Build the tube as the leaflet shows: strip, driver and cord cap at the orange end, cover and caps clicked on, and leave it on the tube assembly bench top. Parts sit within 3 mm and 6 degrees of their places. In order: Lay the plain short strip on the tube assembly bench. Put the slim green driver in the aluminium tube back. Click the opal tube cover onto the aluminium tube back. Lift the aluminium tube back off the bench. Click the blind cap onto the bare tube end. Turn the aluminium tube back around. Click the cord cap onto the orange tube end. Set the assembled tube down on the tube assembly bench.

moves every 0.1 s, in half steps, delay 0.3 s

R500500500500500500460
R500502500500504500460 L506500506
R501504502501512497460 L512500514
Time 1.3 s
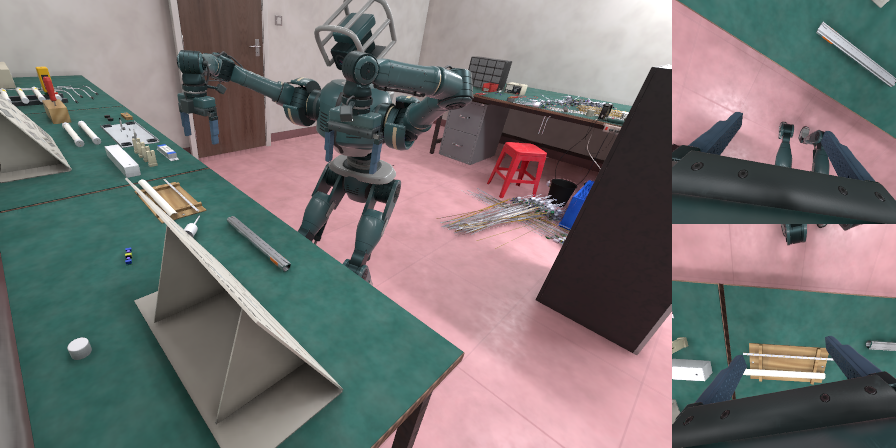C531 R403590513500600501587501451110e399547587 L515577446500600500414500550110e579534483

R500508504501522497460 L525500530
R499510507501532497460 L542500548
R501510506501536497460 L555500564
R501510506502536495460 L562500573e581506527
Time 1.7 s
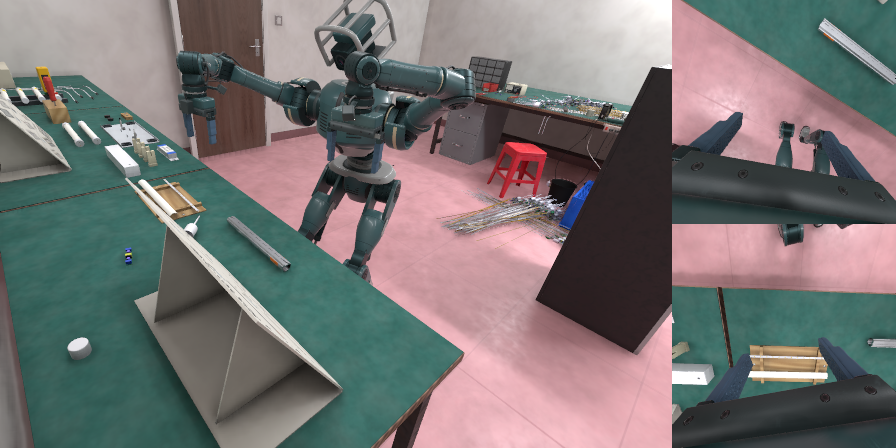C531 R403591513501600501584500445088e399547587 L517577448500600500414500550110e581534483

R501512506502536495460 L567500577e581510531
R499512507502538495466 L568500579e578518531
R499512507501538497500 L563500575e572524527
R499512507501538497500 L558500569e562526526
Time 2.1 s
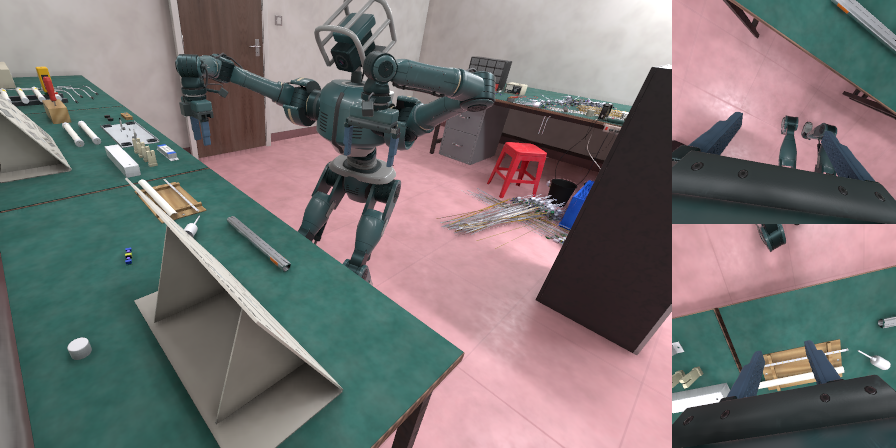C531 R403593515504600501567498425052e398548589 L529577462500600500414500550110e596535487

R501512506502536495500 L545500553
R501512506502536495500 L531500536
R500512504503538496500 L517500518
R500512504501538497500
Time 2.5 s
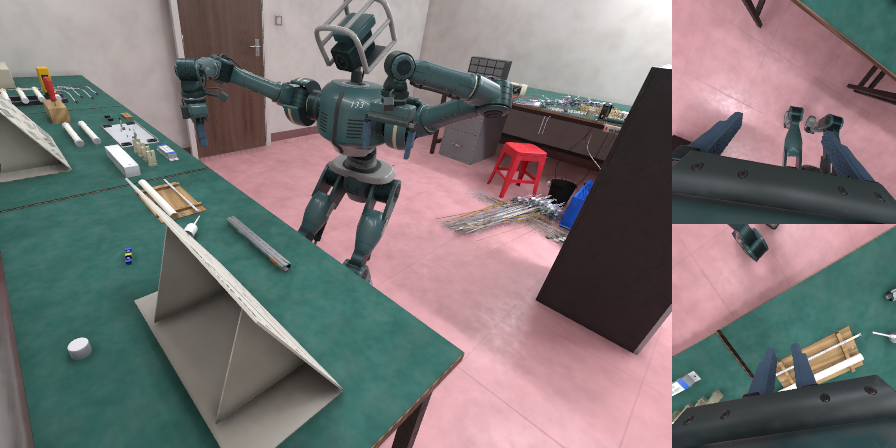C531 R403596516507600501543498410022e398549591 L542577477500600500414500550110e612540493

R500512504500536496500
R499512507502536495500e499498514
R499512507502536495500
R500510504501538497500
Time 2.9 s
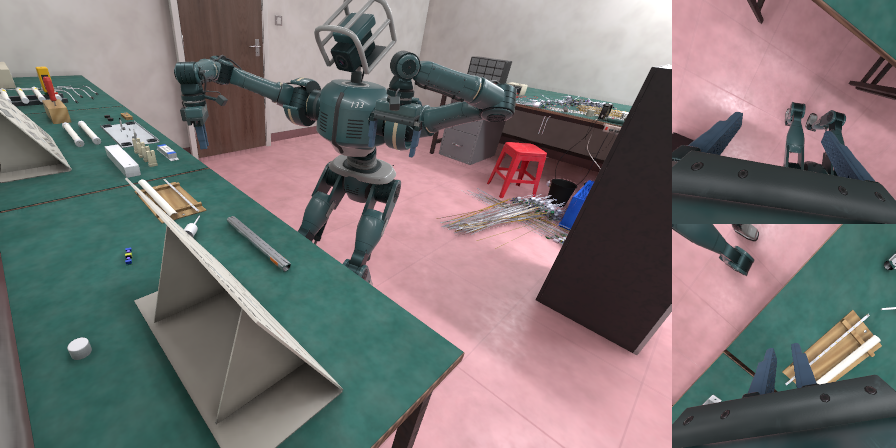C531 R403598517509600499516498401022e397550593 L545577481500600500414500550110e616542495

R499512503501538497500
R498510501500536496500
R498510501500536496500
R497510499498536496500
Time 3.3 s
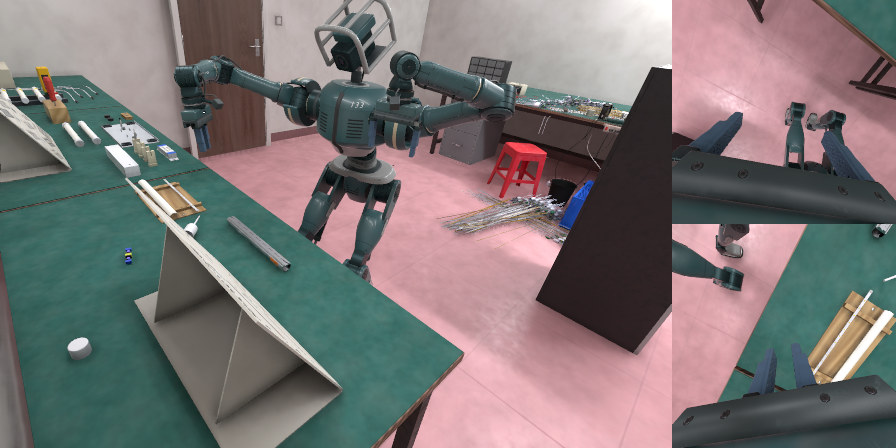C531 R403601518512599497488499401022e396550595 L545577481501600500414500550110e616542495

R498508496498538496500
R497508495498538496500
R497506495498536496500
R496506493496536497500e500496509
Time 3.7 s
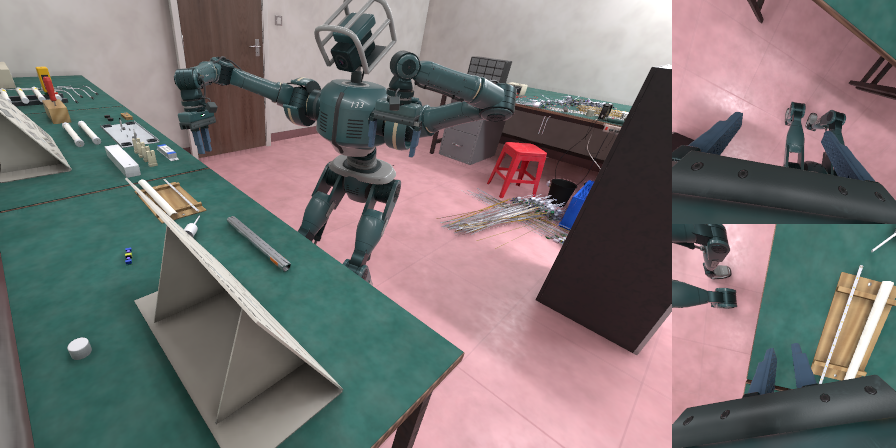C531 R402603518513599493462498408022e396552598 L545577481501600500414500550110e616542495

R495504491497536499500
R494504489497538499500
R493504488495538498500
R492504489495536498500
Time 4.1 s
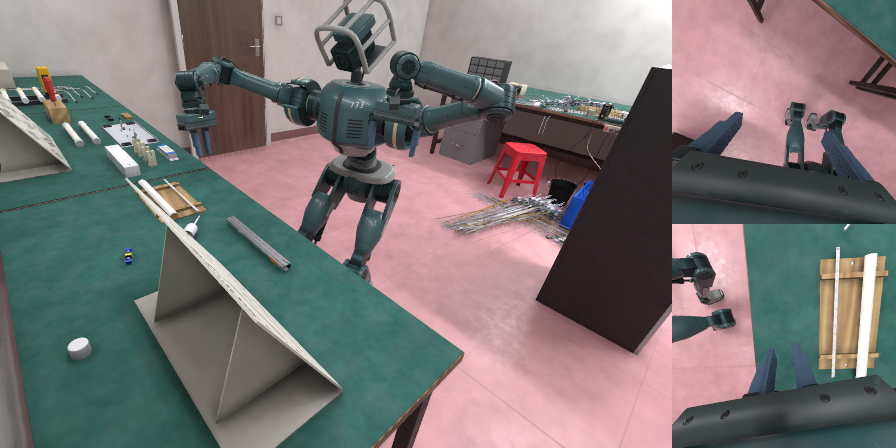C531 R402604517513598487438498422022e396552600 L545577481501600500414500550110e616542495

R493504488495536498500
R493504488497536499500
R494504489497538499500
R494504489496538500500
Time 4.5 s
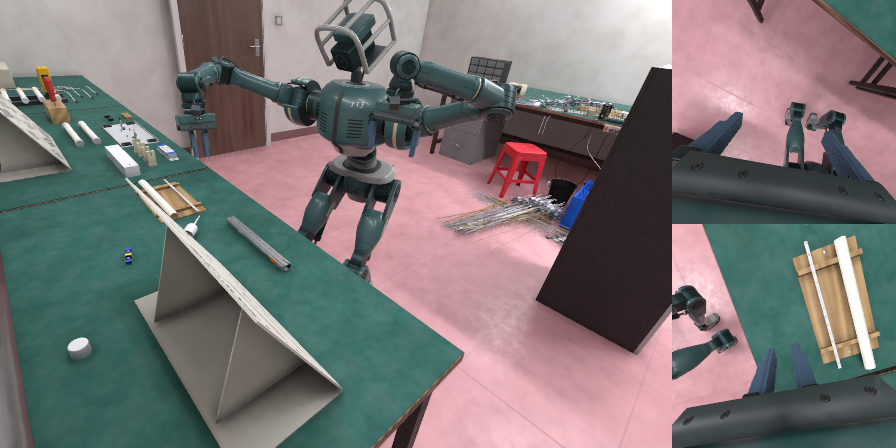C531 R400605514509598481419497442022e395552601 L545577481501600500414500550110e616542495

R492504489495536498500e503492501
R492502489495536498500
R492502489495538498500
R493504488497536499500
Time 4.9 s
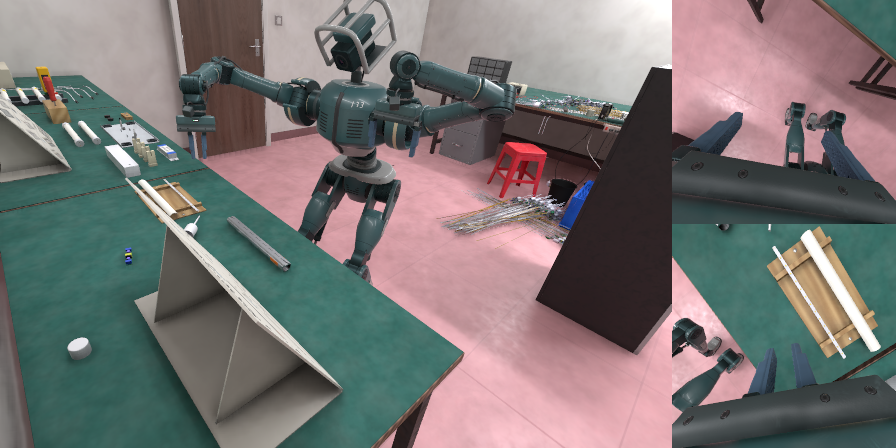C531 R399606512504597477406496467022e396552601 L545577481501600500414500550110e616542495

R494504489497536499500
R494504489495538498500
R493504490495538498500
R492504489497536499500
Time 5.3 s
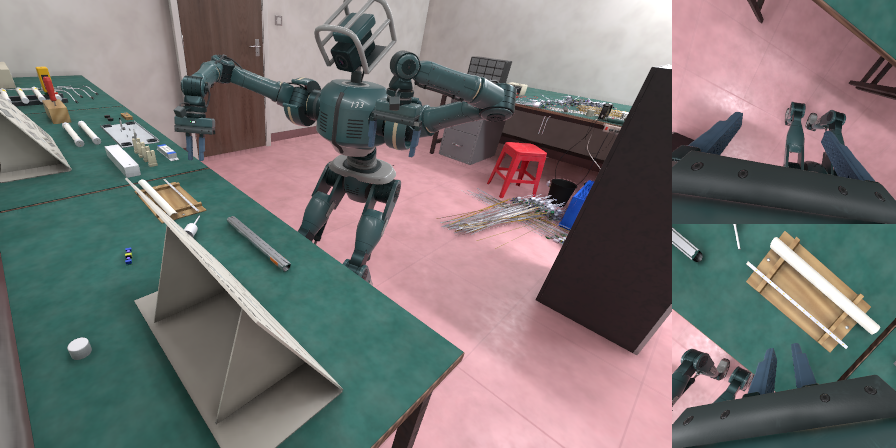C531 R397607509498596473400496493022e396550600 L545577481501600500414500550110e616542495

R493502492497526499500
R498502496497512499500
hold
hold
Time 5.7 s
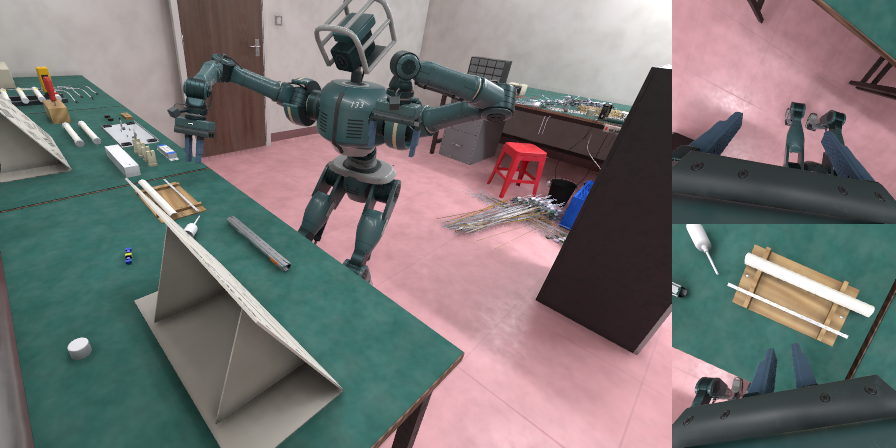C531 R396607507491596472402497521022e397549598 L545577481501600500414500550110e616542495

R500500500500502500500
R496502497500516500500
R493502492498530501500
R493502490498536501500
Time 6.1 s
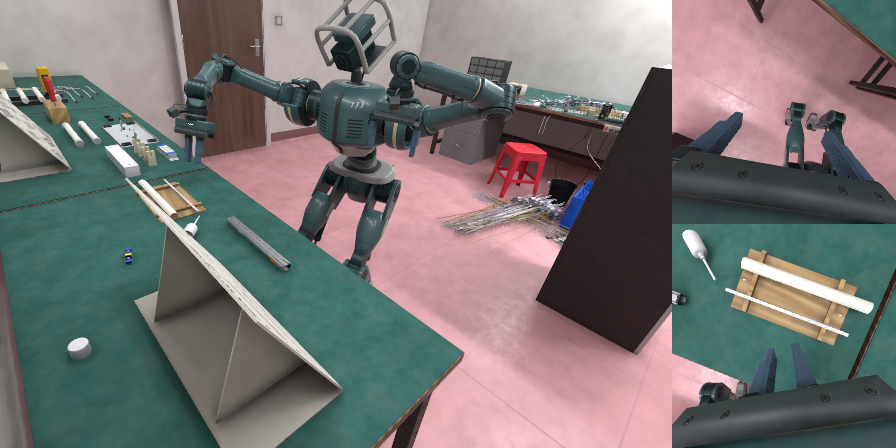C531 R396607507491595471403498524022e397549598 L545577481501600500414500550110e616542495

R493504490496536502500
R493504490496538502500e502502483
R491504491498538501500e503500480
R491504491498536501500 L500498500
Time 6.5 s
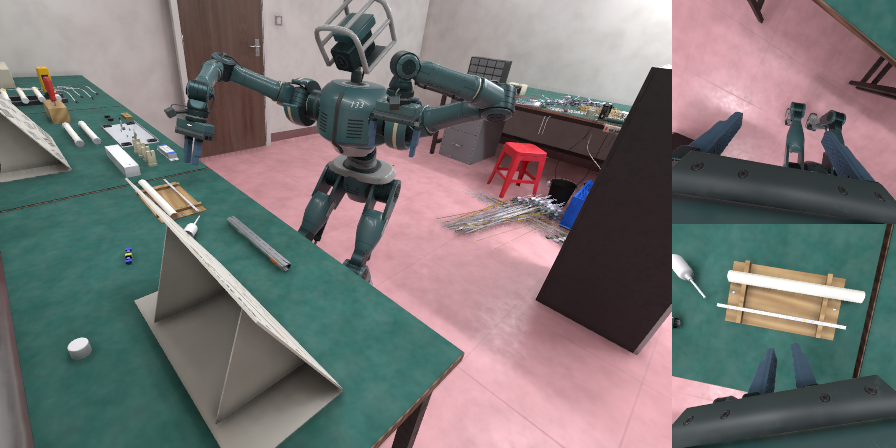C531 R394608505484595473410498544022e397548596 L545577481501600500414500550110e616542495

R493502492497536504500 L500498500501500502500
R492504493497538504500
R492504493497538504500
R492504493500536504500
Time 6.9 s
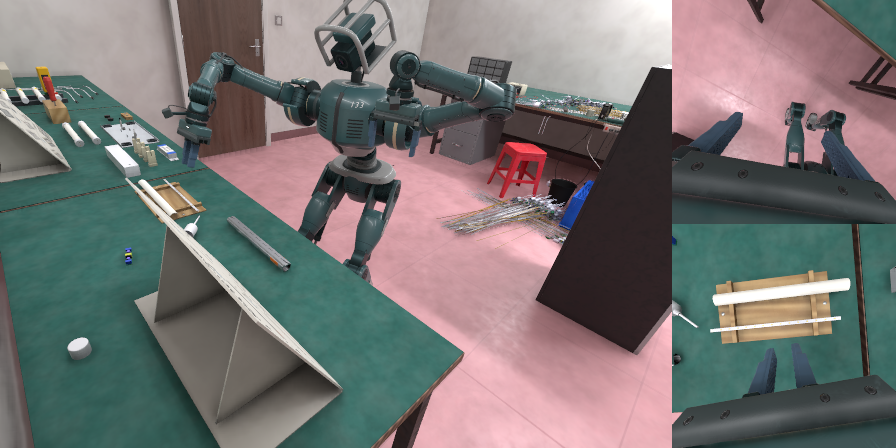C531 R392609503476594476426498567022e398547592 L545577481500600500414500550110e616542495

R492504493500536504500
R493504492500538504500e508504468
R493504492500538504500e507508467
R492502493500536504500
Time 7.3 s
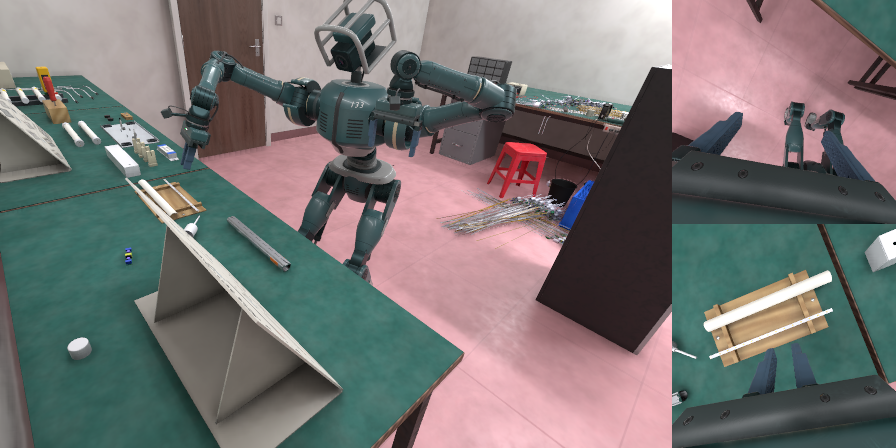C531 R391610502467593483447497585022e400546586 L545577481500600501414499550110e616542495

R493502495500536504500
R494504494500538504500
R494504494500538504500
R494502494500536504500
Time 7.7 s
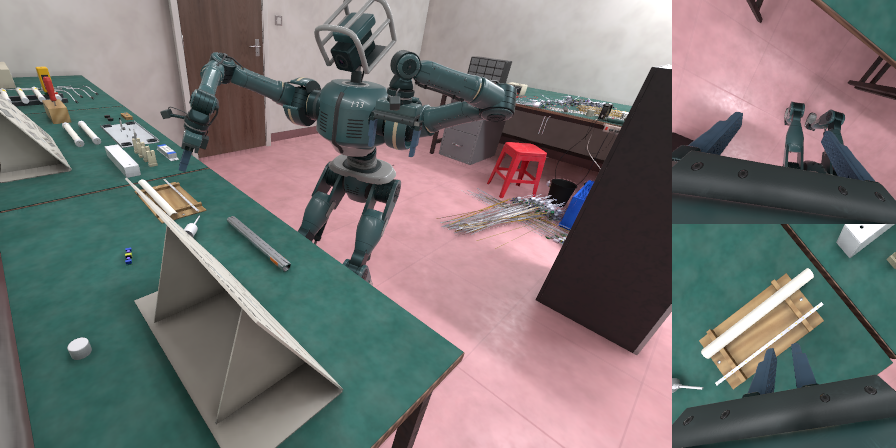C531 R389610501461592492469496595022e402546579 L545577481500600501414500550110e616542495

R494502494498536505500
R494504494498536505500
R494504494500538504500
R494504494500538504500
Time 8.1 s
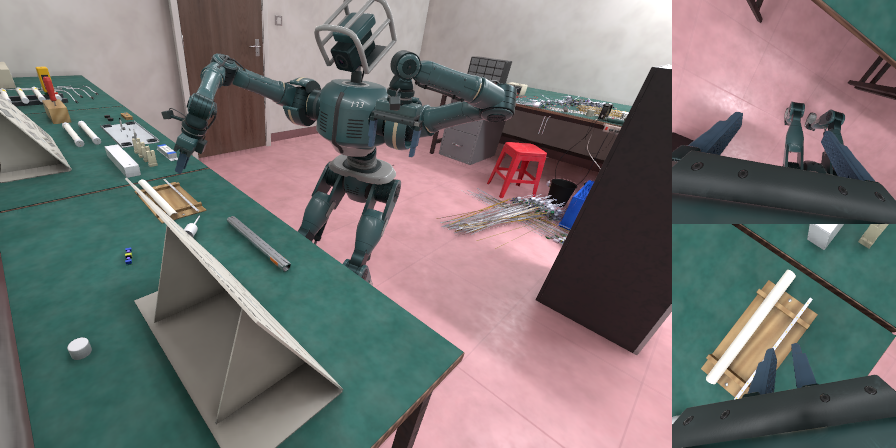C531 R388611499457590504500495600022e405547572 L545577481500600501414499550110e616542495

R494504494500536504500
R494502494500536504500
R496504493500536504500
R496504493498536505500
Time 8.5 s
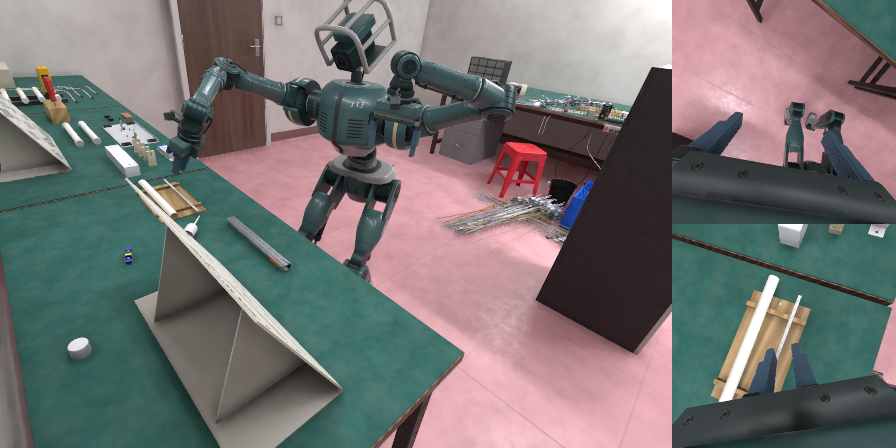C531 R387612498457589516528496596022e409548564 L545577481500600501414499550110e616542495

R497504495498538505500
R497502495500538504500
R497506495500536504500
R497518495500528504500
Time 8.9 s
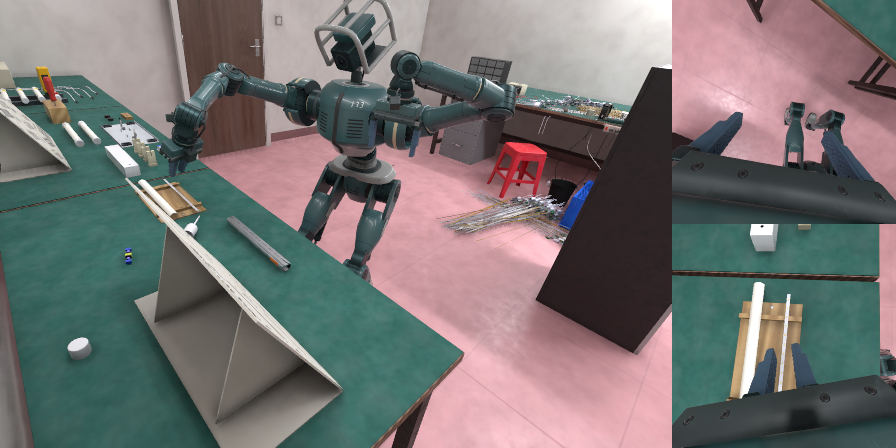C531 R386613496460588527553498585022e413552557 L545577481500600501414499550110e616542495

R498530496499520503500
R499536498
R499532498
R499518498
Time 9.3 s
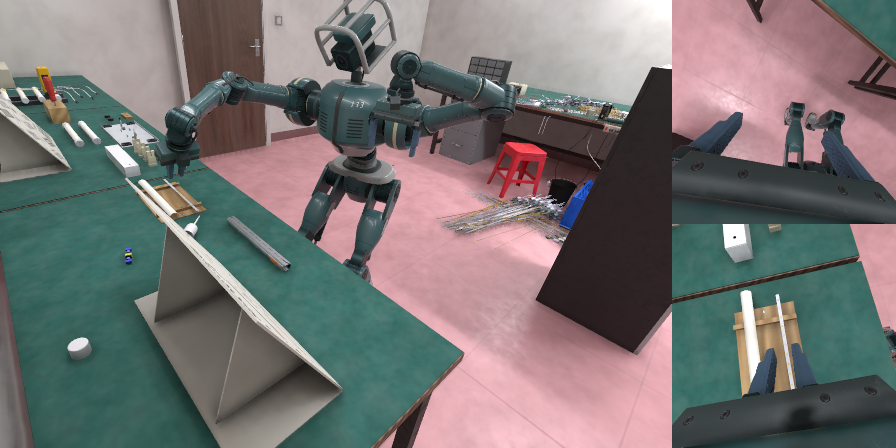C531 R386616495465587536572500570022e418557550 L545577481500600501414499550110e616542495

R500506500500500500500
hold
hold
hold
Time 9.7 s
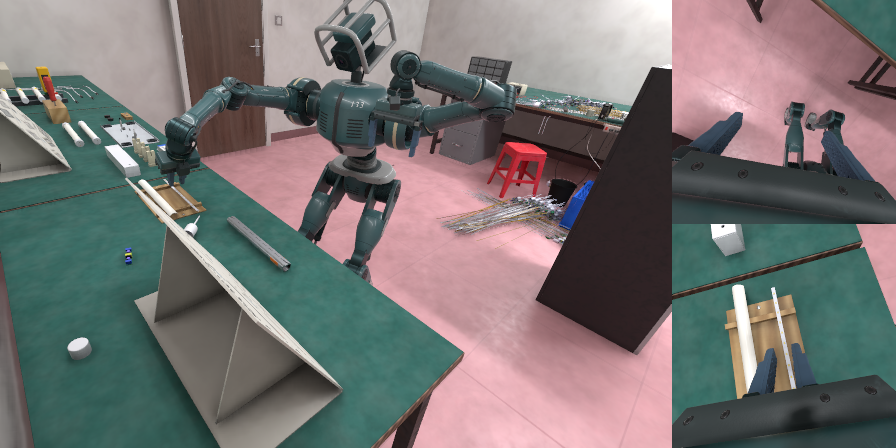C531 R386621495466587537574500568022e419561548 L545577481500600501414499550110e616542495

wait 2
R501508497
R503518494
R507530492
R507534492501498502500
R504530495
R501520497
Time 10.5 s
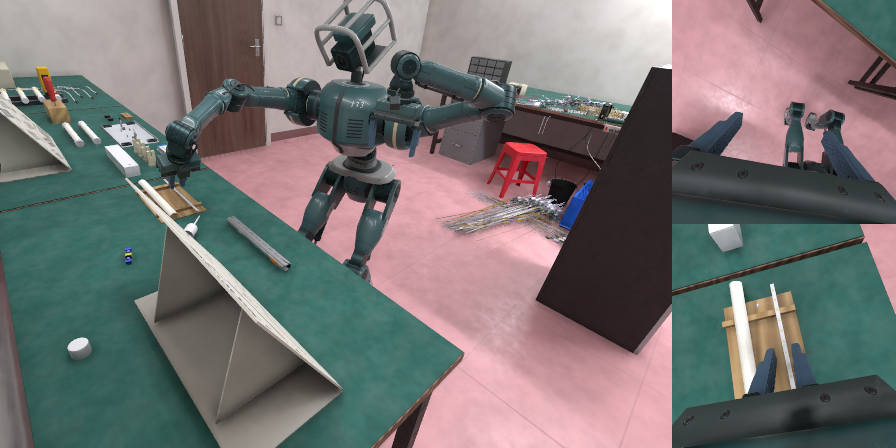C531 R386624494466587537574500568022e419562547 L545577481500600501414499550110e616542495

R500510500
R500504500
hold
R500500500500500500495
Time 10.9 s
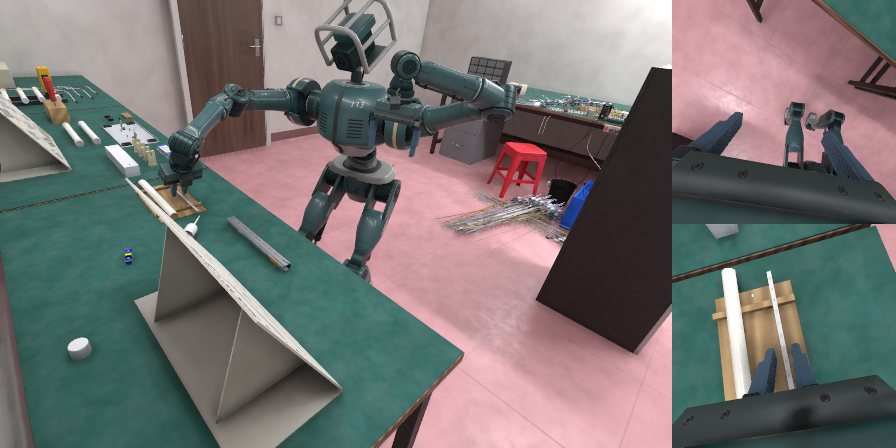C531 R387629493465586537573500568022e420566546 L545577481500600501414499550110e616542495

hold
R500500500500500500495
hold
R500500500500500500496
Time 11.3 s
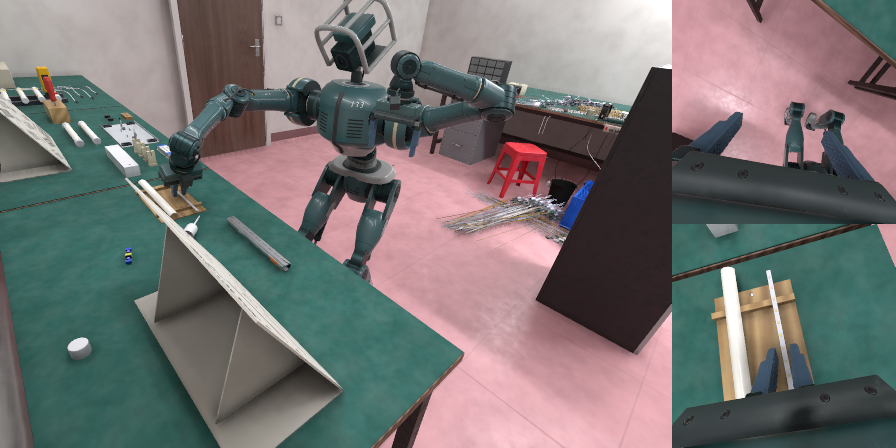C531 R387629493465586537573500568017e420566546 L545577481500600501414499550110e616542495

hold
R500500500500500500497
hold
hold
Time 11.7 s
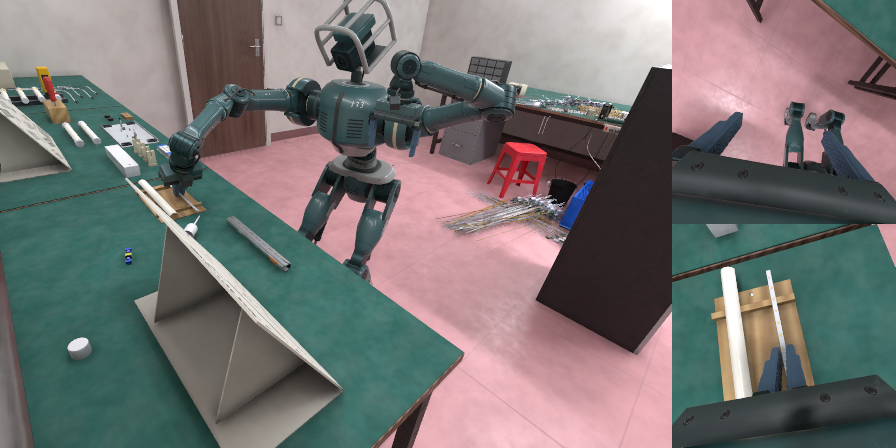C531 R387629493465586537573500568008e420566546 L545577481500600501414499550110e616542495

hold
R500486500
R500470500
R502448499
R505434502499502498500
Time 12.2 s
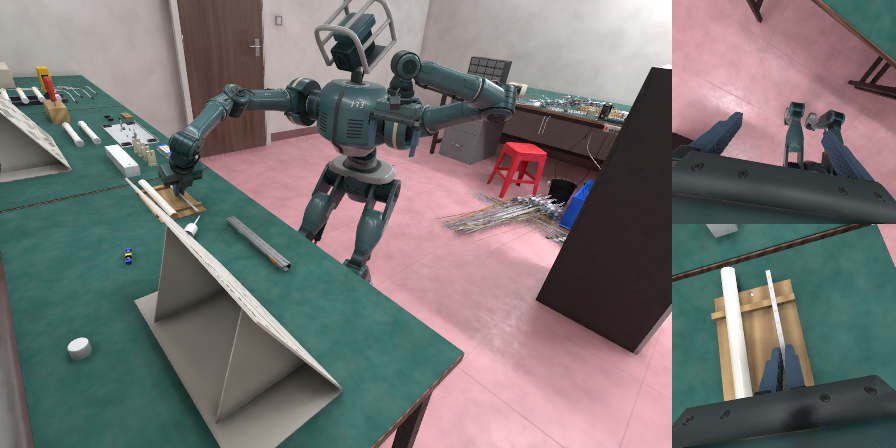C531 R387629493465586537573500568006e420566546 L545577481500600501414499550110e616542495

R523438506499506498500
R544456510500512500500
R556478511500514500500
R553494510502514499500e506478506
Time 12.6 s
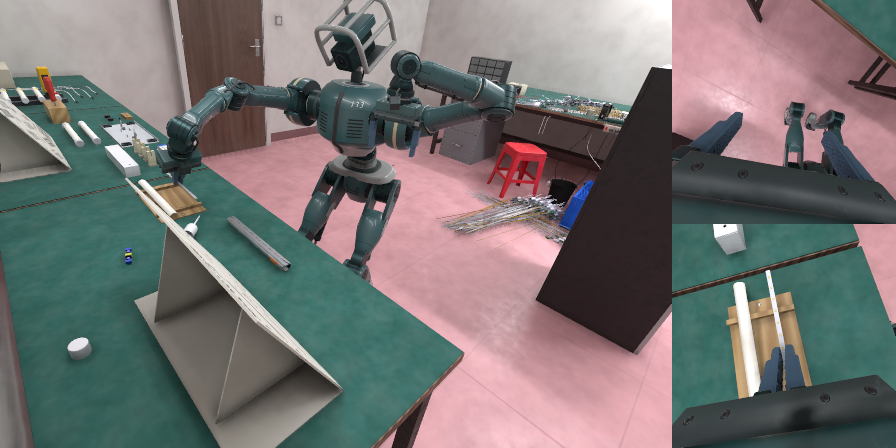C531 R388618494466587537574500568006e420561547 L545577481500600501414499550110e616542495

R533502507e506488503
R513500502
L500500500
hold
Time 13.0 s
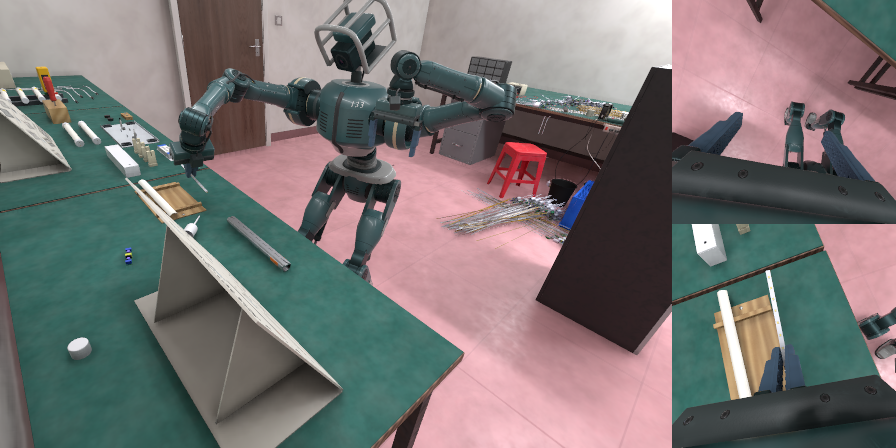C531 R398613496469586540579500561006e420554549 L545577481500600501414499550110e616542495

hold
B501502501
B503505502
B505509503
B508512505
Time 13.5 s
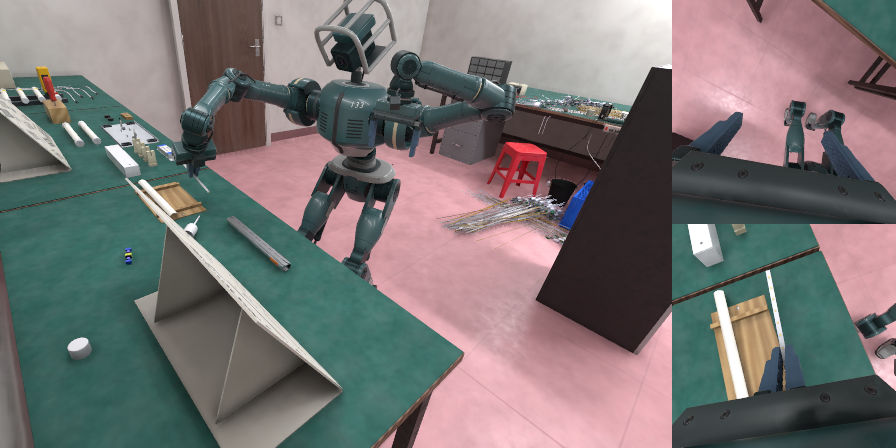C531 R399613496470586540580500560006e420554549 L545577481500600501414499550110e616543495

B510515506
B511519507
B513522508
B515525510
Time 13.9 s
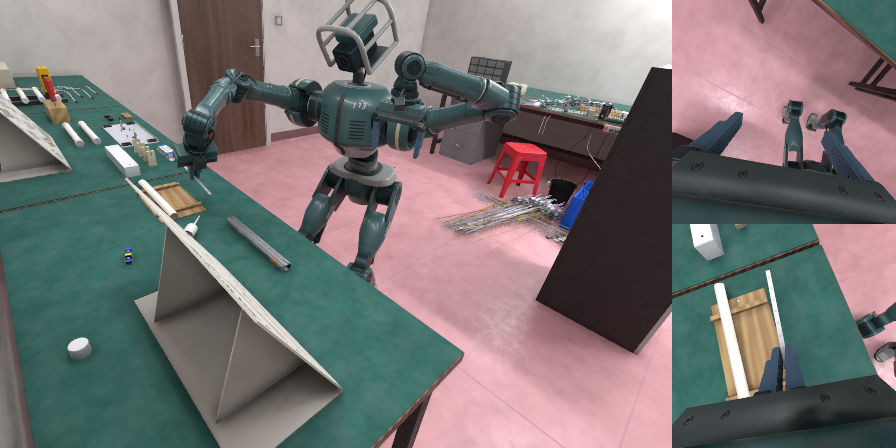C531 R401613493469586540579500561006e423554544 L547577478500600501413500550110e619543493

B517528511
B518530512
B519532513
B521534514
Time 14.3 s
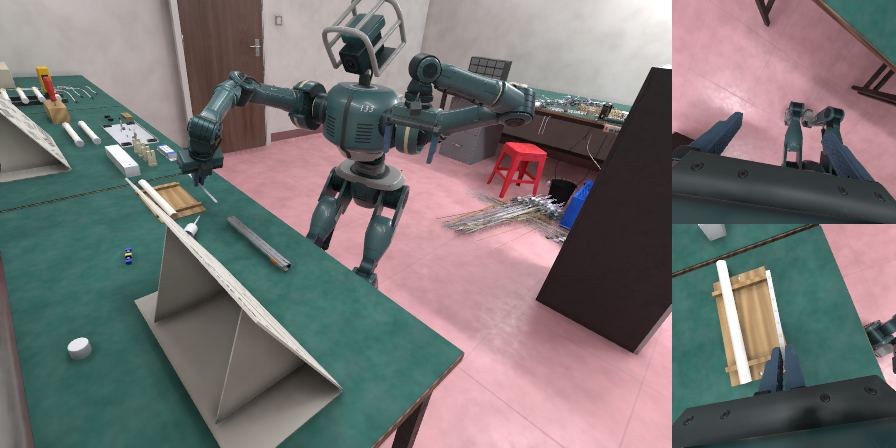C531 R409613479468586539578500563006e429554532 L555577469500600501412500547110e626543486

B522536514
B522538514
B523539515
B524539515
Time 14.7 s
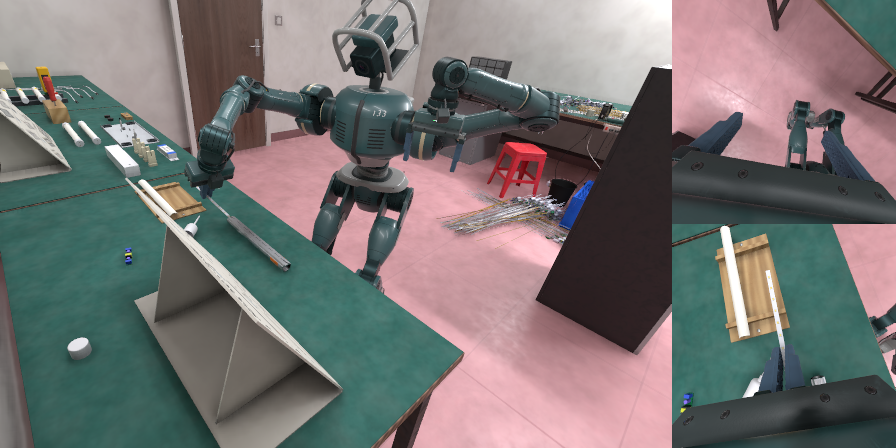C531 R421613461467586538575500566006e439554515 L568577456500600501410500544110e638543475

B524539516
B523540516
B523540516
B523539515
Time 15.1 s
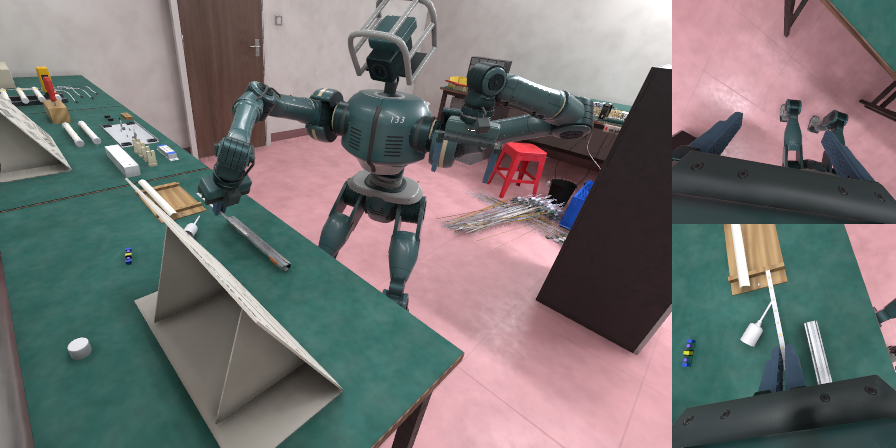C531 R437613440465586537572500569006e452554494 L583577441500600501408499540110e652543464

B523538514
B522537514
B521535514
B520533513
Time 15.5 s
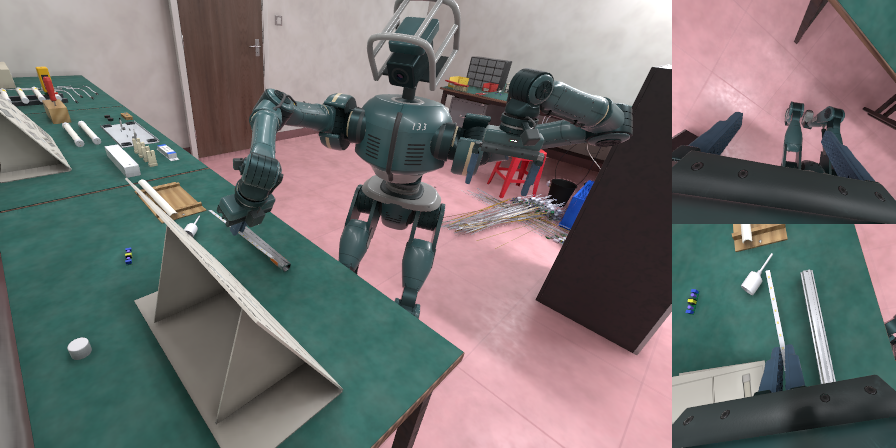C531 R454613418463586535569500573006e466554474 L600577427500600501407499535110e668543453

B519531512
B518529512
B516527511
B514524509
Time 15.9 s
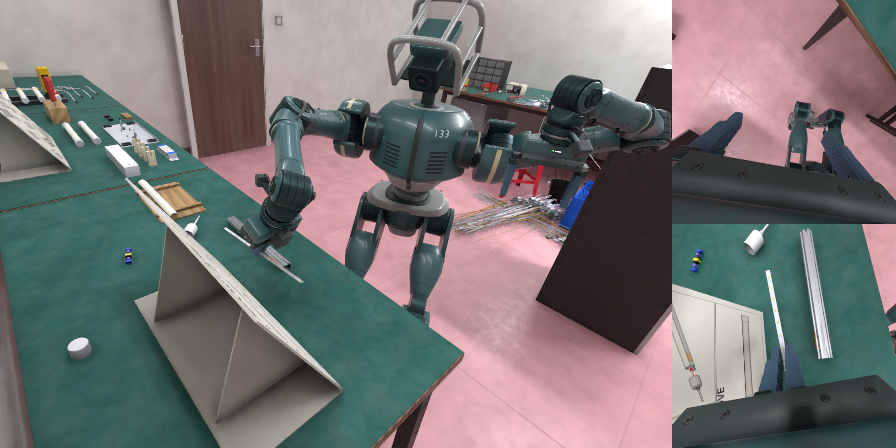C531 R469613400462586533566500575006e480554456 L615577415500600501405499532110e682543443

B512520508
R500500500497500499500 B511517507
B509514505
R498500501 B506511504
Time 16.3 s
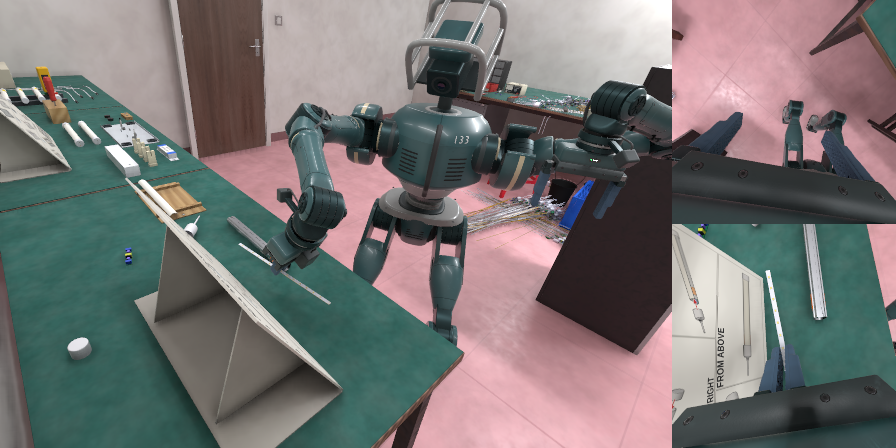C531 R481613388461586532563500577006e490554443 L626577407500600501404499529110e693543436

B504507503
hold
hold
hold
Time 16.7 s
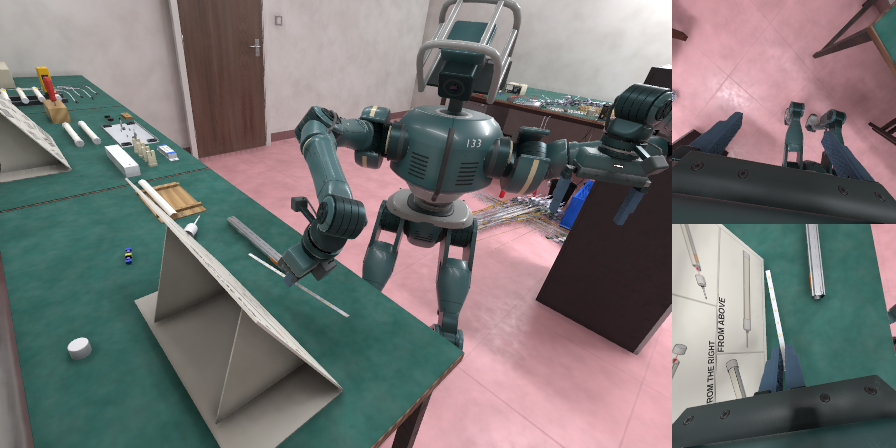C531 R489614379461587531562500579006e496554436 L634577401500600501404499527110e699543433

hold
hold
R512502505500504500500
R528506510500508500500
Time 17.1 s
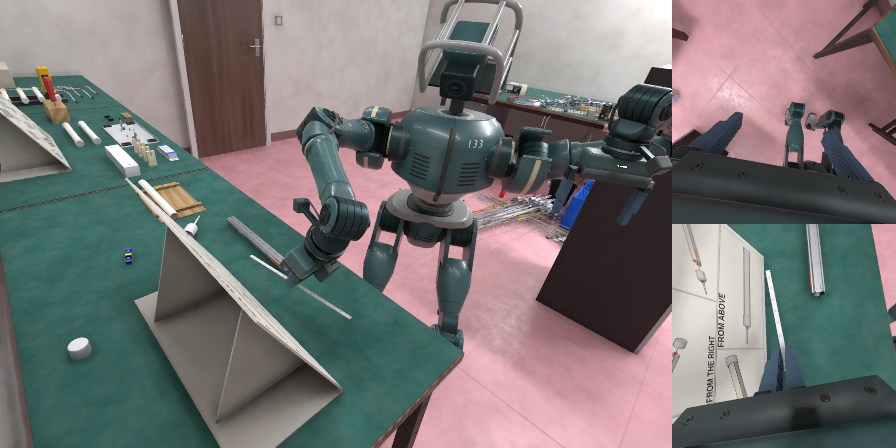C531 R489613379461587530562500579006e496554435 L634577401500600501404499527110e700543432

R554510516502514499500
R571514523503520501500
R564526522503518501500
R545534516502512499500
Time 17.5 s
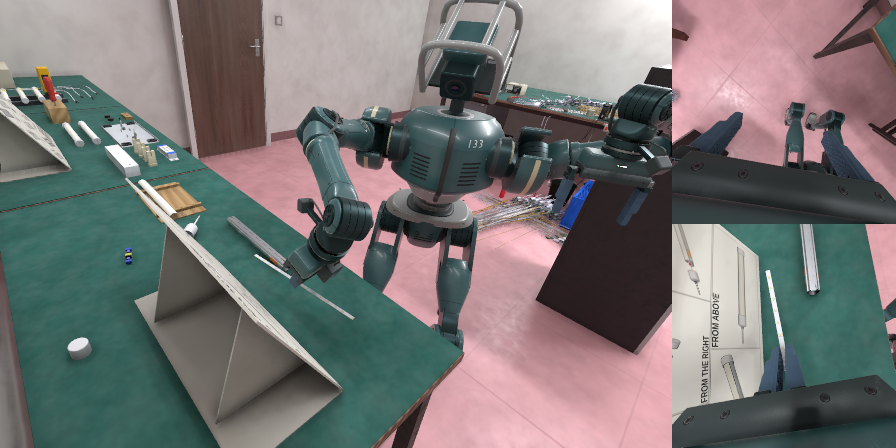C531 R492614380462587532564500577006e497554435 L635577401500600501404499527110e700543432

R523534508499508498500
R508526502
R500516500500500500500
hold
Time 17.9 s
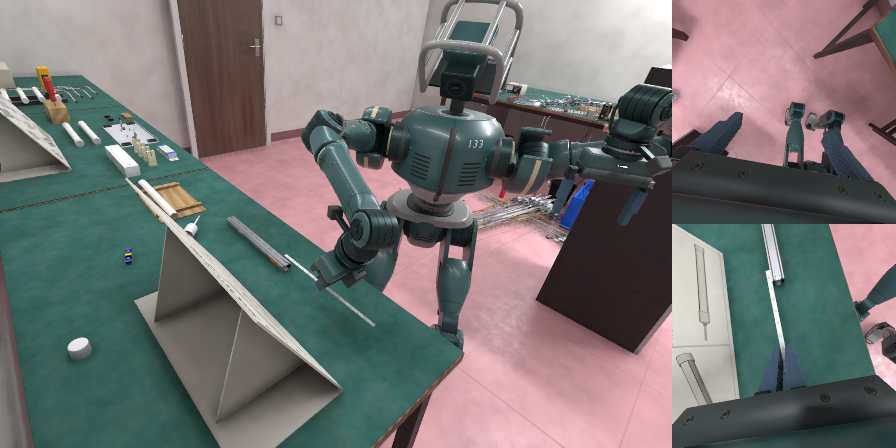C531 R505619384465586537573500569006e499555433 L635577401500600501404499527110e700543432

hold
R500498500
hold
hold
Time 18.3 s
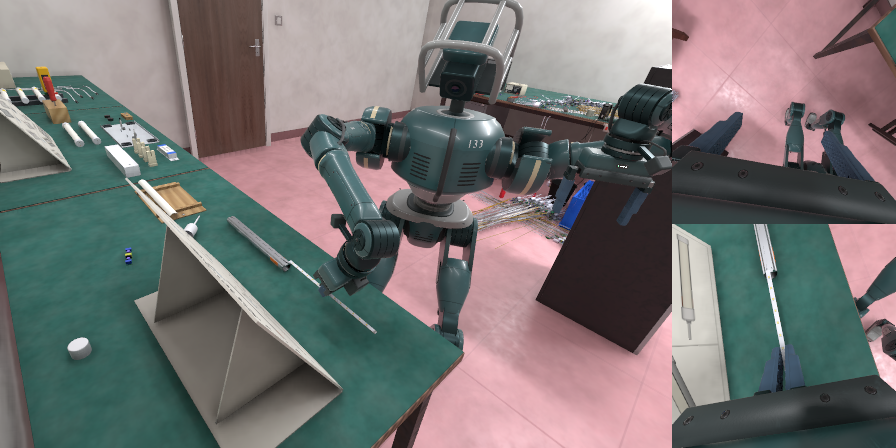C531 R506623384466586537573500568006e499557433 L635577401500600501404499527110e700543432

hold
R499504503
R498510505
R495518507
R492524511501498502500
R494522510
R497514506
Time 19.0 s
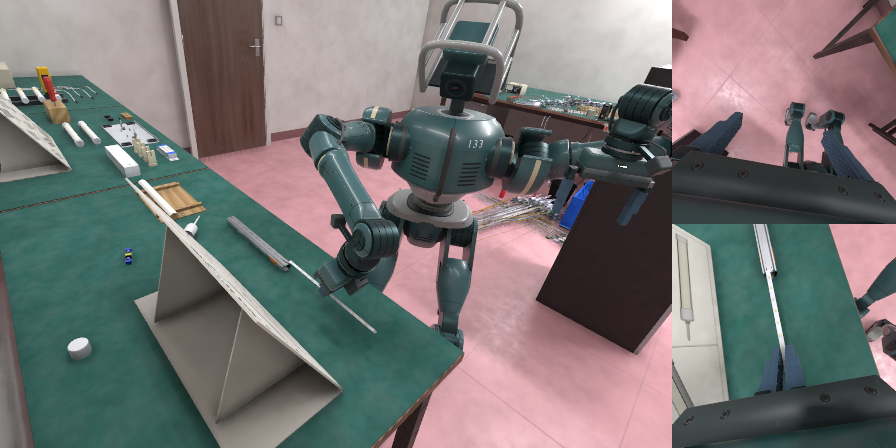C531 R506624385466586537573500568006e499557433 L635577401500600501404499527110e700543432

R499506503
hold
hold
hold
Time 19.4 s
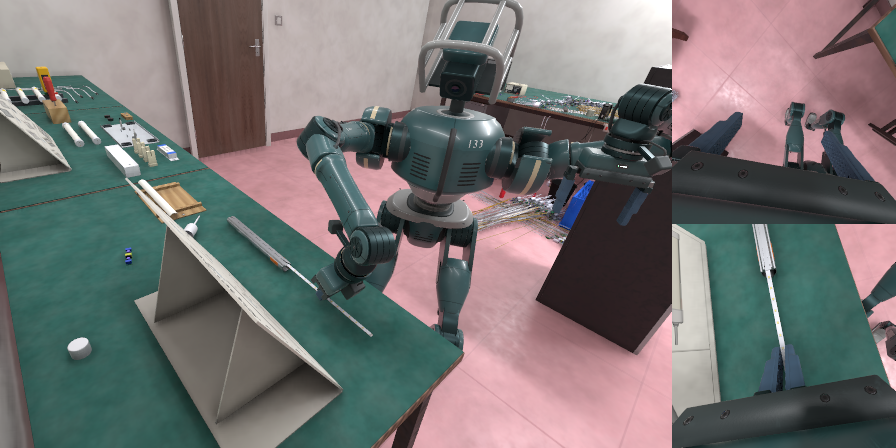C531 R505628387465586537573500569006e497558434 L635577401500600501404499527110e700543432

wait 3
R498500501498500501500
R497502504
R495502507
R491500509
R490500510
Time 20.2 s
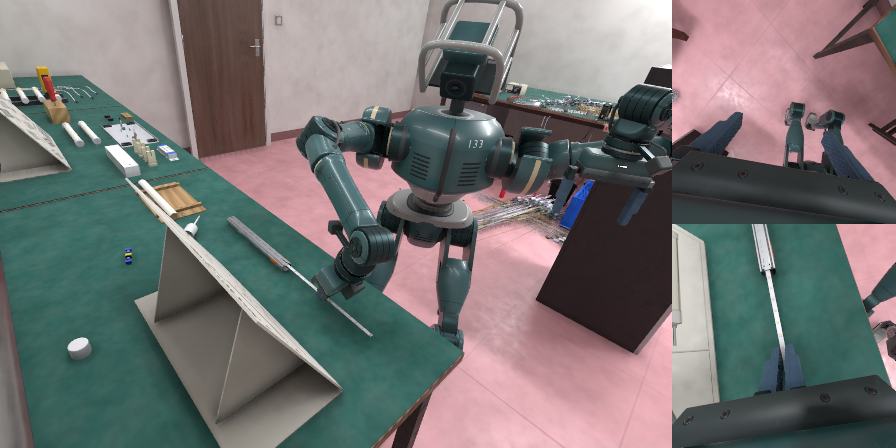C531 R504628387464586537573501569006e497558434 L635577401500600501404499527110e700543432

R489502513
R485502515
R484500518
R480500522
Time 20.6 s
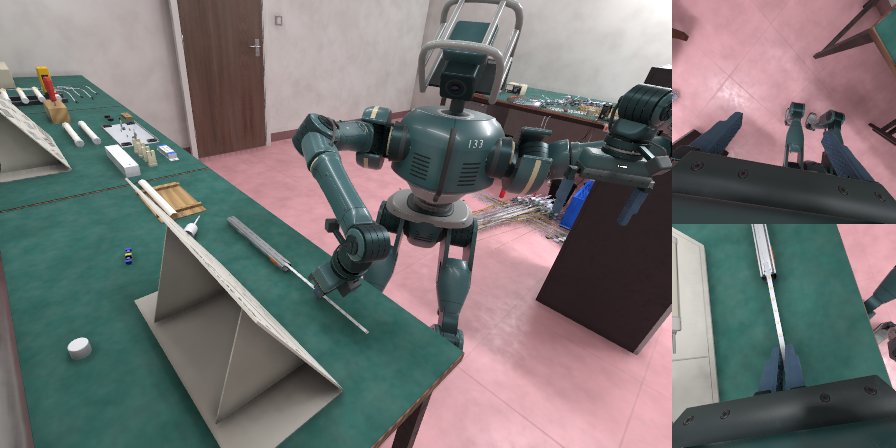C531 R503628389464586536573501569006e494557435 L635577401500600501404499527110e700543432

R478500526
R474500528
R472500529
R478500526
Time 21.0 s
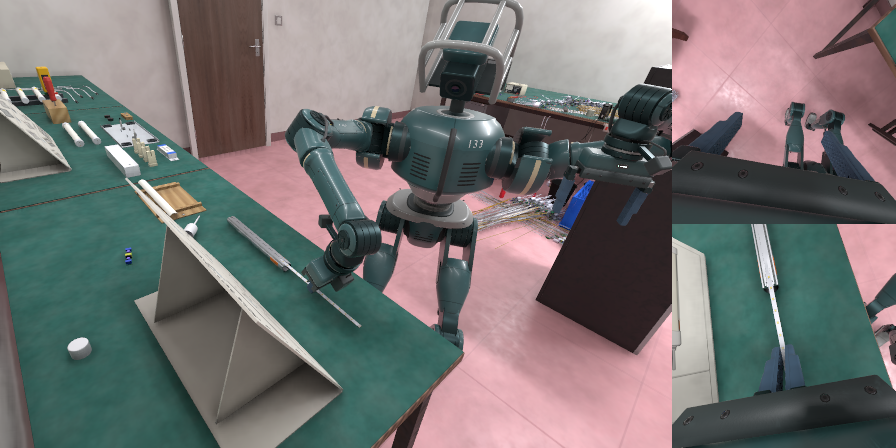C531 R499628393464586536573501569006e490556438 L635577401500600501404499527110e700543432

R484500518
R493500508
hold
hold
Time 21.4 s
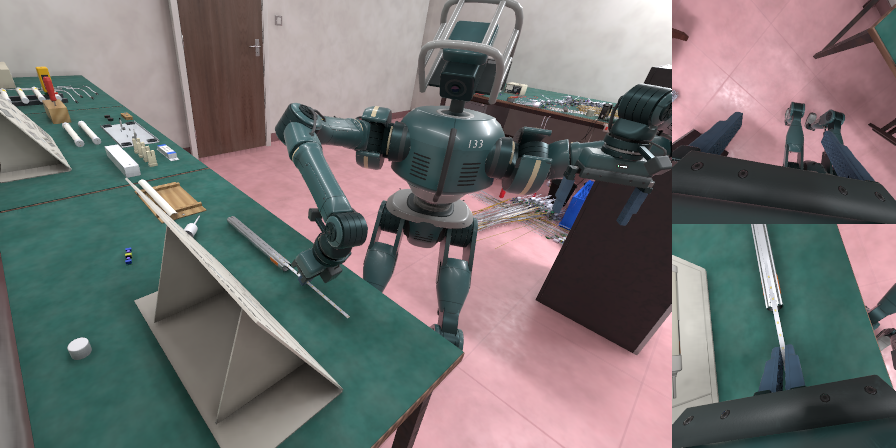C531 R493628399464586536573501569006e484554443 L635577401500600501404499527110e700543432

hold
hold
hold
hold
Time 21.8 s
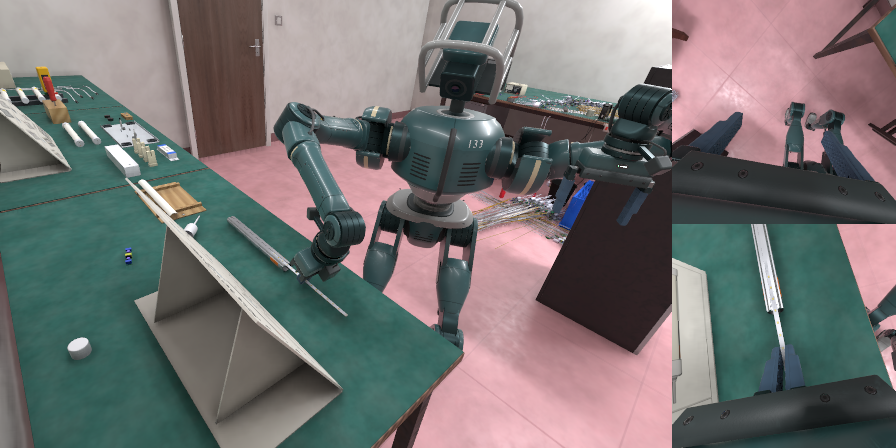C531 R493628399464586536573501569006e483554444 L635577401500600501404499527110e700543432

R500500500500500500511
hold
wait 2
R503500496
R509500488499500498500
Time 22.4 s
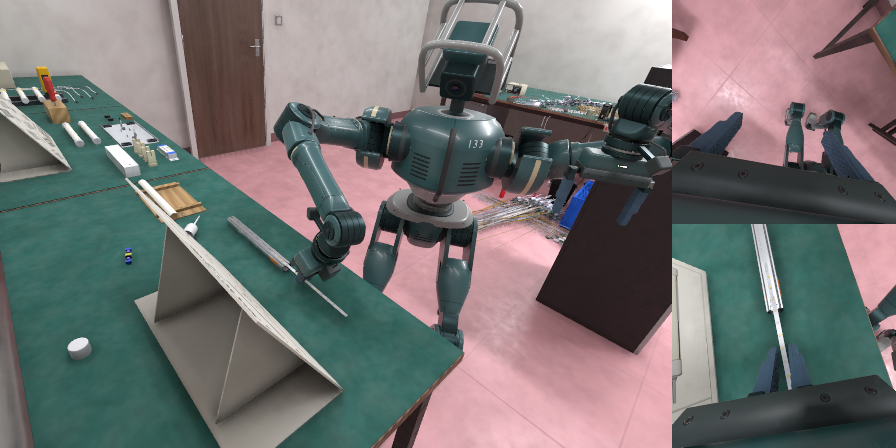C531 R493628399464586536573501569014e483554444 L635577401500600501404499527110e700543432

R521502475495500496500
R535504460492500493500
R548506447490500490500
R559506436487500489500
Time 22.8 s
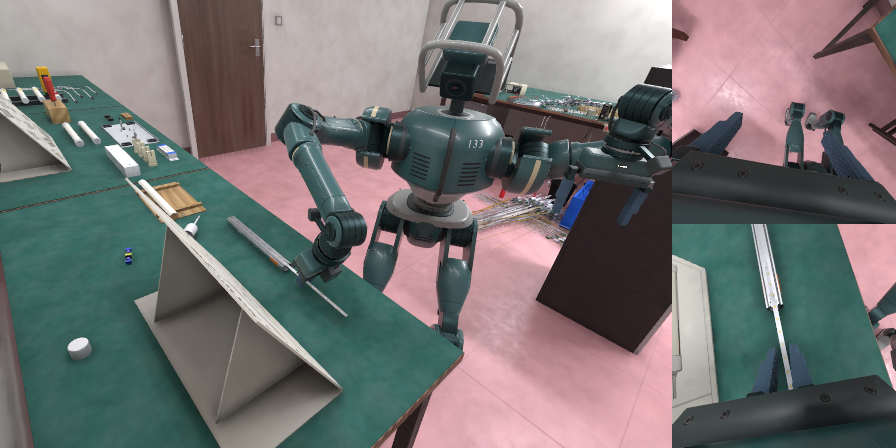C531 R494628398465587536573501569017e484555443 L635577401500600501404499527110e700543432

R562504430487500489500
R562504430487500489500
R560506434487500489500
R554504441487500489500
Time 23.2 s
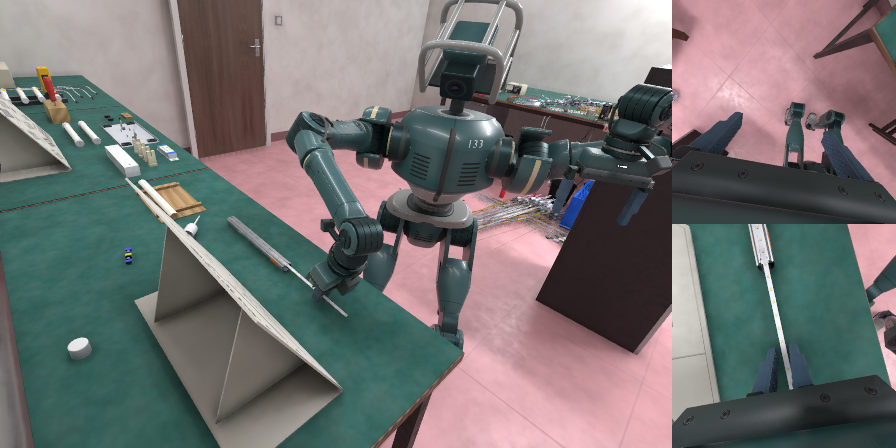C531 R505629386472591529573501568017e490557438 L635577401500600501404500527110e700543432

R541504453491498491500
R526502468493498495500
R516502482
hold
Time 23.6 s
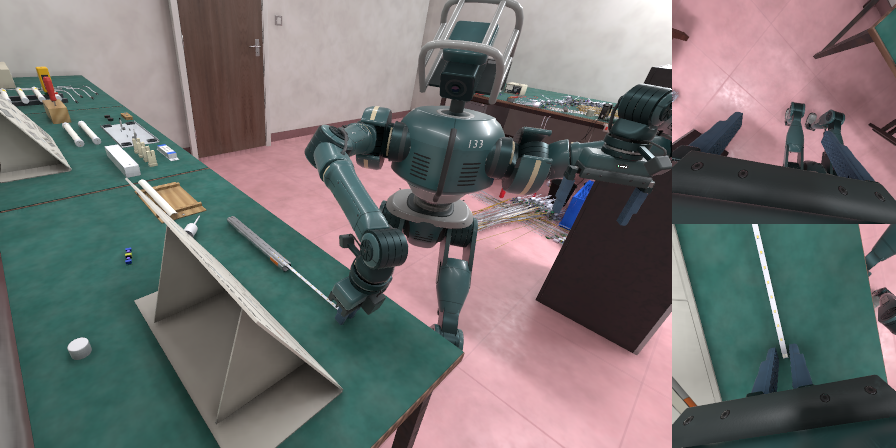C531 R518630373480596521573500568017e502562431 L635577401500600501404500527110e700543432

hold
hold
R500500500500502500483
R500500500
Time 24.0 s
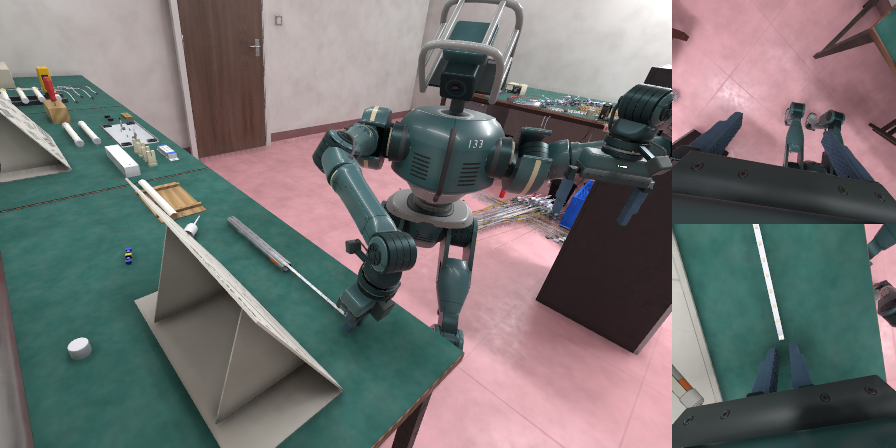C531 R521631370481596519573501569017e506564429 L635577401500600501404499527110e700543432

R500500500500500500500
hold
hold
hold
R497500504
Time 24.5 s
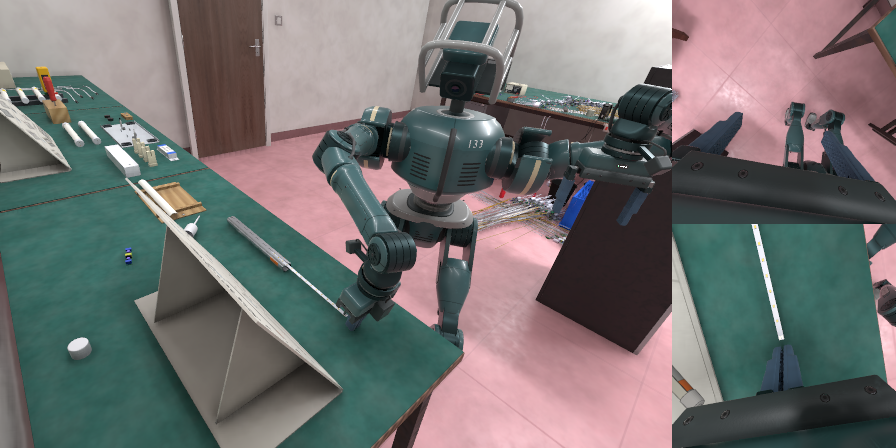C531 R521631370481596519573501568000e506564429 L635577401500600501404499527110e700543432

R493500508
R485500515499500498500
R474500528498500496500
R463500541495500496500
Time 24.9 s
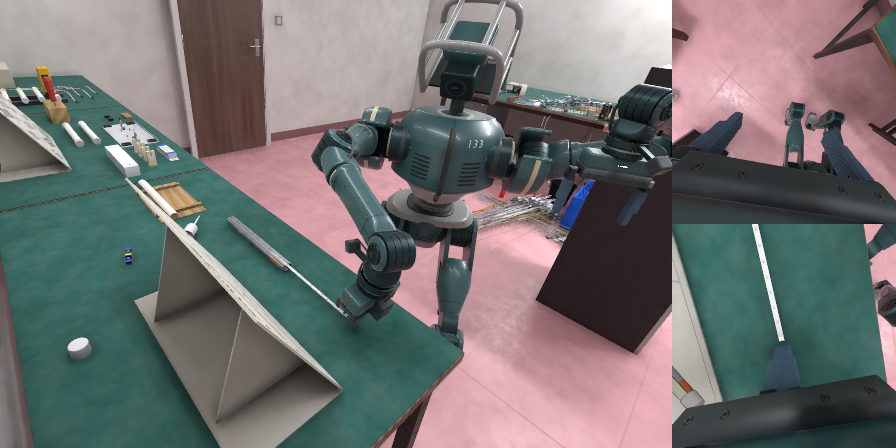C531 R520631370481596519573501568000e505563429 L635577401500600501404499527110e700543432

R456498549494500494500
R452498553494500494500e425472554
R451498556494500494500
R451498556493500492500
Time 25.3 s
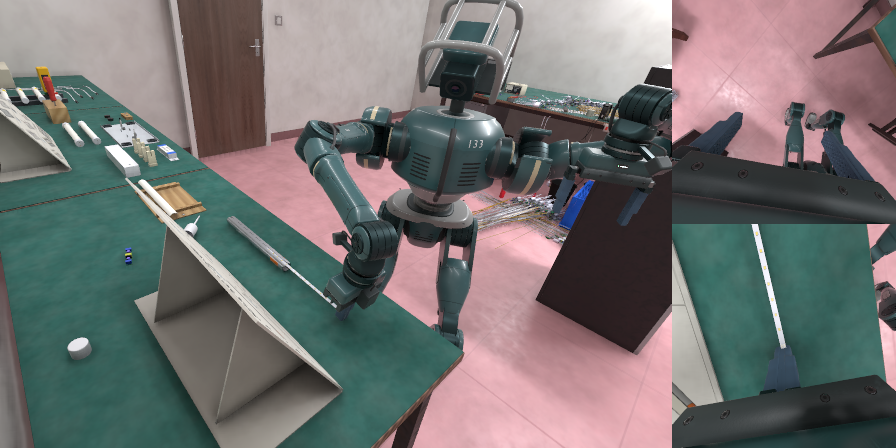C531 R515631375483597517573501568000e496560434 L635577400500600501404499527110e700543432

R451498556493500492500
R450498554493500492500
R451498556493500492500
R450498554494500494500
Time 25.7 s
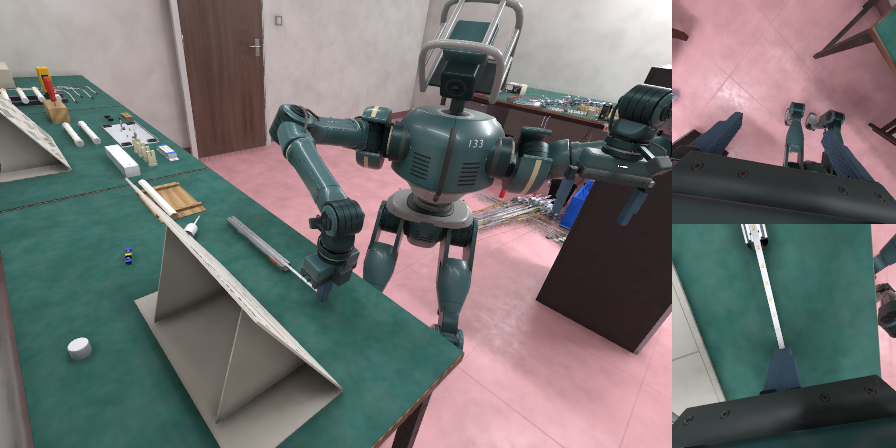C531 R503630388488599511573501569000e480556446 L635577401500600501404499527110e700542432

R450498554494500494500
R454498550494500494500
R463498545494500494500
R472498533
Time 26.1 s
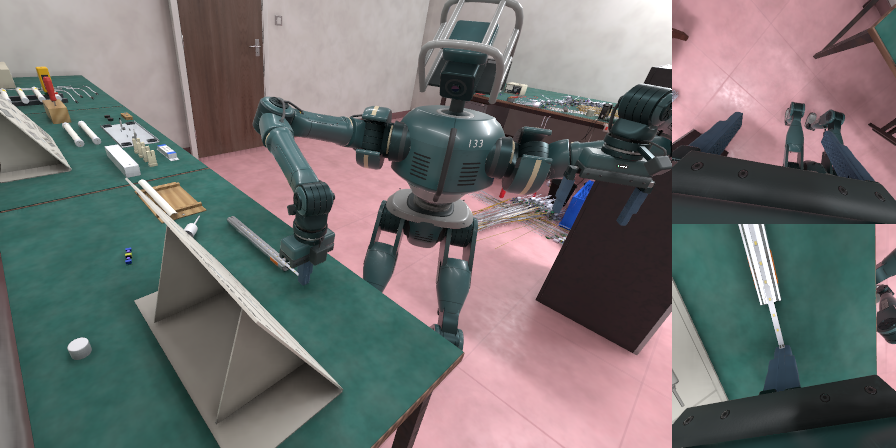C531 R492629400493600506573501569000e467556461 L635577401500600501404499527110e700543432

R480500522
R486500512
R492500507
R496500505
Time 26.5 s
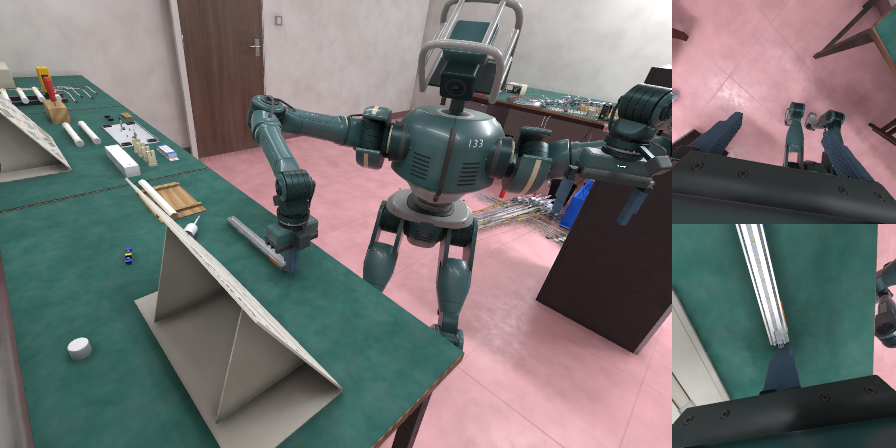C531 R485629408497600503573501568000e459558475 L635577401500600501404499527110e700542432

hold
hold
hold
R503492496
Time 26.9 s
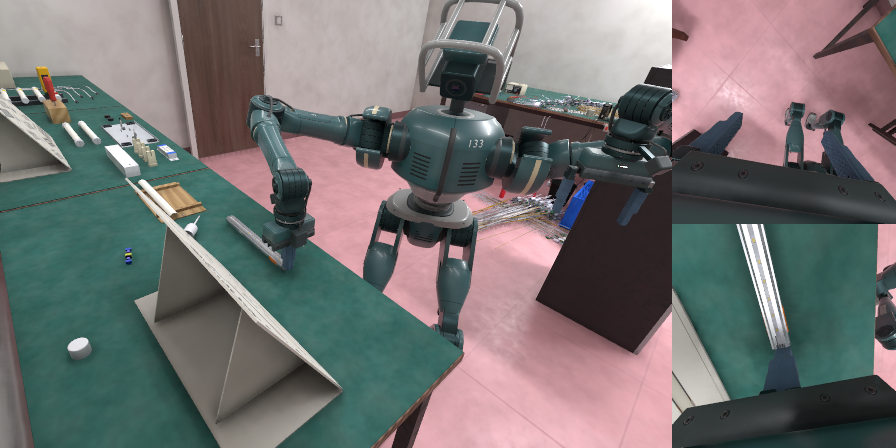C531 R483629410497600503573501568000e459558477 L635577401500600501404499527110e700542432

R507482492
R508460489
R507442492
R504434495e506474503
R504438498e508472502
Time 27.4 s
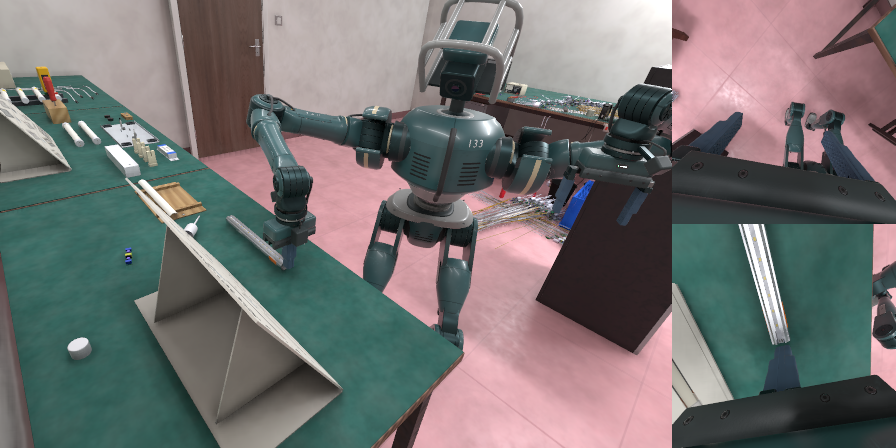C531 R484626409496600503573501569000e459557477 L635577401500600501404499527110e700542432

R502454499
R502472499
R502488499
hold
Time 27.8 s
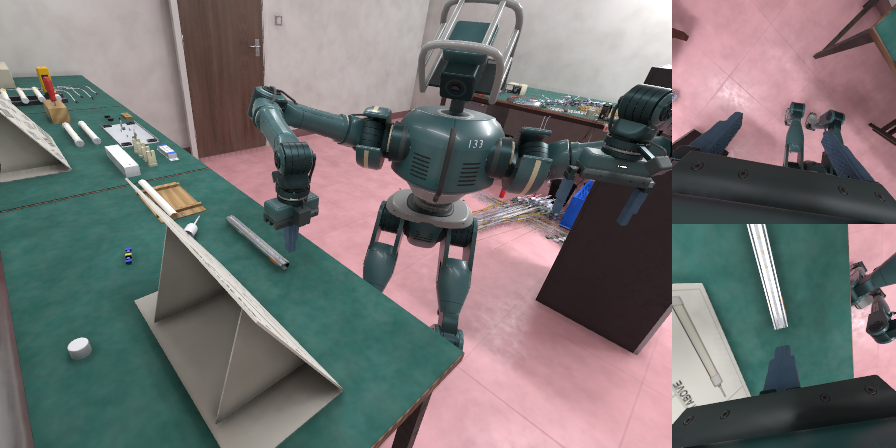C531 R485613408496600503573501568000e460552477 L635577401500600501404499527110e700543432

R500500500
hold
B500499499
B504496494
B510490484
B518482471
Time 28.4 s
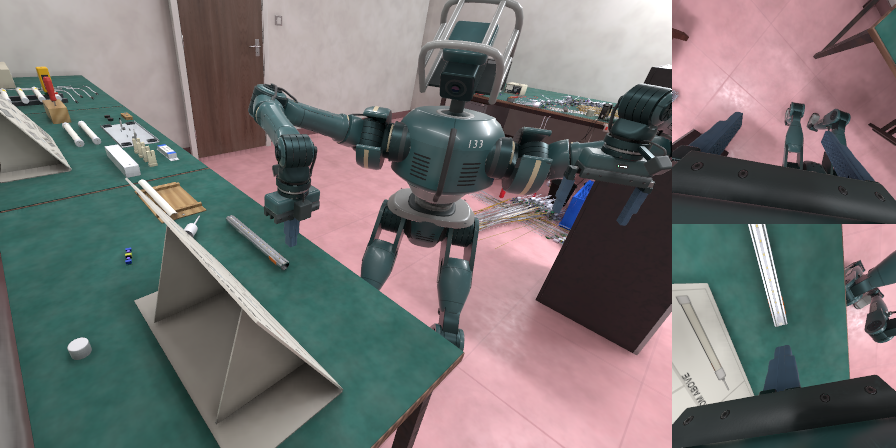C531 R485610408496600503573501568000e461551477 L635577401500600501404499527110e700543432

B524474461
B529469453
B531466449
B532465447
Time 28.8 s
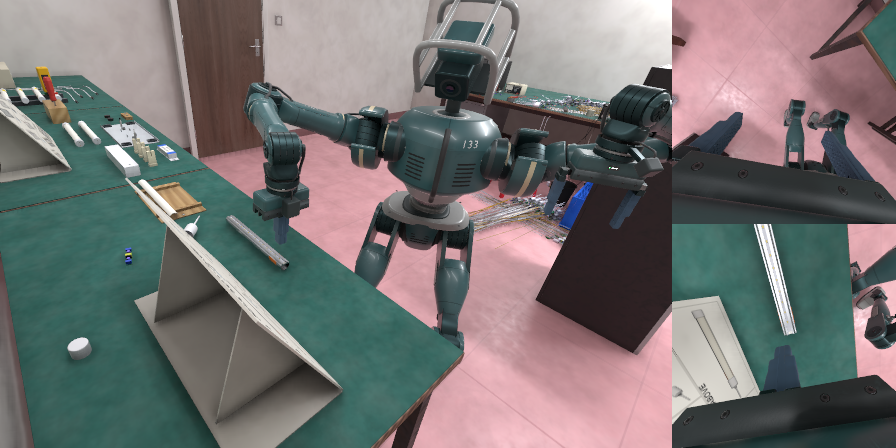C531 R476610410496600503576501565000e455551480 L626577396499600501405499531110e692543425

B532466448
B529469452
B525474459
B519480469
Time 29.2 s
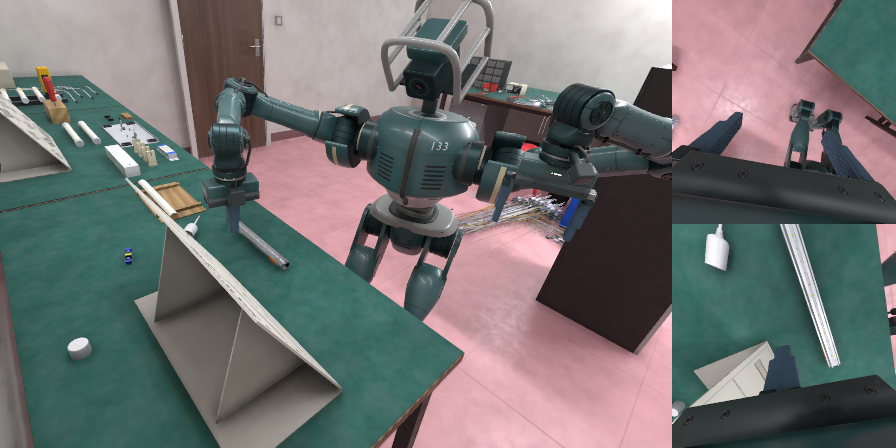C531 R447611419497600504585501553000e436551492 L592577383500600501411499545110e662543402

B512487480
hold
hold
hold
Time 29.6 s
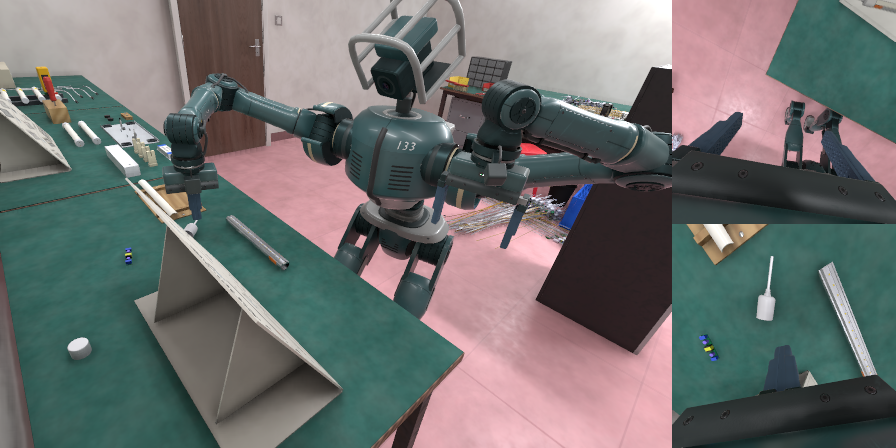C531 R423611430498600504591500542000e422551504 L563577377500600501417500556110e635543386

hold
hold
hold
hold
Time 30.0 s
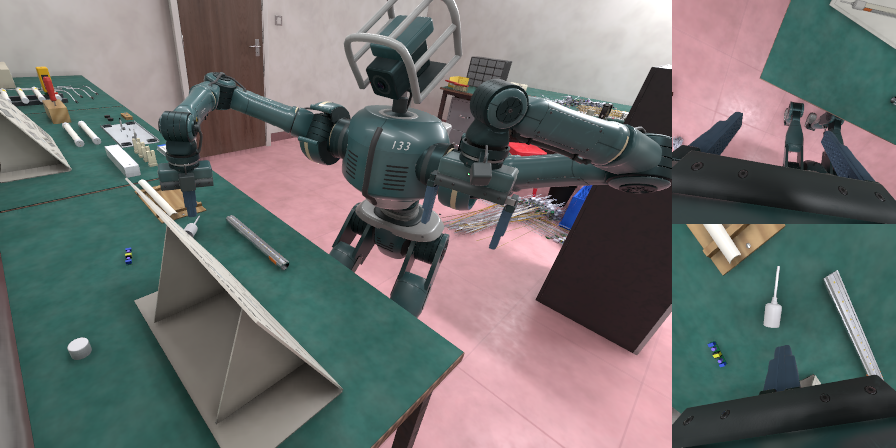C531 R422610432497600504591501541000e421551505 L561577376500600501418499557110e632543385

R490502494500500500523
R478502485503498501500
R459506470505498502500
R442508456506498503500
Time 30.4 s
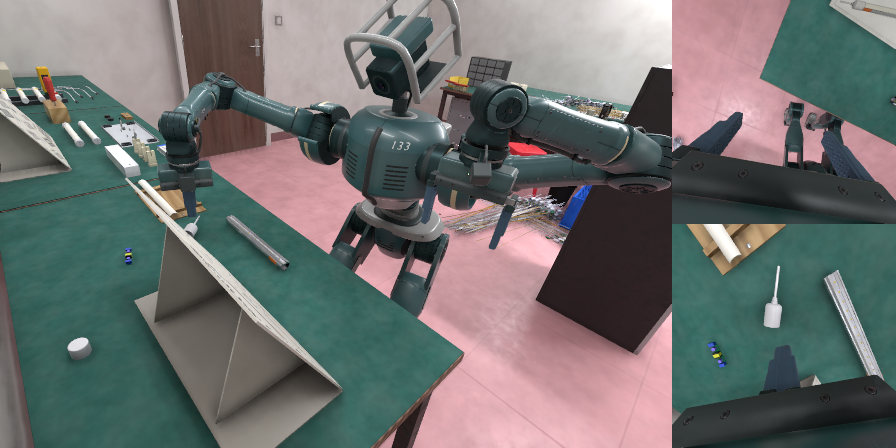C531 R421611432498600504591501541000e421551505 L561577376500600501418499557110e632543385

R426510447507496505500
R418508442507496505500
R418510442507496505500
R422512444508496507500
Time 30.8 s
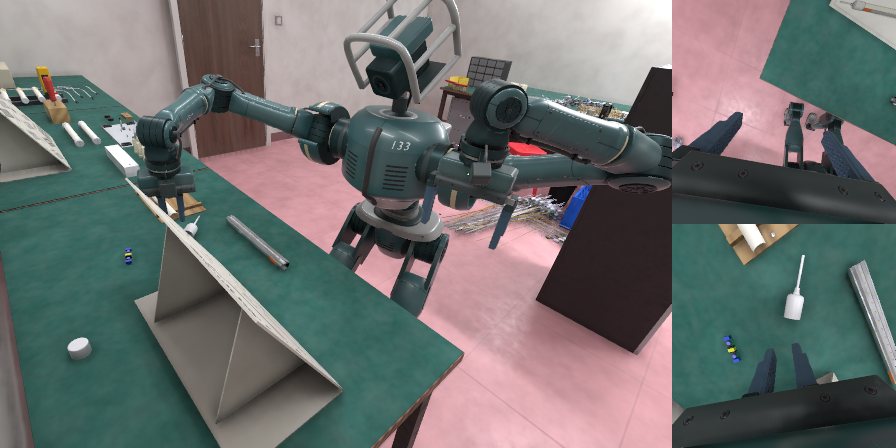C531 R411612424496600508591500542023e421551497 L560577376500600501418500557110e632543385

R437522455507496505500
R458534468505498504500
R477536483502498504500
R490530494
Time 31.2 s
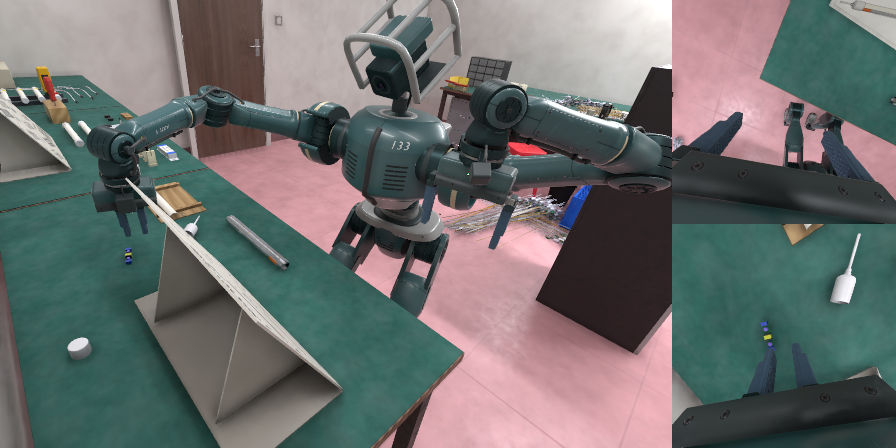C531 R395615412493599514589500545023e426555477 L560577376500600501418500557110e632543385

R497518499
R500508500
R500502500
hold
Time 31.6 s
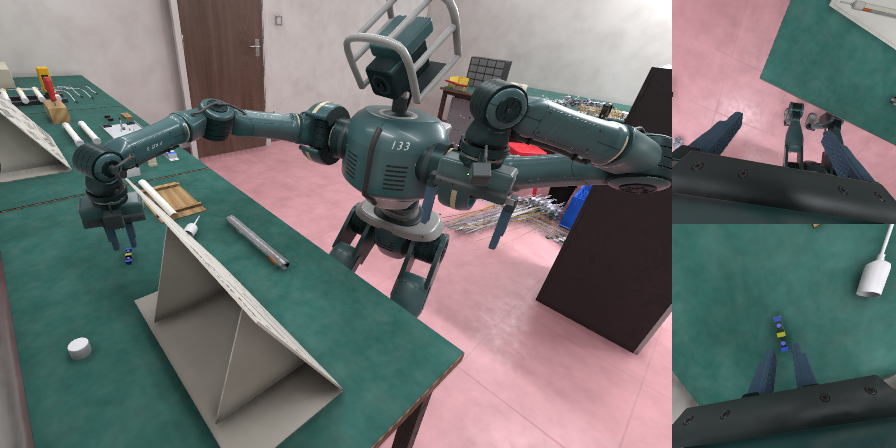C531 R391622409492598516589500546023e429561468 L560577376500600501418499557110e632543385

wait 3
R501510497
R502522492
R503534489
R503538489
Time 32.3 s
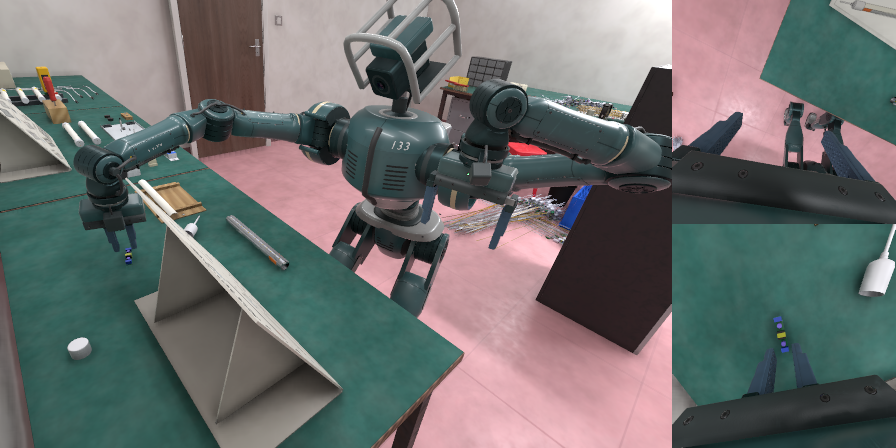C531 R391622409492598516589500546023e428561468 L560577376500600501418499557110e632543385

R501534493
R501526497
hold
R500504500
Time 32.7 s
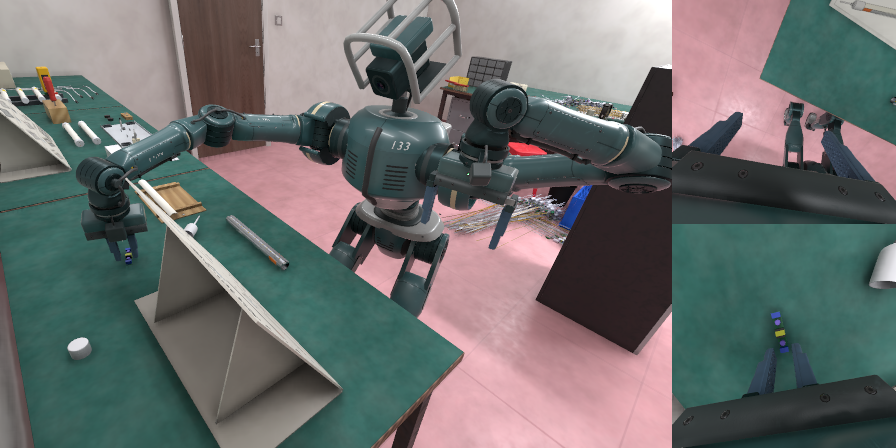C531 R391628407492598516589500546023e429565466 L560577376500600501418499557110e632543385

hold
R500500500500500500493
hold
R500500500500500500493
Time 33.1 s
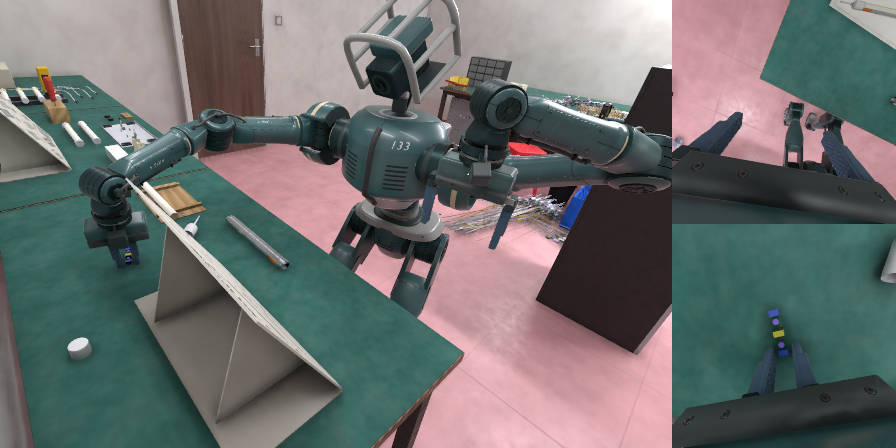C531 R391632407492598516589500546023e429567465 L560577376500600501418499557110e632543385

hold
R500500500500500500495
hold
hold
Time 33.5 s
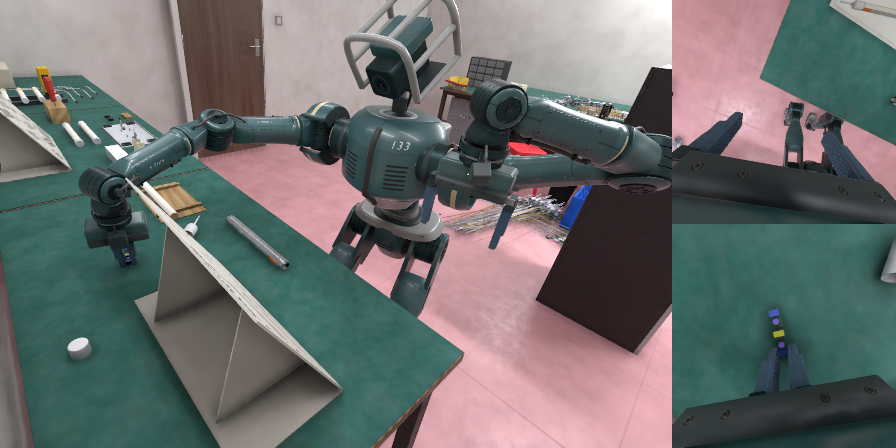C531 R391632407492598516589500546013e429567465 L560577376500600501418499557110e632543385

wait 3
R500492500
R500480500
R500464500
R500452500
R500444500
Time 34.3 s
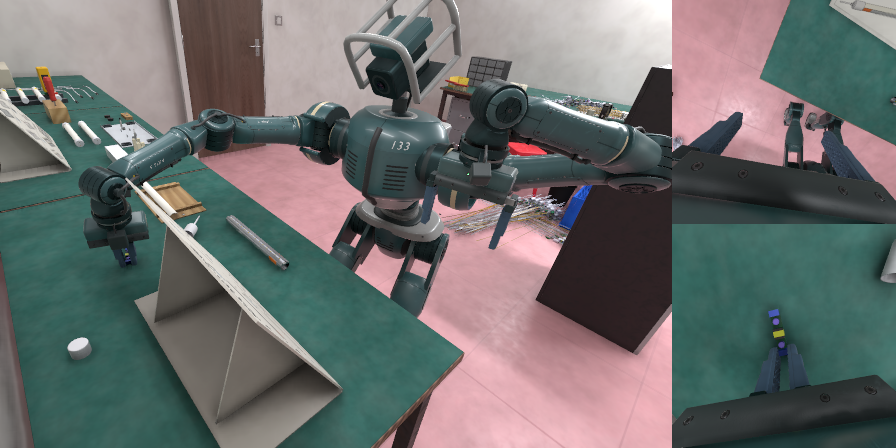C531 R391631407492598516589500546012e429566465 L560577376500600501418499557110e632543385

R500446500
R500460500
R500476500
R499488498
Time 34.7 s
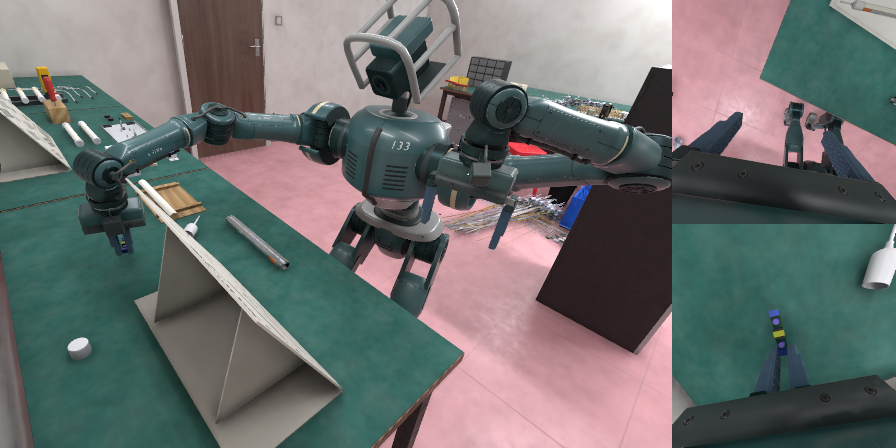C531 R391622407492598515589500546012e430562466 L560577376500600501418499557110e632543385

hold
hold
hold
hold
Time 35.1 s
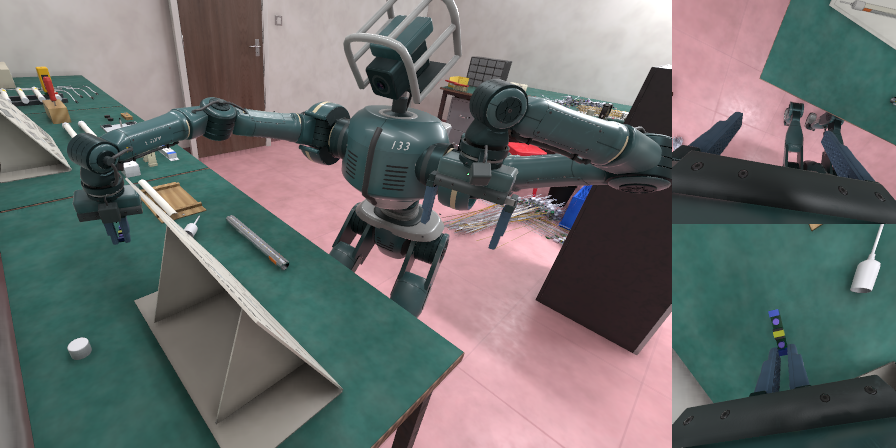C531 R391616407492598516589500546012e431560465 L560577376500600501418499557110e632543385

B499501500
B492503500
B480508499
B467514498
B456519497
B448522496
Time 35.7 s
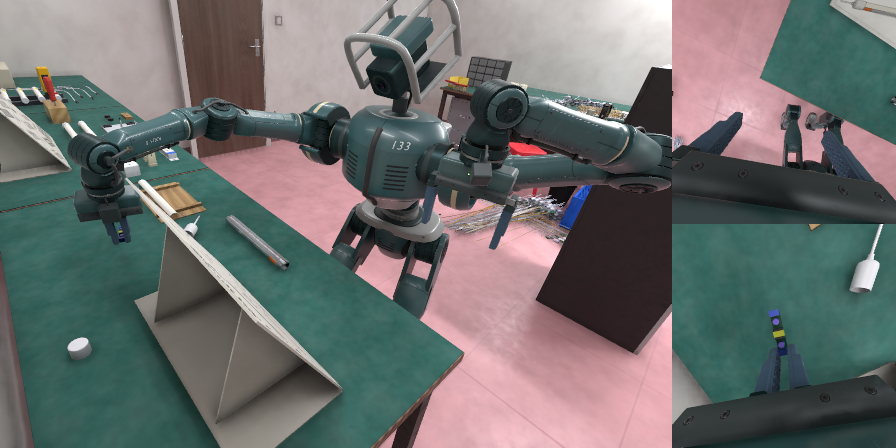C531 R392616407492598516589500546012e432560466 L561577377500600501418500557110e633543386

R501498502 B445523496
B447522496
B454520496
B463516497
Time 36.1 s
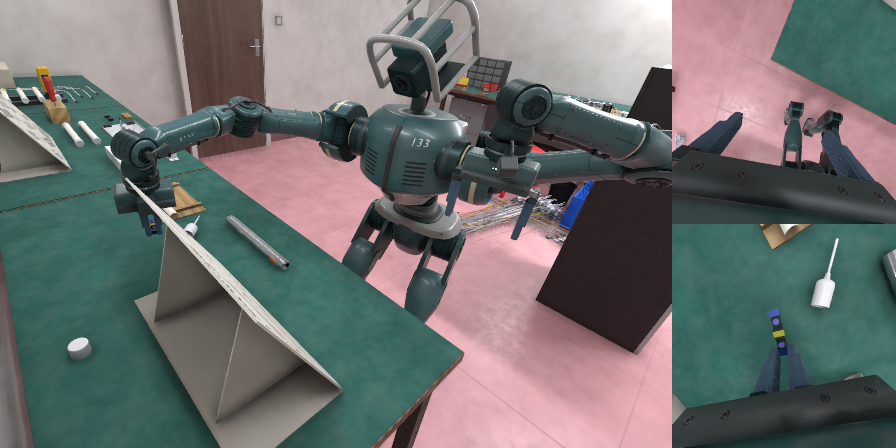C531 R407616419492598516589500545012e447560477 L576577387500600501418500557110e648543395

B475510498
B489504500
hold
hold
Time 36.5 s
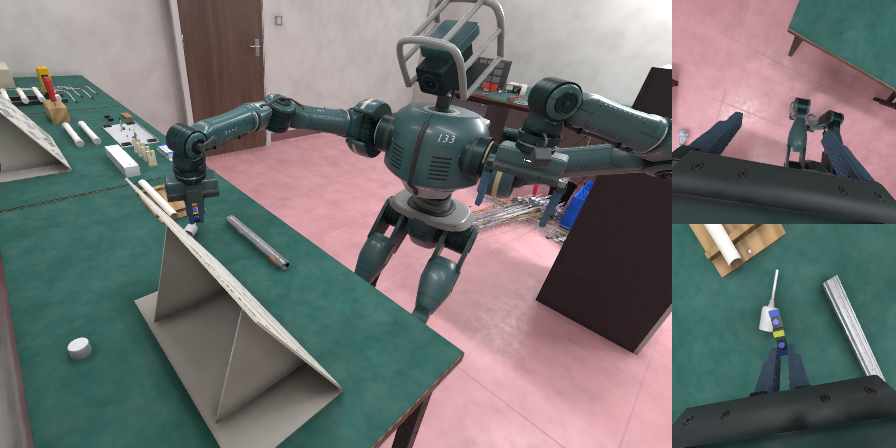C531 R426615432492598516590500544012e466560490 L594577399500600501419499558110e666543406

hold
hold
hold
hold
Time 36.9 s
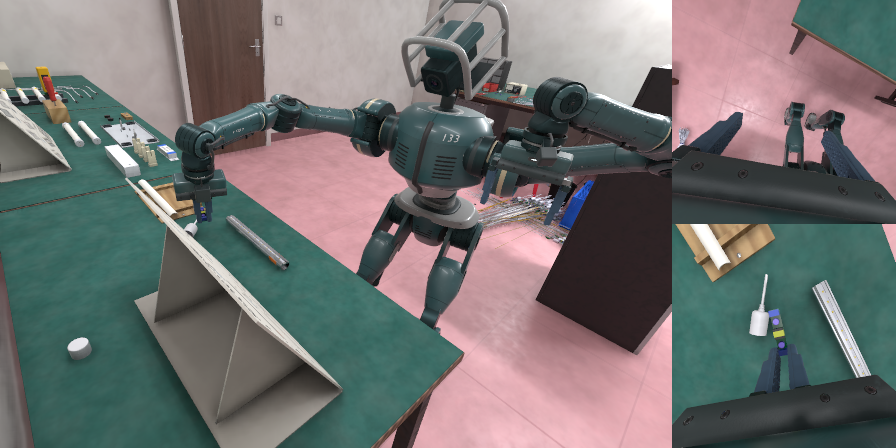C531 R428616434492598516590500544012e468560492 L596577400500600501419499558110e669543408

R511500494500498500500
R525500487
R545502473500494500500
R566502462500492500500
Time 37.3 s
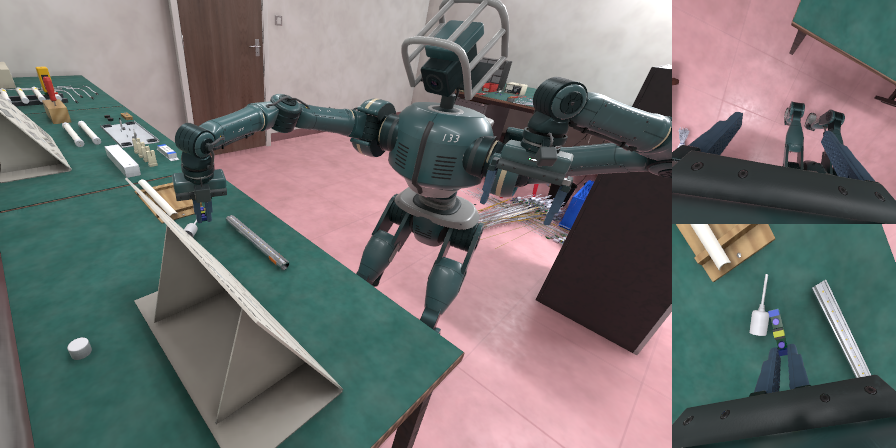C531 R428616434492598516590500544012e468560492 L596577400500600501419499558110e668543408

R582502453500490500500
R588502448500488500500
R590502447500488500500
R591504449500488500500
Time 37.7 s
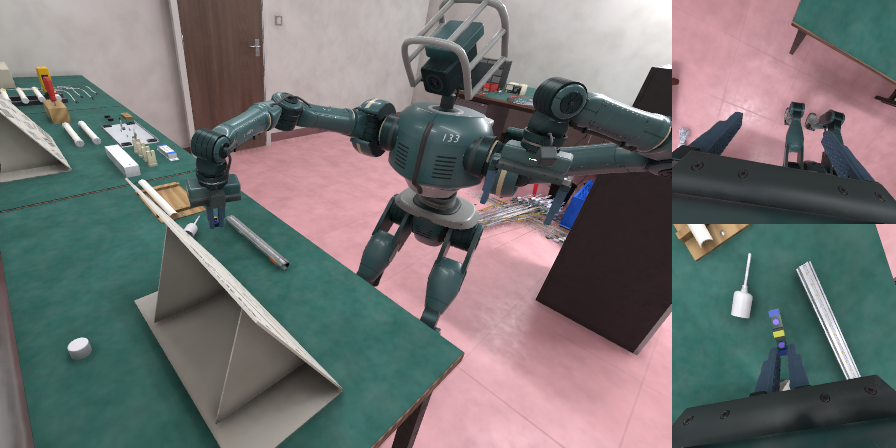C531 R437616429491598516588500548012e469558491 L596577400500600501419499558110e669543408

R591504449500488500500
R591502446500490500500
R591502446500490500500
R591502449500488500500
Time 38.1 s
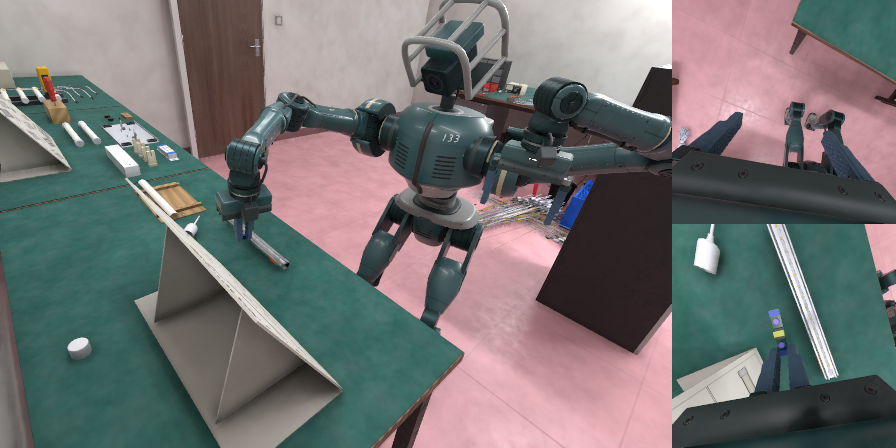C531 R459617417489598515583501556012e474557485 L596577400500600501419500558110e669543408

R591504449500488500500
R586504449500488500500
R576512456500490500500
R561518465500492500500
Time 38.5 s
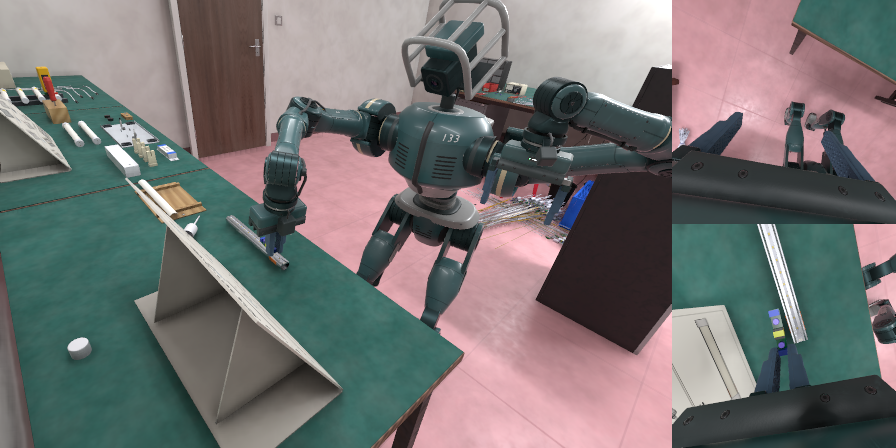C531 R479617406488598514578501563012e483557475 L596577400500600501419500558110e669543408

R534526479
R512528493
R500518500
hold
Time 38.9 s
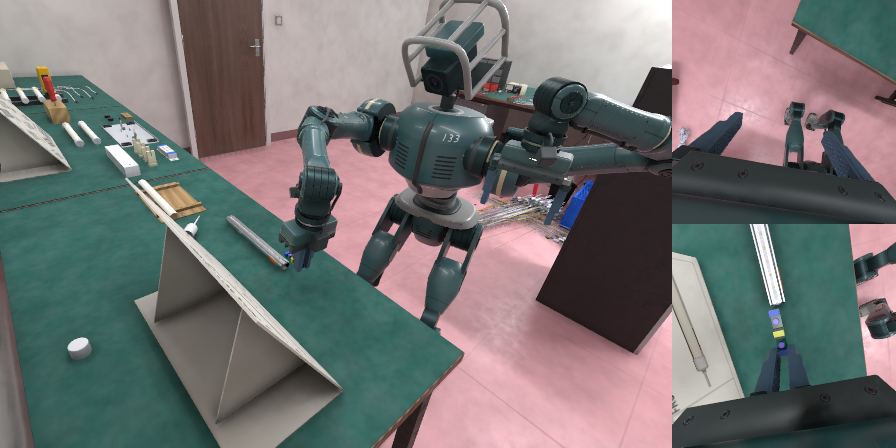C531 R494620398487598514573500568012e494560466 L596577400500600501419500558110e669543408

hold
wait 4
R496508502
R496516505
R494526510499500498500
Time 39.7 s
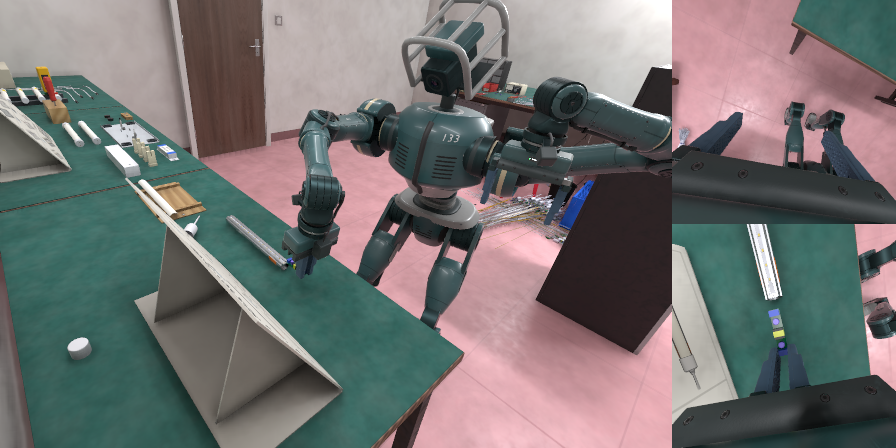C531 R494623397487598513573500568012e495562465 L596577400500600501419499558110e669543408

R493532513
R492528511499498498500
R495520507
R497510504499500498500
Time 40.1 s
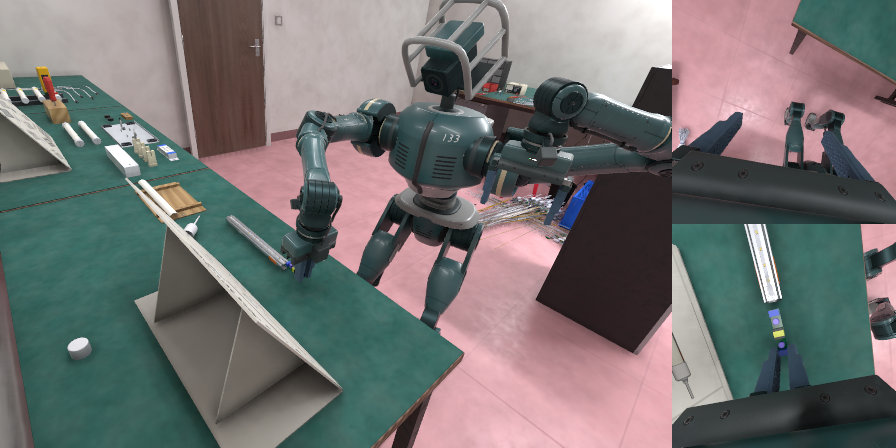C531 R493627399488598513573500568012e493563466 L596577400500600501419499558110e669543408

hold
hold
hold
hold
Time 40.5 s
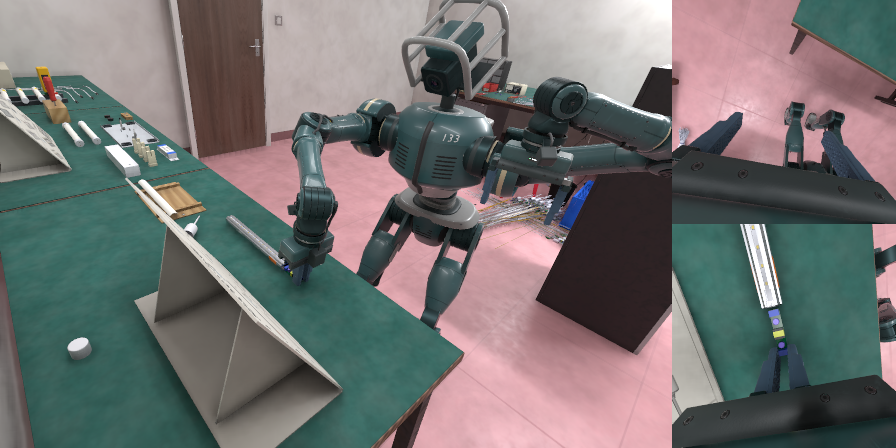C531 R492631400489599512573500568012e490564468 L596577400500600501419499558110e669543408

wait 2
R497500504
R494500506
R491500509
R489500513
R486500517
R483502518
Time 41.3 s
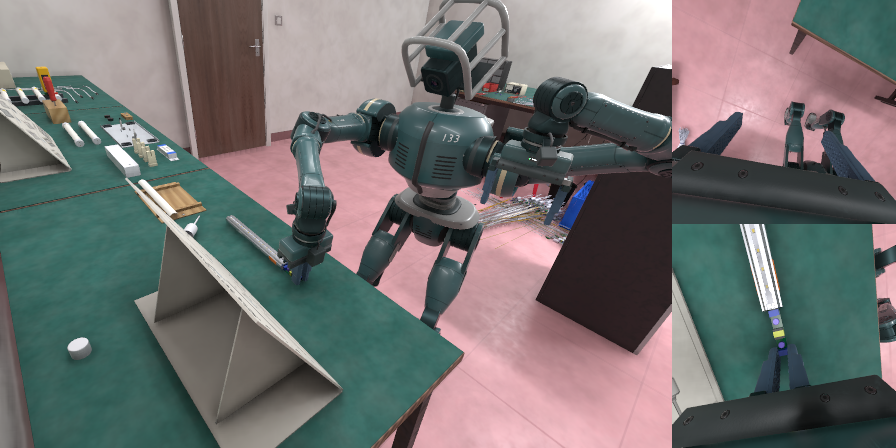C531 R491631401489599512573500568012e489564468 L596577400500600501419499558110e669543408

R480502522e479488520
R478500523
R481500519
R484500518
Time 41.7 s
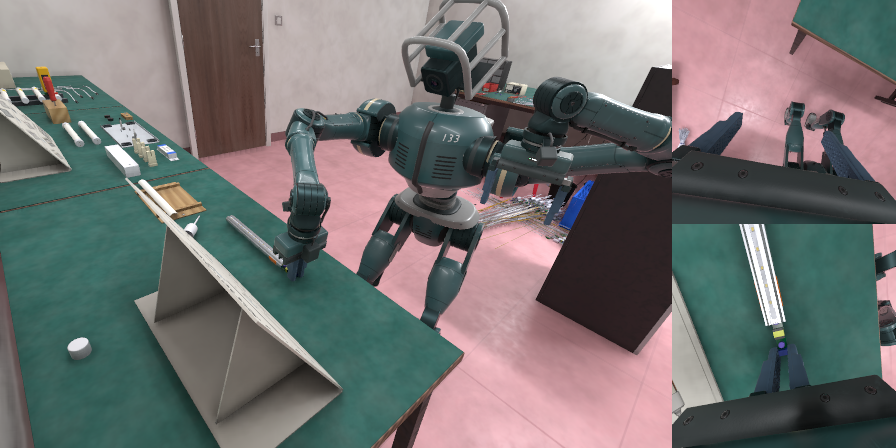C531 R488631405489599512573500568012e485563471 L596577400500600501419499558110e669543408

R491500512
R493500508
hold
hold
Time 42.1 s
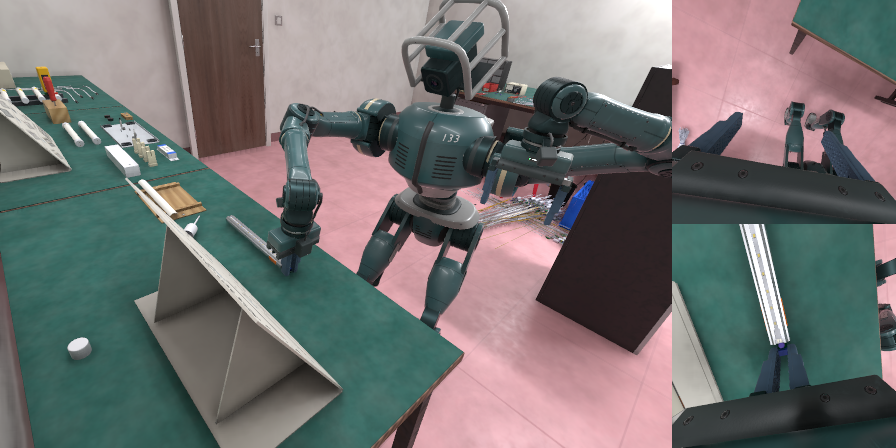C531 R484631409489599512573500568012e481561475 L596577400500600501419499558110e669543408

hold
hold
hold
hold
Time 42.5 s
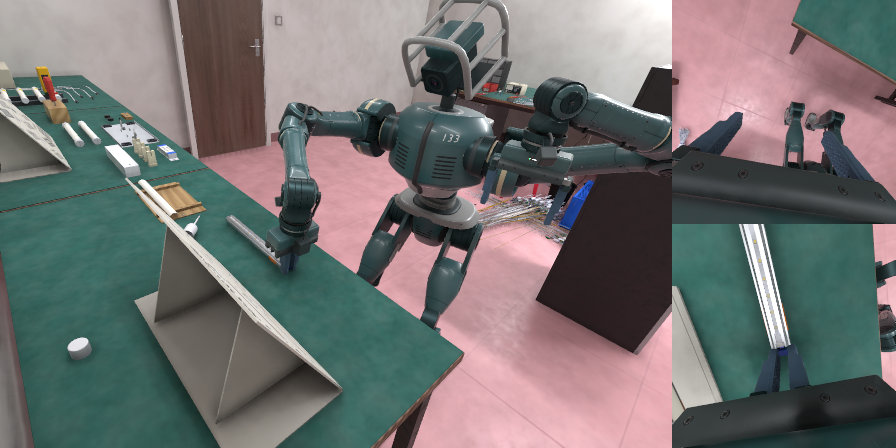C531 R484631409489599512573500568012e480561476 L596577400500600501419499558110e669543408

hold
R500500500500500500510
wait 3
R501494497
R503486496
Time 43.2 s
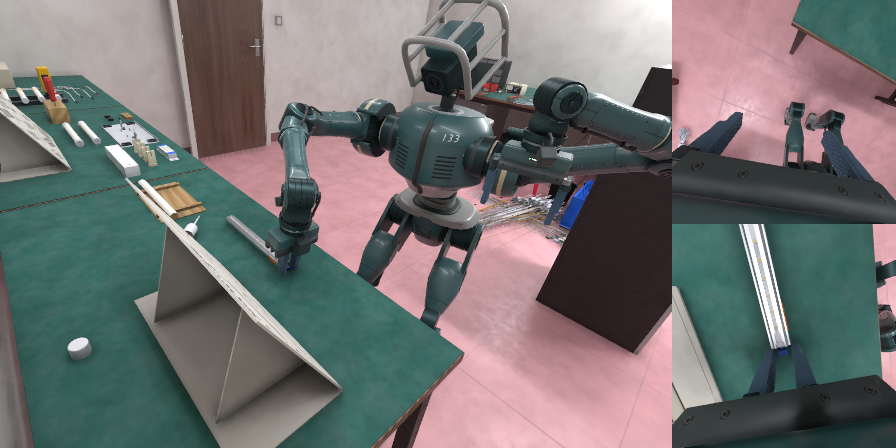C531 R484631409489599512573500568022e480561476 L596577400500600501419499558110e669543408

R504470495
R506452494
R506440494
R505434497
R502444499
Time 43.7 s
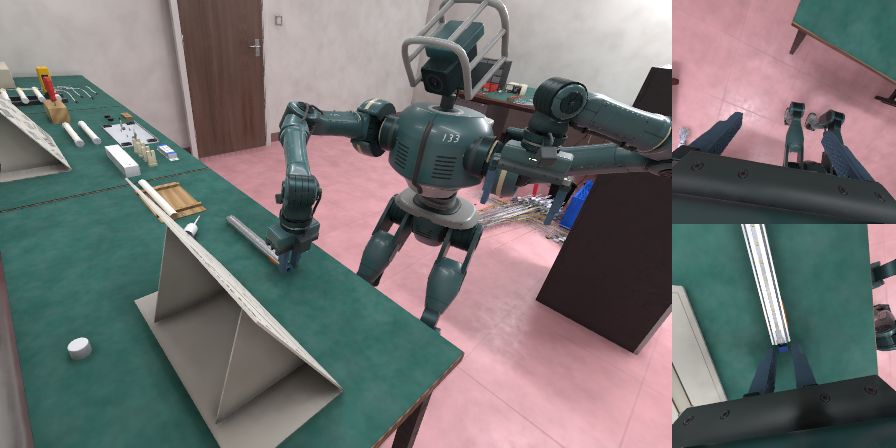C531 R484628409489599512573500568022e481560476 L596577400500600501419499558110e669543408

R502460499
R502480499
R500492500
hold
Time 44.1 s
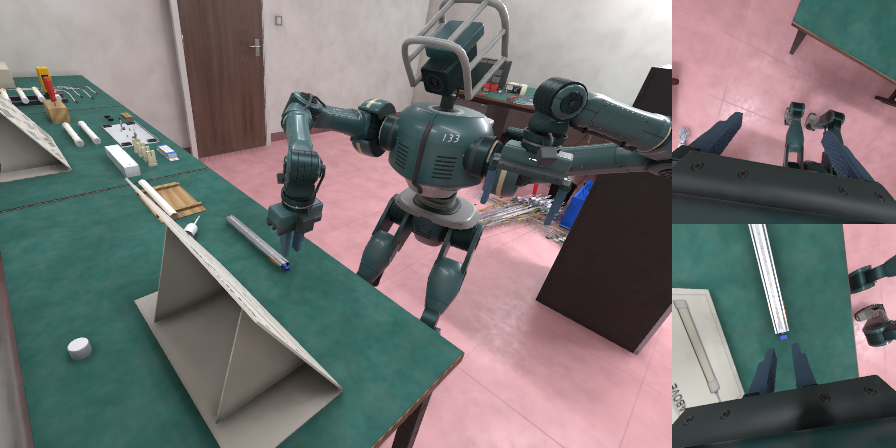C531 R485615408488599512573500568022e483554476 L596577400500600501419499558110e669543408

hold
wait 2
R497500499
hold
hold
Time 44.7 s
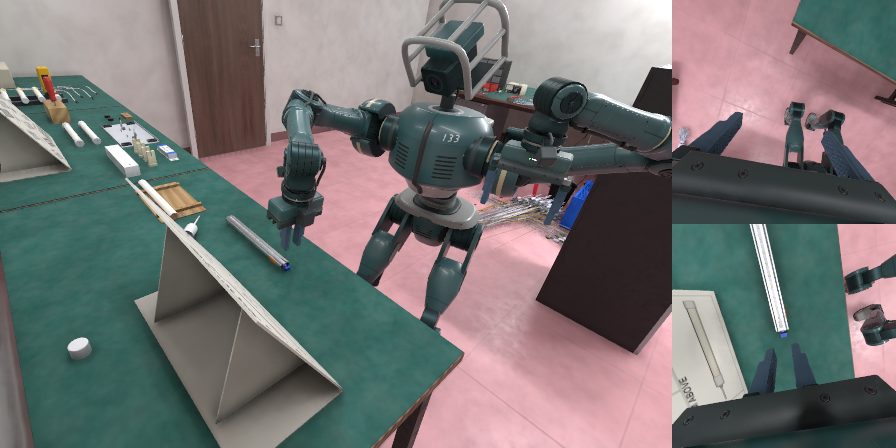C531 R485612408488599512573500568022e483553476 L596577400500600501419499558110e669543408

hold
B502498497
B508494488
B515487476
B522479463
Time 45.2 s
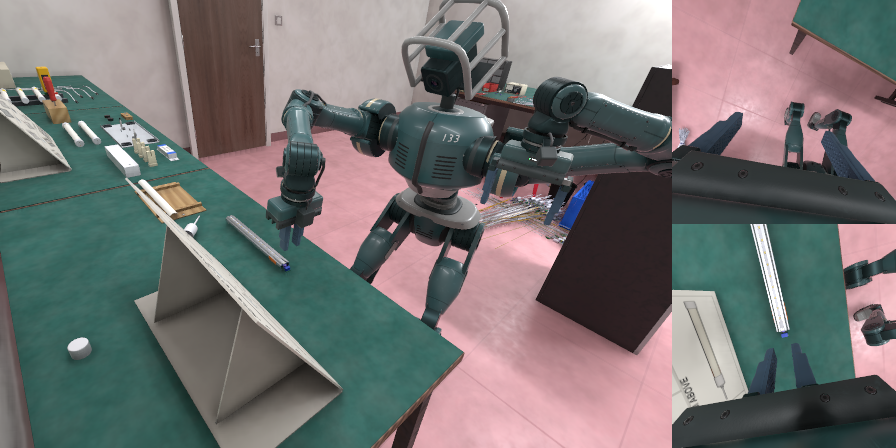C531 R485612408488599512573500568022e483553476 L596577400500600501419499558110e669543408

B528473453
B532469445
B535466439
B537463435
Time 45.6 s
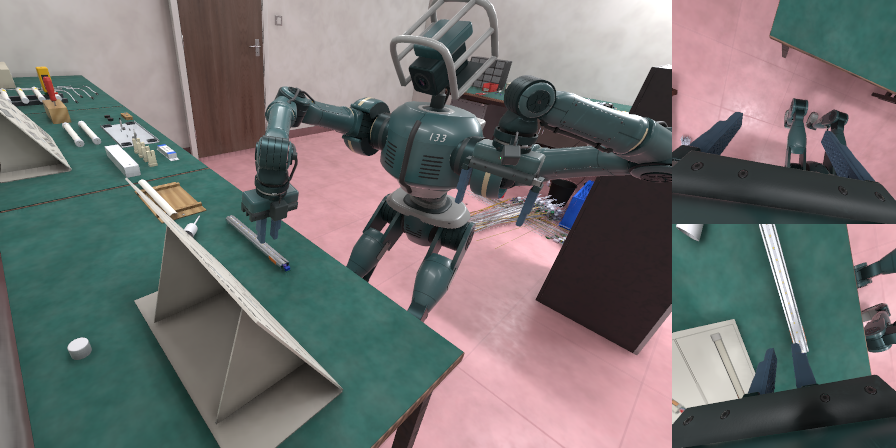C531 R468612415489599513578500562022e474553481 L578577398500600501424499565110e654543401

B537463434
B536464437
B533468442
B529472450
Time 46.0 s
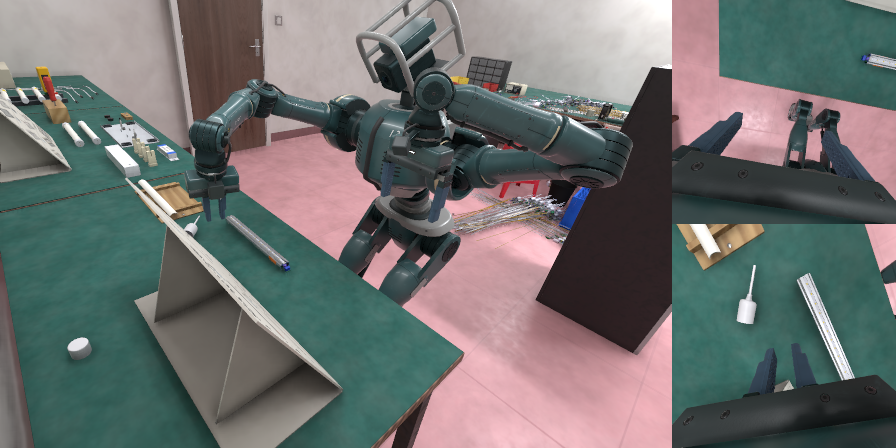C531 R436612432492599515587500549022e451553499 L542577398500600501435499576110e614543388

R502500499 B523478460
B517484471
B509492484
hold
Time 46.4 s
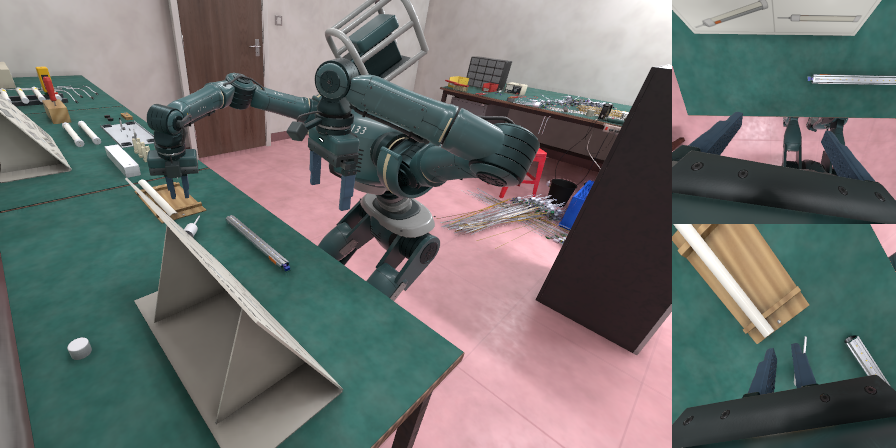C531 R402612459495599516595500531022e431553520 L500577406501600501451500587110e573543382

hold
hold
hold
hold
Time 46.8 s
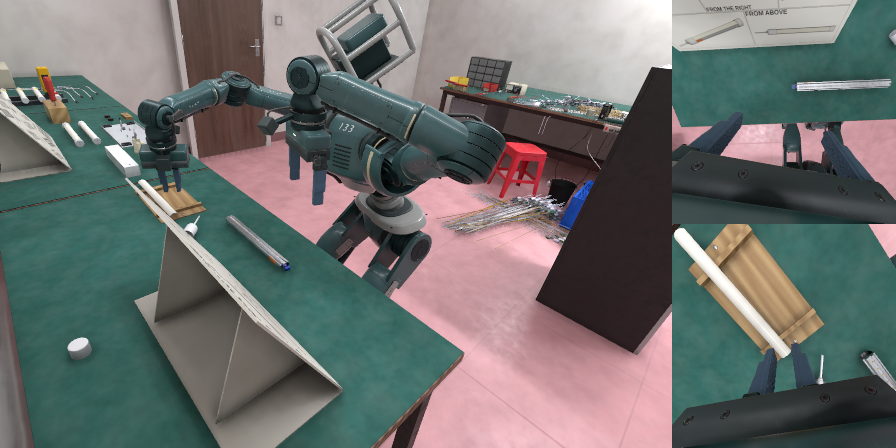C531 R396612466496599516596500527022e426553528 L492577408500600501454500589110e559543382

hold
R491500509499496498514
R479502520497490499500
R459502538494482497500
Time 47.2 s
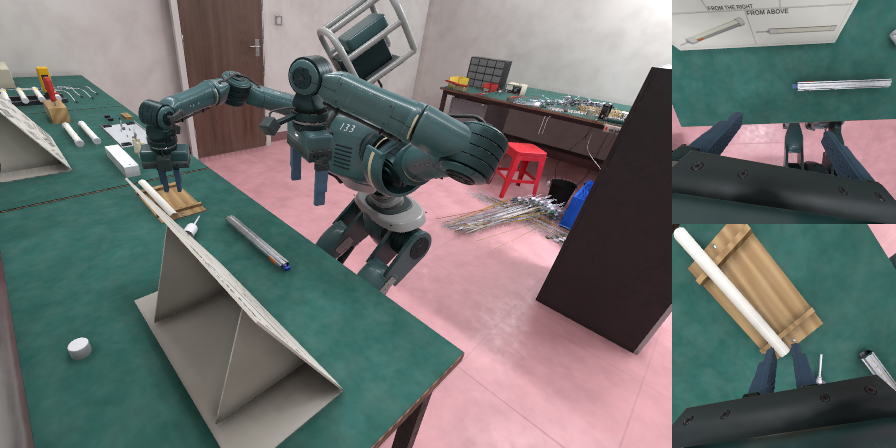C531 R396612466495599516596500527022e426553527 L492577408500600501454499589110e560543382

R442502552491474496500
R428502564490470494500
R424502570490466494500
R422502574490464494500
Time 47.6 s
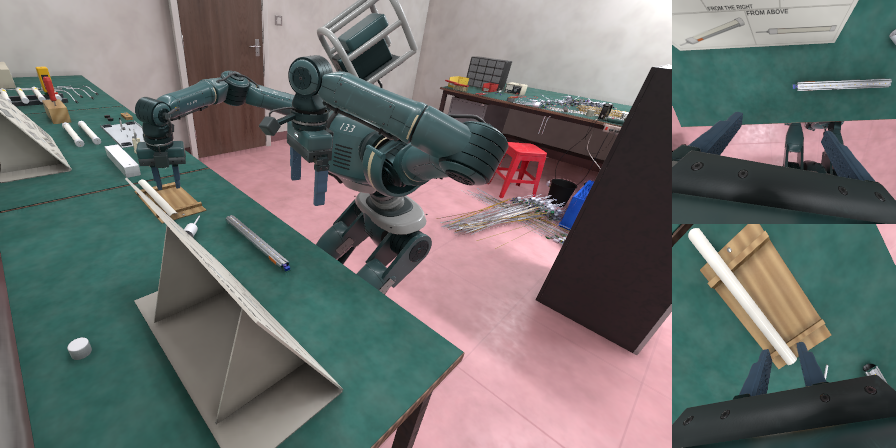C531 R390613471496599513593499537036e424553532 L492577408500600501454499589110e560543382

R424506570491466496500
R439516556492472498500
R457530539494480497500
R477536521
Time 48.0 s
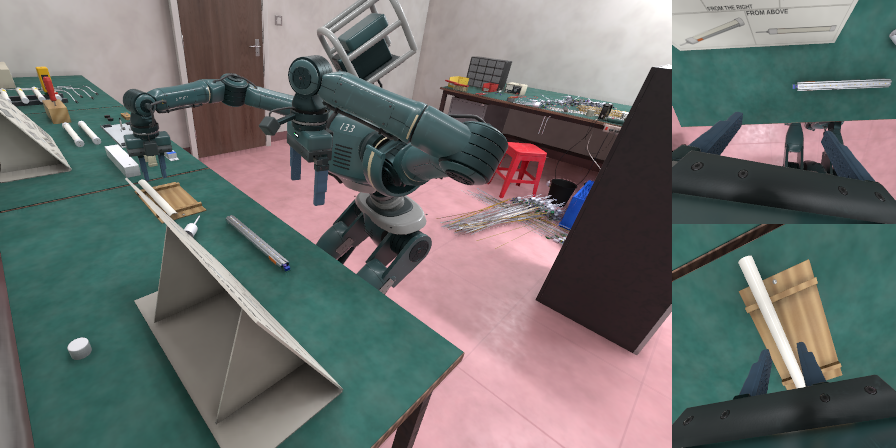C531 R373613486499600504581499559036e421557543 L492577408500600501454499589110e560543382

R492532507
R500518500
hold
hold
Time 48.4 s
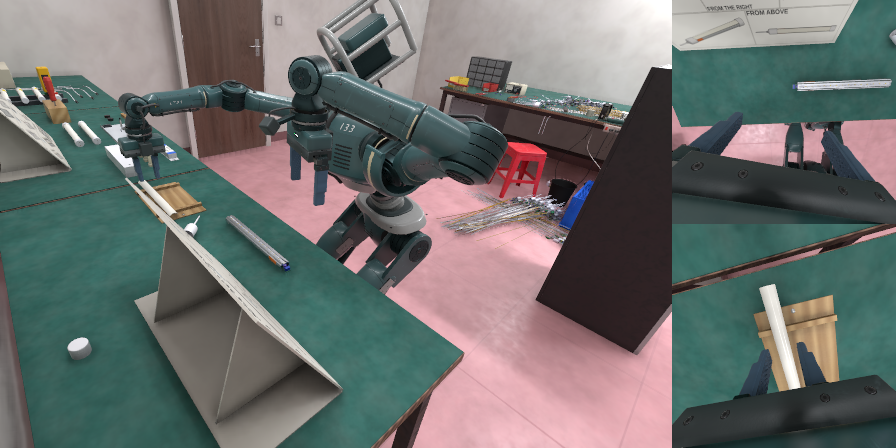C531 R365619493501600500573499568036e420562546 L492577408500600501454499589110e560543382

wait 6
R502500499
R504500498
hold
hold
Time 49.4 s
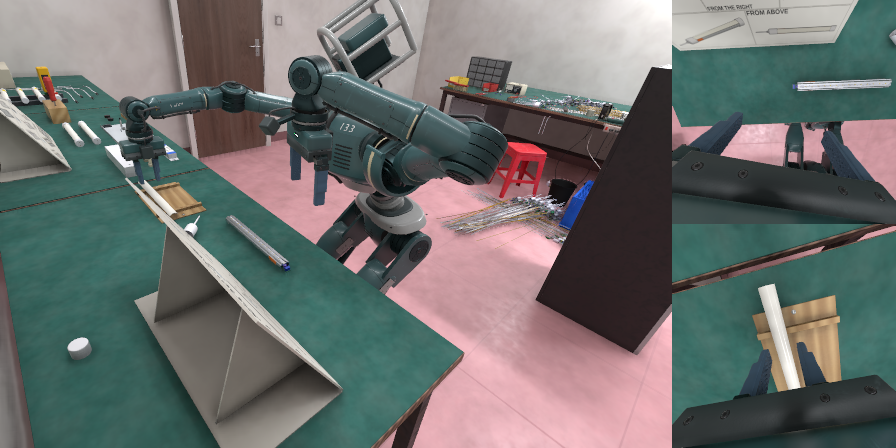C531 R366621493500600500574500568036e419563546 L492577408500600501454499589110e560543382

hold
R502508495500498500500
R504520491
R505532488
R505536488
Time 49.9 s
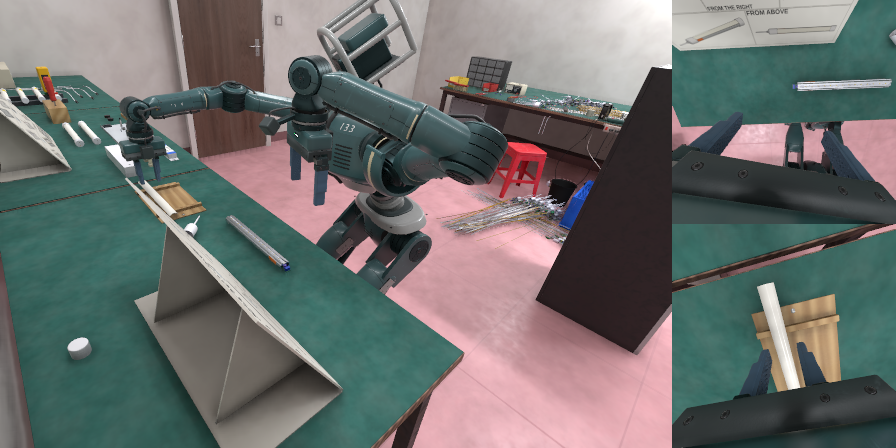C531 R366621493500600500573500568036e419563546 L492577408500600501454499589110e560543382

R502530492
R501522497
hold
R500504500
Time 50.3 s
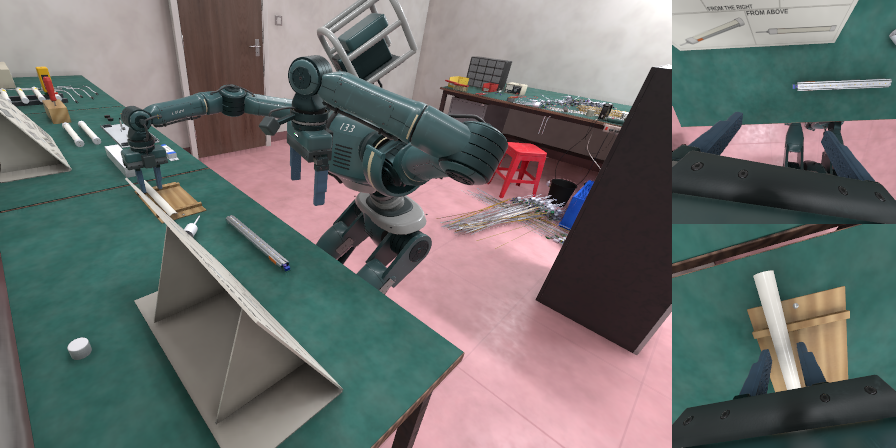C531 R367627490500600500573500568036e419566545 L492577408500600501454499589110e560543382

hold
R500500500500498500495
R500500500
R500500500500500500495
hold
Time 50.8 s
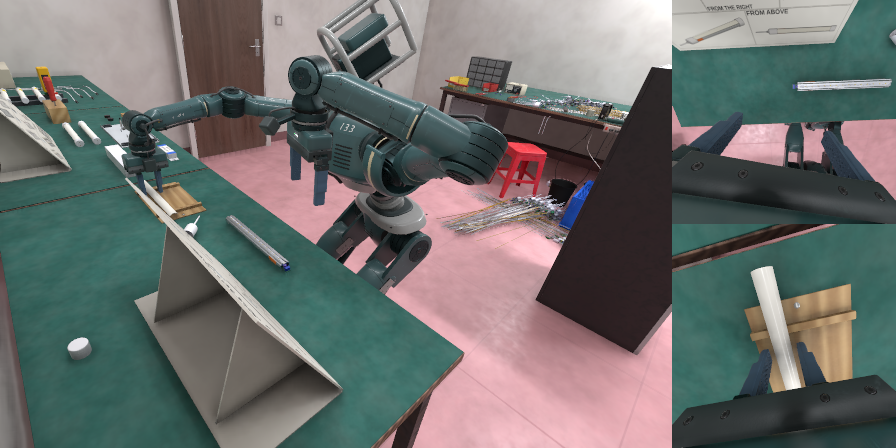C531 R367629490500600500573500568036e419567545 L492577408500600501454499589110e560543382

R500500500500500500495
hold
R500500500500500500495
hold
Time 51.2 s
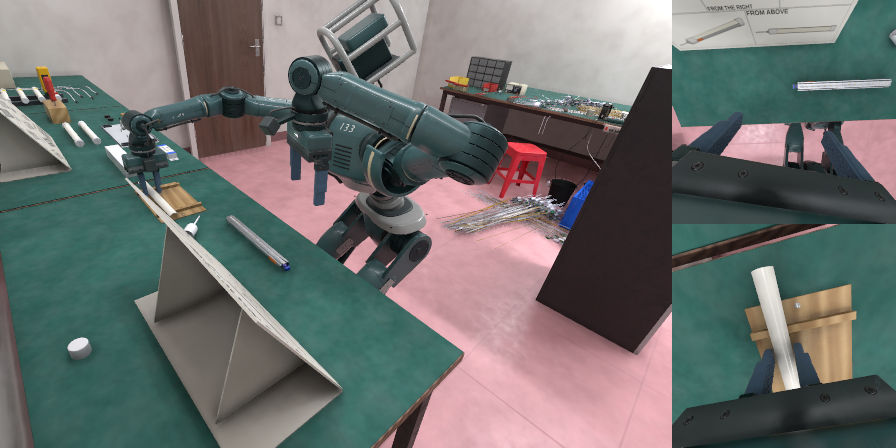C531 R367629490500600500573500569027e419567545 L492577408500600501454499589110e560543382

hold
R500500500500500500505
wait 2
R500486500
R500470500
R502448499
R505434497
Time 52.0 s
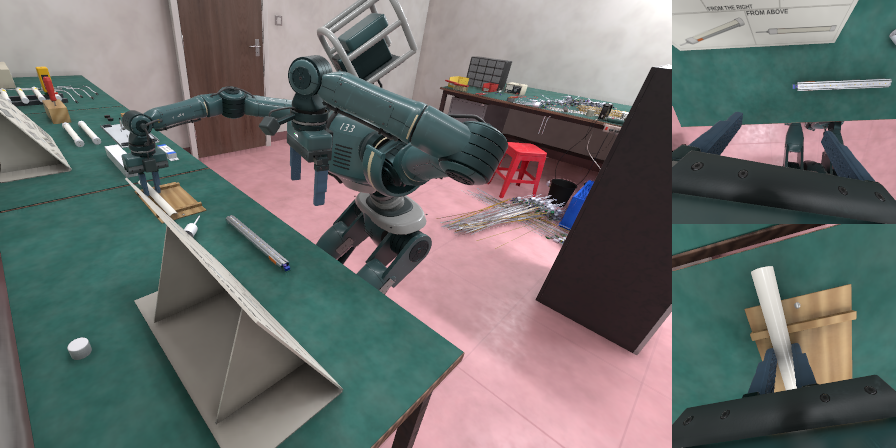C531 R367629490500600500573500569022e419567545 L492577408500600501454499589110e560543382

R522438486
R542454473
R566476458
R582494446
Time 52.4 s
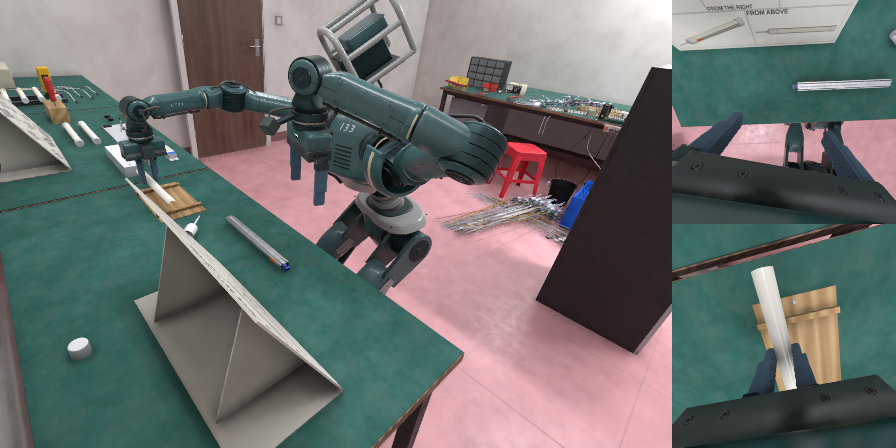C531 R368618490500600500573500569022e420562545 L492577408500600501454499589110e560543382

R592500439e506478494
R594500438
R592500439
R592502439
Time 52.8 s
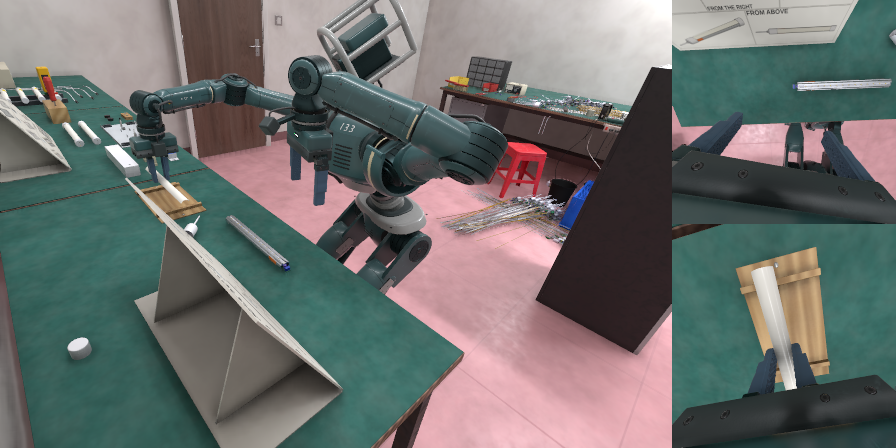C531 R383613480500600500573500569022e420557546 L492577408500600501454499589110e560543382

R592500439
R594500438
R592502439498502501500
R592502439
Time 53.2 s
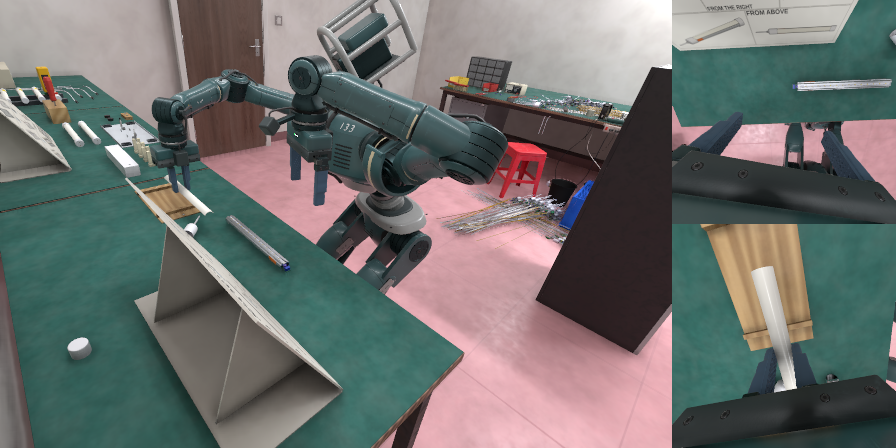C531 R403613468500600501573500569022e422554542 L492577408500600501454500589110e560542382

R592500439
R592500439
R590500440
R587504442
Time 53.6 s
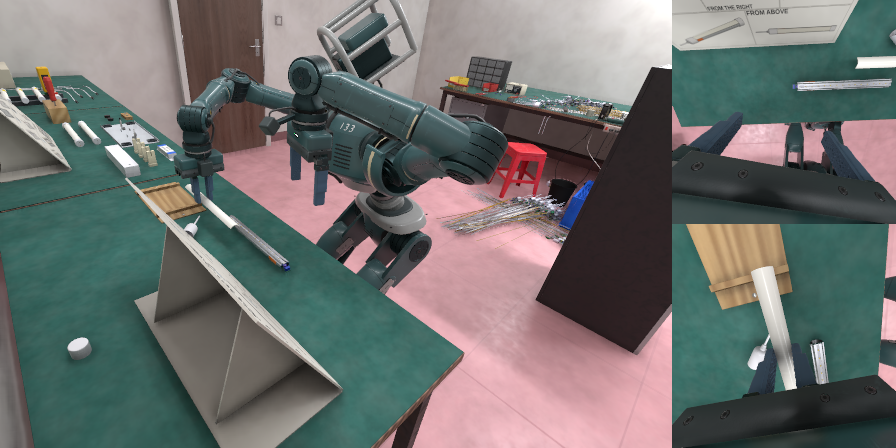C531 R423614455499600500573501568022e425551532 L492577408500600501454500589110e560542382

R565518456
R542532473
R518534488
R505530497
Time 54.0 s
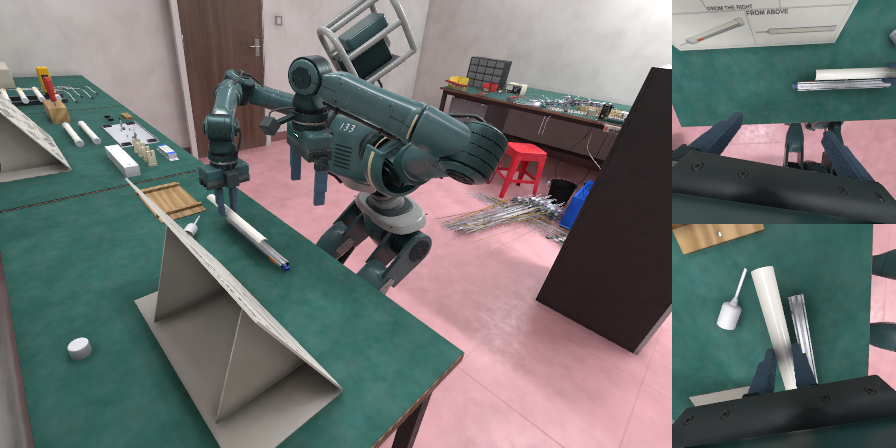C531 R442614443499600500573501568022e431550519 L492577408500600501454500589110e560542382

R500518500
hold
hold
hold
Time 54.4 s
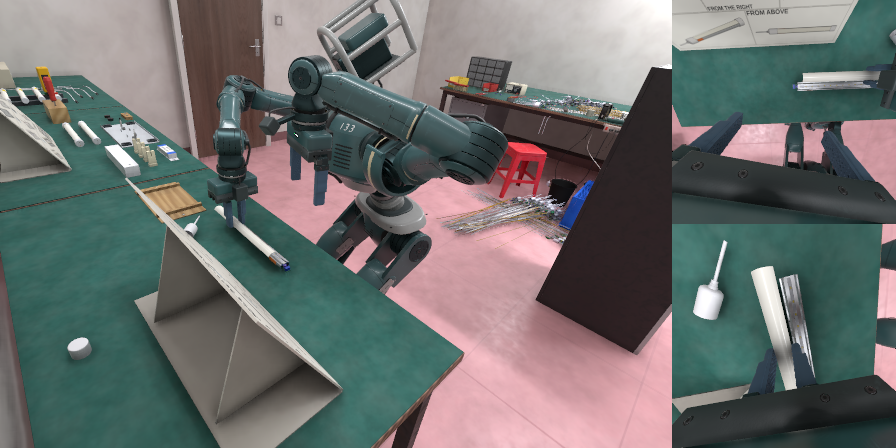C531 R446621440499600500573501568022e432553514 L492577408500600501454499589110e560542382

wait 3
R504502503
R509506504
R518512508502500499500
R525518512
R525520512
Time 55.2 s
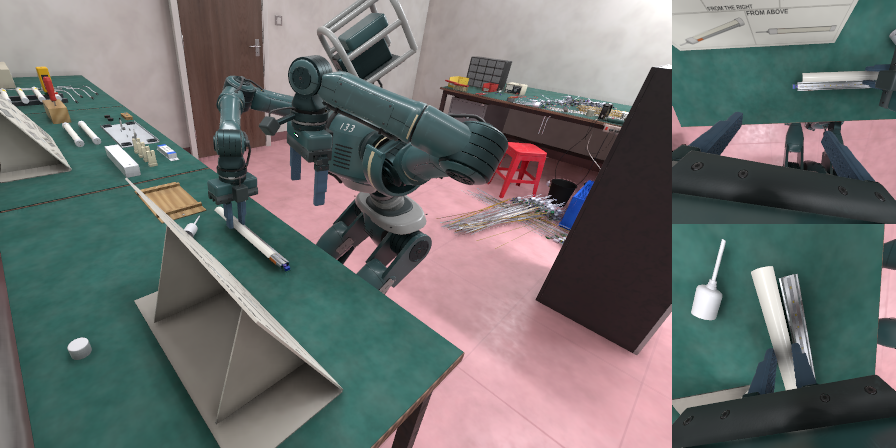C531 R446621440499600500573501568022e432554514 L492577408500600501454499589110e560542382

R521518509
R512516505
R504514503
R500510500
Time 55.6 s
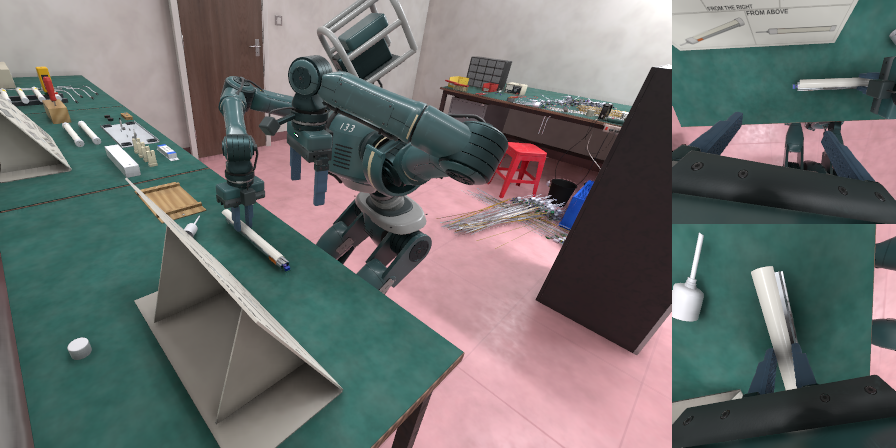C531 R451625443500600500573500568022e432554514 L492577408500600501454499589110e560542382

R500506500
R500504500
hold
hold
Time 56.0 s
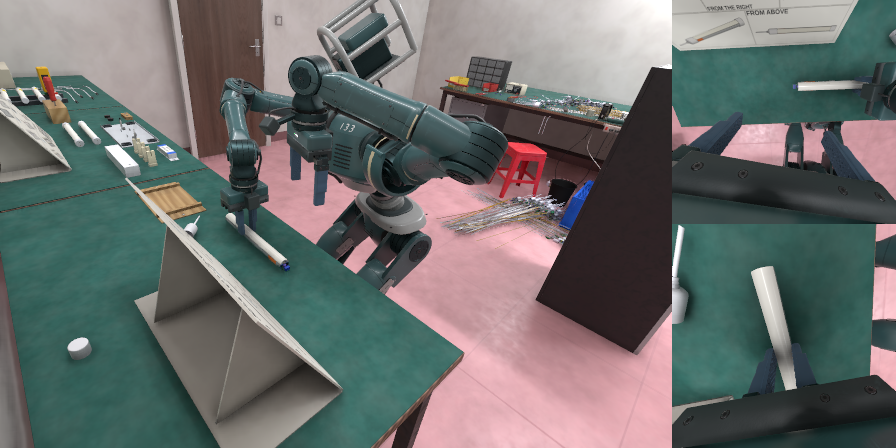C531 R452628443500600500573500568022e432555514 L492577408500600501454499589110e560542382

R500500500
hold
hold
hold
R500500500500500500512
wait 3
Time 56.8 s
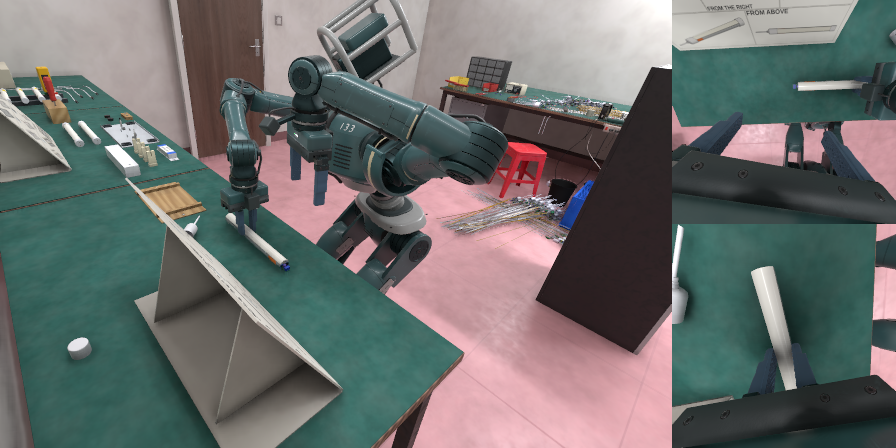C531 R452628443500600500573500568022e432555514 L492577408500600501454499589110e560543382

R500498500
R500494500
R501488497
R501484497
R502484499500498500466
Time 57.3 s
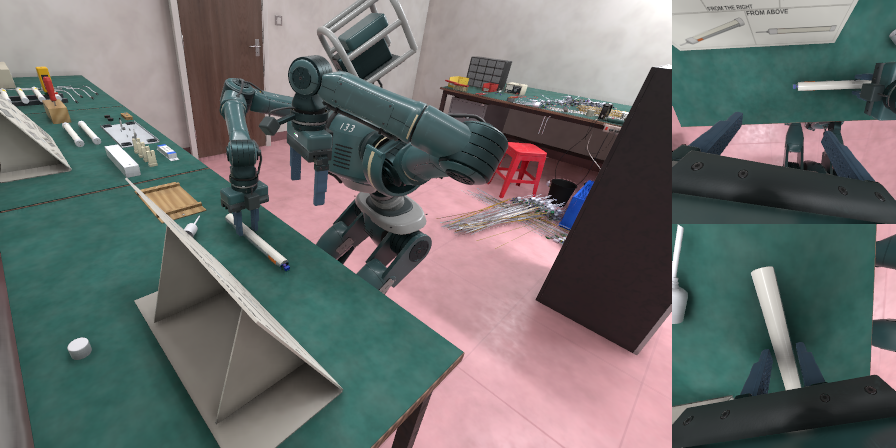C531 R452628443500600500573500568034e432555514 L492577408500600501454499589110e560542382

R504492495
R509498491500500500500
R516500484
R519500481
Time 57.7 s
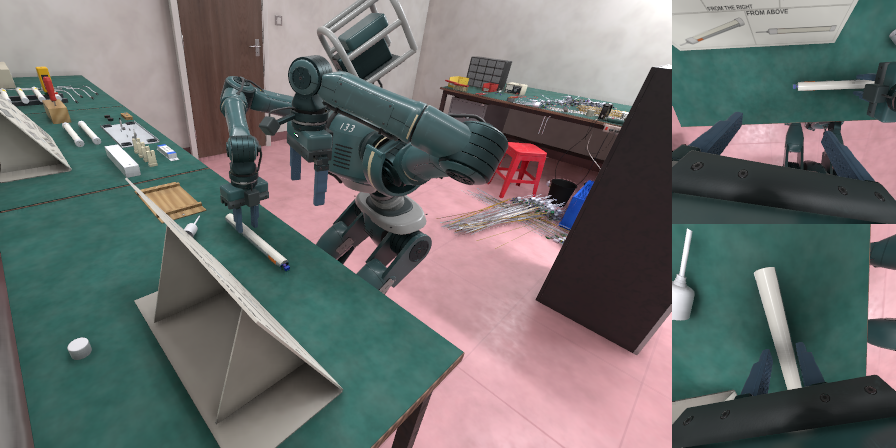C531 R452625443500600500573500568034e432554514 L492577408500600501454499589110e560542382

R520500478
R518500479
R514500483
R509500491
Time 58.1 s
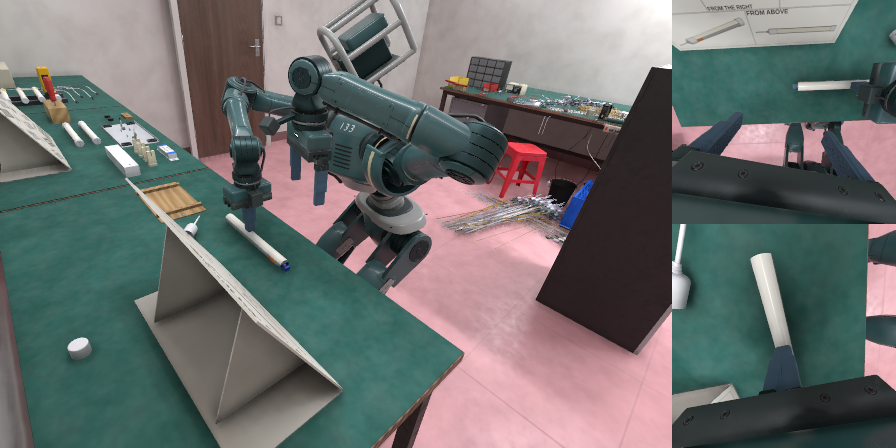C531 R455624440500600500573500569000e434554511 L492577408500600501454499589110e560542382

R504500495
R501502497
R500506500
R498512501
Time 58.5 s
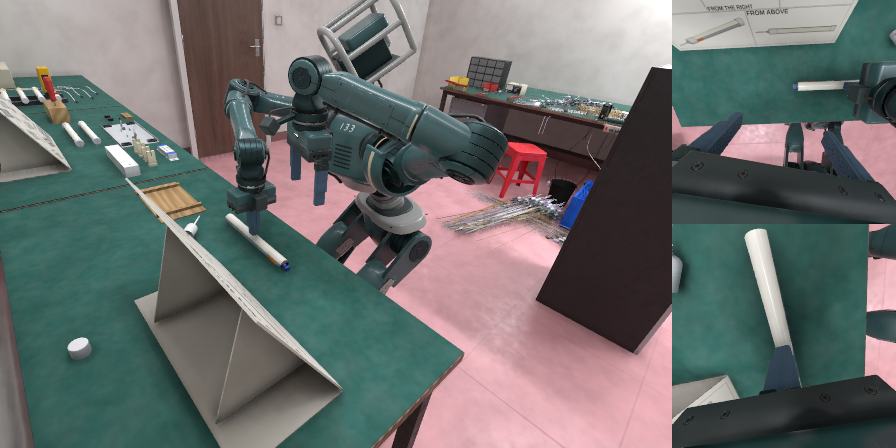C531 R458624437500600501573500569000e436555507 L492577408500600501454499589110e560542382

R498516501500502500500
R500520500
R500524500
R500526500
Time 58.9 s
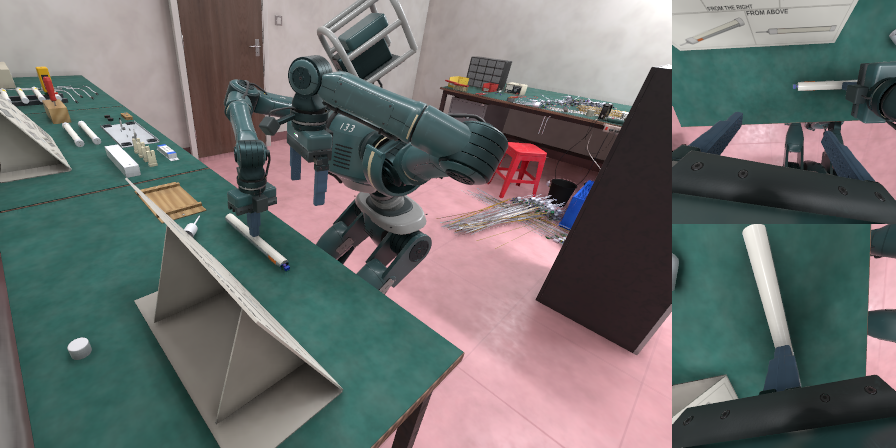C531 R459625436500600500573500569000e436555507 L492577408500600501454499589110e560542382

hold
R501522502
R501514502
R500502500502500499540
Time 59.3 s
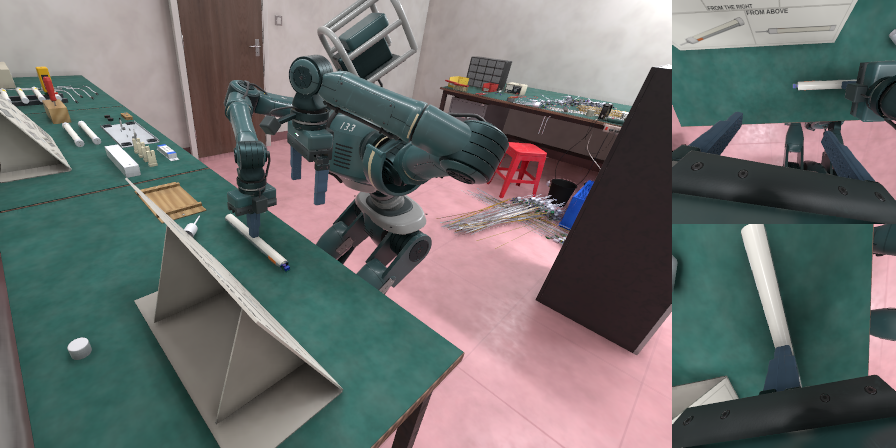C531 R458626436500600500573501568000e436555507 L492577408500600501454500589110e560542382

R500484500500500500540
R500472500500500500540
R500468500500500500532
R500480500
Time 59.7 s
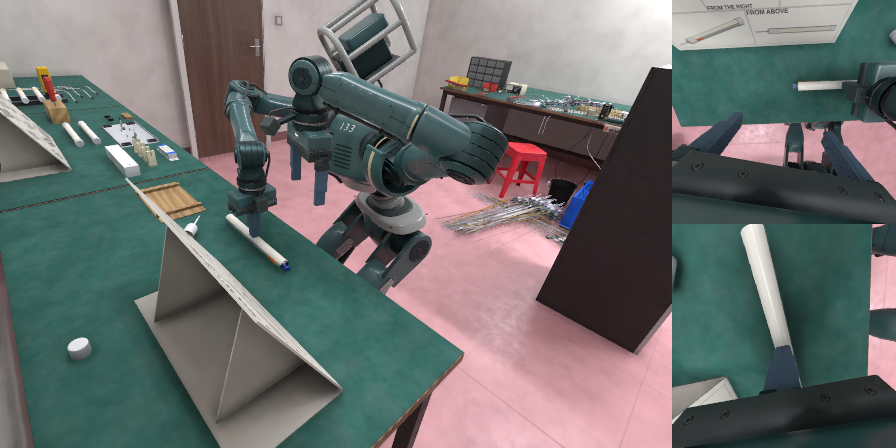C531 R459626436500600500573500568001e436555507 L492577408500600501454499589110e560543382

R500490500
hold
R500500500
hold
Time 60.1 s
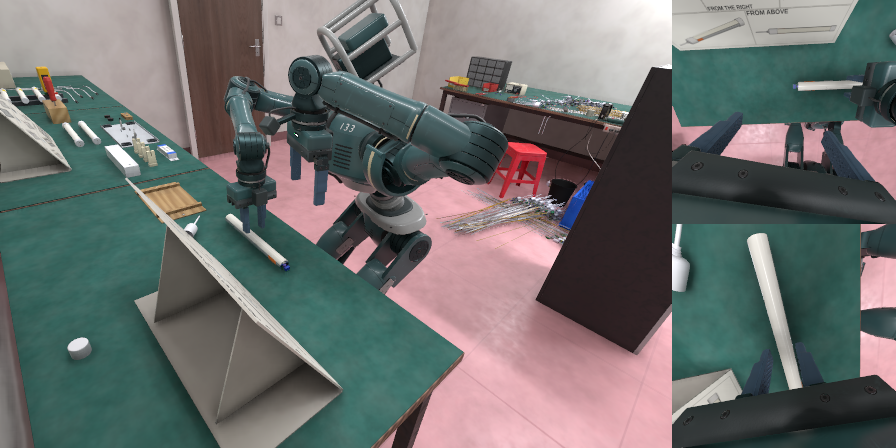C531 R459620436500600500573500568037e437553508 L492577408500600501454499589110e560542382

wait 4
R498502501
hold
hold
hold
R500474500 L496506505500492500460
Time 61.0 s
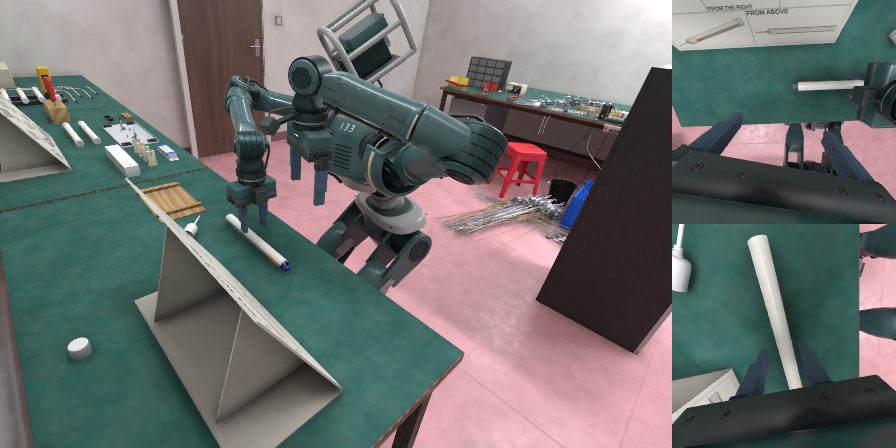C531 R459620437500600500573500568042e437553508 L492577408500600501454499589110e560542382

R498450505 L490512507500484500460
R493444529 L483518514500474500460
R483452557 L478522519500466500500
R476466581 L476526522500462500500
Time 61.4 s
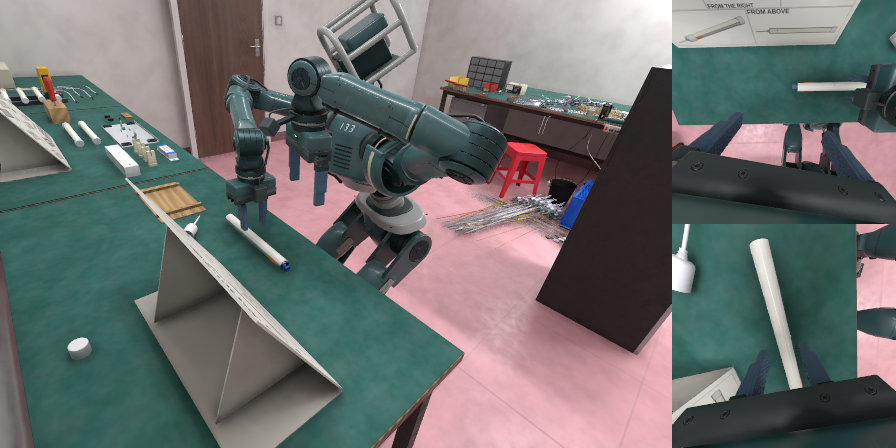C531 R458617437500600500573500568042e437552508 L491578409500600501451499587110e559542382

R472478595 L475526521500462500500
R468484601 L475524521500462500460e480480509
R469484603 L476524520501462502460e478480510
R469484603 L476524520501462502460e477484508
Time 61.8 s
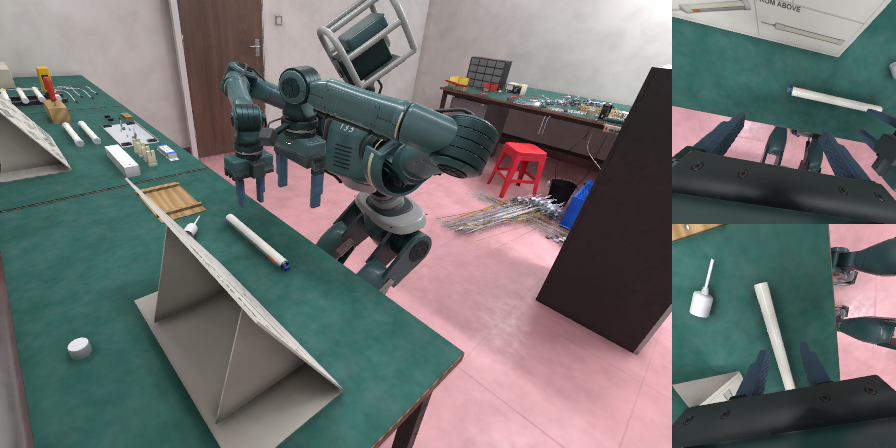C531 R455608447500600500573500568042e432545519 L487582412500600500433500575104e555540382

R469484603 L476526520500462500465e473484508
R469486603 L475526521500462500500e472484511
R469484603 L475524521500462500500
R469484603 L476524520501462502500
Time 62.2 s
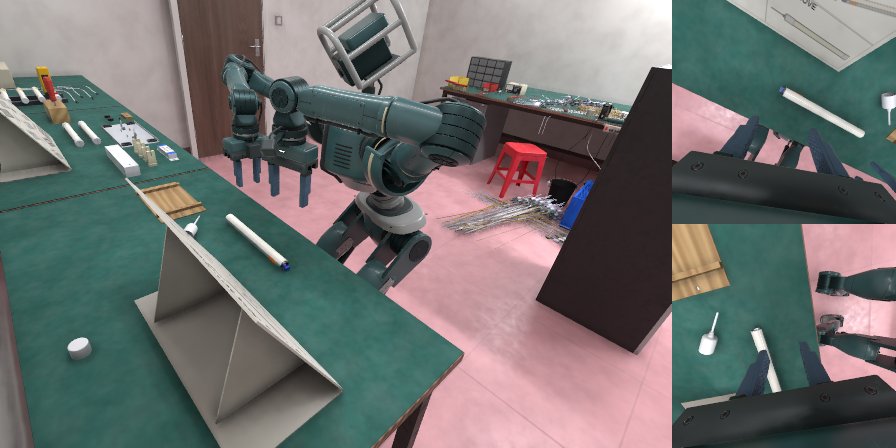C531 R447604472499600500573501568042e426543541 L482588417500600501413500549063e550536384

R468484601 L475524521501464502500
R468484601502498499500 L475526521500464500500
R468484604 L476526520500462500500
R468484604 L476526520500462500500
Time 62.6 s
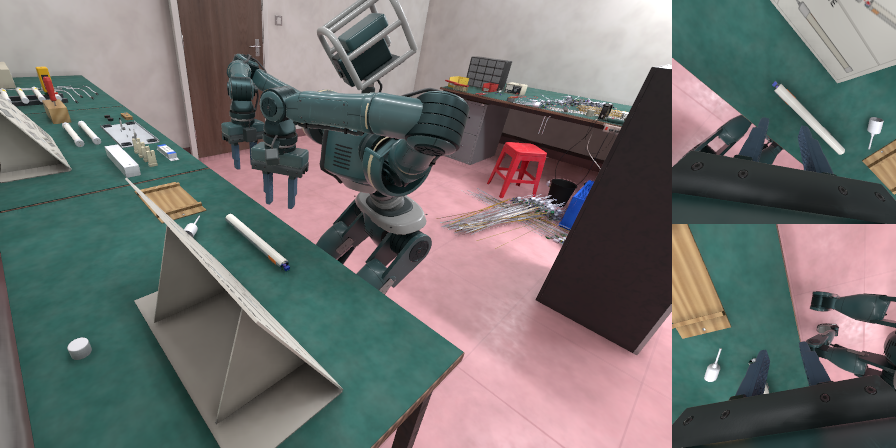C531 R440601494499600500573501568042e425544565 L476594421500600501403500523042e544533386

R468484601 L476524520500462500500e464500506
R469486594 L475524521501462502500
R472486583500500500500 L475524521501462502500
R481490562 L476526520500462500500
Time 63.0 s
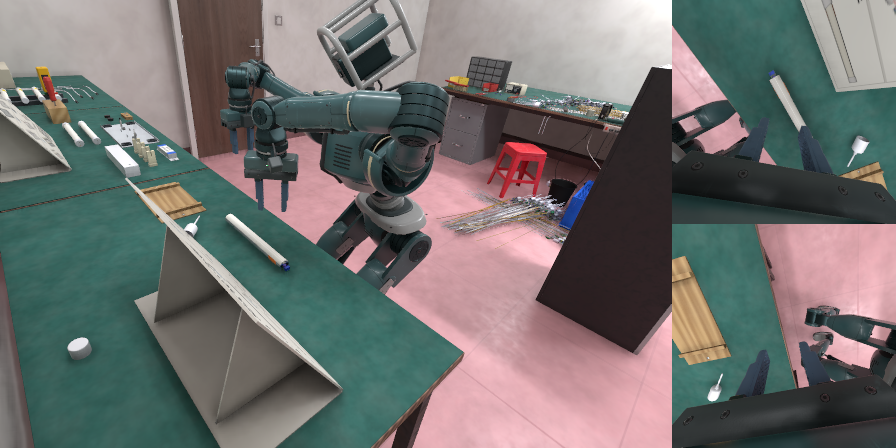C531 R433597515499600500573501568042e431550588 L471599425500600500400500495042e537531389

R487494539 L477526521500462500500
R493498517 L476526520500462500500
L476524520501462502500
L475524521501462502500
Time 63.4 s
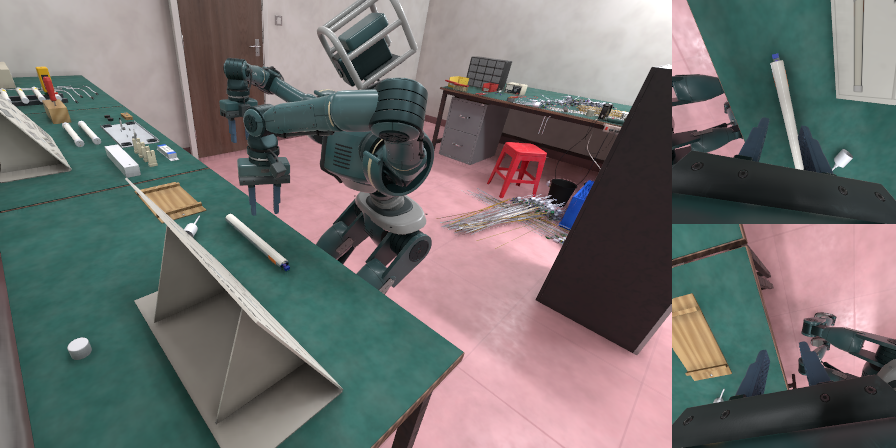C531 R428595530499600499573501568042e439557603 L466604429500600500404500470042e529530391

R500500500 L476526520500464500500
L482534517500472500500
L488542511500480500500e470522500
L494542506500488500500
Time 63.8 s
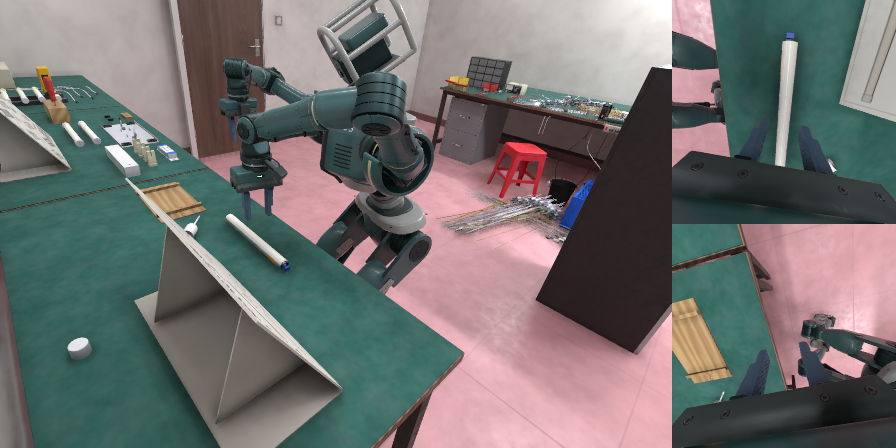C531 R428594532499600500573501568042e440558605 L461610434500600500419500442042e521529395

L496536502
L500520500
hold
hold
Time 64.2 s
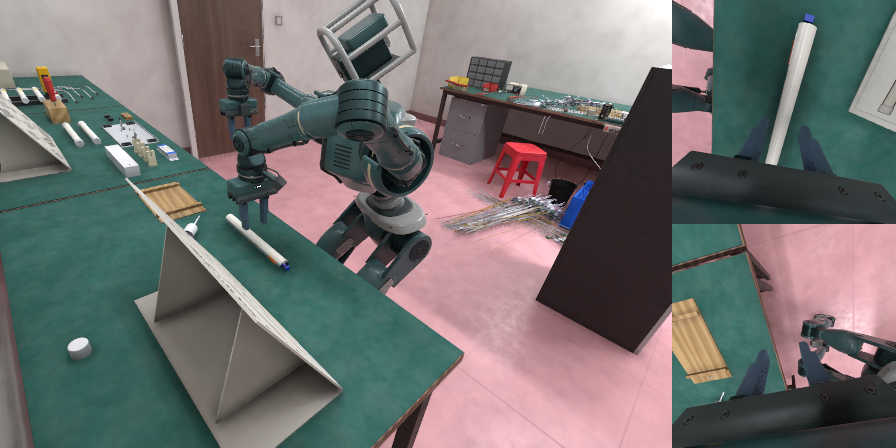C531 R427594532499600500573500568042e440558605 L458618436500600500427500432042e514532396

hold
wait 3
L500510500
L500520500502502499500
L500530500e490524490
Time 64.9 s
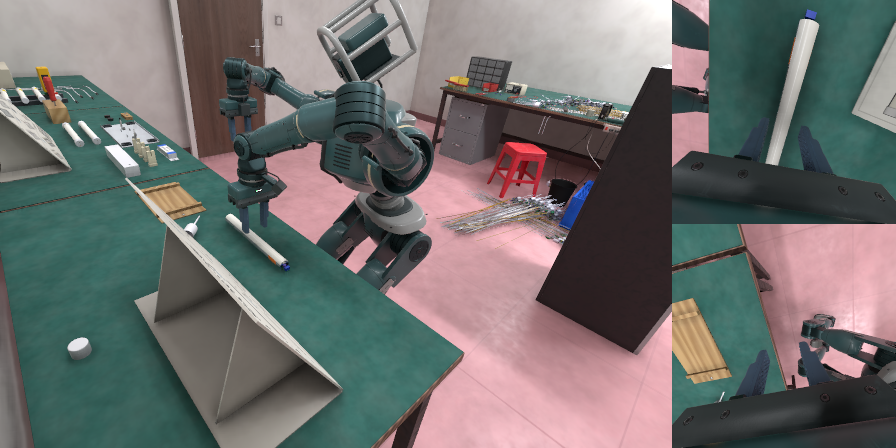C531 R428594533499600500573500568042e440558605 L458620436500600500427500432042e514533396

L500534500e489534483
L500534500e489530488
L500530500
L498522501
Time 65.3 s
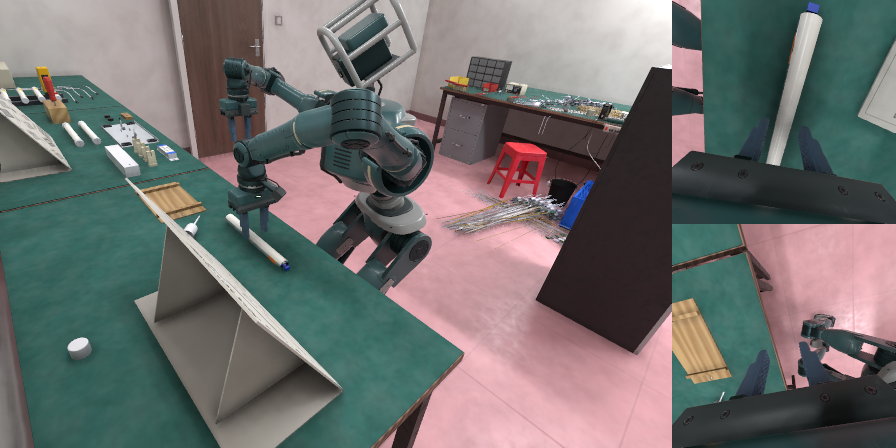C531 R428594533499600500573500568042e440558605 L458625436500600501426501432042e512536395

L498514501
L500506500
hold
hold
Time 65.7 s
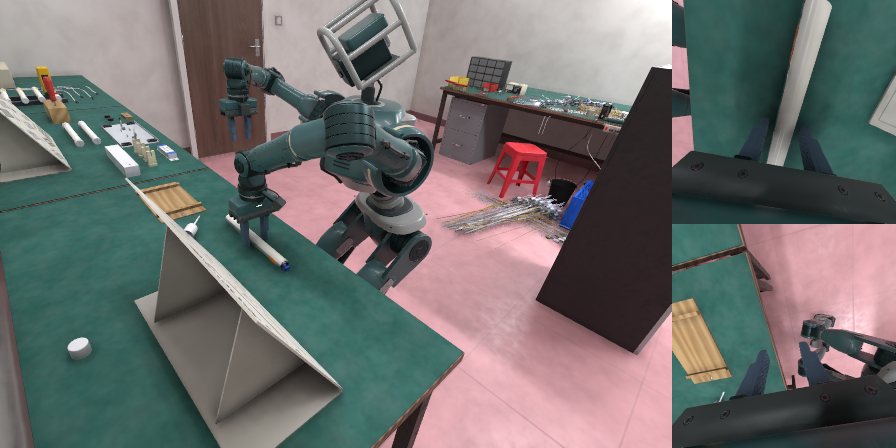C531 R428594533499600500573500568042e440558605 L458630436500600501426501432042e510541393

L500500500500500500460
L500500500500500500460
L500500500500500500462
hold
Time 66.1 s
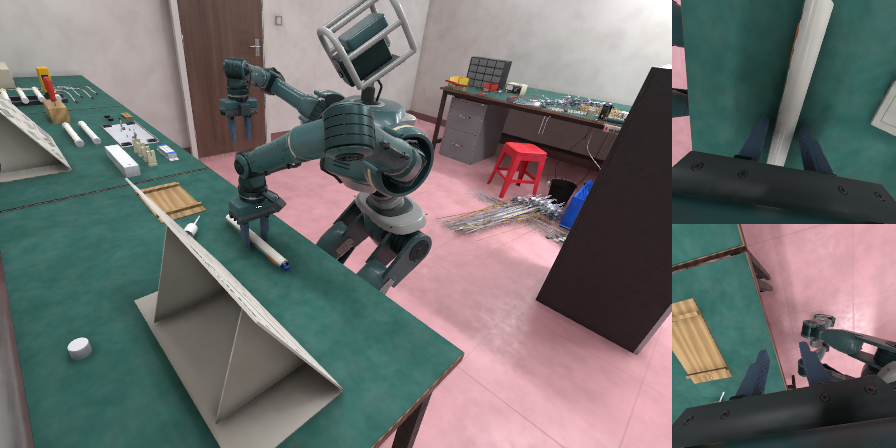C531 R428594533499600500573500568042e440558605 L458631436500600501426501432042e510541393

hold
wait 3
L500488500
L500472500
L503450501
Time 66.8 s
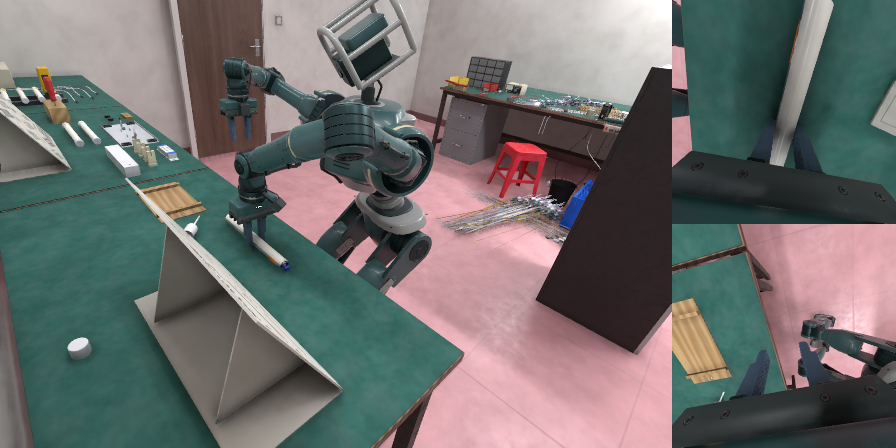C531 R428594533499600500573500568042e440558605 L458631436500600501426501432025e510541393

L503434501501502502500
L506432503500508500500
L513438507500516500500
L521450509500524500500e525478500
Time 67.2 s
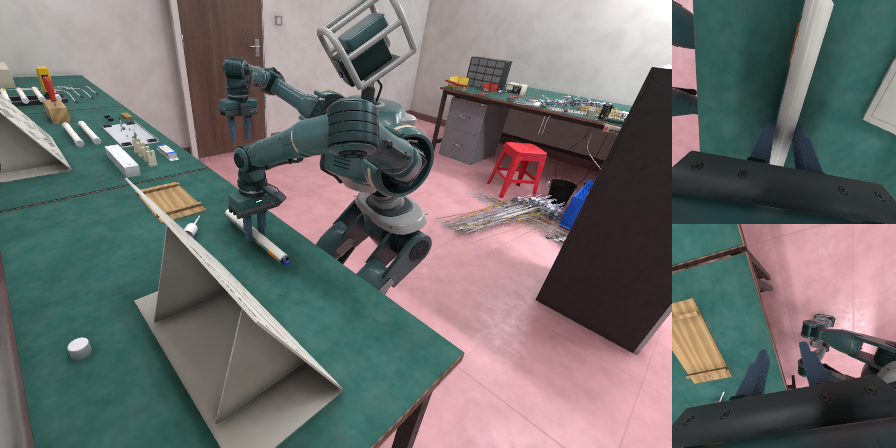C531 R427594532499600500573500568042e440558605 L458625436500600501426501432025e512539393

L525460509500530500500
L523470508497528499500
L517482507499520498500
L509490504500510500500
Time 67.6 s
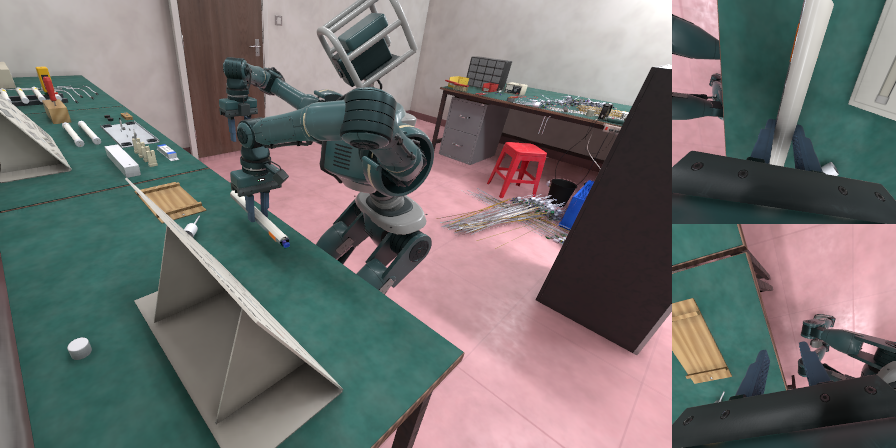C531 R427594532499600500573500568042e440558605 L461612438499600501419500441025e518534393

hold
hold
hold
hold
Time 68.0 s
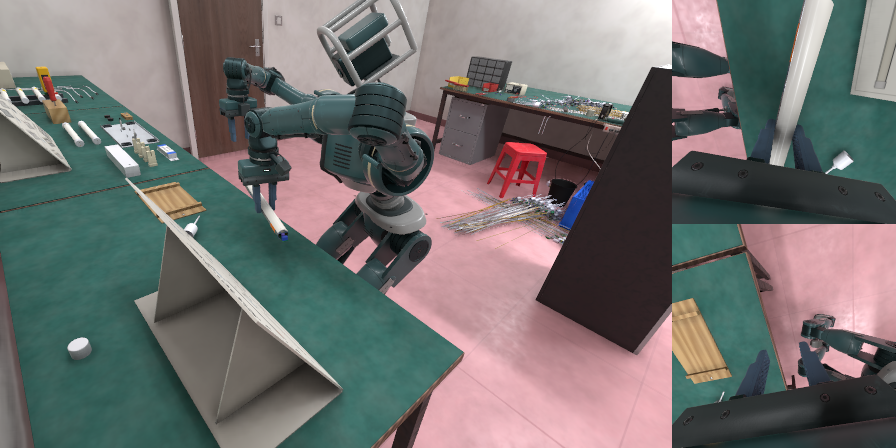C531 R428594533499600500573500568042e440558605 L465607439500600500411500454025e521533392

B501500502
B501500506
B502499509
B502499511
B502499512
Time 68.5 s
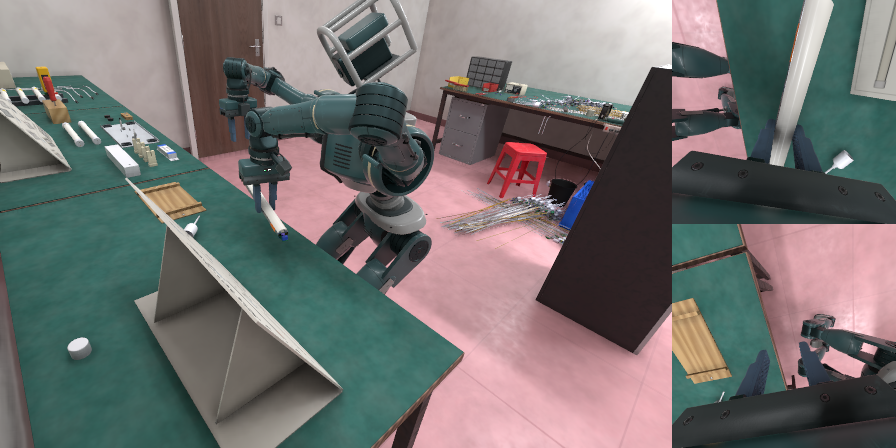C531 R427594532499600500573501568042e440558605 L465607439500600500411500454025e521533392

B503499514
B503499516
B504499517
B504498517
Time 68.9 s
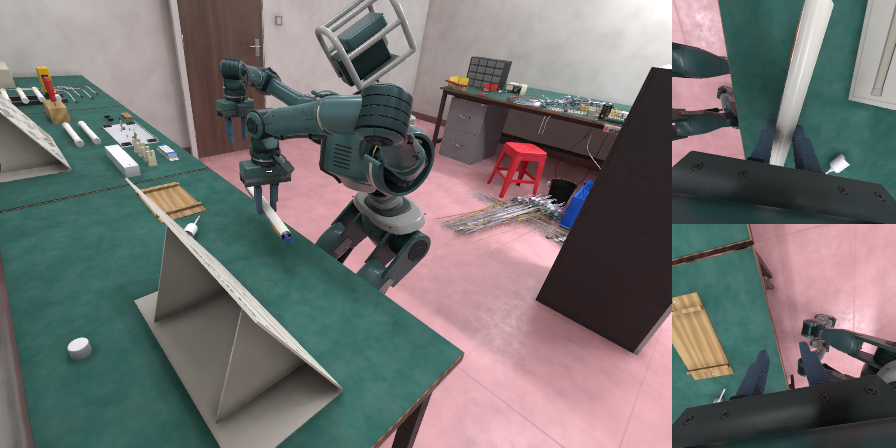C531 R426594529499600500571500571042e436558602 L466607437500600500413500451025e524533392

B503498516
B503499516
B503499515
B503499513
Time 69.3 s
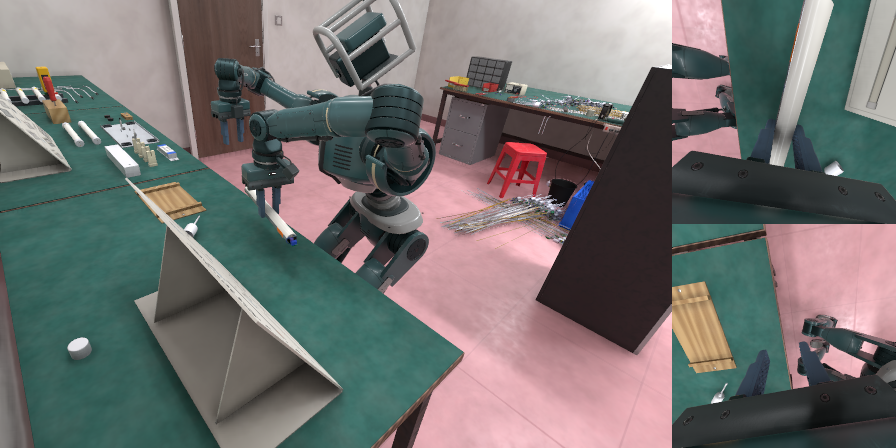C531 R423594523499600500567500574042e430558596 L468607433499600500415500447025e528533391

B502499511
B502499509
B501499506
B501500503
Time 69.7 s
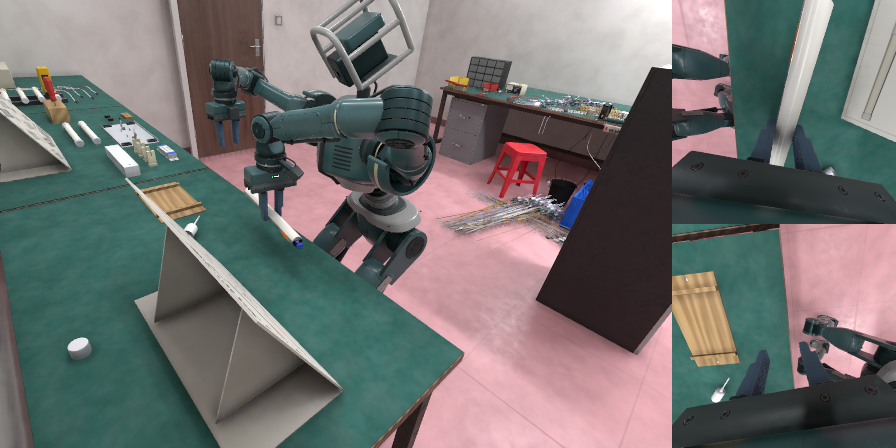C531 R421594518499600500564500577042e425558592 L470607430500600500418500443025e532533391

hold
B500500501
hold
B500500502
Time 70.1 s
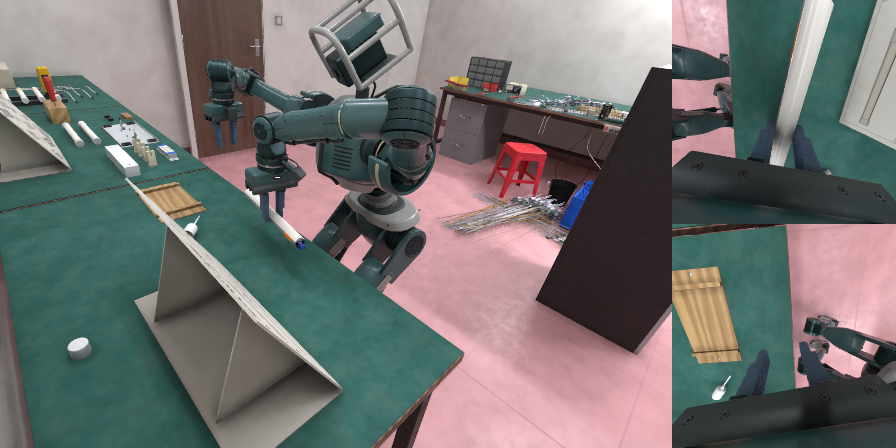C531 R420594516499600500562500578042e422558590 L471607429500600500419500442025e533533391

B501500502
B501500503
B501500504
B501499504
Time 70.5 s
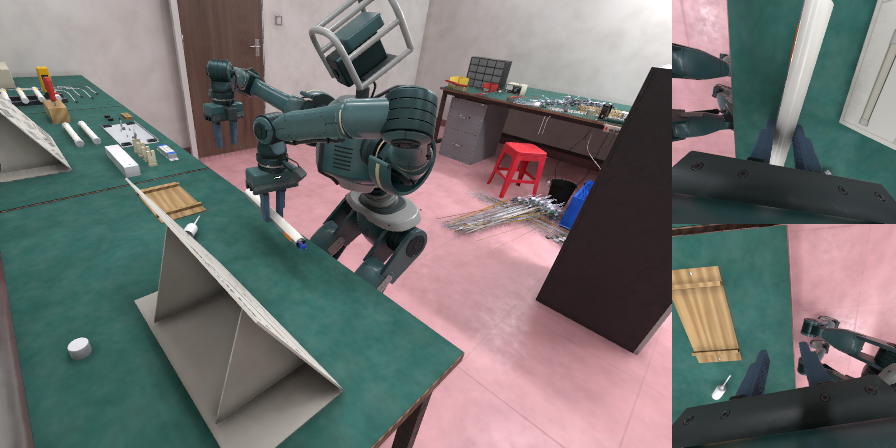C531 R420594516499600500562500578042e422558589 L471607429500600500419500441025e534533391

B501499505
B501500505
B501500506
B501500506
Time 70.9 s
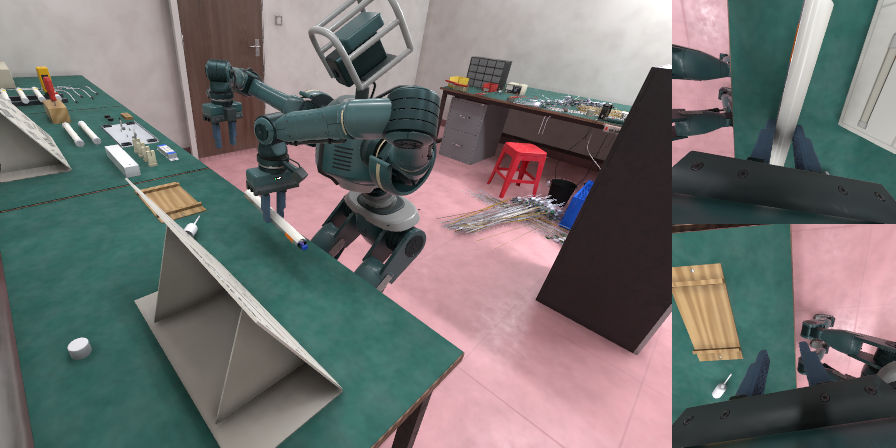C531 R420594514499600500561500579042e421558588 L472607428499600500420500440025e534533391

B501499506
B501499507
B502499508
B502500508
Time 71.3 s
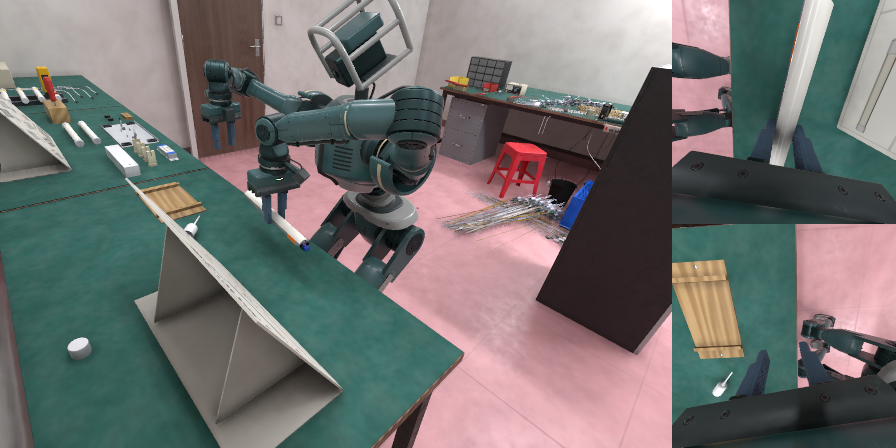C531 R419594512499600500560500580042e419558586 L473607427500600500421500439025e536533391

B502500508
B501499508
B501499508
B502499508
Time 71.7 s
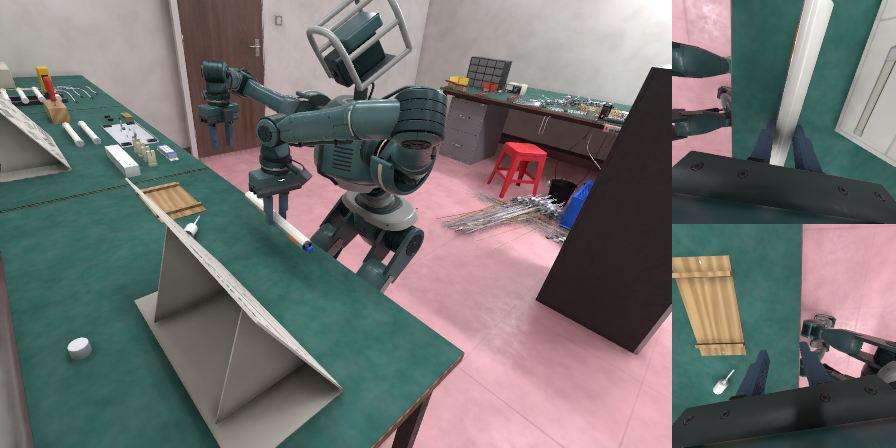C531 R419594510499600500558500581042e417558583 L473607426499600500422500438025e538533391

B502499509
B502499509
B502500509
B502500509
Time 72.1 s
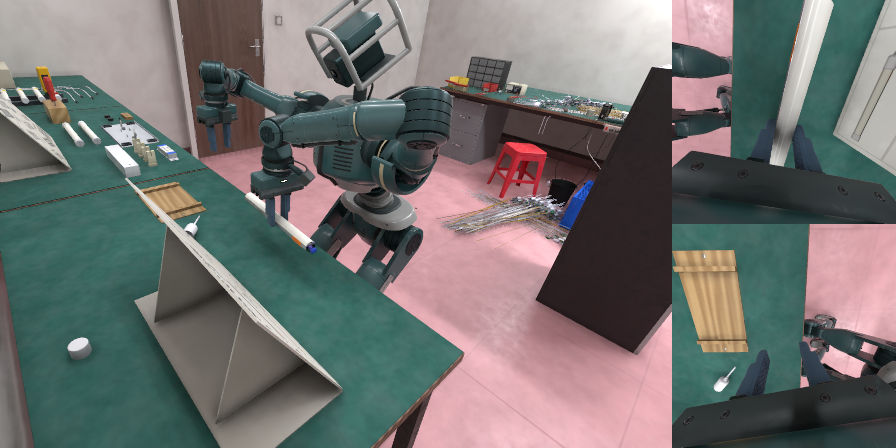C531 R418594507499600500556500583042e414558580 L475607424499600500424500436025e540533391

B502499509
B502499509
B502499509
B502499509
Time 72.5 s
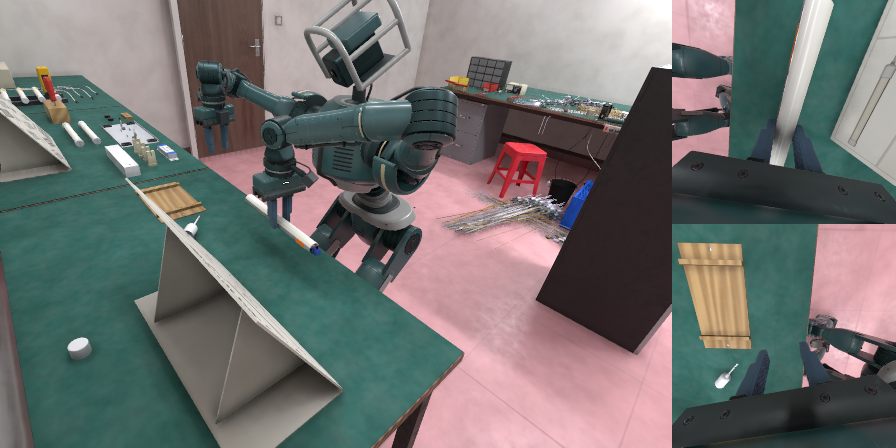C531 R417594504499600500554500584042e411558577 L476607422499600500425500433025e542533391

B501499509
B501500508
B502500508
B502499508
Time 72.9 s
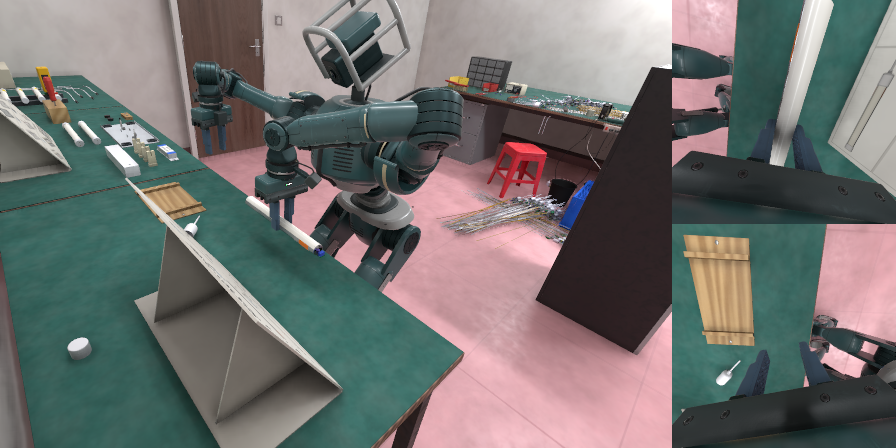C531 R416594501499600500552500585042e408558574 L478607421499600500427500432025e544533391

B502499508
B501499507
B501500507
B501500506
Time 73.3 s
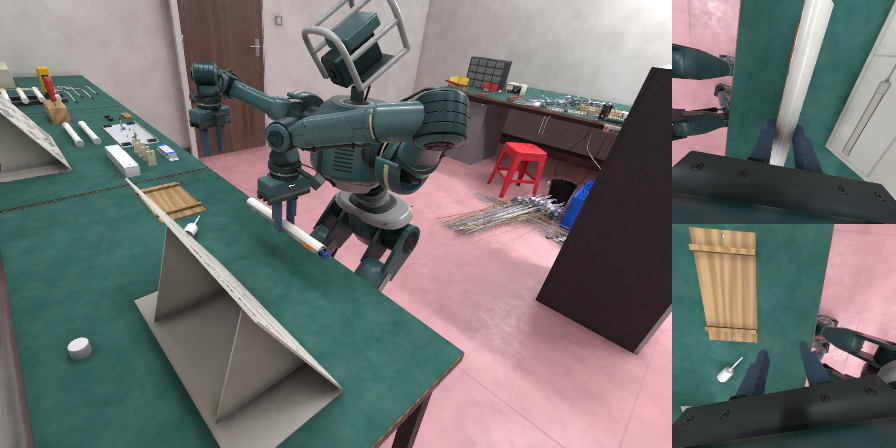C531 R416594498499600500550500587042e406558570 L479607420499600500429500430025e547533392

B501500506
B501499505
B501499505
B501499504
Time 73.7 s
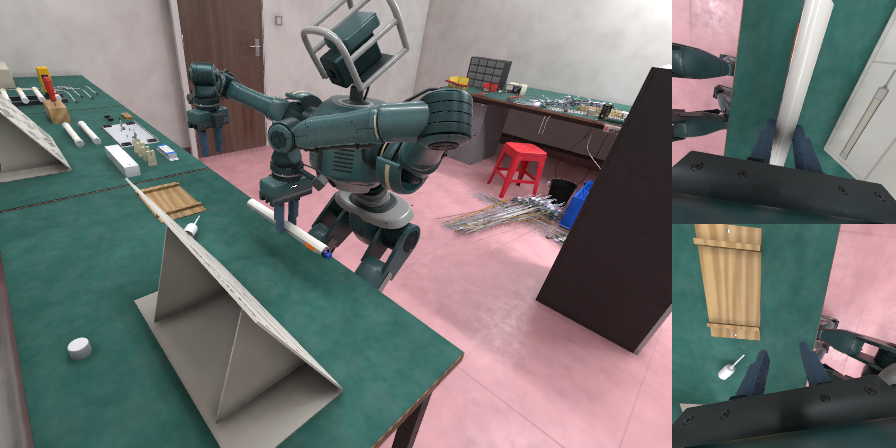C531 R416594495499600500548500588042e404558568 L481607418499600500430500428025e549533392

B501500504
B501500503
B501500503
hold
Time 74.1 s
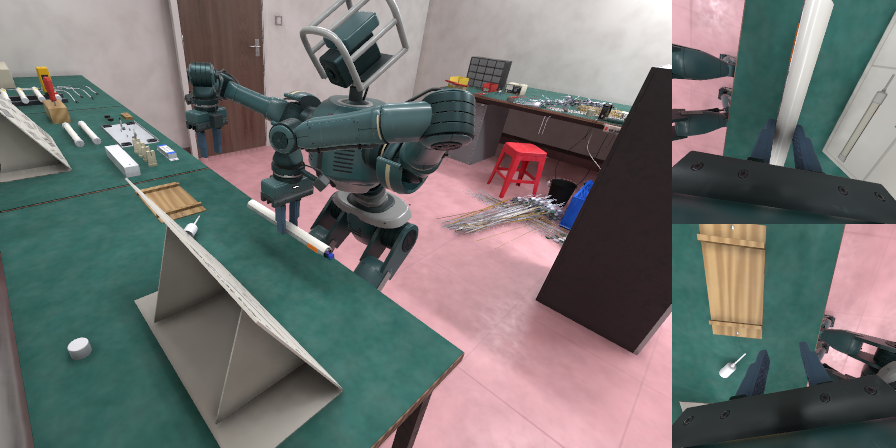C531 R415594494499600500546500589042e403558566 L481607418500600500431500427025e550533392

hold
B500500501
hold
B500500503
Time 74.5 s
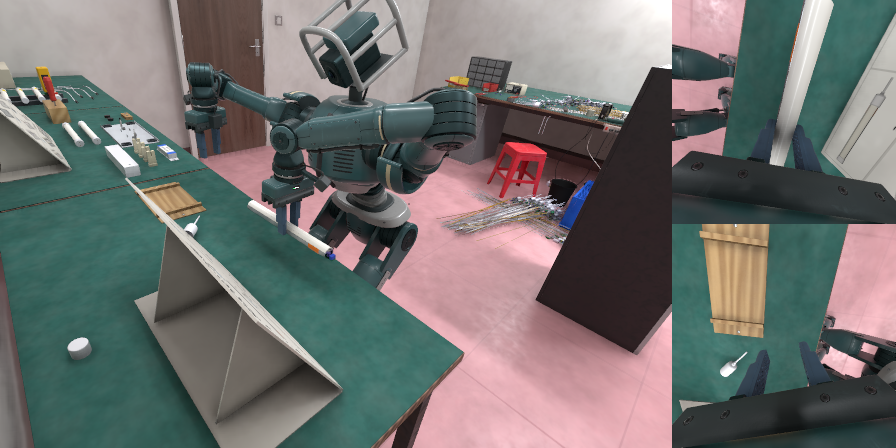C531 R415594492499600500546500589042e402558565 L482607417500600500432500427025e550533392

B501500505
B502499508
B503499511
B503499513
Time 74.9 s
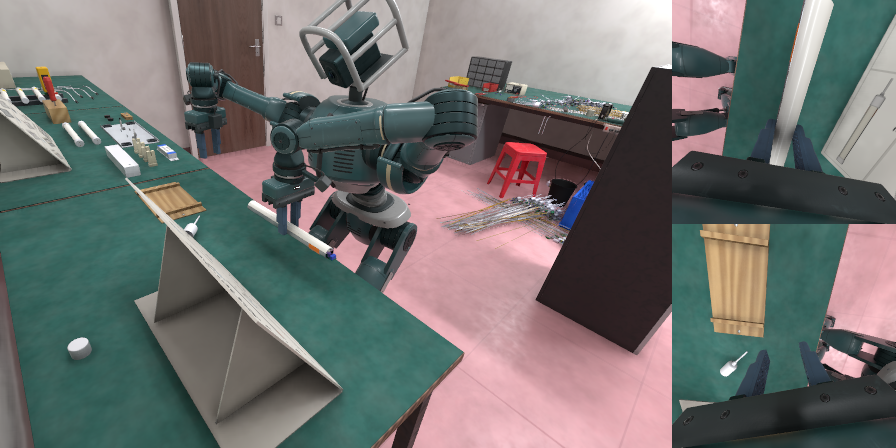C531 R415594492499600500545500589042e402558564 L482607417500600500432500426025e551533392

B503499514
B503499516
B503498517
B503498517
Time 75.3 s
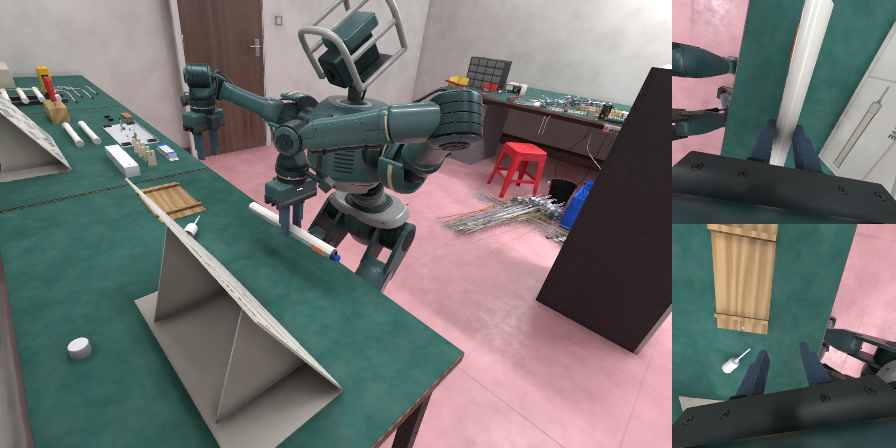C531 R415594489499600500543500590042e399558560 L483607415500600500434500425025e553533393

B503499516
B503499515
B503499514
B503499512
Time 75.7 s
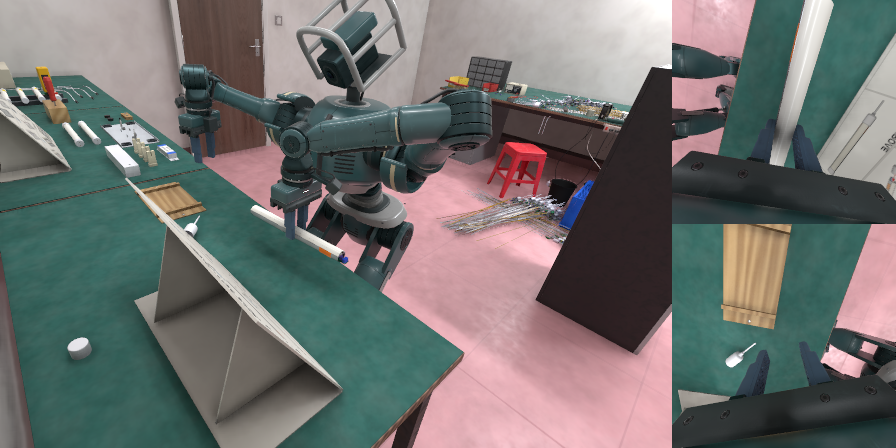C531 R414594482499600500538500592042e395558553 L487607413499600500438500421025e557533394

B502499509
B501499506
B501500504
hold
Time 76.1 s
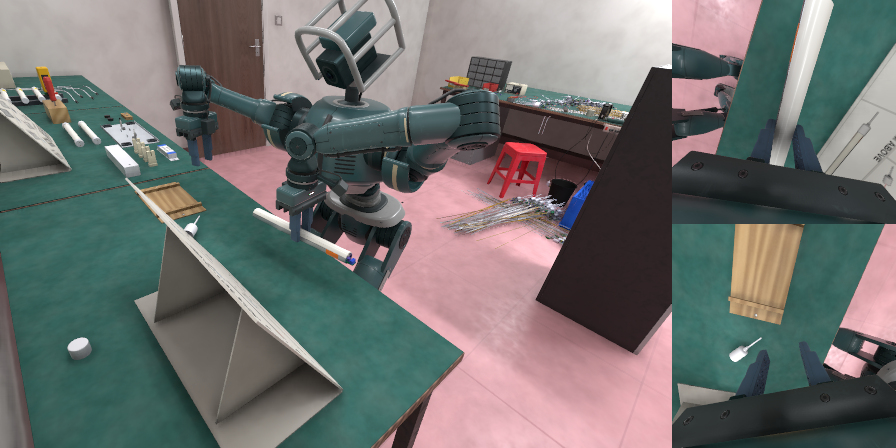C531 R414594477499600500534500594042e392558547 L490607411499600500442500419025e561533395

hold
hold
B500500502
hold
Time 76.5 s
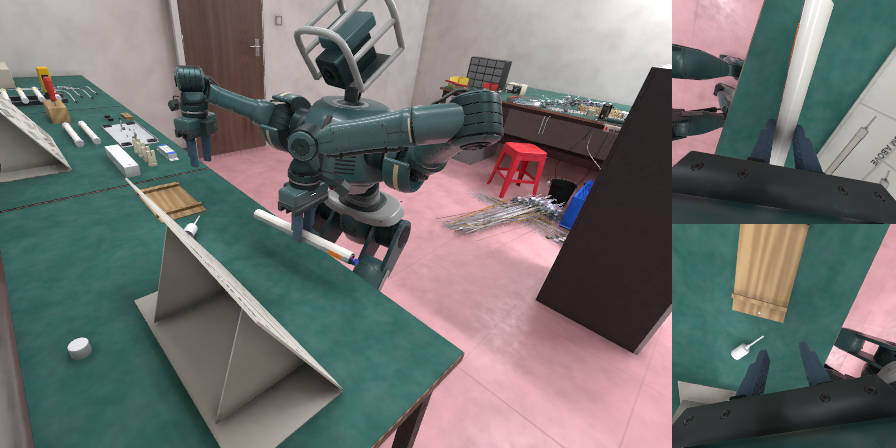C531 R414594475499600500533500594042e391558545 L491607410499600500443500418025e562533395

B501499503
B501499504
B501500505
B501500504
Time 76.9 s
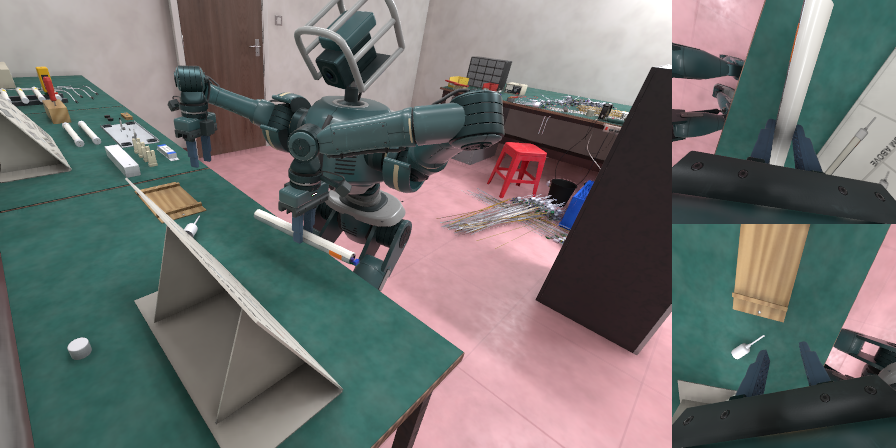C531 R414594475499600500533500595042e391558545 L491607410500600500443500418025e562533395

B501500505
B501499506
B501499506
B501499506
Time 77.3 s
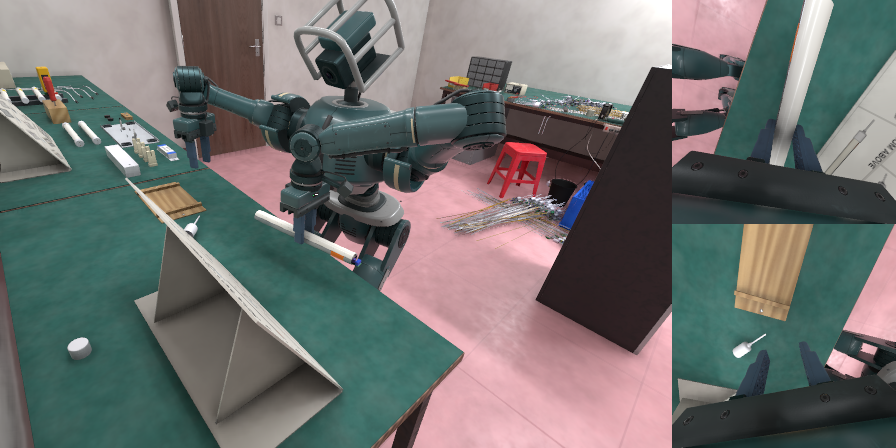C531 R414594474499600500531500595042e390558543 L492607409499600500444500417025e563533395

B501500507
B502500508
B502500508
B502499508
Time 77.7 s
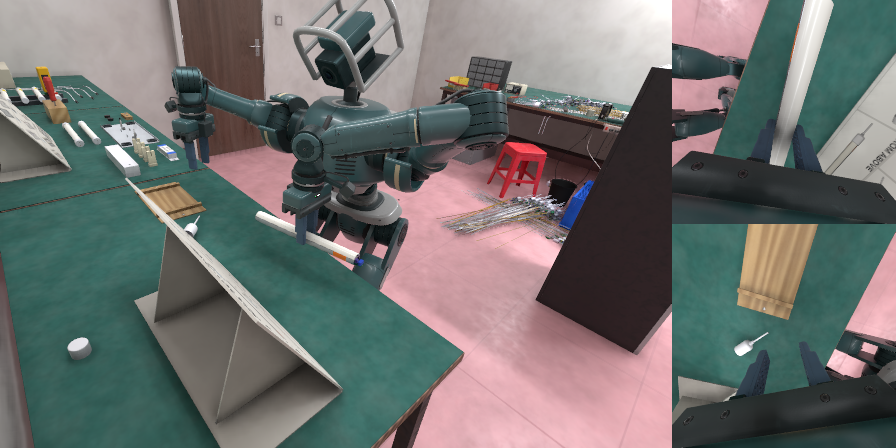C531 R414594472500600500530500595042e389558541 L493607409500600500446500416025e565533396

B501499508
B502499508
B502499508
B502499509
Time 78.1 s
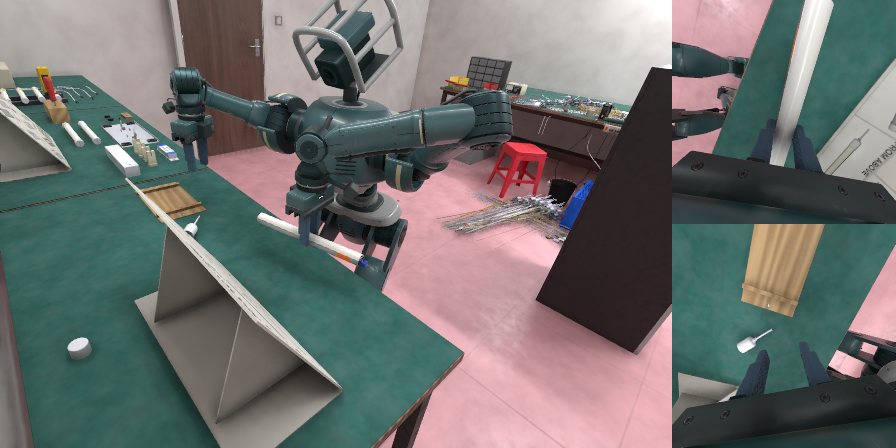C531 R414594468499600500527500596042e388558537 L494607408499600500448500415025e567533396

B502499509
B502500509
B502500509
B502499509
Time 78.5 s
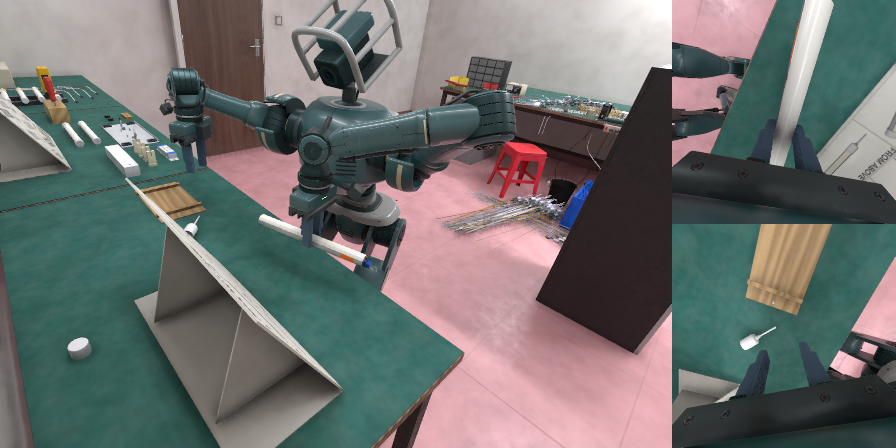C531 R414594466500600500525500597042e386558533 L496607407500600500450500414025e568533397

B501499509
B501499509
B502499509
B502499509
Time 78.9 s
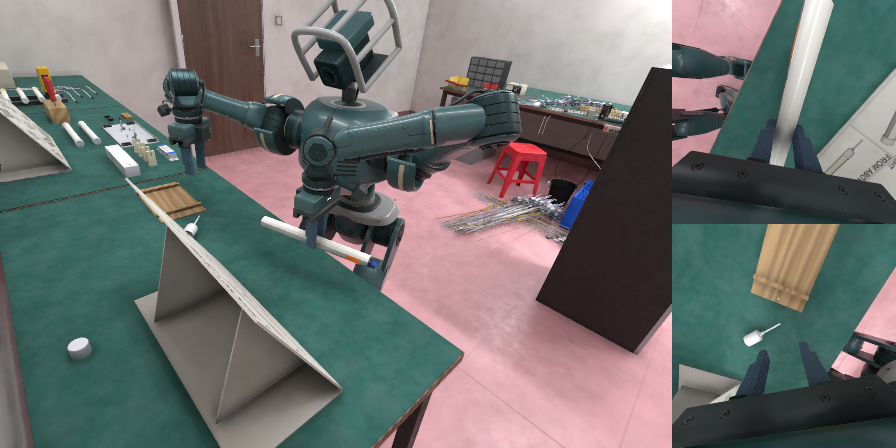C531 R415594462499600500522500597042e385558529 L498607405499600500452500412025e571533398

B502500508
B502500508
B502499508
B501499508
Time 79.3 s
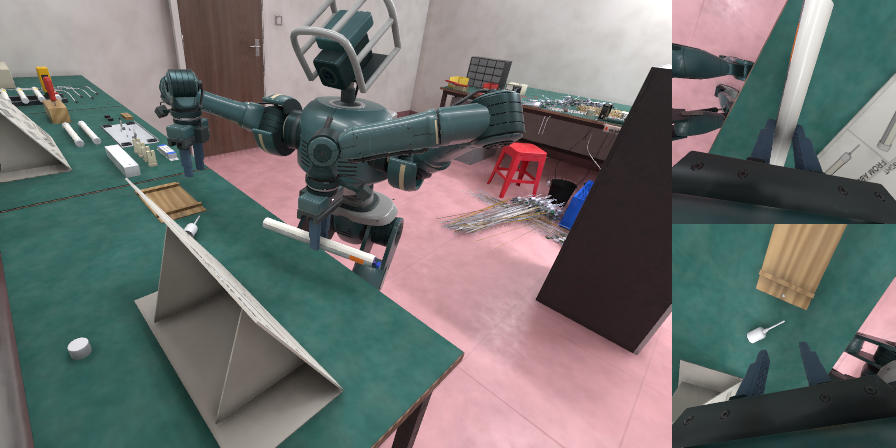C531 R415594459499600500520500598042e383558525 L500607405499600500454500411025e573533399

B501499507
B501500507
B502500506
B501500506
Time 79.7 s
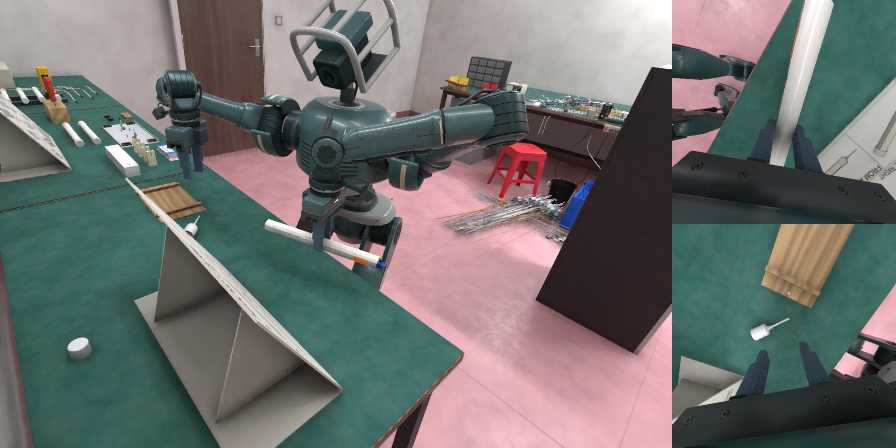C531 R416594456500600500517500598042e382558521 L502607404500600500457500410025e575533400

B501499505
B501499505
B501500504
B501500504
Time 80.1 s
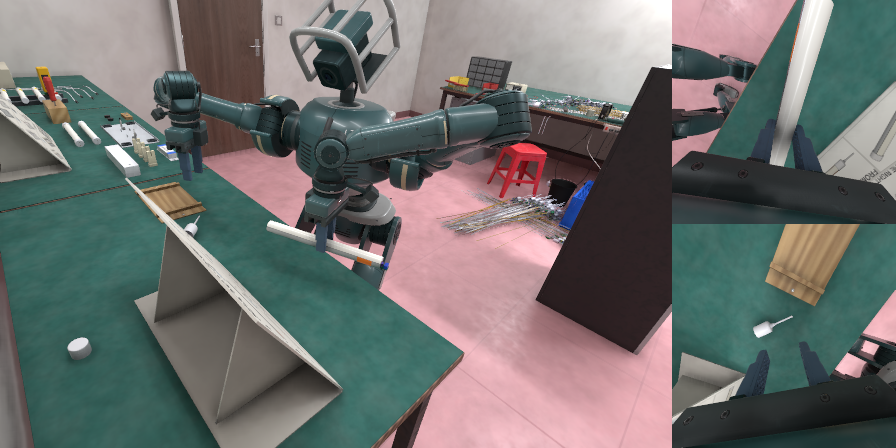C531 R416594454500600500516500599042e381558518 L503607403499600500458500409025e576533401

B501500503
B501500503
hold
hold
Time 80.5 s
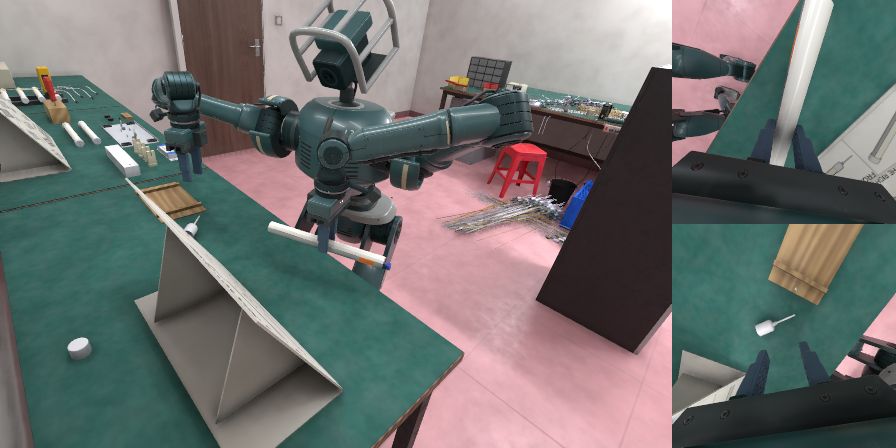C531 R417594452500600500514500599042e381558516 L504607403499600500460500409025e577533401

B500499501
B501499505
B503499516
B506498528
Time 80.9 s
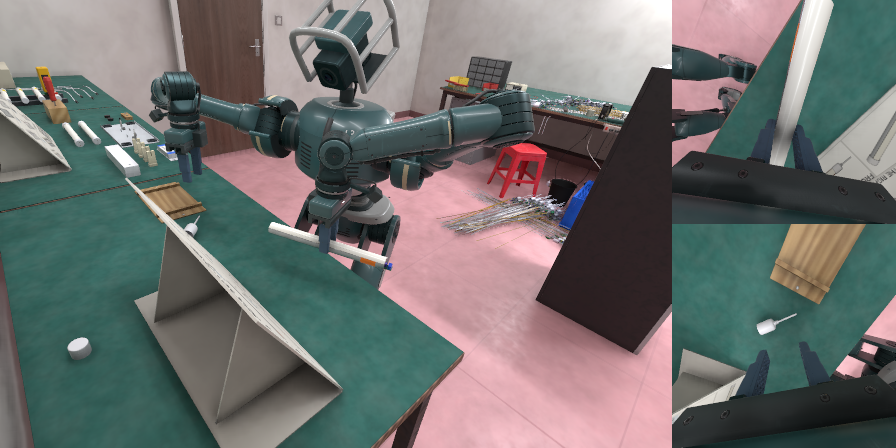C531 R417594451500600500514500599042e381558515 L505607402499600500460500408025e578533401

B507497533
B505498523
hold
hold
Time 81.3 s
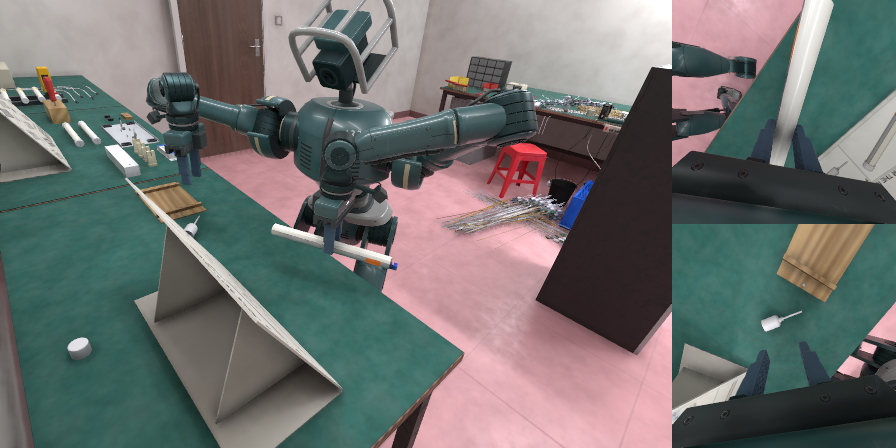C531 R418594446500600499509501600042e379558509 L508607401500600500464500407025e581533403

hold
hold
hold
R494502489499504498503
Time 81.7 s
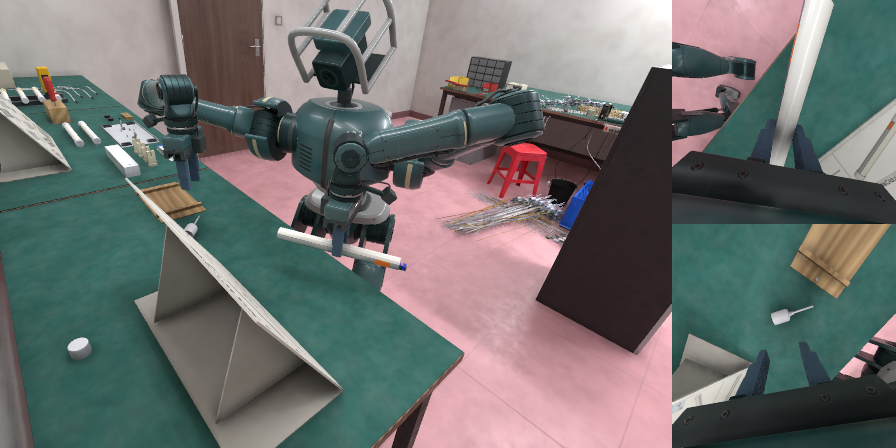C531 R419594441500600500505500600042e378558502 L511607400499600500468500405025e584533405

R489506476498508496500
R480510454496514493500
R468512433495520491500
R462516418494524489500
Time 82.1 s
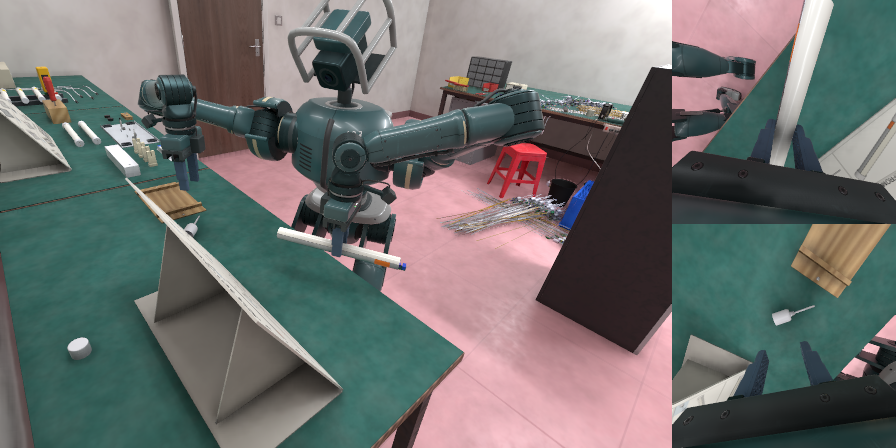C531 R418595440501600499507501600045e378558502 L511607400500600500468500405025e584533405

R458518409493528488500
R456518406492530486500
R456518406491530487500e507498455
R458518405491528487500e510496451
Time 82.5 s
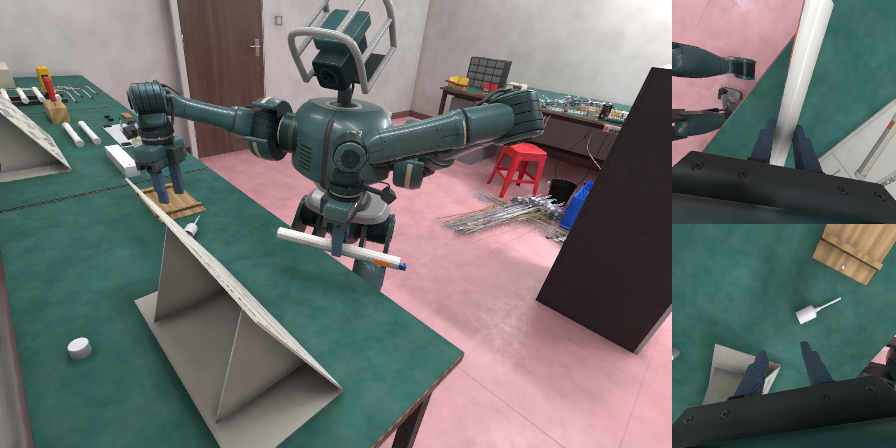C531 R412598425507600496522503597045e378559497 L511607400500600500468500405025e584533405

R456516406491528487500e513498448
R455516404492530489500
R455516404492530489500
R456516406491530487500
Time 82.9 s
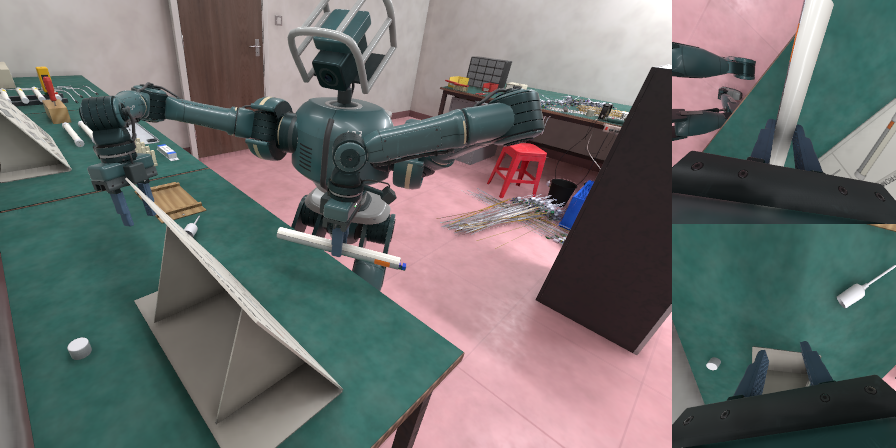C531 R403601405516598488543504590045e380559487 L511607400500600500468500405025e584533405

R458516405491530487500
R464516404491530487500
R475514404492528489500
R494514405490528490500
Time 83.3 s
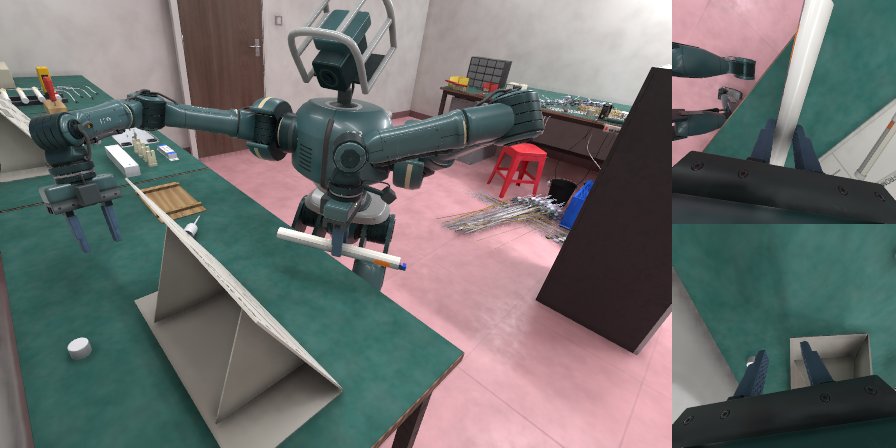C531 R394605385522595479562503578045e384560473 L511607400500600500468500405025e584533405

R516514407488530491500
R536514408486530491500
R548514413486528491500
R543526432490522494500
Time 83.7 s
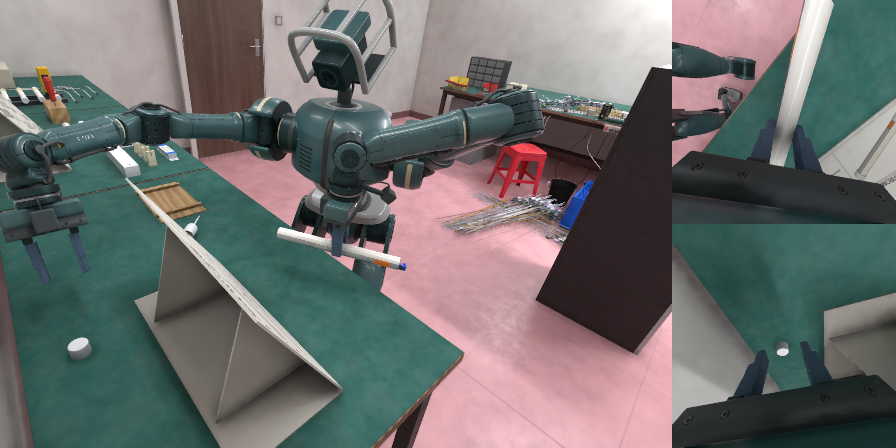C531 R391609365526591469577500564045e393564457 L511607400500600500468500405025e584533405

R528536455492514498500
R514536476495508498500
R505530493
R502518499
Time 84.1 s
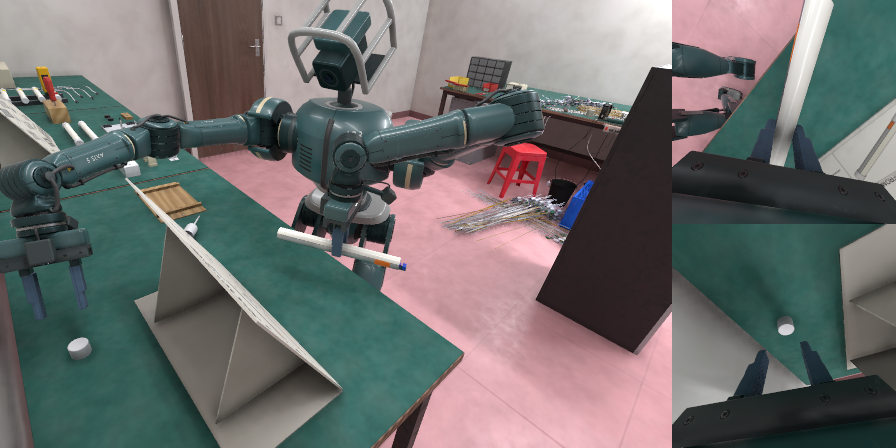C531 R400614349524587458587500549045e402567446 L511607400500600500468500405025e584533405

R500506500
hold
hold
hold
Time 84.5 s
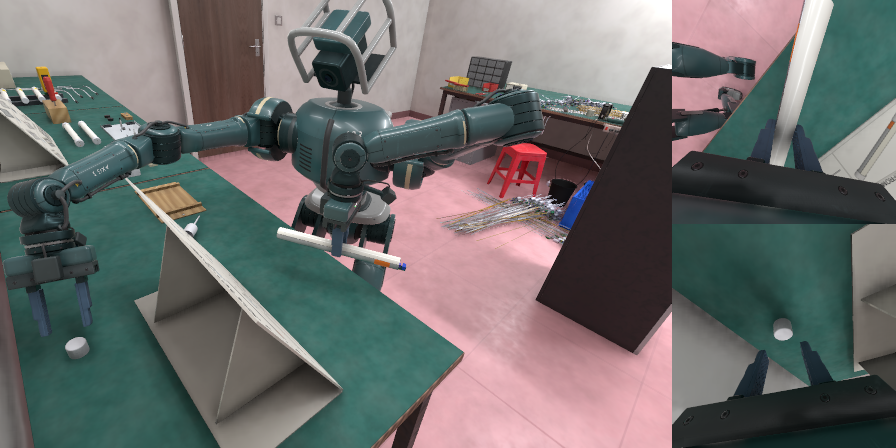C531 R401619347523587455588500547045e403571445 L511607400500600500468500405025e584533405

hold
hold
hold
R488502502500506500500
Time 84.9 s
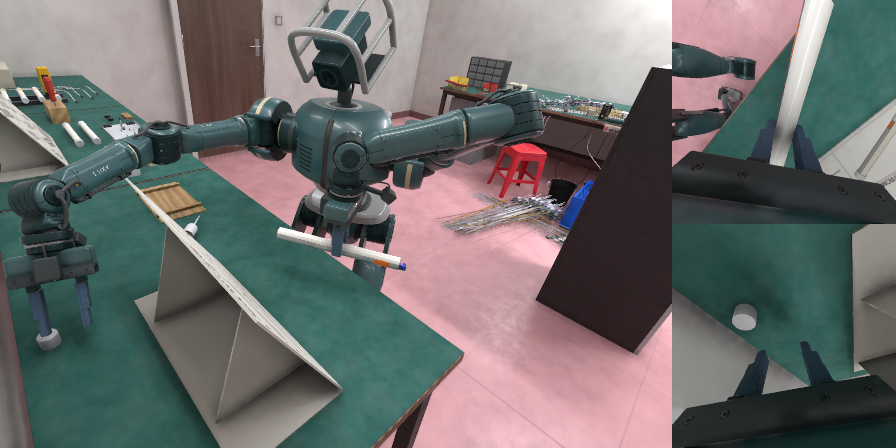C531 R401619347523586455588500547045e403571445 L511607400500600500468500405025e584533405

R472502506500514500500
R453504510500524500500
R444504510500532500500
R450504509500528500500
R465502507500520500500
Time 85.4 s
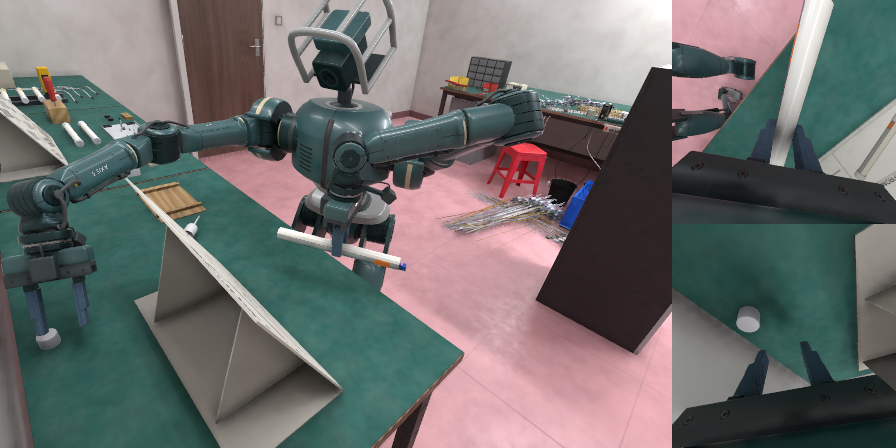C531 R399619347522587455590500544045e402571446 L511607400499600500468500405025e584533405

R482502505
hold
R500500500500500500500
hold
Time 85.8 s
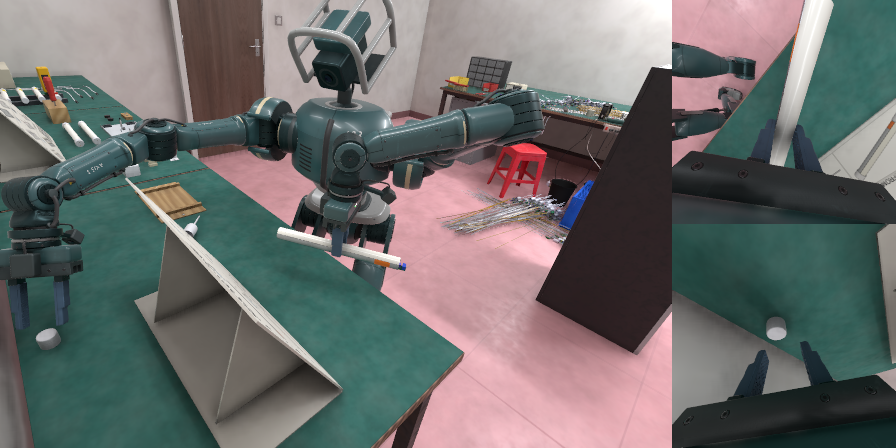C531 R389620349512587452597500526045e399570449 L511607400500600500468500405025e584533405

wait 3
R499508498
R499518498
R499528498
R497534499
R500534500
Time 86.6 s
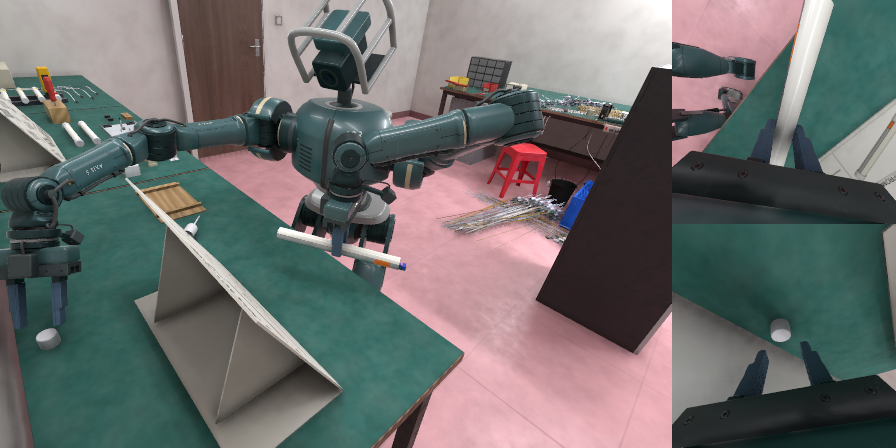C531 R387621349511587451597500523045e398570450 L511607400500600500468500405025e584533405

R500530500
R500522500
R500514500
hold
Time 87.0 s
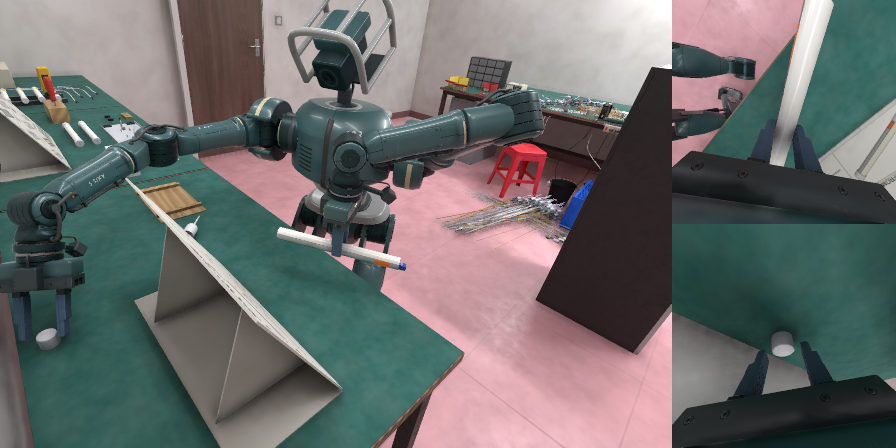C531 R387627349511587451597500523045e399574449 L511607400500600500468500405025e584533405

hold
R500500500500502500491
hold
R498500501500500500500
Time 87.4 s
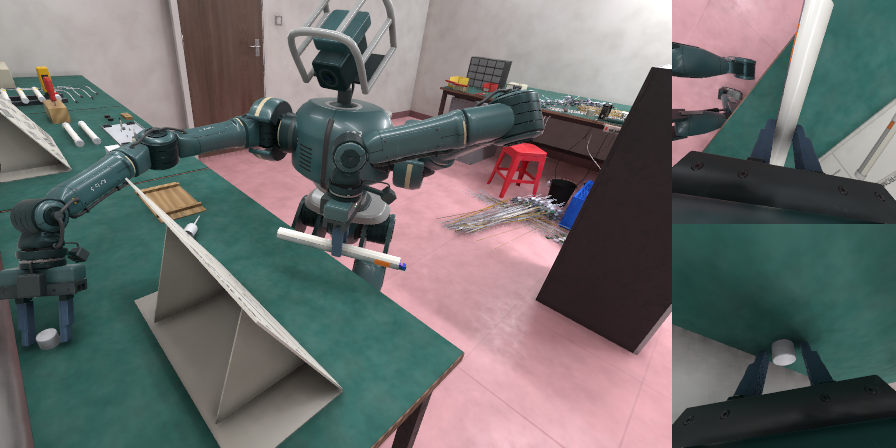C531 R387631349511587451597500523045e399575449 L511607400500600500468500405025e584533405

R498500501500498500491
R500500500
R502500499500500500491
hold
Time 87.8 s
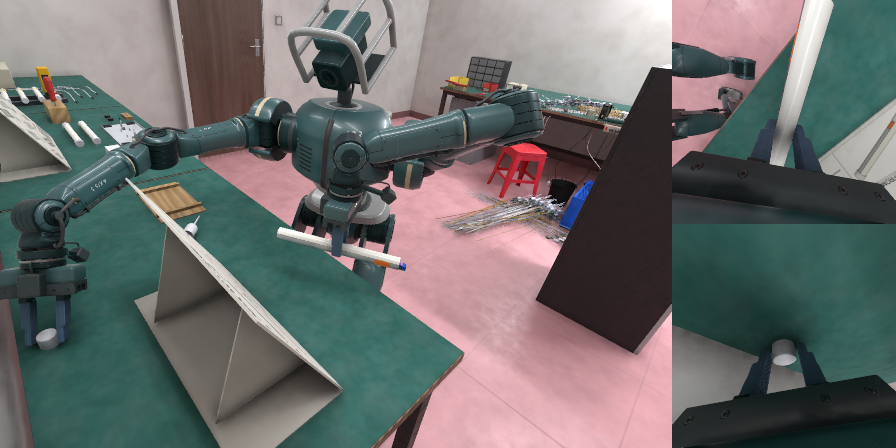C531 R387631349511587451597500522032e399575449 L511607400500600500468500405025e584533405

hold
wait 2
R498486501
R498470501
R501450502
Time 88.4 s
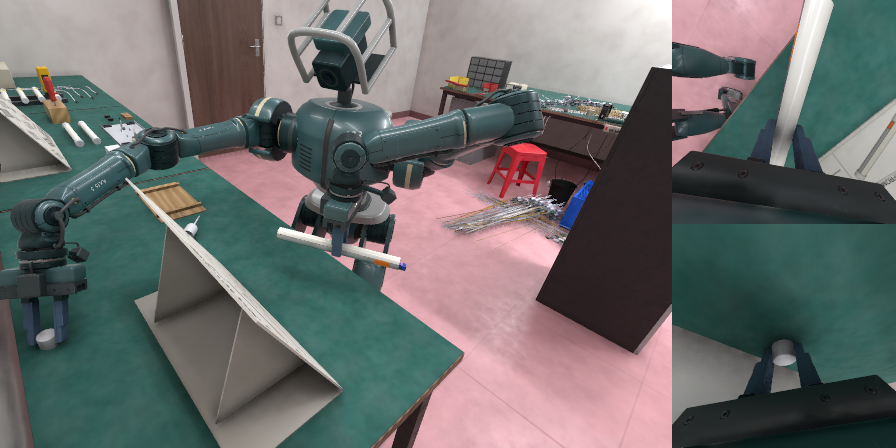C531 R387631349511587451597500523029e399575449 L511607400500600500468500405025e584533405

R502436504500498500500
R501440511502492504500
R502454520503486505500
R503472530503478510500
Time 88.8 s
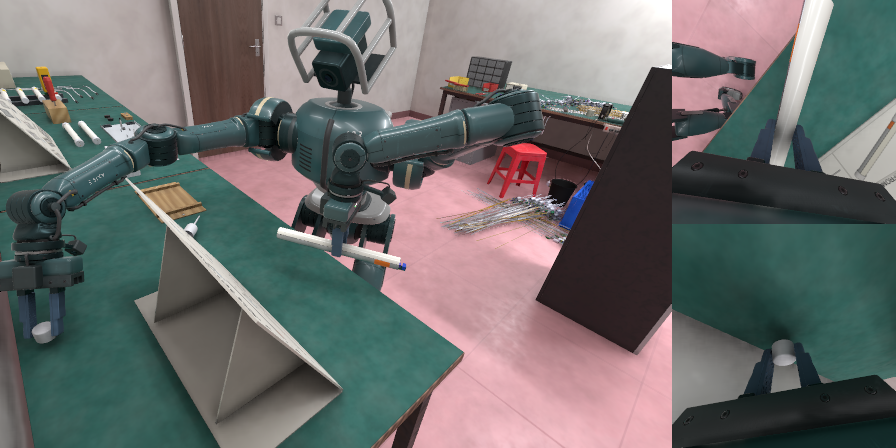C531 R387625349511587451597500523029e399573449 L511607400500600500468500405025e584533405

R503486539505470513500
R502494542506466515500
R503498544506466515500
R503498544506466515500e480484531
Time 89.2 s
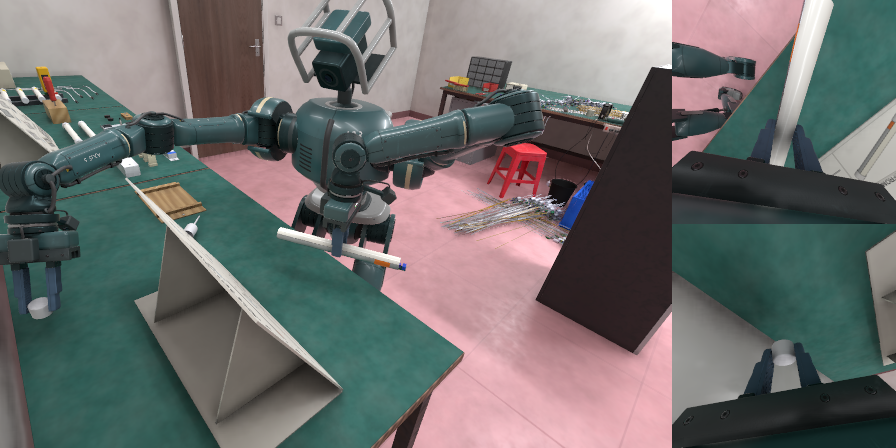C531 R387615353512588454595504532029e396567453 L511607400500600500468500405025e584533405

R503498544506466515500
R503496544506466515500
R503498544506466515500
R503496544506466515500
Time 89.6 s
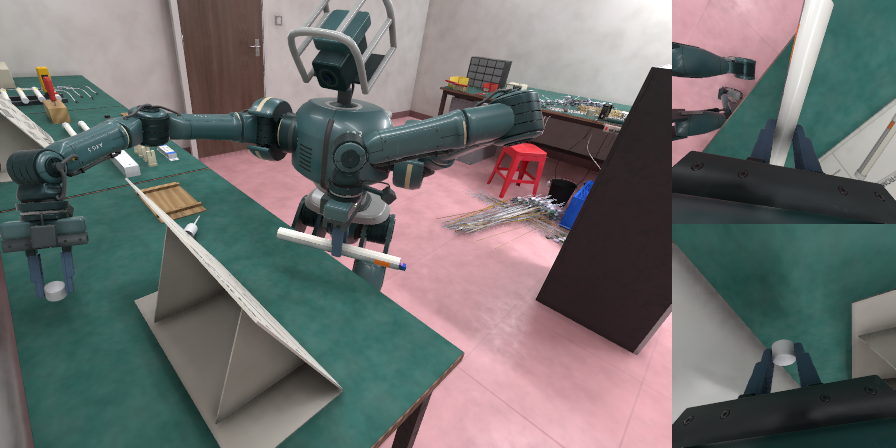C531 R388614363513591460582513555029e391564460 L511607400500600500468500405025e584533405

R502496542506466515500
R500498543506466515500
R501498545506466515500
R501496545506468515500
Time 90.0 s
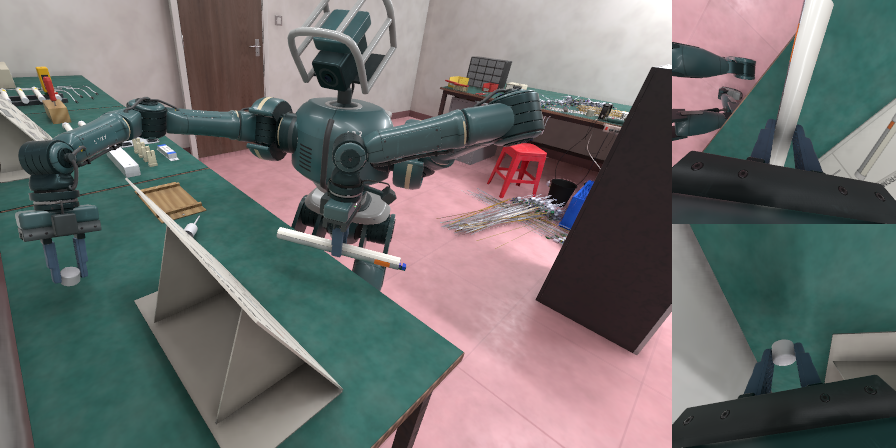C531 R388613372511593466564519575029e387562466 L511607400500600500468500405025e584533405

R500496543506468515500
R502496542506466515500
R503498544506466515500
R500498543506466515500
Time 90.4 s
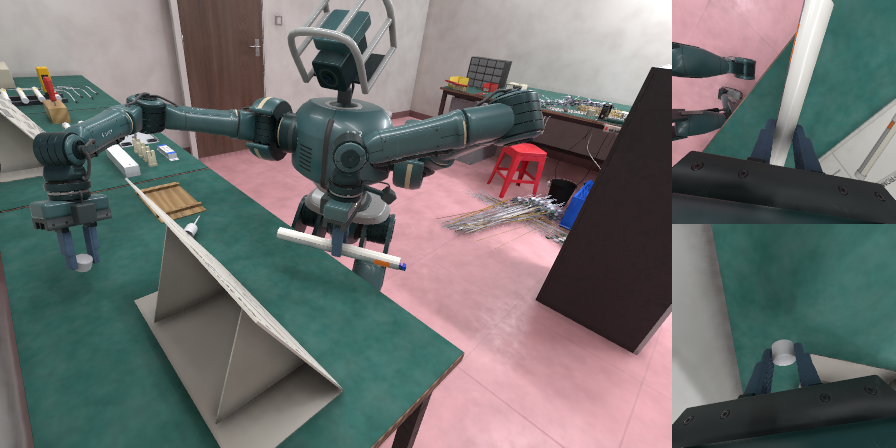C531 R388612381508596472541522589029e384561472 L511607400500600500468500405025e584533405

R500496543506466515500
R502496542506466515500
R500496543506466515500
R500496543506466515500
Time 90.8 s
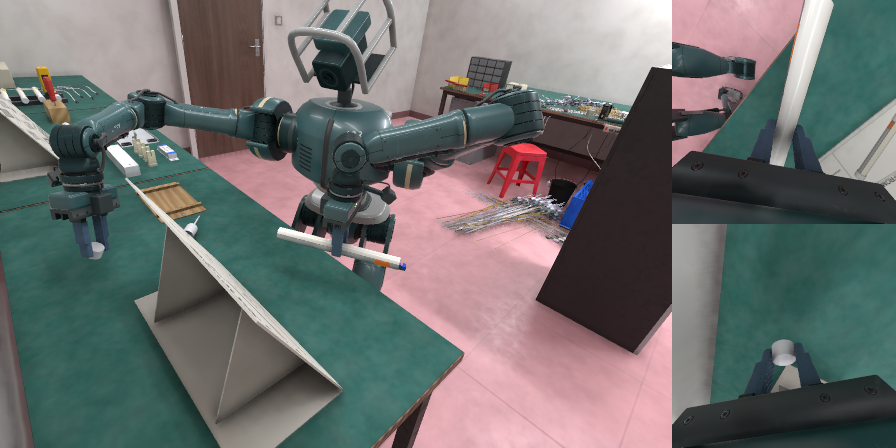C531 R388611391503597477514522596029e382561479 L511607400500600500468500405025e584533405

R500496543506466515500
R500496541506466515500
R501496540506468515500
R503496539506468515500e496496530
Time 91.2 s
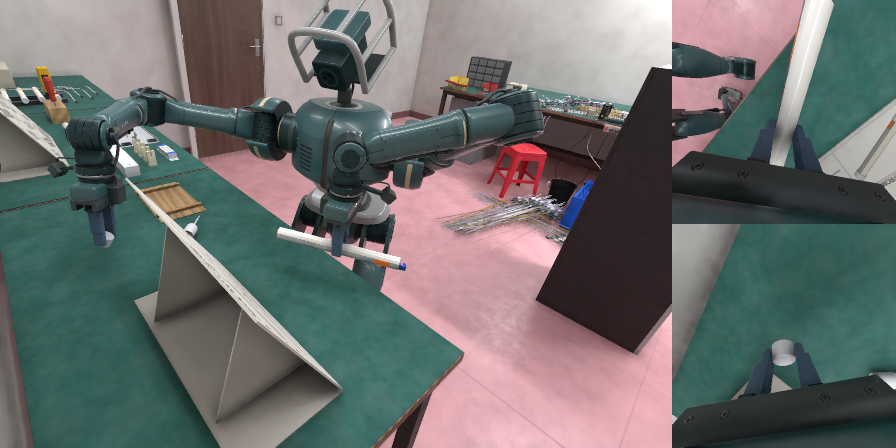C531 R388610400497598481487519597029e380561485 L511607400500600500468500405025e584533405

R505496538503466514500e496496534
R508496532500466513500
R511498528499466512500
R515498524499466512500
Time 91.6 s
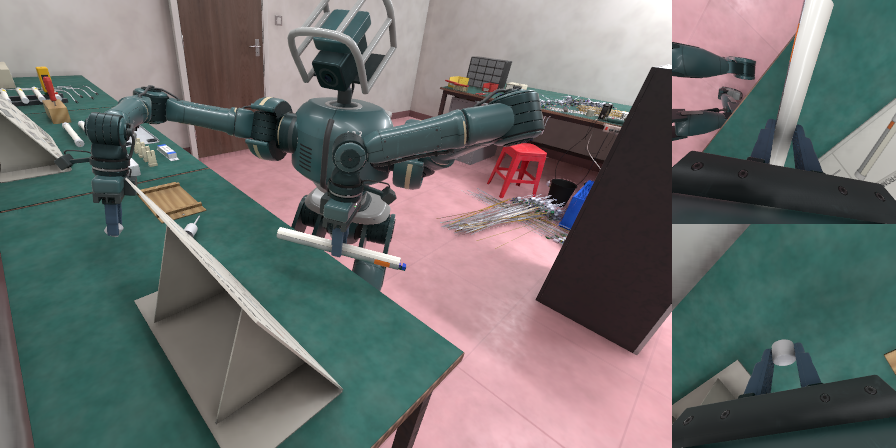C531 R388609409490598483462512592029e378561492 L511607400500600500468500405025e584533405

R518496520497466511500
R520496516497466511500
R523498513494466510500
R527498508491466509500
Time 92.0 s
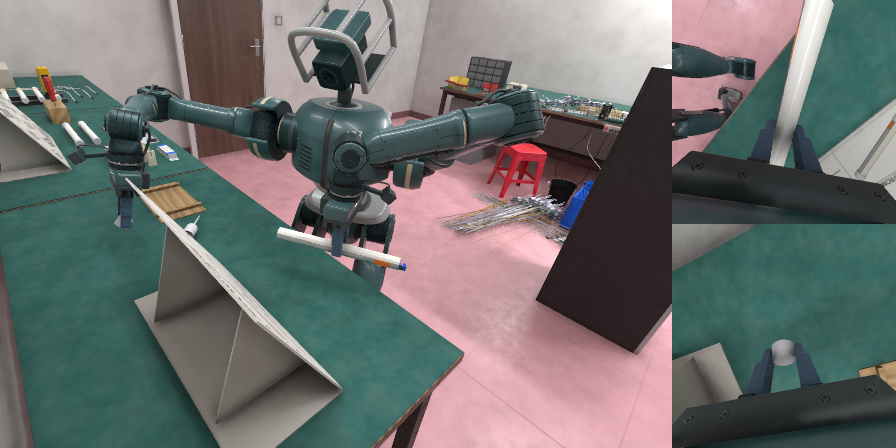C531 R390609415485597480439507579029e377562499 L511607400500600500468500405025e584533405

R528500505492468507500
R517500502495480503500
hold
hold
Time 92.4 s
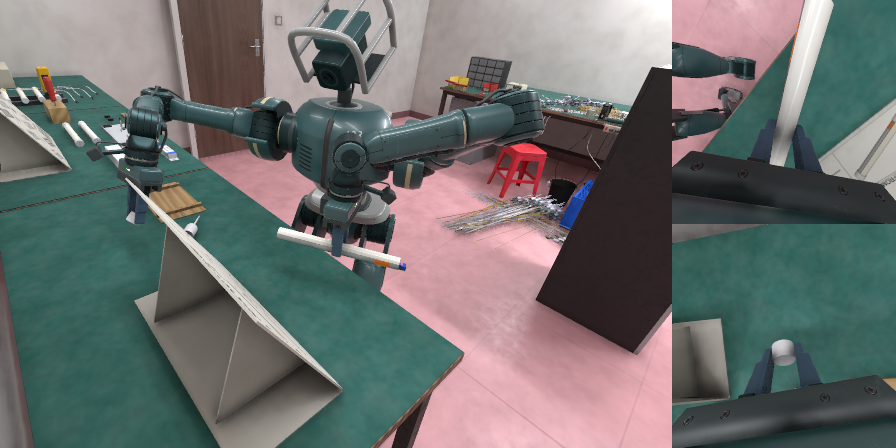C531 R395608418484594471420505560029e377564504 L511607400500600500468500405025e584533405

R515500499495488503500
R533500498489472506500
R539498497487466505500
R540498494487466505500
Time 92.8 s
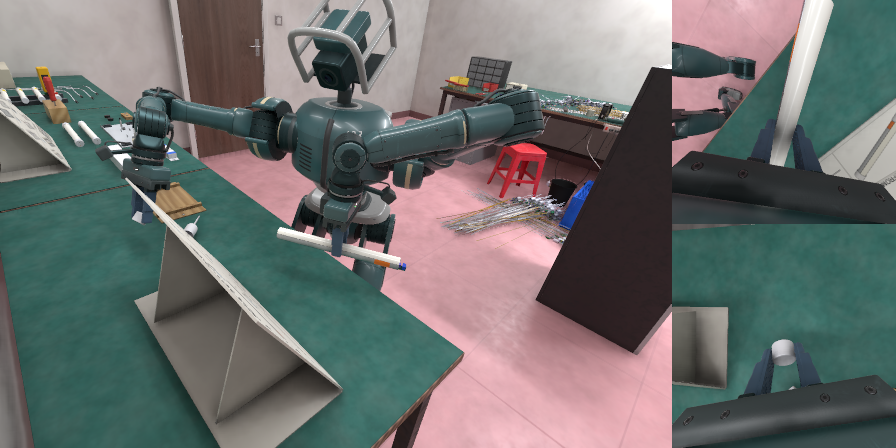C531 R398608418486594468415505553029e377565506 L511607400500600500468500405025e584533405

R540500494487466505500
R542500493486464503500
R542498493486464503500
R541498496486464503500
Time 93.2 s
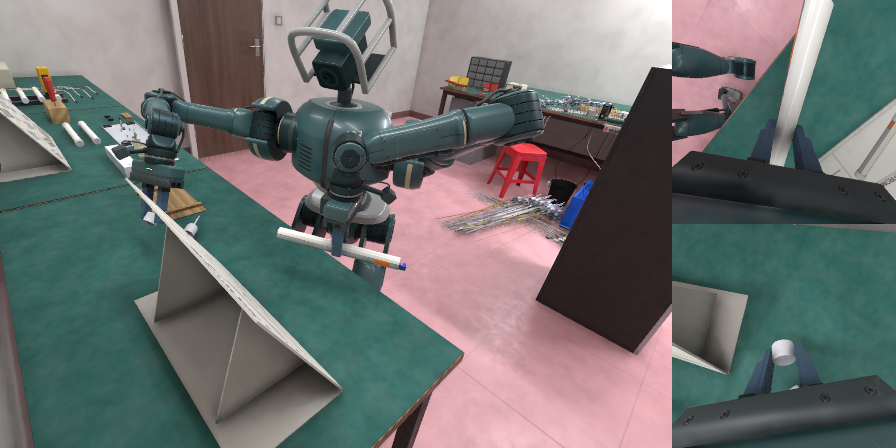C531 R405608418490590457405505532029e377566509 L511607400500600500468500405025e584533405

R541500496488466502500
R543500495487466500500
R544498497487466498500
R544498497487466498500
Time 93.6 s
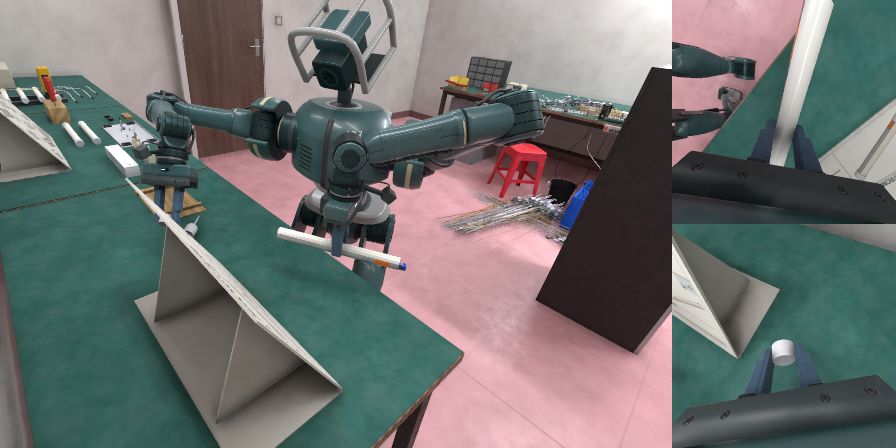C531 R413607417499585448400504509029e377568511 L511607400500600500468500405025e584533405

R544500497486466496500
R544500497486464496500
R542498498488464495500
R543498500487466493500
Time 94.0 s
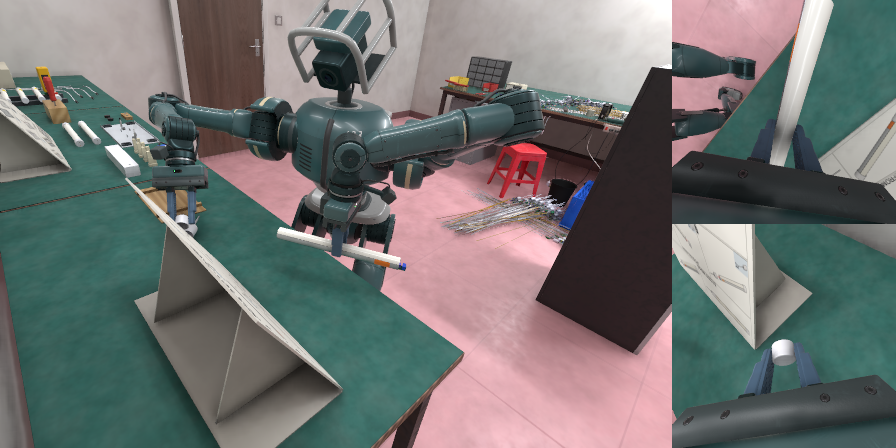C531 R423607416515579441402504480029e377570513 L511607400500600500468500405025e584533405

R545498499489466492500
R546498500489466492500e501492493
R545498499488466491500e499494489
R543498500488466491500
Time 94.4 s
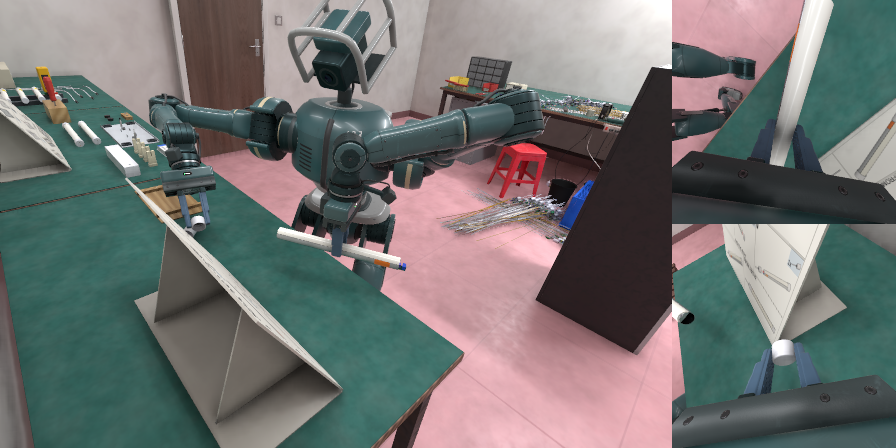C531 R433607415534573441411505454029e377571514 L511607400500600500468500405025e584533405

R542500502489464492500
R542498502489464492500
R544498501488466491500
R544498501488466491500
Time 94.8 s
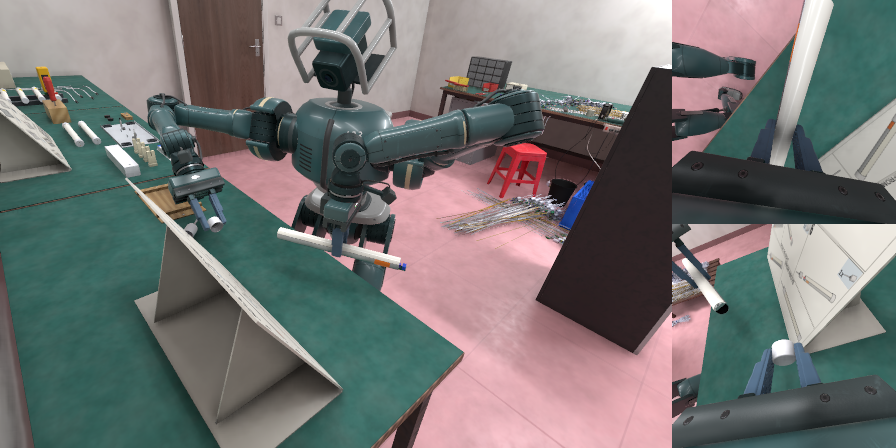C531 R442607416553565446426505433029e377570511 L511607400500600500468500405025e584533405

R542498502488466491500
R542498502491466491500
R545500499492472493500
R547502495493478495500
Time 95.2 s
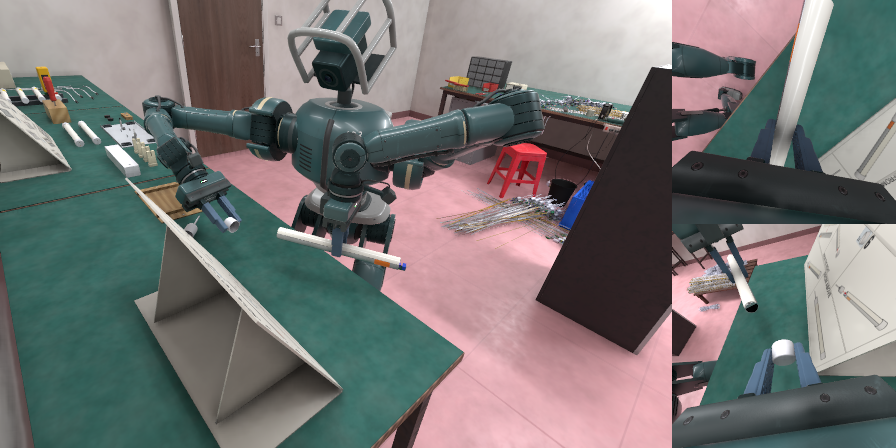C531 R451607416568558456443504418029e376571505 L511607400500600500468500405025e584533405

R552502490496486497500
R551502486
R543502486
R530502488
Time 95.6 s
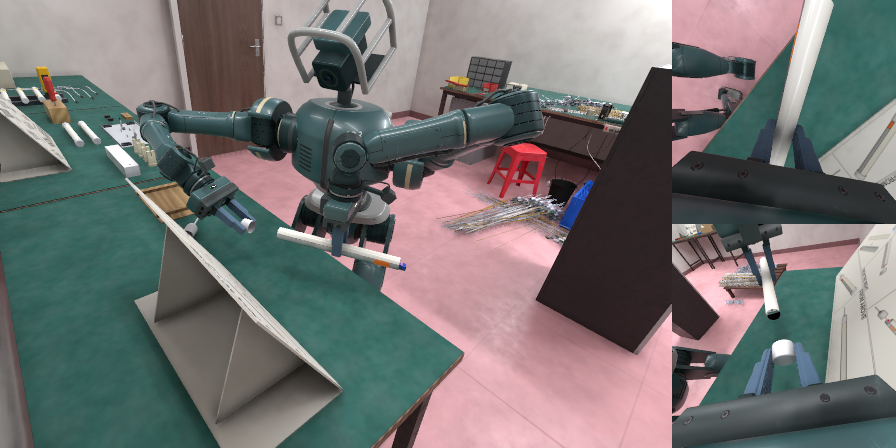C531 R462606416581551470465501406029e377572496 L511607400500600500468500405025e584533405

R515502494e503490485
hold
hold
R500500500
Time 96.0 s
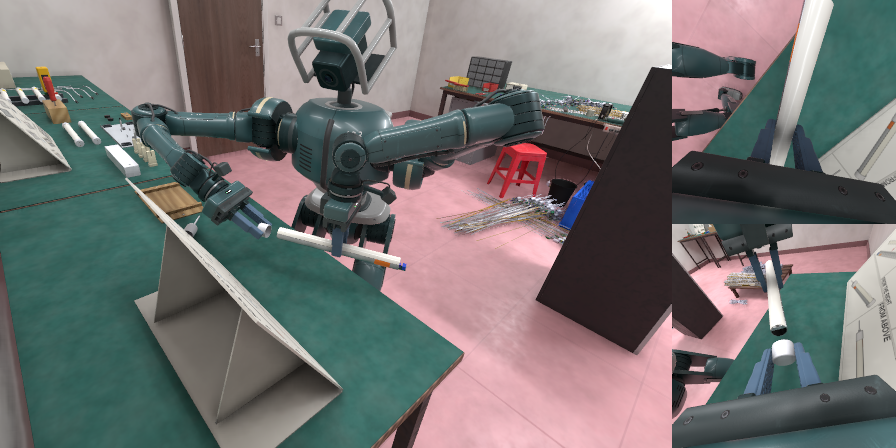C531 R471607413582550472468500405029e378571487 L511607400500600500468500405025e584533405

hold
hold
hold
R506498499500498500500
R514498497
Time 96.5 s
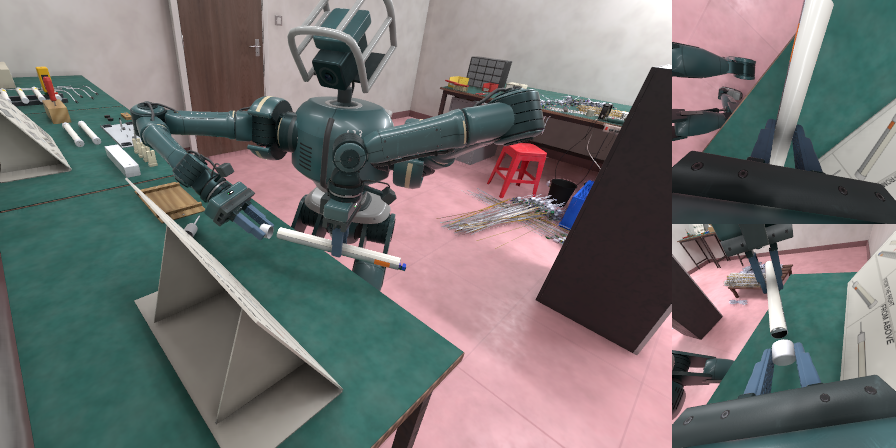C531 R471607413582550472467500405029e378570486 L511607400500600500468500405025e584532405

R518498495498498501500
R516498496498498501500
R510498497
hold
hold
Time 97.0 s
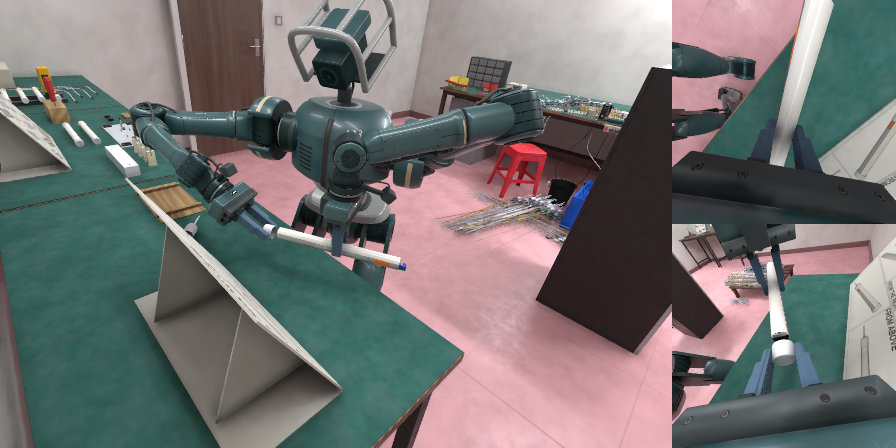C531 R474607413582550473469500405029e379570484 L511607400500600500468500405025e584532405

R500500500
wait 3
R503500501
R506500499
R510500497
R513500495
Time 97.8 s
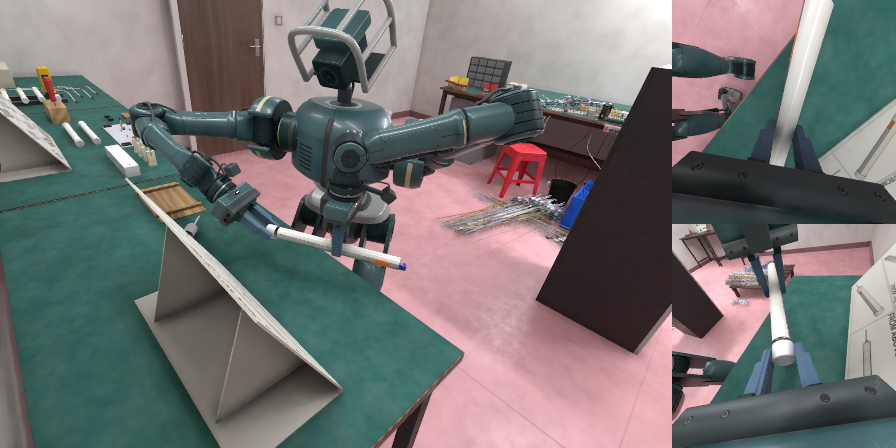C531 R475606412582550473469499405029e379569483 L511607400500600500468500405025e584532405

R512500496
R508500498
R504500498
hold
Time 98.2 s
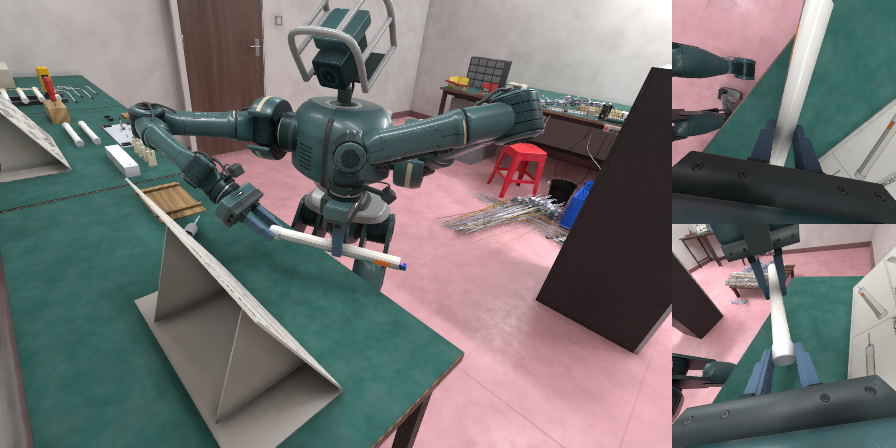C531 R477606412582550473469499405029e380569481 L511607400500600500468500405025e584532405

hold
hold
R506500499
R512500496
R518500495
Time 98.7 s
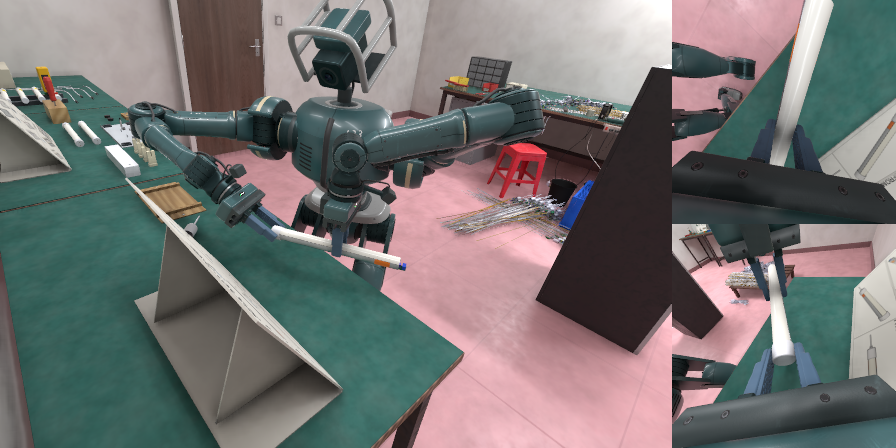C531 R478606411582550473469499405029e380569480 L511607400500600500468500405025e583532405

R519500494
R521498493502500499500
R521498493
hold
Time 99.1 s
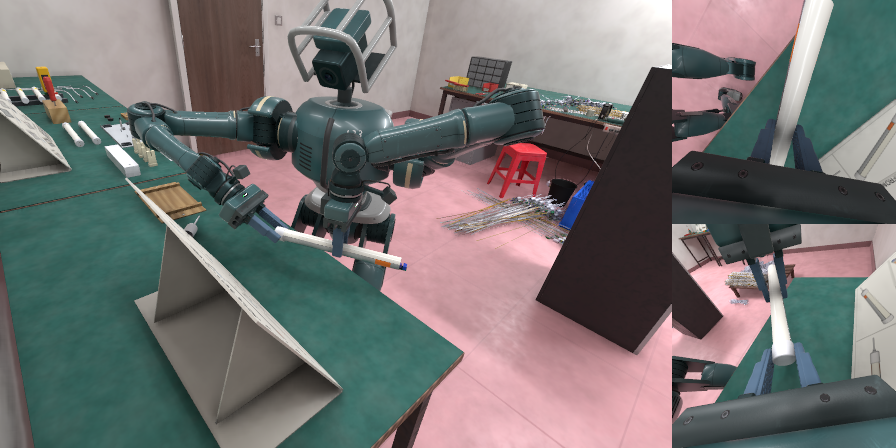C531 R480607411582551473469500405029e381568478 L511607400500600500468500405025e584532405

hold
R509498500
R504498500
R498500501
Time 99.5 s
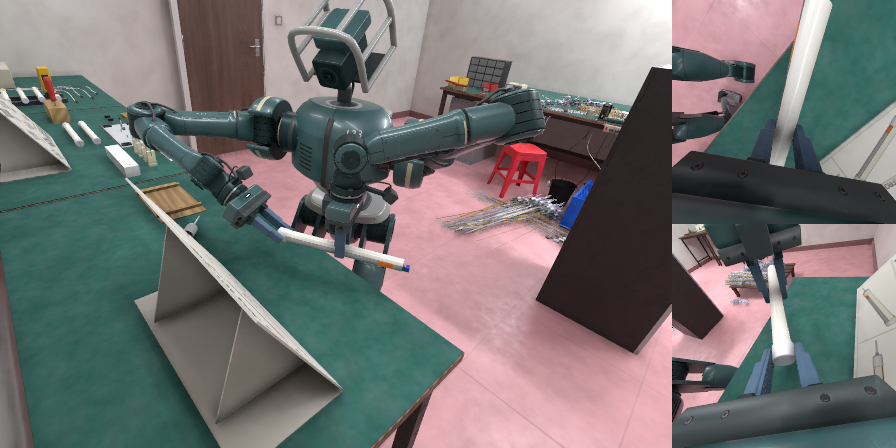C531 R482606410582551474469500405029e382567475 L512608399502600499468500405025e584532405

R493502504
R491502505
R490500503
hold
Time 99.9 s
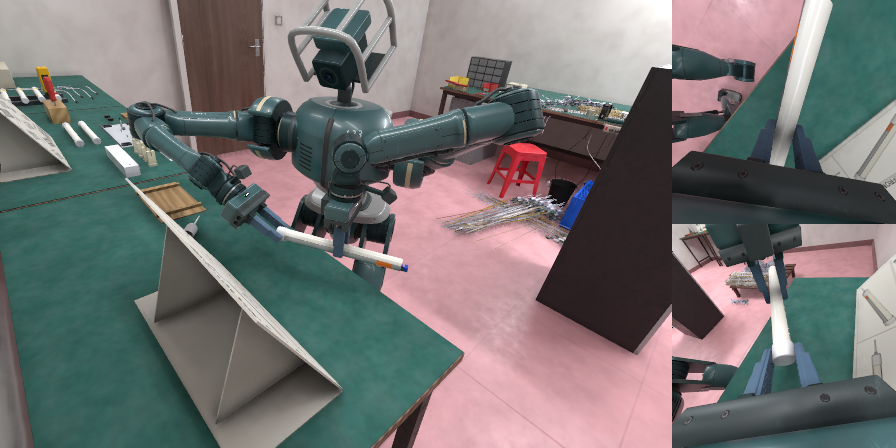C531 R481606410582551474469500405029e381568476 L511608400501600499468500405025e583532405

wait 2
R500500500
R502500499500500500517
R502500499
hold
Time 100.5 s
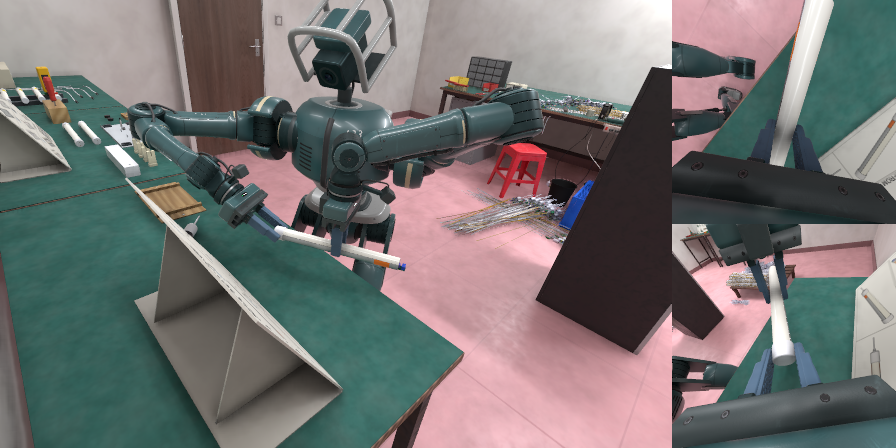C531 R480606411582550474469500405029e381569478 L510607400499600500468500405025e583532405

hold
R498500501
R494496501
R487490505
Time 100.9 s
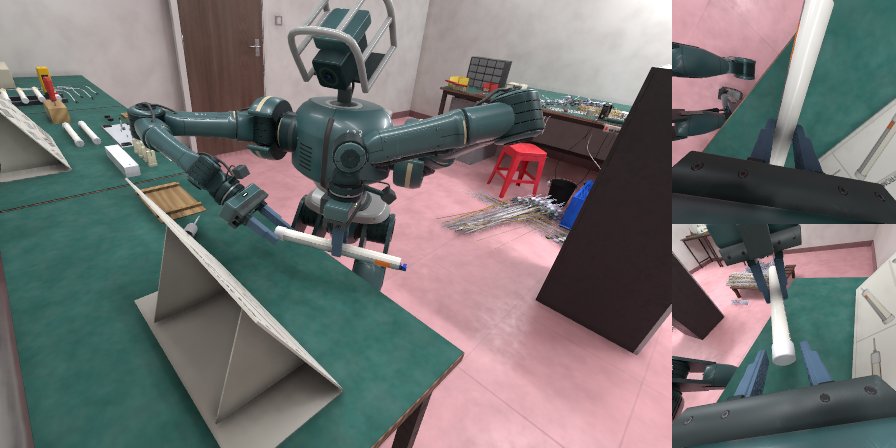C531 R480606411582550474469500405046e381569477 L511607400500600500468500405025e584532405

R472482511
R460476515
R454472516
R456472515
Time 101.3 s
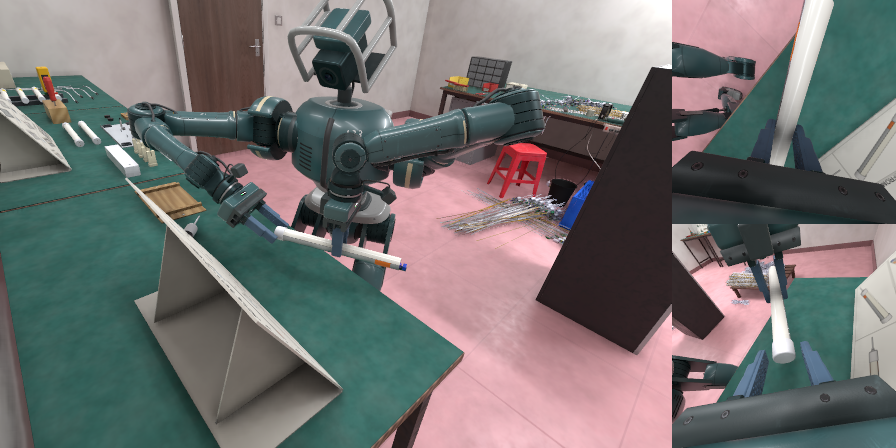C531 R479605411582550474469500405046e380569479 L511607400500600500468500405025e584532405

R467478511
R481486506
R492494502
hold
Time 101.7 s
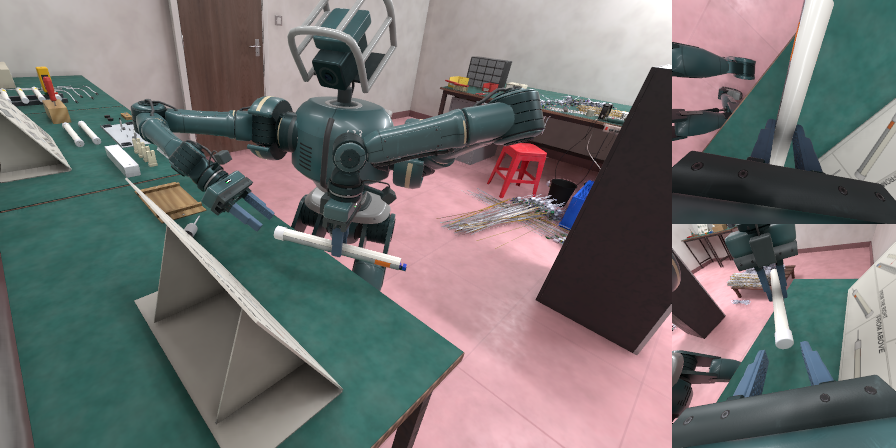C531 R470600414582551473469500405046e378569489 L511607400499600500468500405025e584532405

R500500500
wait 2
B499498497
B498497494
B498497495
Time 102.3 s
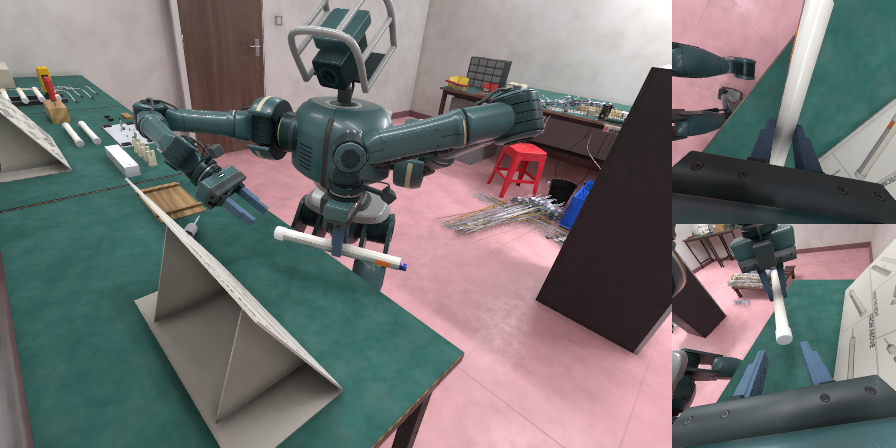C531 R467598415582551474469500405046e377569491 L511607400500600500468500405025e584532405

hold
B499499499
hold
B499499499
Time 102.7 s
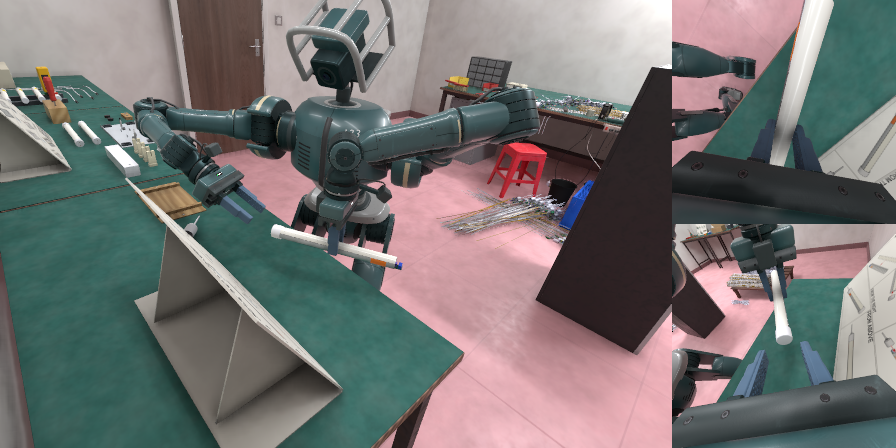C531 R465598417582551473468500405046e377569493 L509607401500600500467500406025e582532405

B499499498
B499499497
B499499497
B499498497
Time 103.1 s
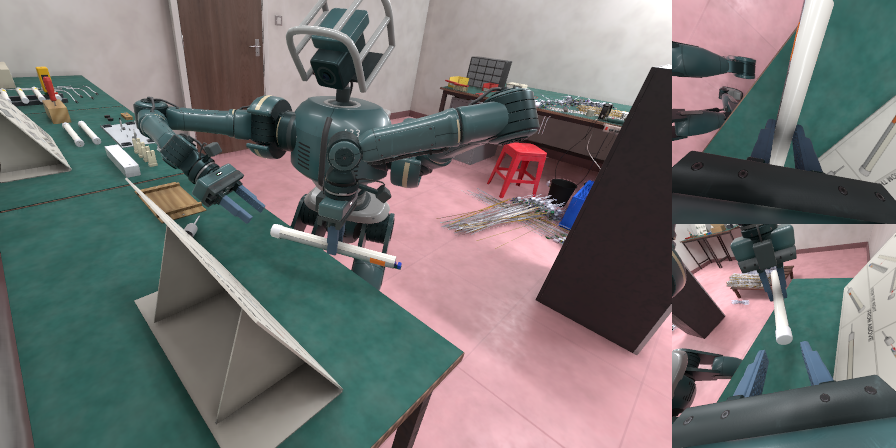C531 R465598417582551472468500405046e376569494 L508607401500600500467500406025e581532405

B499497496
B498497495
B498497495
B498497495
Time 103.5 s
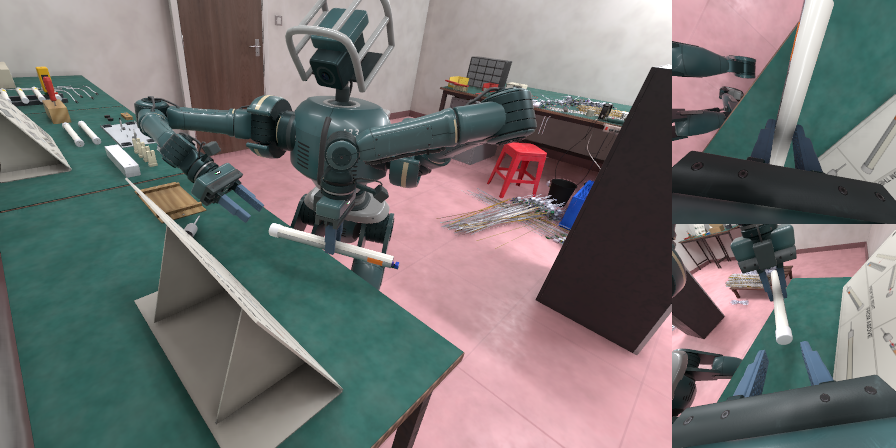C531 R464598418581551472467500406046e376569496 L507607402499600500466500406025e580532405

B498497495
B497497494
B497497493
B497496493
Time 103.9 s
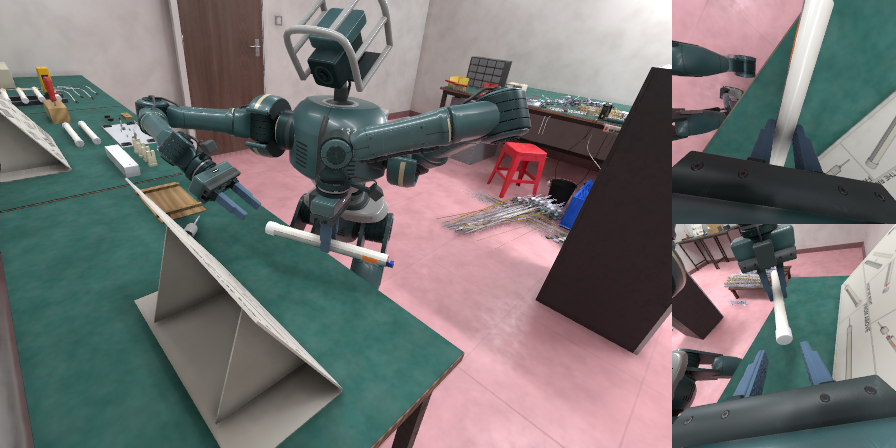C531 R461598420581551470466500406046e375569499 L505607403500600500464500407025e578532406

B497496493
B497496493
B497496493
B497496493
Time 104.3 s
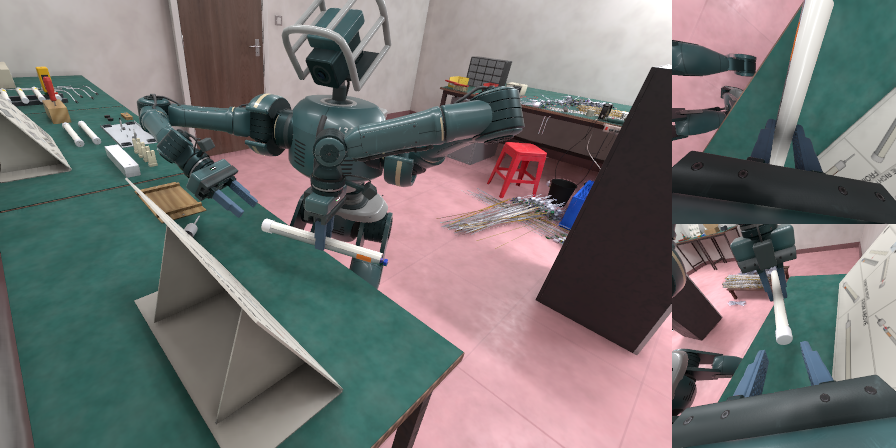C531 R459598423580551469464500407046e374569503 L502607405500600500462500407025e575532406

B497495493
B497495492
B497496492
B496496492
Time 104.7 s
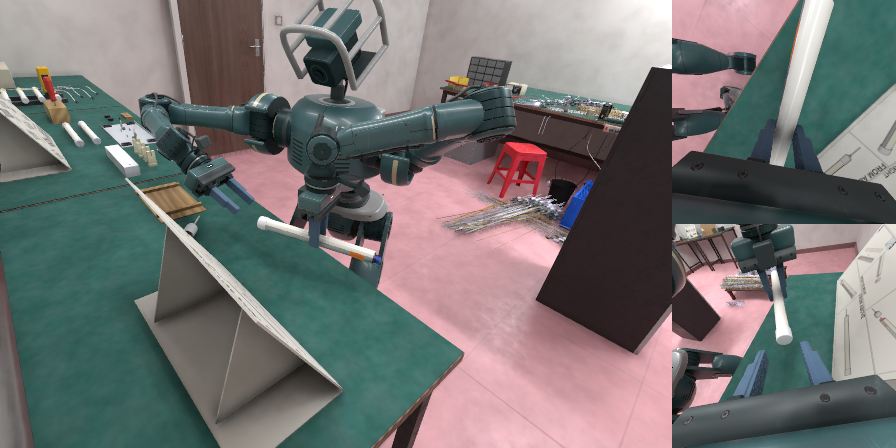C531 R456598426580551467462500408046e373569508 L499607407500600500460500408025e572532406

B496496492
B497495492
B497495493
B497496493
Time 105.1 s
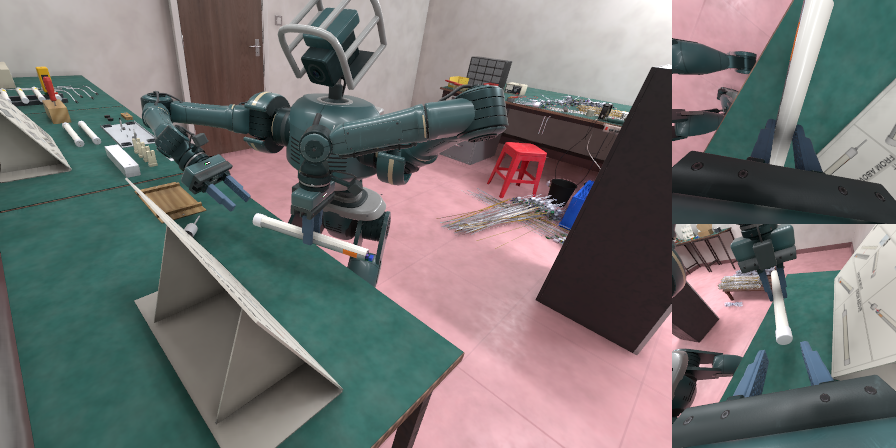C531 R453598429579551465460500409046e372569513 L495607410500600500458500409025e568532407

B497496493
B497496492
B497496493
B497496493
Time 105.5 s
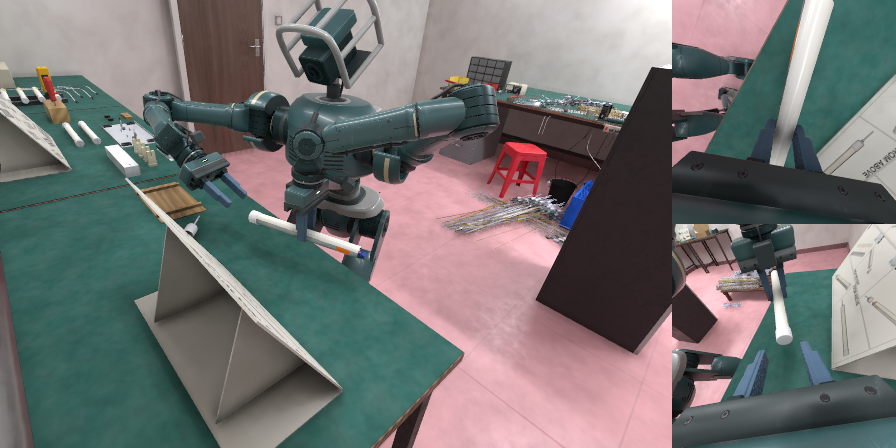C531 R450598432578551464458500409046e371569518 L492607412500600500456500410025e565532408

B497496494
B497496494
B498497494
B498497494
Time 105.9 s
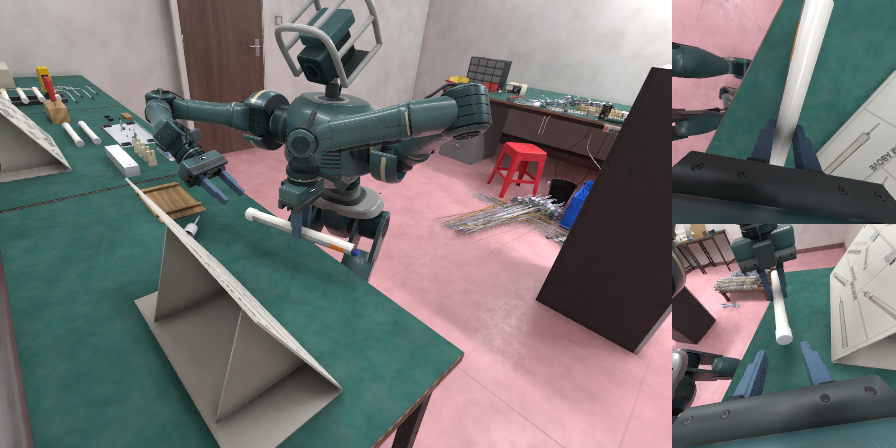C531 R448598436577551462456500410046e370569523 L489607414500600500454500411025e562532408

B498497495
B498497496
B498498496
B498498496
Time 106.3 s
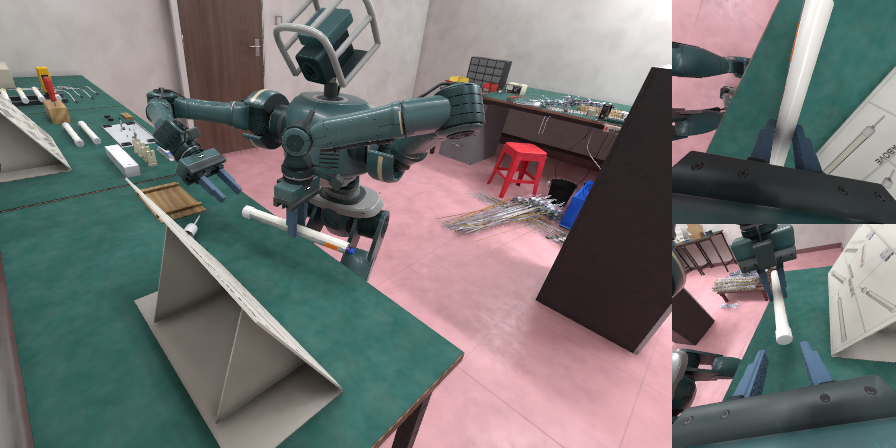C531 R445598438577551460454500411046e370569527 L486607416500600500453500412025e559532409

B499498497
B499498498
B499499498
B499499498
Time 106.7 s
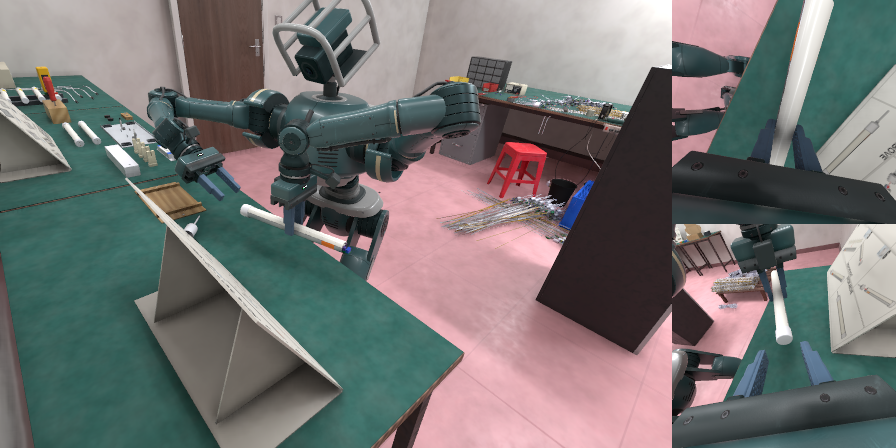C531 R444598440576551460453500412046e369569530 L485607417500600500452500412025e557532410

hold
hold
hold
hold
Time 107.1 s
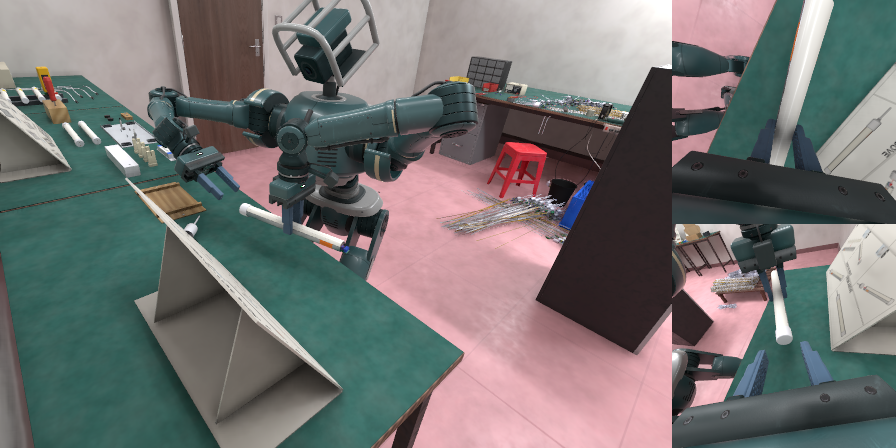C531 R443598441576551459453500412046e369569532 L484607418499600500451500413025e556532410

hold
R496502500503506501500 L500500500500484500500
R488504499506512503500 L500500500500466500500
R478508498510520506500 L500498500500448500500
R472512499513528507500 L500498500500434500500
R469512501514532509500 L500500500501426502500e494478515
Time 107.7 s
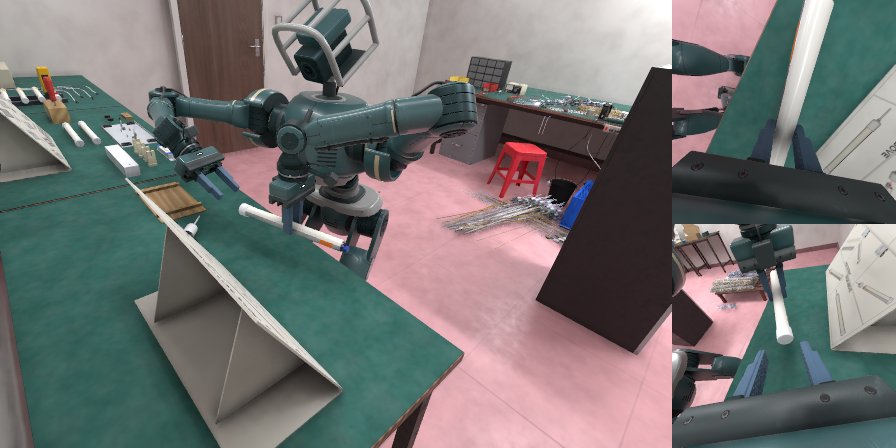C531 R443598441575551458451501413046e369569532 L484607418500600500455500411025e556532410

R469512501514532509500 L500500500501426502500
R469514501514530509500 L500500500500426500500
R469514501514530509500 L500500500500426500500
R469514501514530509500 L500498500501424502500
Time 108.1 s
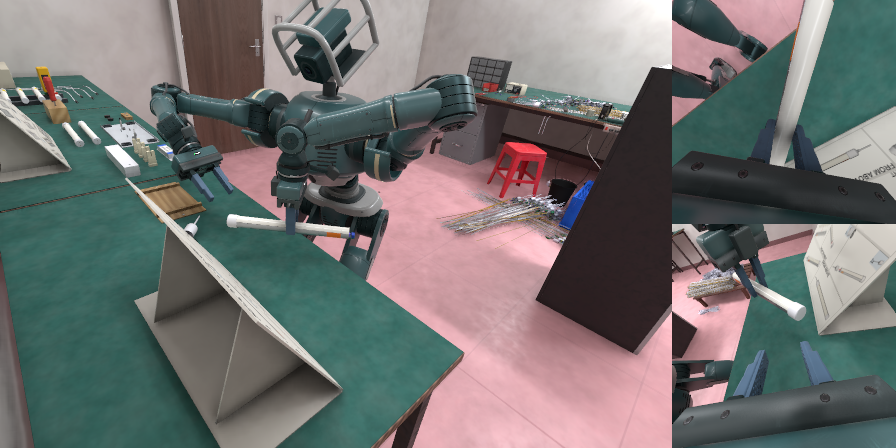C531 R438600441564559450436505424046e370566536 L484607418499600500499500400025e555529412

R469514501515530508500 L501500502503424501500e498492508
R469512501515532508500 L500500500502426499500e497498504
R470512503516532509500 L499500498500426500500e501504497
R470512503515532510500 L500498500500424500500
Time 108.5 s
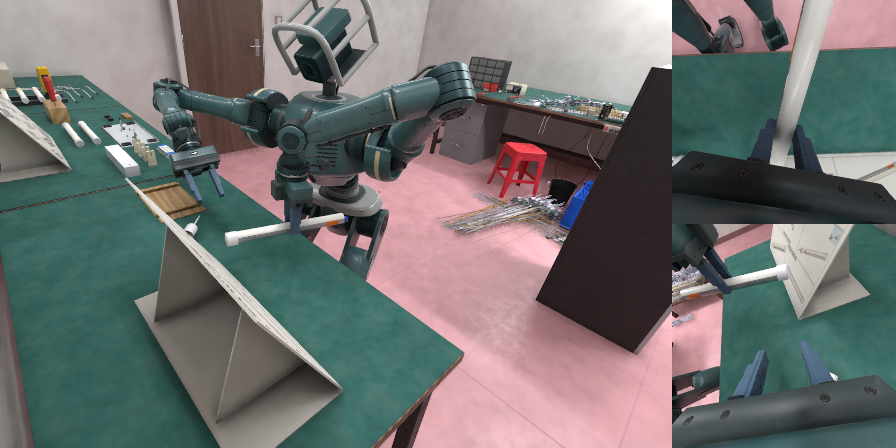C531 R431603441547568444420507441046e370563539 L484607418499600500552500415025e554525415

R468512504514530509500e502480492 L501500502500424500500e500500500
R466514505514530509500 L500500500500426500500e501502497
R468512504514532509500 L500500500501426502500
R470512503514532509500 L500500500501424502500e502500499
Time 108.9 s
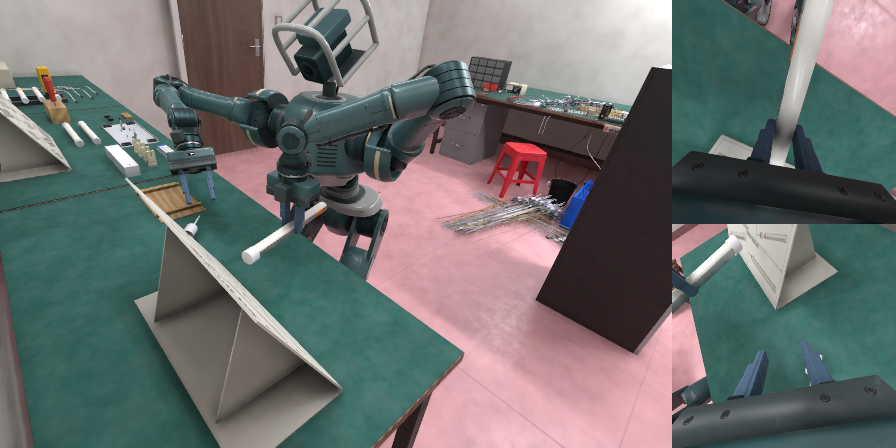C531 R425606441531575442409507459046e370561538 L484607418500600500586500449025e554524415

R471516505514528509500 L500500500500424500500
R477528503513522507500 L500500500502426499500e500502500
R486536503509514504500 L500498500501426502500e502502499
R492538502504508503500 L500500500501424502500
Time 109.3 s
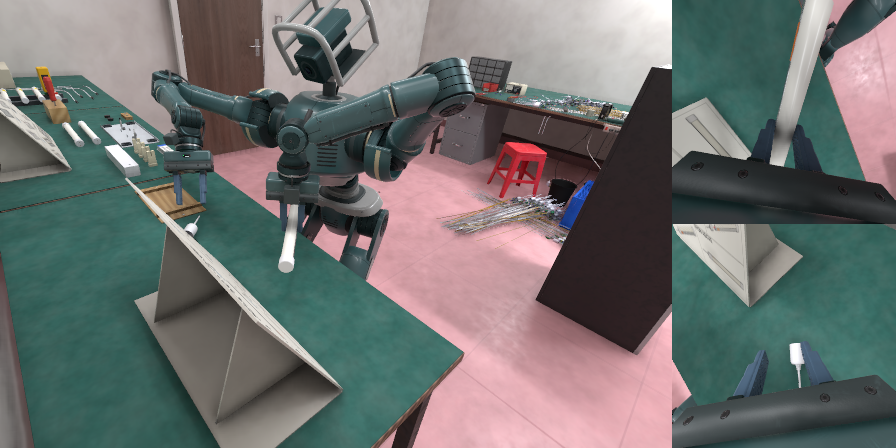C531 R417609442511583446401503485046e371557536 L484607418499600500599501510025e554524415

R498530501 L500500500500428500500
R501518502 L498498501502440499500
L500498500500458500500
L500500500501478502500
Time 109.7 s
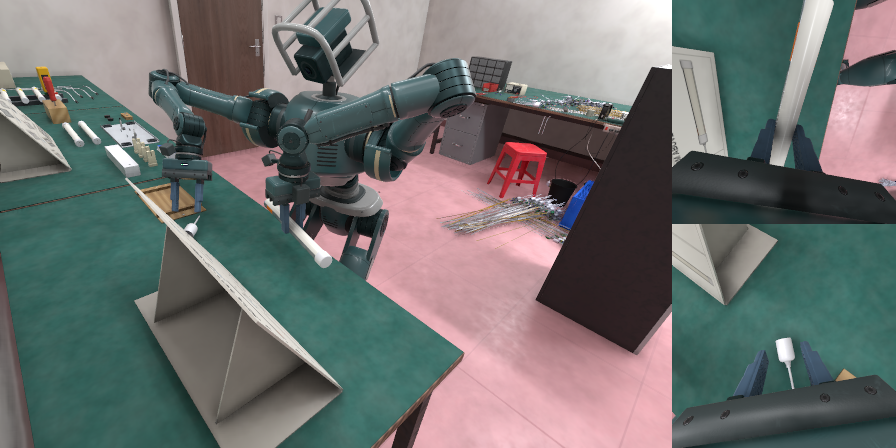C531 R413615442502587450400500497046e371557532 L484607418499600500579501561025e554523416

L500500500500492500500
hold
hold
hold
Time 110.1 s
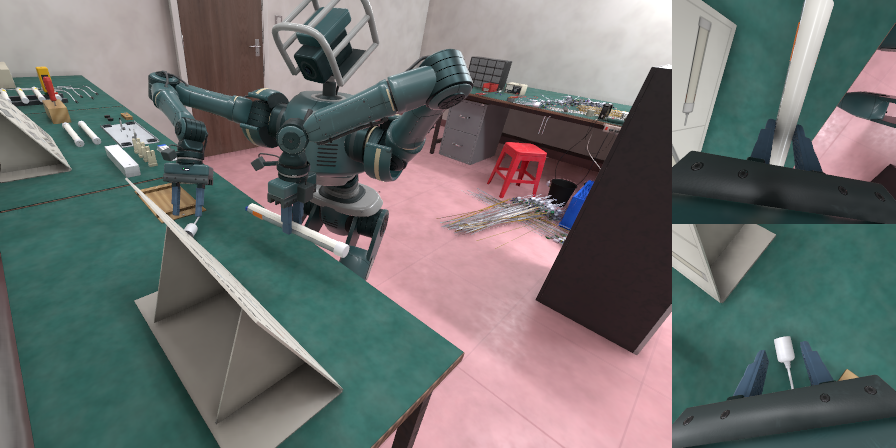C531 R414617442501587450400500497046e371557531 L484607418499600500555500584025e553521418

R501510497
R503522494
R505534493500498500500
R503538494
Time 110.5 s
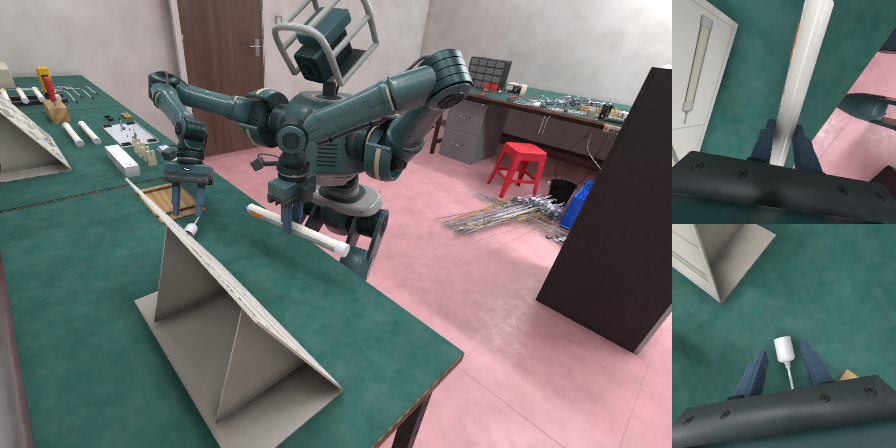C531 R414617442501587450400500497046e371557532 L484607418500600500554500584025e552521418

R503540496
R501536497
R500528500
R500518500
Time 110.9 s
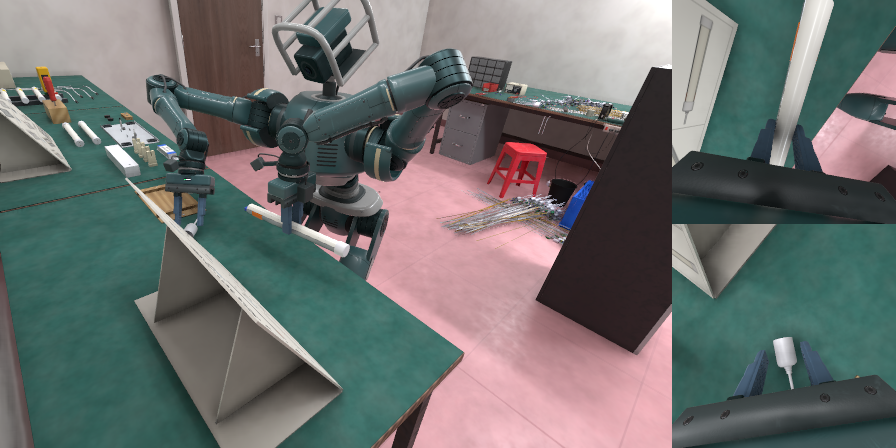C531 R414625441502587450400500496046e370559528 L484607418500600500554500584025e552521418

R501510502
hold
hold
R500498500502500499491
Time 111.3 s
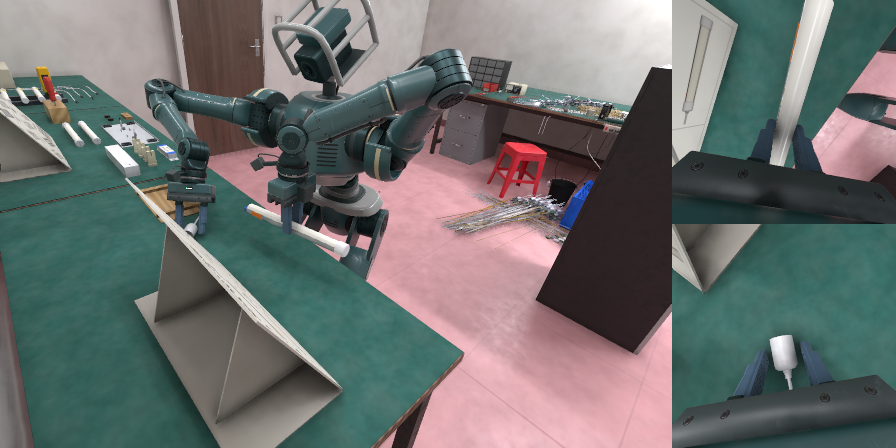C531 R415630441502586450400500496046e370562527 L484607418500600500554500584025e552521418

hold
hold
hold
hold
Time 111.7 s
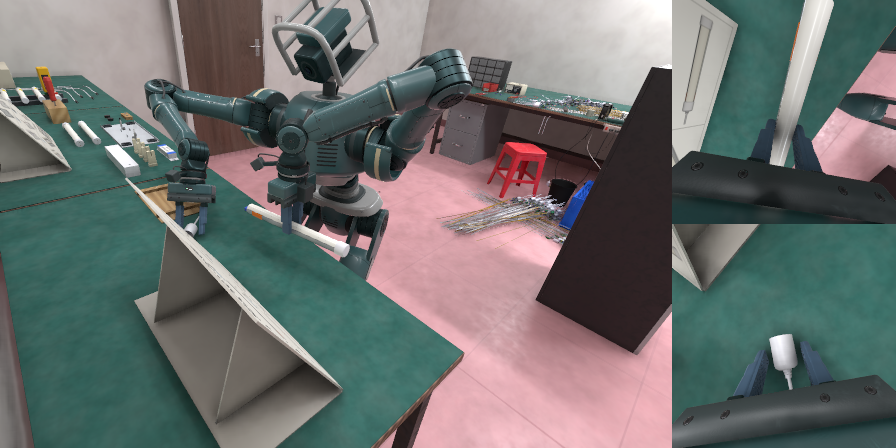C531 R415630441502587450400500496046e370562527 L484607418500600500554500584025e552521418

hold
R500500500500500500491
hold
R500502500500500500491
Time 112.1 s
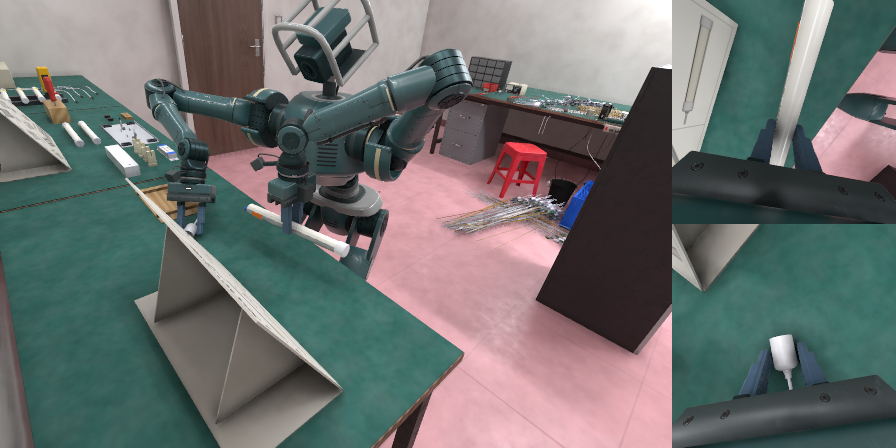C531 R415630441502587450400500496037e370562527 L484607418500600500554500584025e552521418

Re500494500
hold
hold
R500490500500500500491 L500500500
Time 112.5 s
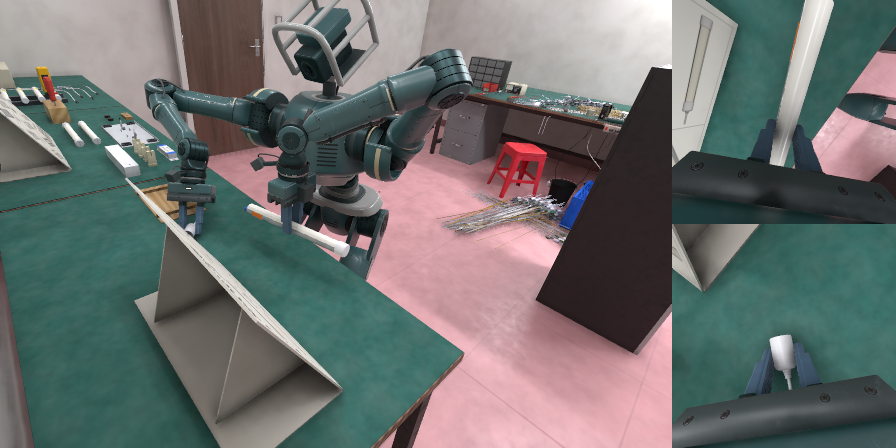C531 R415630441502587450400500496028e370562527 L484607418500600500554500584025e552521418

R500474500
R500452500
R502438499500498500500
R505438502500492500500
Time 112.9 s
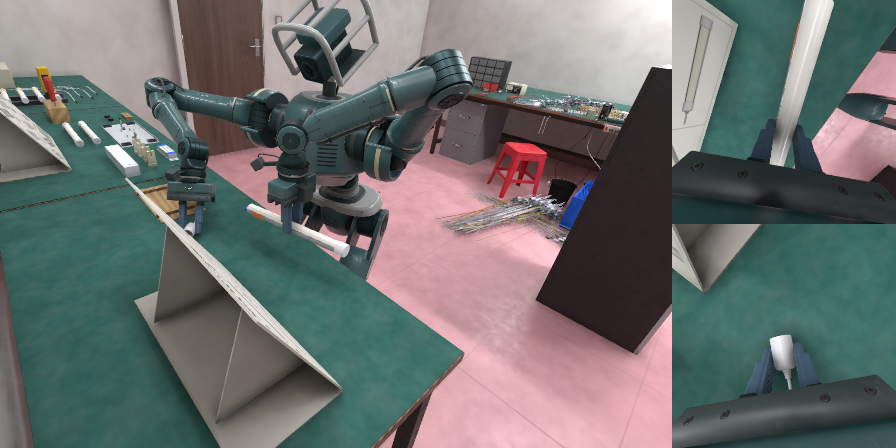C531 R415629441502587450400500496027e370561527 L484607418500600500554500584025e552521418

R511448503498486501500e507478512
R518464504498478501500
R525478505500470500500
R526486506500466500500
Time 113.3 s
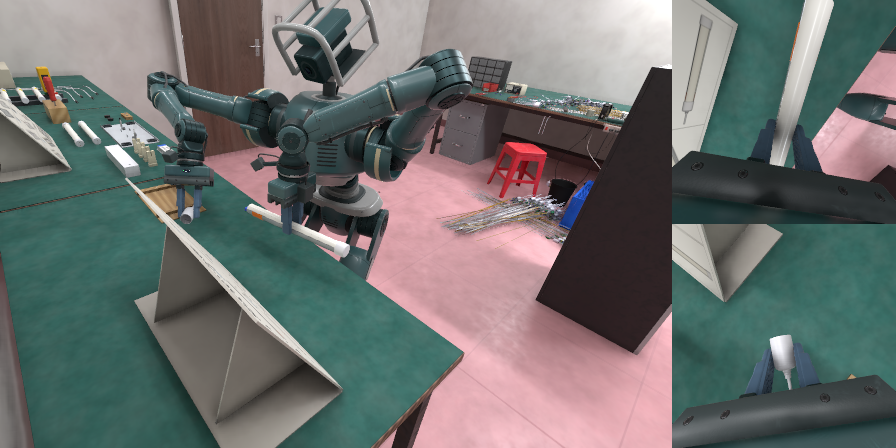C531 R415617441504587450400500492027e371558530 L484607418500600500554500584025e552521418

R527490508499466498500
R528490510499466498500
R528490510500464500500
R528492510500464500500
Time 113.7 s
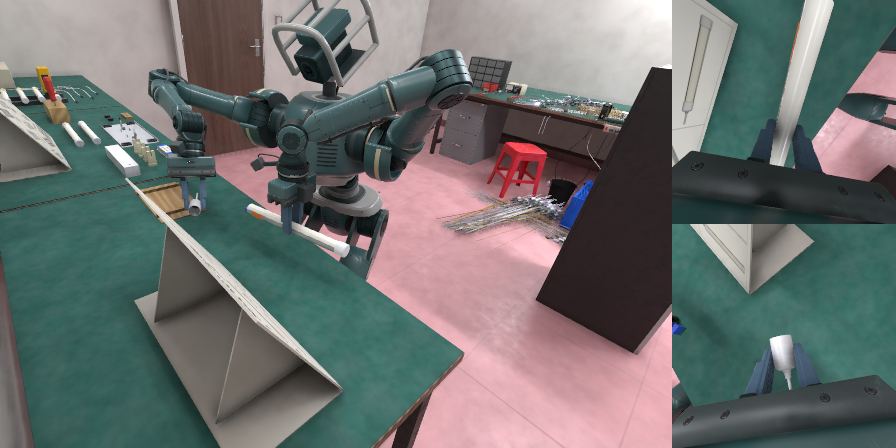C531 R420612442514587452404499470027e371556531 L484607418500600500554500584025e552521418

R530492509500464500500
R528490510500464500500
R529490512500464500500
R527492513500464500500e502494487
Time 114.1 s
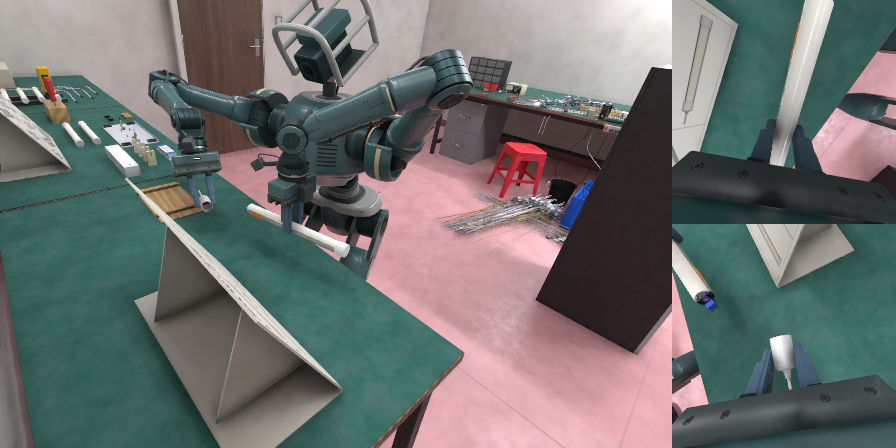C531 R426610445527586457415500447027e371557532 L484607418500600500554500584025e552521418

R528492510500466500500
R530492504500470500500
R533494498500474500500
R537498489500484500500
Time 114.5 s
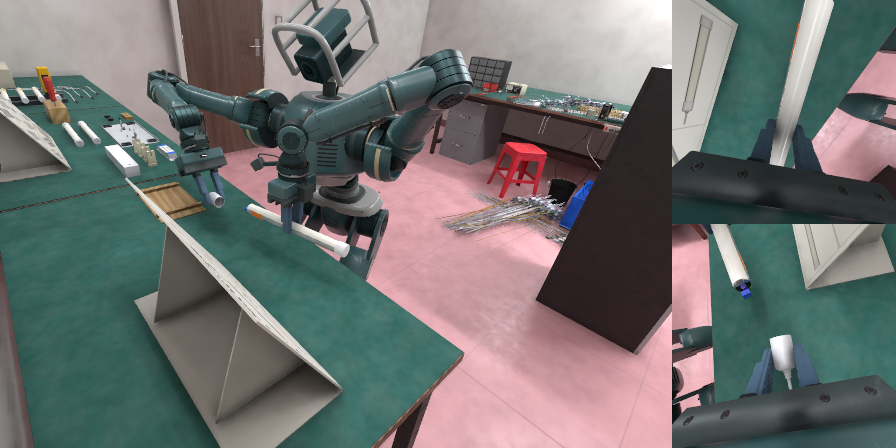C531 R432608447537587466433500426027e371556530 L484607418500600500554500584025e552521418

R540500481500492500500
R534502479
R525502484
R514502492
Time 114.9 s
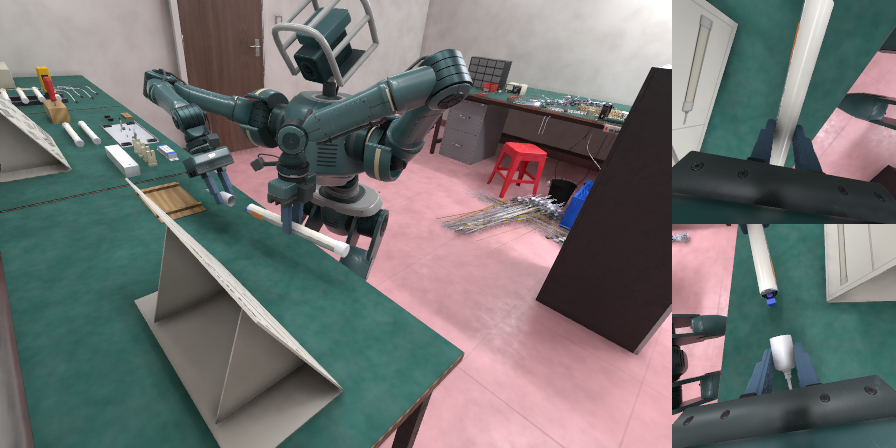C531 R440607446542587473445500416027e372555523 L484607418500600500554500584025e552521418

R504500498
hold
hold
hold
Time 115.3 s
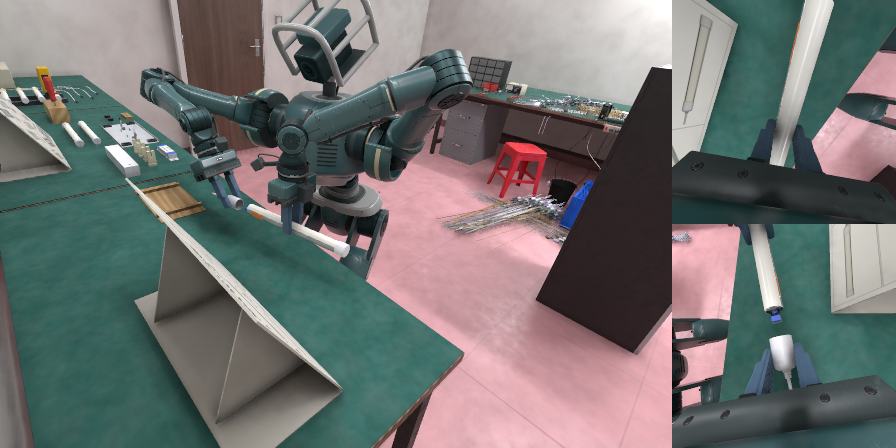C531 R445608443542587473446500416028e373553516 L484607418500600500554500584025e552521418

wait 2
R504500498
R506500494
R511500492501500502500
R518500490
R521500489501498502500e511484474
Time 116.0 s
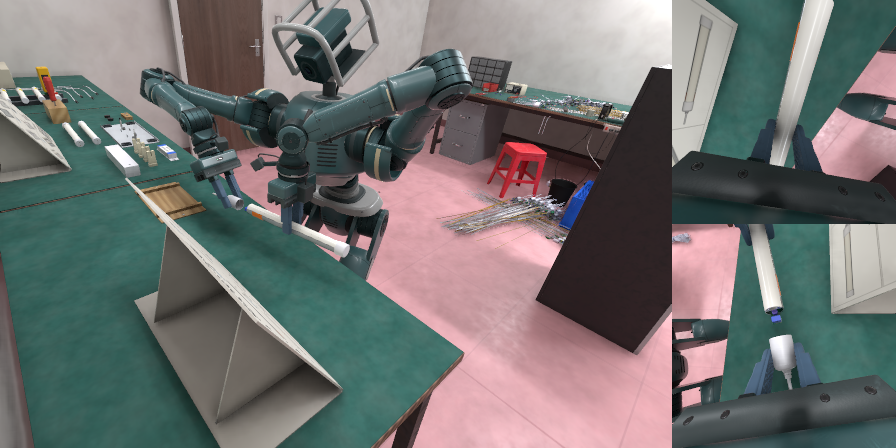C531 R445608443542587473446500416028e373553516 L484607418500600500554500584025e552521418

R520500487
R518500488
R515502490
hold
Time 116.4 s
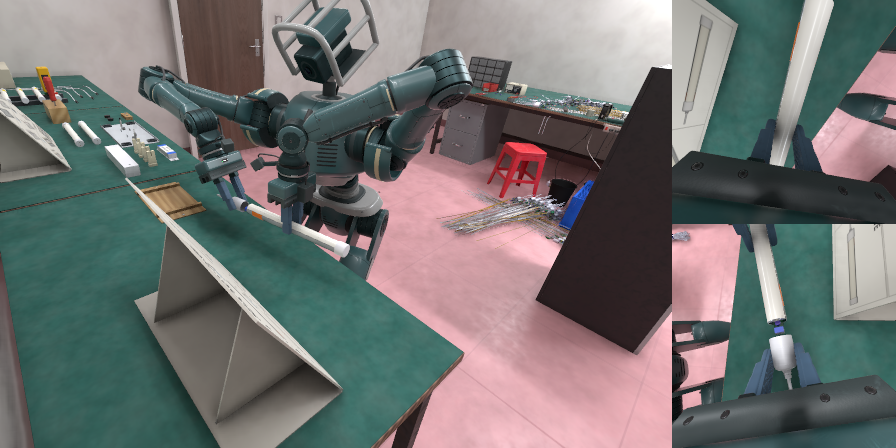C531 R448608441541587474446500416028e375551512 L484607418500600500554500584025e552521418

R502500499
hold
hold
hold
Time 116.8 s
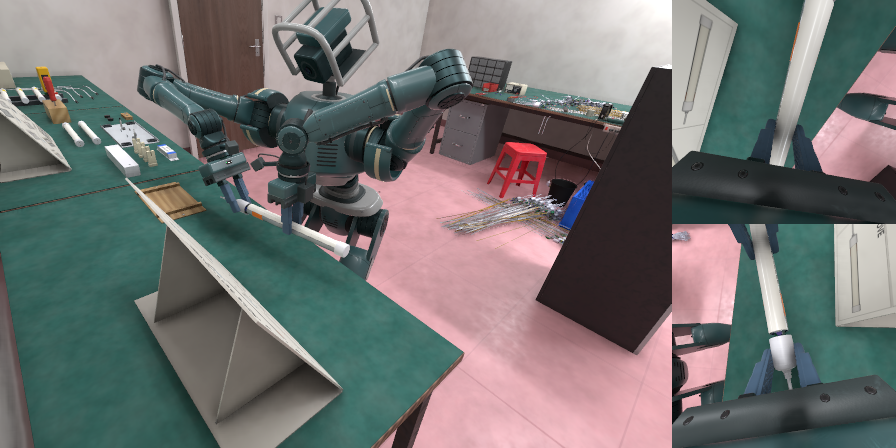C531 R451608439541587474447500415028e376550508 L484607418500600500554500584025e552521418

R500500500
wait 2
R502500499
R504500498
R505500497
R509500495
R510500493
R510500493
hold
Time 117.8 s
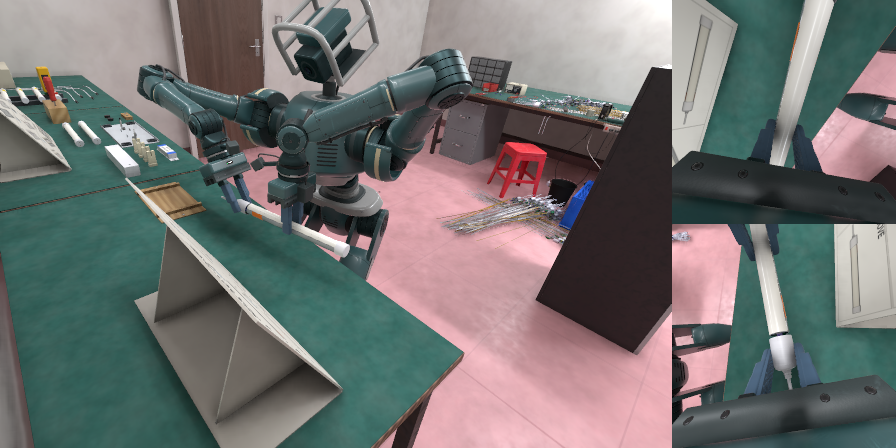C531 R452608439541587474447500415028e377550507 L484607418500600500554500584025e552521418

R507498496
R507498496
hold
hold
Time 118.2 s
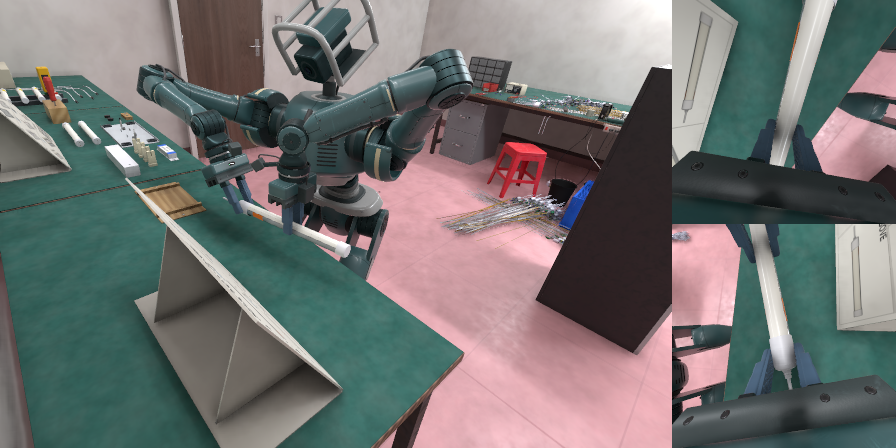C531 R453608438541587474447500415028e377549505 L484607418500600500554500584025e553521418

R502500499
R498500501
R495498503
R493498504
R500498500
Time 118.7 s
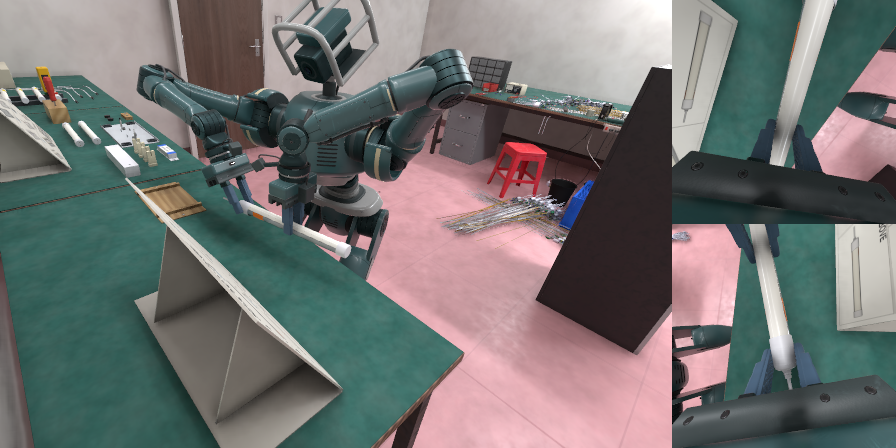C531 R453608438541587474447500415028e377549505 L484607418500600500554500584025e553521418

R507498496
R508500493
R508498493
hold
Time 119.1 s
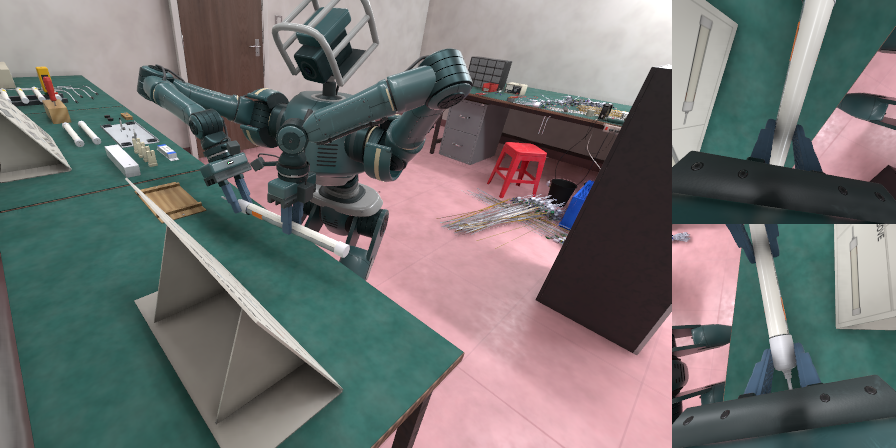C531 R453608438541587474447500415028e377550506 L484607418500600500554500584025e552521418

R507498496
hold
hold
R502498499
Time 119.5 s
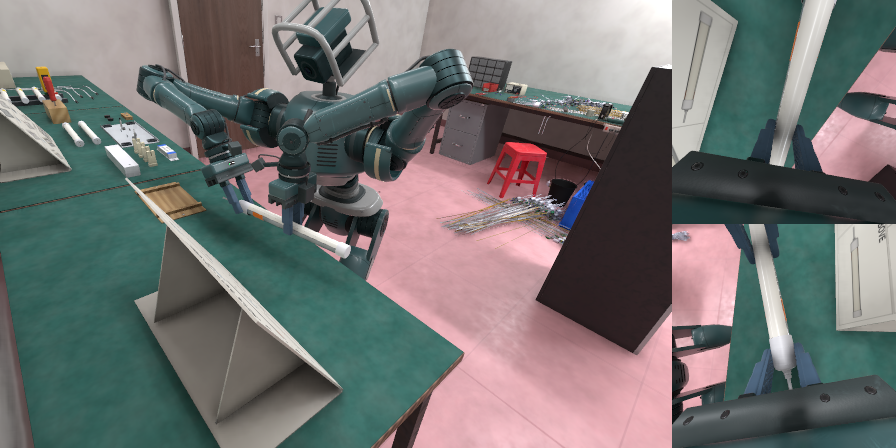C531 R453608438541588474447500415028e378549505 L484608418500600500554500584025e553521418

R498498501
R496498505
R496498505
R500498500
R506498494
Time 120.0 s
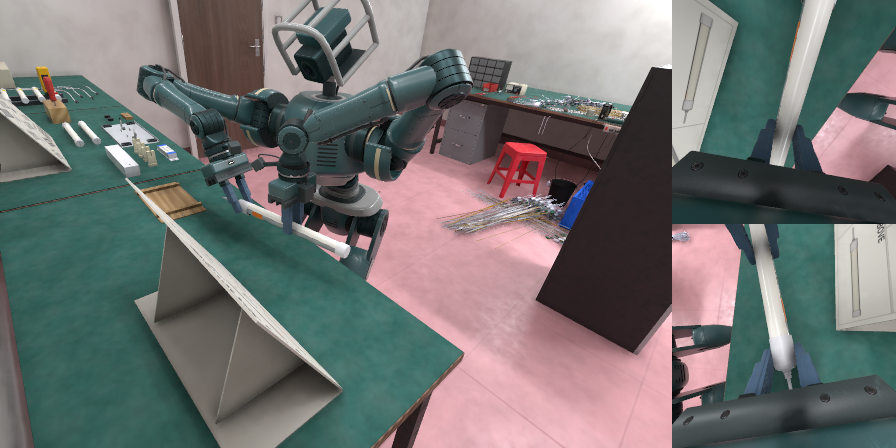C531 R453607438541587474447500415028e377549505 L484607418500600500554500584025e552521418

R508500493
R508498493
hold
hold
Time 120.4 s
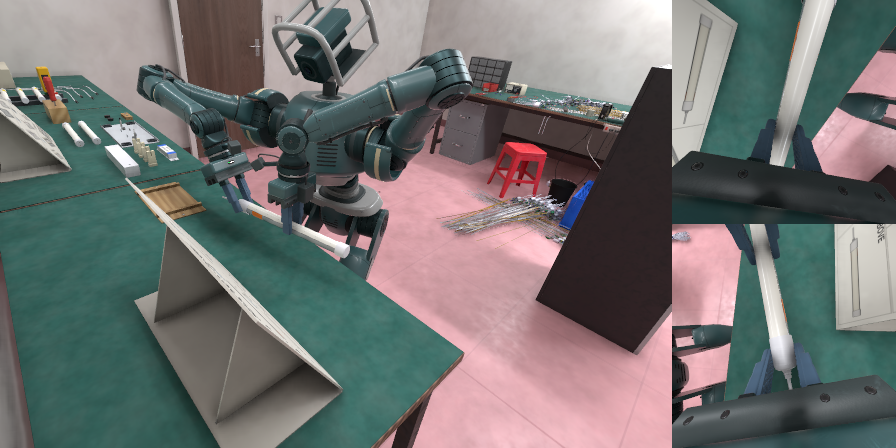C531 R453607438541587474447500415028e377549506 L484607418500600500554500584025e552521418

R505500497
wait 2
R502500499
R496500502
R489500508
R482500512
R478500514e492500527
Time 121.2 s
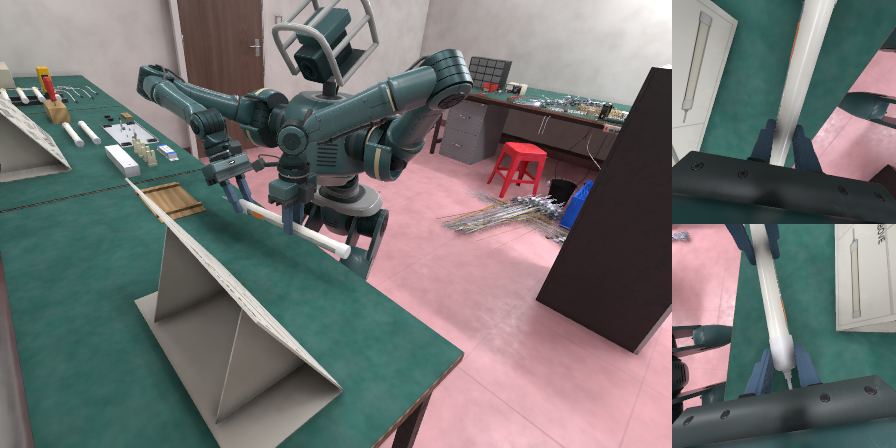C531 R453607438541587474447500415028e377549505 L484607418500600500554500584025e552521418

R478500514
R483498511
R489500508
R493500504
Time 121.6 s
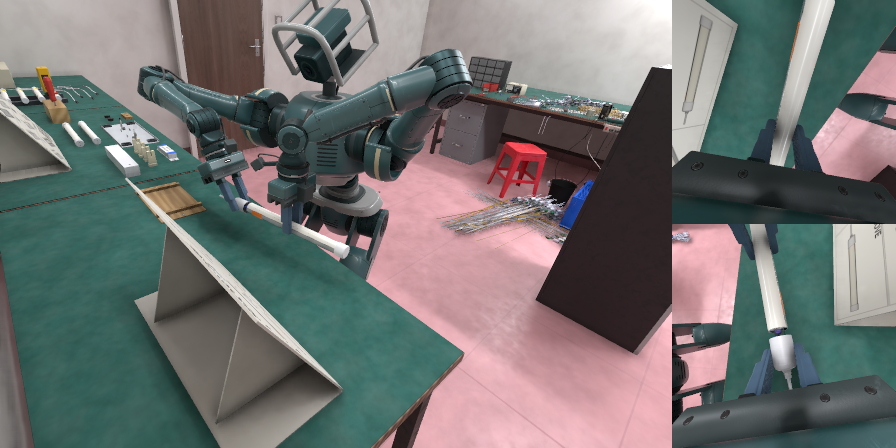C531 R450607440542587474447500415028e376550509 L484607418500600500554500584025e552521418

hold
R500500500
hold
hold
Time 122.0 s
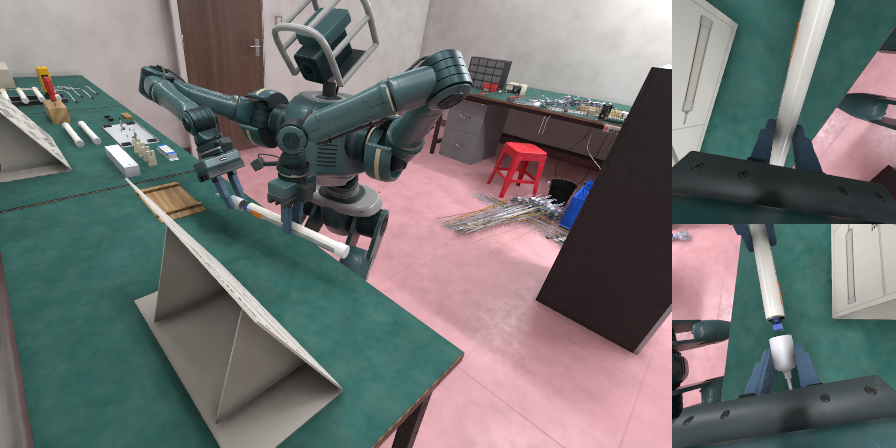C531 R447607442541587474447500415028e375551513 L484607418500600500554500584025e552521418

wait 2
R507500496501500502500
R516500491502500504500
R521500489
R520500487
R511500492
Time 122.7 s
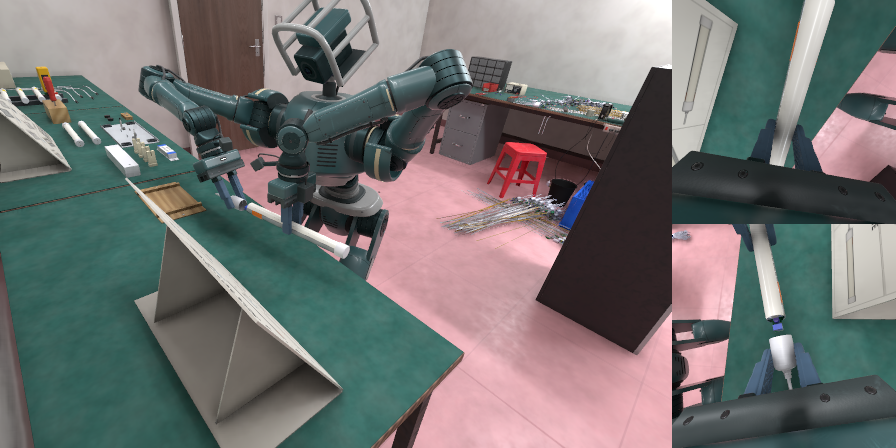C531 R447607442541587474447500415028e375551512 L484607418500600500554500584025e552521418

hold
hold
hold
hold
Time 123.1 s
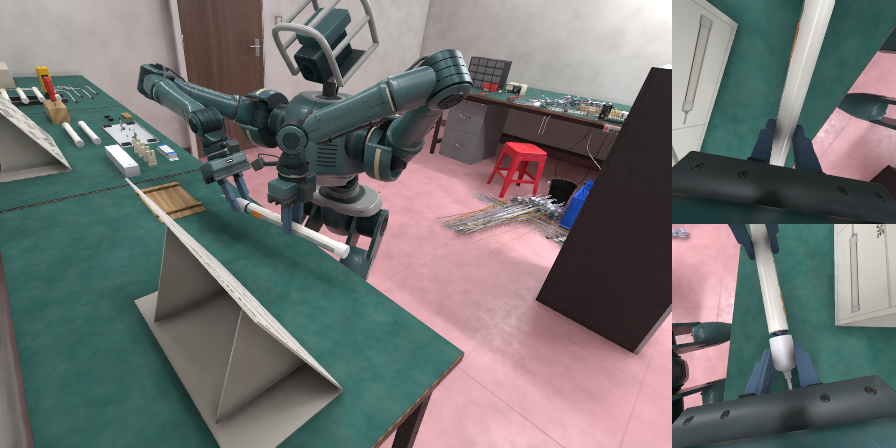C531 R451607439540588475447500415028e377549507 L484607418500600500554500584025e552521418

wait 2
R504500498
R505500497
R509500495
R511500492
R510500493
R509498495
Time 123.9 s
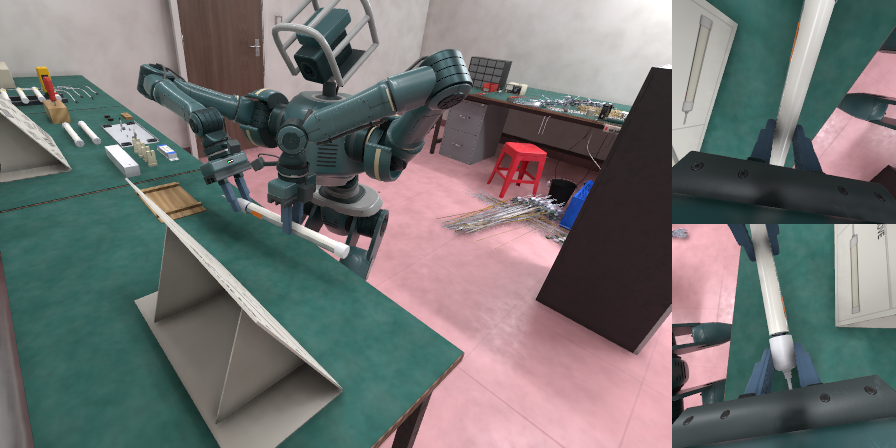C531 R452607439540588475447500415028e377549506 L484607418500600500554500584025e552521418

R507498496
hold
hold
R504500498
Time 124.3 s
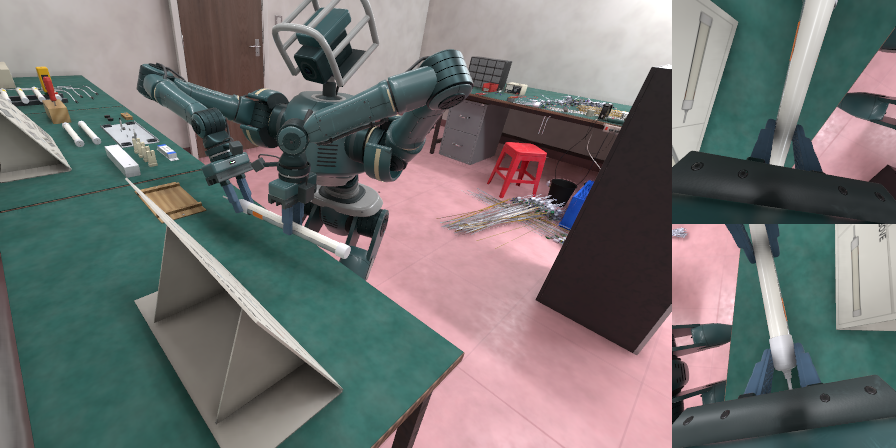C531 R453607438540588475447500415028e378548505 L484607418500600500554500584025e553521418

R500498500
R496498505
R494498506
R500498500
R506498494
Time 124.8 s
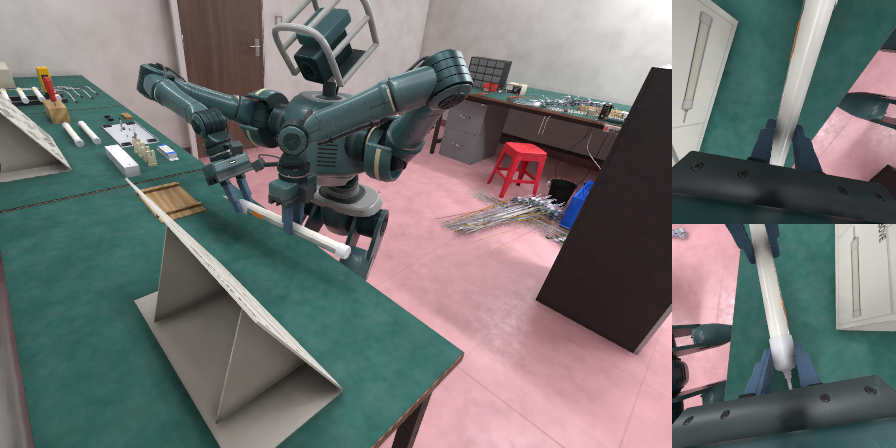C531 R453607438540588475447500415028e378548505 L484607418500600500554500584025e553521418

R509500495
R509500495
hold
R507498496
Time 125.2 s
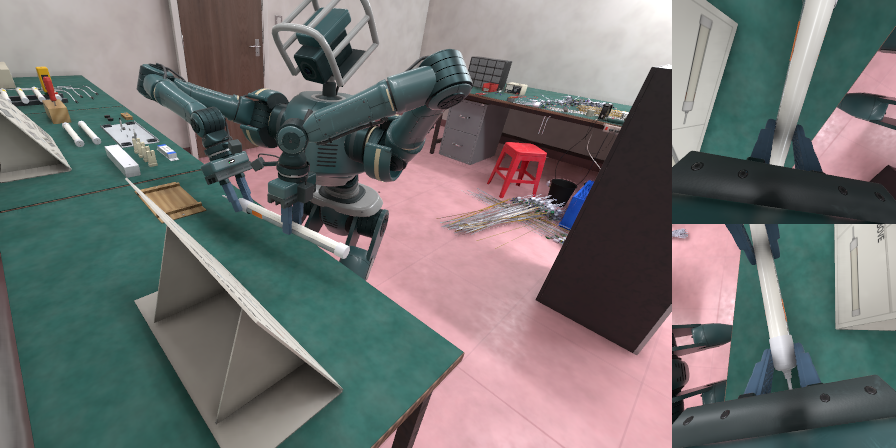C531 R453607438540588475447500415028e378549505 L484607418500600500554500584025e552521418

hold
hold
R502498499
R498498501
R495498503
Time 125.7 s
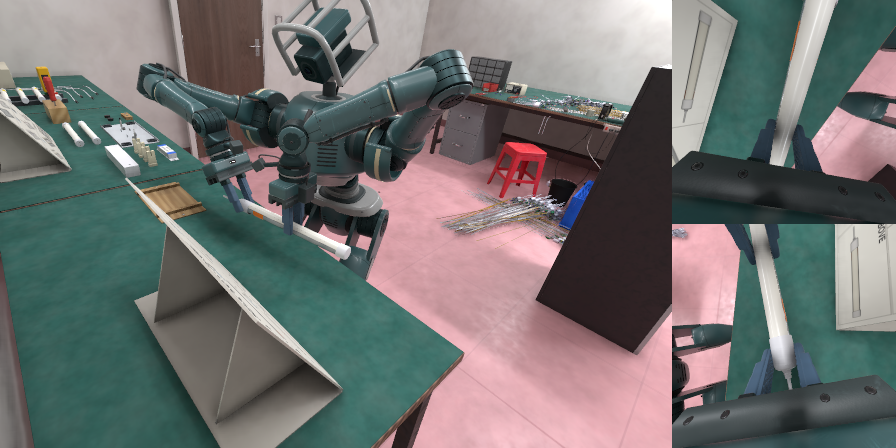C531 R453607438540588475446500416028e378548504 L484608418500600500554500584025e553521418

R493500504
R500500500
R507500496
R509498495
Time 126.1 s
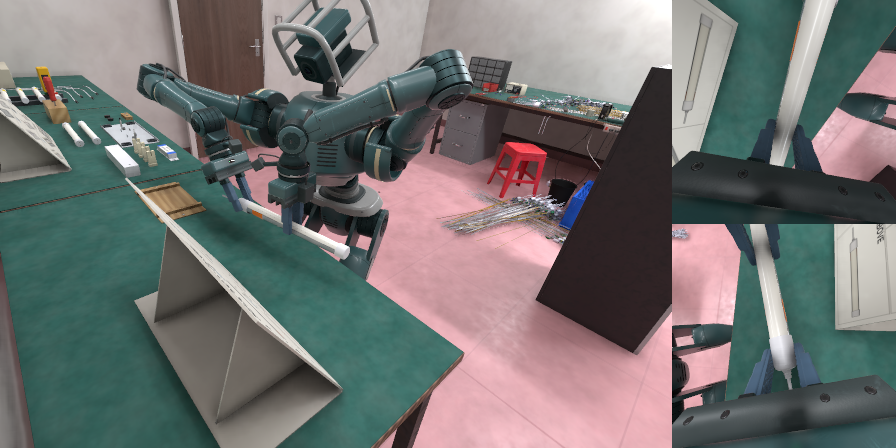C531 R453606438540588475447500415028e378549505 L484607418500600500554500584025e552521418

R508498493
hold
hold
hold
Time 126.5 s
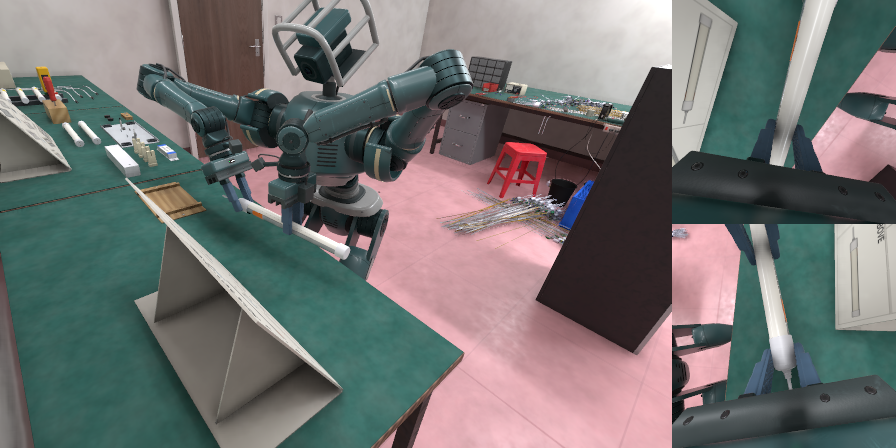C531 R453606438540588475447500415028e378549505 L484607418500600500554500584025e553521418

R502500499
R496500502
R489500508
R482500512e494498522
R478500514
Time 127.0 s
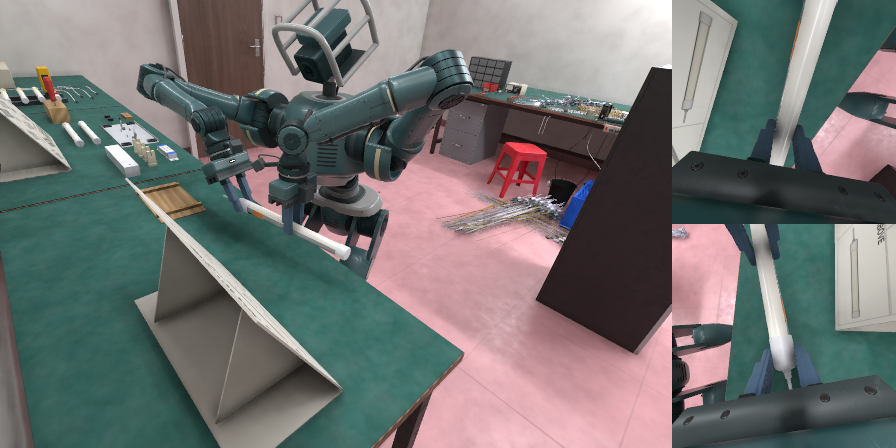C531 R453606438540588475447500415028e378549505 L484608418500600500554500584025e553521418

R478498514
R482498512
R489498508
hold
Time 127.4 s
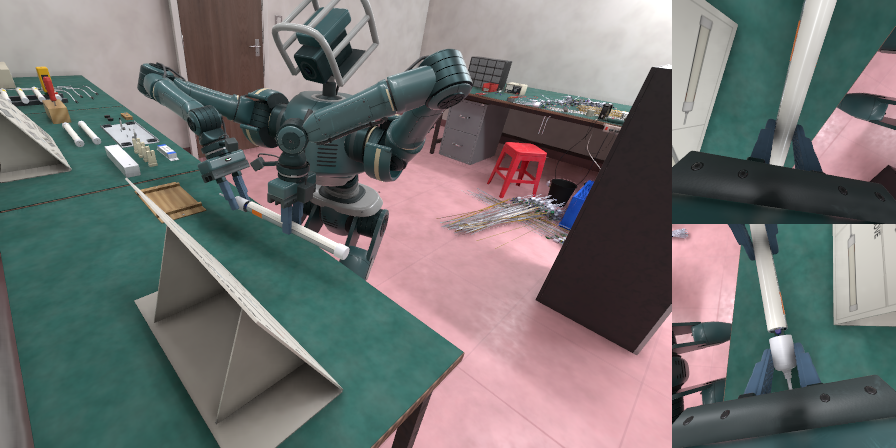C531 R450606440540588474447500415028e376549509 L484607418500600500554500584025e552521418

R498500501
hold
hold
hold
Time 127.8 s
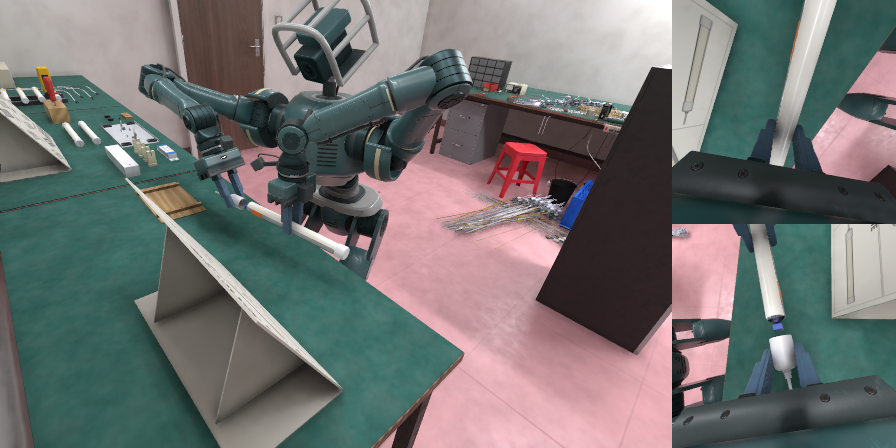C531 R447606442540588475447500415028e375550512 L484607418500600500554500584025e552521418

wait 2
R505500497504502503500
R511498494505502504500
R516498491
R519500490
R517500489
R515498490
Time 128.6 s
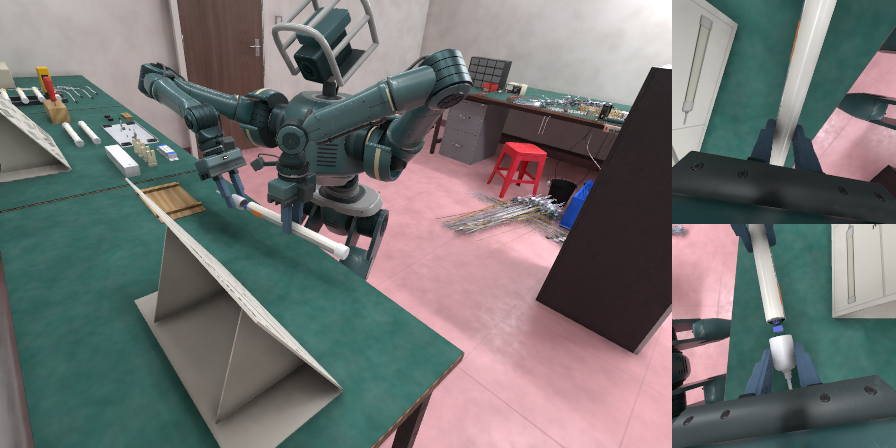C531 R448606441539589476446501416028e376549510 L484607418500600500554500584025e552521418

R510498493
R507500496
R507500496
R507500496
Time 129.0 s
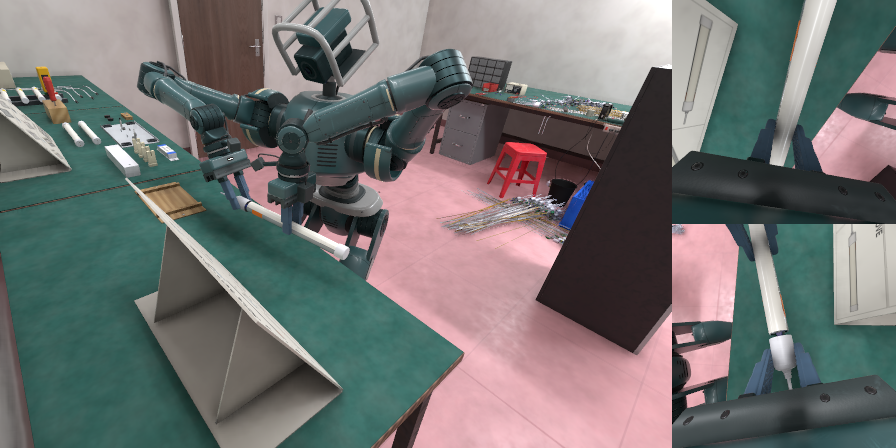C531 R452606439538589476446500416028e378547506 L484607418500600500554500584025e552521418

R505500497
R504500498
hold
hold
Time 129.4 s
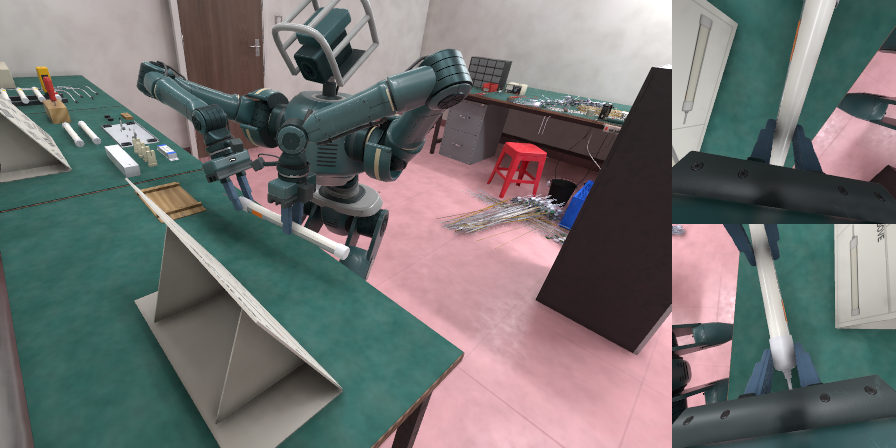C531 R453606438538589476446500416028e379547504 L484607418500600500554500584025e552521418

hold
R504500495
R510500493
R517502489
R520502487
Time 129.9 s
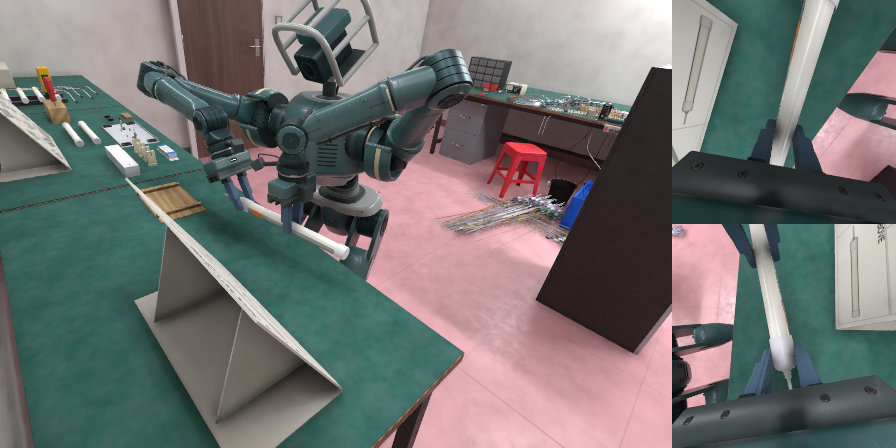C531 R454606438538589476446500416028e379547504 L484607418500600500554500584025e552521418

R518500488
R518498488
hold
hold
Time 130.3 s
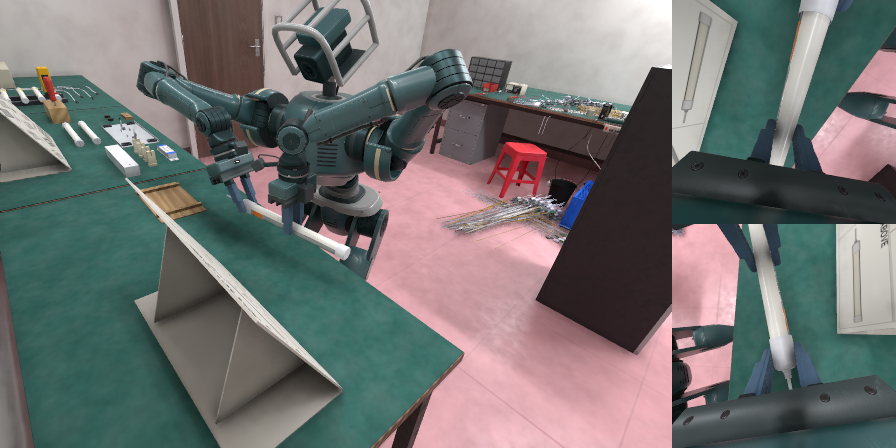C531 R456606436537590477446501416028e381546500 L484608418501600499554500584025e552521418

R507500496 L488496507503500505500
R504498498
R496500502
R491500505
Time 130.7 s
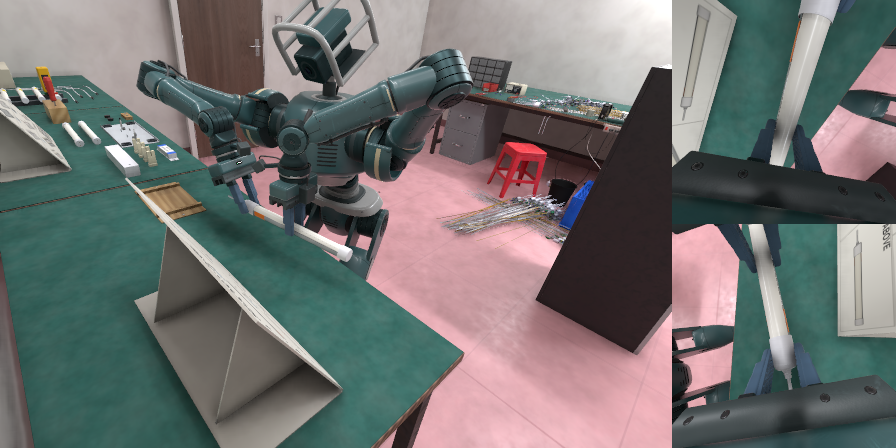C531 R457606435537590477446501416028e382546499 L485608417502600499554500584025e552521418

R492500507
R492500507
hold
hold
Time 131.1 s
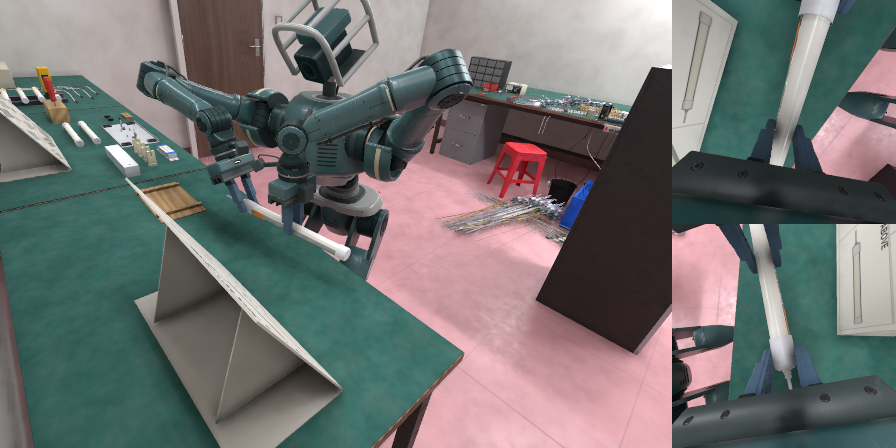C531 R456606436538589476446501416028e380546501 L484607418500600500554500584025e552521418

R496500502
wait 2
R500500500
R502500499500500500517
R502500499
hold
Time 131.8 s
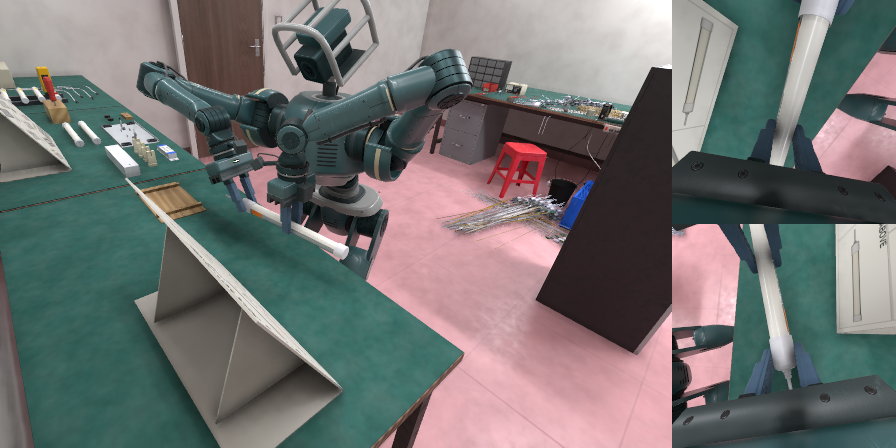C531 R456606437538589476446501416028e380547502 L483607418499600500554500584025e552521418

hold
R498498501
R495488503e502488508
R490474507e500486516
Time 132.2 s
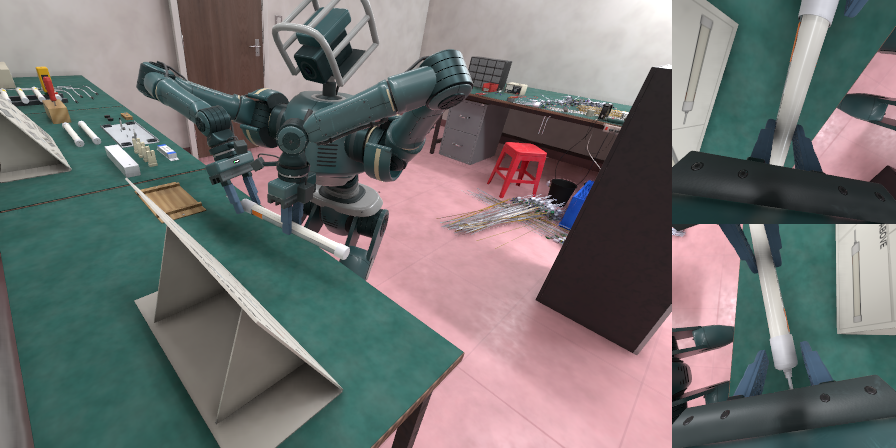C531 R456606436538589476446501416045e380547501 L484607418500600500554500584025e552521418

R480452513
R468438522
R453444535
R439462547 L500500500500502500500
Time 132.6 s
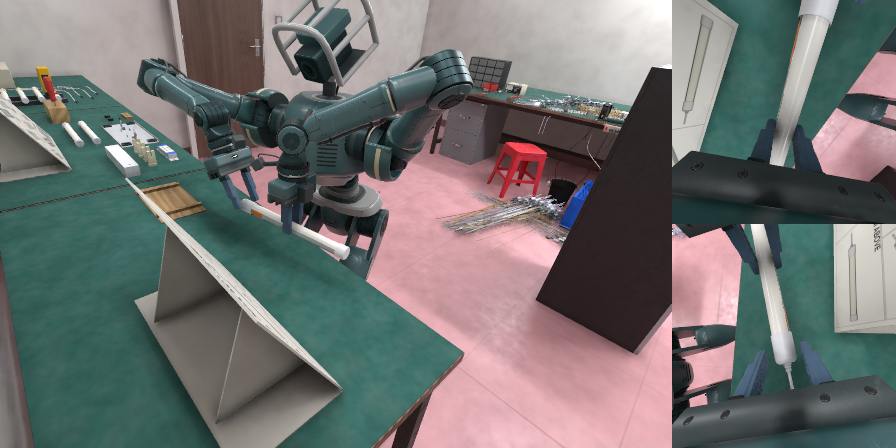C531 R454602438538589476446500416045e380545503 L484607418500600500554500584025e552521418

R426480556 L494508497499508498500
R418494563e476536599 L485516490498514496500
R414500567e484540604 L474528482498522496500
R412502568e491546601 L470536478498528496500
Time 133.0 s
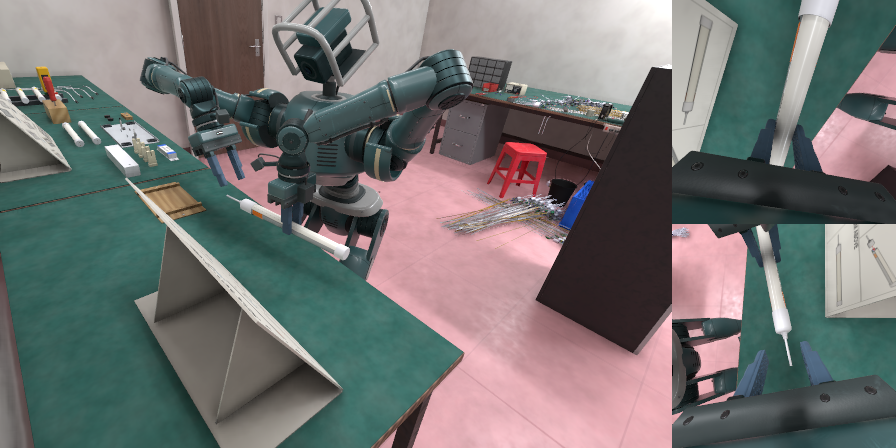C531 R443592445538589476446500416045e376546516 L484608418500600500555500583025e552521418

R412502568 L474542482498526496500
R411502566 L482546487497520499500
R416502564 L489552492497512499500e477532478
R426502556 L495554496e486538474
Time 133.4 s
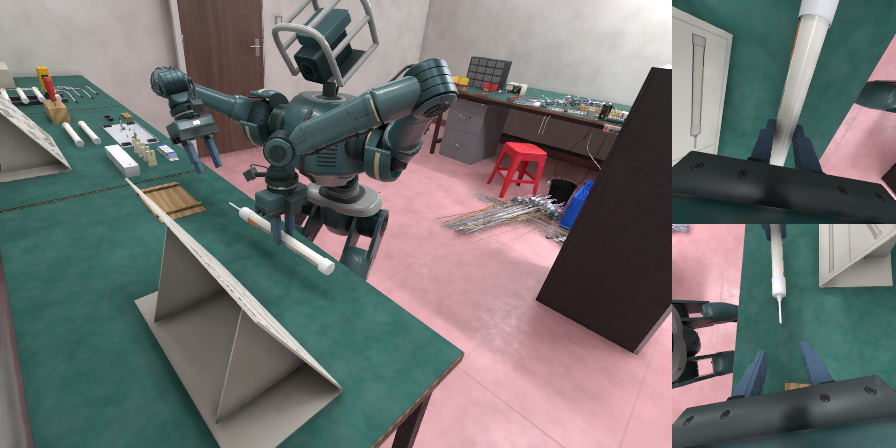C531 R427591458538589475446500416045e372555538 L479613415502600499567499575025e545525415

R447502540 L499544498e490530481
R466502525 L500530500
R483502511 L501516502
hold
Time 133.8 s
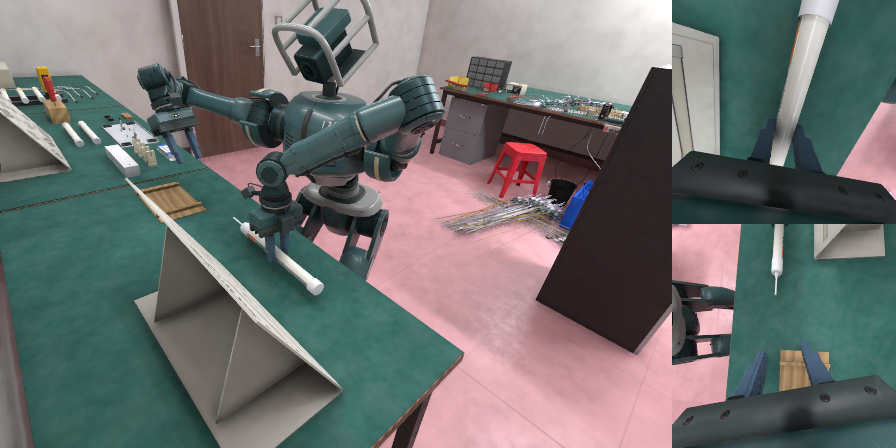C531 R407591472538589475446500416045e373565555 L476625413503600498574499568025e540531410

hold
R500500500
hold
L500500500
L499504498
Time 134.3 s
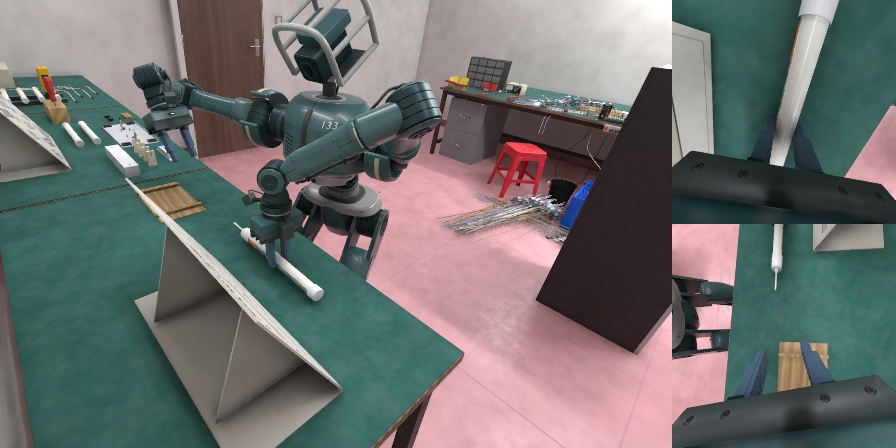C531 R404591474538590476446500416045e374567558 L476628413503600497574499568025e539534409

L499508498
L500510500
L500508500
L500510500
L500510500
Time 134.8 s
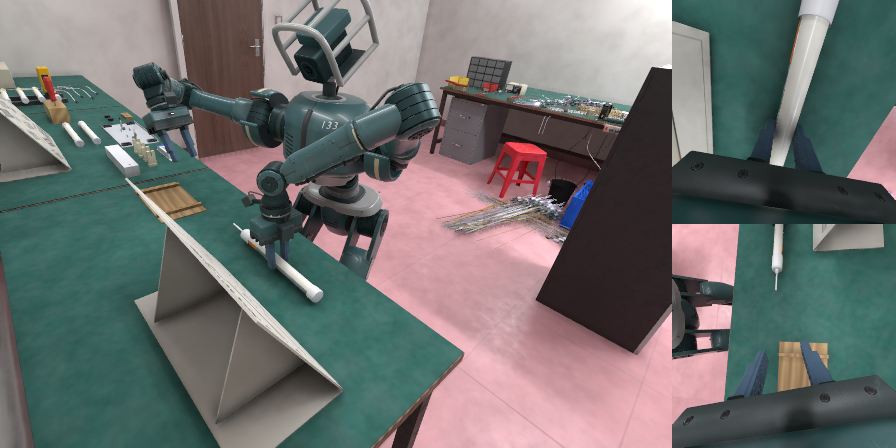C531 R404591474538590476446500416045e374567558 L476629413503600497574499568025e538534409

L500500500
hold
hold
hold
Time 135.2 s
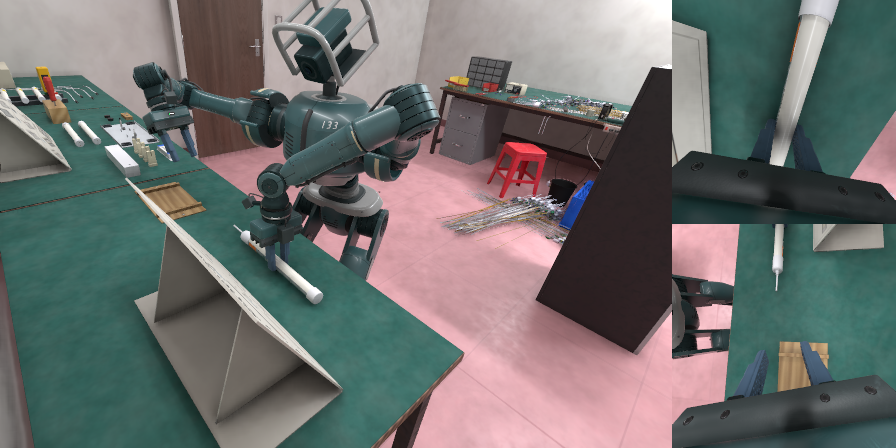C531 R404591474538590476446500416045e374567558 L476630413503600497574500568025e538535408

hold
hold
L500500500500500500510
L500500500500500500505
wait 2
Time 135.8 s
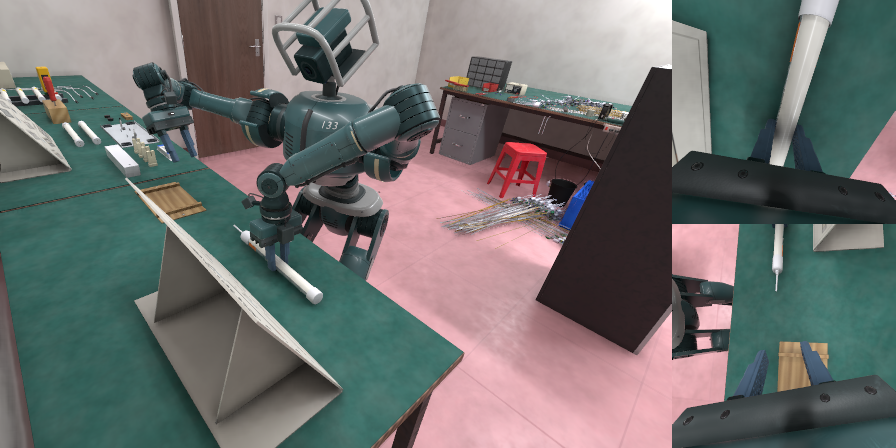C531 R404591474538590476446500416045e374567558 L476630413503600497574499568026e538535408

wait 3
L500494500
L500488500500500500510
L500478500
L500468500500500500521
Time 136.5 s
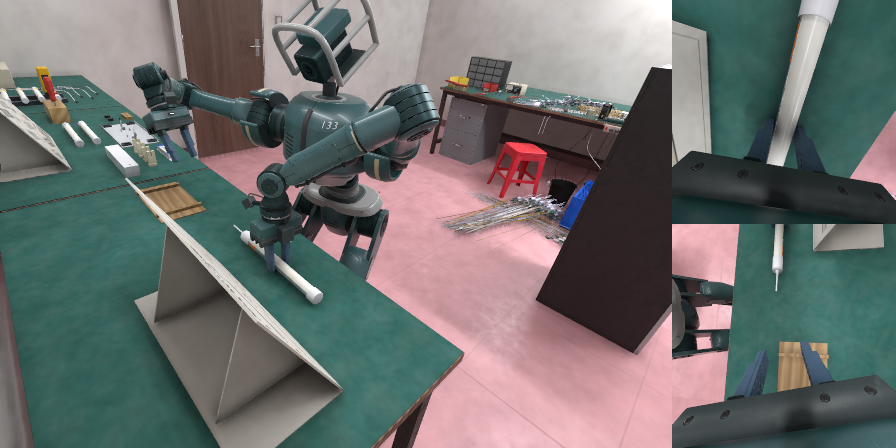C531 R404591474538590476446500416045e374567558 L476630413503600497574499568030e538535408

L500450500
L501434502500500500512
L500420500
L500416500
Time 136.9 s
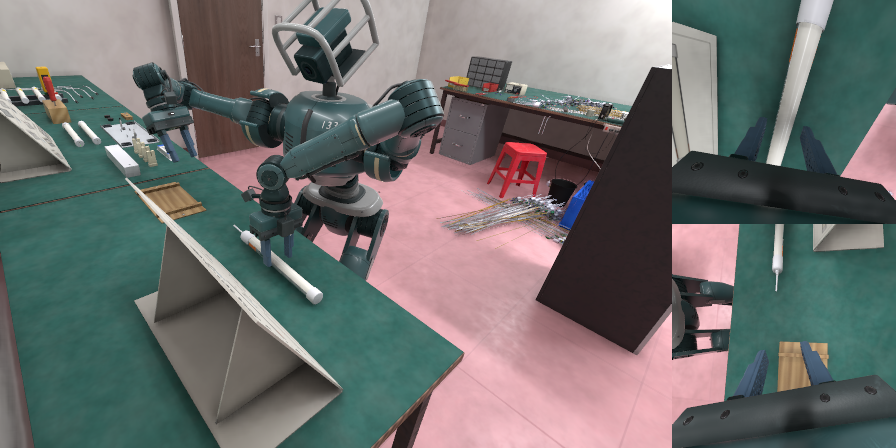C531 R404591474538590476446500416045e374567558 L476626413503600497574500568048e540533409

L500422500
L500432500
L500450500
L500468500
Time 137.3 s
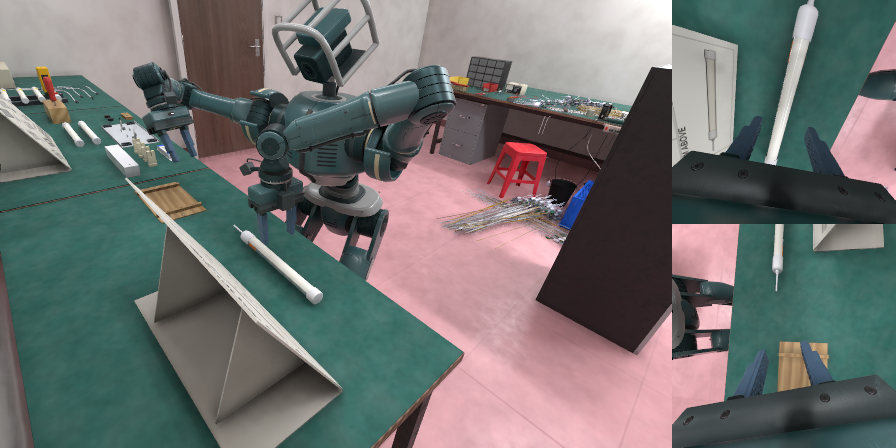C531 R404591474538590476446500416045e374567558 L476608413503600497574500568060e545527413

L500484500
hold
hold
hold
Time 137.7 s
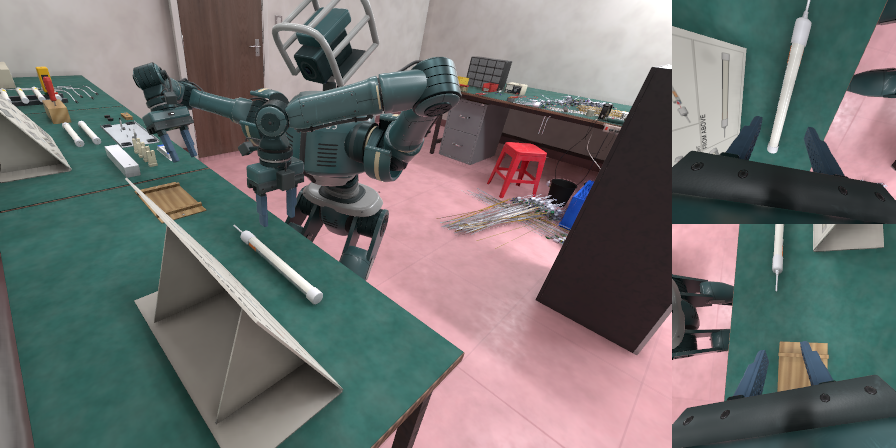C531 R404591474538590476446500416045e374567558 L476598413503600497574500567060e548524415

hold
hold
hold
hold
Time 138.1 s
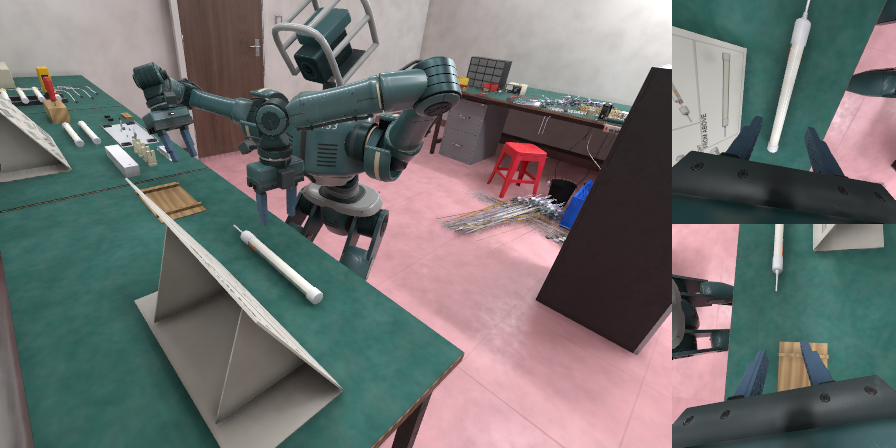C531 R404591474538590476446500416045e374567558 L476598413503600497574500567060e548524415

hold
hold
hold
hold
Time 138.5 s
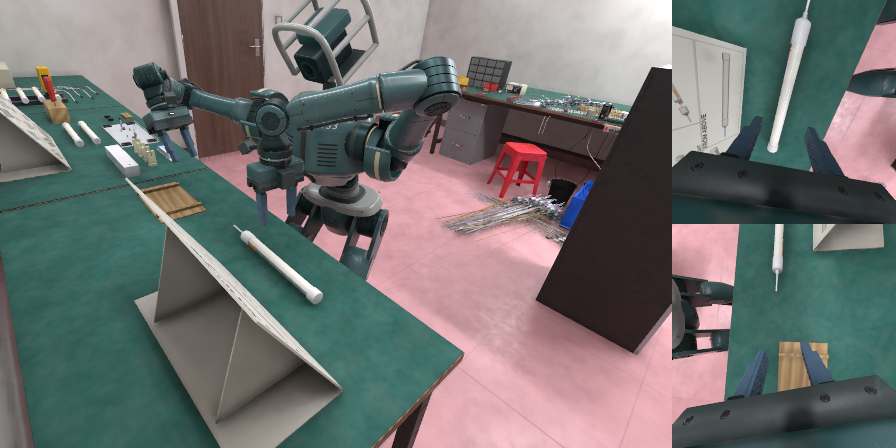C531 R404591474538590476446500416045e374567558 L476598413503600497574500568060e548524415

done
